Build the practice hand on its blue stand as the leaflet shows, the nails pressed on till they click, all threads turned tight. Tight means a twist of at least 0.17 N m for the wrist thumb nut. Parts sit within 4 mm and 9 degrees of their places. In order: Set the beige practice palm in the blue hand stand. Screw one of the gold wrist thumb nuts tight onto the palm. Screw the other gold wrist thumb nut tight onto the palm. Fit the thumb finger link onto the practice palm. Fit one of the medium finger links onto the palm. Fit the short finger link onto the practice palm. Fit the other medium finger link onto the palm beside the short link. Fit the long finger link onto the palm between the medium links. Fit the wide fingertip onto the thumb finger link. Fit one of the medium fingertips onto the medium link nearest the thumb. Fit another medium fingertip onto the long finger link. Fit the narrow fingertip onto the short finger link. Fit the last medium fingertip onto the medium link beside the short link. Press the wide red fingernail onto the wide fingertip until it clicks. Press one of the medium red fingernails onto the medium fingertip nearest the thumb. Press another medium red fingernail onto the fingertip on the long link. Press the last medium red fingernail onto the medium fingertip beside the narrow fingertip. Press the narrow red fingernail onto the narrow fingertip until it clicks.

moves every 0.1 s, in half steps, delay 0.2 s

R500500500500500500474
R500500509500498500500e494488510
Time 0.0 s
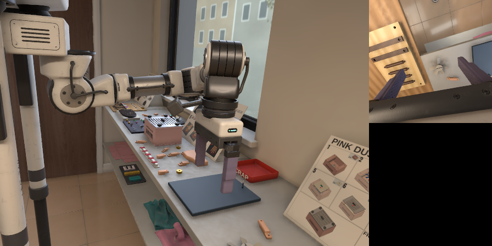C515 R518560372500600500466500594110e509523460

R502500524500492500500e483468527
R504500554500484500500e462446559
R506498587500474500500e442448586
R507498614500466500500
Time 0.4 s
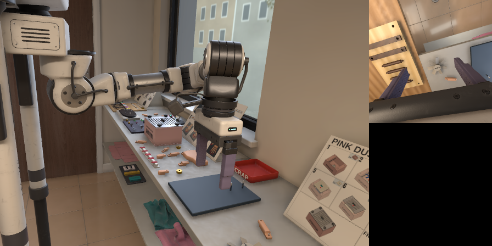C515 R518560377500600500461500592084e505517465

R509500629500460500500
R509502634500458500500
R510500636501458502500
R510500636501460502500
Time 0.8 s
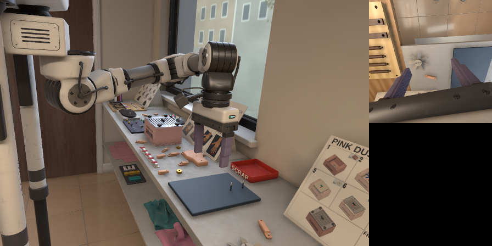C515 R520561401501600500438501578084e489515486

R510500636500458500500
R508500637500458500500e396498563
R508500637500458500500e392476552
R510500636501460502500e401476540
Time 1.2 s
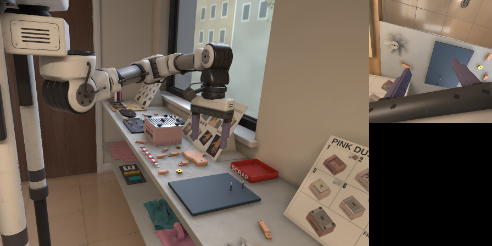C515 R521560429500600499418501557084e468517502

R510500636503460501500
R510508636502458499500
R510518636502458499500
R510540636500458500500
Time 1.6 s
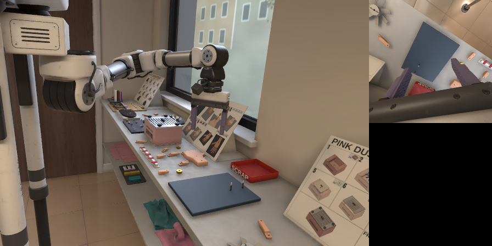C515 R523561457500600500405500531084e450514509

R510564636501460502500
R510582636500460500500
R510592636502458499500
R510596636502458499500
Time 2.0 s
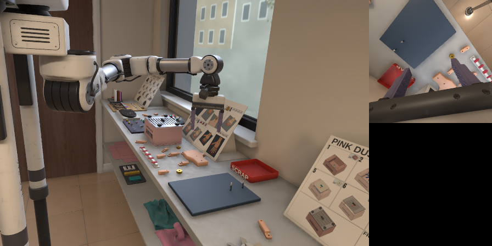C515 R525572484500600499400500503084e439521512

R509598634503458501500
R509600629503460501500
R508598621502464499500
R509594595502472499500
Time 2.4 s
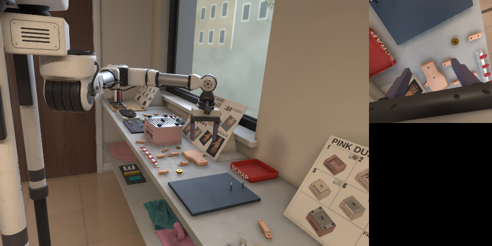C515 R527592512499600500404499473084e436530513

R507588564502480499500
R506572531502490499500
R504548512
R503526501
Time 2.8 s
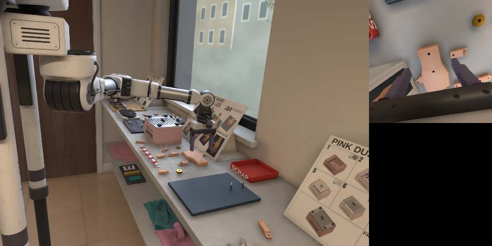C515 R527609527500600499409500459084e439539512

R502510499500500500500
hold
hold
hold
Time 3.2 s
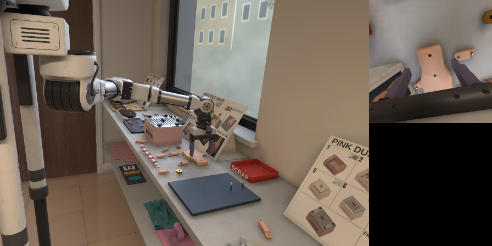C515 R528612527500600500409500459084e439541512

R498508496500500500486
R498518496
R496534497
R497542499
R499538498e500526496
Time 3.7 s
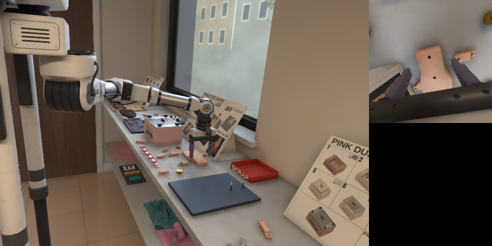C515 R527616526500600500409500459074e439542511

R499526498
R500512500
hold
hold
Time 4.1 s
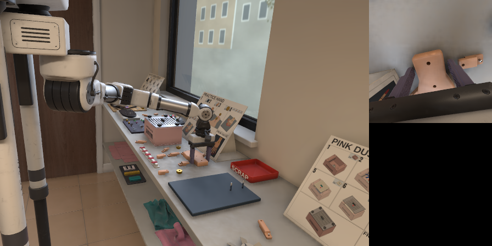C515 R527622526500600500409500459070e439546511

R500500500502500499460
R500500500502500499460
R500500500500500500460
hold
hold
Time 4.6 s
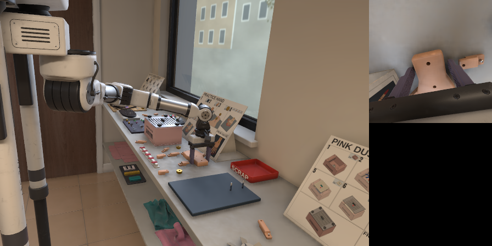C515 R527622526500600500409500459070e439546511

R500500500500500500460
R500500500500500500490
R500500500500500500490
R500500500500500500490
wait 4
R500488500
R500470500
R500442500
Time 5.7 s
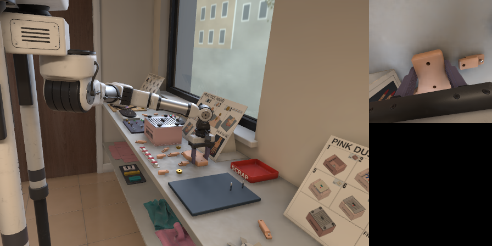C515 R527622526500600500409500459055e439546511

R502420499
R505408488500492500500
R513410473501480502500
R524432444501458502500
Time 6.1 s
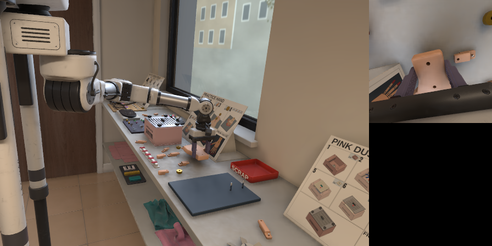C515 R527610526500600500409500458055e438539512

R537454416500440500500
R545478394500426500500
R550490386502418499500e549506489
R552498381501414502500e562512485
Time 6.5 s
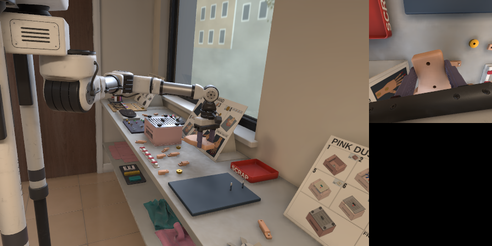C515 R533597513500600500427500431055e443533511

R551500379501414502500e563508482
R551500379500414500500
R550500382502414499500
R545508389500418500500
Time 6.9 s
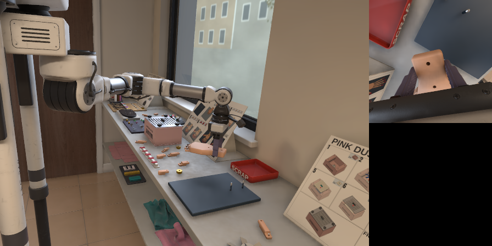C515 R543597489500600500478500402055e456535508

R540516401500428500500
R530532429500446500500
R519542456501466502500
R507538480500484500500
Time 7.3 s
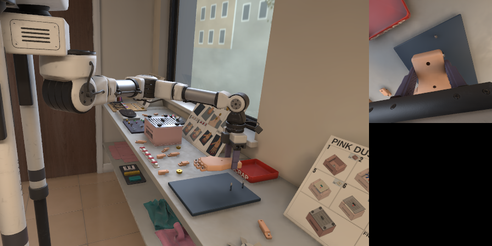C515 R552599467500600500531500405055e469537502

R503526494
R500512500
R498504501499500503500
R500498500
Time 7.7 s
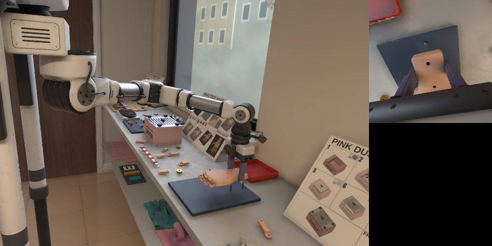C515 R554606464501600500541500409055e471540501

hold
hold
hold
hold
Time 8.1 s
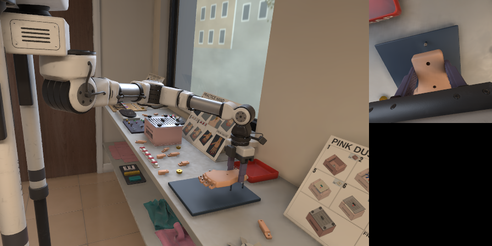C515 R554606464500600500541500409055e472540501

R501500502
R504502503
R509502504
R511502503
R510502506
R510504506500502500500
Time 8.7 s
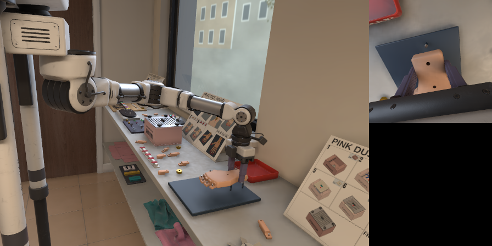C515 R555607464500600500541500409055e473541500

R510504506
R511504503
R509504504
R509504504
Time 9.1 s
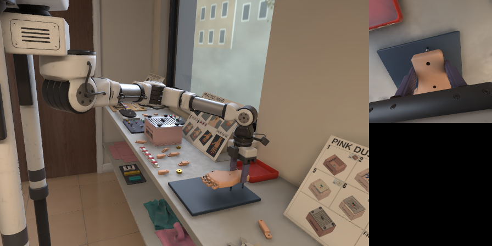C515 R557608465500600500541500409055e474541499

R508506502
R506508503
R504510503
R501510502
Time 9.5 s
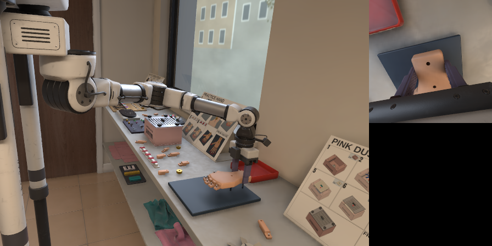C515 R559609466500600500541500409055e475542498

R500510500
R500510500
R500512500
R500512500
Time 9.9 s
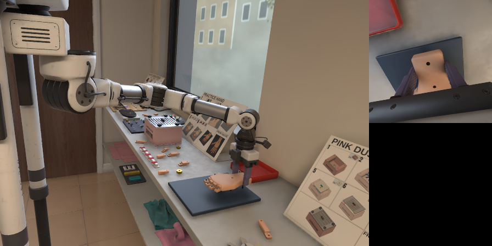C515 R560611466500600500541500409055e475543498

R500510500
R500510500
R500510500
R500512500
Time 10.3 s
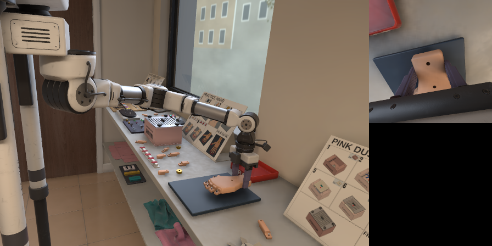C515 R560614466500600500541500409055e475544498

R499510498
R499510498
R500510500
R500510500
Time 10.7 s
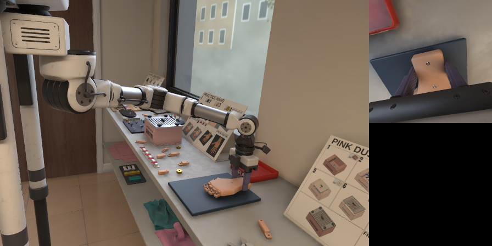C515 R560616466500600500541500409055e475545498

R500508500
hold
R500502500
hold
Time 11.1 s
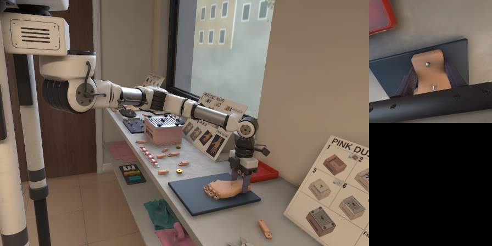C515 R560618466500600500541500409055e475546497

hold
R500502500500500500515
hold
hold
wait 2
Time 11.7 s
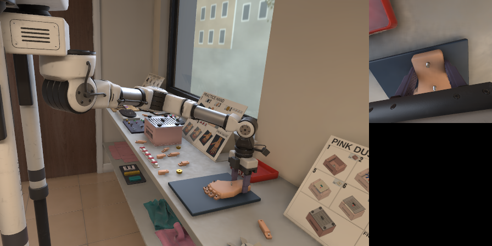C515 R560618466501600499541499409055e475546497

hold
R498500501
hold
hold
R500498500
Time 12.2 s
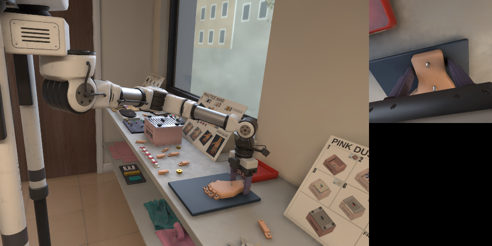C515 R559618466500600500541500409070e475546497

R500490500
R500478500
R500458500
R499440503500500500470
R494428515500496500500
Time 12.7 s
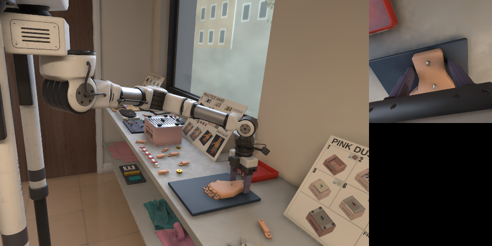C515 R559616466500600500541500409070e475544498

R483430532501490502500e477474517
R467446561501482502500e460478526
R452468588504474503500e443482533
R441486609504468503500e429490536
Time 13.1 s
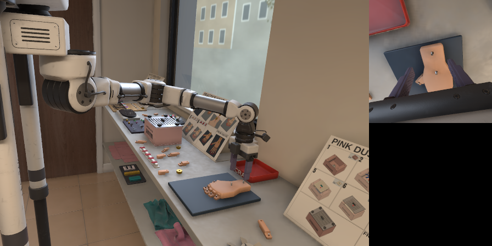C515 R557602471500600500545500410068e470538501

R437494618504466503500
R434500622502464504500
R433502620502464504500
R433500620502462504500
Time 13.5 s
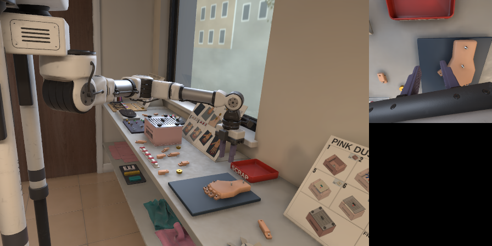C515 R545599493498600502563503423040e455536508

R434500622505464504500
R432500623505464504500
R434500622505464504500
R433500620502462504500
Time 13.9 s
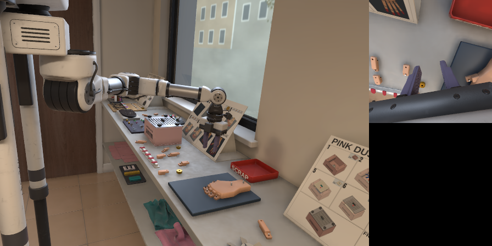C515 R532599517495600503581506441040e443535511

R433500620502464504500
R432502621502464504500
R433502620503464505500
R437512611503466505500
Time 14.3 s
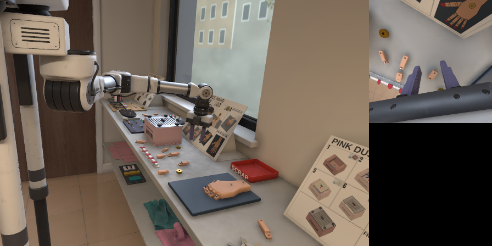C515 R518599542492600503593508464040e436534512

R445526600502470504500
R460548574501478502500
R476560547501486502500
R491556521
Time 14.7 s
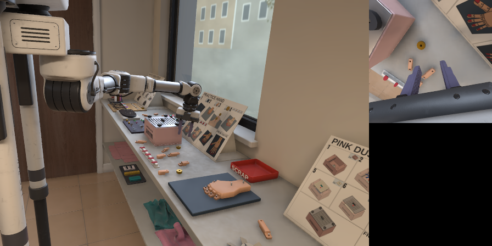C515 R506602564489599501598511487040e438536512

R498540505
R500518500
hold
hold
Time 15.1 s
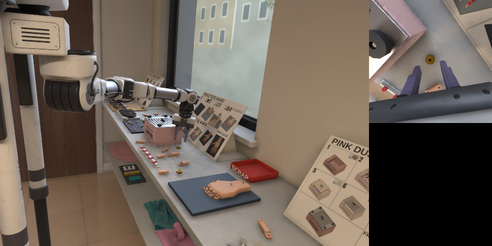C515 R503612568488599501599512491040e441541511

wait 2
R501504502500498500492
R501508502500496500500
R499514503
R498518501
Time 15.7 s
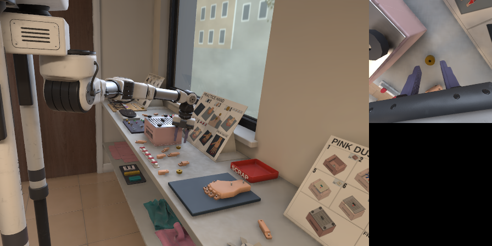C515 R503613568488599501599512491039e441541511

R498522501
R498524501
R497524499
R497524499
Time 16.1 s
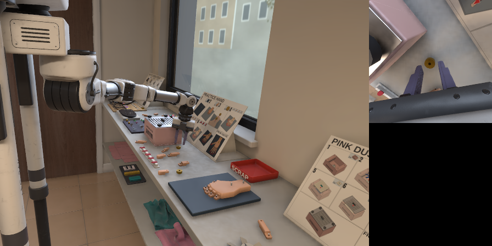C515 R503617568488599501599512492032e442543511

R497520499
R498514501
R498508501
hold
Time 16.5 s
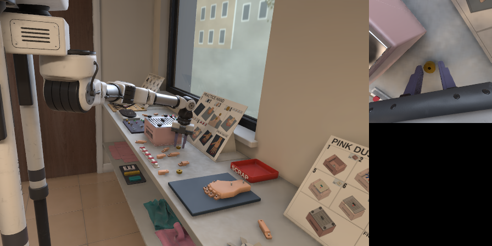C515 R503621568488599501599512492032e442545511

hold
R500500500500500500468
hold
hold
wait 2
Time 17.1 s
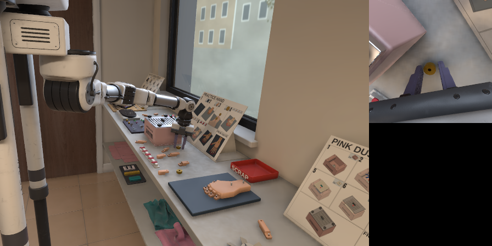C515 R502622568488599501599512492032e442545511

hold
hold
hold
R500488500
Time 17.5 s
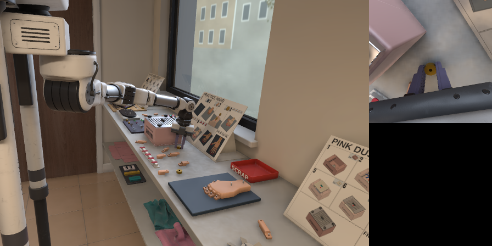C515 R502622568488599501599512492022e442545511

R501472497
R505444488500498500500
R513424473500494500500e480468509
R526414447499490498500e473462508
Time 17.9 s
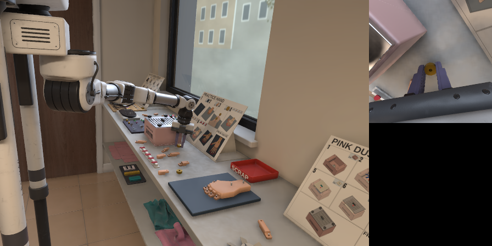C515 R503616568488599501599512493022e440542511

R539416420501488497500e469466506
R547434397501486497500
R552456386498484496500
R554482382498482496500
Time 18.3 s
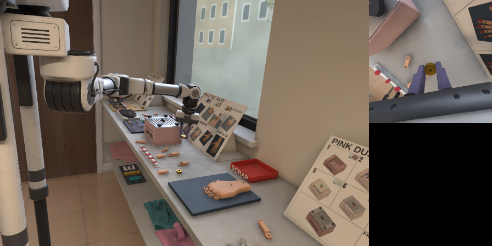C515 R510600553490599501599510501022e435535513

R556494381498482496500
R556500381498482496500
R556500381498482496500
R556500381500482496500
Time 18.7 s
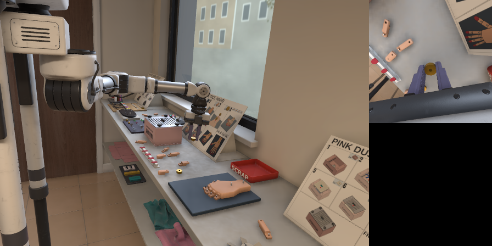C515 R521598529492600499599508513022e436535512

R556500381500484496500
R554500382501484497500
R554500382501482497500
R554500382501482497500
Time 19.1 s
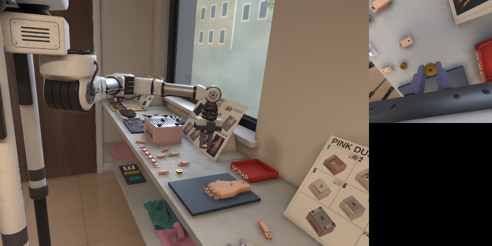C515 R532598505495600499597505525022e445536511

R554500382500482496500e565510481
R555500384500482496500e569512476
R553502385502482495500e569514472
R549508394503484496500
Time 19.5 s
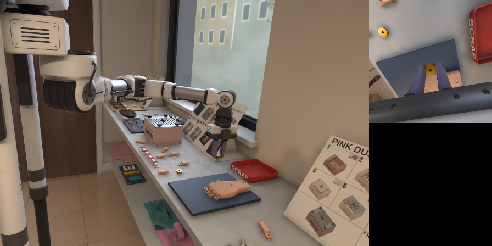C515 R543598481497600499593503537022e458538507

R543520404501486497500
R533538430501490497500
R520548457501494497500
R508544482
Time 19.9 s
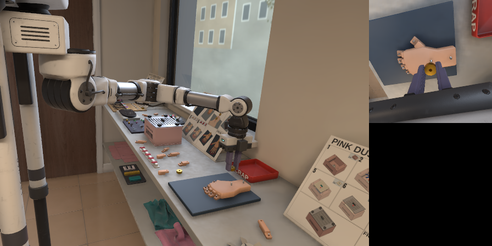C515 R552602462500600500589500546022e471541501

R503532494
R500514500
hold
R498500501
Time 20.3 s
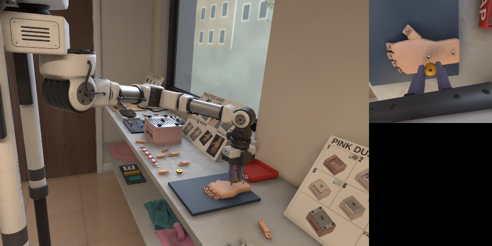C515 R553608459500600500588500547022e472544500

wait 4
R499500503
R497502506
R496502509
R494502510
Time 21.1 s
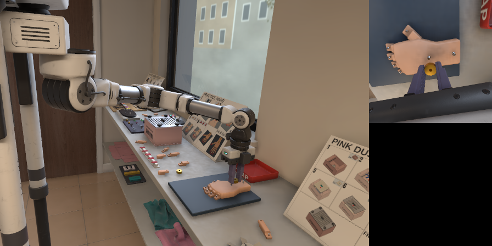C515 R553609460500600500588500547022e472544500

R494502510
R494506510
R496506509
R498508505
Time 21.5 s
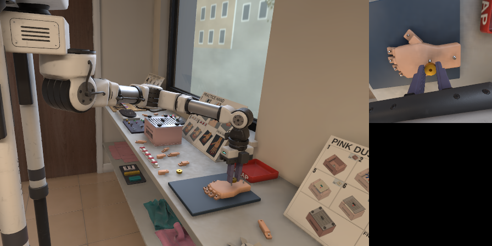C515 R552609462500600500588500547022e470544501

R499506503
R500508500
R500508500
R500510500
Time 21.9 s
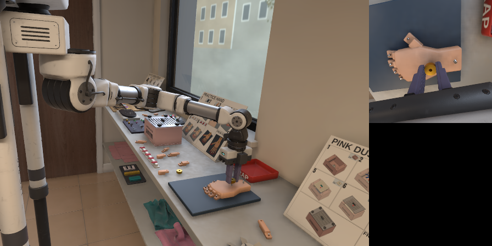C515 R551611463500600500588500547022e469545501

R502512499
R500506500
R502504499500498500500
hold
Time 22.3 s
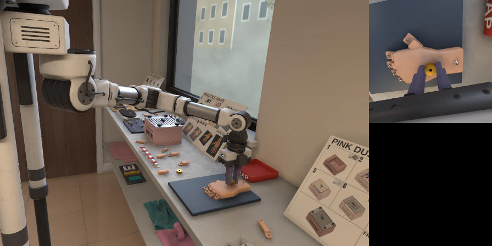C515 R551612463500600500588500547022e469546501

hold
R502504499498530501500
R502504499498562501500
R502504499500592500500
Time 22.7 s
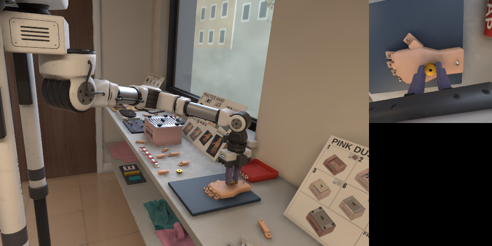C515 R551612463500600500589500547022e469545501

R502504499500606500500
R502504499498616501500
R502504499498618501500
R502504499498618501500e503494501
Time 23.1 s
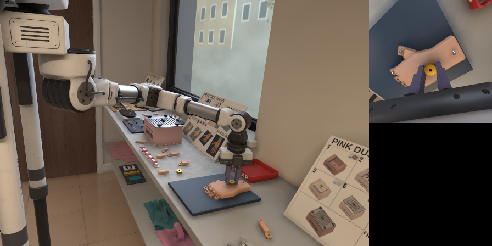C515 R551612463500600500599500484022e470542501

R502504499497618499500
R502504499497618499500
R502504499499618498500
R502504499499618498500
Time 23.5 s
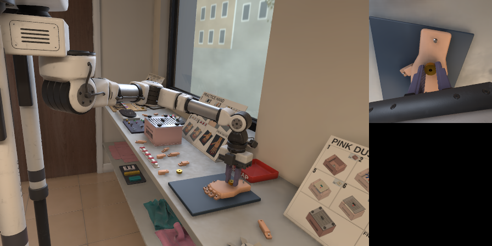C515 R551612463500600500556500417022e471541501

R502504499498618501500
R501502502498618501500
R501502502498620501500
R501502502497618499500
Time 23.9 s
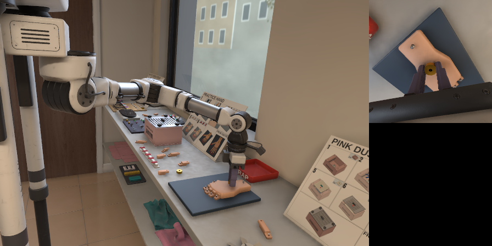C515 R551612463500600500479500402022e471538501

R503502501497618499500
R503502501498618501500e502498499
R501502502500618500500
R501502502500618500500
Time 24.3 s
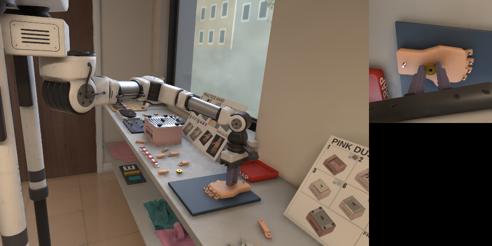C515 R551613463500600500414500449022e471537501

R501502502500618500500
R503502501498618501500
R503502501498618501500
R503502501498618501500
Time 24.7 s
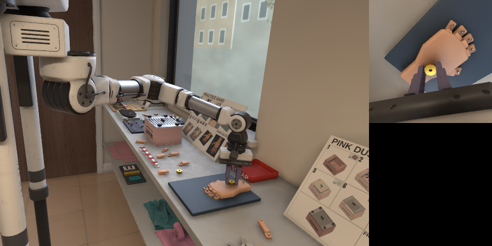C515 R551613463500600500404500527022e472535501

R503502501499618498500
R503502501499618498500
R503502501499616498500
R503502501499604498500e502502499
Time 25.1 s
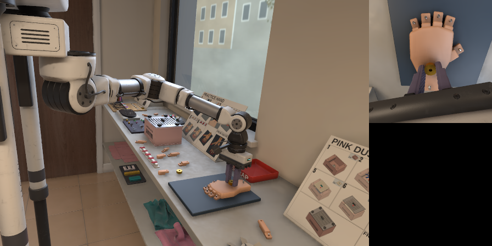C515 R551613463500600500454500589022e472534501

R503502501498584501500
R503502501498550501500
hold
R503502501499504498500
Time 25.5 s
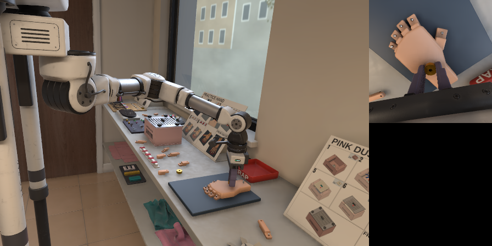C515 R551613463499600500517500598022e472534501

hold
hold
R500500500500500500500
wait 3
R500500500500500500510
R500500500500500500508
hold
hold
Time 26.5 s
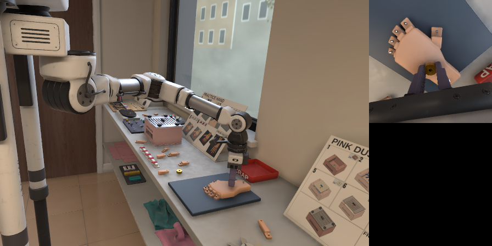C515 R551613463499600500521500598022e472534501

hold
hold
R500502500500494500500
R503504501499480498500
R503504501499462498500
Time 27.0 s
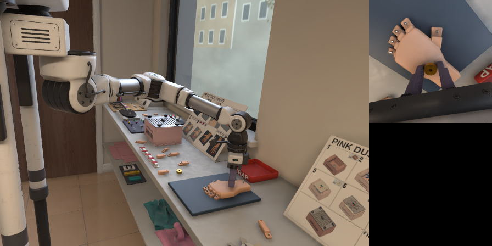C515 R551613463499600500521500598030e472534501

R503502501500444500500
R500500500501426502500
R500500500501406502500
R500500500502392499500
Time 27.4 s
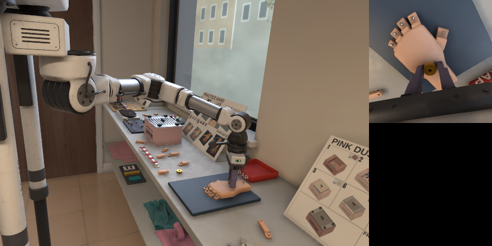C515 R552613463500600500491500600030e472534501

R500500500502386499500
R500500500500384500500e498508501
R500500500500384500500
R500500500500384500500
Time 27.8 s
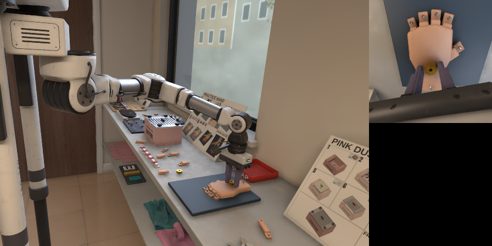C515 R551613463500600500426500567030e472535501

R500498500500384500500
R500500500500384500500e500508500
R500500500502384499500
R499500498503384501500
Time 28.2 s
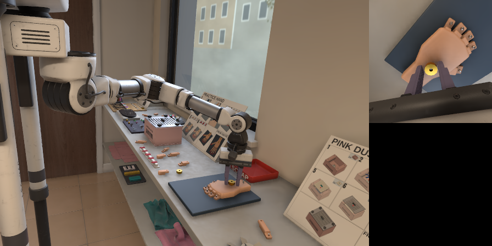C515 R551613463500600500400500492030e471536501

R500500500501384502500e496512500
R500500500500384500500
R500502500500384500500
R499502498502386499500
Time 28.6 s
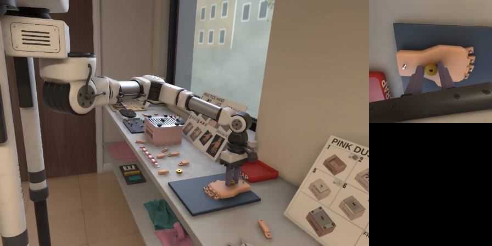C515 R551613463499600500437499422030e471538501

R500500500502386499500
R500500500502384499500
R500500500500384500500
R500500500500384500500
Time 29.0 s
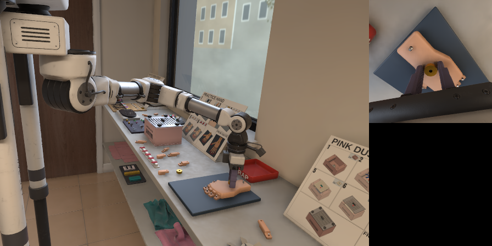C515 R551613463500600500512500401030e471539501

R500500500501384502500
R500500500501384502500
R500500500500384500500e496518500
R500500500502390499500
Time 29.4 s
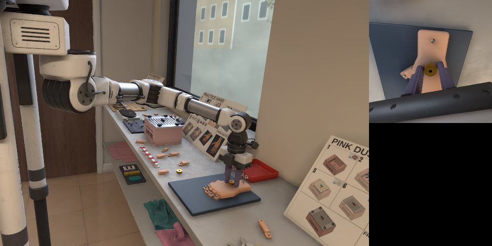C515 R551613463500600500580500440030e471541501

R500500500502406499500
R500500500501430502500
R500500500500462500500
R500500500500486500500
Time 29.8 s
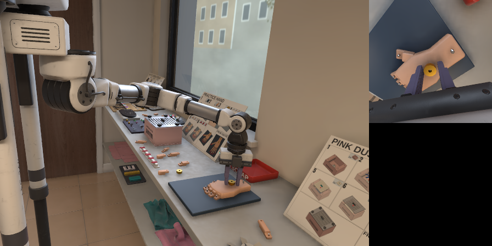C515 R551613463500600500600500507030e470543501

hold
R500500500500500500470
hold
hold
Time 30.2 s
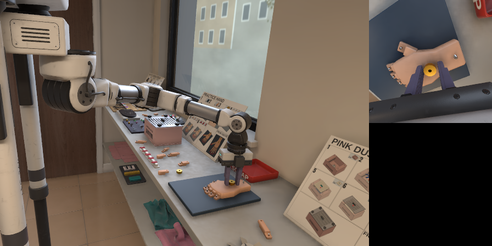C515 R551613463500600500598500518030e470543501

hold
hold
hold
R503500501500510500500
R503500501500536500500
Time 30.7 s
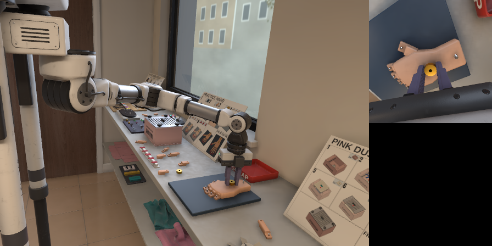C515 R551613463500600500598500518023e470543501

R503500501500566500500
R503500501500590500500
R503500501498604501500
R503500501498610501500
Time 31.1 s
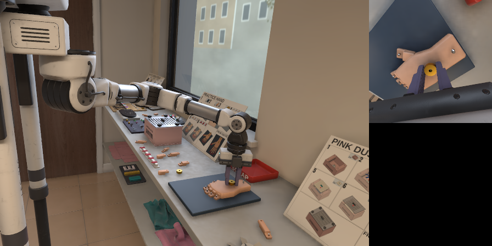C515 R551613463500600500598500479023e470542501

R503500501497612499500
R503500501499612498500
R503500501499612498500
R503500501499612498500e498500501
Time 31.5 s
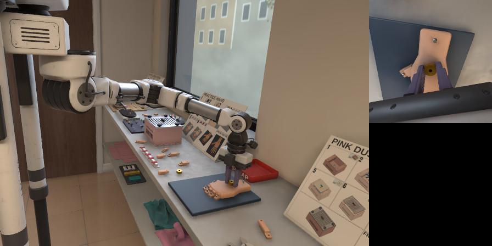C515 R551613463499600500556500417023e471539501

R503500501499612498500
R503500501497612499500
R503500501497612499500
R503500501497612499500
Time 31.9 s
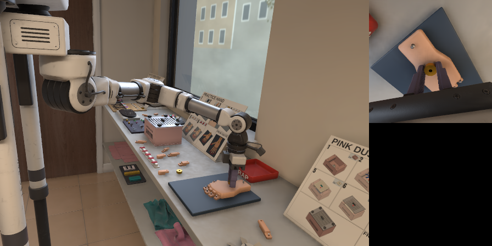C515 R551613463500600500483500401023e471538501

R503500501497612499500
R503500501498612501500
R503500501498612501500
R503500501498612501500
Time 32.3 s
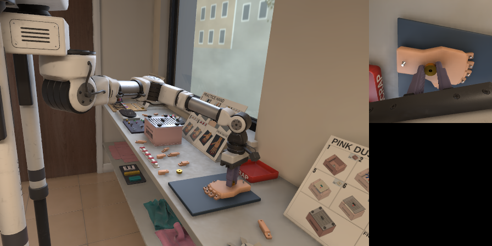C515 R551613463500600500419500441023e471537501

R503498501498612501500
R503498501498612501500e500500500
R503498501498612501500
R503498501499612498500
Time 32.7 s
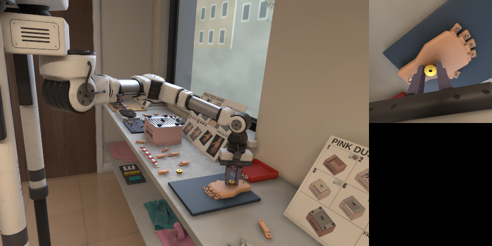C515 R551613463500600500401500514023e472536501

R503498501499612498500
R503498501499612498500
R503498501500612500500
R503498501498612501500
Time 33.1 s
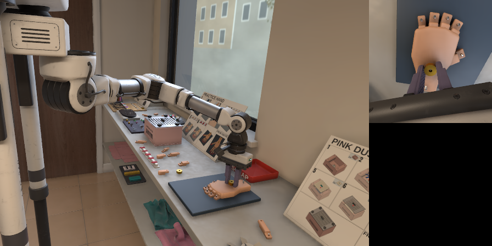C515 R551613463500600500439500579023e472535501

R503498501497606499500
R503498501499592498500
R503498501499570498500
R503498501499538498500
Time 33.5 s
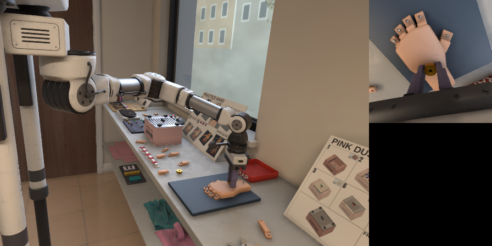C515 R551613463499600500506500600023e472534501

hold
hold
R503498501500500500510
R503498501500500500506
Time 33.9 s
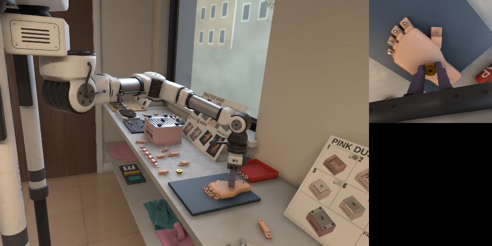C515 R551613463500600500522500598023e472533501

hold
hold
hold
hold
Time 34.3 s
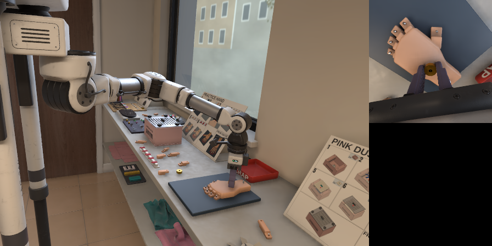C515 R551613463499600500522500598029e472533501

hold
R500502500500488500500
R500502500500472500500e498508501
R500502500500452500500
R500500500500436500500
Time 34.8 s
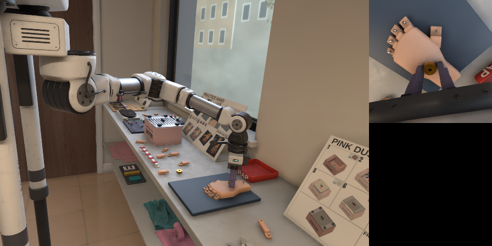C515 R551613463499600500517500599029e472534501

R500498500500414500500
R500500500502396499500
R500500500502386499500e498506501
R500500500500384500500
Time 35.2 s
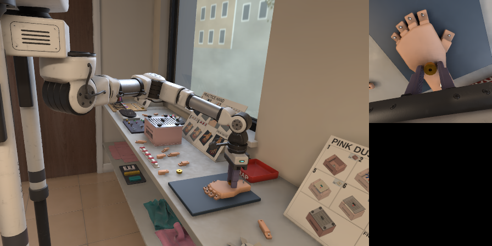C515 R552613463500600500467500595029e472534501

R498500501500384500500
R500500500500384500500
R500500500500384500500
R500500500500384500500e497510499
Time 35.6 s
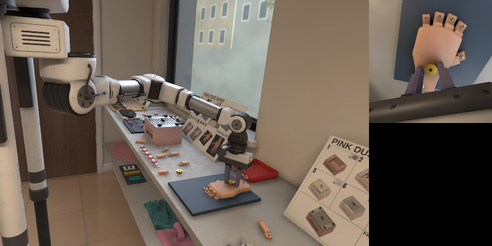C515 R551613463500600500409500542029e472535501

R500500500501384502500
R500500500501384502500
R499504498503384501500
R500500500502384499500
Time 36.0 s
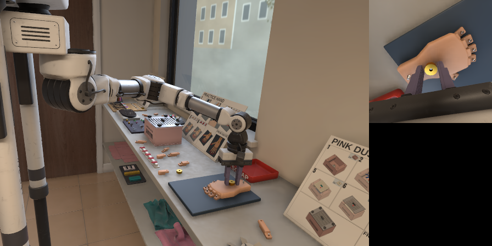C515 R551613463500600500407499463029e471537501

R499500498502384499500
R500500500500384500500
R502500499500384500500e498514501
R501500502502384499500
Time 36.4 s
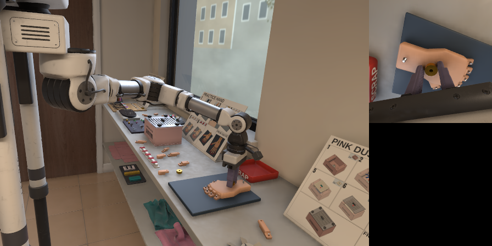C515 R551613463500600500463500407029e471538501

R500500500502384499500
R500498500500384500500
R500500500500396500500
R500500500501414502500
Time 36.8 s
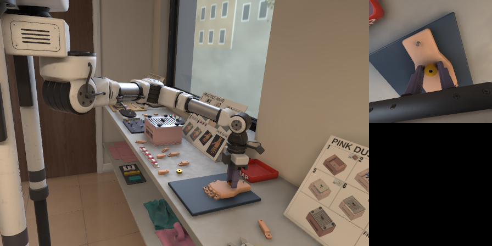C515 R551613463500600500542500409029e471540501

R500500500501446502500
R500500500500476500500
hold
R500500500500500500470
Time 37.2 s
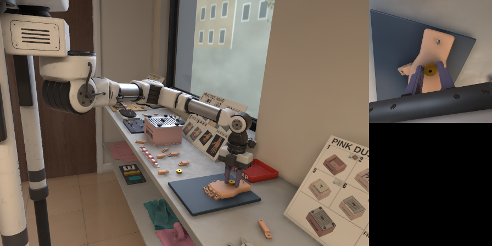C515 R551613463499600500581500441029e471540501

hold
hold
hold
hold
hold
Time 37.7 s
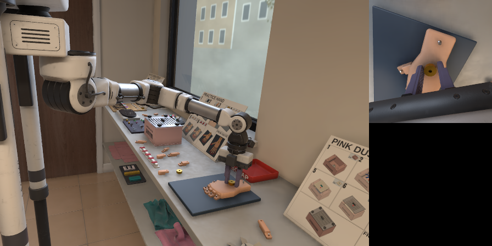C515 R551613463499600500582500442022e471540501

R502500499500502500500
R500500500500522500500
R500500500499550498500
R500500500499580498500
R500500500499598498500
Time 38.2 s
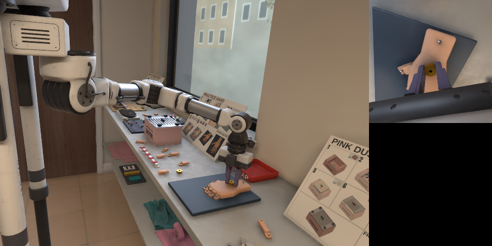C515 R551613463499600500576500434022e471540501

R500500500500606500500e500498500
R500500500498608501500
R500500500498610501500
R500500500498610501500
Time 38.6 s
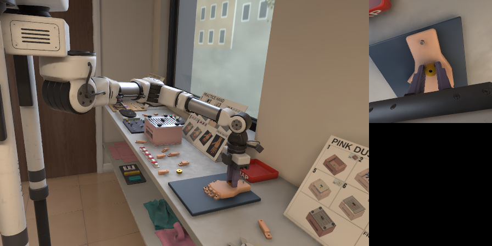C515 R551613463500600500518500402022e471539501

R500500500498610501500
R500500500498610501500
R501500502498610501500
R501500502498610501500
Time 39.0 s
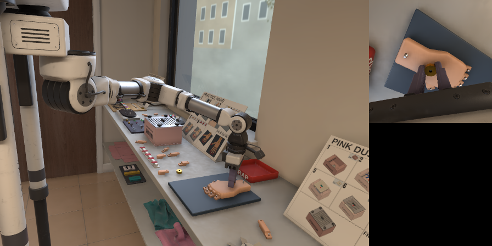C515 R551613462500600500444500417022e471537501

R501500502498610501500
R501500502498608501500
R502500504498608501500e500500500
R502500504498610501500
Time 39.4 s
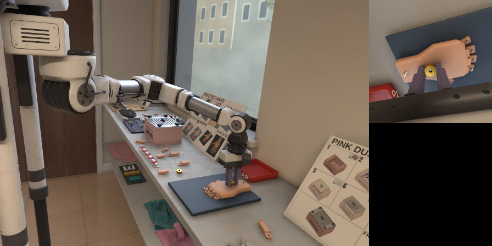C515 R551613462500600500402500479022e472535501

R502500504498610501500
R502500504500610500500
R504500503500608500500
R504500503499610498500
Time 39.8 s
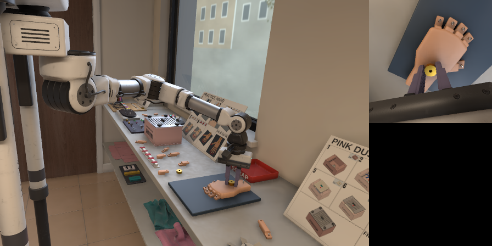C515 R551613462499600500415500552022e472535501

R504500503499610498500
R504500503499608498500e500502500
R504500503497596499500
R505498502497582499500
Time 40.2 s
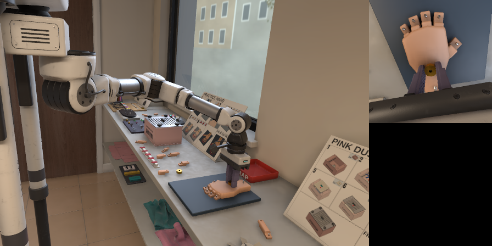C515 R551613463500600500475500597022e472534501

R505498502499552498500
R504498500499522498500
hold
hold
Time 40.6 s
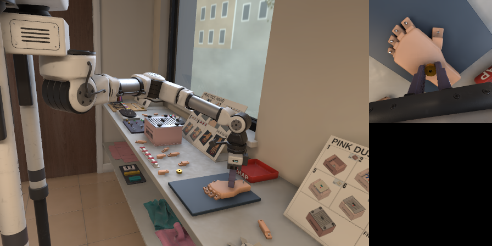C515 R551614463499600500523500597022e472534501

R500500500500500500500
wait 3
R500500500500498500510
R500500500500500500508
R500500500500500500500
hold
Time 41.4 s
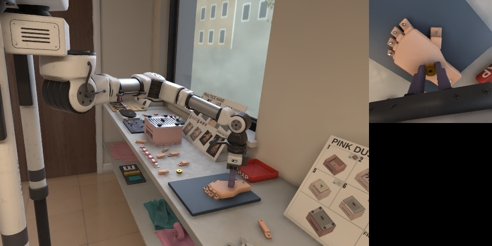C515 R551614463499600500524500597022e472534501

hold
hold
R500500500500496500500
R503500501500482500500
R504500500500466500500
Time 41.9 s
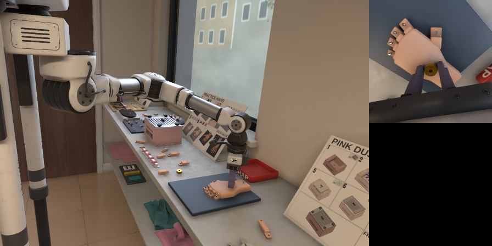C515 R551614463499600500523500597030e472534501

R504500500500446500500
R502500499502430499500
R500500500502410499500
R500500500500394500500
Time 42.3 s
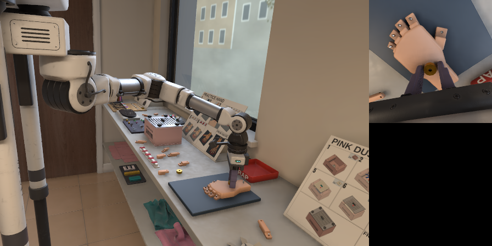C515 R552614463499600500495500600030e472534501

R498500501500386500500
R498500501500384500500e498508501
R500500500502384499500
R500500500500384500500
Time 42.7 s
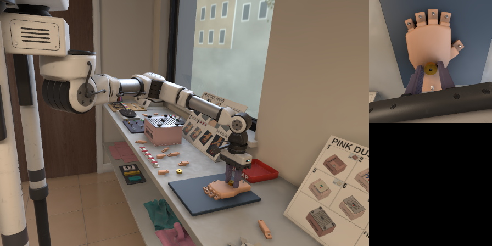C515 R551614463500600500430500571030e472535501

R500500500500386500500
R500500500500386500500
R502500499500384500500e502508499
R499500498501384502500
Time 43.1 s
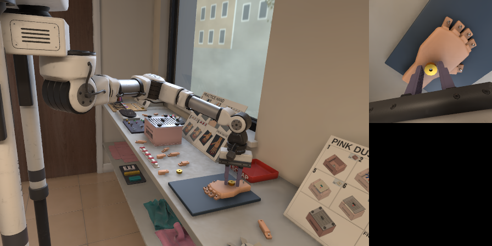C515 R551613463500600500400500499030e472535501

R500502500501384502500
R500500500502386499500e496512500
R500500500502386499500
R500500500502384499500
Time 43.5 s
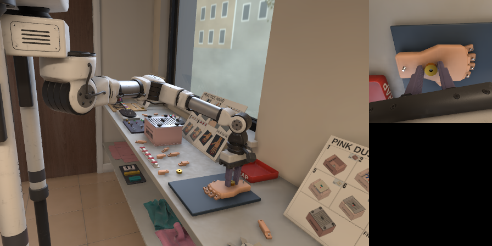C515 R552614463499600500432499427030e471537501

R500502500500384500500
R500500500500384500500
R500500500501384502500
R500500500503384501500
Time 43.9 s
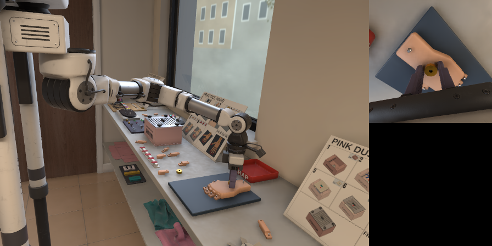C515 R551614463500600499505499400030e471539501

R500500500502386499500
R499500498502386499500
R500500500500384500500
R500500500500384500500
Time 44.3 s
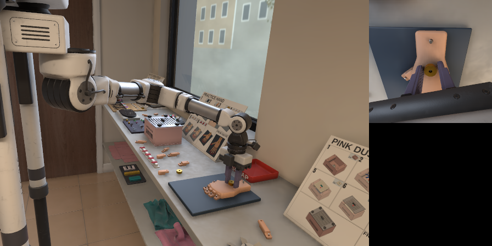C515 R551614463500600500576500435030e470540501

R501500502500384500500
R500500500501388502500
R500500500501402502500
R499500498500424500500e500512500
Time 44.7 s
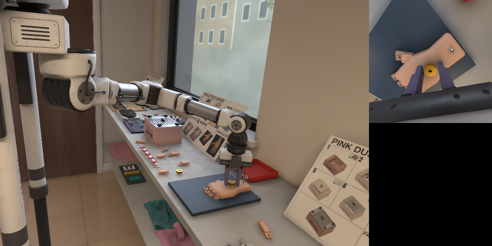C515 R551614463500600500600500509030e470542501

R500500500500456500500
R500500500
hold
R500500500500500500470
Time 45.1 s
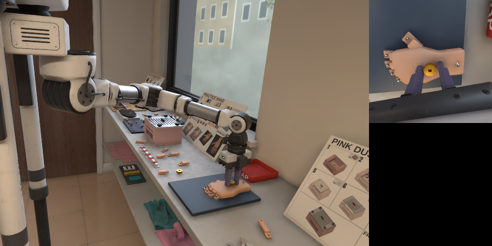C515 R551614463500600500585500552030e470544501

hold
R500500500
hold
hold
hold
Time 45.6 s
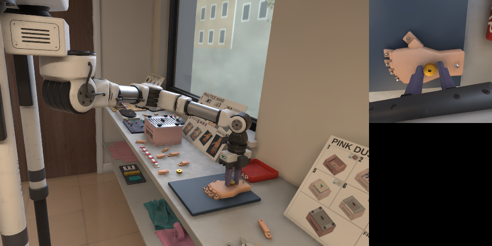C515 R551613463500600500585501552022e470544501

R501500502500506500500
R501500502500530500500
R503500501500558500500
R503500501500584500500
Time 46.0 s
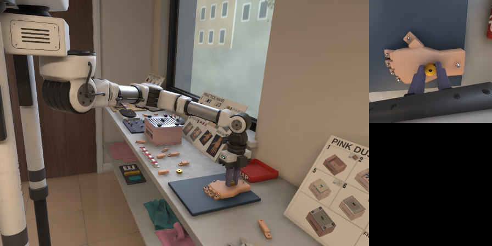C515 R551613463499600500589501546022e470543501

R503500501499600498500
R503500501499608498500
R503500501499610498500
R503500501499610498500
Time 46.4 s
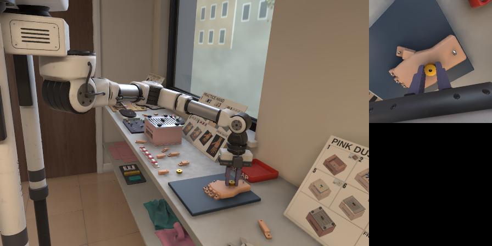C515 R551614463500600500599500483022e471541501

R503500501497610499500e500498500
R503500501497610499500
R503500501499610498500
R503500501499610498500
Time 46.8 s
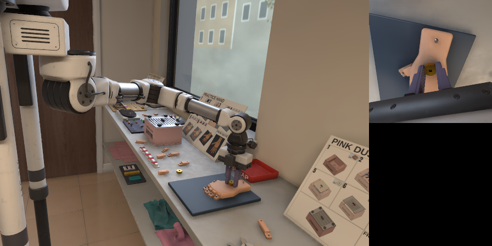C515 R551614463499600500560500420022e471540501

R503500501499608498500
R503500501499608498500
R503500501497610499500
R503500501497610499500
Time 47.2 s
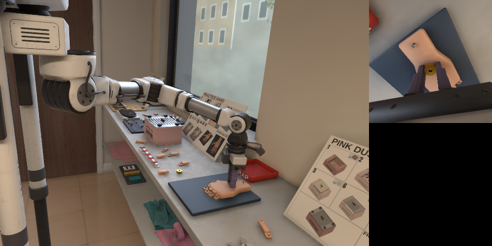C515 R551614463500600500489500401022e471538501

R503500501497610499500
R503500501498610501500e500498500
R503500501498610501500
R503500501498608501500
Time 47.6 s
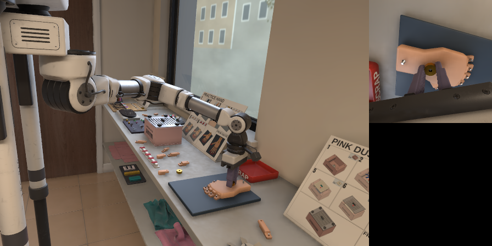C515 R551614463500600500424500435022e471536501

R503498501498606501500
R503498501498594501500
R503498501498578501500
R503498501500556500500
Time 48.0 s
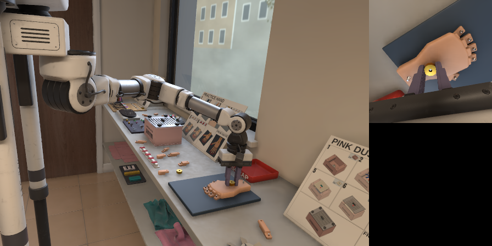C515 R551614463500600500400500501022e472535501

R503498501500542500500
R503498501500534500500
R503498501500534500500
R503498501500534500500
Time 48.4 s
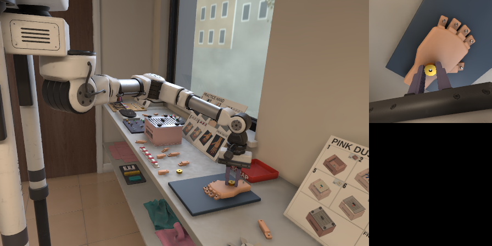C515 R551614463500600500406500533022e472535501

R503498501500532500500
R502498499500526500500
R502498499500518500500
hold
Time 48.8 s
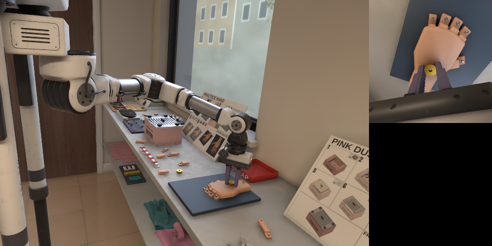C515 R551614463500600500414500551022e472534501

hold
R502498499500504500510
R502498499500504500508
hold
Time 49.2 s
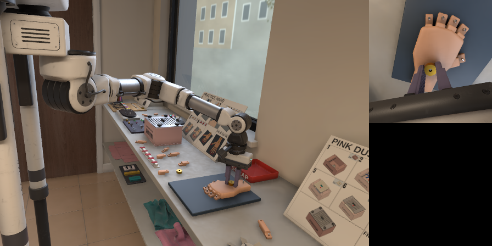C515 R551614463500600500416500554022e472534501

R501500502
hold
hold
hold
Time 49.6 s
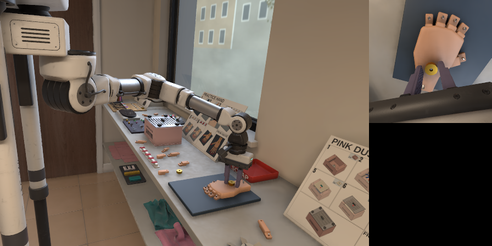C515 R552614463500600500416500555030e472534501

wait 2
R500492500
R500482500
R500468500
R498460501500498500510
R493462504500490500500e488486507
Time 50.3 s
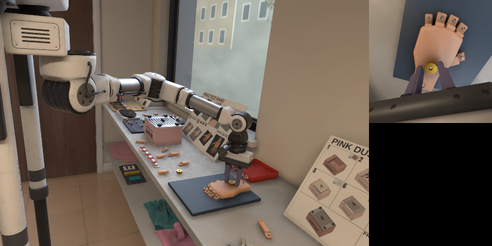C515 R551611463500600500417500555030e472532501

R485472510500476500500
R471488522500454500500
R457496535500434500500
R444500544500416500500
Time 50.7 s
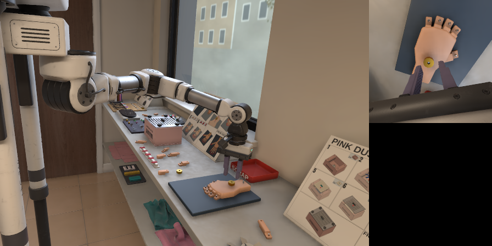C515 R549605464500600500411500545040e468530503

R437500548500408500500
R435500549500402500500
R435500549500402500500
R436500550500402500500e425502520
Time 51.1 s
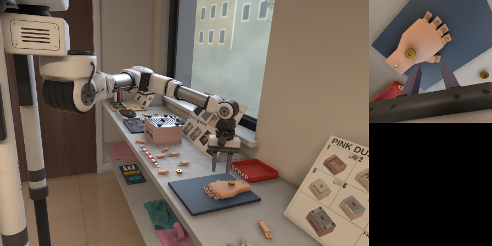C515 R538604473500600500401500488040e454528509

R435500551500402500500
R435500549500402500500
R435502549501402502500
R435500549501402502500
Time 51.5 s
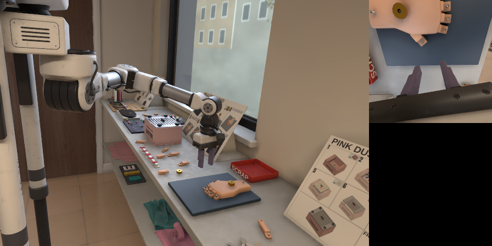C515 R525604483501600500431500428040e438528512

R436502550500404500500
R441506546500410500500
R448516539500420500500
R462528527500442500500
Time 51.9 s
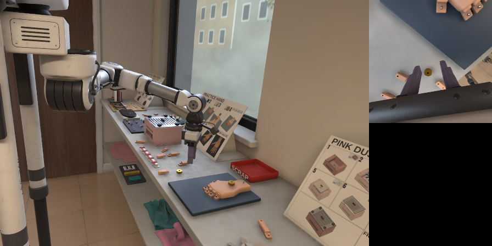C515 R512605493501600500492500400040e424527513

R476538518500462500500
R489534508501482502500
R497524504
R500512500
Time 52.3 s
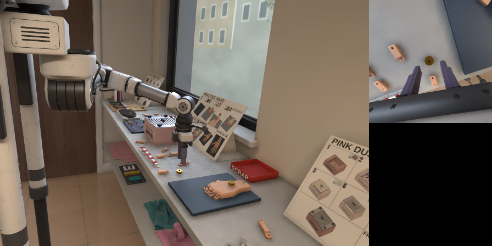C515 R505611498501600500529500404040e418530513

hold
hold
hold
hold
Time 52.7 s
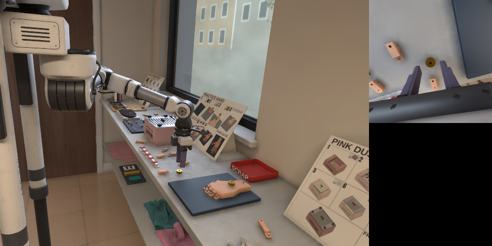C515 R505613498500600500530500404040e418531513

R498508501500502500492
R497518499
R497534499500502500500
R497542499
R499538498e502528499
R499526498
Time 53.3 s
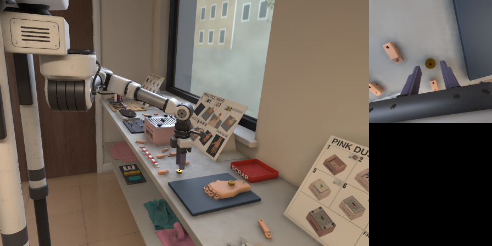C515 R504617498500600500528500404037e419534513

R500512500
hold
R500500500
R500500500498502501468
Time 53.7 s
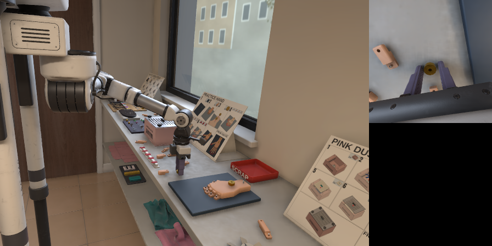C515 R504622498500600500528500404032e419536513

hold
R500500500500500500500
hold
hold
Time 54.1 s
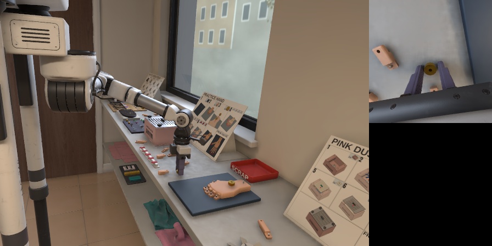C515 R504622498500600500528500404022e419536512

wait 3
R500490500
R500476500
R500454500
R502436499
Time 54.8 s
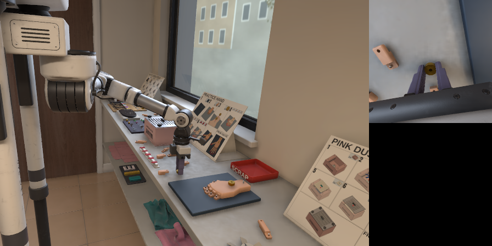C515 R504621498500600500528500404022e418535513

R512426496499492498500
R523428488500480500500
R544446476500460500500
R565464465500442500500
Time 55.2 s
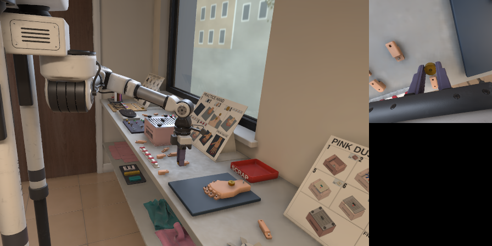C515 R505608498501600500531500405022e419528513

R585484456500426500500
R598494449500416500500
R602500445500410500500
R602502445500410500500
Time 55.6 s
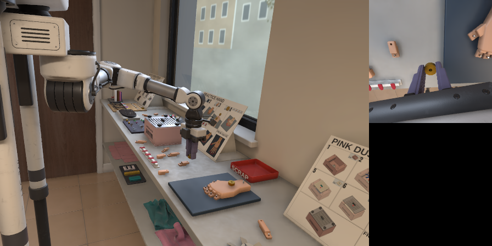C515 R519601490500600500568500427022e436527513

R602500445502410499500
R602500445502408499500e605516468
R602500445502408499500
R600500446500410500500
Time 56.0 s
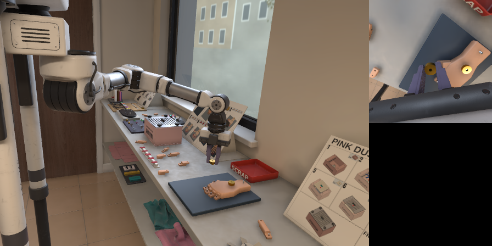C515 R540602479500600500598500481022e458529507

R592500452500418500500
R577502458502430499500
R555514470502450499500
R535526481502468499500
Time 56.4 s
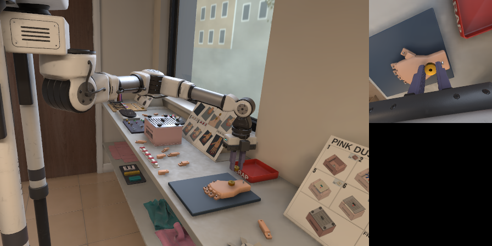C515 R560602469499600500592501540022e477531498

R516534491499484498500
R505532497
R501522502
hold
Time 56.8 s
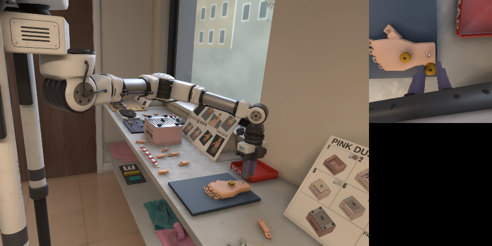C515 R566607465500600500582500557022e481534495

hold
hold
hold
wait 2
R496500502
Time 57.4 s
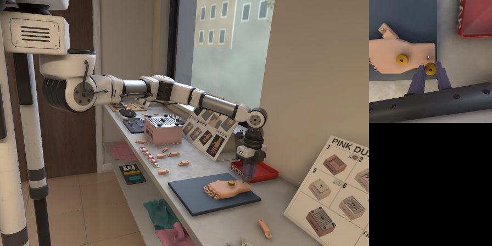C515 R566609465500600500582500557022e482535495

R494500506
R493502508
R493502508
R493502508501500502500
R491502509
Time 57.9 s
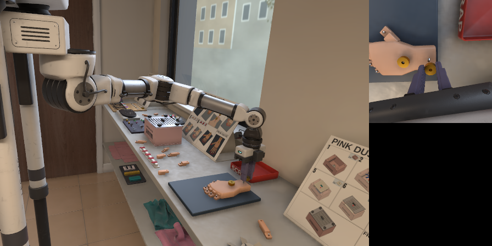C515 R565609467500600500582500557022e480535495

R493502508
R494502506
R497504504
R500506500
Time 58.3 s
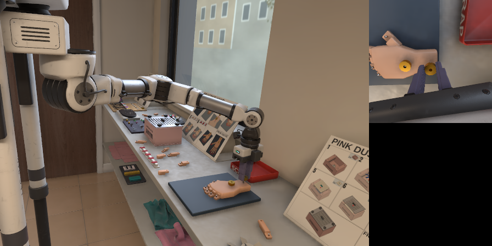C515 R564610468500600500582500557022e479535496

R500508500
R500508500
R500508500
R500508500
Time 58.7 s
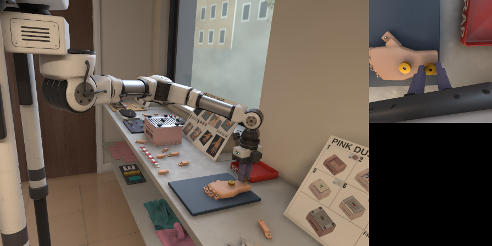C515 R563611468500600500582500557022e479536496

R500506500
R500506500
R500504500
hold
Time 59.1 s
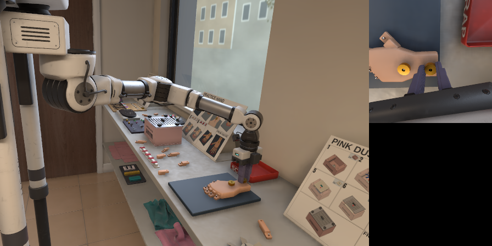C515 R563612468500600500582500557022e479536496

hold
R500504500500528500500
R500504500500560500500
R500504500498590501500
R500504500498608501500
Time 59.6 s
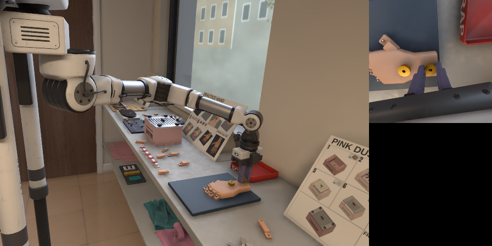C515 R563612468500600500591500541022e479536496

R500504500498616501500
R500504500498618501500
R500504500498618501500
R500504500498618501500
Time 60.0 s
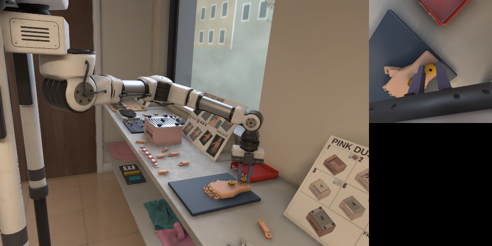C515 R564612468500600500594500467022e479536496

R500504500500618500500
R498504501500620500500
R498504501498620501500e498506501
R498504501498618501500
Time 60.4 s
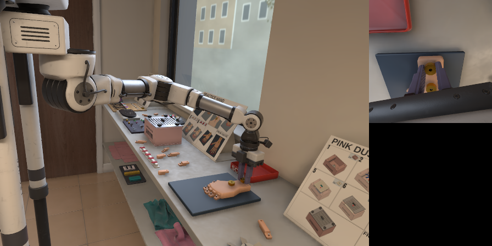C515 R564612468500600500540500408022e479535496

R498502501498618501500
R498502501498618501500
R498502501498618501500
R498502501498616501500
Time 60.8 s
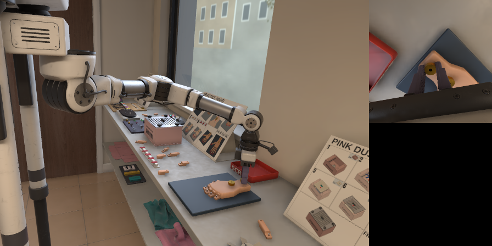C515 R564612468500600500460500408022e479535496

R498502501498616501500
R498502501498618501500
R498502501499618503500
R499502503499616503500
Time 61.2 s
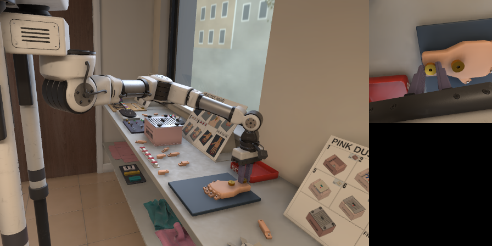C515 R564612468500600500406500466022e479535496

R499502503499616503500
R499502503498616501500
R499502503498618501500
R501502502500618500500
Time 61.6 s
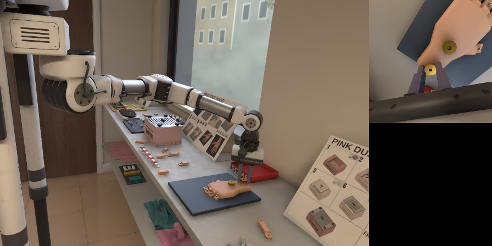C515 R563612468500600500411500545022e479535496

R501502502500616500500
R501502502500614500500
R501502502500602500500e502506499
R501502502500582500500
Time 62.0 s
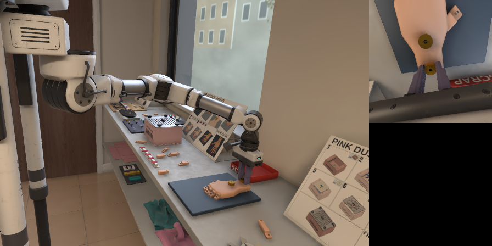C515 R563612468500600500471500596022e479534496

R501502502500548500500
hold
hold
hold
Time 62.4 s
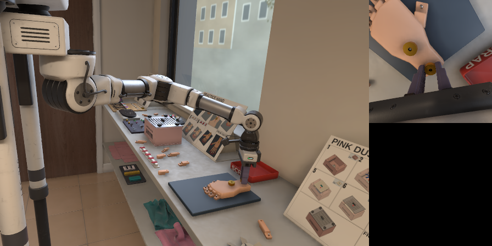C515 R563612468500600500509500600022e479535496

R500500500500500500500
hold
hold
hold
R500500500500500500510
R500500500500500500508
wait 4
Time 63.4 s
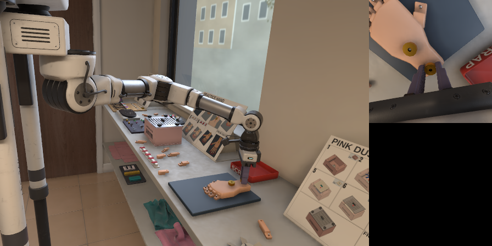C515 R563612468500600500510500600030e479535496

R500502500500494500500
R500504500500480500500
R500504500500460500500
R500502500500442500500
R500500500500426500500
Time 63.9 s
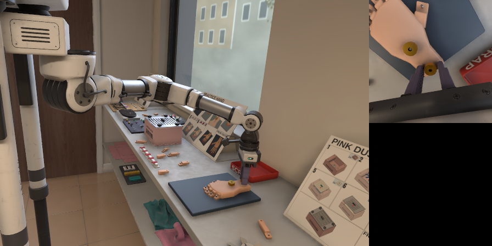C515 R563613468500600500501500600030e479535496

R500500500500406500500
R500500500502392499500
R500500500502386499500
R500500500500384500500
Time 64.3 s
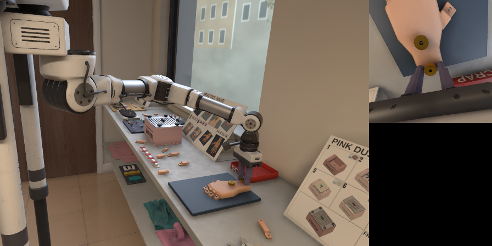C515 R563613468500600500447500585030e479535496

R500500500500384500500
R501500502500384500500
R500500500501384502500
R500500500500384500500e498504501
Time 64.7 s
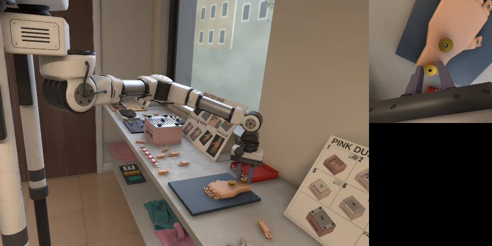C515 R563613468500600500402500520030e479535496

R500500500502384499500
R500500500502384499500
R500500500500386500500
R500500500500386500500
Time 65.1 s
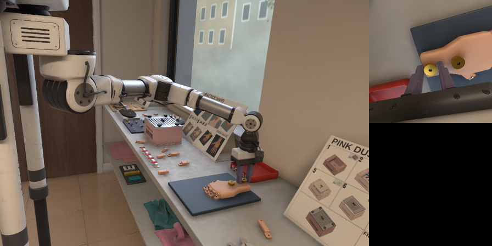C515 R563613468500600500418500443030e479535496

R500500500502384499500
R500500500503384501500e502504499
R500500500500384500500
R500500500500384500500
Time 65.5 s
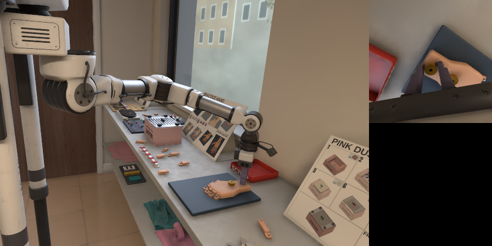C515 R563613468500600500484500401030e480535496

R500498500502384499500
R500500500502384499500
R500500500500384500500
R500500500500384500500e502508499
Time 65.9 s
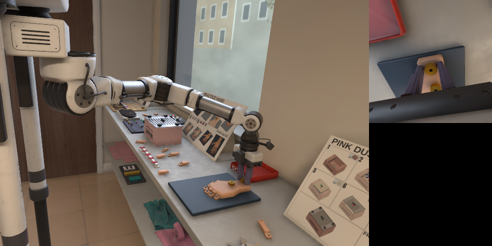C515 R563613468500600500560500420030e479535496

R500500500501386502500
R500500500502392499500
R500502500502404499500
R500500500500428500500
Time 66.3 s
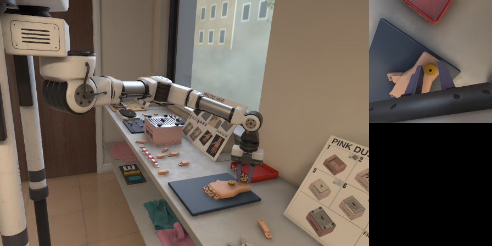C515 R564613468500600500599500488030e479536496

R500500500500462500500
hold
hold
R500500500500500500470
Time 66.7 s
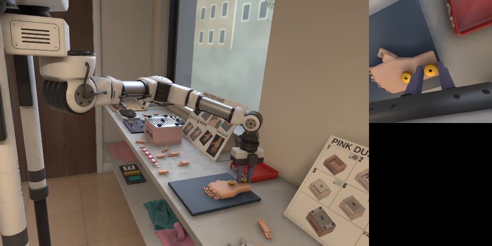C515 R563613468500600500596500529030e479536496

hold
hold
hold
hold
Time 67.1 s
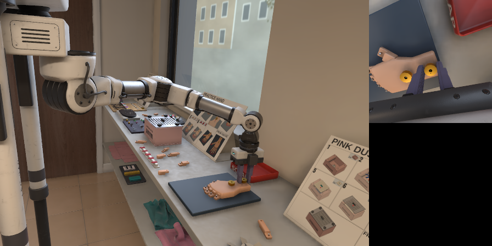C515 R563613468500600500596500530024e479536496

hold
R500500500500510500500
R500500500498536501500
R500500500498564501500
R500500500498590501500
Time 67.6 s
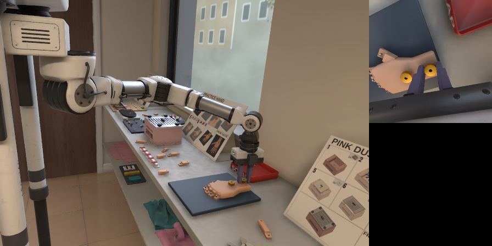C515 R563613468500600500598500520023e479536496

R500500500500604500500
R500500500500608500500
R500500500498610501500
R500500500498610501500
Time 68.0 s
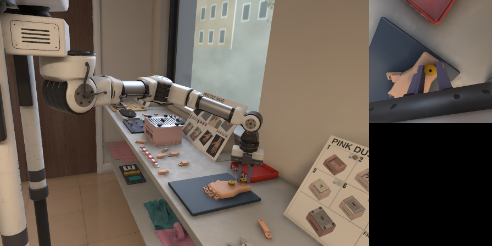C515 R564613468500600500589500454023e479536496

R498500501500610500500
R498500501500610500500
R498500501500610500500
R498500501498610501500
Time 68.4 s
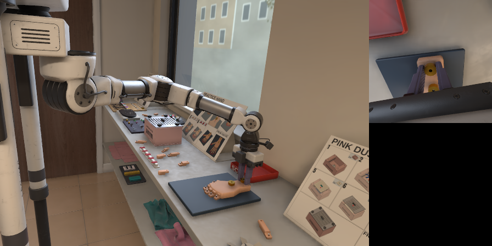C515 R564613468500600500532500405023e479535496

R498500501498610501500
R498500501498610501500
R498500501498610501500
R498500501498610501500
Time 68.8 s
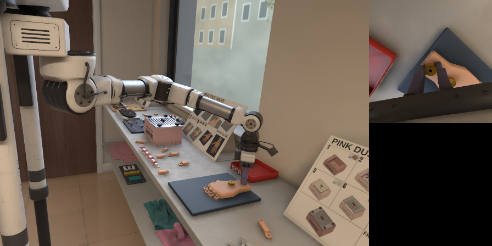C515 R564613468500600500457500409023e480535496

R498500501498610501500
R499500503498610501500
R499500503499610503500
R499500503499610503500
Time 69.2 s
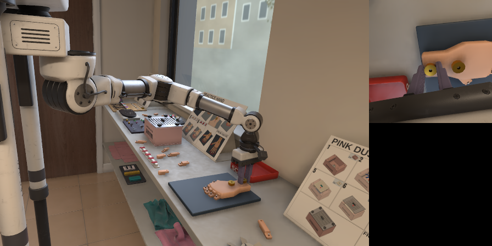C515 R564613468501600500407501465023e479535496

R499500503499610503500
R499500503498610501500
R499498503500610500500
R499498503500610500500
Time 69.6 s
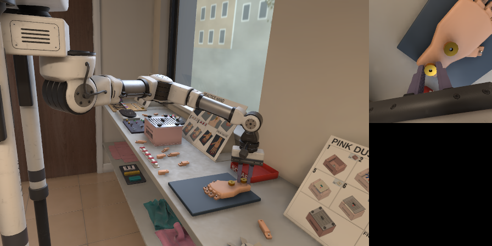C515 R563613468500600500408500540023e479535496

R501498502500610500500
R501498502500610500500
R501498502500604500500
R501498502500590500500
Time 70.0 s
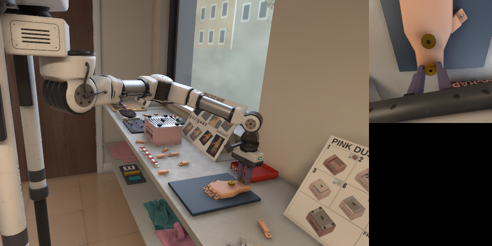C515 R563613468500600500461500592023e480535496

R501498502500568500500
R501498502500538500500
hold
hold
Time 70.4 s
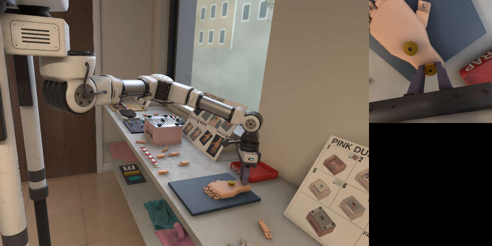C515 R563613468500600500509500600023e480534496

R501498502498498501510
R501498502500498500506
hold
R500498500500500500500
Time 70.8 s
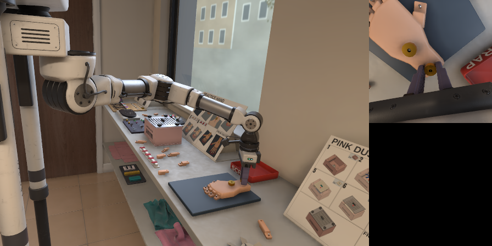C515 R563613468500600500510500600024e480534496

R499500498498498501500
R499502498500488500500
R500502500500472500500
R500502500500452500500e500508500
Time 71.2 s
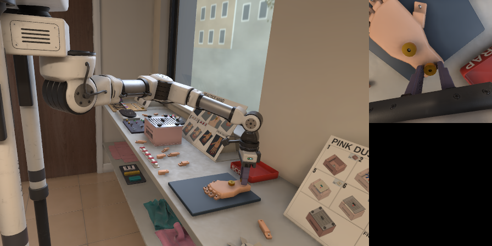C515 R563613468500600500507500600029e480534496

R500500500500434500500
R500500500500414500500
R500500500502396499500
R500500500502386499500
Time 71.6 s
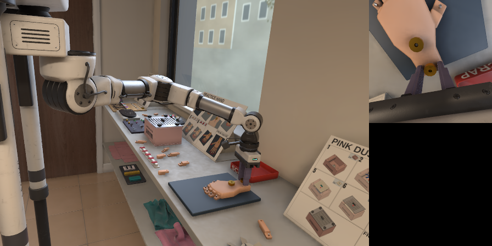C515 R563613468500600500464500593029e479535496

R502500499502384499500
R500500500500384500500
R500500500500384500500
R500500500500384500500e500506500
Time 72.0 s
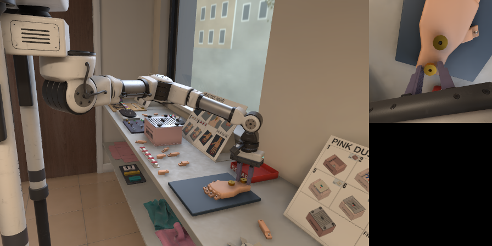C515 R563613468500600500408500539029e480535496

R500500500500384500500
R500500500500384500500
R500500500502384499500
R500500500502384499500
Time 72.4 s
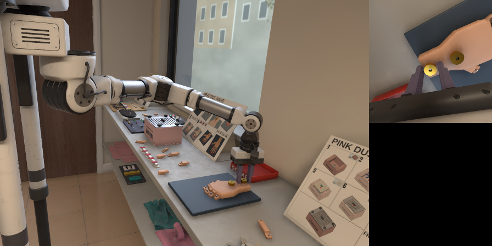C515 R563613468500600500408500460029e479535496

R500500500502384499500
R500500500500384500500
R500500500500384500500e502508499
R500500500500384500500
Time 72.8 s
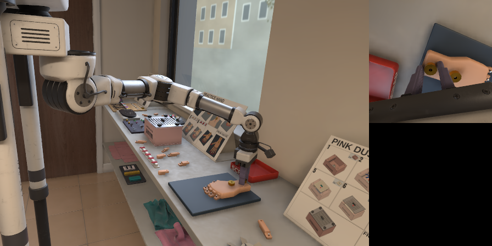C515 R563613468500600500465500406029e479535496

R500500500502384499500
R500500500502384499500
R500500500500384500500
R500500500500396500500
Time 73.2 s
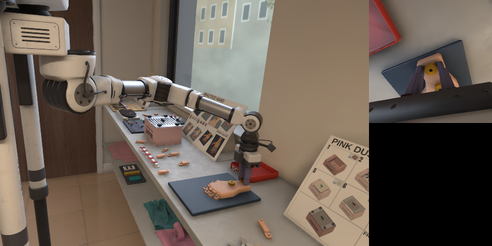C515 R563613468500600500544500410029e479536496

R500500500500414500500
R500500500501446502500
R500500500500476500500
hold
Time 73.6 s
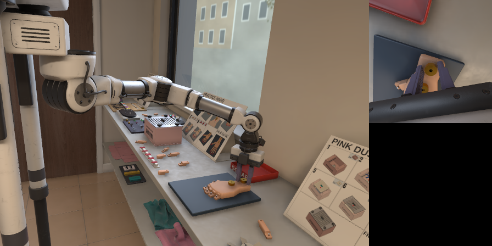C515 R563613468500600500587500451029e479536496

R500500500500500500470
hold
hold
hold
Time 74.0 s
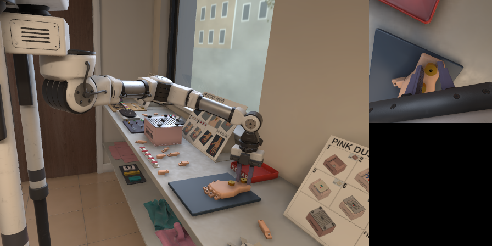C515 R564613468500600500588500453023e479536496

R498500501500502500500
R500500500500522500500
R500500500500550500500
R500500500500578500500
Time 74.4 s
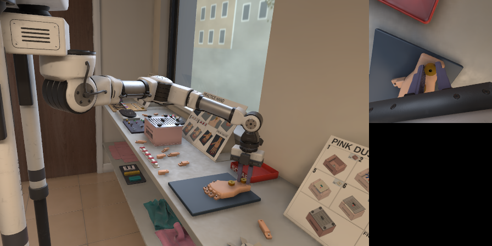C515 R564613468500600500586500449022e479536496

R498500501500598500500
R498500501498606501500
R498500501498610501500
R498500501498610501500
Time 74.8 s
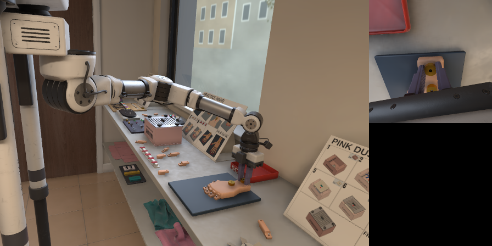C515 R564613468500600500539500408022e480535496

R498500501498610501500
R498500501498608501500
R498500501498610501500
R498500501498610501500
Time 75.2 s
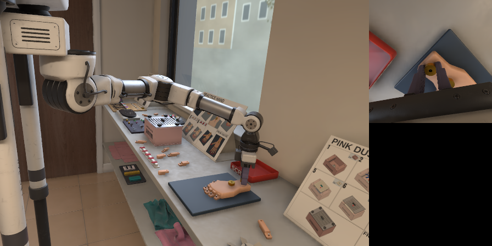C515 R564613468500600500465500406022e480535496

R498500501498610501500
R498500501498608501500
R499500503498610501500e498506501
R499500503498610501500
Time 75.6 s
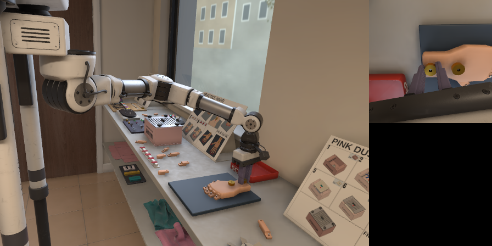C515 R564613468500600500410500457022e480535496

R499500503498610501500
R499498503498608501500
R499498503498608501500
R499498503500610500500
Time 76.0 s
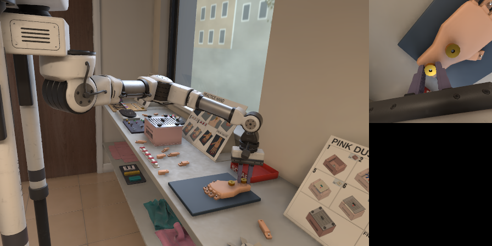C515 R563613468500600500405500531022e479535496

R501498502500610500500
R501498502500610500500
R501498502500608500500
R501498502500598500500
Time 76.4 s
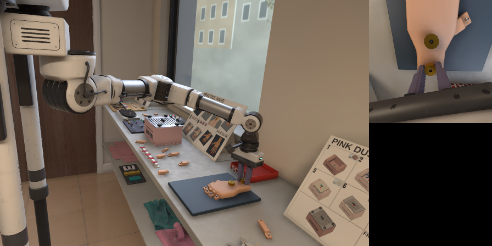C515 R563613468500600500453500588022e479535496

R501498502500582500500
R501498502500552500500
hold
hold
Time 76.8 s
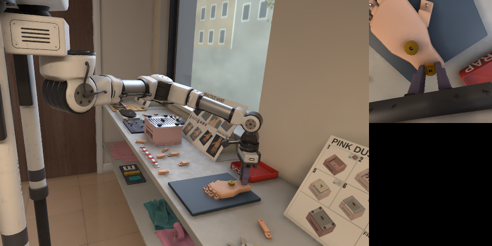C515 R563613468500600500508500600022e480535496

hold
R501498502500500500510
R501498502500500500508
hold
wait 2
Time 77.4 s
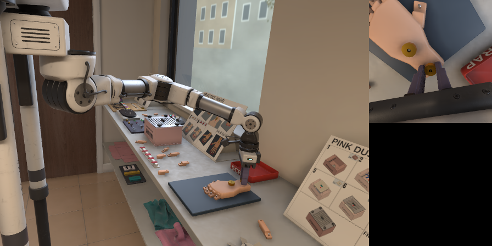C515 R563613468500600500510500599024e480535496

R499500498
R499500498500494500500
R500502500500480500500
R500502500500462500500
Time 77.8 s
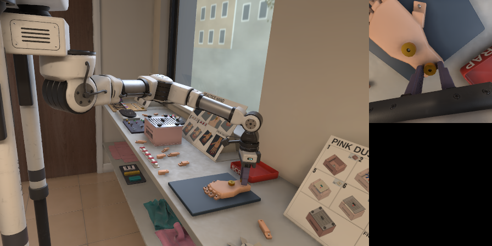C515 R563613468500600500509500600030e479535496

R500502500500442500500
R500500500500424500500
R500500500500406500500e500506500
R500500500501392502500
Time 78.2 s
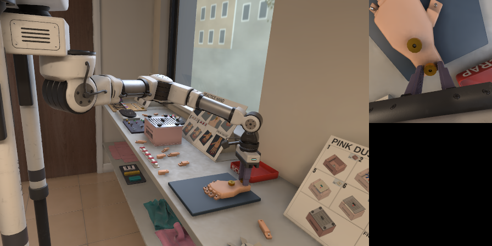C515 R563613468500600500472500596030e480535496

R500500500501386502500
R500500500502386499500
R500500500502386499500
R500500500502384499500
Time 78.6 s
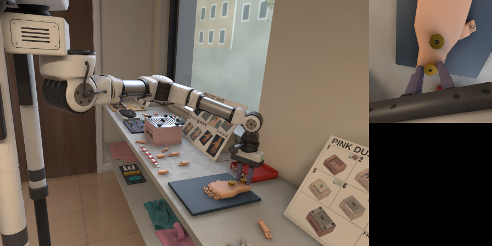C515 R563613468499600500413499549030e480535496

R500500500500384500500
R500500500500384500500e498506501
R500500500500384500500
R500500500502384499500
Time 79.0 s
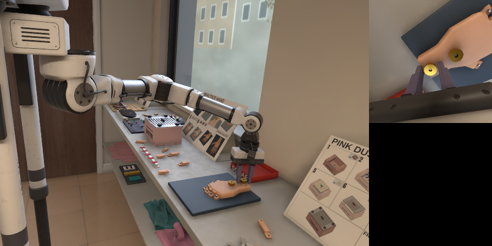C515 R563613468500600500404500471030e480535496

R500500500502386499500
R500500500502386499500
R500500500500384500500
R500500500500384500500
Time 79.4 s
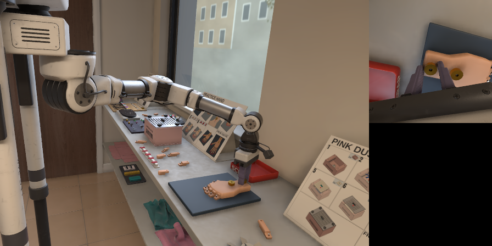C515 R563613468500600500454500411030e479535496

R500500500500384500500e500506500
R500500500502384499500
R500500500502384499500
R500500500501386502500
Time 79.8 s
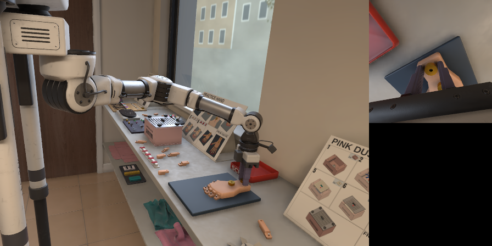C515 R563613468500600500533500406030e479536496

R500500500500386500500
R501500497502384499500
R500500500502384499500
R500498500500384500500
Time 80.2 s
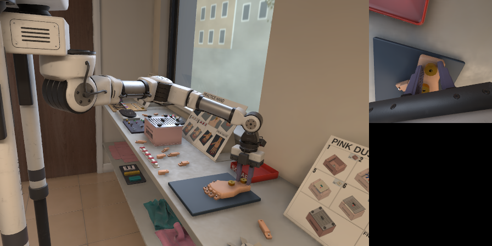C515 R563613468500600500591500458030e479536496

R500500500500384500500e500506500
R500500500501390502500
R500500500501406502500
R500500500500430500500
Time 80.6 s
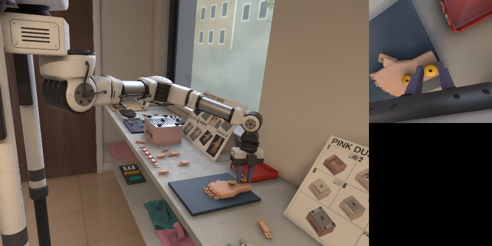C515 R563613468500600500593500536030e479537496

R500500500502462499500
hold
hold
R500500500500500500470
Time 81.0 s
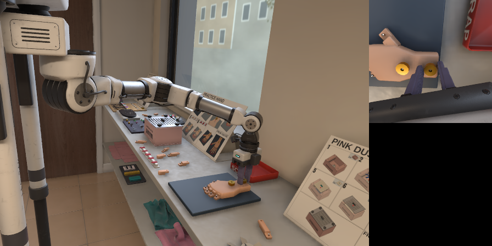C515 R564613468500600500577500564030e479536496

hold
hold
hold
hold
hold
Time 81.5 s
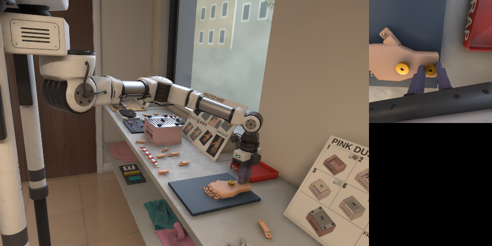C515 R563613468500600500577500564022e479536496

R500500500500512500500
R500500500500536500500
R500500500498564501500
R500500500498588501500
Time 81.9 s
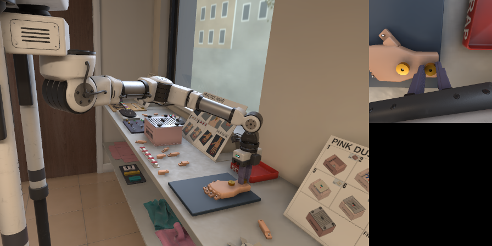C515 R563613468500600500583500555022e479536496

R500500500498602501500
R500500500498608501500
R500500500498608501500
R500500500498608501500
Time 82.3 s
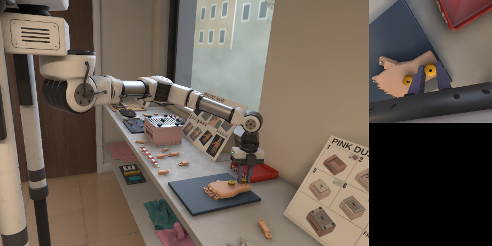C515 R564613468500600500600500492022e479536496

R500500500498608501500
R498500501498608501500
R498500501498608501500
R498500501498610501500
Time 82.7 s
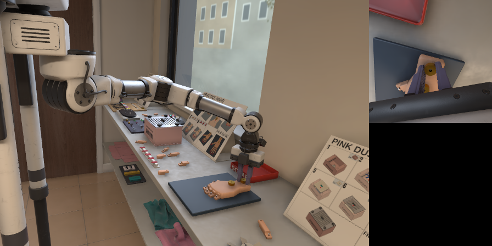C515 R564613468500600500567500426022e479535496

R500500500498610501500e502506499
R500500500498608501500
R498500501498608501500
R498500501498608501500
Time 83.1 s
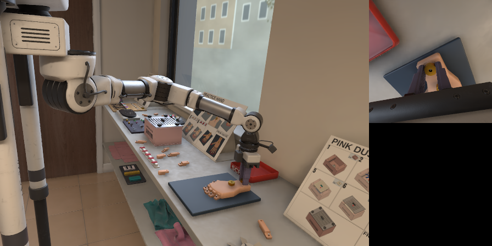C515 R564613468500600500498500400022e479536496

R498500501498608501500
R498500501498608501500
R498500501498610501500
R498500501498610501500
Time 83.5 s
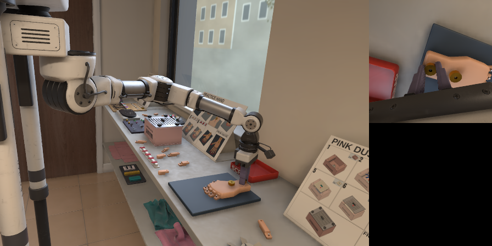C515 R564613468500600500430500429022e479535496

R498500501498604501500
R498500501498588501500
R498500501499572503500
R498500501499552503500
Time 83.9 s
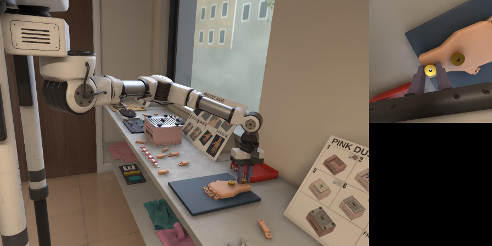C515 R564613468500600500400500492022e479535496

R498500501499538503500
R499500503500532500500
R499500503500532500500
R498500501500532500500
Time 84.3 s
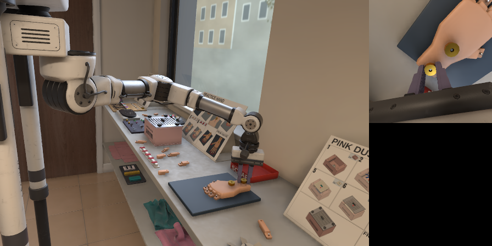C515 R564613468500600500403500523022e479535496

R500500500501530502500
R500500500501522502500
R498500501500516500500
hold
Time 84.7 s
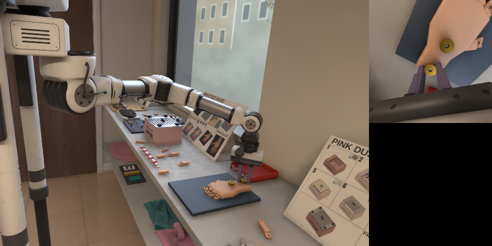C515 R564613468500600500409500541022e480535496

hold
R498500501501502502510
R500500500501502502508
hold
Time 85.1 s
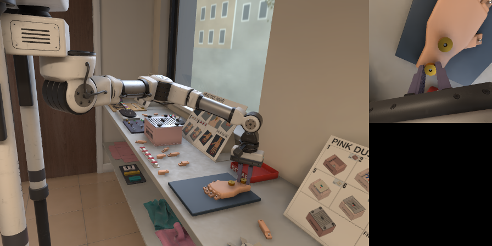C515 R564613468500600500410500544022e480535496

hold
hold
R500498500500500500500
hold
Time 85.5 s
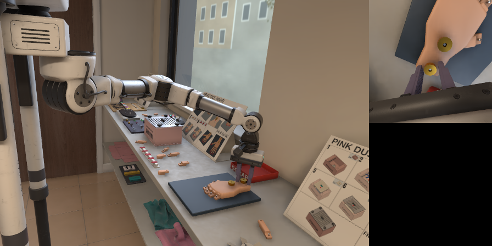C515 R563613468500600500410499544030e480535496

hold
hold
R500492500
R500480500
R500462500
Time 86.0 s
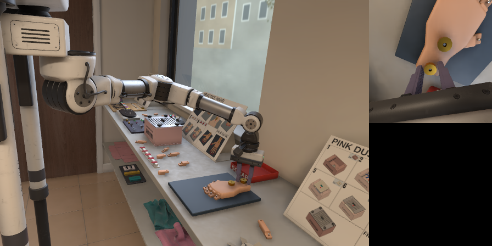C515 R563613468500600500410500544030e480535496

R498450501500498500507
R492456507500490500500
R482470517500478500500
R465486532500456500500
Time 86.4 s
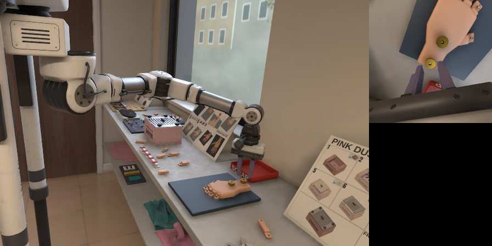C515 R563604469500600500409500542030e478530497

R449494548500434500500
R435500560500416500500
R427500567500406500500e422502540
R424500569500402500500e412498539
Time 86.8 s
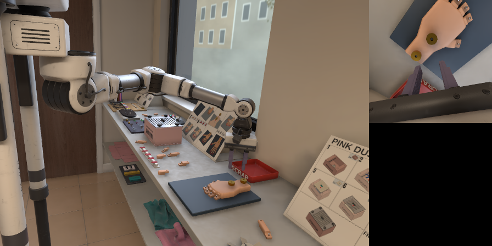C515 R553603477500600500400500501037e468528503

R424500569500402500500e415494532
R424500569500404500500
R424500569500404500500
R422500570500402500500
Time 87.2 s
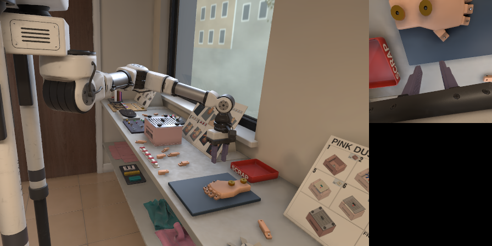C515 R538603491500600500422500438037e451527510

R424500569500402500500
R424500571500402500500
R425502568499404503500
R428510564499410503500
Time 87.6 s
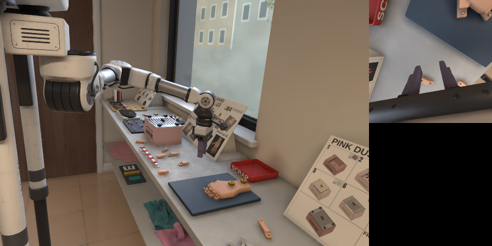C515 R522603505501600500479500402037e434525513

R437520557500420500500
R454536541502442499500
R472546524500464500500e478526501
R488542511501484502500e494530501
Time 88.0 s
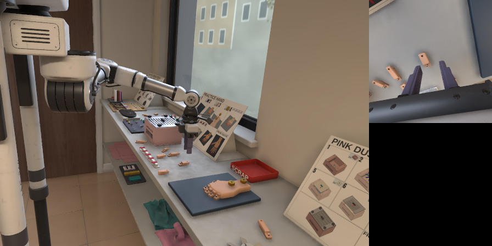C515 R509606517501600500533500406037e421525513

R496530505501494502500e502518504
hold
hold
hold
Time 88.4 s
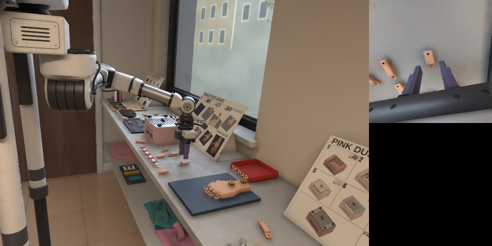C515 R508613518500600500540500409037e421529513

hold
hold
R501508502499500498492
R498518501
R498534501
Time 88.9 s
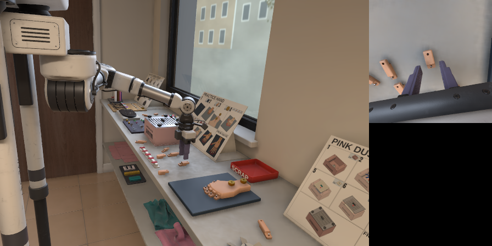C515 R508613518500600500540500408037e421529513

R498542501
R500538500
R500524500
R500512500
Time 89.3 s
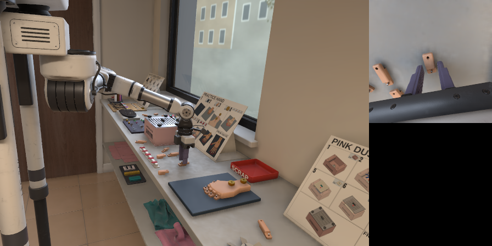C515 R508620518500600500540499408029e422533513

R500504500
hold
R500500500500502500471
R500500500
R500500500500500500500
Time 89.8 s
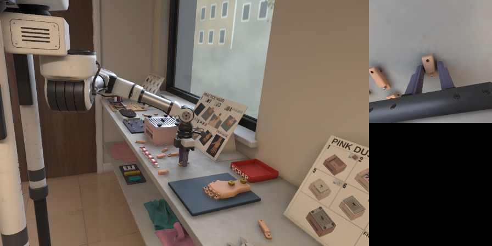C515 R508622518501600500540499408029e422534513

hold
hold
hold
R500484500
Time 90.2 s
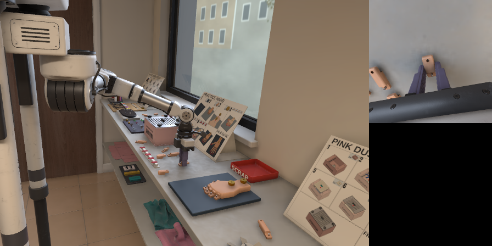C515 R508622518500600500540499408020e422534513

R501466497500502500500
R508438486500508500500
R519422467500520500500
R538426436500540500500
R551450406500556500500
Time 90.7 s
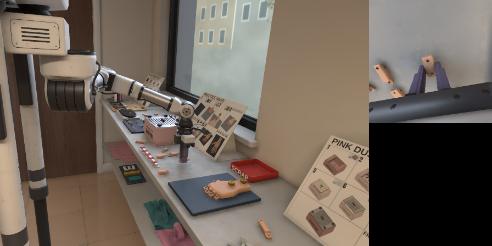C515 R509613517501600500536500407020e422528513

R563476386500568500500
R567492380500574500500
R565506381498574501500e593516491
R559518391498566501500
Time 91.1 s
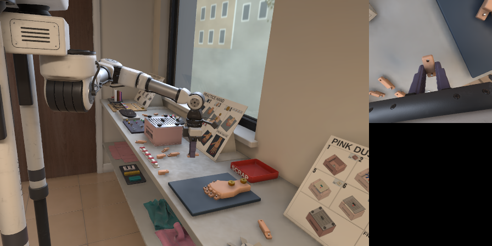C515 R519604497501600500497500400020e435524513

R545530419500548500500
R527540449500532500500
R513534477
R504524491
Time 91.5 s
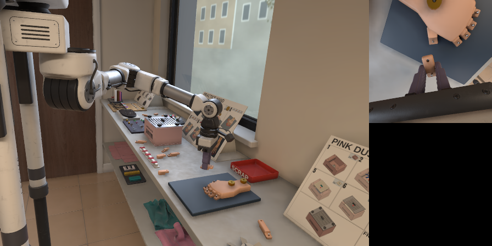C515 R530608478500600500457500410020e449528510

R500512500
hold
hold
R500500500500502500500
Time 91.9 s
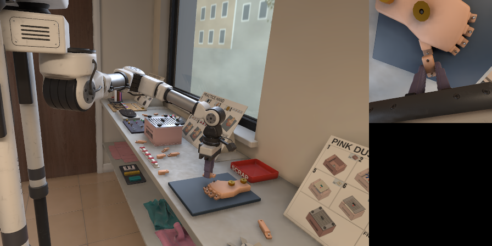C515 R531613476500600500453500412020e451530510

hold
hold
hold
R502500499
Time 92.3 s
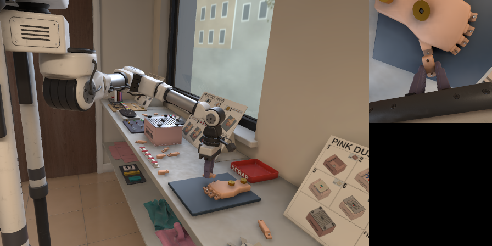C515 R531613476500600500452500412020e451530510

R503504496502498499500
R506508494
R504510495
R504510498
R502510499
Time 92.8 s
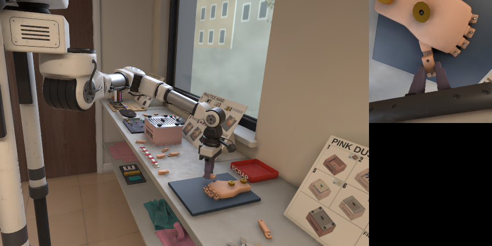C515 R532614475500600501453501412020e452531510

R502510499
R500510500
R500512500
R500512500
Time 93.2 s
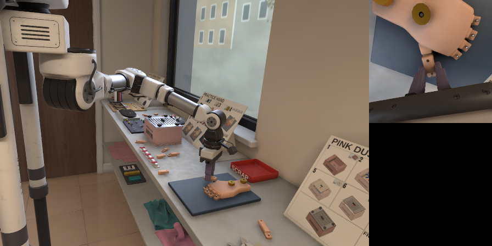C515 R532616475500600500453500412020e452532509

R500510500
R500508500
R500506500
R500504500
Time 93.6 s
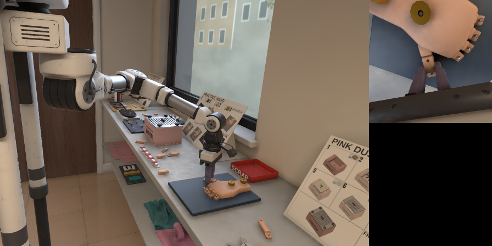C515 R532618475500600500453500412020e452533509

hold
hold
R500500500
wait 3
R500500500500500500510
R500500500500500500504
hold
hold
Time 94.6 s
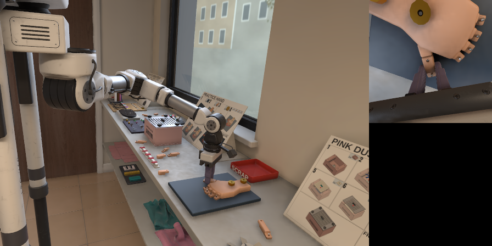C515 R532618475500600500453500412020e453533509

hold
hold
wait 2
R500488500
R500472500500500500509
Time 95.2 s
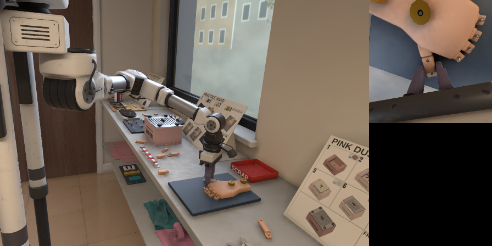C515 R532618475500600500453500412024e453533509

R500444500
R499428503
R492432515500494500500
R483454532498486501500
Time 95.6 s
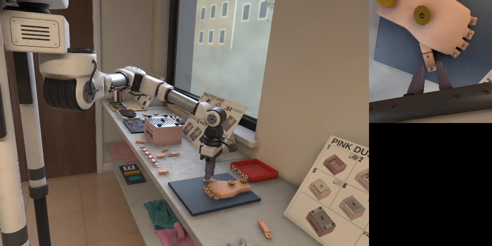C515 R532609475500600501453501412033e451528510

R466476564498474501500
R453492594500464500500
R440500617500458500500
R437502623500454500500
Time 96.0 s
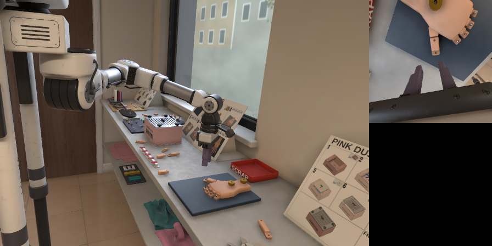C515 R526602487500600500468500405033e441524512

R434500627500452500500
R434500627500452500500e426504502
R434500627500452500500e438508499
R435504624501452502500
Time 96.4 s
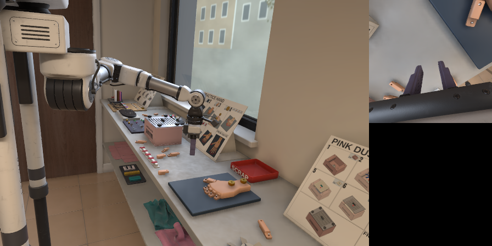C515 R513602512500600500501500400033e424523513

R438510620501454502500
R443520608500458500500
R457536580500468500500
R473546551500480500500
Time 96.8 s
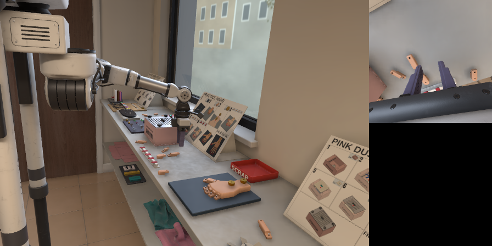C515 R500604536500600499532499405033e415525512

R490542524
R496530509503498501500
R500516500
hold
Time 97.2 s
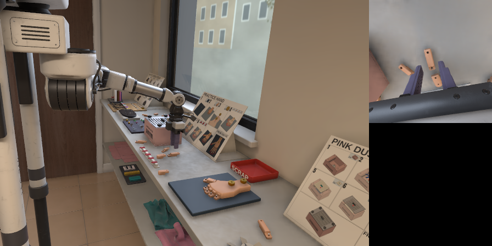C515 R497612543500600499541499409033e415530512

R502500499
hold
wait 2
R500508500500500500492
R498518501
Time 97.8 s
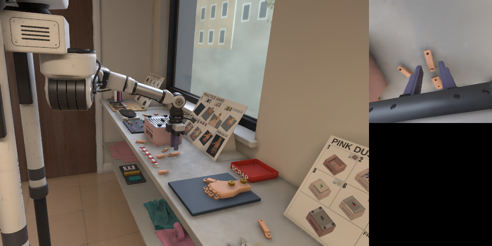C515 R497613543500600500541500409033e415530512

R498532501
R498540501
R500538500
R502526499
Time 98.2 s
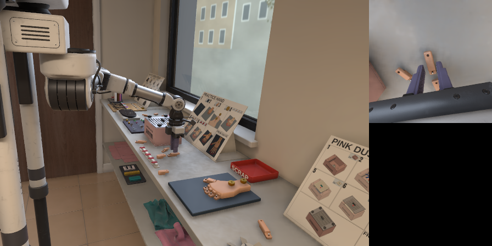C515 R496618543500600500541500409025e416533512

R500512500
hold
hold
R500500500500500500475
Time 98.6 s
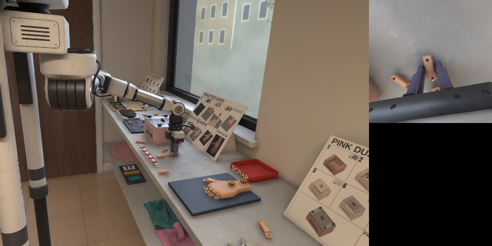C515 R497622543500600500541500409025e416535512

hold
hold
hold
hold
hold
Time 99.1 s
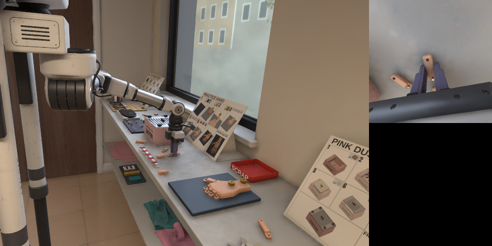C515 R497622543500600500541500409015e416535512

R500488500
R500474500
R500450500
R501432497
R506420485
R510422467500504500500
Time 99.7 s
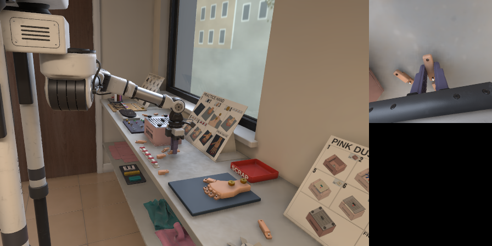C515 R497615543500600500541500409015e415530512

R519438435500506500500
R526460406498508501500e499476498
R535482383498510501500e512486501
R538494373498510501500e522492502
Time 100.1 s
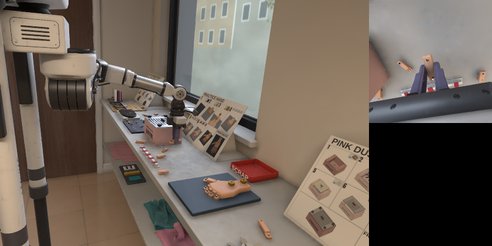C515 R499601534500600501538501408015e414522512

R539500367500510500500e531496503
R538500368499512498500
R538500368499512498500
R538500368498510501500
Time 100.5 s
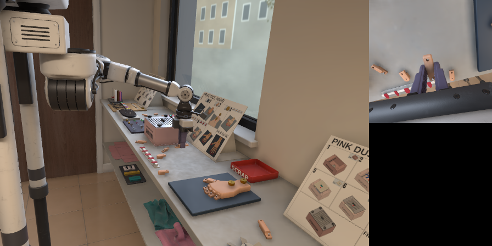C515 R507600508500600500532500405015e420521512

R539500367498510501500
R538502368500512500500
R535510376500510500500
R531524390500510500500
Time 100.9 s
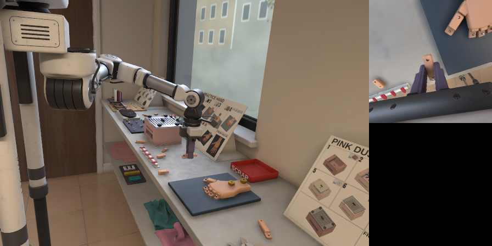C515 R515600482500600500524500403015e434520512

R523546417
R514560447499504498500
R507554476
R503536494
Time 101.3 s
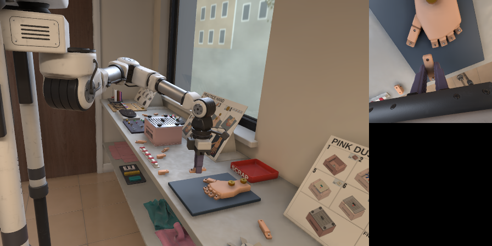C515 R520606461500600500518500402015e449525510

R500518500
hold
hold
hold
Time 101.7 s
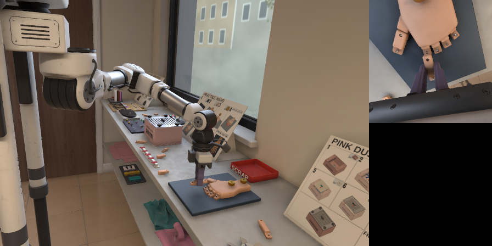C515 R521613460500600500518500402015e450528510

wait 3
R503502501
R505506502501502502500
R508508502
R505510502
R504512503
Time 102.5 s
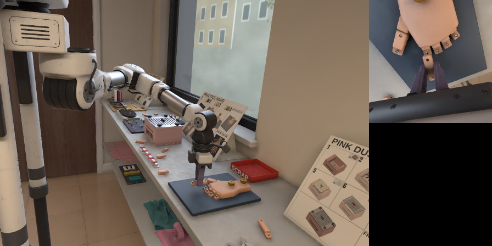C515 R521613460500600500517500402015e451528510

R501512502
R500510500
R499510498
R499510498
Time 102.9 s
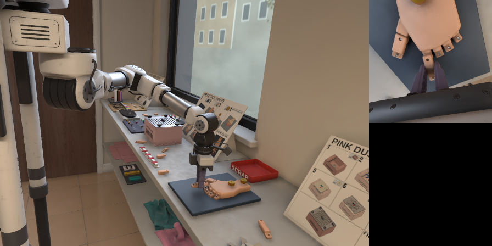C515 R522616460500600500517500401015e452529510

R500510500
R500510500
R500510500
hold
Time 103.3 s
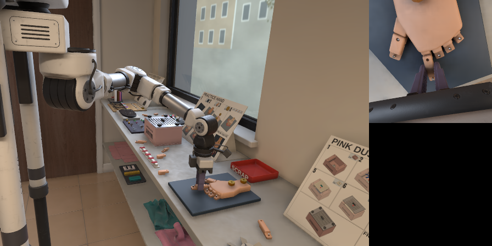C515 R522618460500600500517500402015e452531509

hold
R500504500
R500506500
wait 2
R500500500
hold
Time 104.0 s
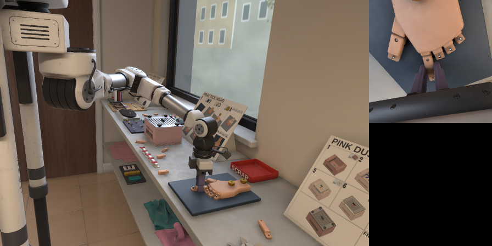C515 R522618460500600500517500401015e452531509

hold
hold
R500500500500500500510
R500500500500500500504
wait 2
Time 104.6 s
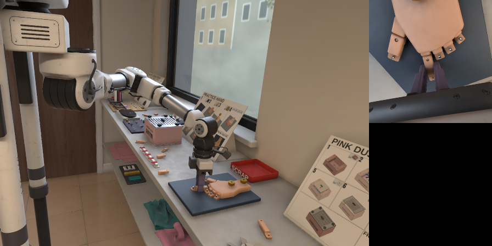C515 R522618460500600500517500402018e452531509

hold
hold
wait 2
R500494500
R500484500
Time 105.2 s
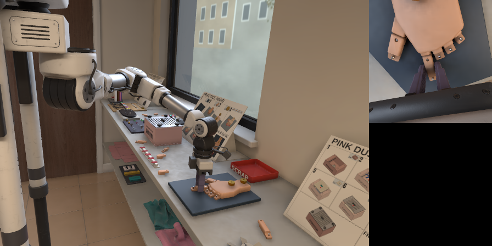C515 R522618460500600500517500402019e452531509

R501460502
R499440503500500500510
R494428515500496500500
R489430533500492500500
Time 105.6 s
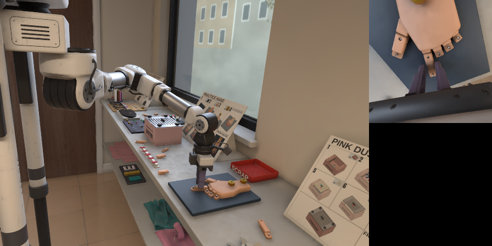C515 R522611460500600500517500401019e451527510

R478446564501484502500
R466466593503478501500
R458484616504474503500
R454494625504472503500
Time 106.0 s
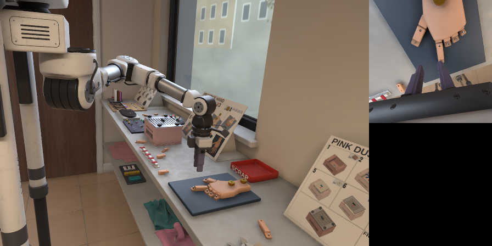C515 R518600472499600501527502404029e440519512

R452500630505470502500
R451502629505470502500e428500501
R451502629504470503500
R451502629504470503500
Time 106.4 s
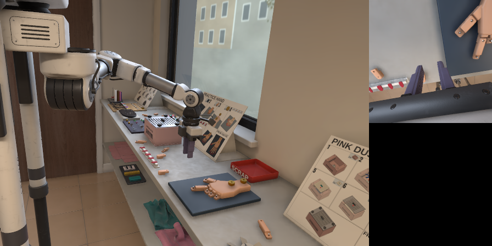C515 R508599498498600504546505411029e424517512

R452500630505470504500
R452500630506470503500
R453500628506470503500
R452502626504470503500
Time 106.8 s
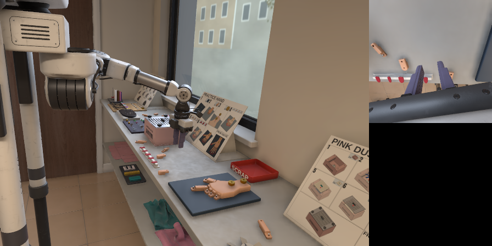C515 R499600524495600506563508423029e415517511

R456512620504472503500
R459526609504474503500
R470546580504482503500
R482560551504488503500
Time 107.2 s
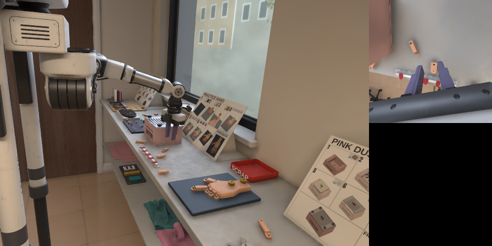C515 R489602548491599506577511437029e413520512

R494556522
R498538505
R500518500
hold
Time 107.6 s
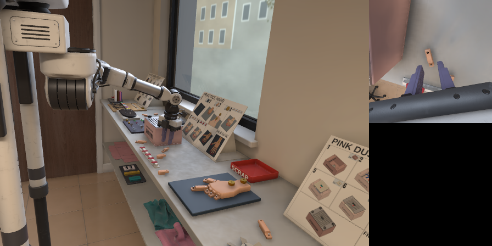C515 R487612555490599507581512442029e416526512

hold
hold
R502500499
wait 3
R498508501500500500492
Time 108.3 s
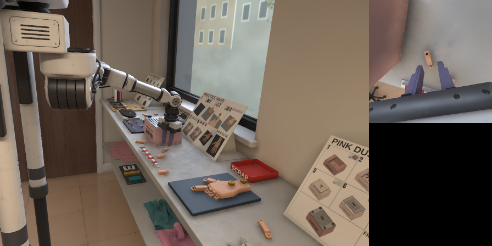C515 R487613555490599507580512442029e416526512

R496518502
R495532503497500499500
R493540504
R495536503500500500500
R498526501
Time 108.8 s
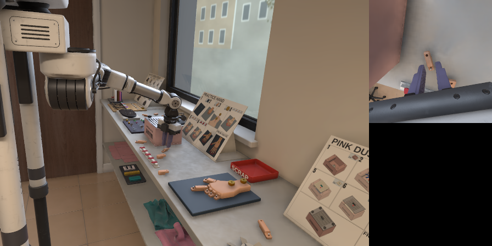C515 R486617556490599506580512442021e416529512

R500512500
R498504501
hold
R498500501500500500478
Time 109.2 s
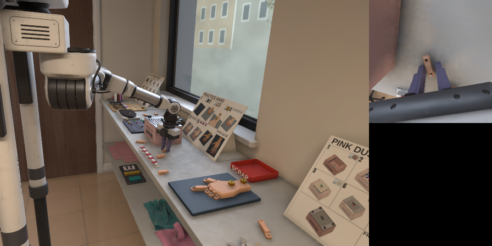C515 R486622556490599507580512442021e416531512

R500500500
hold
hold
hold
hold
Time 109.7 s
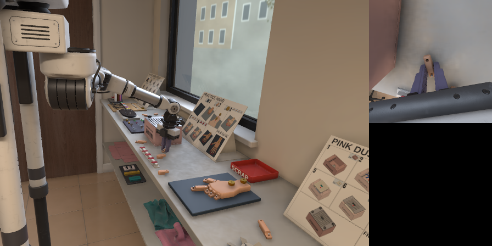C515 R485622556490599507580512442013e416531512

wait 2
R500488500
R501472497
R505444488
R512424471499502498500e486464499
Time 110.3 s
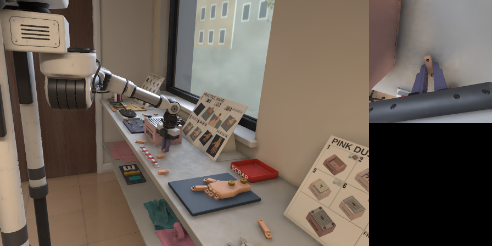C515 R485620556490599507580512442012e416530512

R524412444499504498500
R534418416497504499500
R544436392496506497500
R547458381496506497500
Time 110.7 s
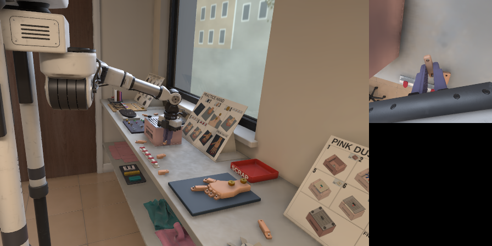C515 R489605548491599507579511440012e413521512

R548478378496508497500
R550492378496508497500
R550500378496506497500
R549502376496506497500
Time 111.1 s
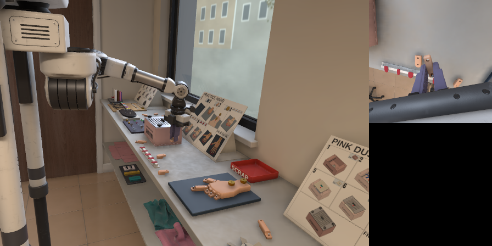C515 R498598524493600506577509436012e416516511

R549500376496508497500
R549500376498508496500
R550500378498506496500
R548500378496506497500e572510498
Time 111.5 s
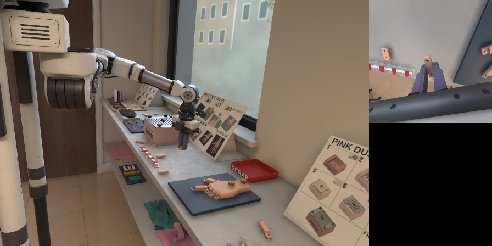C515 R508598499495600504573506432012e426515512

R548500378496508497500e577514495
R550500378496508497500e587516489
R550500378496506497500
R548502378496506497500
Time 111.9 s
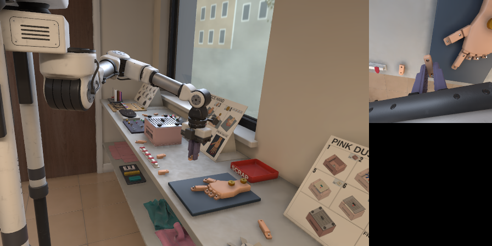C515 R518598474497600503570504429012e443517511

R545514385498506496500
R540528398498506496500
R528552426496504497500
R518566454
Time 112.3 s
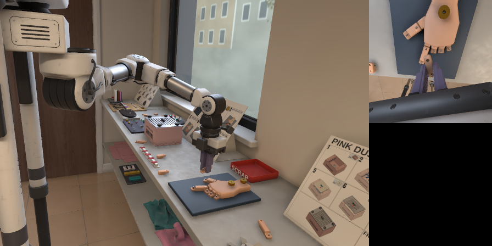C515 R527599450499600501567501426012e462520505

R507562480
R503542494
R500520500
hold
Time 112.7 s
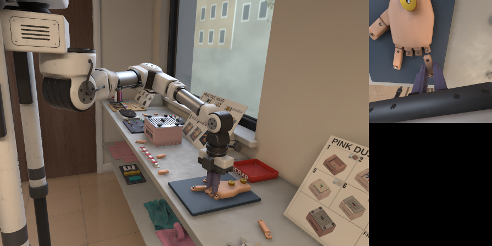C515 R531611442500600500566500425012e469527503

hold
R500500500
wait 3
R501502502
R503504505502502499500
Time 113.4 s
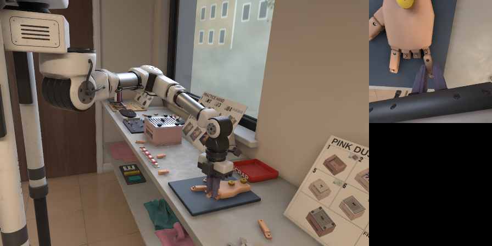C515 R531613442500600499566500425012e469528503

R504508507
R503510505
R502512504
R501512502
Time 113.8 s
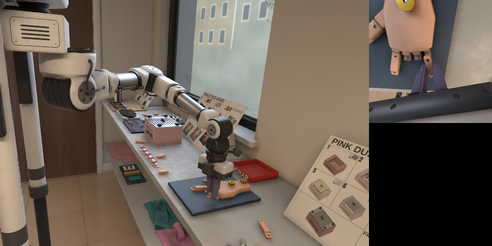C515 R531614443500600500566500424012e469528503

R500510500
R500510500
R502510499
R500512500
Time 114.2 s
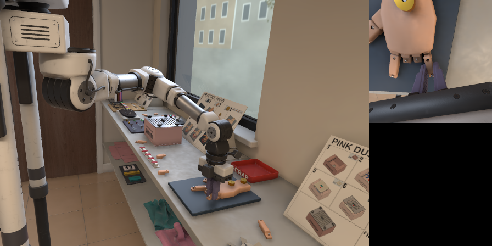C515 R531616443500600500566500425012e469529503

R500510500
R500510500
R500510500
hold
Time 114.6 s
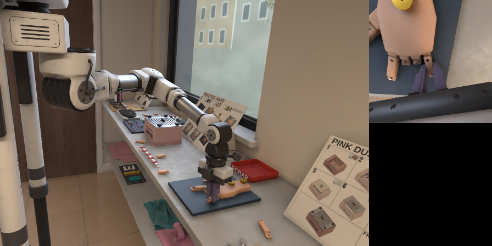C515 R532618443501600500566500425012e469531502

hold
R500500500
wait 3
R500500500500500500510
R500500500500500500504
hold
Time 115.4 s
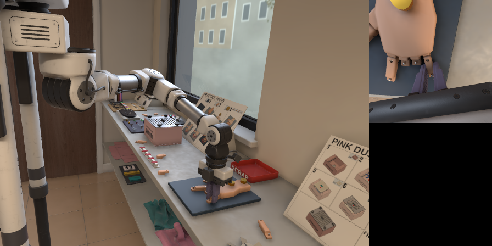C515 R532619443500600500566500425012e469531502

hold
hold
hold
hold
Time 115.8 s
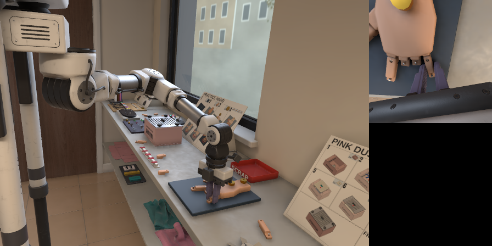C515 R532619443500600500566500425016e469531502

R500492500
R500482500
R500458500
R499438503500500500517
R493428513500502500500
R483430527500506500500
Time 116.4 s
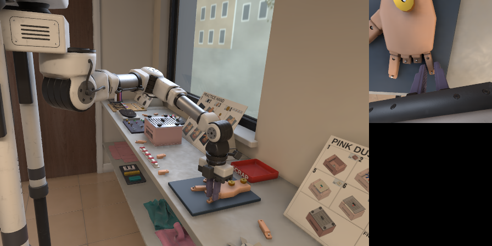C515 R531613443501600500566500425016e468526503

R468446554500510500500
R453464578502512499500
R441484598502514499500
R436494608501518497500
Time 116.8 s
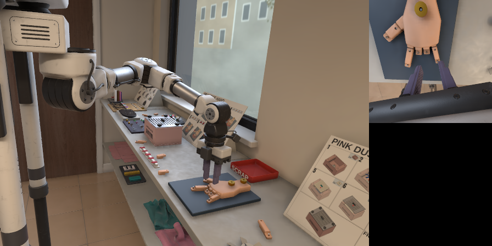C515 R527600451501600501562500421033e456519507

R433500611503520496500
R433502611503518496500
R431502612502518499500
R431502612502518499500e387500497
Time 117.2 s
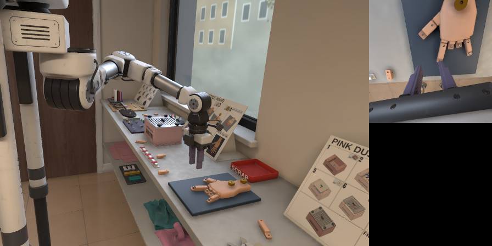C515 R514599472504600502552500414033e432516512

R431500612503518496500
R433500611503518496500
R433500611501520497500
R433500611501520497500
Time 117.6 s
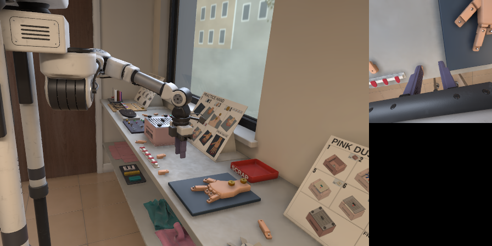C515 R500599495506600502541500409033e409515510

R433502611501518497500
R433500611503518496500
R432500610501520497500
R433500611501520497500
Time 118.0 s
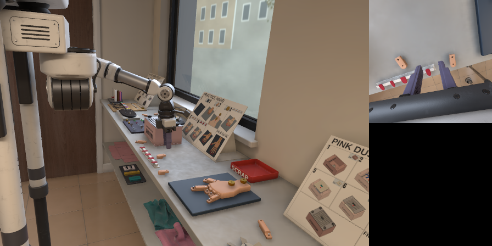C515 R486599517508600502528500404033e393516506

R432502610501518497500
R432502610502518495500
R433500611502520495500
R433500611501520497500
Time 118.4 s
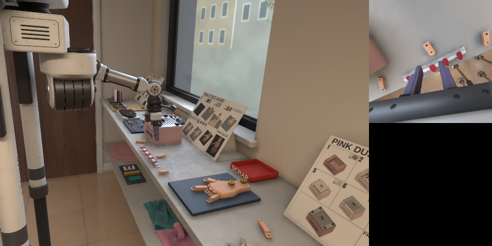C515 R472599540511599501516500401033e385519502

R433500611501520497500
R434502609501518497500
R438512600501516497500
R446526589501516497500
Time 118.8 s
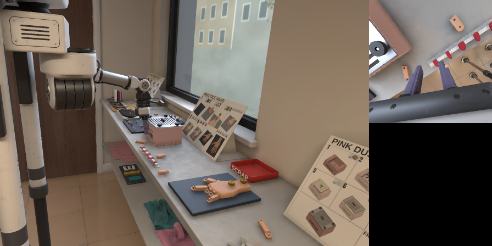C515 R459599563514599500502499400033e385525503

R460550565501512497500
R475564543502508499500
R490558519
R497540506
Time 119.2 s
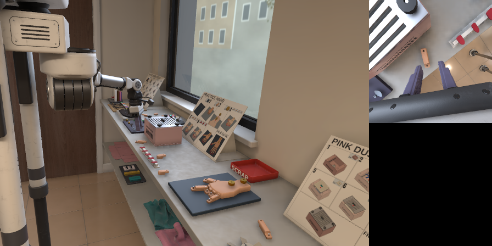C515 R448606579516599498493499400033e391533506

R502520499
R502508499
hold
hold
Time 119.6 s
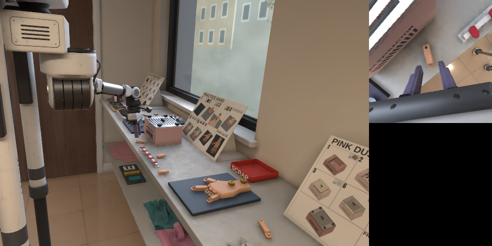C515 R448613580516599498492500400033e392536506

hold
R500506500500500500492
R501516502
R503532501
R505540502
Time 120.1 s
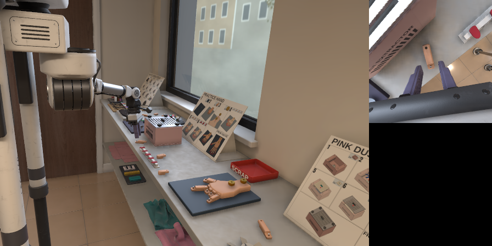C515 R448615580516599499492500400033e392536506

R504536500
R504524500
R502512499
hold
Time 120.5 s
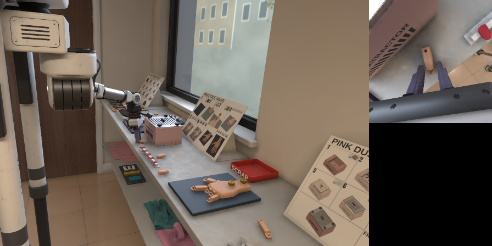C515 R449621580516599499492500400025e394540506

hold
R500500500500500500474
hold
hold
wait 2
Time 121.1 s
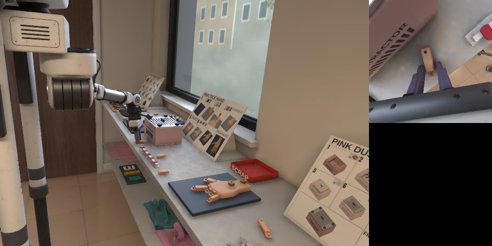C515 R449622580516599499492500400016e394540506

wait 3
R500486500
R501470497
R507444487
R516426471500496500500
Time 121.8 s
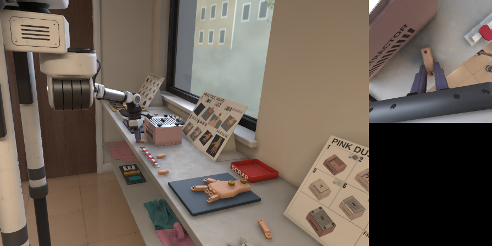C515 R449619580516599499492500400016e394539506

R531414444500492500500
R546416416500488500500
R557434396500486500500e459450479
R561456385498486501500e470460482
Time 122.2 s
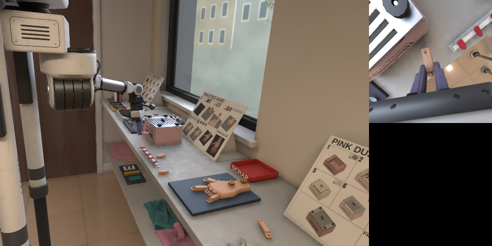C515 R455604570516599500496501400016e386528503

R565480381497486499500e483474489
R565492381497484499500
R567500380499484498500
R565500381500484500500
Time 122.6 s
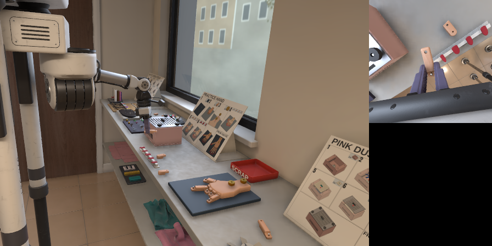C515 R467598546515599501507500400016e382521501

R567500380500486500500
R565500381500486500500
R565500381499484498500
R565500381497484499500e551496522
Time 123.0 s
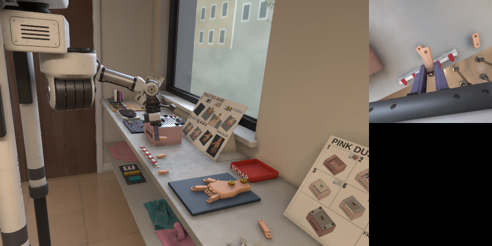C515 R480598522515599503517501401016e386516502

R565498381498484501500e567500527
R565498381500484500500
R563498382500484500500
R563500382499484498500
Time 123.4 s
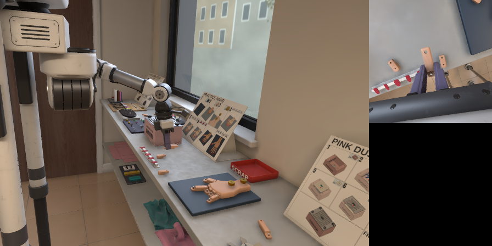C515 R494597498515599505528500404016e399515507

R565500381499484498500
R565500381500484500500
R565500381500484500500
R563502382500484500500
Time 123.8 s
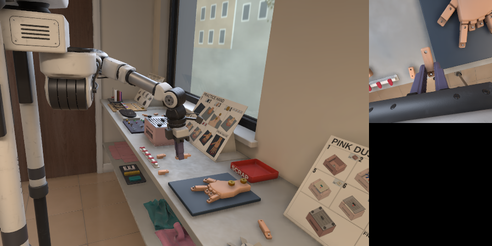C515 R507598474514599506538500408016e421516512

R560514388500486500500
R555528400500488500500
R540552426499490498500
R524568453499494498500
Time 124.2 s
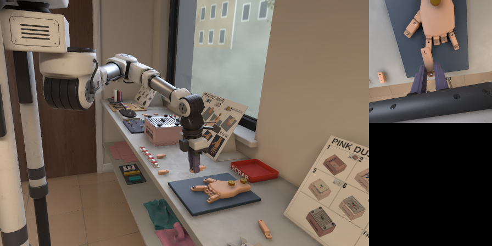C515 R519600451513599508547501412016e450520510

R509564479
R503544494500498500500
R500522500
R500508500500500500500
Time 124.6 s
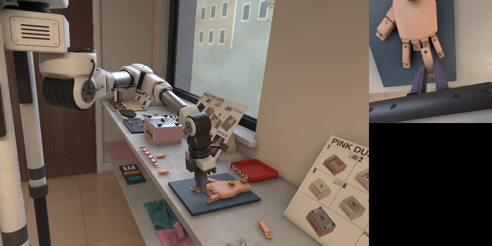C515 R522612445513599508550500413016e459528507

hold
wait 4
R501500502
R505502504
R508506507
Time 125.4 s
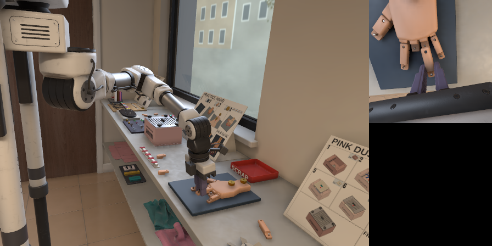C515 R522613445513599508550500413016e459529507

R508508507
R506508506
R505510504
R503510501
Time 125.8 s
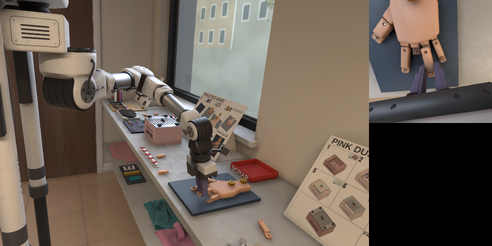C515 R524614446513599508550500413016e459529507

R500510500
R500510500
R500512500
R500512500
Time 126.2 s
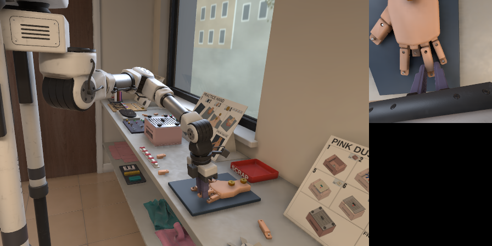C515 R524616446513599508550500413016e460531507

R500510500500502500500
R500508500
R500506500
hold
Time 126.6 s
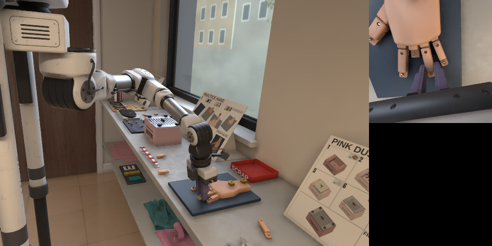C515 R524618446514599508549500413016e460532507

hold
R500502500500500500510
R500502500500500500503
hold
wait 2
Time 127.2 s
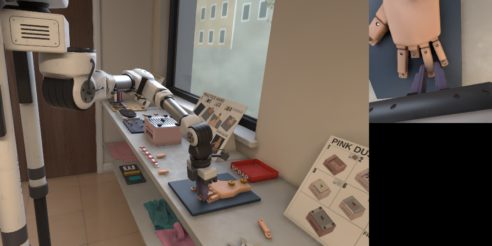C515 R524619446514599508549500413026e460532507

hold
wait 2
R500488500
R500472500
R500448500
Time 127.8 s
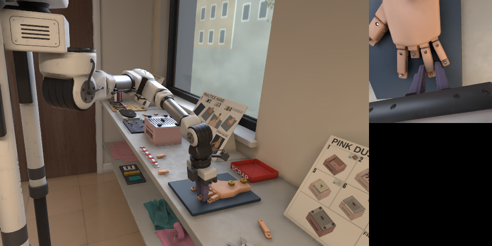C515 R524618446514599508549500413019e460532507

R502432499500498500514
R510438490498490501500
R526458477499480503500
R552480454497462504500
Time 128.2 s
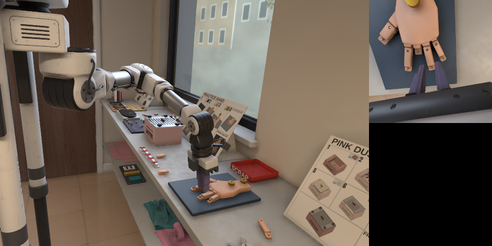C515 R524607446513599508552500414019e459525507

R576494434497446506500
R591500416492432507500
R599502410492426507500
R600502407491424505500
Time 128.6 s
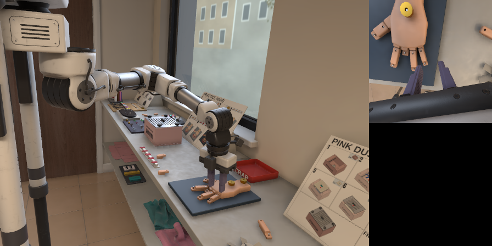C515 R538604434507599508578500437033e478528497

R600502407490424503500
R596508412491428500500
R589516420493434499500
R566530441495452498500
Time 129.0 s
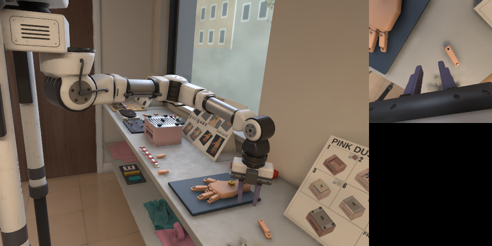C515 R558605415500600503599500484033e497534479

R544540465495468498500
R522536486
R507524496499494498500
R500512500
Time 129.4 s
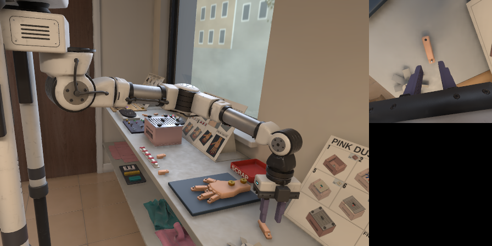C515 R569611406499600499599501510033e504539469

hold
hold
hold
hold
R498508501500502500492
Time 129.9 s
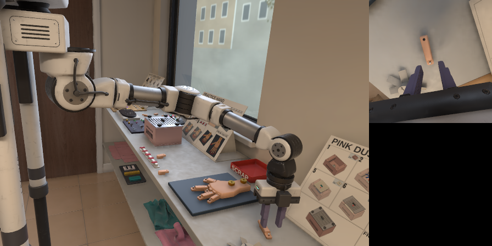C515 R569613406500600500599500511033e504540469

R498518501
R498532501
R498540501
R498538501
R500528500
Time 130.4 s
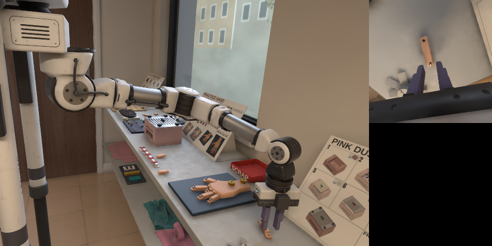C515 R568617406500600500600500510025e504543468

hold
hold
R500500500
R500500500500502500475
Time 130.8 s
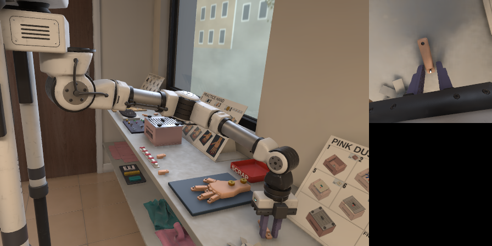C515 R568622407500600500600500510025e504545468

hold
hold
hold
hold
hold
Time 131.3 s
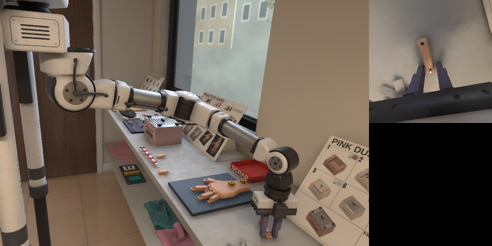C515 R568622407500600500600500509022e504545468

hold
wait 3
R500490500
R500476500
R500454500
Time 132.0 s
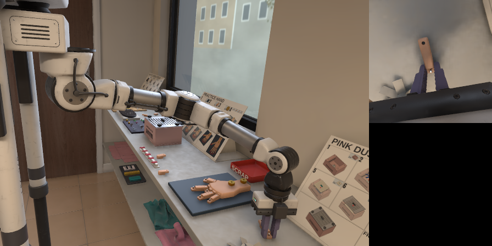C515 R568621406500600500600500509016e504544468

R499436503
R490426510500506500500
R475428521501518502500
R451446540501534502500
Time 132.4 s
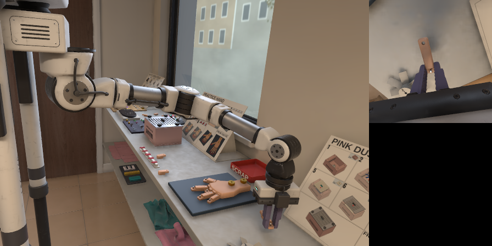C515 R567610407500600500600500508016e503538470

R429464559500550500500
R412484573498562501500
R402494580498570501500
R397500583499574503500
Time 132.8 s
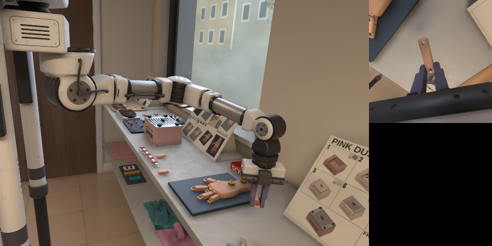C515 R554601418501600500597499476016e493532484

R397500583501574502500
R397502583501574502500
R397504583500572500500
R404510579498568501500e384494558
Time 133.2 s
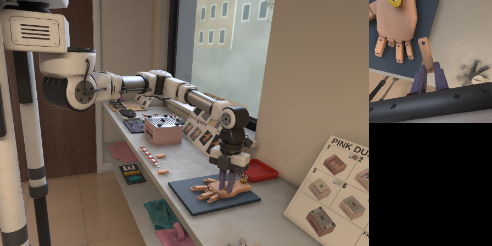C515 R534601434500600500573500431016e473530500

R415520569499560503500e395500546
R438540549501544502500
R461552533500528500500
R482546517500514500500
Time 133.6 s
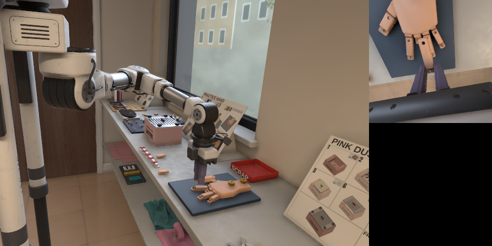C515 R516606448500600500539500408016e452529509

R494532506
R500516500
hold
hold
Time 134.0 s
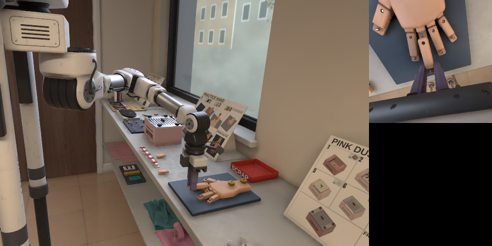C515 R514613450500600500533500406016e450532510

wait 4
R503502501
R505504502
R509506504
R509506504500498500500
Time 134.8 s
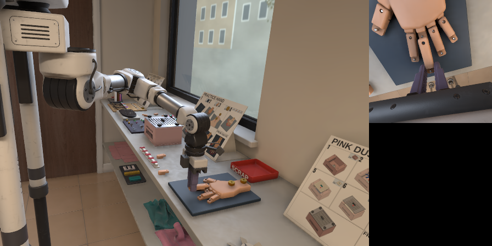C515 R515613450500600500533500406016e450533510

R506508503
R503510501
R501512502
R500510500
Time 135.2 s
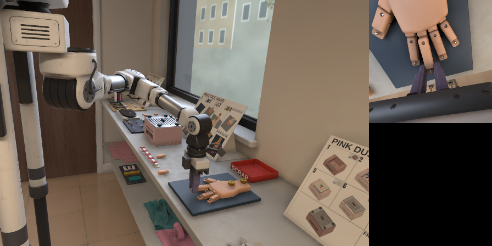C515 R516615451500600500534500406016e451533510

R500510500
R500510500
R500512500
R500512500
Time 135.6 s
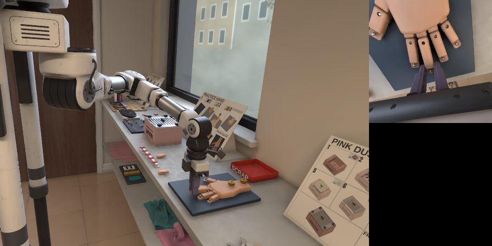C515 R516617451500600500534500406016e451535510

R500508500
R500504500
R500502500
hold
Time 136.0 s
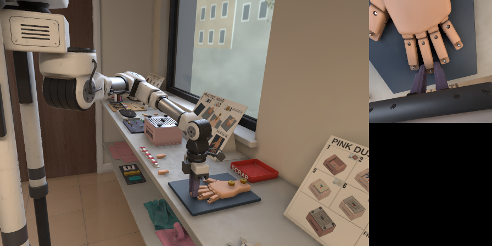C515 R516619451500600500534500406016e451535509

hold
R500502500501500502510
R500502500501500502503
hold
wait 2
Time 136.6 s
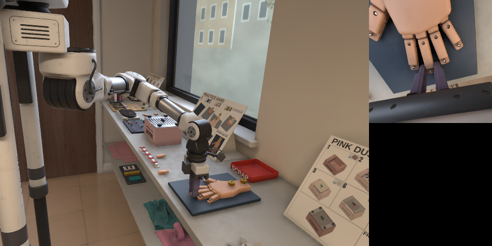C515 R516619451500600500534500406016e452535509

hold
hold
R500492500
R500480500
R500458500
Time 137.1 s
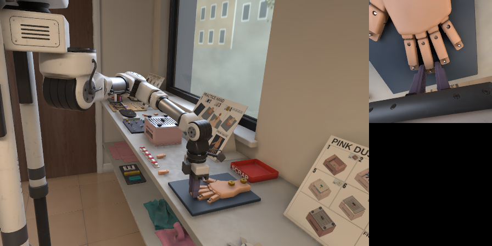C515 R516619451500600500534500406019e452535509

R499442503500500500518
R494434515500498500500
R486436533
R473450567498496501500
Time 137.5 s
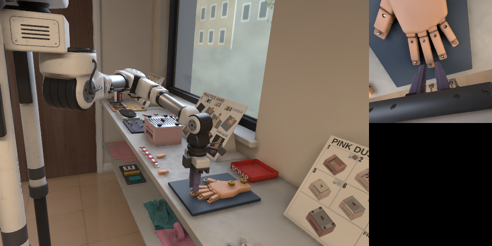C515 R516610451500600500534500406020e450529510

R459468597498492501500e399478516
R450486618500490500500e380490513
R448496626500490500500
R445502630500490500500
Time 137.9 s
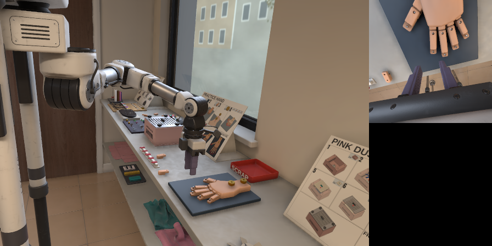C515 R510601466500600500538500408037e431524513

R446498632500490500500
R443502631500490500500
R445502630500490500500
R445502630501490502500
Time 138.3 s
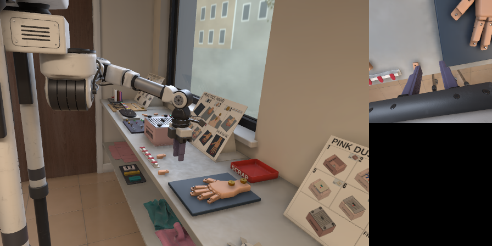C515 R499600492500600500544499410037e410522511

R445502630501490502500
R449510623500490500500
R454522612502490499500
R465542583e487530498
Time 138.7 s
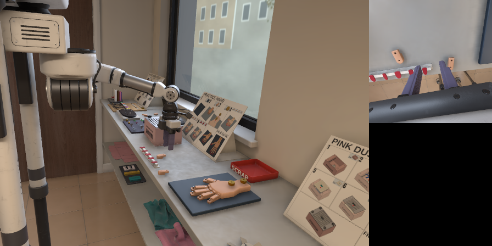C515 R488601519500600499551500414037e399522508

R478554553503496501500e496536500
R492550523500498500500
R498534508
R500516500
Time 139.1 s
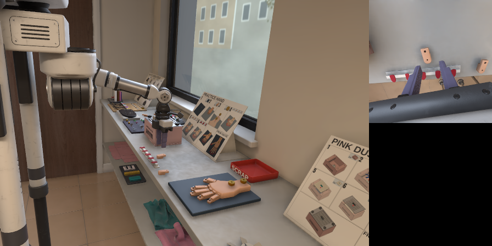C515 R481610534500600500554500416037e398529508

hold
hold
hold
hold
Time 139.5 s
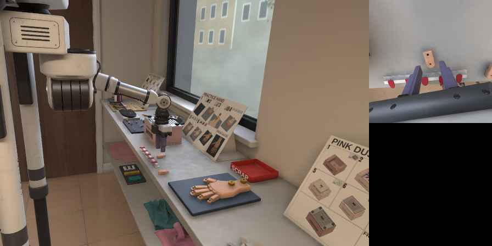C515 R481613534500600500554500416037e398530508

R500508500500500500492
R498518501
R497532499
R498540501
R499538498
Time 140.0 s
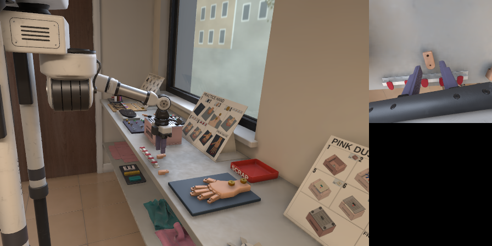C515 R481616534500600500554500416029e398531508

R500526500
R500514500503500501500
hold
hold
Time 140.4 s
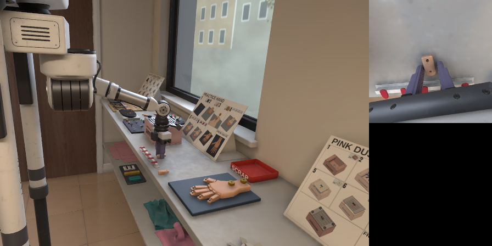C515 R481622534500600500554500416029e399534508

R500498500500500500471
hold
hold
hold
hold
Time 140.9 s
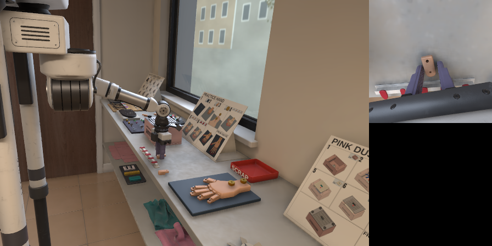C515 R481622534500600500554501416020e399534508

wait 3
R500490500
R500478500
R498456501
R502438499
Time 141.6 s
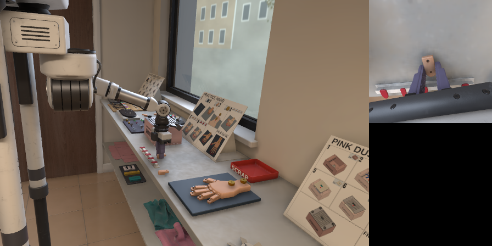C515 R481620534500600501554501416020e399533508

R509426491500506500500
R521428475498514501500
R539446450497528499500
R558466427499540498500
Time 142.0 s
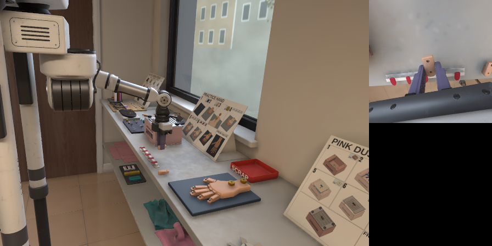C515 R482606532500600501551501414020e398525508

R571484409500550500500
R580494400500556500500e566504517
R582500394498558501500e579510516
R582500394497558499500e585510513
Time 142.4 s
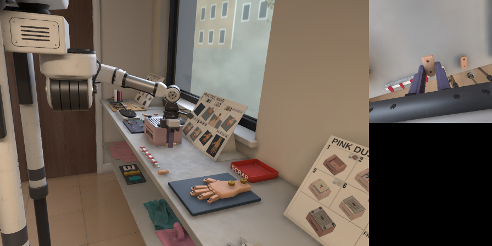C515 R496602515500600500520500402020e408523511

R582500394499558498500e593506509
R581502397499556498500e598506504
R575512403500552500500e598512499
R567520414500546500500e591520496
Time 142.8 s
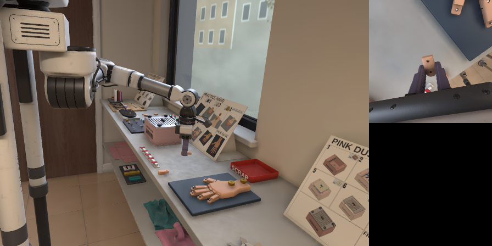C515 R512602494500600500480500402020e426525513

R550538437500536500500e571524493
R531548460499522498500
R514546483499510498500
R504528495
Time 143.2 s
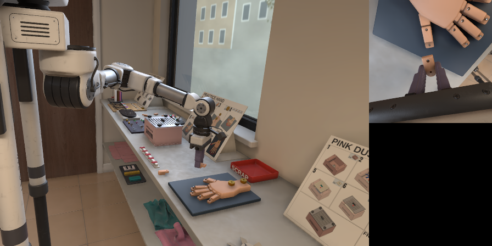C515 R523609480500600500455500411020e441529512

R500514500
R500506500500500500500
hold
hold
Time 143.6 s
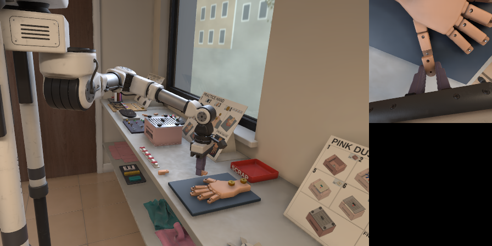C515 R524613480500600500454500411020e442531512

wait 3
R502502499
R505504497
R507508496
R505510497
R502510499
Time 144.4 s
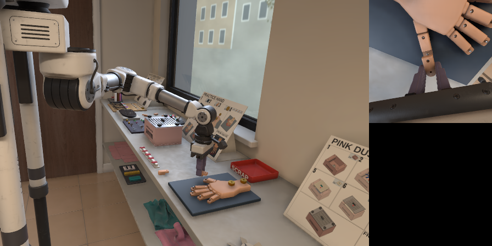C515 R524613479500600500454500411020e443532512

R502508499
R500510500
R500510500
R500510500
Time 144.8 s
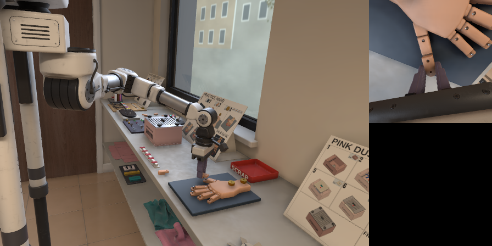C515 R525615479500600500454500411020e444533511

R500510500
R500512500
R500510500
R500506500
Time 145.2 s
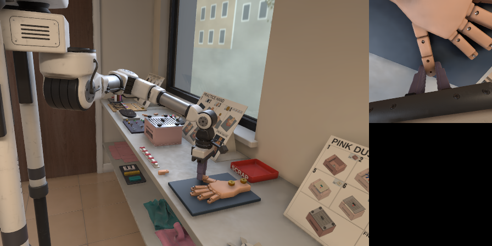C515 R525617479500600500454500411020e444534511

hold
hold
R500502500500502500510
R500502500500502500504
hold
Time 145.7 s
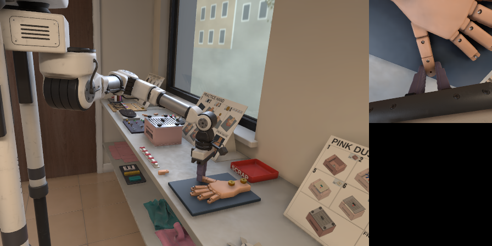C515 R525618479500600500454500411020e444534511

hold
hold
hold
hold
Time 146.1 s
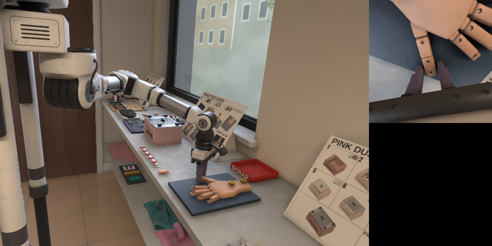C515 R525619479500600500453500412024e444534511

hold
R500484500
R500466500500500500509
R500438500
R500416500
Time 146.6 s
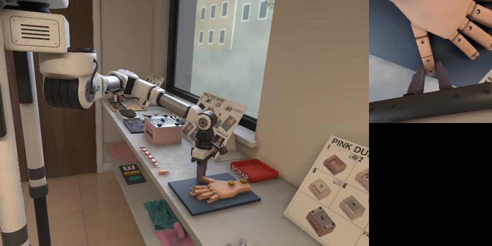C515 R525615479500600500453500412024e444533511

R501400502e491456500
R501398502
R500400500
R500404500
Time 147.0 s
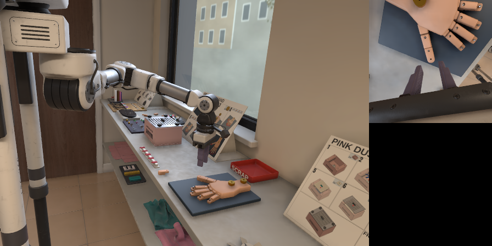C515 R525597479500600500453500412033e441524512

R500426500
R500450500
R500476500
hold
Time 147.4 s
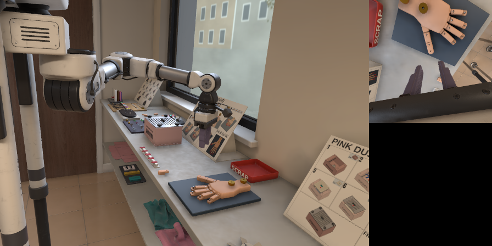C515 R525581479500600500453500412033e440516511

hold
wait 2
B500502500
B501505500
B502509500
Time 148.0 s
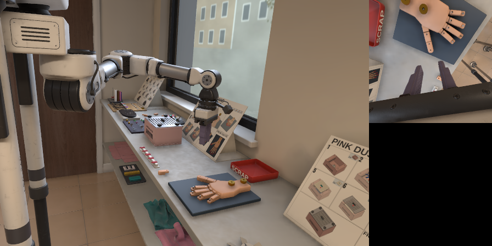C515 R525580479500600500453500412033e440515511

B502512500
B502515500
B503517500
B504520500
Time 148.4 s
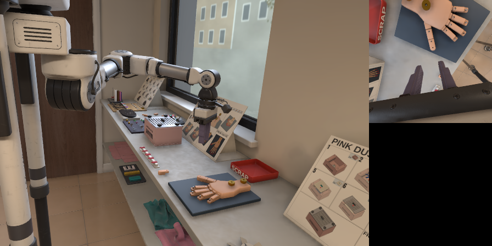C515 R524581484500600500453500412033e439515515

B504522500
B504525500
B504527500
B505530499
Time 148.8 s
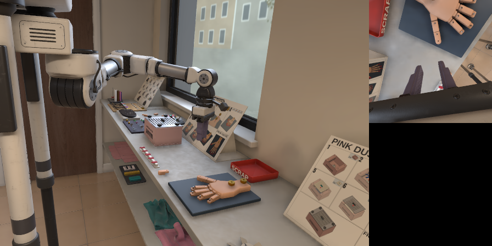C515 R522581492500600500453500412033e438515524

B506532499
B506535500
B506537500
B506539500
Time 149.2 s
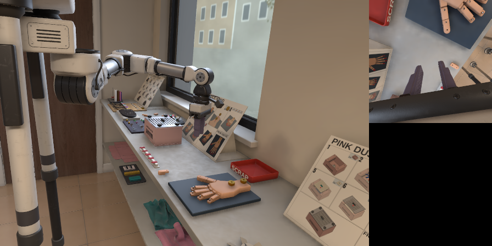C515 R520580505500600500453500412033e435515537

B507540500
B507541500
B508543499
B508545499
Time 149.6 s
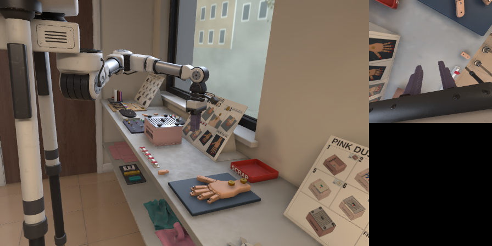C515 R517580521500600500453500412033e432515553

B508546500
B508547500
B508548500
B508548499
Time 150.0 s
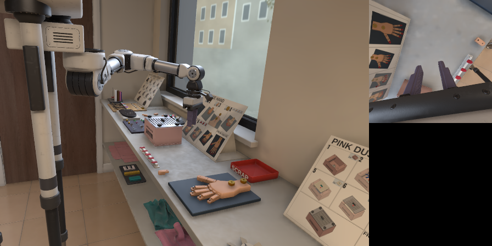C515 R513580539500600500453500412033e429515571

B508549500
B508549500
B508549500
B509549499
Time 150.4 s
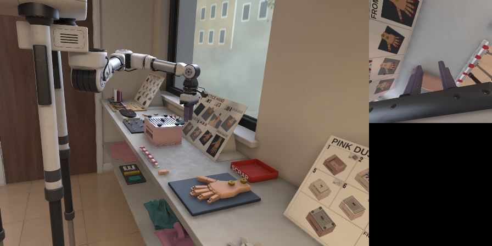C515 R510580559500600500453500412033e425515591

B509549499
B508549500
B508548500
B508547500
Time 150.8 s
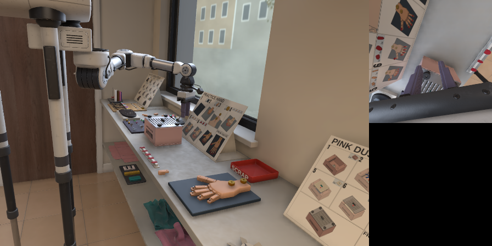C515 R506581579500600500453500412033e422515611

B508546499
B508545500
B508544500
B507543500
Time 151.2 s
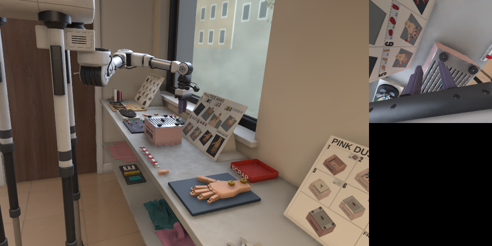C515 R503580597500600500452500412033e418515629

B507541499
B506539499
B506537500
B506535500
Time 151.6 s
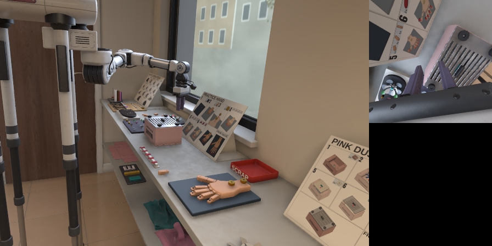C515 R500580614500600500452500412033e415515646

B506533500
B505531500
B505528500
B505526500
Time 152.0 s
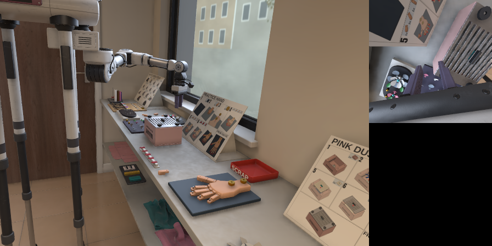C515 R497581627500600500452500412033e413515660

B504523500
B503521500
B503518499
B503515499
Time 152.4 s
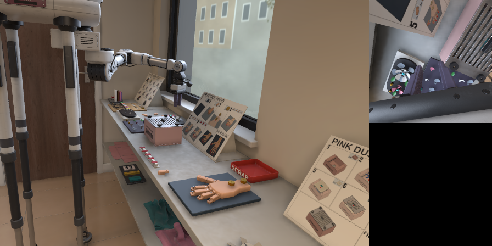C515 R495581637500600500452500412033e411515669

B502512500
B501509500
B501507500
hold
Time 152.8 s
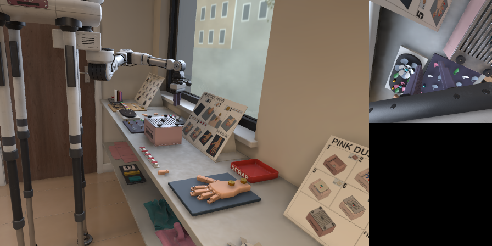C515 R495581642500600500452500412033e410515675

hold
hold
hold
hold
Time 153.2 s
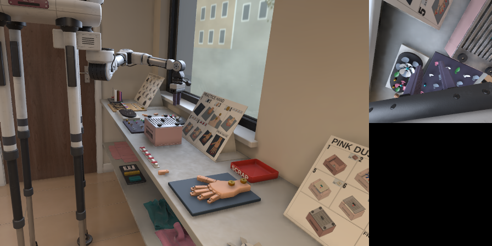C515 R494580643500600500452500412033e410515676

hold
R494500515500508500500
R487500534500516500500
R475500568500532500500
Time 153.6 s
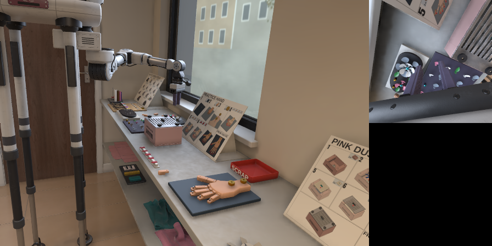C515 R494580644500600500451500413033e410515676

R466500596500546500500
R457500619500556500500
R453500628500560500500
R452500633500564500500
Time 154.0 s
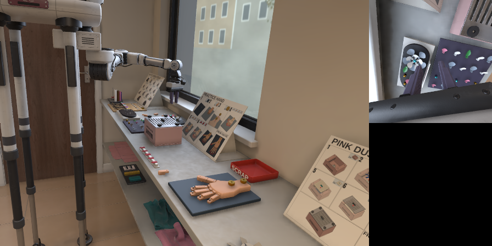C515 R488580661500600500428500431033e399517677

R452500633500564500500
R453502632500564500500
R453504632500564500500
R453512632500564500500
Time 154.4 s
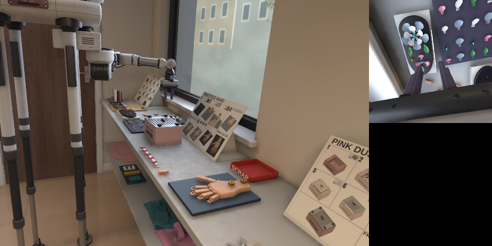C515 R478580688500600500405500468033e388520677

R452526630500564500500
R452550630500566500500
R454572629502564499500
R458588623502560499500
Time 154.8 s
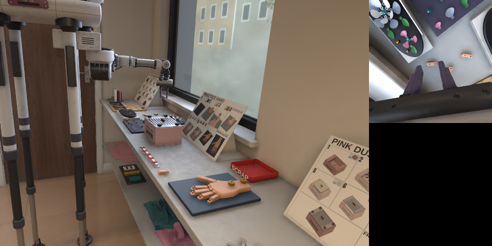C515 R468585715500600499401500512033e386525677

R461594612503556501500
R471594584503542501500
R483584552503528501500
R495564523502514499500
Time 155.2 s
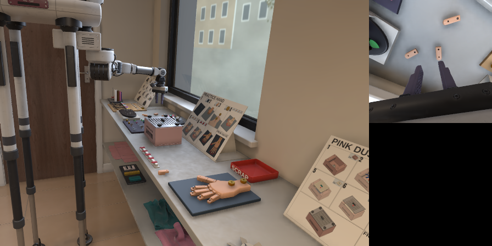C515 R460603737500600499412500547033e393535678

R499540507
R503518501
hold
hold
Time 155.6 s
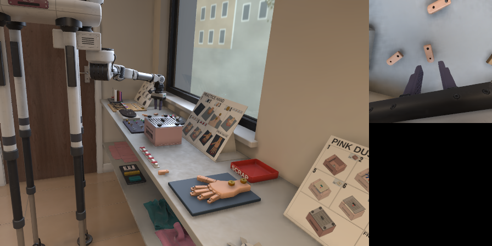C515 R459613741500600500415500552033e396540677

hold
hold
R494504494
R492508489500500500492
R490514490
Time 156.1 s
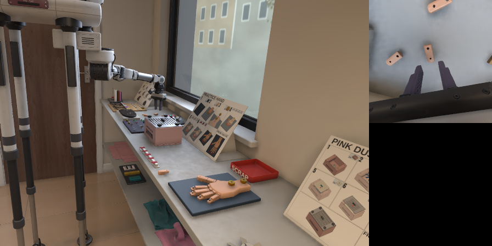C515 R459613740500600500415500552033e395540677

R493518492
R494522494
R497522495
R499522498
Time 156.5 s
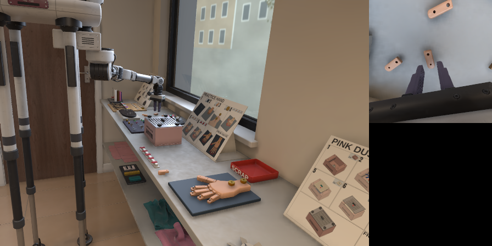C515 R457616738500600500415500552025e392541677

R500522500
R500520500501500502500
R500516500
R500508500
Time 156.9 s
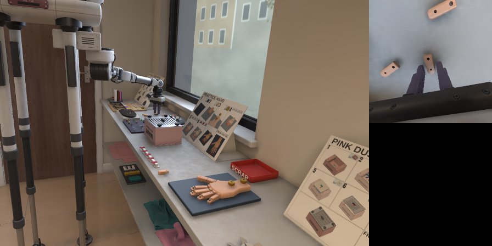C515 R457621738500600500415500552025e393544677

hold
hold
R500500500500500500475
hold
hold
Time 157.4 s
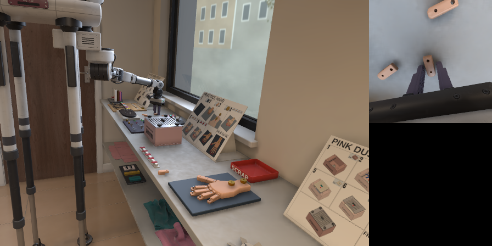C515 R457622738499600500415499552025e393544677

hold
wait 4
R500486500
R500470500
R500446500
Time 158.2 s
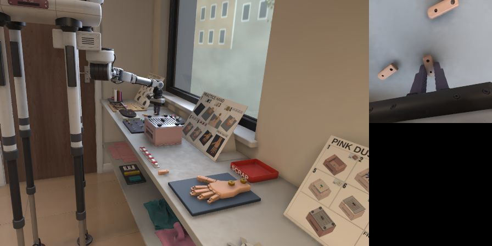C515 R457622738499600500415499552016e393544677

R500432500
R501436502499500498500
R500456500
R500480500
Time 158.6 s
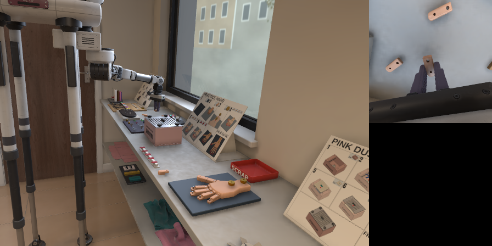C515 R457611738500600501415499552016e391537677

hold
R500500500
hold
hold
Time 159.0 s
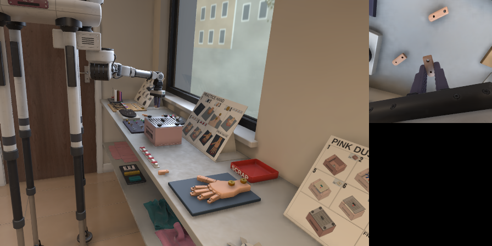C515 R457607738500600500415500552016e391536677

B500497500
B502490500
B503481500
B504475500
B504476500
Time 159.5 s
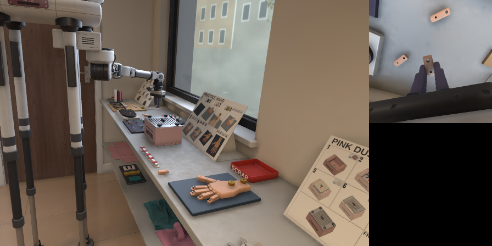C515 R459607735500600500415500552016e392536674

B503485500
hold
hold
R498500501
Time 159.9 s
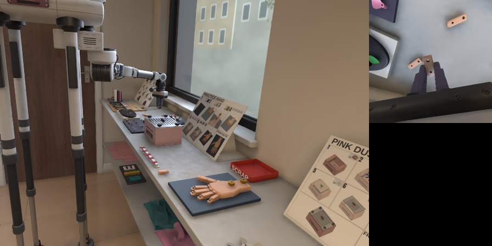C515 R463607729500600500415500552016e396536668

hold
hold
hold
hold
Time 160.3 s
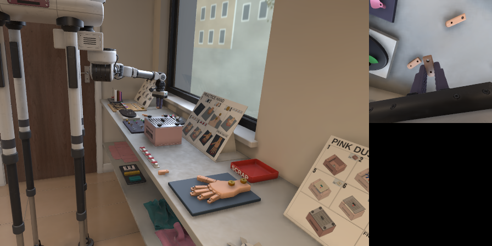C515 R462607729500600500415500552016e396536669

R503488485500496500500
R507472467500492500500
R510446435500484500500
R516426407500478500500
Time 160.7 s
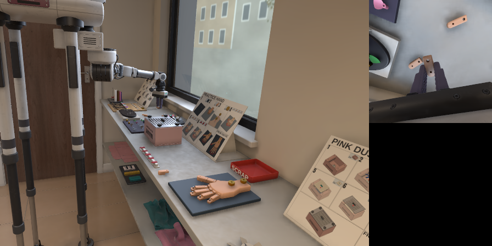C515 R463604726500600500413500550016e393535669

R519414385500472500500
R522416372498470501500
R522434368497468499500
R521456366497468499500
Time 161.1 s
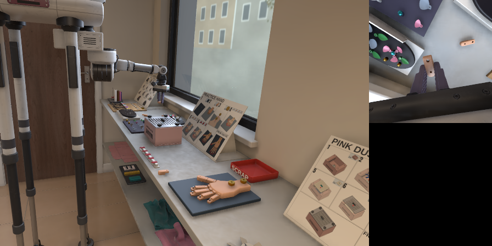C515 R466588705500600501406500534016e384525667

R523478367498468501500
R525492366498468501500
R525500366498466501500
R523500367499466498500
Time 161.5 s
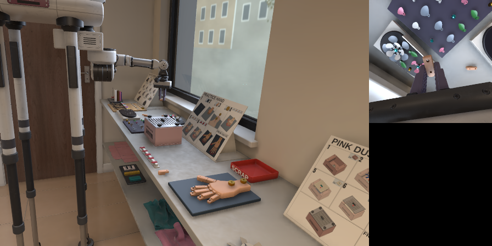C515 R471583678500600501401500512016e381519666

R523500367499468498500e530496504
R523500367497468499500
R524500364498468501500
R523500367498468501500
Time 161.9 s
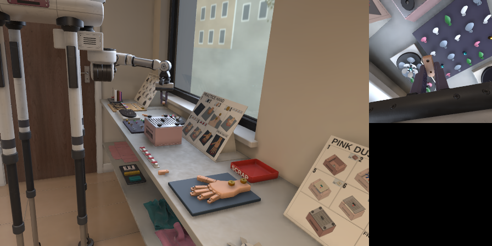C515 R475583651500600500401500489016e386518667

R523500367500468500500
R522500368500468500500
R523500367500468500500
R523500367497468499500
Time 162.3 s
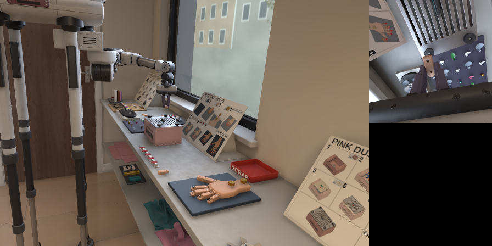C515 R480583624500600501405500467016e401514668

R523500367497466499500
R522500368500466500500
R522500368500468500500
R522500368499468498500e628494447
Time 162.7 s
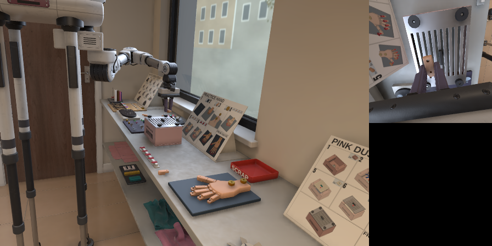C515 R484583597500600500415500447016e425511664

R522500368499466498500e627498436
R523500367500466500500
R523500367500468500500
R522498368499468498500
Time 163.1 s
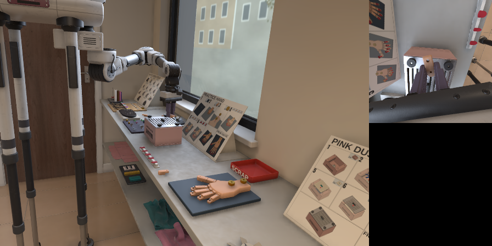C515 R489583570500600501430500429016e451510651

R522498368499468498500
R522500368497468499500
R522500368498468501500
R522500368500468500500
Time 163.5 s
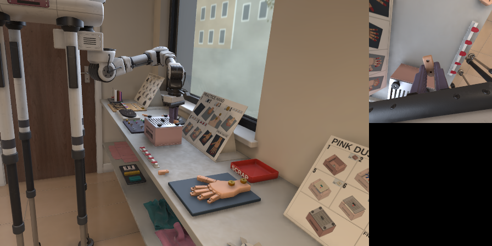C515 R493583543500600500447500415016e472508630

R522500368499468498500
R522500368499468498500
R523500369499468498500
R523502369500468500500
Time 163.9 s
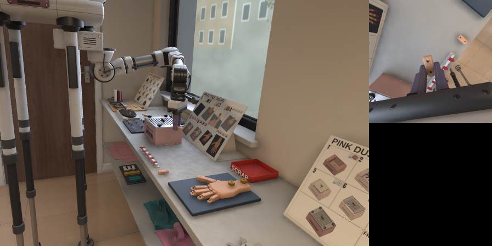C515 R498583517500600500467500405016e485509605

R522510368499468498500
R522524368499468498500
R524546369499468498500
R523566371499468498500
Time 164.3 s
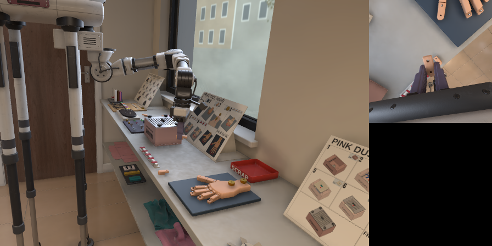C515 R502585490500600501490500401016e490512578

R523582378499470498500
R521588391499474498500
R516588421499480498500
R510580451499488498500
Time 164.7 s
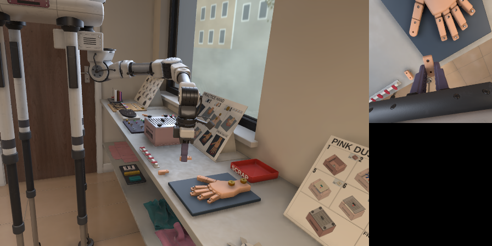C515 R506600465499600501511501401016e487524551

R506558478499494498500
R504536495
R503516501
hold
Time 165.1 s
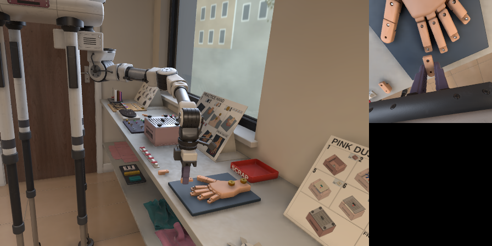C515 R508612458500600501516501401016e484532542

hold
R501500502
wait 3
R502502499
R506504499
R511506499498498501500
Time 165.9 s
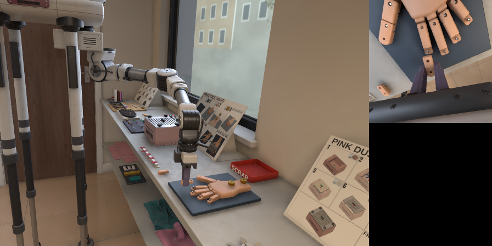C515 R508613458500600500516500401016e484532542

R511506499
R509508500
R506510499
R504510498
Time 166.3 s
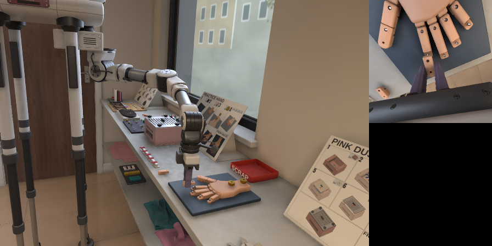C515 R510614458500600500517500402016e484534542

R500510500
R500510500
R500512500
R499512498
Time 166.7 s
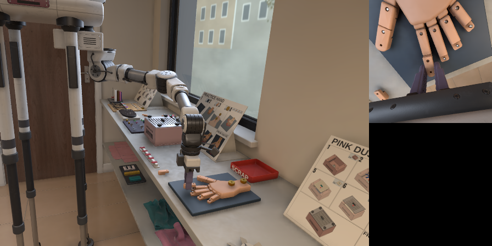C515 R510616458500600500517500402016e483535542

R500510500
R500506500500498500500
R501504497500494500500
R501504497
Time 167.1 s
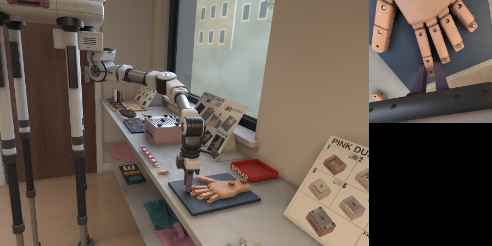C515 R510618458500600500518500402016e483536541

hold
R500502500
hold
hold
R500502500500500500510
R500502500500500500504
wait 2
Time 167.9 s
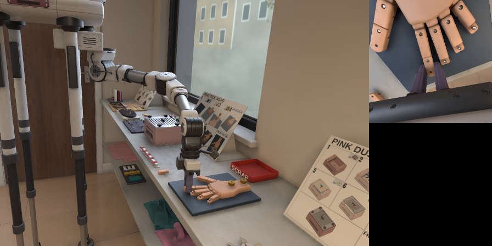C515 R511618457500600500520500402016e483536541

hold
hold
hold
hold
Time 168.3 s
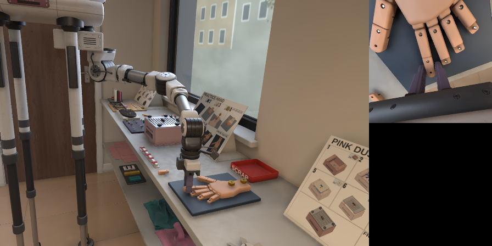C515 R511619457500600500520500402020e483536541

R500488500
R500470500
R500442500
R499422503500500500513
R500408516500496500500
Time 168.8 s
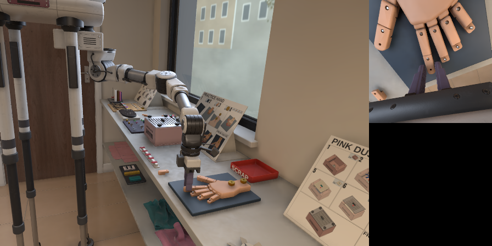C515 R510613457500600500520500402020e484533542

R496406534500490500500
R492406568500480500500
R487412598500470500500
R487432623501464502500
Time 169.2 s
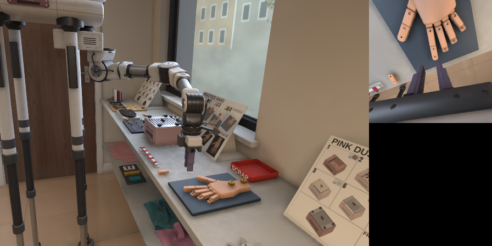C515 R509594464500600499526499404033e487521551

R483456632501460502500e513456637
R483480637501458502500e504466637
R483494637501458502500
R484500638501458502500
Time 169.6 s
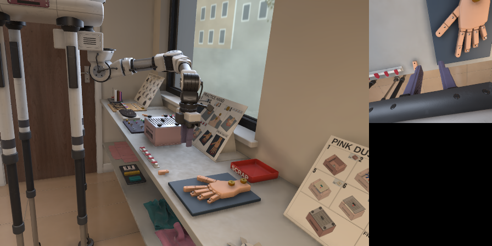C515 R506584490501600499551499414033e489511578

R481502638501458502500
R481502638501458502500
R481502638501460502500
R484500638501460502500
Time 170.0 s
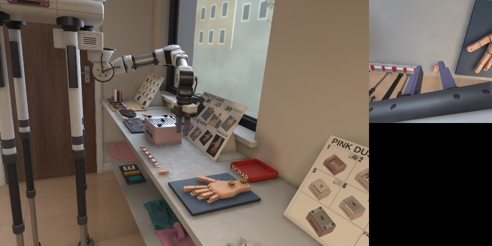C515 R502584518500600500574499432033e484504604

R483500637500458500500
R483502637500458500500e428510623
R481502638501460502500e422526620
R483502637501460502500e411516609
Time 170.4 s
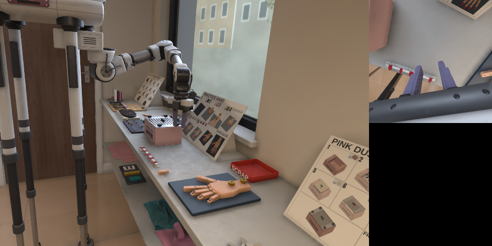C515 R499584545501600500590499456033e471501629

R483500637501460502500
R482500635500458500500
R483500637500458500500
R483502637501460502500
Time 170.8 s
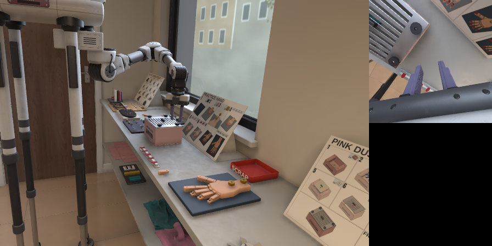C515 R495584573500600499599500483033e451502649

R483500637501460502500
R481500638501460502500e388500545
R481500638500460500500
R483502637500460500500
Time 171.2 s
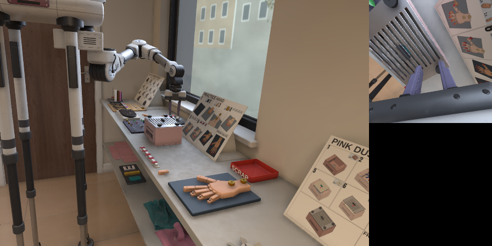C515 R491584601500600499599500512033e427501660

R482502635502458499500
R482500635503458501500
R483500637501460502500
R483502637501460502500
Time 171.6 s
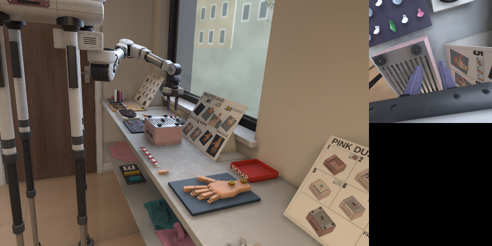C515 R488585628500600499592500540033e408501664

R483502637500460500500e447512504
R480502636502460499500e456514503
R480500636502460499500e467512502
R482500635501458502500e479512502
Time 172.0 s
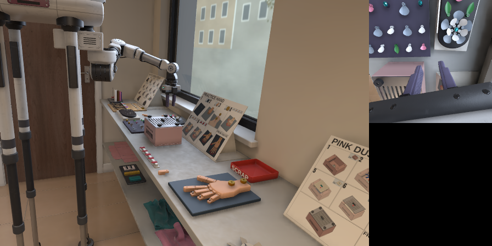C515 R484585656500600499577501564033e397503665

R482502635501458502500
R482502635500460500500
R483502637502460499500
R483510637503460501500
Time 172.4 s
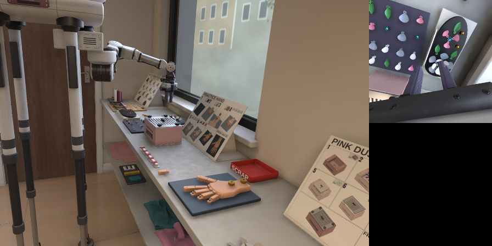C515 R480585684500600499555501583033e394506666

R484522634503460501500
R484544627501462502500
R486562612500466500500
R490580583502474499500
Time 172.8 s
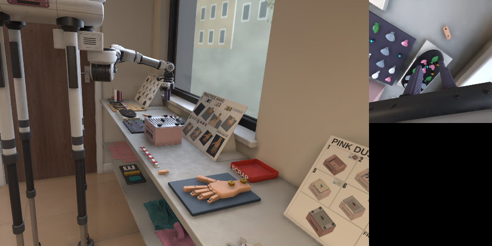C515 R476589711500600499530501595033e399513667

R496586552502484499500
R501584522503492501500
R502574508
R502554499
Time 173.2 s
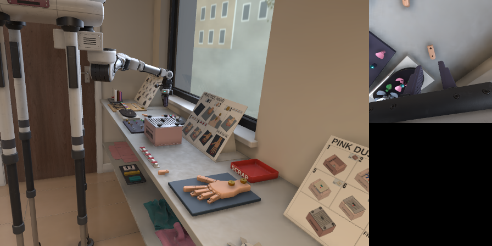C515 R475605724500600499516501599033e407525669

R502532499
R502516499
hold
R500500500
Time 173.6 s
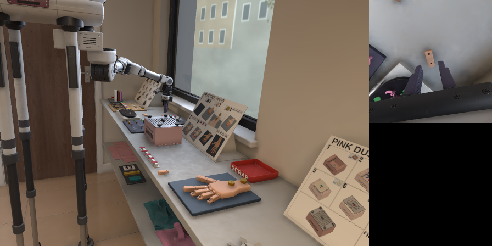C515 R475613724500600500516500599033e408529669

hold
hold
hold
R500508500500500500492
R500516500
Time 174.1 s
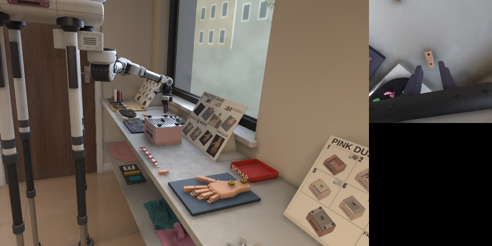C515 R475613724500600500516500599033e408529669

R500530500
R502538499
R502536499
R500524500
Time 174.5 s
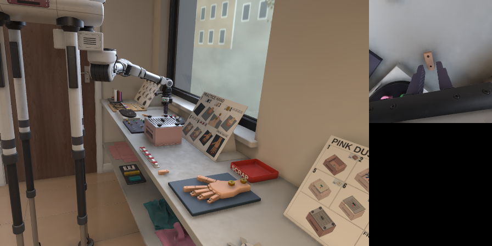C515 R475619724500600500516500599025e409532669

R498512501
hold
hold
R500500500500500500475
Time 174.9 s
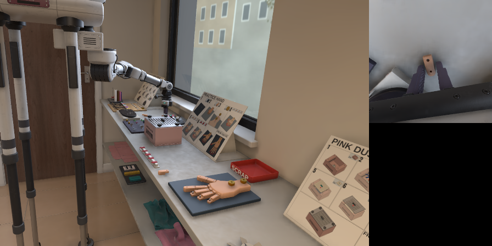C515 R475622724500600500516500599025e409534669

hold
hold
hold
hold
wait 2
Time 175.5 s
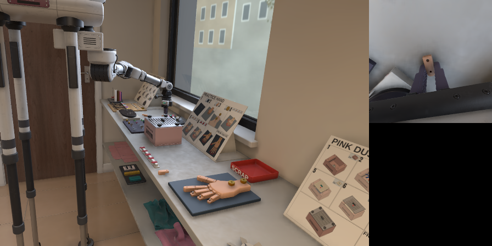C515 R475622724500600500516500599016e409534669

hold
R500488500
R500474500
R500452500
R501434497500502500500
R502418487500504500500
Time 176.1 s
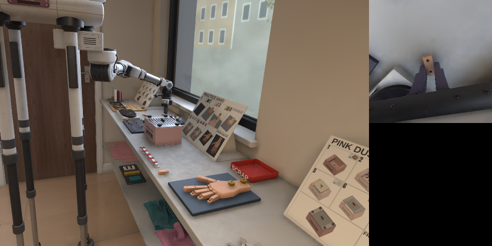C515 R475617724500600500516500599016e408531669

R504412466499510498500
R508410434499518498500
R510412406500526500500e451434493
R514416383498532501500
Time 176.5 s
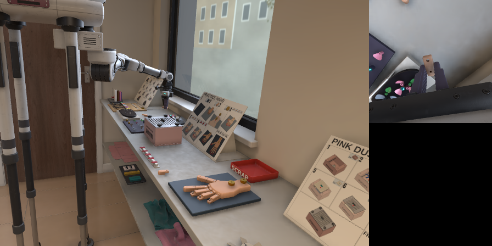C515 R476600717501600500523500597016e402519668

R516422371498536501500
R515440364498538501500
R514462363498538501500
R515482364497538499500
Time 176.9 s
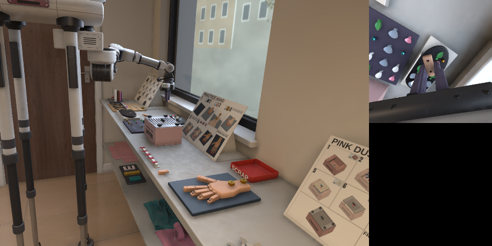C515 R479584692500600501545499589016e394506666

R518494365497536499500
R517500363500536500500
R517500363500538500500e522492499
R515500364498538501500
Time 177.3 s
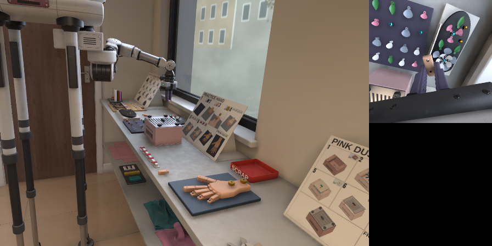C515 R482582665500600500567500575016e394501664

R518500365497538499500
R518502365498536501500e549506503
R515500364500536500500e557528508
R515500364500536500500e569530506
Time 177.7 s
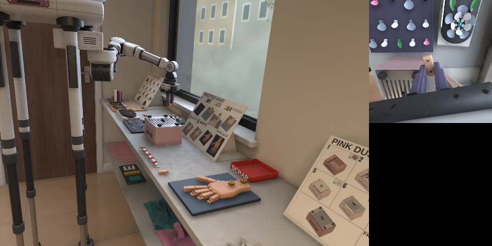C515 R485582637500600500584500555016e402500664

R516498366499538498500e581512495
R516500366498538501500
R515500364498538501500
R515500364498536501500
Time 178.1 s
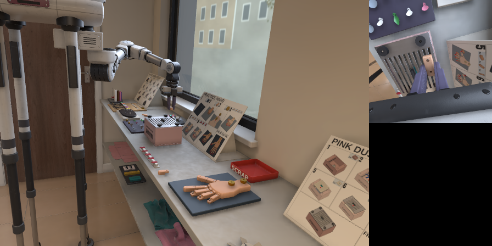C515 R488582610500600500595500531016e418503663

R515500364499536498500
R516500366499536498500
R515500364500538500500
R516500366498536501500e615512426
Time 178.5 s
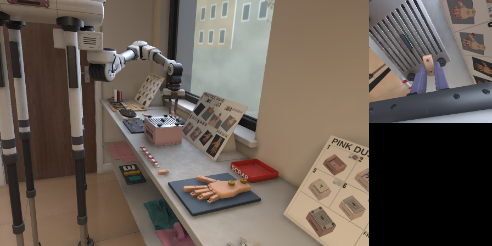C515 R491582583501600500600499505016e441502655

R515500364498536501500e610514418
R513500365499536498500e603514408
R513500365499538498500
R516500366500538500500
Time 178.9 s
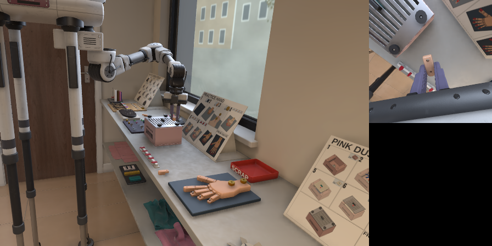C515 R494582555500600500598500480016e464504638

R516500366500536500500
R515500364500536500500
R513500365497536499500
R514500367497536499500
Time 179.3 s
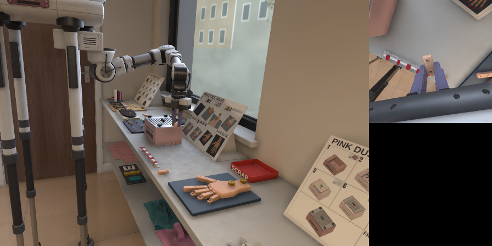C515 R497582528500600501589500455016e481507615

R514500367499536498500
R516500366500538500500
R515500364499538498500
R516510366499536498500
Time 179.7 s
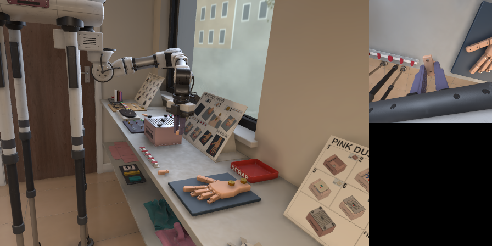C515 R500582501500600500575501434016e489510589

R516522366499536498500
R516546366500536500500
R517564368499536498500
R516582375499534498500
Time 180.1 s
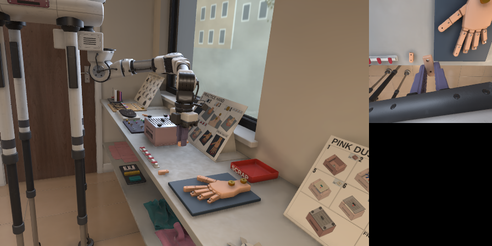C515 R503586473499600501555501417016e489517562

R515588389497532499500
R511588419497524499500
R509578450498514496500
R508556477498506496500
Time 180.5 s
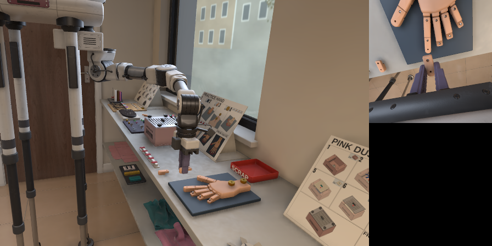C515 R506603451499600500536501407016e481531536

R506536494499502498500
R505516502
R501506502
hold
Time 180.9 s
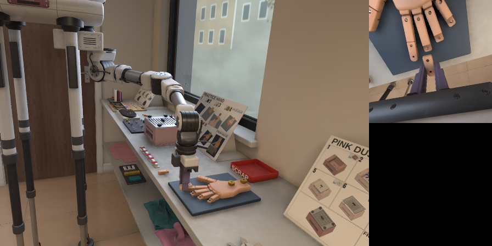C515 R507612448500600500533500406016e478536532

hold
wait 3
R503502501
R507504501500498500500
R510504501500496500500
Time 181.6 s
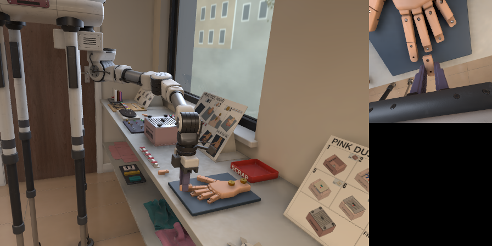C515 R507612448500600500533500406016e479536532

R512504501500496500500
R509504500500496500500
R507508501
R504510500
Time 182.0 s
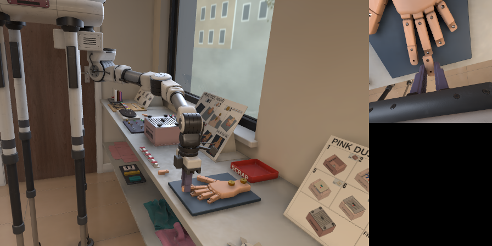C515 R509613448500600500536500407016e478537531

R504512500500498500500
R504512500
R503512501
R500510500
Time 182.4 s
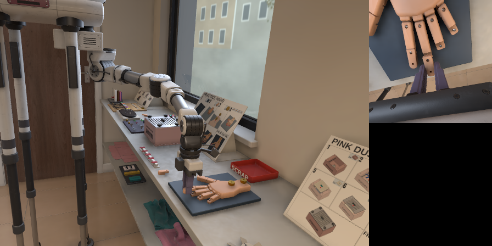C515 R510615448500600500537500407016e477538530

R500510500
R500510500
R500510500
R500508500500502500500
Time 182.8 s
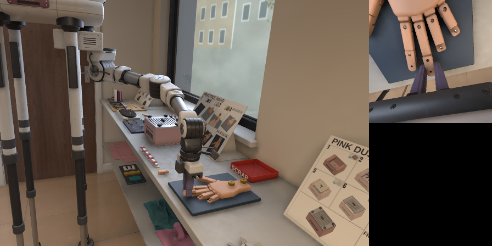C515 R510617448500600500537500407016e477539530

R499506503500504500500
R499504503500504500500
hold
hold
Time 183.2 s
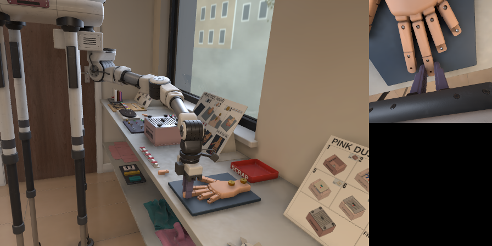C515 R510618448500600500535500406016e477540530

R500502500500500500510
R500502500500500500504
hold
R500502500
hold
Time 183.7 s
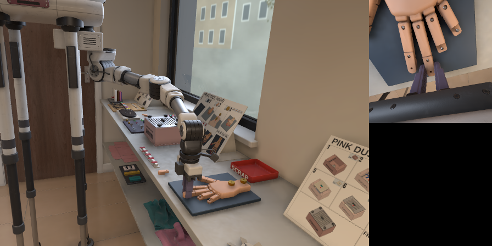C515 R510618448500600500535500406026e477540530

hold
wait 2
R500488500
R500470500
R500442500
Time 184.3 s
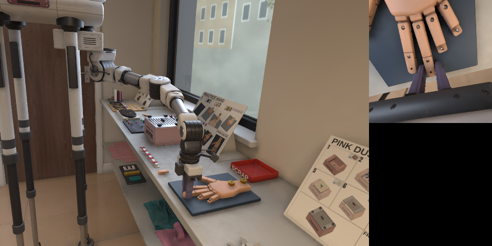C515 R510619448500600500535500406020e477540530

R499422503500500500509
R497410515500496500500
R493406533501492502500
R485406565501484502500
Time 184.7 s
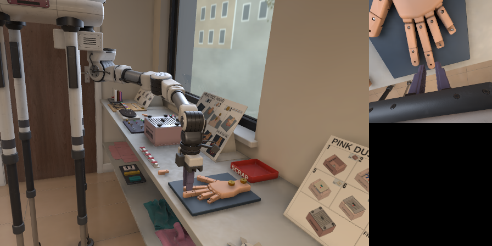C515 R510606449500600500535500406020e480532534

R476412595500476500500
R470432621500470500500
R467454632499466503500e532458639
R466478634501466502500e520472642
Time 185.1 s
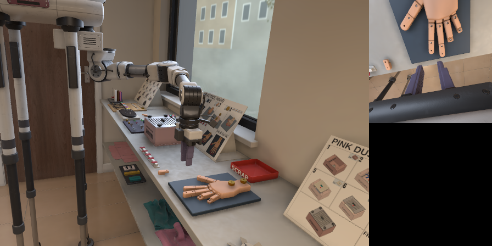C515 R506588463501600500547499412029e488518555

R466494634501466502500e508474637
R464500635501466502500e497476633
R464500635501466502500
R466502634501466502500
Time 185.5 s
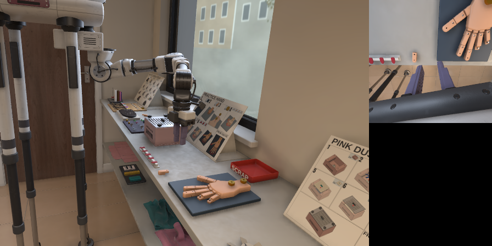C515 R499584490501600499566499425029e490512583

R466502634501466502500
R466500634501464502500
R466500634501464502500
R466500634501466502500
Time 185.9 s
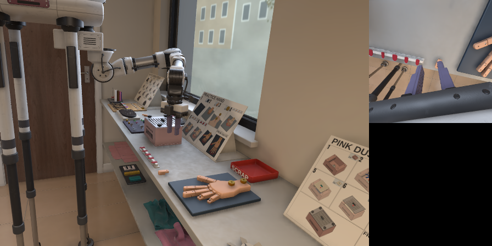C515 R492584518501600500582499442029e483508610

R466502634501466502500e423490626
R466500634500466500500
R466500634500466500500
R466500634501466502500
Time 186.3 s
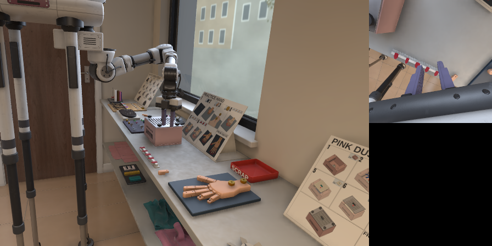C515 R485584545500600500593500464029e467505635

R466500634501466502500
R466500634501466502500
R466500634500466500500e348502576
R466500634500468500500
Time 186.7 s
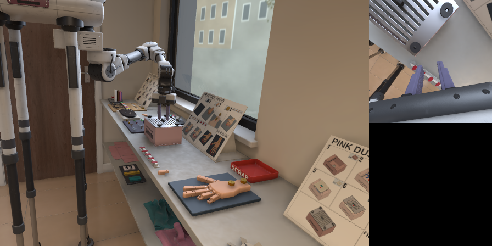C515 R478584572500600500599500487029e440502655

R466502634501468502500
R466502634501466502500
R466500634501466502500
R466500634502466499500
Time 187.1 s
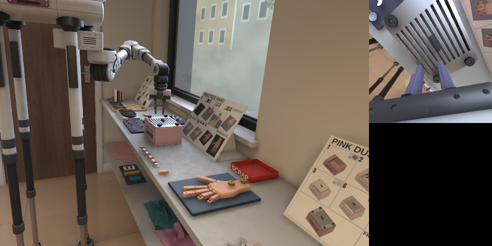C515 R471584599500600499599500510029e408503665

R466500634502466499500e373506489
R466500634501466502500e389510485
R465500633501466502500e404510482
R465500633501466502500
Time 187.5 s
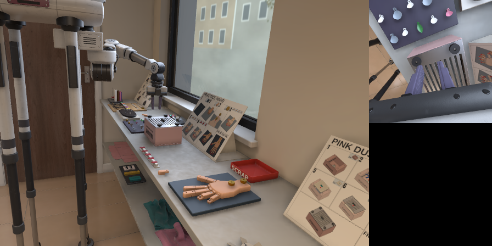C515 R464584626500600499594500534029e381504663

R466500634502466499500
R466502634502466499500
R466502634503466501500
R465500633501468502500
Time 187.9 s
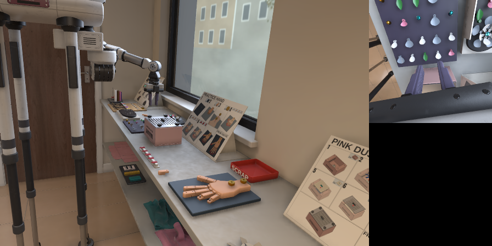C515 R457584653500600499583500555029e367505659

R467502632500468500500
R468510634500466500500e493524504
R466522634503466501500
R468544634503466501500
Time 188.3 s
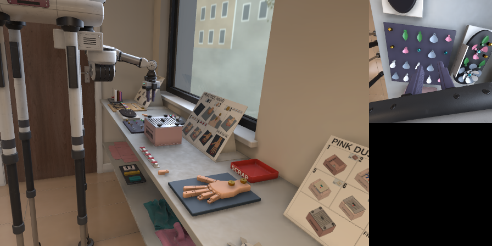C515 R450584680500600499568501573029e364508658

R469562631502466499500
R469578624500468500500
R471586611501472502500
R481584583503480501500
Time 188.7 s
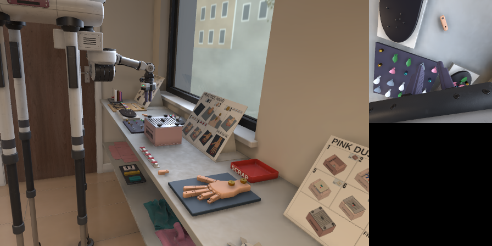C515 R442594707500600499549501587029e368517662

R490574553503488501500
R497554524503494501500
R502536508
R503516501
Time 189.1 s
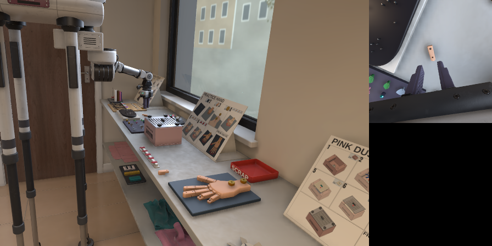C515 R438609722500600499537501593029e374527665

R502506499
hold
hold
hold
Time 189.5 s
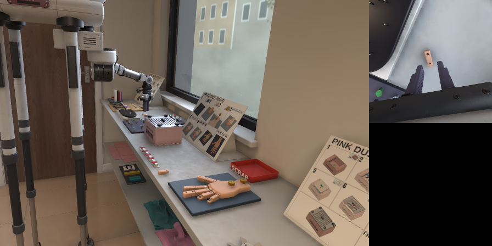C515 R438613723500600500537500593029e374528665

R499508498500500500492
R499518498
R499532498
R500540500
R500538500
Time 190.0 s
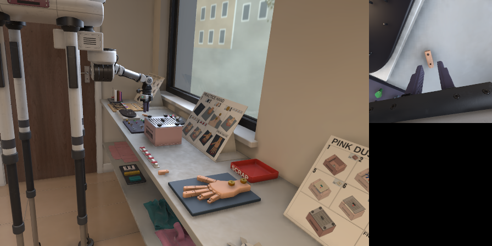C515 R438615723500600500537500593029e374530665

R500528500
hold
hold
R500500500
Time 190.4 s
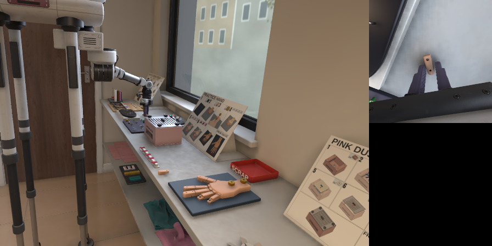C515 R438622723500600500537500593021e375533665

R500500500499500498479
hold
hold
hold
hold
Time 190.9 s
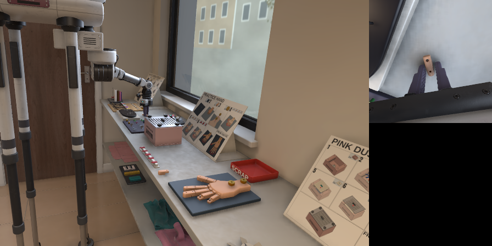C515 R438622723500600499537500593020e375533665

hold
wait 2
R500488500
R500472500
R500446500
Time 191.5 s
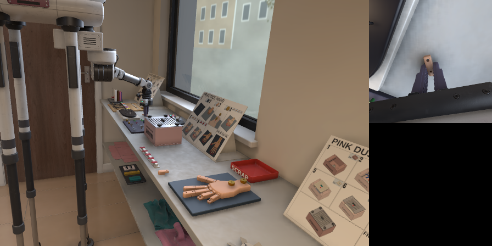C515 R438621723500600499537500593013e375533665

R500426500
R500412500501500502500
R500416500e490460494
R498434501
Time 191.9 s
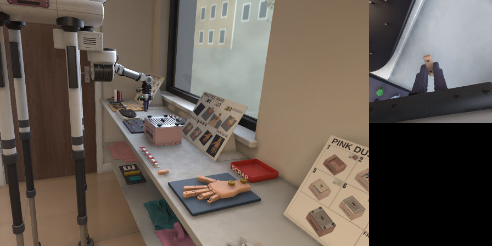C515 R438608723500600500537500593013e373525664

R498458501
R501478502
hold
hold
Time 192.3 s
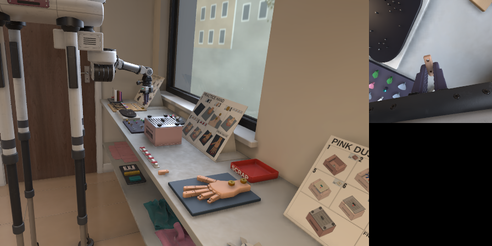C515 R438598723500600500537500593013e372521664

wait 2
B498497500
B495492500
B491486500
B487480500
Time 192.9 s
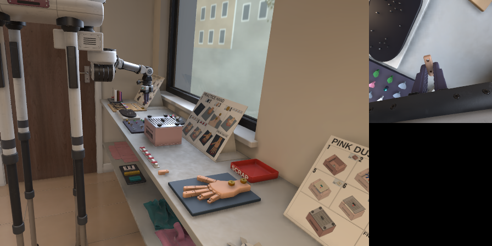C515 R438598722499600500537500593013e372521662

B484474500
B481469500
B478464500
B476461500
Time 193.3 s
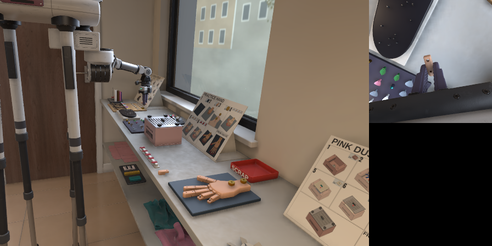C515 R436598712500600500537500593013e370521651

B474458500
B473457500
B472455500
B472455500
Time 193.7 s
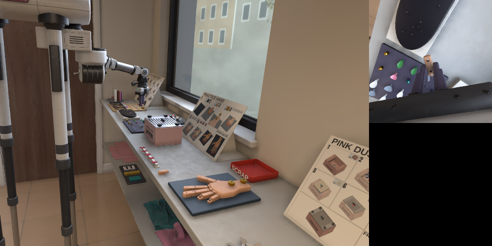C515 R432598694500600500537500593013e366521632

B473456500
B474458500
B475460500
B477462500
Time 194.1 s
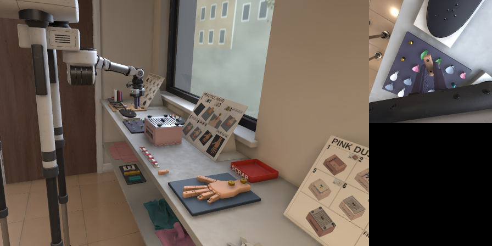C515 R428597673500600500537500593013e361521611

B479466500
B482471500
B485477500
B489483500
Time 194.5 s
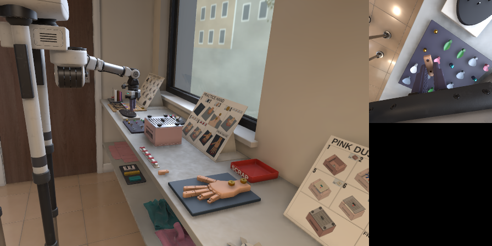C515 R424597655500600500537500593013e358521595

R500502500 B493489500
B497494500
hold
hold
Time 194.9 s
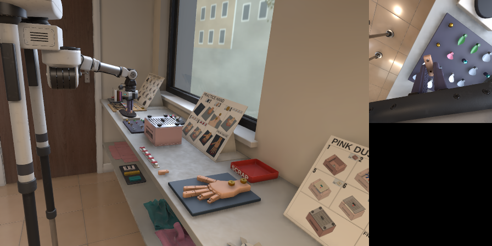C515 R423597648500600500537500593013e356521589

hold
hold
hold
R507500487500504500500
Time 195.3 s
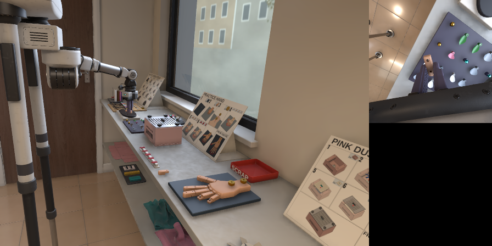C515 R423598648500600500537500593013e357521589

R515500469500508500500
R528500439500516500500
R539500413500524500500
R550498391500528500500
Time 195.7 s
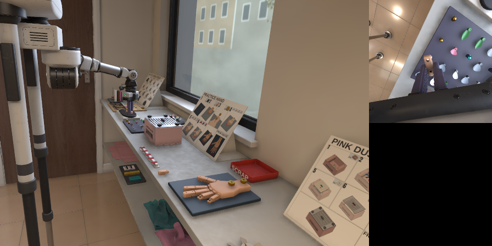C515 R426598642500600500542500591013e355519588

R556498381498530501500
R559500377497532499500
R559500377497534499500
R559500377499534498500e524496507
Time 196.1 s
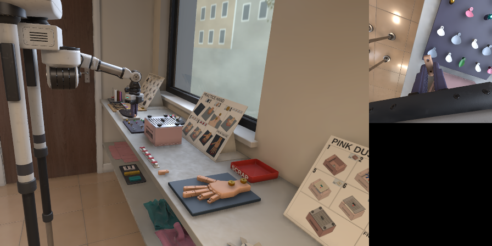C515 R436598619499600500560500580013e355516588

R559500377500532500500e535498510
R559500377498532501500e543498513
R557500378498532501500e553500514
R557500378499532498500
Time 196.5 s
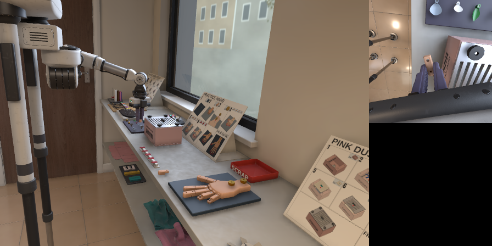C515 R448598594499600500577500564013e362514590

R558500375499532498500
R559500377500532500500
R559500377498532501500
R557500378498532501500
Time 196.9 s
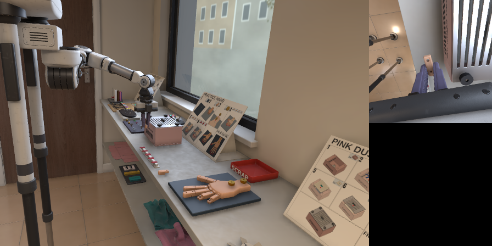C515 R460598569500600500589500545013e376514592

R556500376499534498500
R558500375499534498500
R559502377500532500500
R559502377500532500500
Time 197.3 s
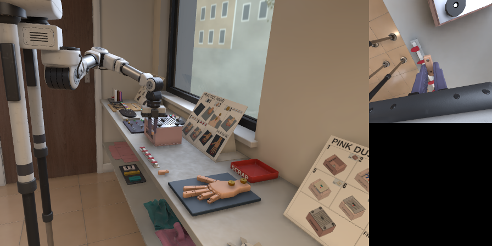C515 R471598544500600500597500523013e399515592

R557500378500532500500e626516459
R556500376497532499500e621520450
R557500378497532499500e618518441
R559500377499532498500e615516431
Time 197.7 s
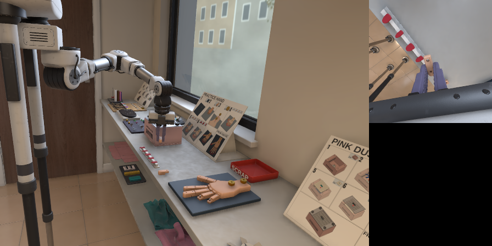C515 R483598519499600500600501501013e425518584

R559500377500532500500
R556500376500532500500
R556500376499532498500
R556500376499532498500
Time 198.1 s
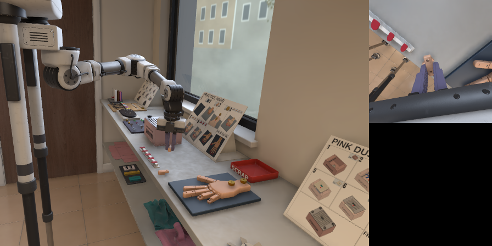C515 R495598494499600500598501478013e448521569

R557500378499534498500
R557500378500534500500
R559500377499532498500
R559500377499532498500
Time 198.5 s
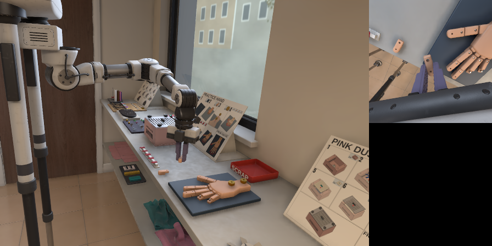C515 R507598469499600500590501456013e465523547

R557504378499532498500
R553514387499530498500
R548528399499526498500
R535550426499520498500
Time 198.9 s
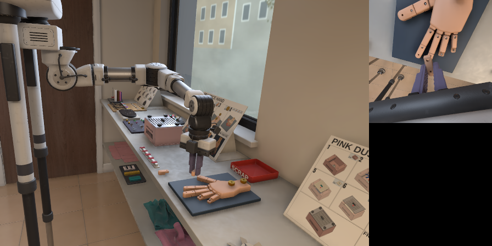C515 R518599444499600500578501437013e474527522

R523566454499514498500
R512562480
R506544494
R503520501
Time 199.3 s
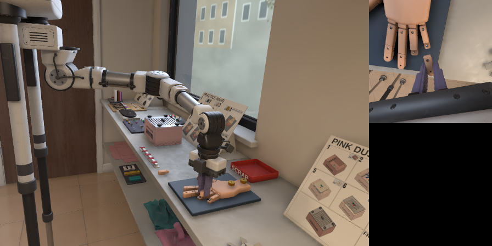C515 R523610433500600500571500429013e476534508

hold
R501500502
hold
hold
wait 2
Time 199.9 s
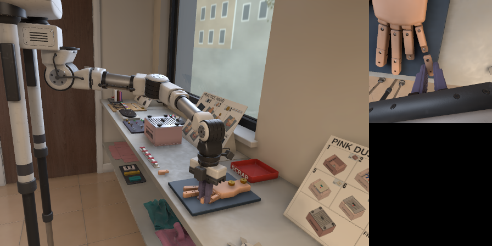C515 R523613433500600500571500429013e476536508

R501500502
R503502505
R505504509
R506504511
R506504511501502502500
R506506511
R505508509
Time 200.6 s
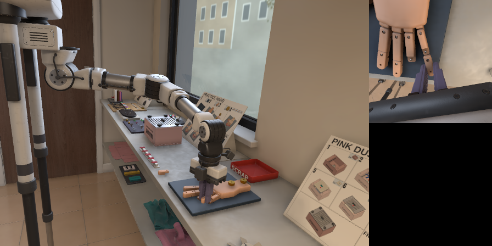C515 R524613435500600500571500429013e476536509

R504508507
R502508504
R500510500
R500510500
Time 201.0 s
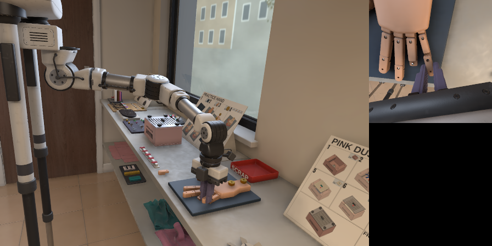C515 R525615436499600500570501429013e476537509

R500512500
R500512500
R496510502500506500500
R496504505500512500500
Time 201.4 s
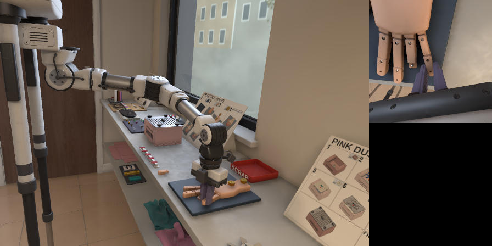C515 R525617436499600500570501429013e475538509

R496502505
R499502503500504500500
hold
R500502500
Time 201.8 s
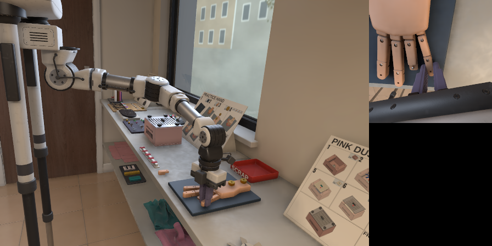C515 R525618437499600500566501425013e475538510

hold
hold
R500502500500500500510
R500502500500500500504
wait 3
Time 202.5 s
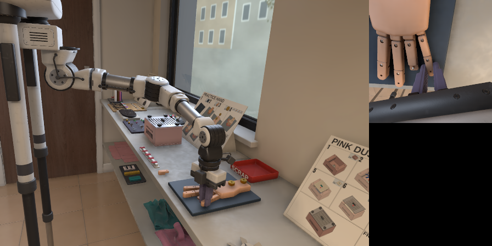C515 R525618437499600500566501425018e475538510

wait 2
R500486500
R500470500
R500446500
R498430501500500500516
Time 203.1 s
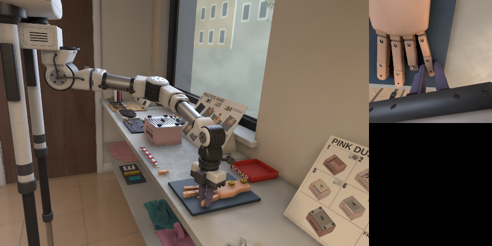C515 R525617437499600500566501425017e475537510

R494436510500502500500
R482456526500506500500
R465480553500512500500
R450490575500516500500
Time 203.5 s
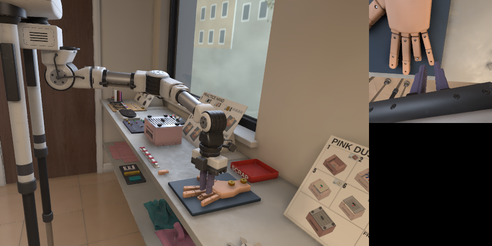C515 R524605438500600500565500424017e475530515

R437498593500520500500e472494615
R428500603498522501500e464492618
R427500608499522503500e452490622
R426500611501522502500
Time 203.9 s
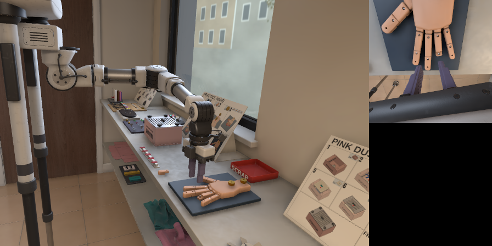C515 R513603454500600500556500417033e470528536

R425500609501524502500
R426502606501524502500
R432508601501522502500
R439518590501518502500
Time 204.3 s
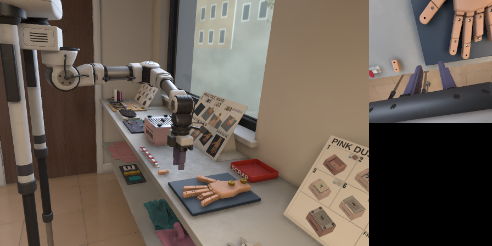C515 R498603476500600500542500409033e458525558

R454532566501514502500
R470542541500510500500
R485538519
R495526507
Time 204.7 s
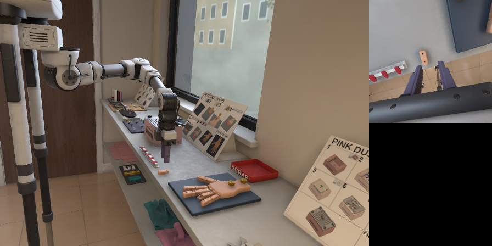C515 R487607492500600500531500405033e447525570

R500512500
hold
hold
hold
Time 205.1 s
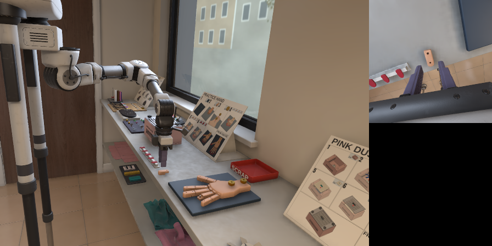C515 R485612493500600500529500404033e446527571

hold
R501508502498500501492
R501520502
R499536503
R498544501
R500540500
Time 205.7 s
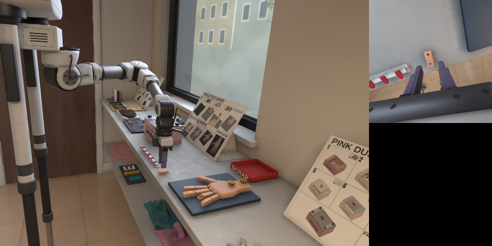C515 R485614494500600500530500404026e446529571

R500528500
R500514500
hold
hold
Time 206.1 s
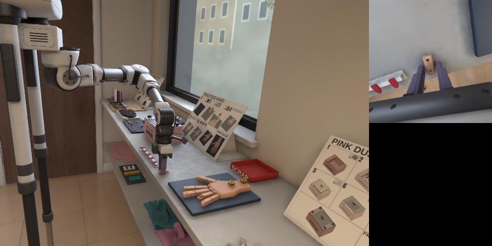C515 R485622494500600499529500404025e447533570

R500500500500500500475
hold
hold
hold
hold
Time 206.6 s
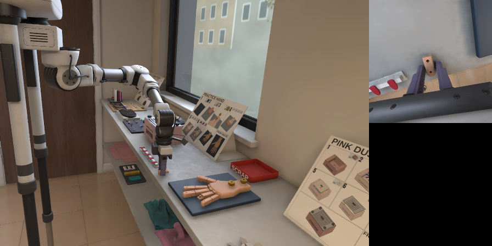C515 R485622494500600499529500404016e447533570

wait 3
R500490500
R500478500
R500456500
R502440499
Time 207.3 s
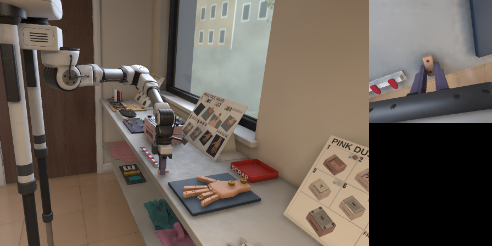C515 R485620494500600499529500404016e447532570

R508428486501498502500
R517430468501496502500
R535448438500492500500
R550468412500488500500
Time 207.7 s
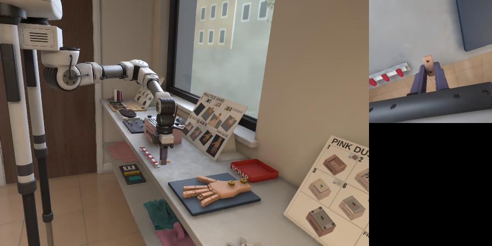C515 R487607491499600500531500405016e448525569

R562486391500486500500
R568496381502486499500
R568500379500486500500e570522382
R567502380499486498500e558524384
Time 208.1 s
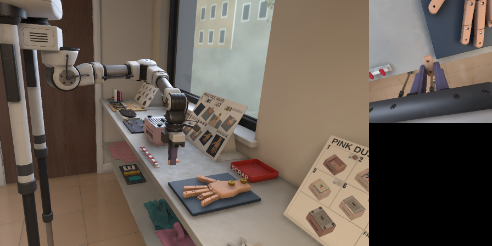C515 R499602471499600500539501408016e462525551

R563510386499486498500
R557520396501488497500
R545532423501492497500
R529544453499494498500
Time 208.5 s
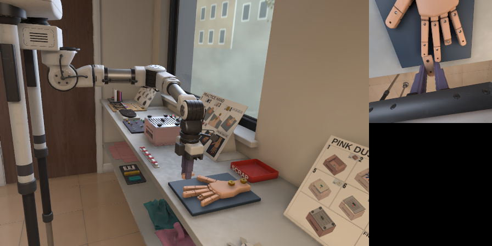C515 R511604448499600500548501412016e473529527

R515542481
R506530494
R500514500
hold
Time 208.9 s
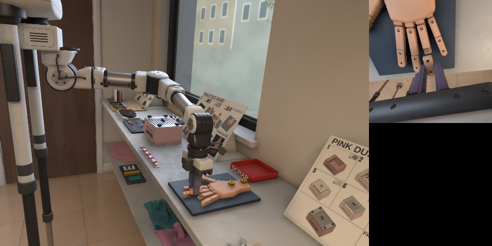C515 R515612441499600500550500413016e474534520

hold
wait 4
R503502501
R506504503
R507508505
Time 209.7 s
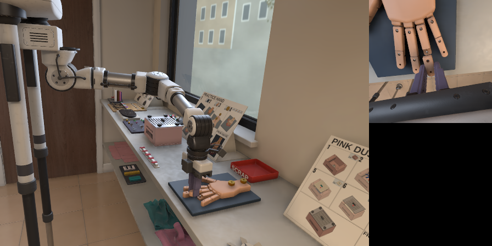C515 R515612441499600500550500413016e474534520

R506510503502500499500
R504512503
R503512501
R501510502
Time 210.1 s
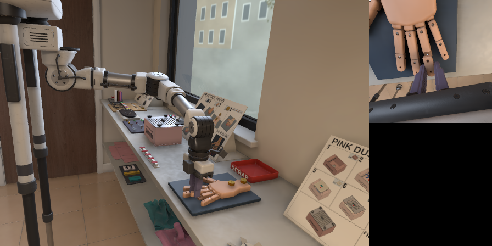C515 R517613442500600500550501413016e475535519

R501510502
R500510500
R500512500
R500510500
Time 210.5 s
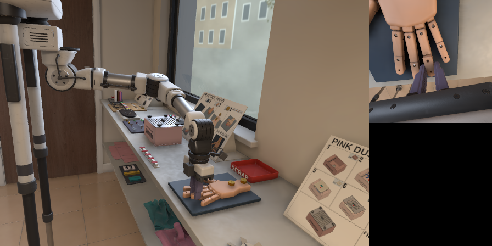C515 R517616442500600501550501413016e474536519

R500510500
R500508500
R500506500
hold
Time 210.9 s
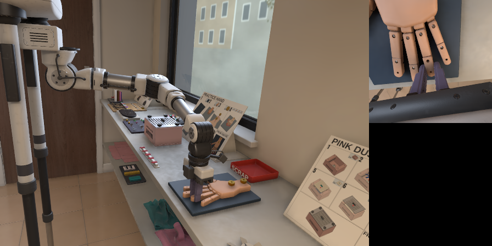C515 R517618442500600501550501413016e474537519

hold
R500502500499500498510
R500502500499500498504
hold
hold
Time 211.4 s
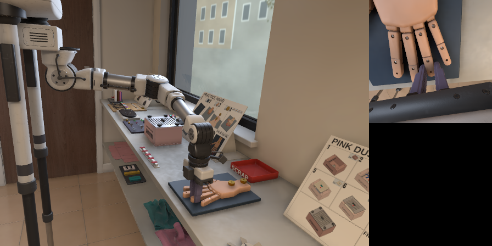C515 R517618442500600500550500413016e474538519

hold
hold
R500500500
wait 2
R500490500
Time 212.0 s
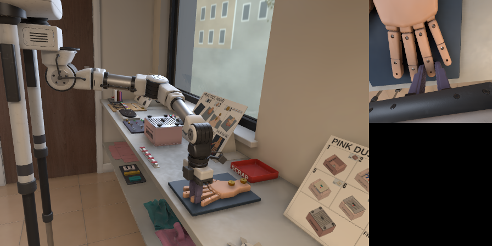C515 R517618442500600500550500413020e474538519

R500478500
R500456500
R499438503500500500521
R494428515
R485430531501502502500
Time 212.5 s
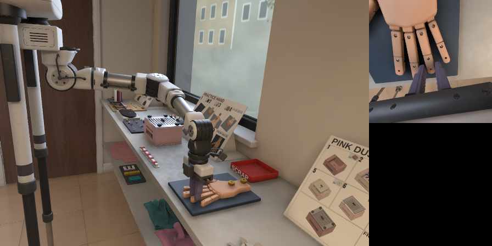C515 R517612442501600500550500413020e474533520

R468446563
R453464589500502500500
R440484612500502500500
R435494619498504501500
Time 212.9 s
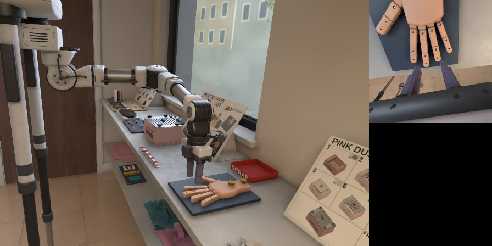C515 R512600451500600501549500413041e471526533

R432500623499504503500
R432500626e424490616
R432502626501502502500e416494609
R433500625501504502500
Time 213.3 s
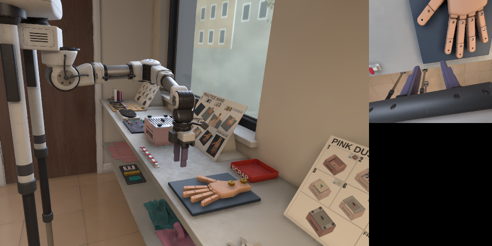C515 R499598475500600500547500412041e458522558

R433502625
R432500626501502502500
R432500626500502500500
R432502623500504500500
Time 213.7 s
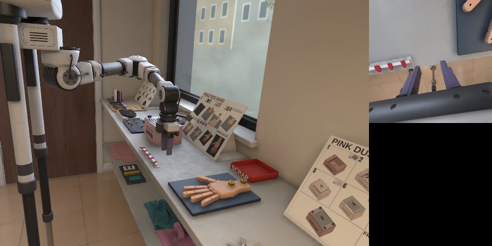C515 R485599500500600500545500411041e437520578

R438512616501504502500
R444526606
R457546580501502502500
R472560549
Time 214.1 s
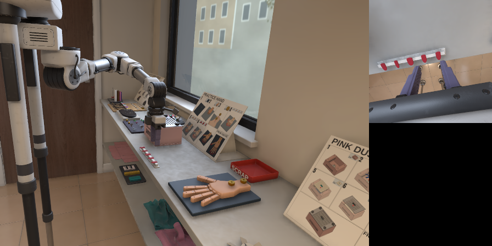C515 R472600524500600500543500410041e411518590

R487556523
R496540509
R500518500
R499506498
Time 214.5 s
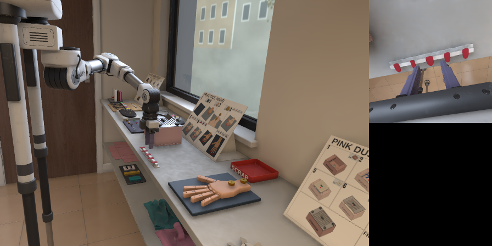C515 R467610533500600500543500410041e405523592

hold
R500500500
hold
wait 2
R500506500500500500486
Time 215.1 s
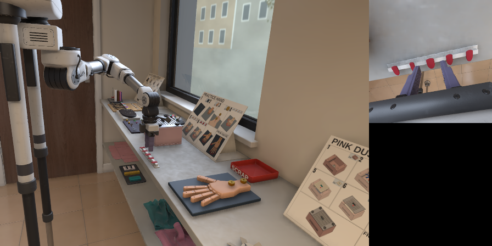C515 R467612533500600500543501410041e405523592

R501514502
R503524501e501526502
R502530499e503530501
R500528500e503520501
R500520500499500498500e502510499
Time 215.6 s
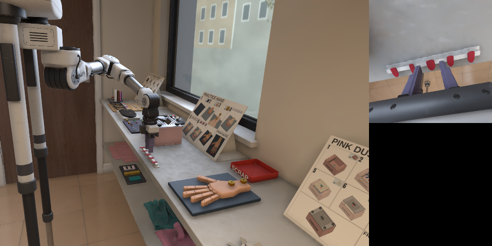C515 R467615533500600500543500410027e406527592

R500510500
hold
hold
R500500500500500500473
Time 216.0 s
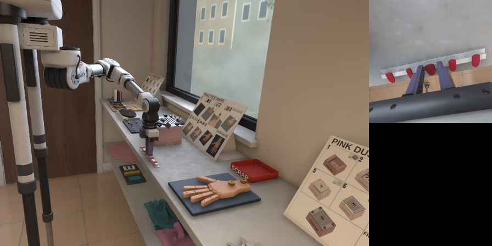C515 R467619533500600500543500410027e406528592

hold
hold
hold
hold
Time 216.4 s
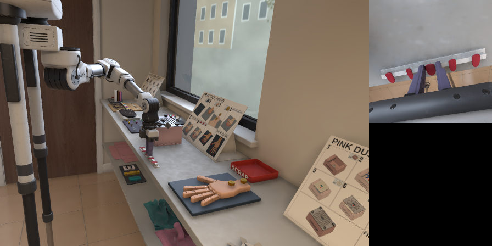C515 R467619533500600500543500410018e406528592

hold
R500490500
R500478500
R500458500
R504442498
R512432489500506500500
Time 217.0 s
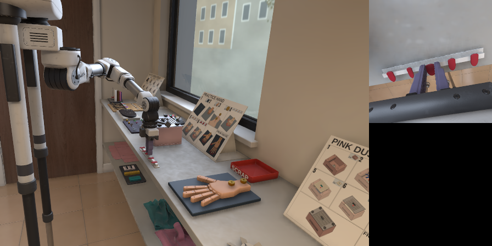C515 R467616533500600500543500410017e405526592

R527434474501514502500
R552450449499526503500
R576468427498536501500
R592486409500544500500
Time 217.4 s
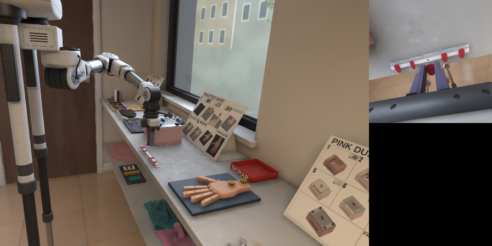C515 R471603530500600500537500407017e411519590

R597496402500546500500
R600502398500548500500
R601502400499548498500
R601502400499550498500
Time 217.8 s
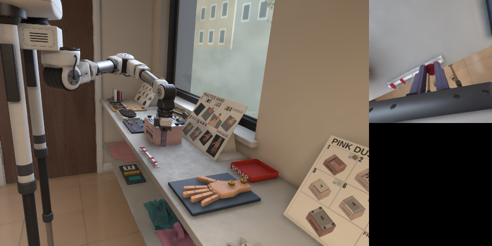C515 R489600512499600500507500400017e437521578

R601502402499550498500
R597510406499546498500
R586522415499542498500
R564540438499532498500
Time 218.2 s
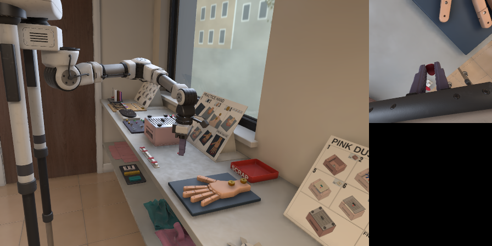C515 R510600491499600500473500404017e457525559

R543552461501520497500
R521548484
R507532496500504500500
R502516504500500500500
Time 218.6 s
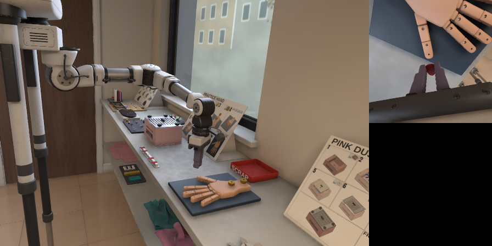C515 R521608480499600500454500411017e465531547

R499506503
hold
hold
hold
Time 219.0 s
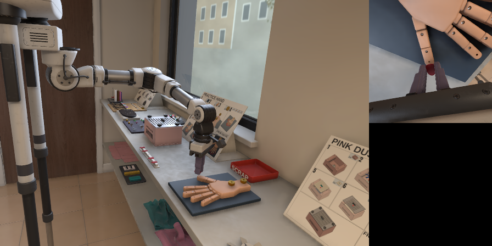C515 R522612480499600500454500411017e465532547

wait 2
R505502497499502498500
R510506497
R510508497
R505510497
R504508498
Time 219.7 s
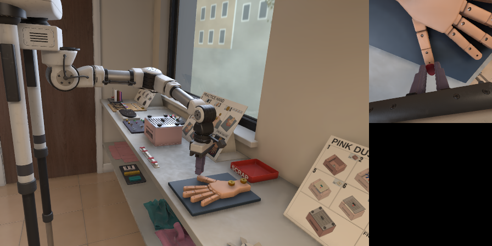C515 R523612479500600500453500412017e466533546

R502508499
R500508500
R500508500
R500510500
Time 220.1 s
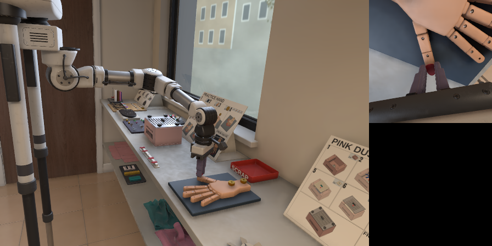C515 R524614479500600500453500412017e466534545

R500512500
R500514500
R500520500
R500522500
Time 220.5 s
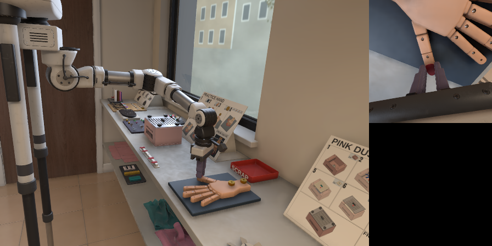C515 R524615479500600500453500412017e466534545

R500524500
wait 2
R500518500
R500512500
R500508500
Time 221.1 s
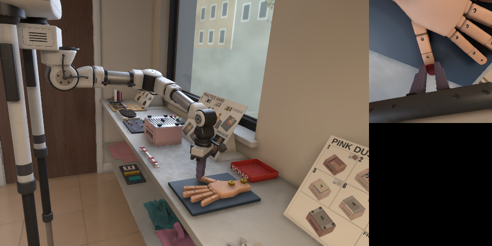C515 R524615479500600500453500412017e466535545

R498504501500500500510
R498502501500500500506
hold
hold
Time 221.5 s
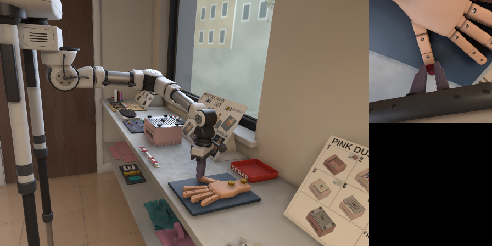C515 R524615479500600500453500412017e466534545

R500502500
hold
hold
hold
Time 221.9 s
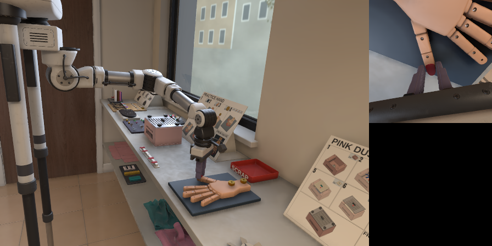C515 R523615479500600500453500412023e466534545

hold
R500486500
R500468500500500500513
R502442499
R498426501
R491434512500496500500
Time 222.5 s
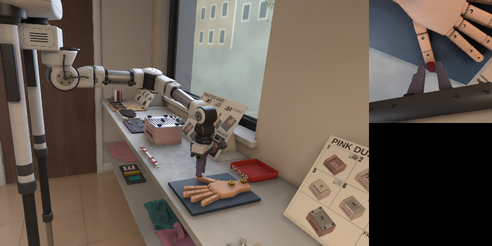C515 R524610479500600500453500412023e466531546

R478454526500492500500
R457478551500482500500
R439490572498474501500e447490579
R422498590500468500500e431496592
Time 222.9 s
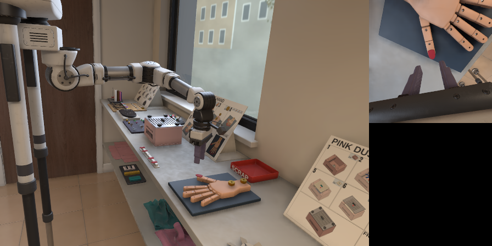C515 R519599484501600500459500409036e461525553

R415500599501466502500e419492594
R409500601501464502500e408486591
R410500603501462502500e397482588
R410500603501462502500
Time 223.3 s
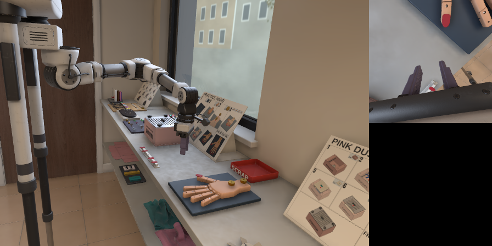C515 R502599503501600500481500402036e445523571

R410500603501464502500
R409500601498464501500
R409500601498464501500
R412500602501464502500
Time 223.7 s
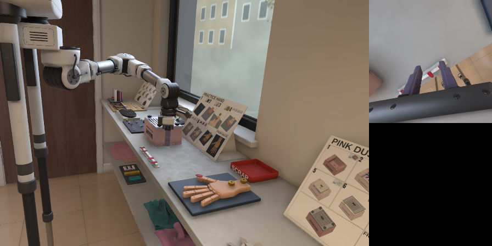C515 R484599524500600500507500400036e421519586

R412502602501464502500
R417512595501466502500
R425524584501470502500
R445544562501478502500
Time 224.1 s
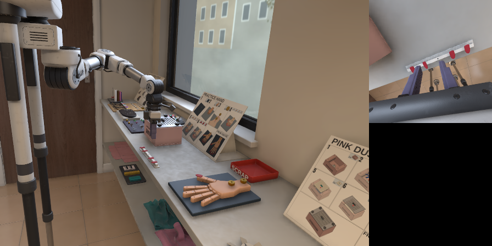C515 R466600544500600500532500405036e394516593

R463558541501486502500
R483554518
R494538506500498500500
R500518500
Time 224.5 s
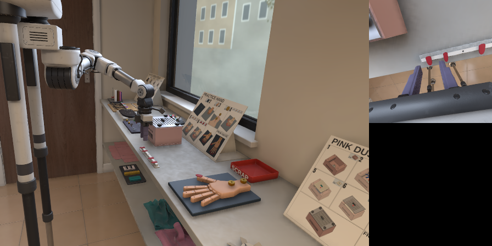C515 R457609553499600500542500409036e383520594

hold
hold
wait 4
R501506502500500500486
R501514502
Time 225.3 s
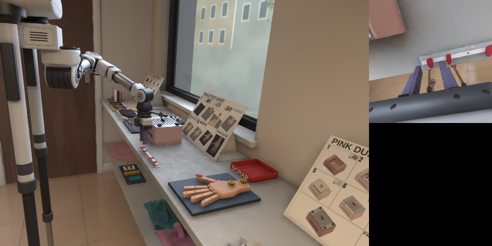C515 R457612553499600500542500409036e383521594

R501526502500498500500
R500534500
R500530500e501528502
R500520500e496522502
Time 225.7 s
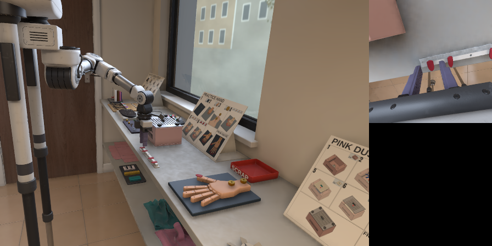C515 R458616554499600500543500410027e384524594

R500510500e498510501
Re498500501
R500500500502500499477
hold
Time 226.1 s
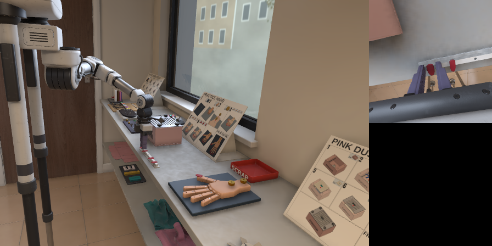C515 R458619554500600500543500410022e384527594

hold
hold
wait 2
R500490500
R500476500
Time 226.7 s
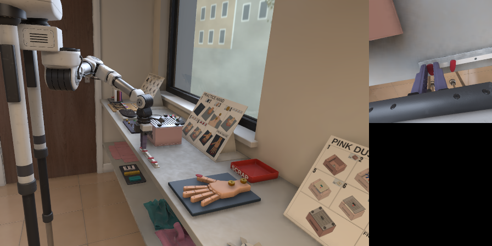C515 R458619554500600501543501410013e384527594

R500450500
R501432497
R507420487500502500500
R514422472
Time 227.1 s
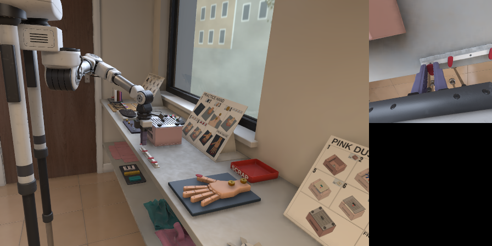C515 R458610553500600501543501410013e383521594

R531440444498504501500
R545462419498506501500
R556482397500508500500
R559494386500508500500
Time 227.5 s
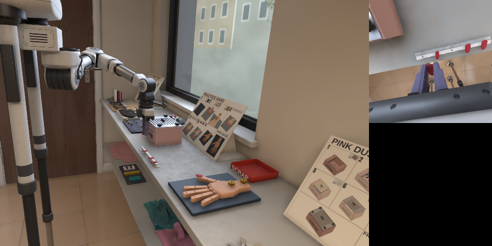C515 R463598543500600500541500409013e391515593

R561500383500508500500
R561502383500508500500
R561502383499508498500
R560502383497508499500
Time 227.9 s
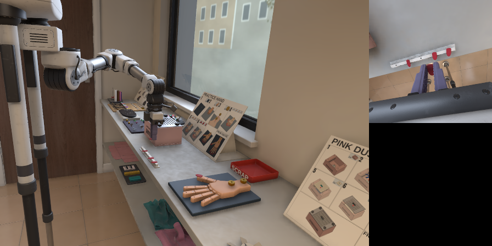C515 R475597520499600501535501406013e419516587

R560500383498508501500
R560500383500508500500e610518422
R561500383500508500500e604522414
R561502383499508498500
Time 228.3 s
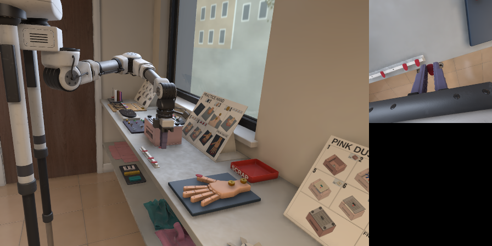C515 R488597496499600500530501405013e443519572

R560502383499508498500
R559504386499508498500
R557512392500508500500
R551526404500508500500
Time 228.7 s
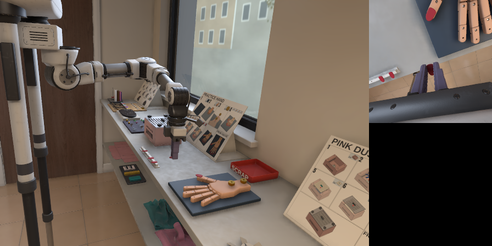C515 R500597473499600500525500403013e461523553

R537550430
R525564457
R511558483499502498500
R505540497
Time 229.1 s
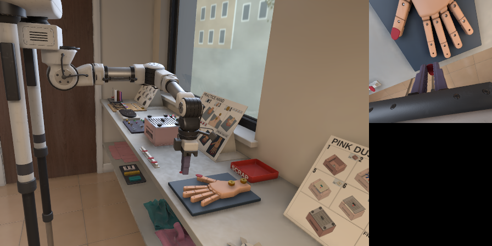C515 R508606457499600500521501402013e470529537

R500520500
hold
hold
hold
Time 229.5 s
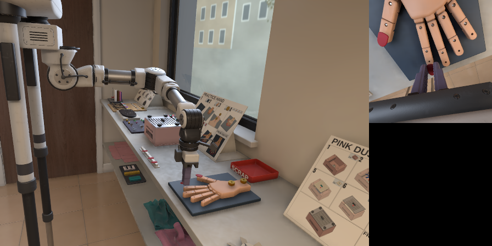C515 R509611457499600500520500402013e470531536

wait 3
R505502502
R511506503499500498500
R511508503
R506510503
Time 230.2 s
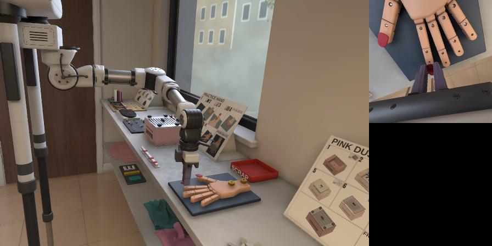C515 R510612457500600500520500402013e470532536

R503508501
R500508500
R500508500
R500510500
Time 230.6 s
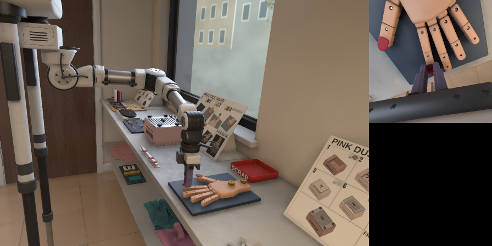C515 R510613457500600500521500402013e470533536

R500510500
R500512500
R500512500
R500516500
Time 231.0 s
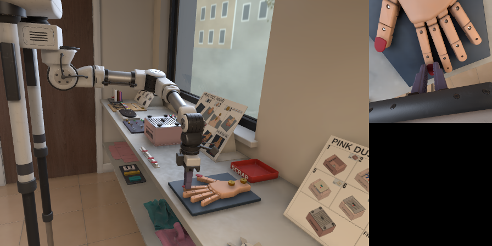C515 R510615457500600500521500402013e470534535

R500518500
R500520500
R500522500
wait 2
R500522500
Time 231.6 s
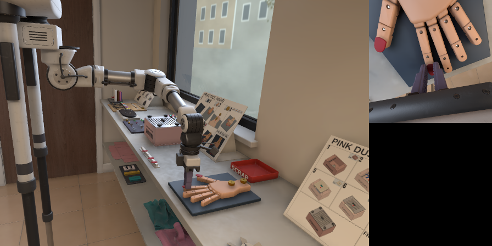C515 R510615457500600500521500402013e470534535

R500524500
R500526500
hold
R500528500
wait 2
R500520500
R500514500
R498508501
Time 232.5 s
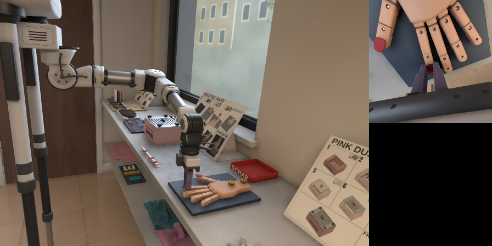C515 R510615457500600500521500402013e470534535

R498502501500500500510
R498502501500500500506
hold
hold
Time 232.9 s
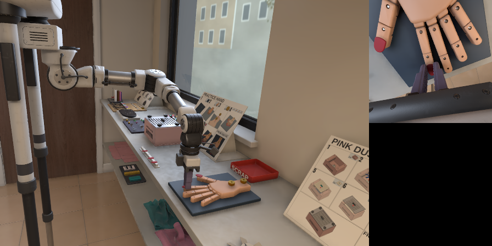C515 R510615457500600500520500402013e470534535

R500502500
hold
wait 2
R500490500
R500476500500500500517
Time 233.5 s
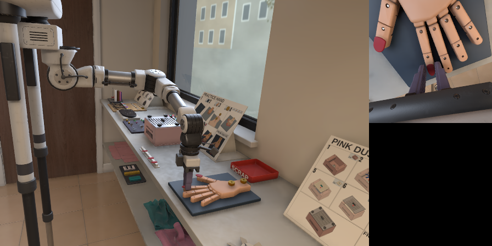C515 R510615457500600500521500402019e470534535

R500456500
R498446501
R494450510500498500500
R487466526
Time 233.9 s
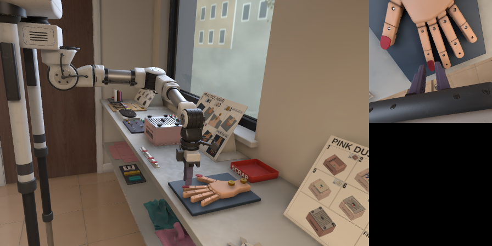C515 R510608457500600500520500402028e470530536

R472482549500494500500
R458494573500492500500
R446500593501488502500
R439500601499488503500
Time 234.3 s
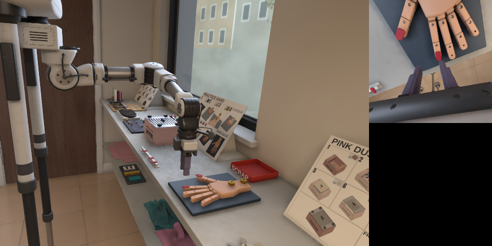C515 R505603466501600500524500403036e465525546

R436500608501486502500e427492601
R434500609500486500500
R436500608501486502500
R437500607501488502500
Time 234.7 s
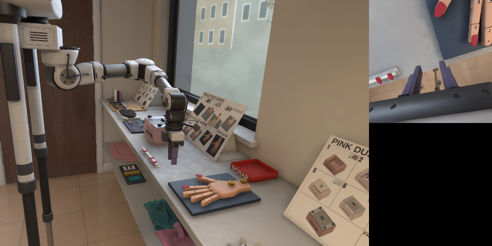C515 R492603488500600500533500406036e451523566

R441508598501488502500
R449516587501490502500
R461530562501492502500
R475540538
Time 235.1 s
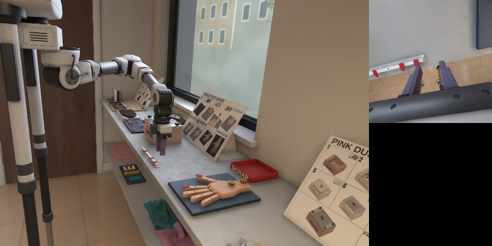C515 R480604507500600500541500409036e433521580

R489538517
R497526506
R501512502
hold
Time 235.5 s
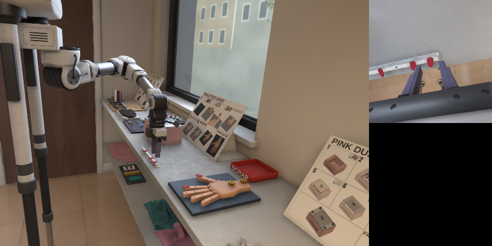C515 R477611513499600500542501409036e428524583

hold
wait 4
R500506500499512498486
R500514500499524498500
R500526500499524498500
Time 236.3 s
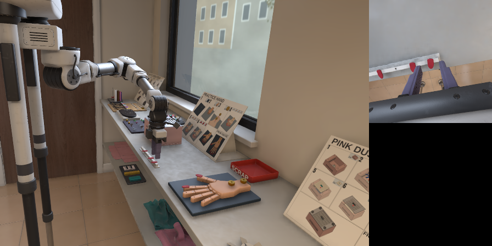C515 R477612513499600500542501409036e428524583

R500532500500516500500
R499530498500508500500
R500520500
R500510500
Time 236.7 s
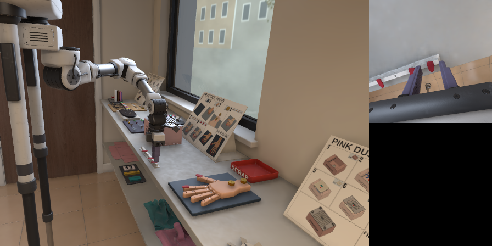C515 R477617513500600500529500404036e429527583

hold
hold
R500500500500500500477
hold
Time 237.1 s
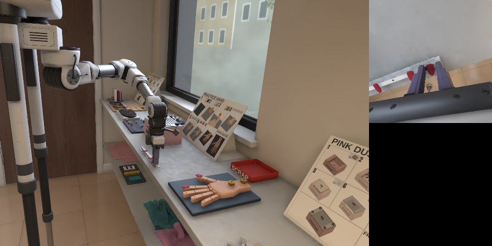C515 R477619513500600500528500404022e429528583

hold
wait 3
R500492500
R500480500
R500460500
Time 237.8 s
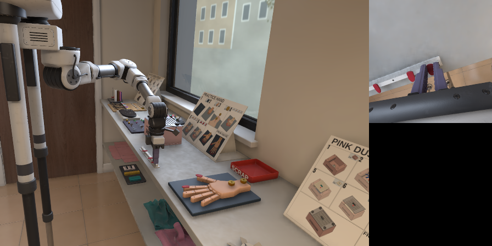C515 R477619513500600500528500404013e429527583

R502442499
R508432486
R515434469
R530450438498498501500
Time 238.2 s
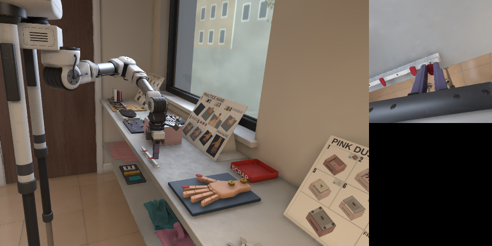C515 R477610512501600500528500404013e428521583

R543468411500496500500
R552486390500496500500
R555498379500496500500
R559502377500496500500
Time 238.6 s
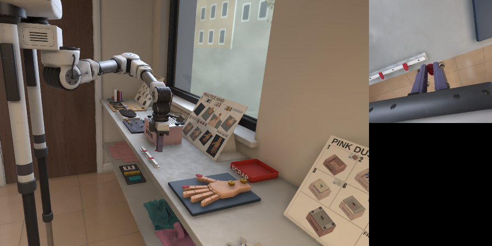C515 R483601499500600500530500404013e443519573

R558502375500496500500
R558500375500496500500
R557502378500494500500
R554510386
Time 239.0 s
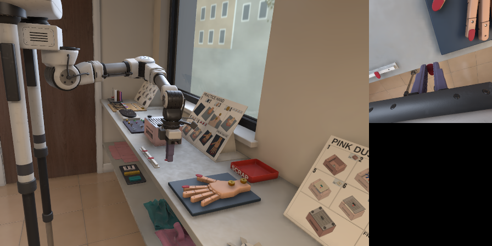C515 R495601474499600500532501405013e462522552

R548520396499496498500e545530398
R536536424
R524548453499498498500
R513546482
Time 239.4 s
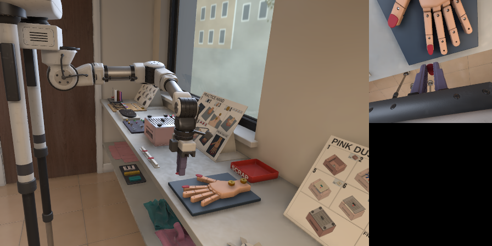C515 R506603451499600500535501406013e472527531

R503530494
R501514502
R498506501
hold
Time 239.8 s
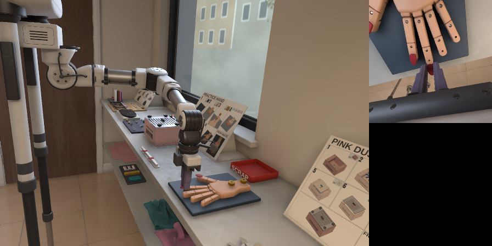C515 R508611447499600500536500407013e473531528

hold
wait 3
R506502503
R510506506
R509510504500502500500
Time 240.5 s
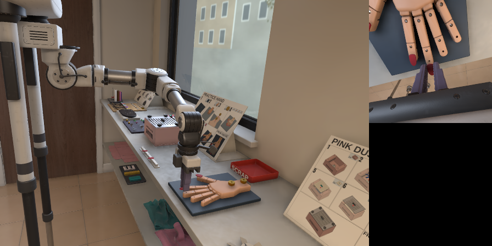C515 R508611447499600500536500407013e473532528

R505510502
R503508501
R503508501
R500508500
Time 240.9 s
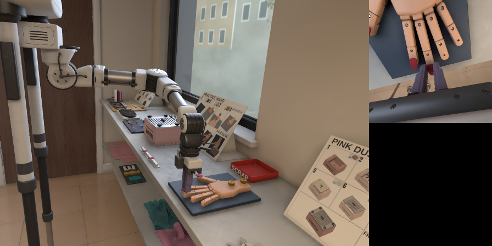C515 R509613448499600500535500406013e473533528

R500508500
R500510500
R500512500
R500514500
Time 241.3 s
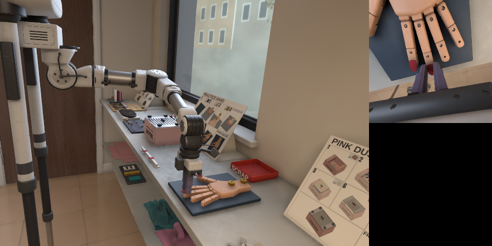C515 R510615448500600500535500406013e473534528

R498518501
R498522501
R498524501
hold
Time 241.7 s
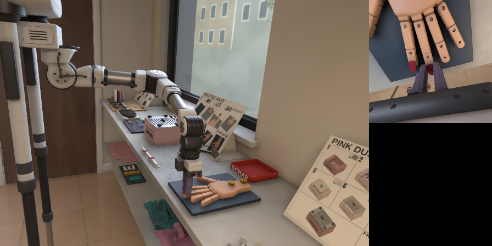C515 R510615448500600500535500406013e473534527

hold
R500526500
R500528500
hold
R498530501500500500500
hold
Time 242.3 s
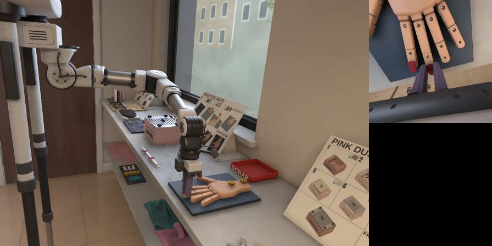C515 R510615448500600500535500406013e473534527

hold
R498524501
R498516501
R498510501
R498504501501500502510
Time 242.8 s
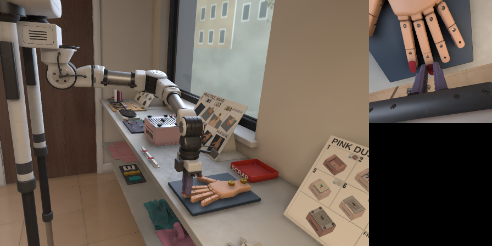C515 R510615448501600500535500406013e473534528

R497504499501500502506
hold
R498504501500500500500
hold
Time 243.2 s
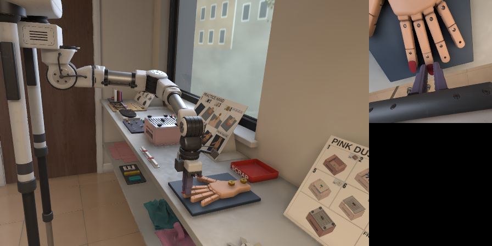C515 R510615448500600500535500406014e473534527

R500500500
hold
hold
hold
R501488502
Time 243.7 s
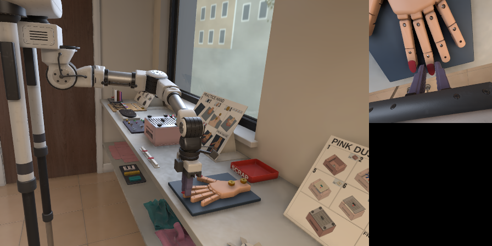C515 R509616448500600500535500406019e473534527

R500472500500500500517
R500448500
R500434500
R496440514
R487458530
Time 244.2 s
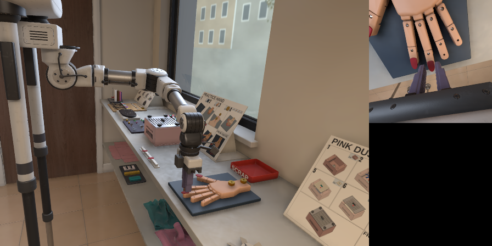C515 R509608448500600500535500406019e473529529

R472478558500498500500
R459492584500496500500
R448500606
R444500615501496502500
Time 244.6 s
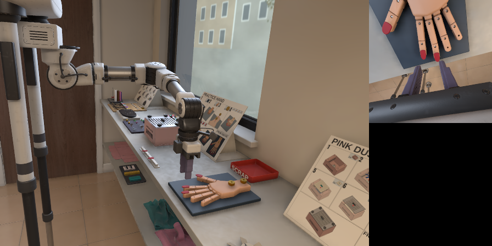C515 R505601456500600500536500407036e468524540

R441500618501496502500
R440500619501496502500e419492610
R440500621501496502500e410492603
R440500621
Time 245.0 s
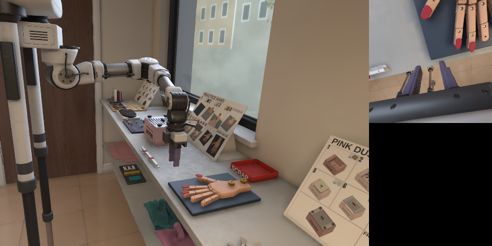C515 R494601479500600500538500408036e454521562

R442498620501496502500
R441502618
R445510612500496500500
R451522599
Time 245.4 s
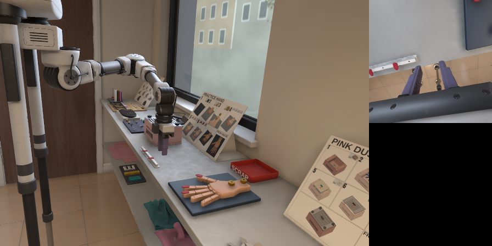C515 R482600503500600500541500409036e433518580

R464538572
R476550545501498502500
R488548520
R498534508
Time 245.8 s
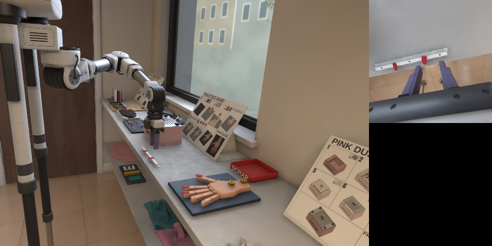C515 R473606521500600500542500409036e417520588

R501516502
hold
hold
hold
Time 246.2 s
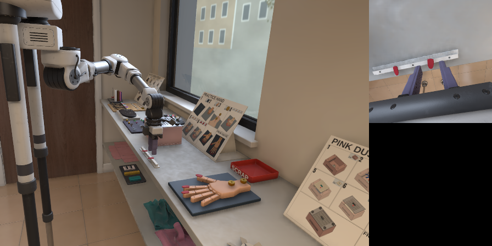C515 R472612523499600500543501410036e418522588

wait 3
R500506500500516500486
R500514500499530498500
R500526500499530498500
R498532501498520501500
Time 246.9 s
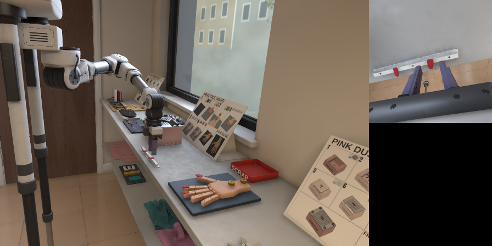C515 R472613523500600500533500406036e418522588

R500528500
R500520500500502500500
R500510500
hold
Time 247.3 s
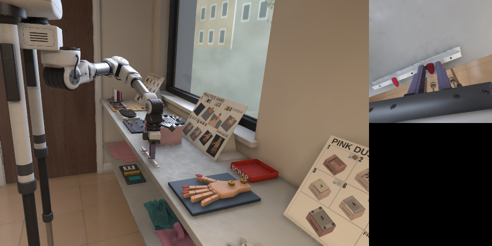C515 R472618523500600500525500403022e419525588

hold
R500500500500500500477
hold
hold
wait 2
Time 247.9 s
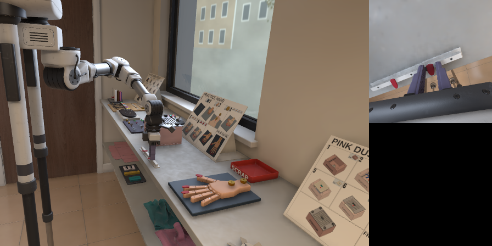C515 R472619523500600500525500403014e419526588

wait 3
R500490500
R500476500
R500454500
R502436499
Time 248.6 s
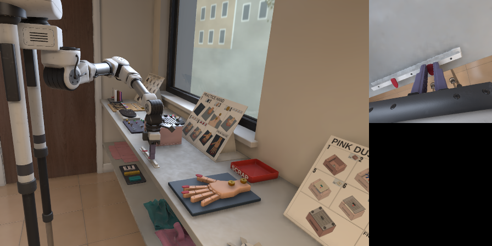C515 R472617523500600500525500403013e418524588

R507424487
R514426472500498500500
R528444446500494500500
R540464423500492500500
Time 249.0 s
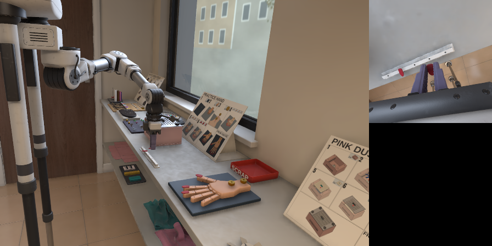C515 R473603520500600500525500403013e418516587

R551484402500492500500
R556496390500490500500
R558500384500490500500
R558502384500490500500
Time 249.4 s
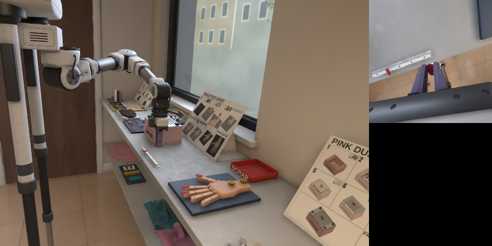C515 R483598502500600500531500405013e437516577

R559500386500490500500
R559502386500488500500e584522407
R559500386499488498500
R559502386499490498500
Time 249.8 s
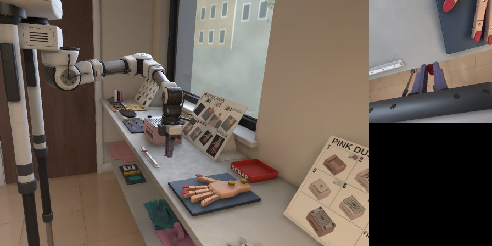C515 R495598479499600500538501408013e457519558

R559500386499490498500
R557504387500490500500
R555512395500490500500
R548524408499492498500
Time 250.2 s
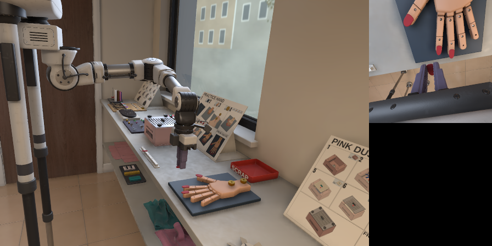C515 R507598456499600500545501411013e470523536

R534546434499494498500
R522560461
R512556484
R504536495
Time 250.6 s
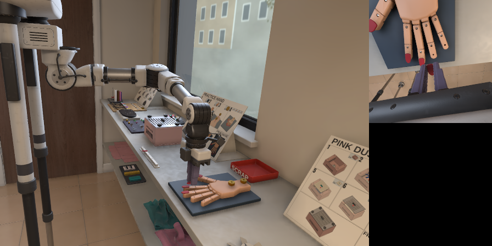C515 R514606441499600500549501413013e474529520

R500518500
hold
hold
R501500502500498500500
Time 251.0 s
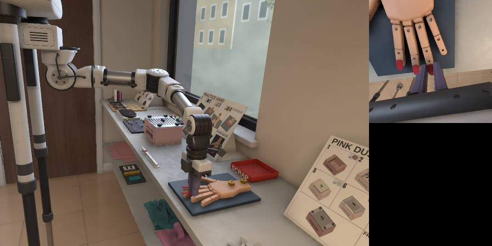C515 R514611440499600500549500413013e475531519

hold
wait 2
R504502503502502499500
R509506504
R509508504
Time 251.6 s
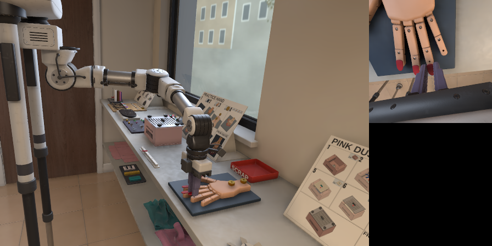C515 R515611441499600500550500413013e475531519

R506510503
R502508504499500498500
R501508502
R500508500
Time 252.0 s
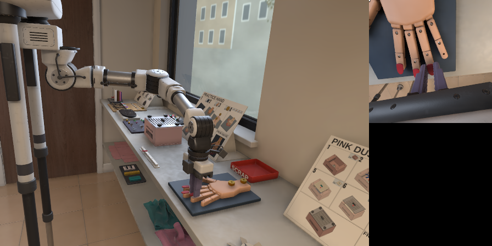C515 R516613442500600501549501413013e475532519

R500510500
R500512500
R500512500
R500516500
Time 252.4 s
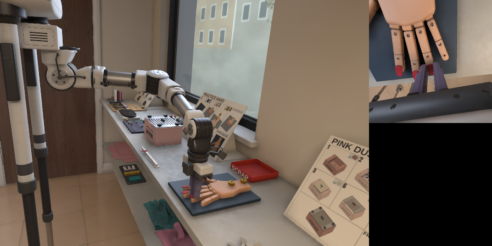C515 R516615442500600500549500413013e475533519

R500520500
R500524500
R500528500
hold
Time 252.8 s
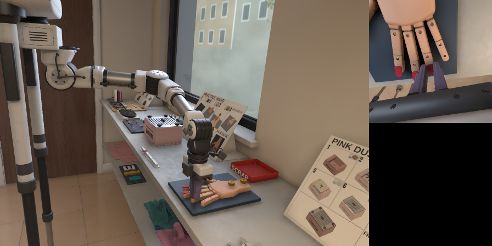C515 R516615442501600500549500413013e475533518

hold
R501520502
R500514500
R500508500
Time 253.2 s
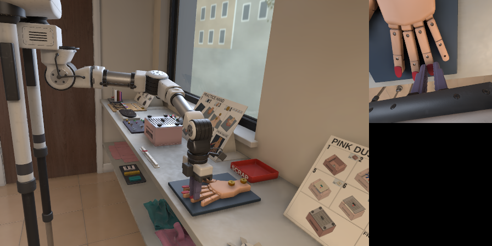C515 R516615442501600500549500413013e475534518

R500504500500500500510
R500504500500500500506
hold
hold
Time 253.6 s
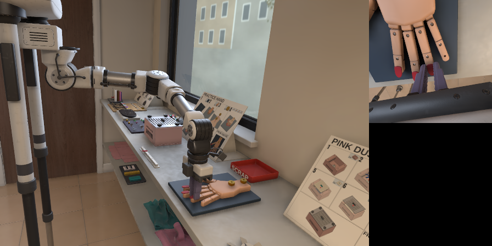C515 R516615442500600500549500413013e475533519

hold
R498502501
hold
hold
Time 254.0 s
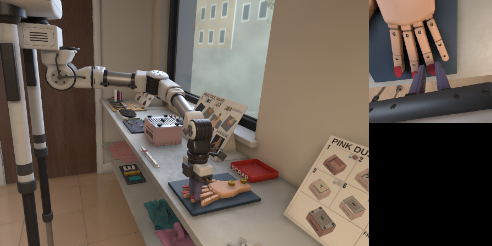C515 R516615441501600500549500413019e475533519

hold
hold
hold
R500488500
R500470500501500502514
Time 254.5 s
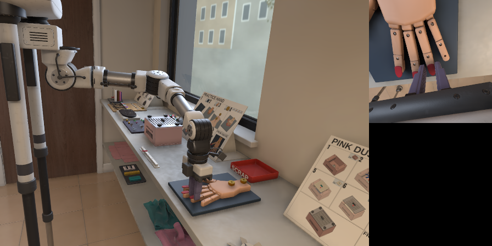C515 R516615442501600500549500413019e475533519

R502440499
R498424501
R493430513
R485452531
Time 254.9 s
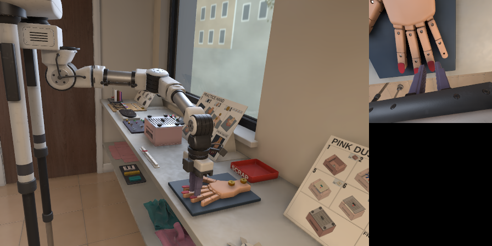C515 R516607442500600501549500413026e475528520

R469476560500502500500
R456490587
R444500610498502501500
R440500619498502501500
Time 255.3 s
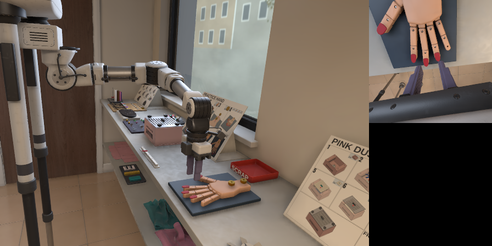C515 R512599450501600501548500412033e471522532

R436500621e436490621
R434500622501502502500
R435500624501504502500
R437500623
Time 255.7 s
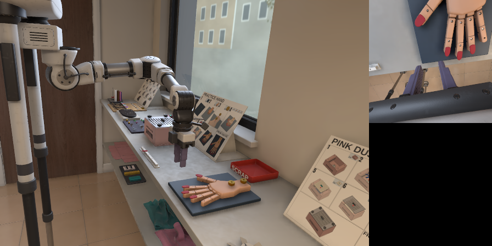C515 R499598474501600500547499412033e458520556

R437500623501502502500
R437500623501502502500
R437500623
R437500623501502502500
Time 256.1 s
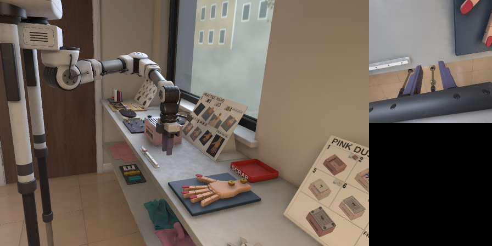C515 R486598498500600500546500411033e438516576

R436500621
R436502621501502502500
R439512615500502500500e371498538
R446526602498502501500e385510528
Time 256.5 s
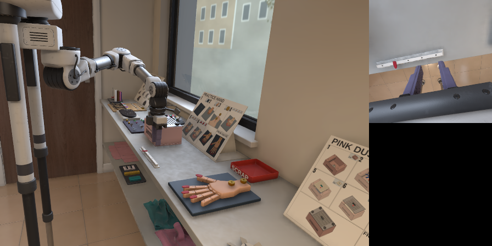C515 R473598523500600500544500410033e412513589

R460546577e423522517
R475560550501502502500e463530511
R487556523
R495540507
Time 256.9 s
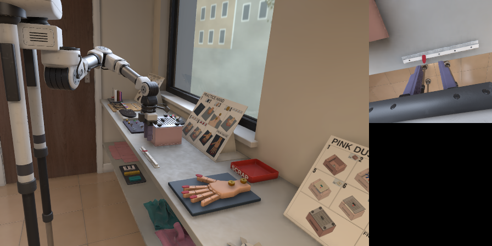C515 R463605542500600499543500410033e394516593

R500520500
hold
R502500499
hold
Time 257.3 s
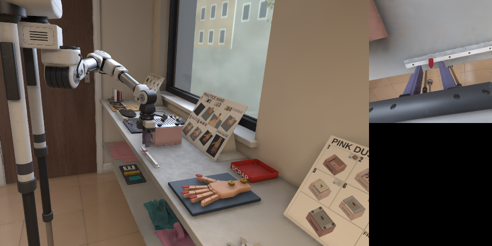C515 R462612543499600500543500410033e395519593

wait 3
R500502500499512498500
R500506500499526498486
R500510500500528500500
R500514500502522499500
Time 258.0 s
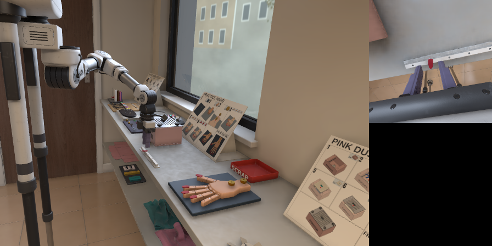C515 R462612543500600500538500407033e395519593

R499518498500516500500
R499518498500510500500
R500518500
R500518500
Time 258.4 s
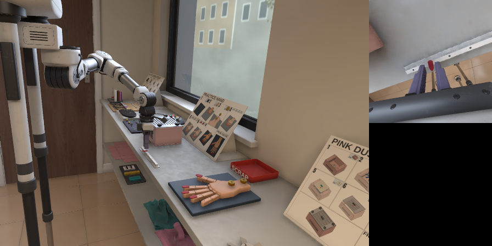C515 R462615543500600500524500403019e396521593

R500516500
R500512500
hold
hold
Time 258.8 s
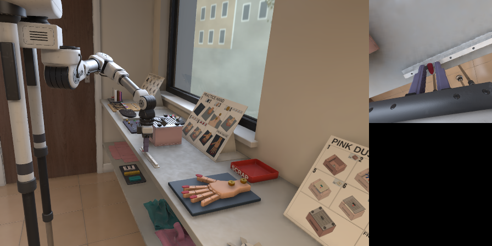C515 R462618543500600500523500403019e397523593

R500500500500500500480
hold
hold
hold
hold
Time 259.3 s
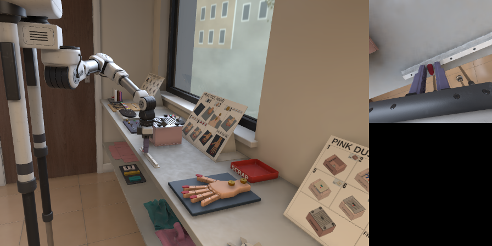C515 R462619543500600500523500403010e397523593

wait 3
R500490500
R500476500
R500450500
R502430499
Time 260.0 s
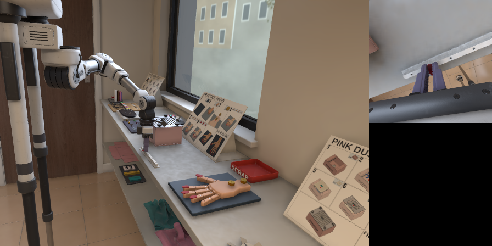C515 R462617543500600500523500403010e396521593

R509420488
R516424471500496500500
R533440443500492500500
R547462418500490500500
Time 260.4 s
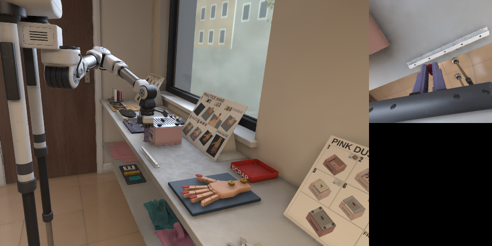C515 R464602541500600500524500403010e396512592

R558482398500488500500
R563496389500486500500
R564500383500484500500
R564500383500484500500
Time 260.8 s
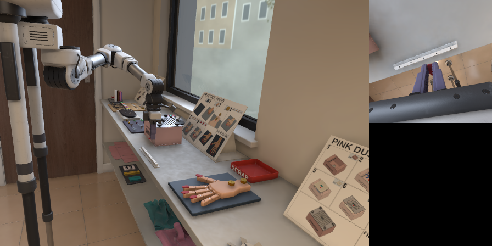C515 R474597522500600501532501405010e417511587

R564500383500484500500
R564502383499484498500
R564502383499486498500
R565500385499486498500
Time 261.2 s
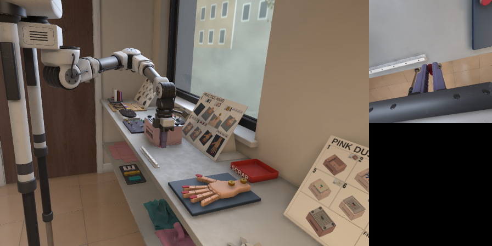C515 R488597498500600501542501409010e442514572

R565500385500486500500
R565500385500484500500
R564502383499484498500
R564502383499484498500
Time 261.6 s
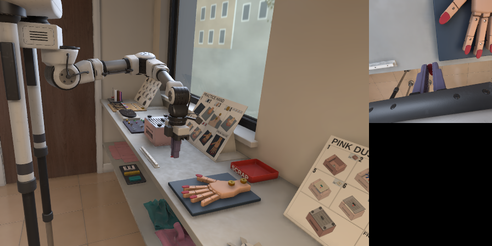C515 R501597475499600501552501414010e461517552

R565500385499486498500
R563502386499486498500
R560514392499486498500
R553528405500486500500
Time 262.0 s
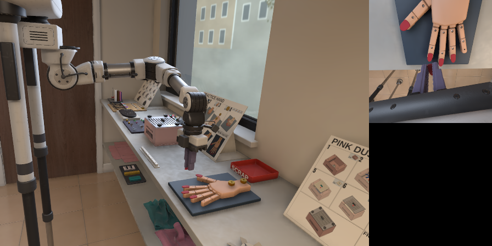C515 R514597451499600500560501420010e472521529

R541550432500490500500
R525564459
R514560483499498498500
R507540496
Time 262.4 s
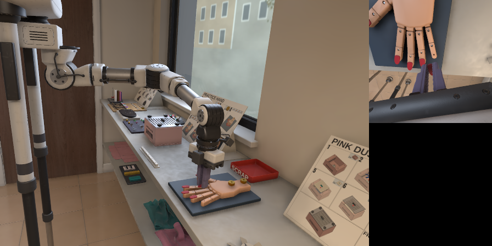C515 R522606436498600501566502425010e476528511

R501520502
hold
hold
hold
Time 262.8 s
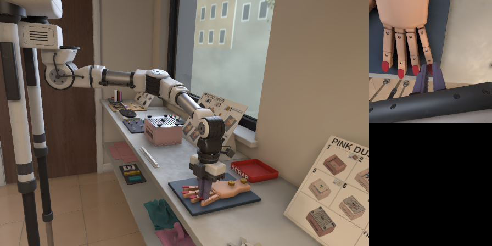C515 R523611435499600500566501425010e476531509

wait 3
R505504504
R508506507501500497500
R507508508
R505508504
R502510504
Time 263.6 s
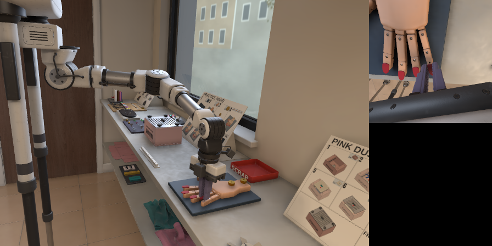C515 R524612436500600500566500425010e476532510

R500508500
R500508500
R500508500
R500512500
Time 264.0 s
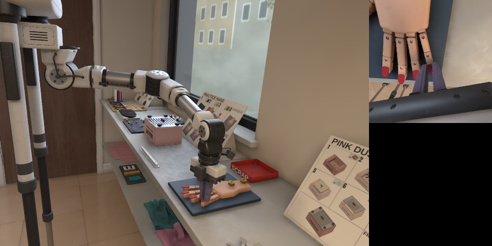C515 R524614437500600500566500425010e476533510

R500512500
R500514500
R500520500
R500522500
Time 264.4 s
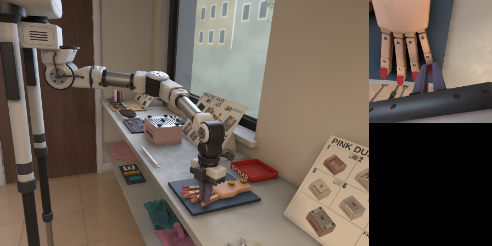C515 R524615437501600500566500425010e476533509

R500524500
R500524500
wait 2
R500518500
R500514500
R500508500
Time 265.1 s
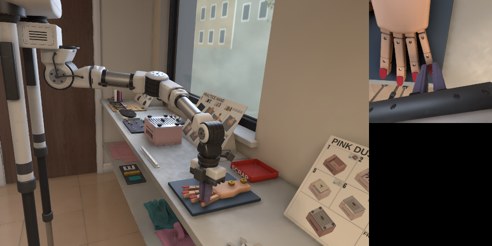C515 R524615437501600500566500425010e476534509

R500504500500500500510
R500502500500500500506
hold
hold
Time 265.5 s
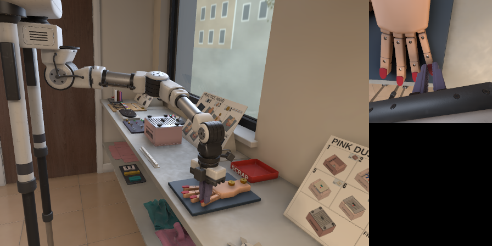C515 R524615437501600500566500425010e476533509

hold
hold
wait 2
R500486500
R500468500500500500540
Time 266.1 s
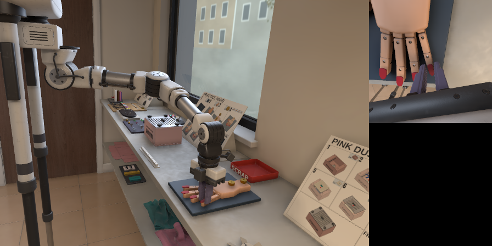C515 R524615437500600500566500425016e476533509

R500438500500500500540
R500418500500500500540
R502402512500500500540
R502400529498500501540
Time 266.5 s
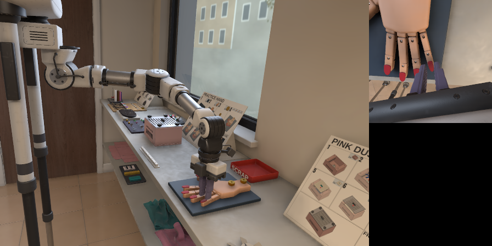C515 R524607437501600500566500425016e476527511

R505400556499500503538
R507406571
R506426565
R503452544
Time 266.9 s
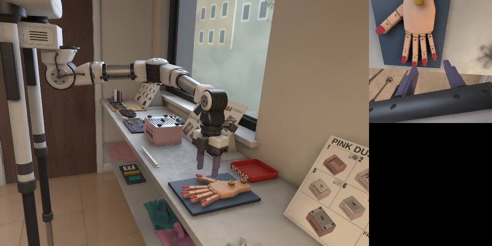C515 R525587444500600500566500425067e474517520

R502478521
hold
hold
R500500500
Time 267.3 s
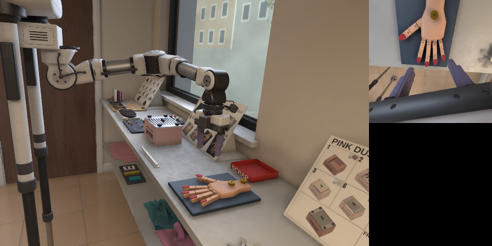C515 R525578452500600500566500425070e472513525

hold
hold
hold
hold
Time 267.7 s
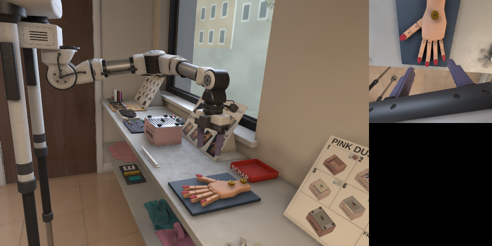C515 R525578452500600500566500425070e472513525

hold
hold
hold
hold
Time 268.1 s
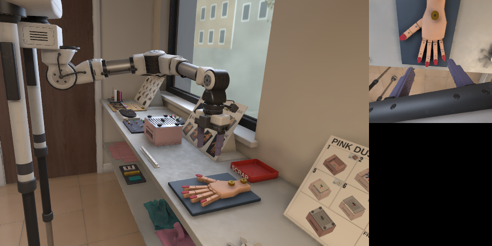C515 R525578452500600500566500425070e472513525

done
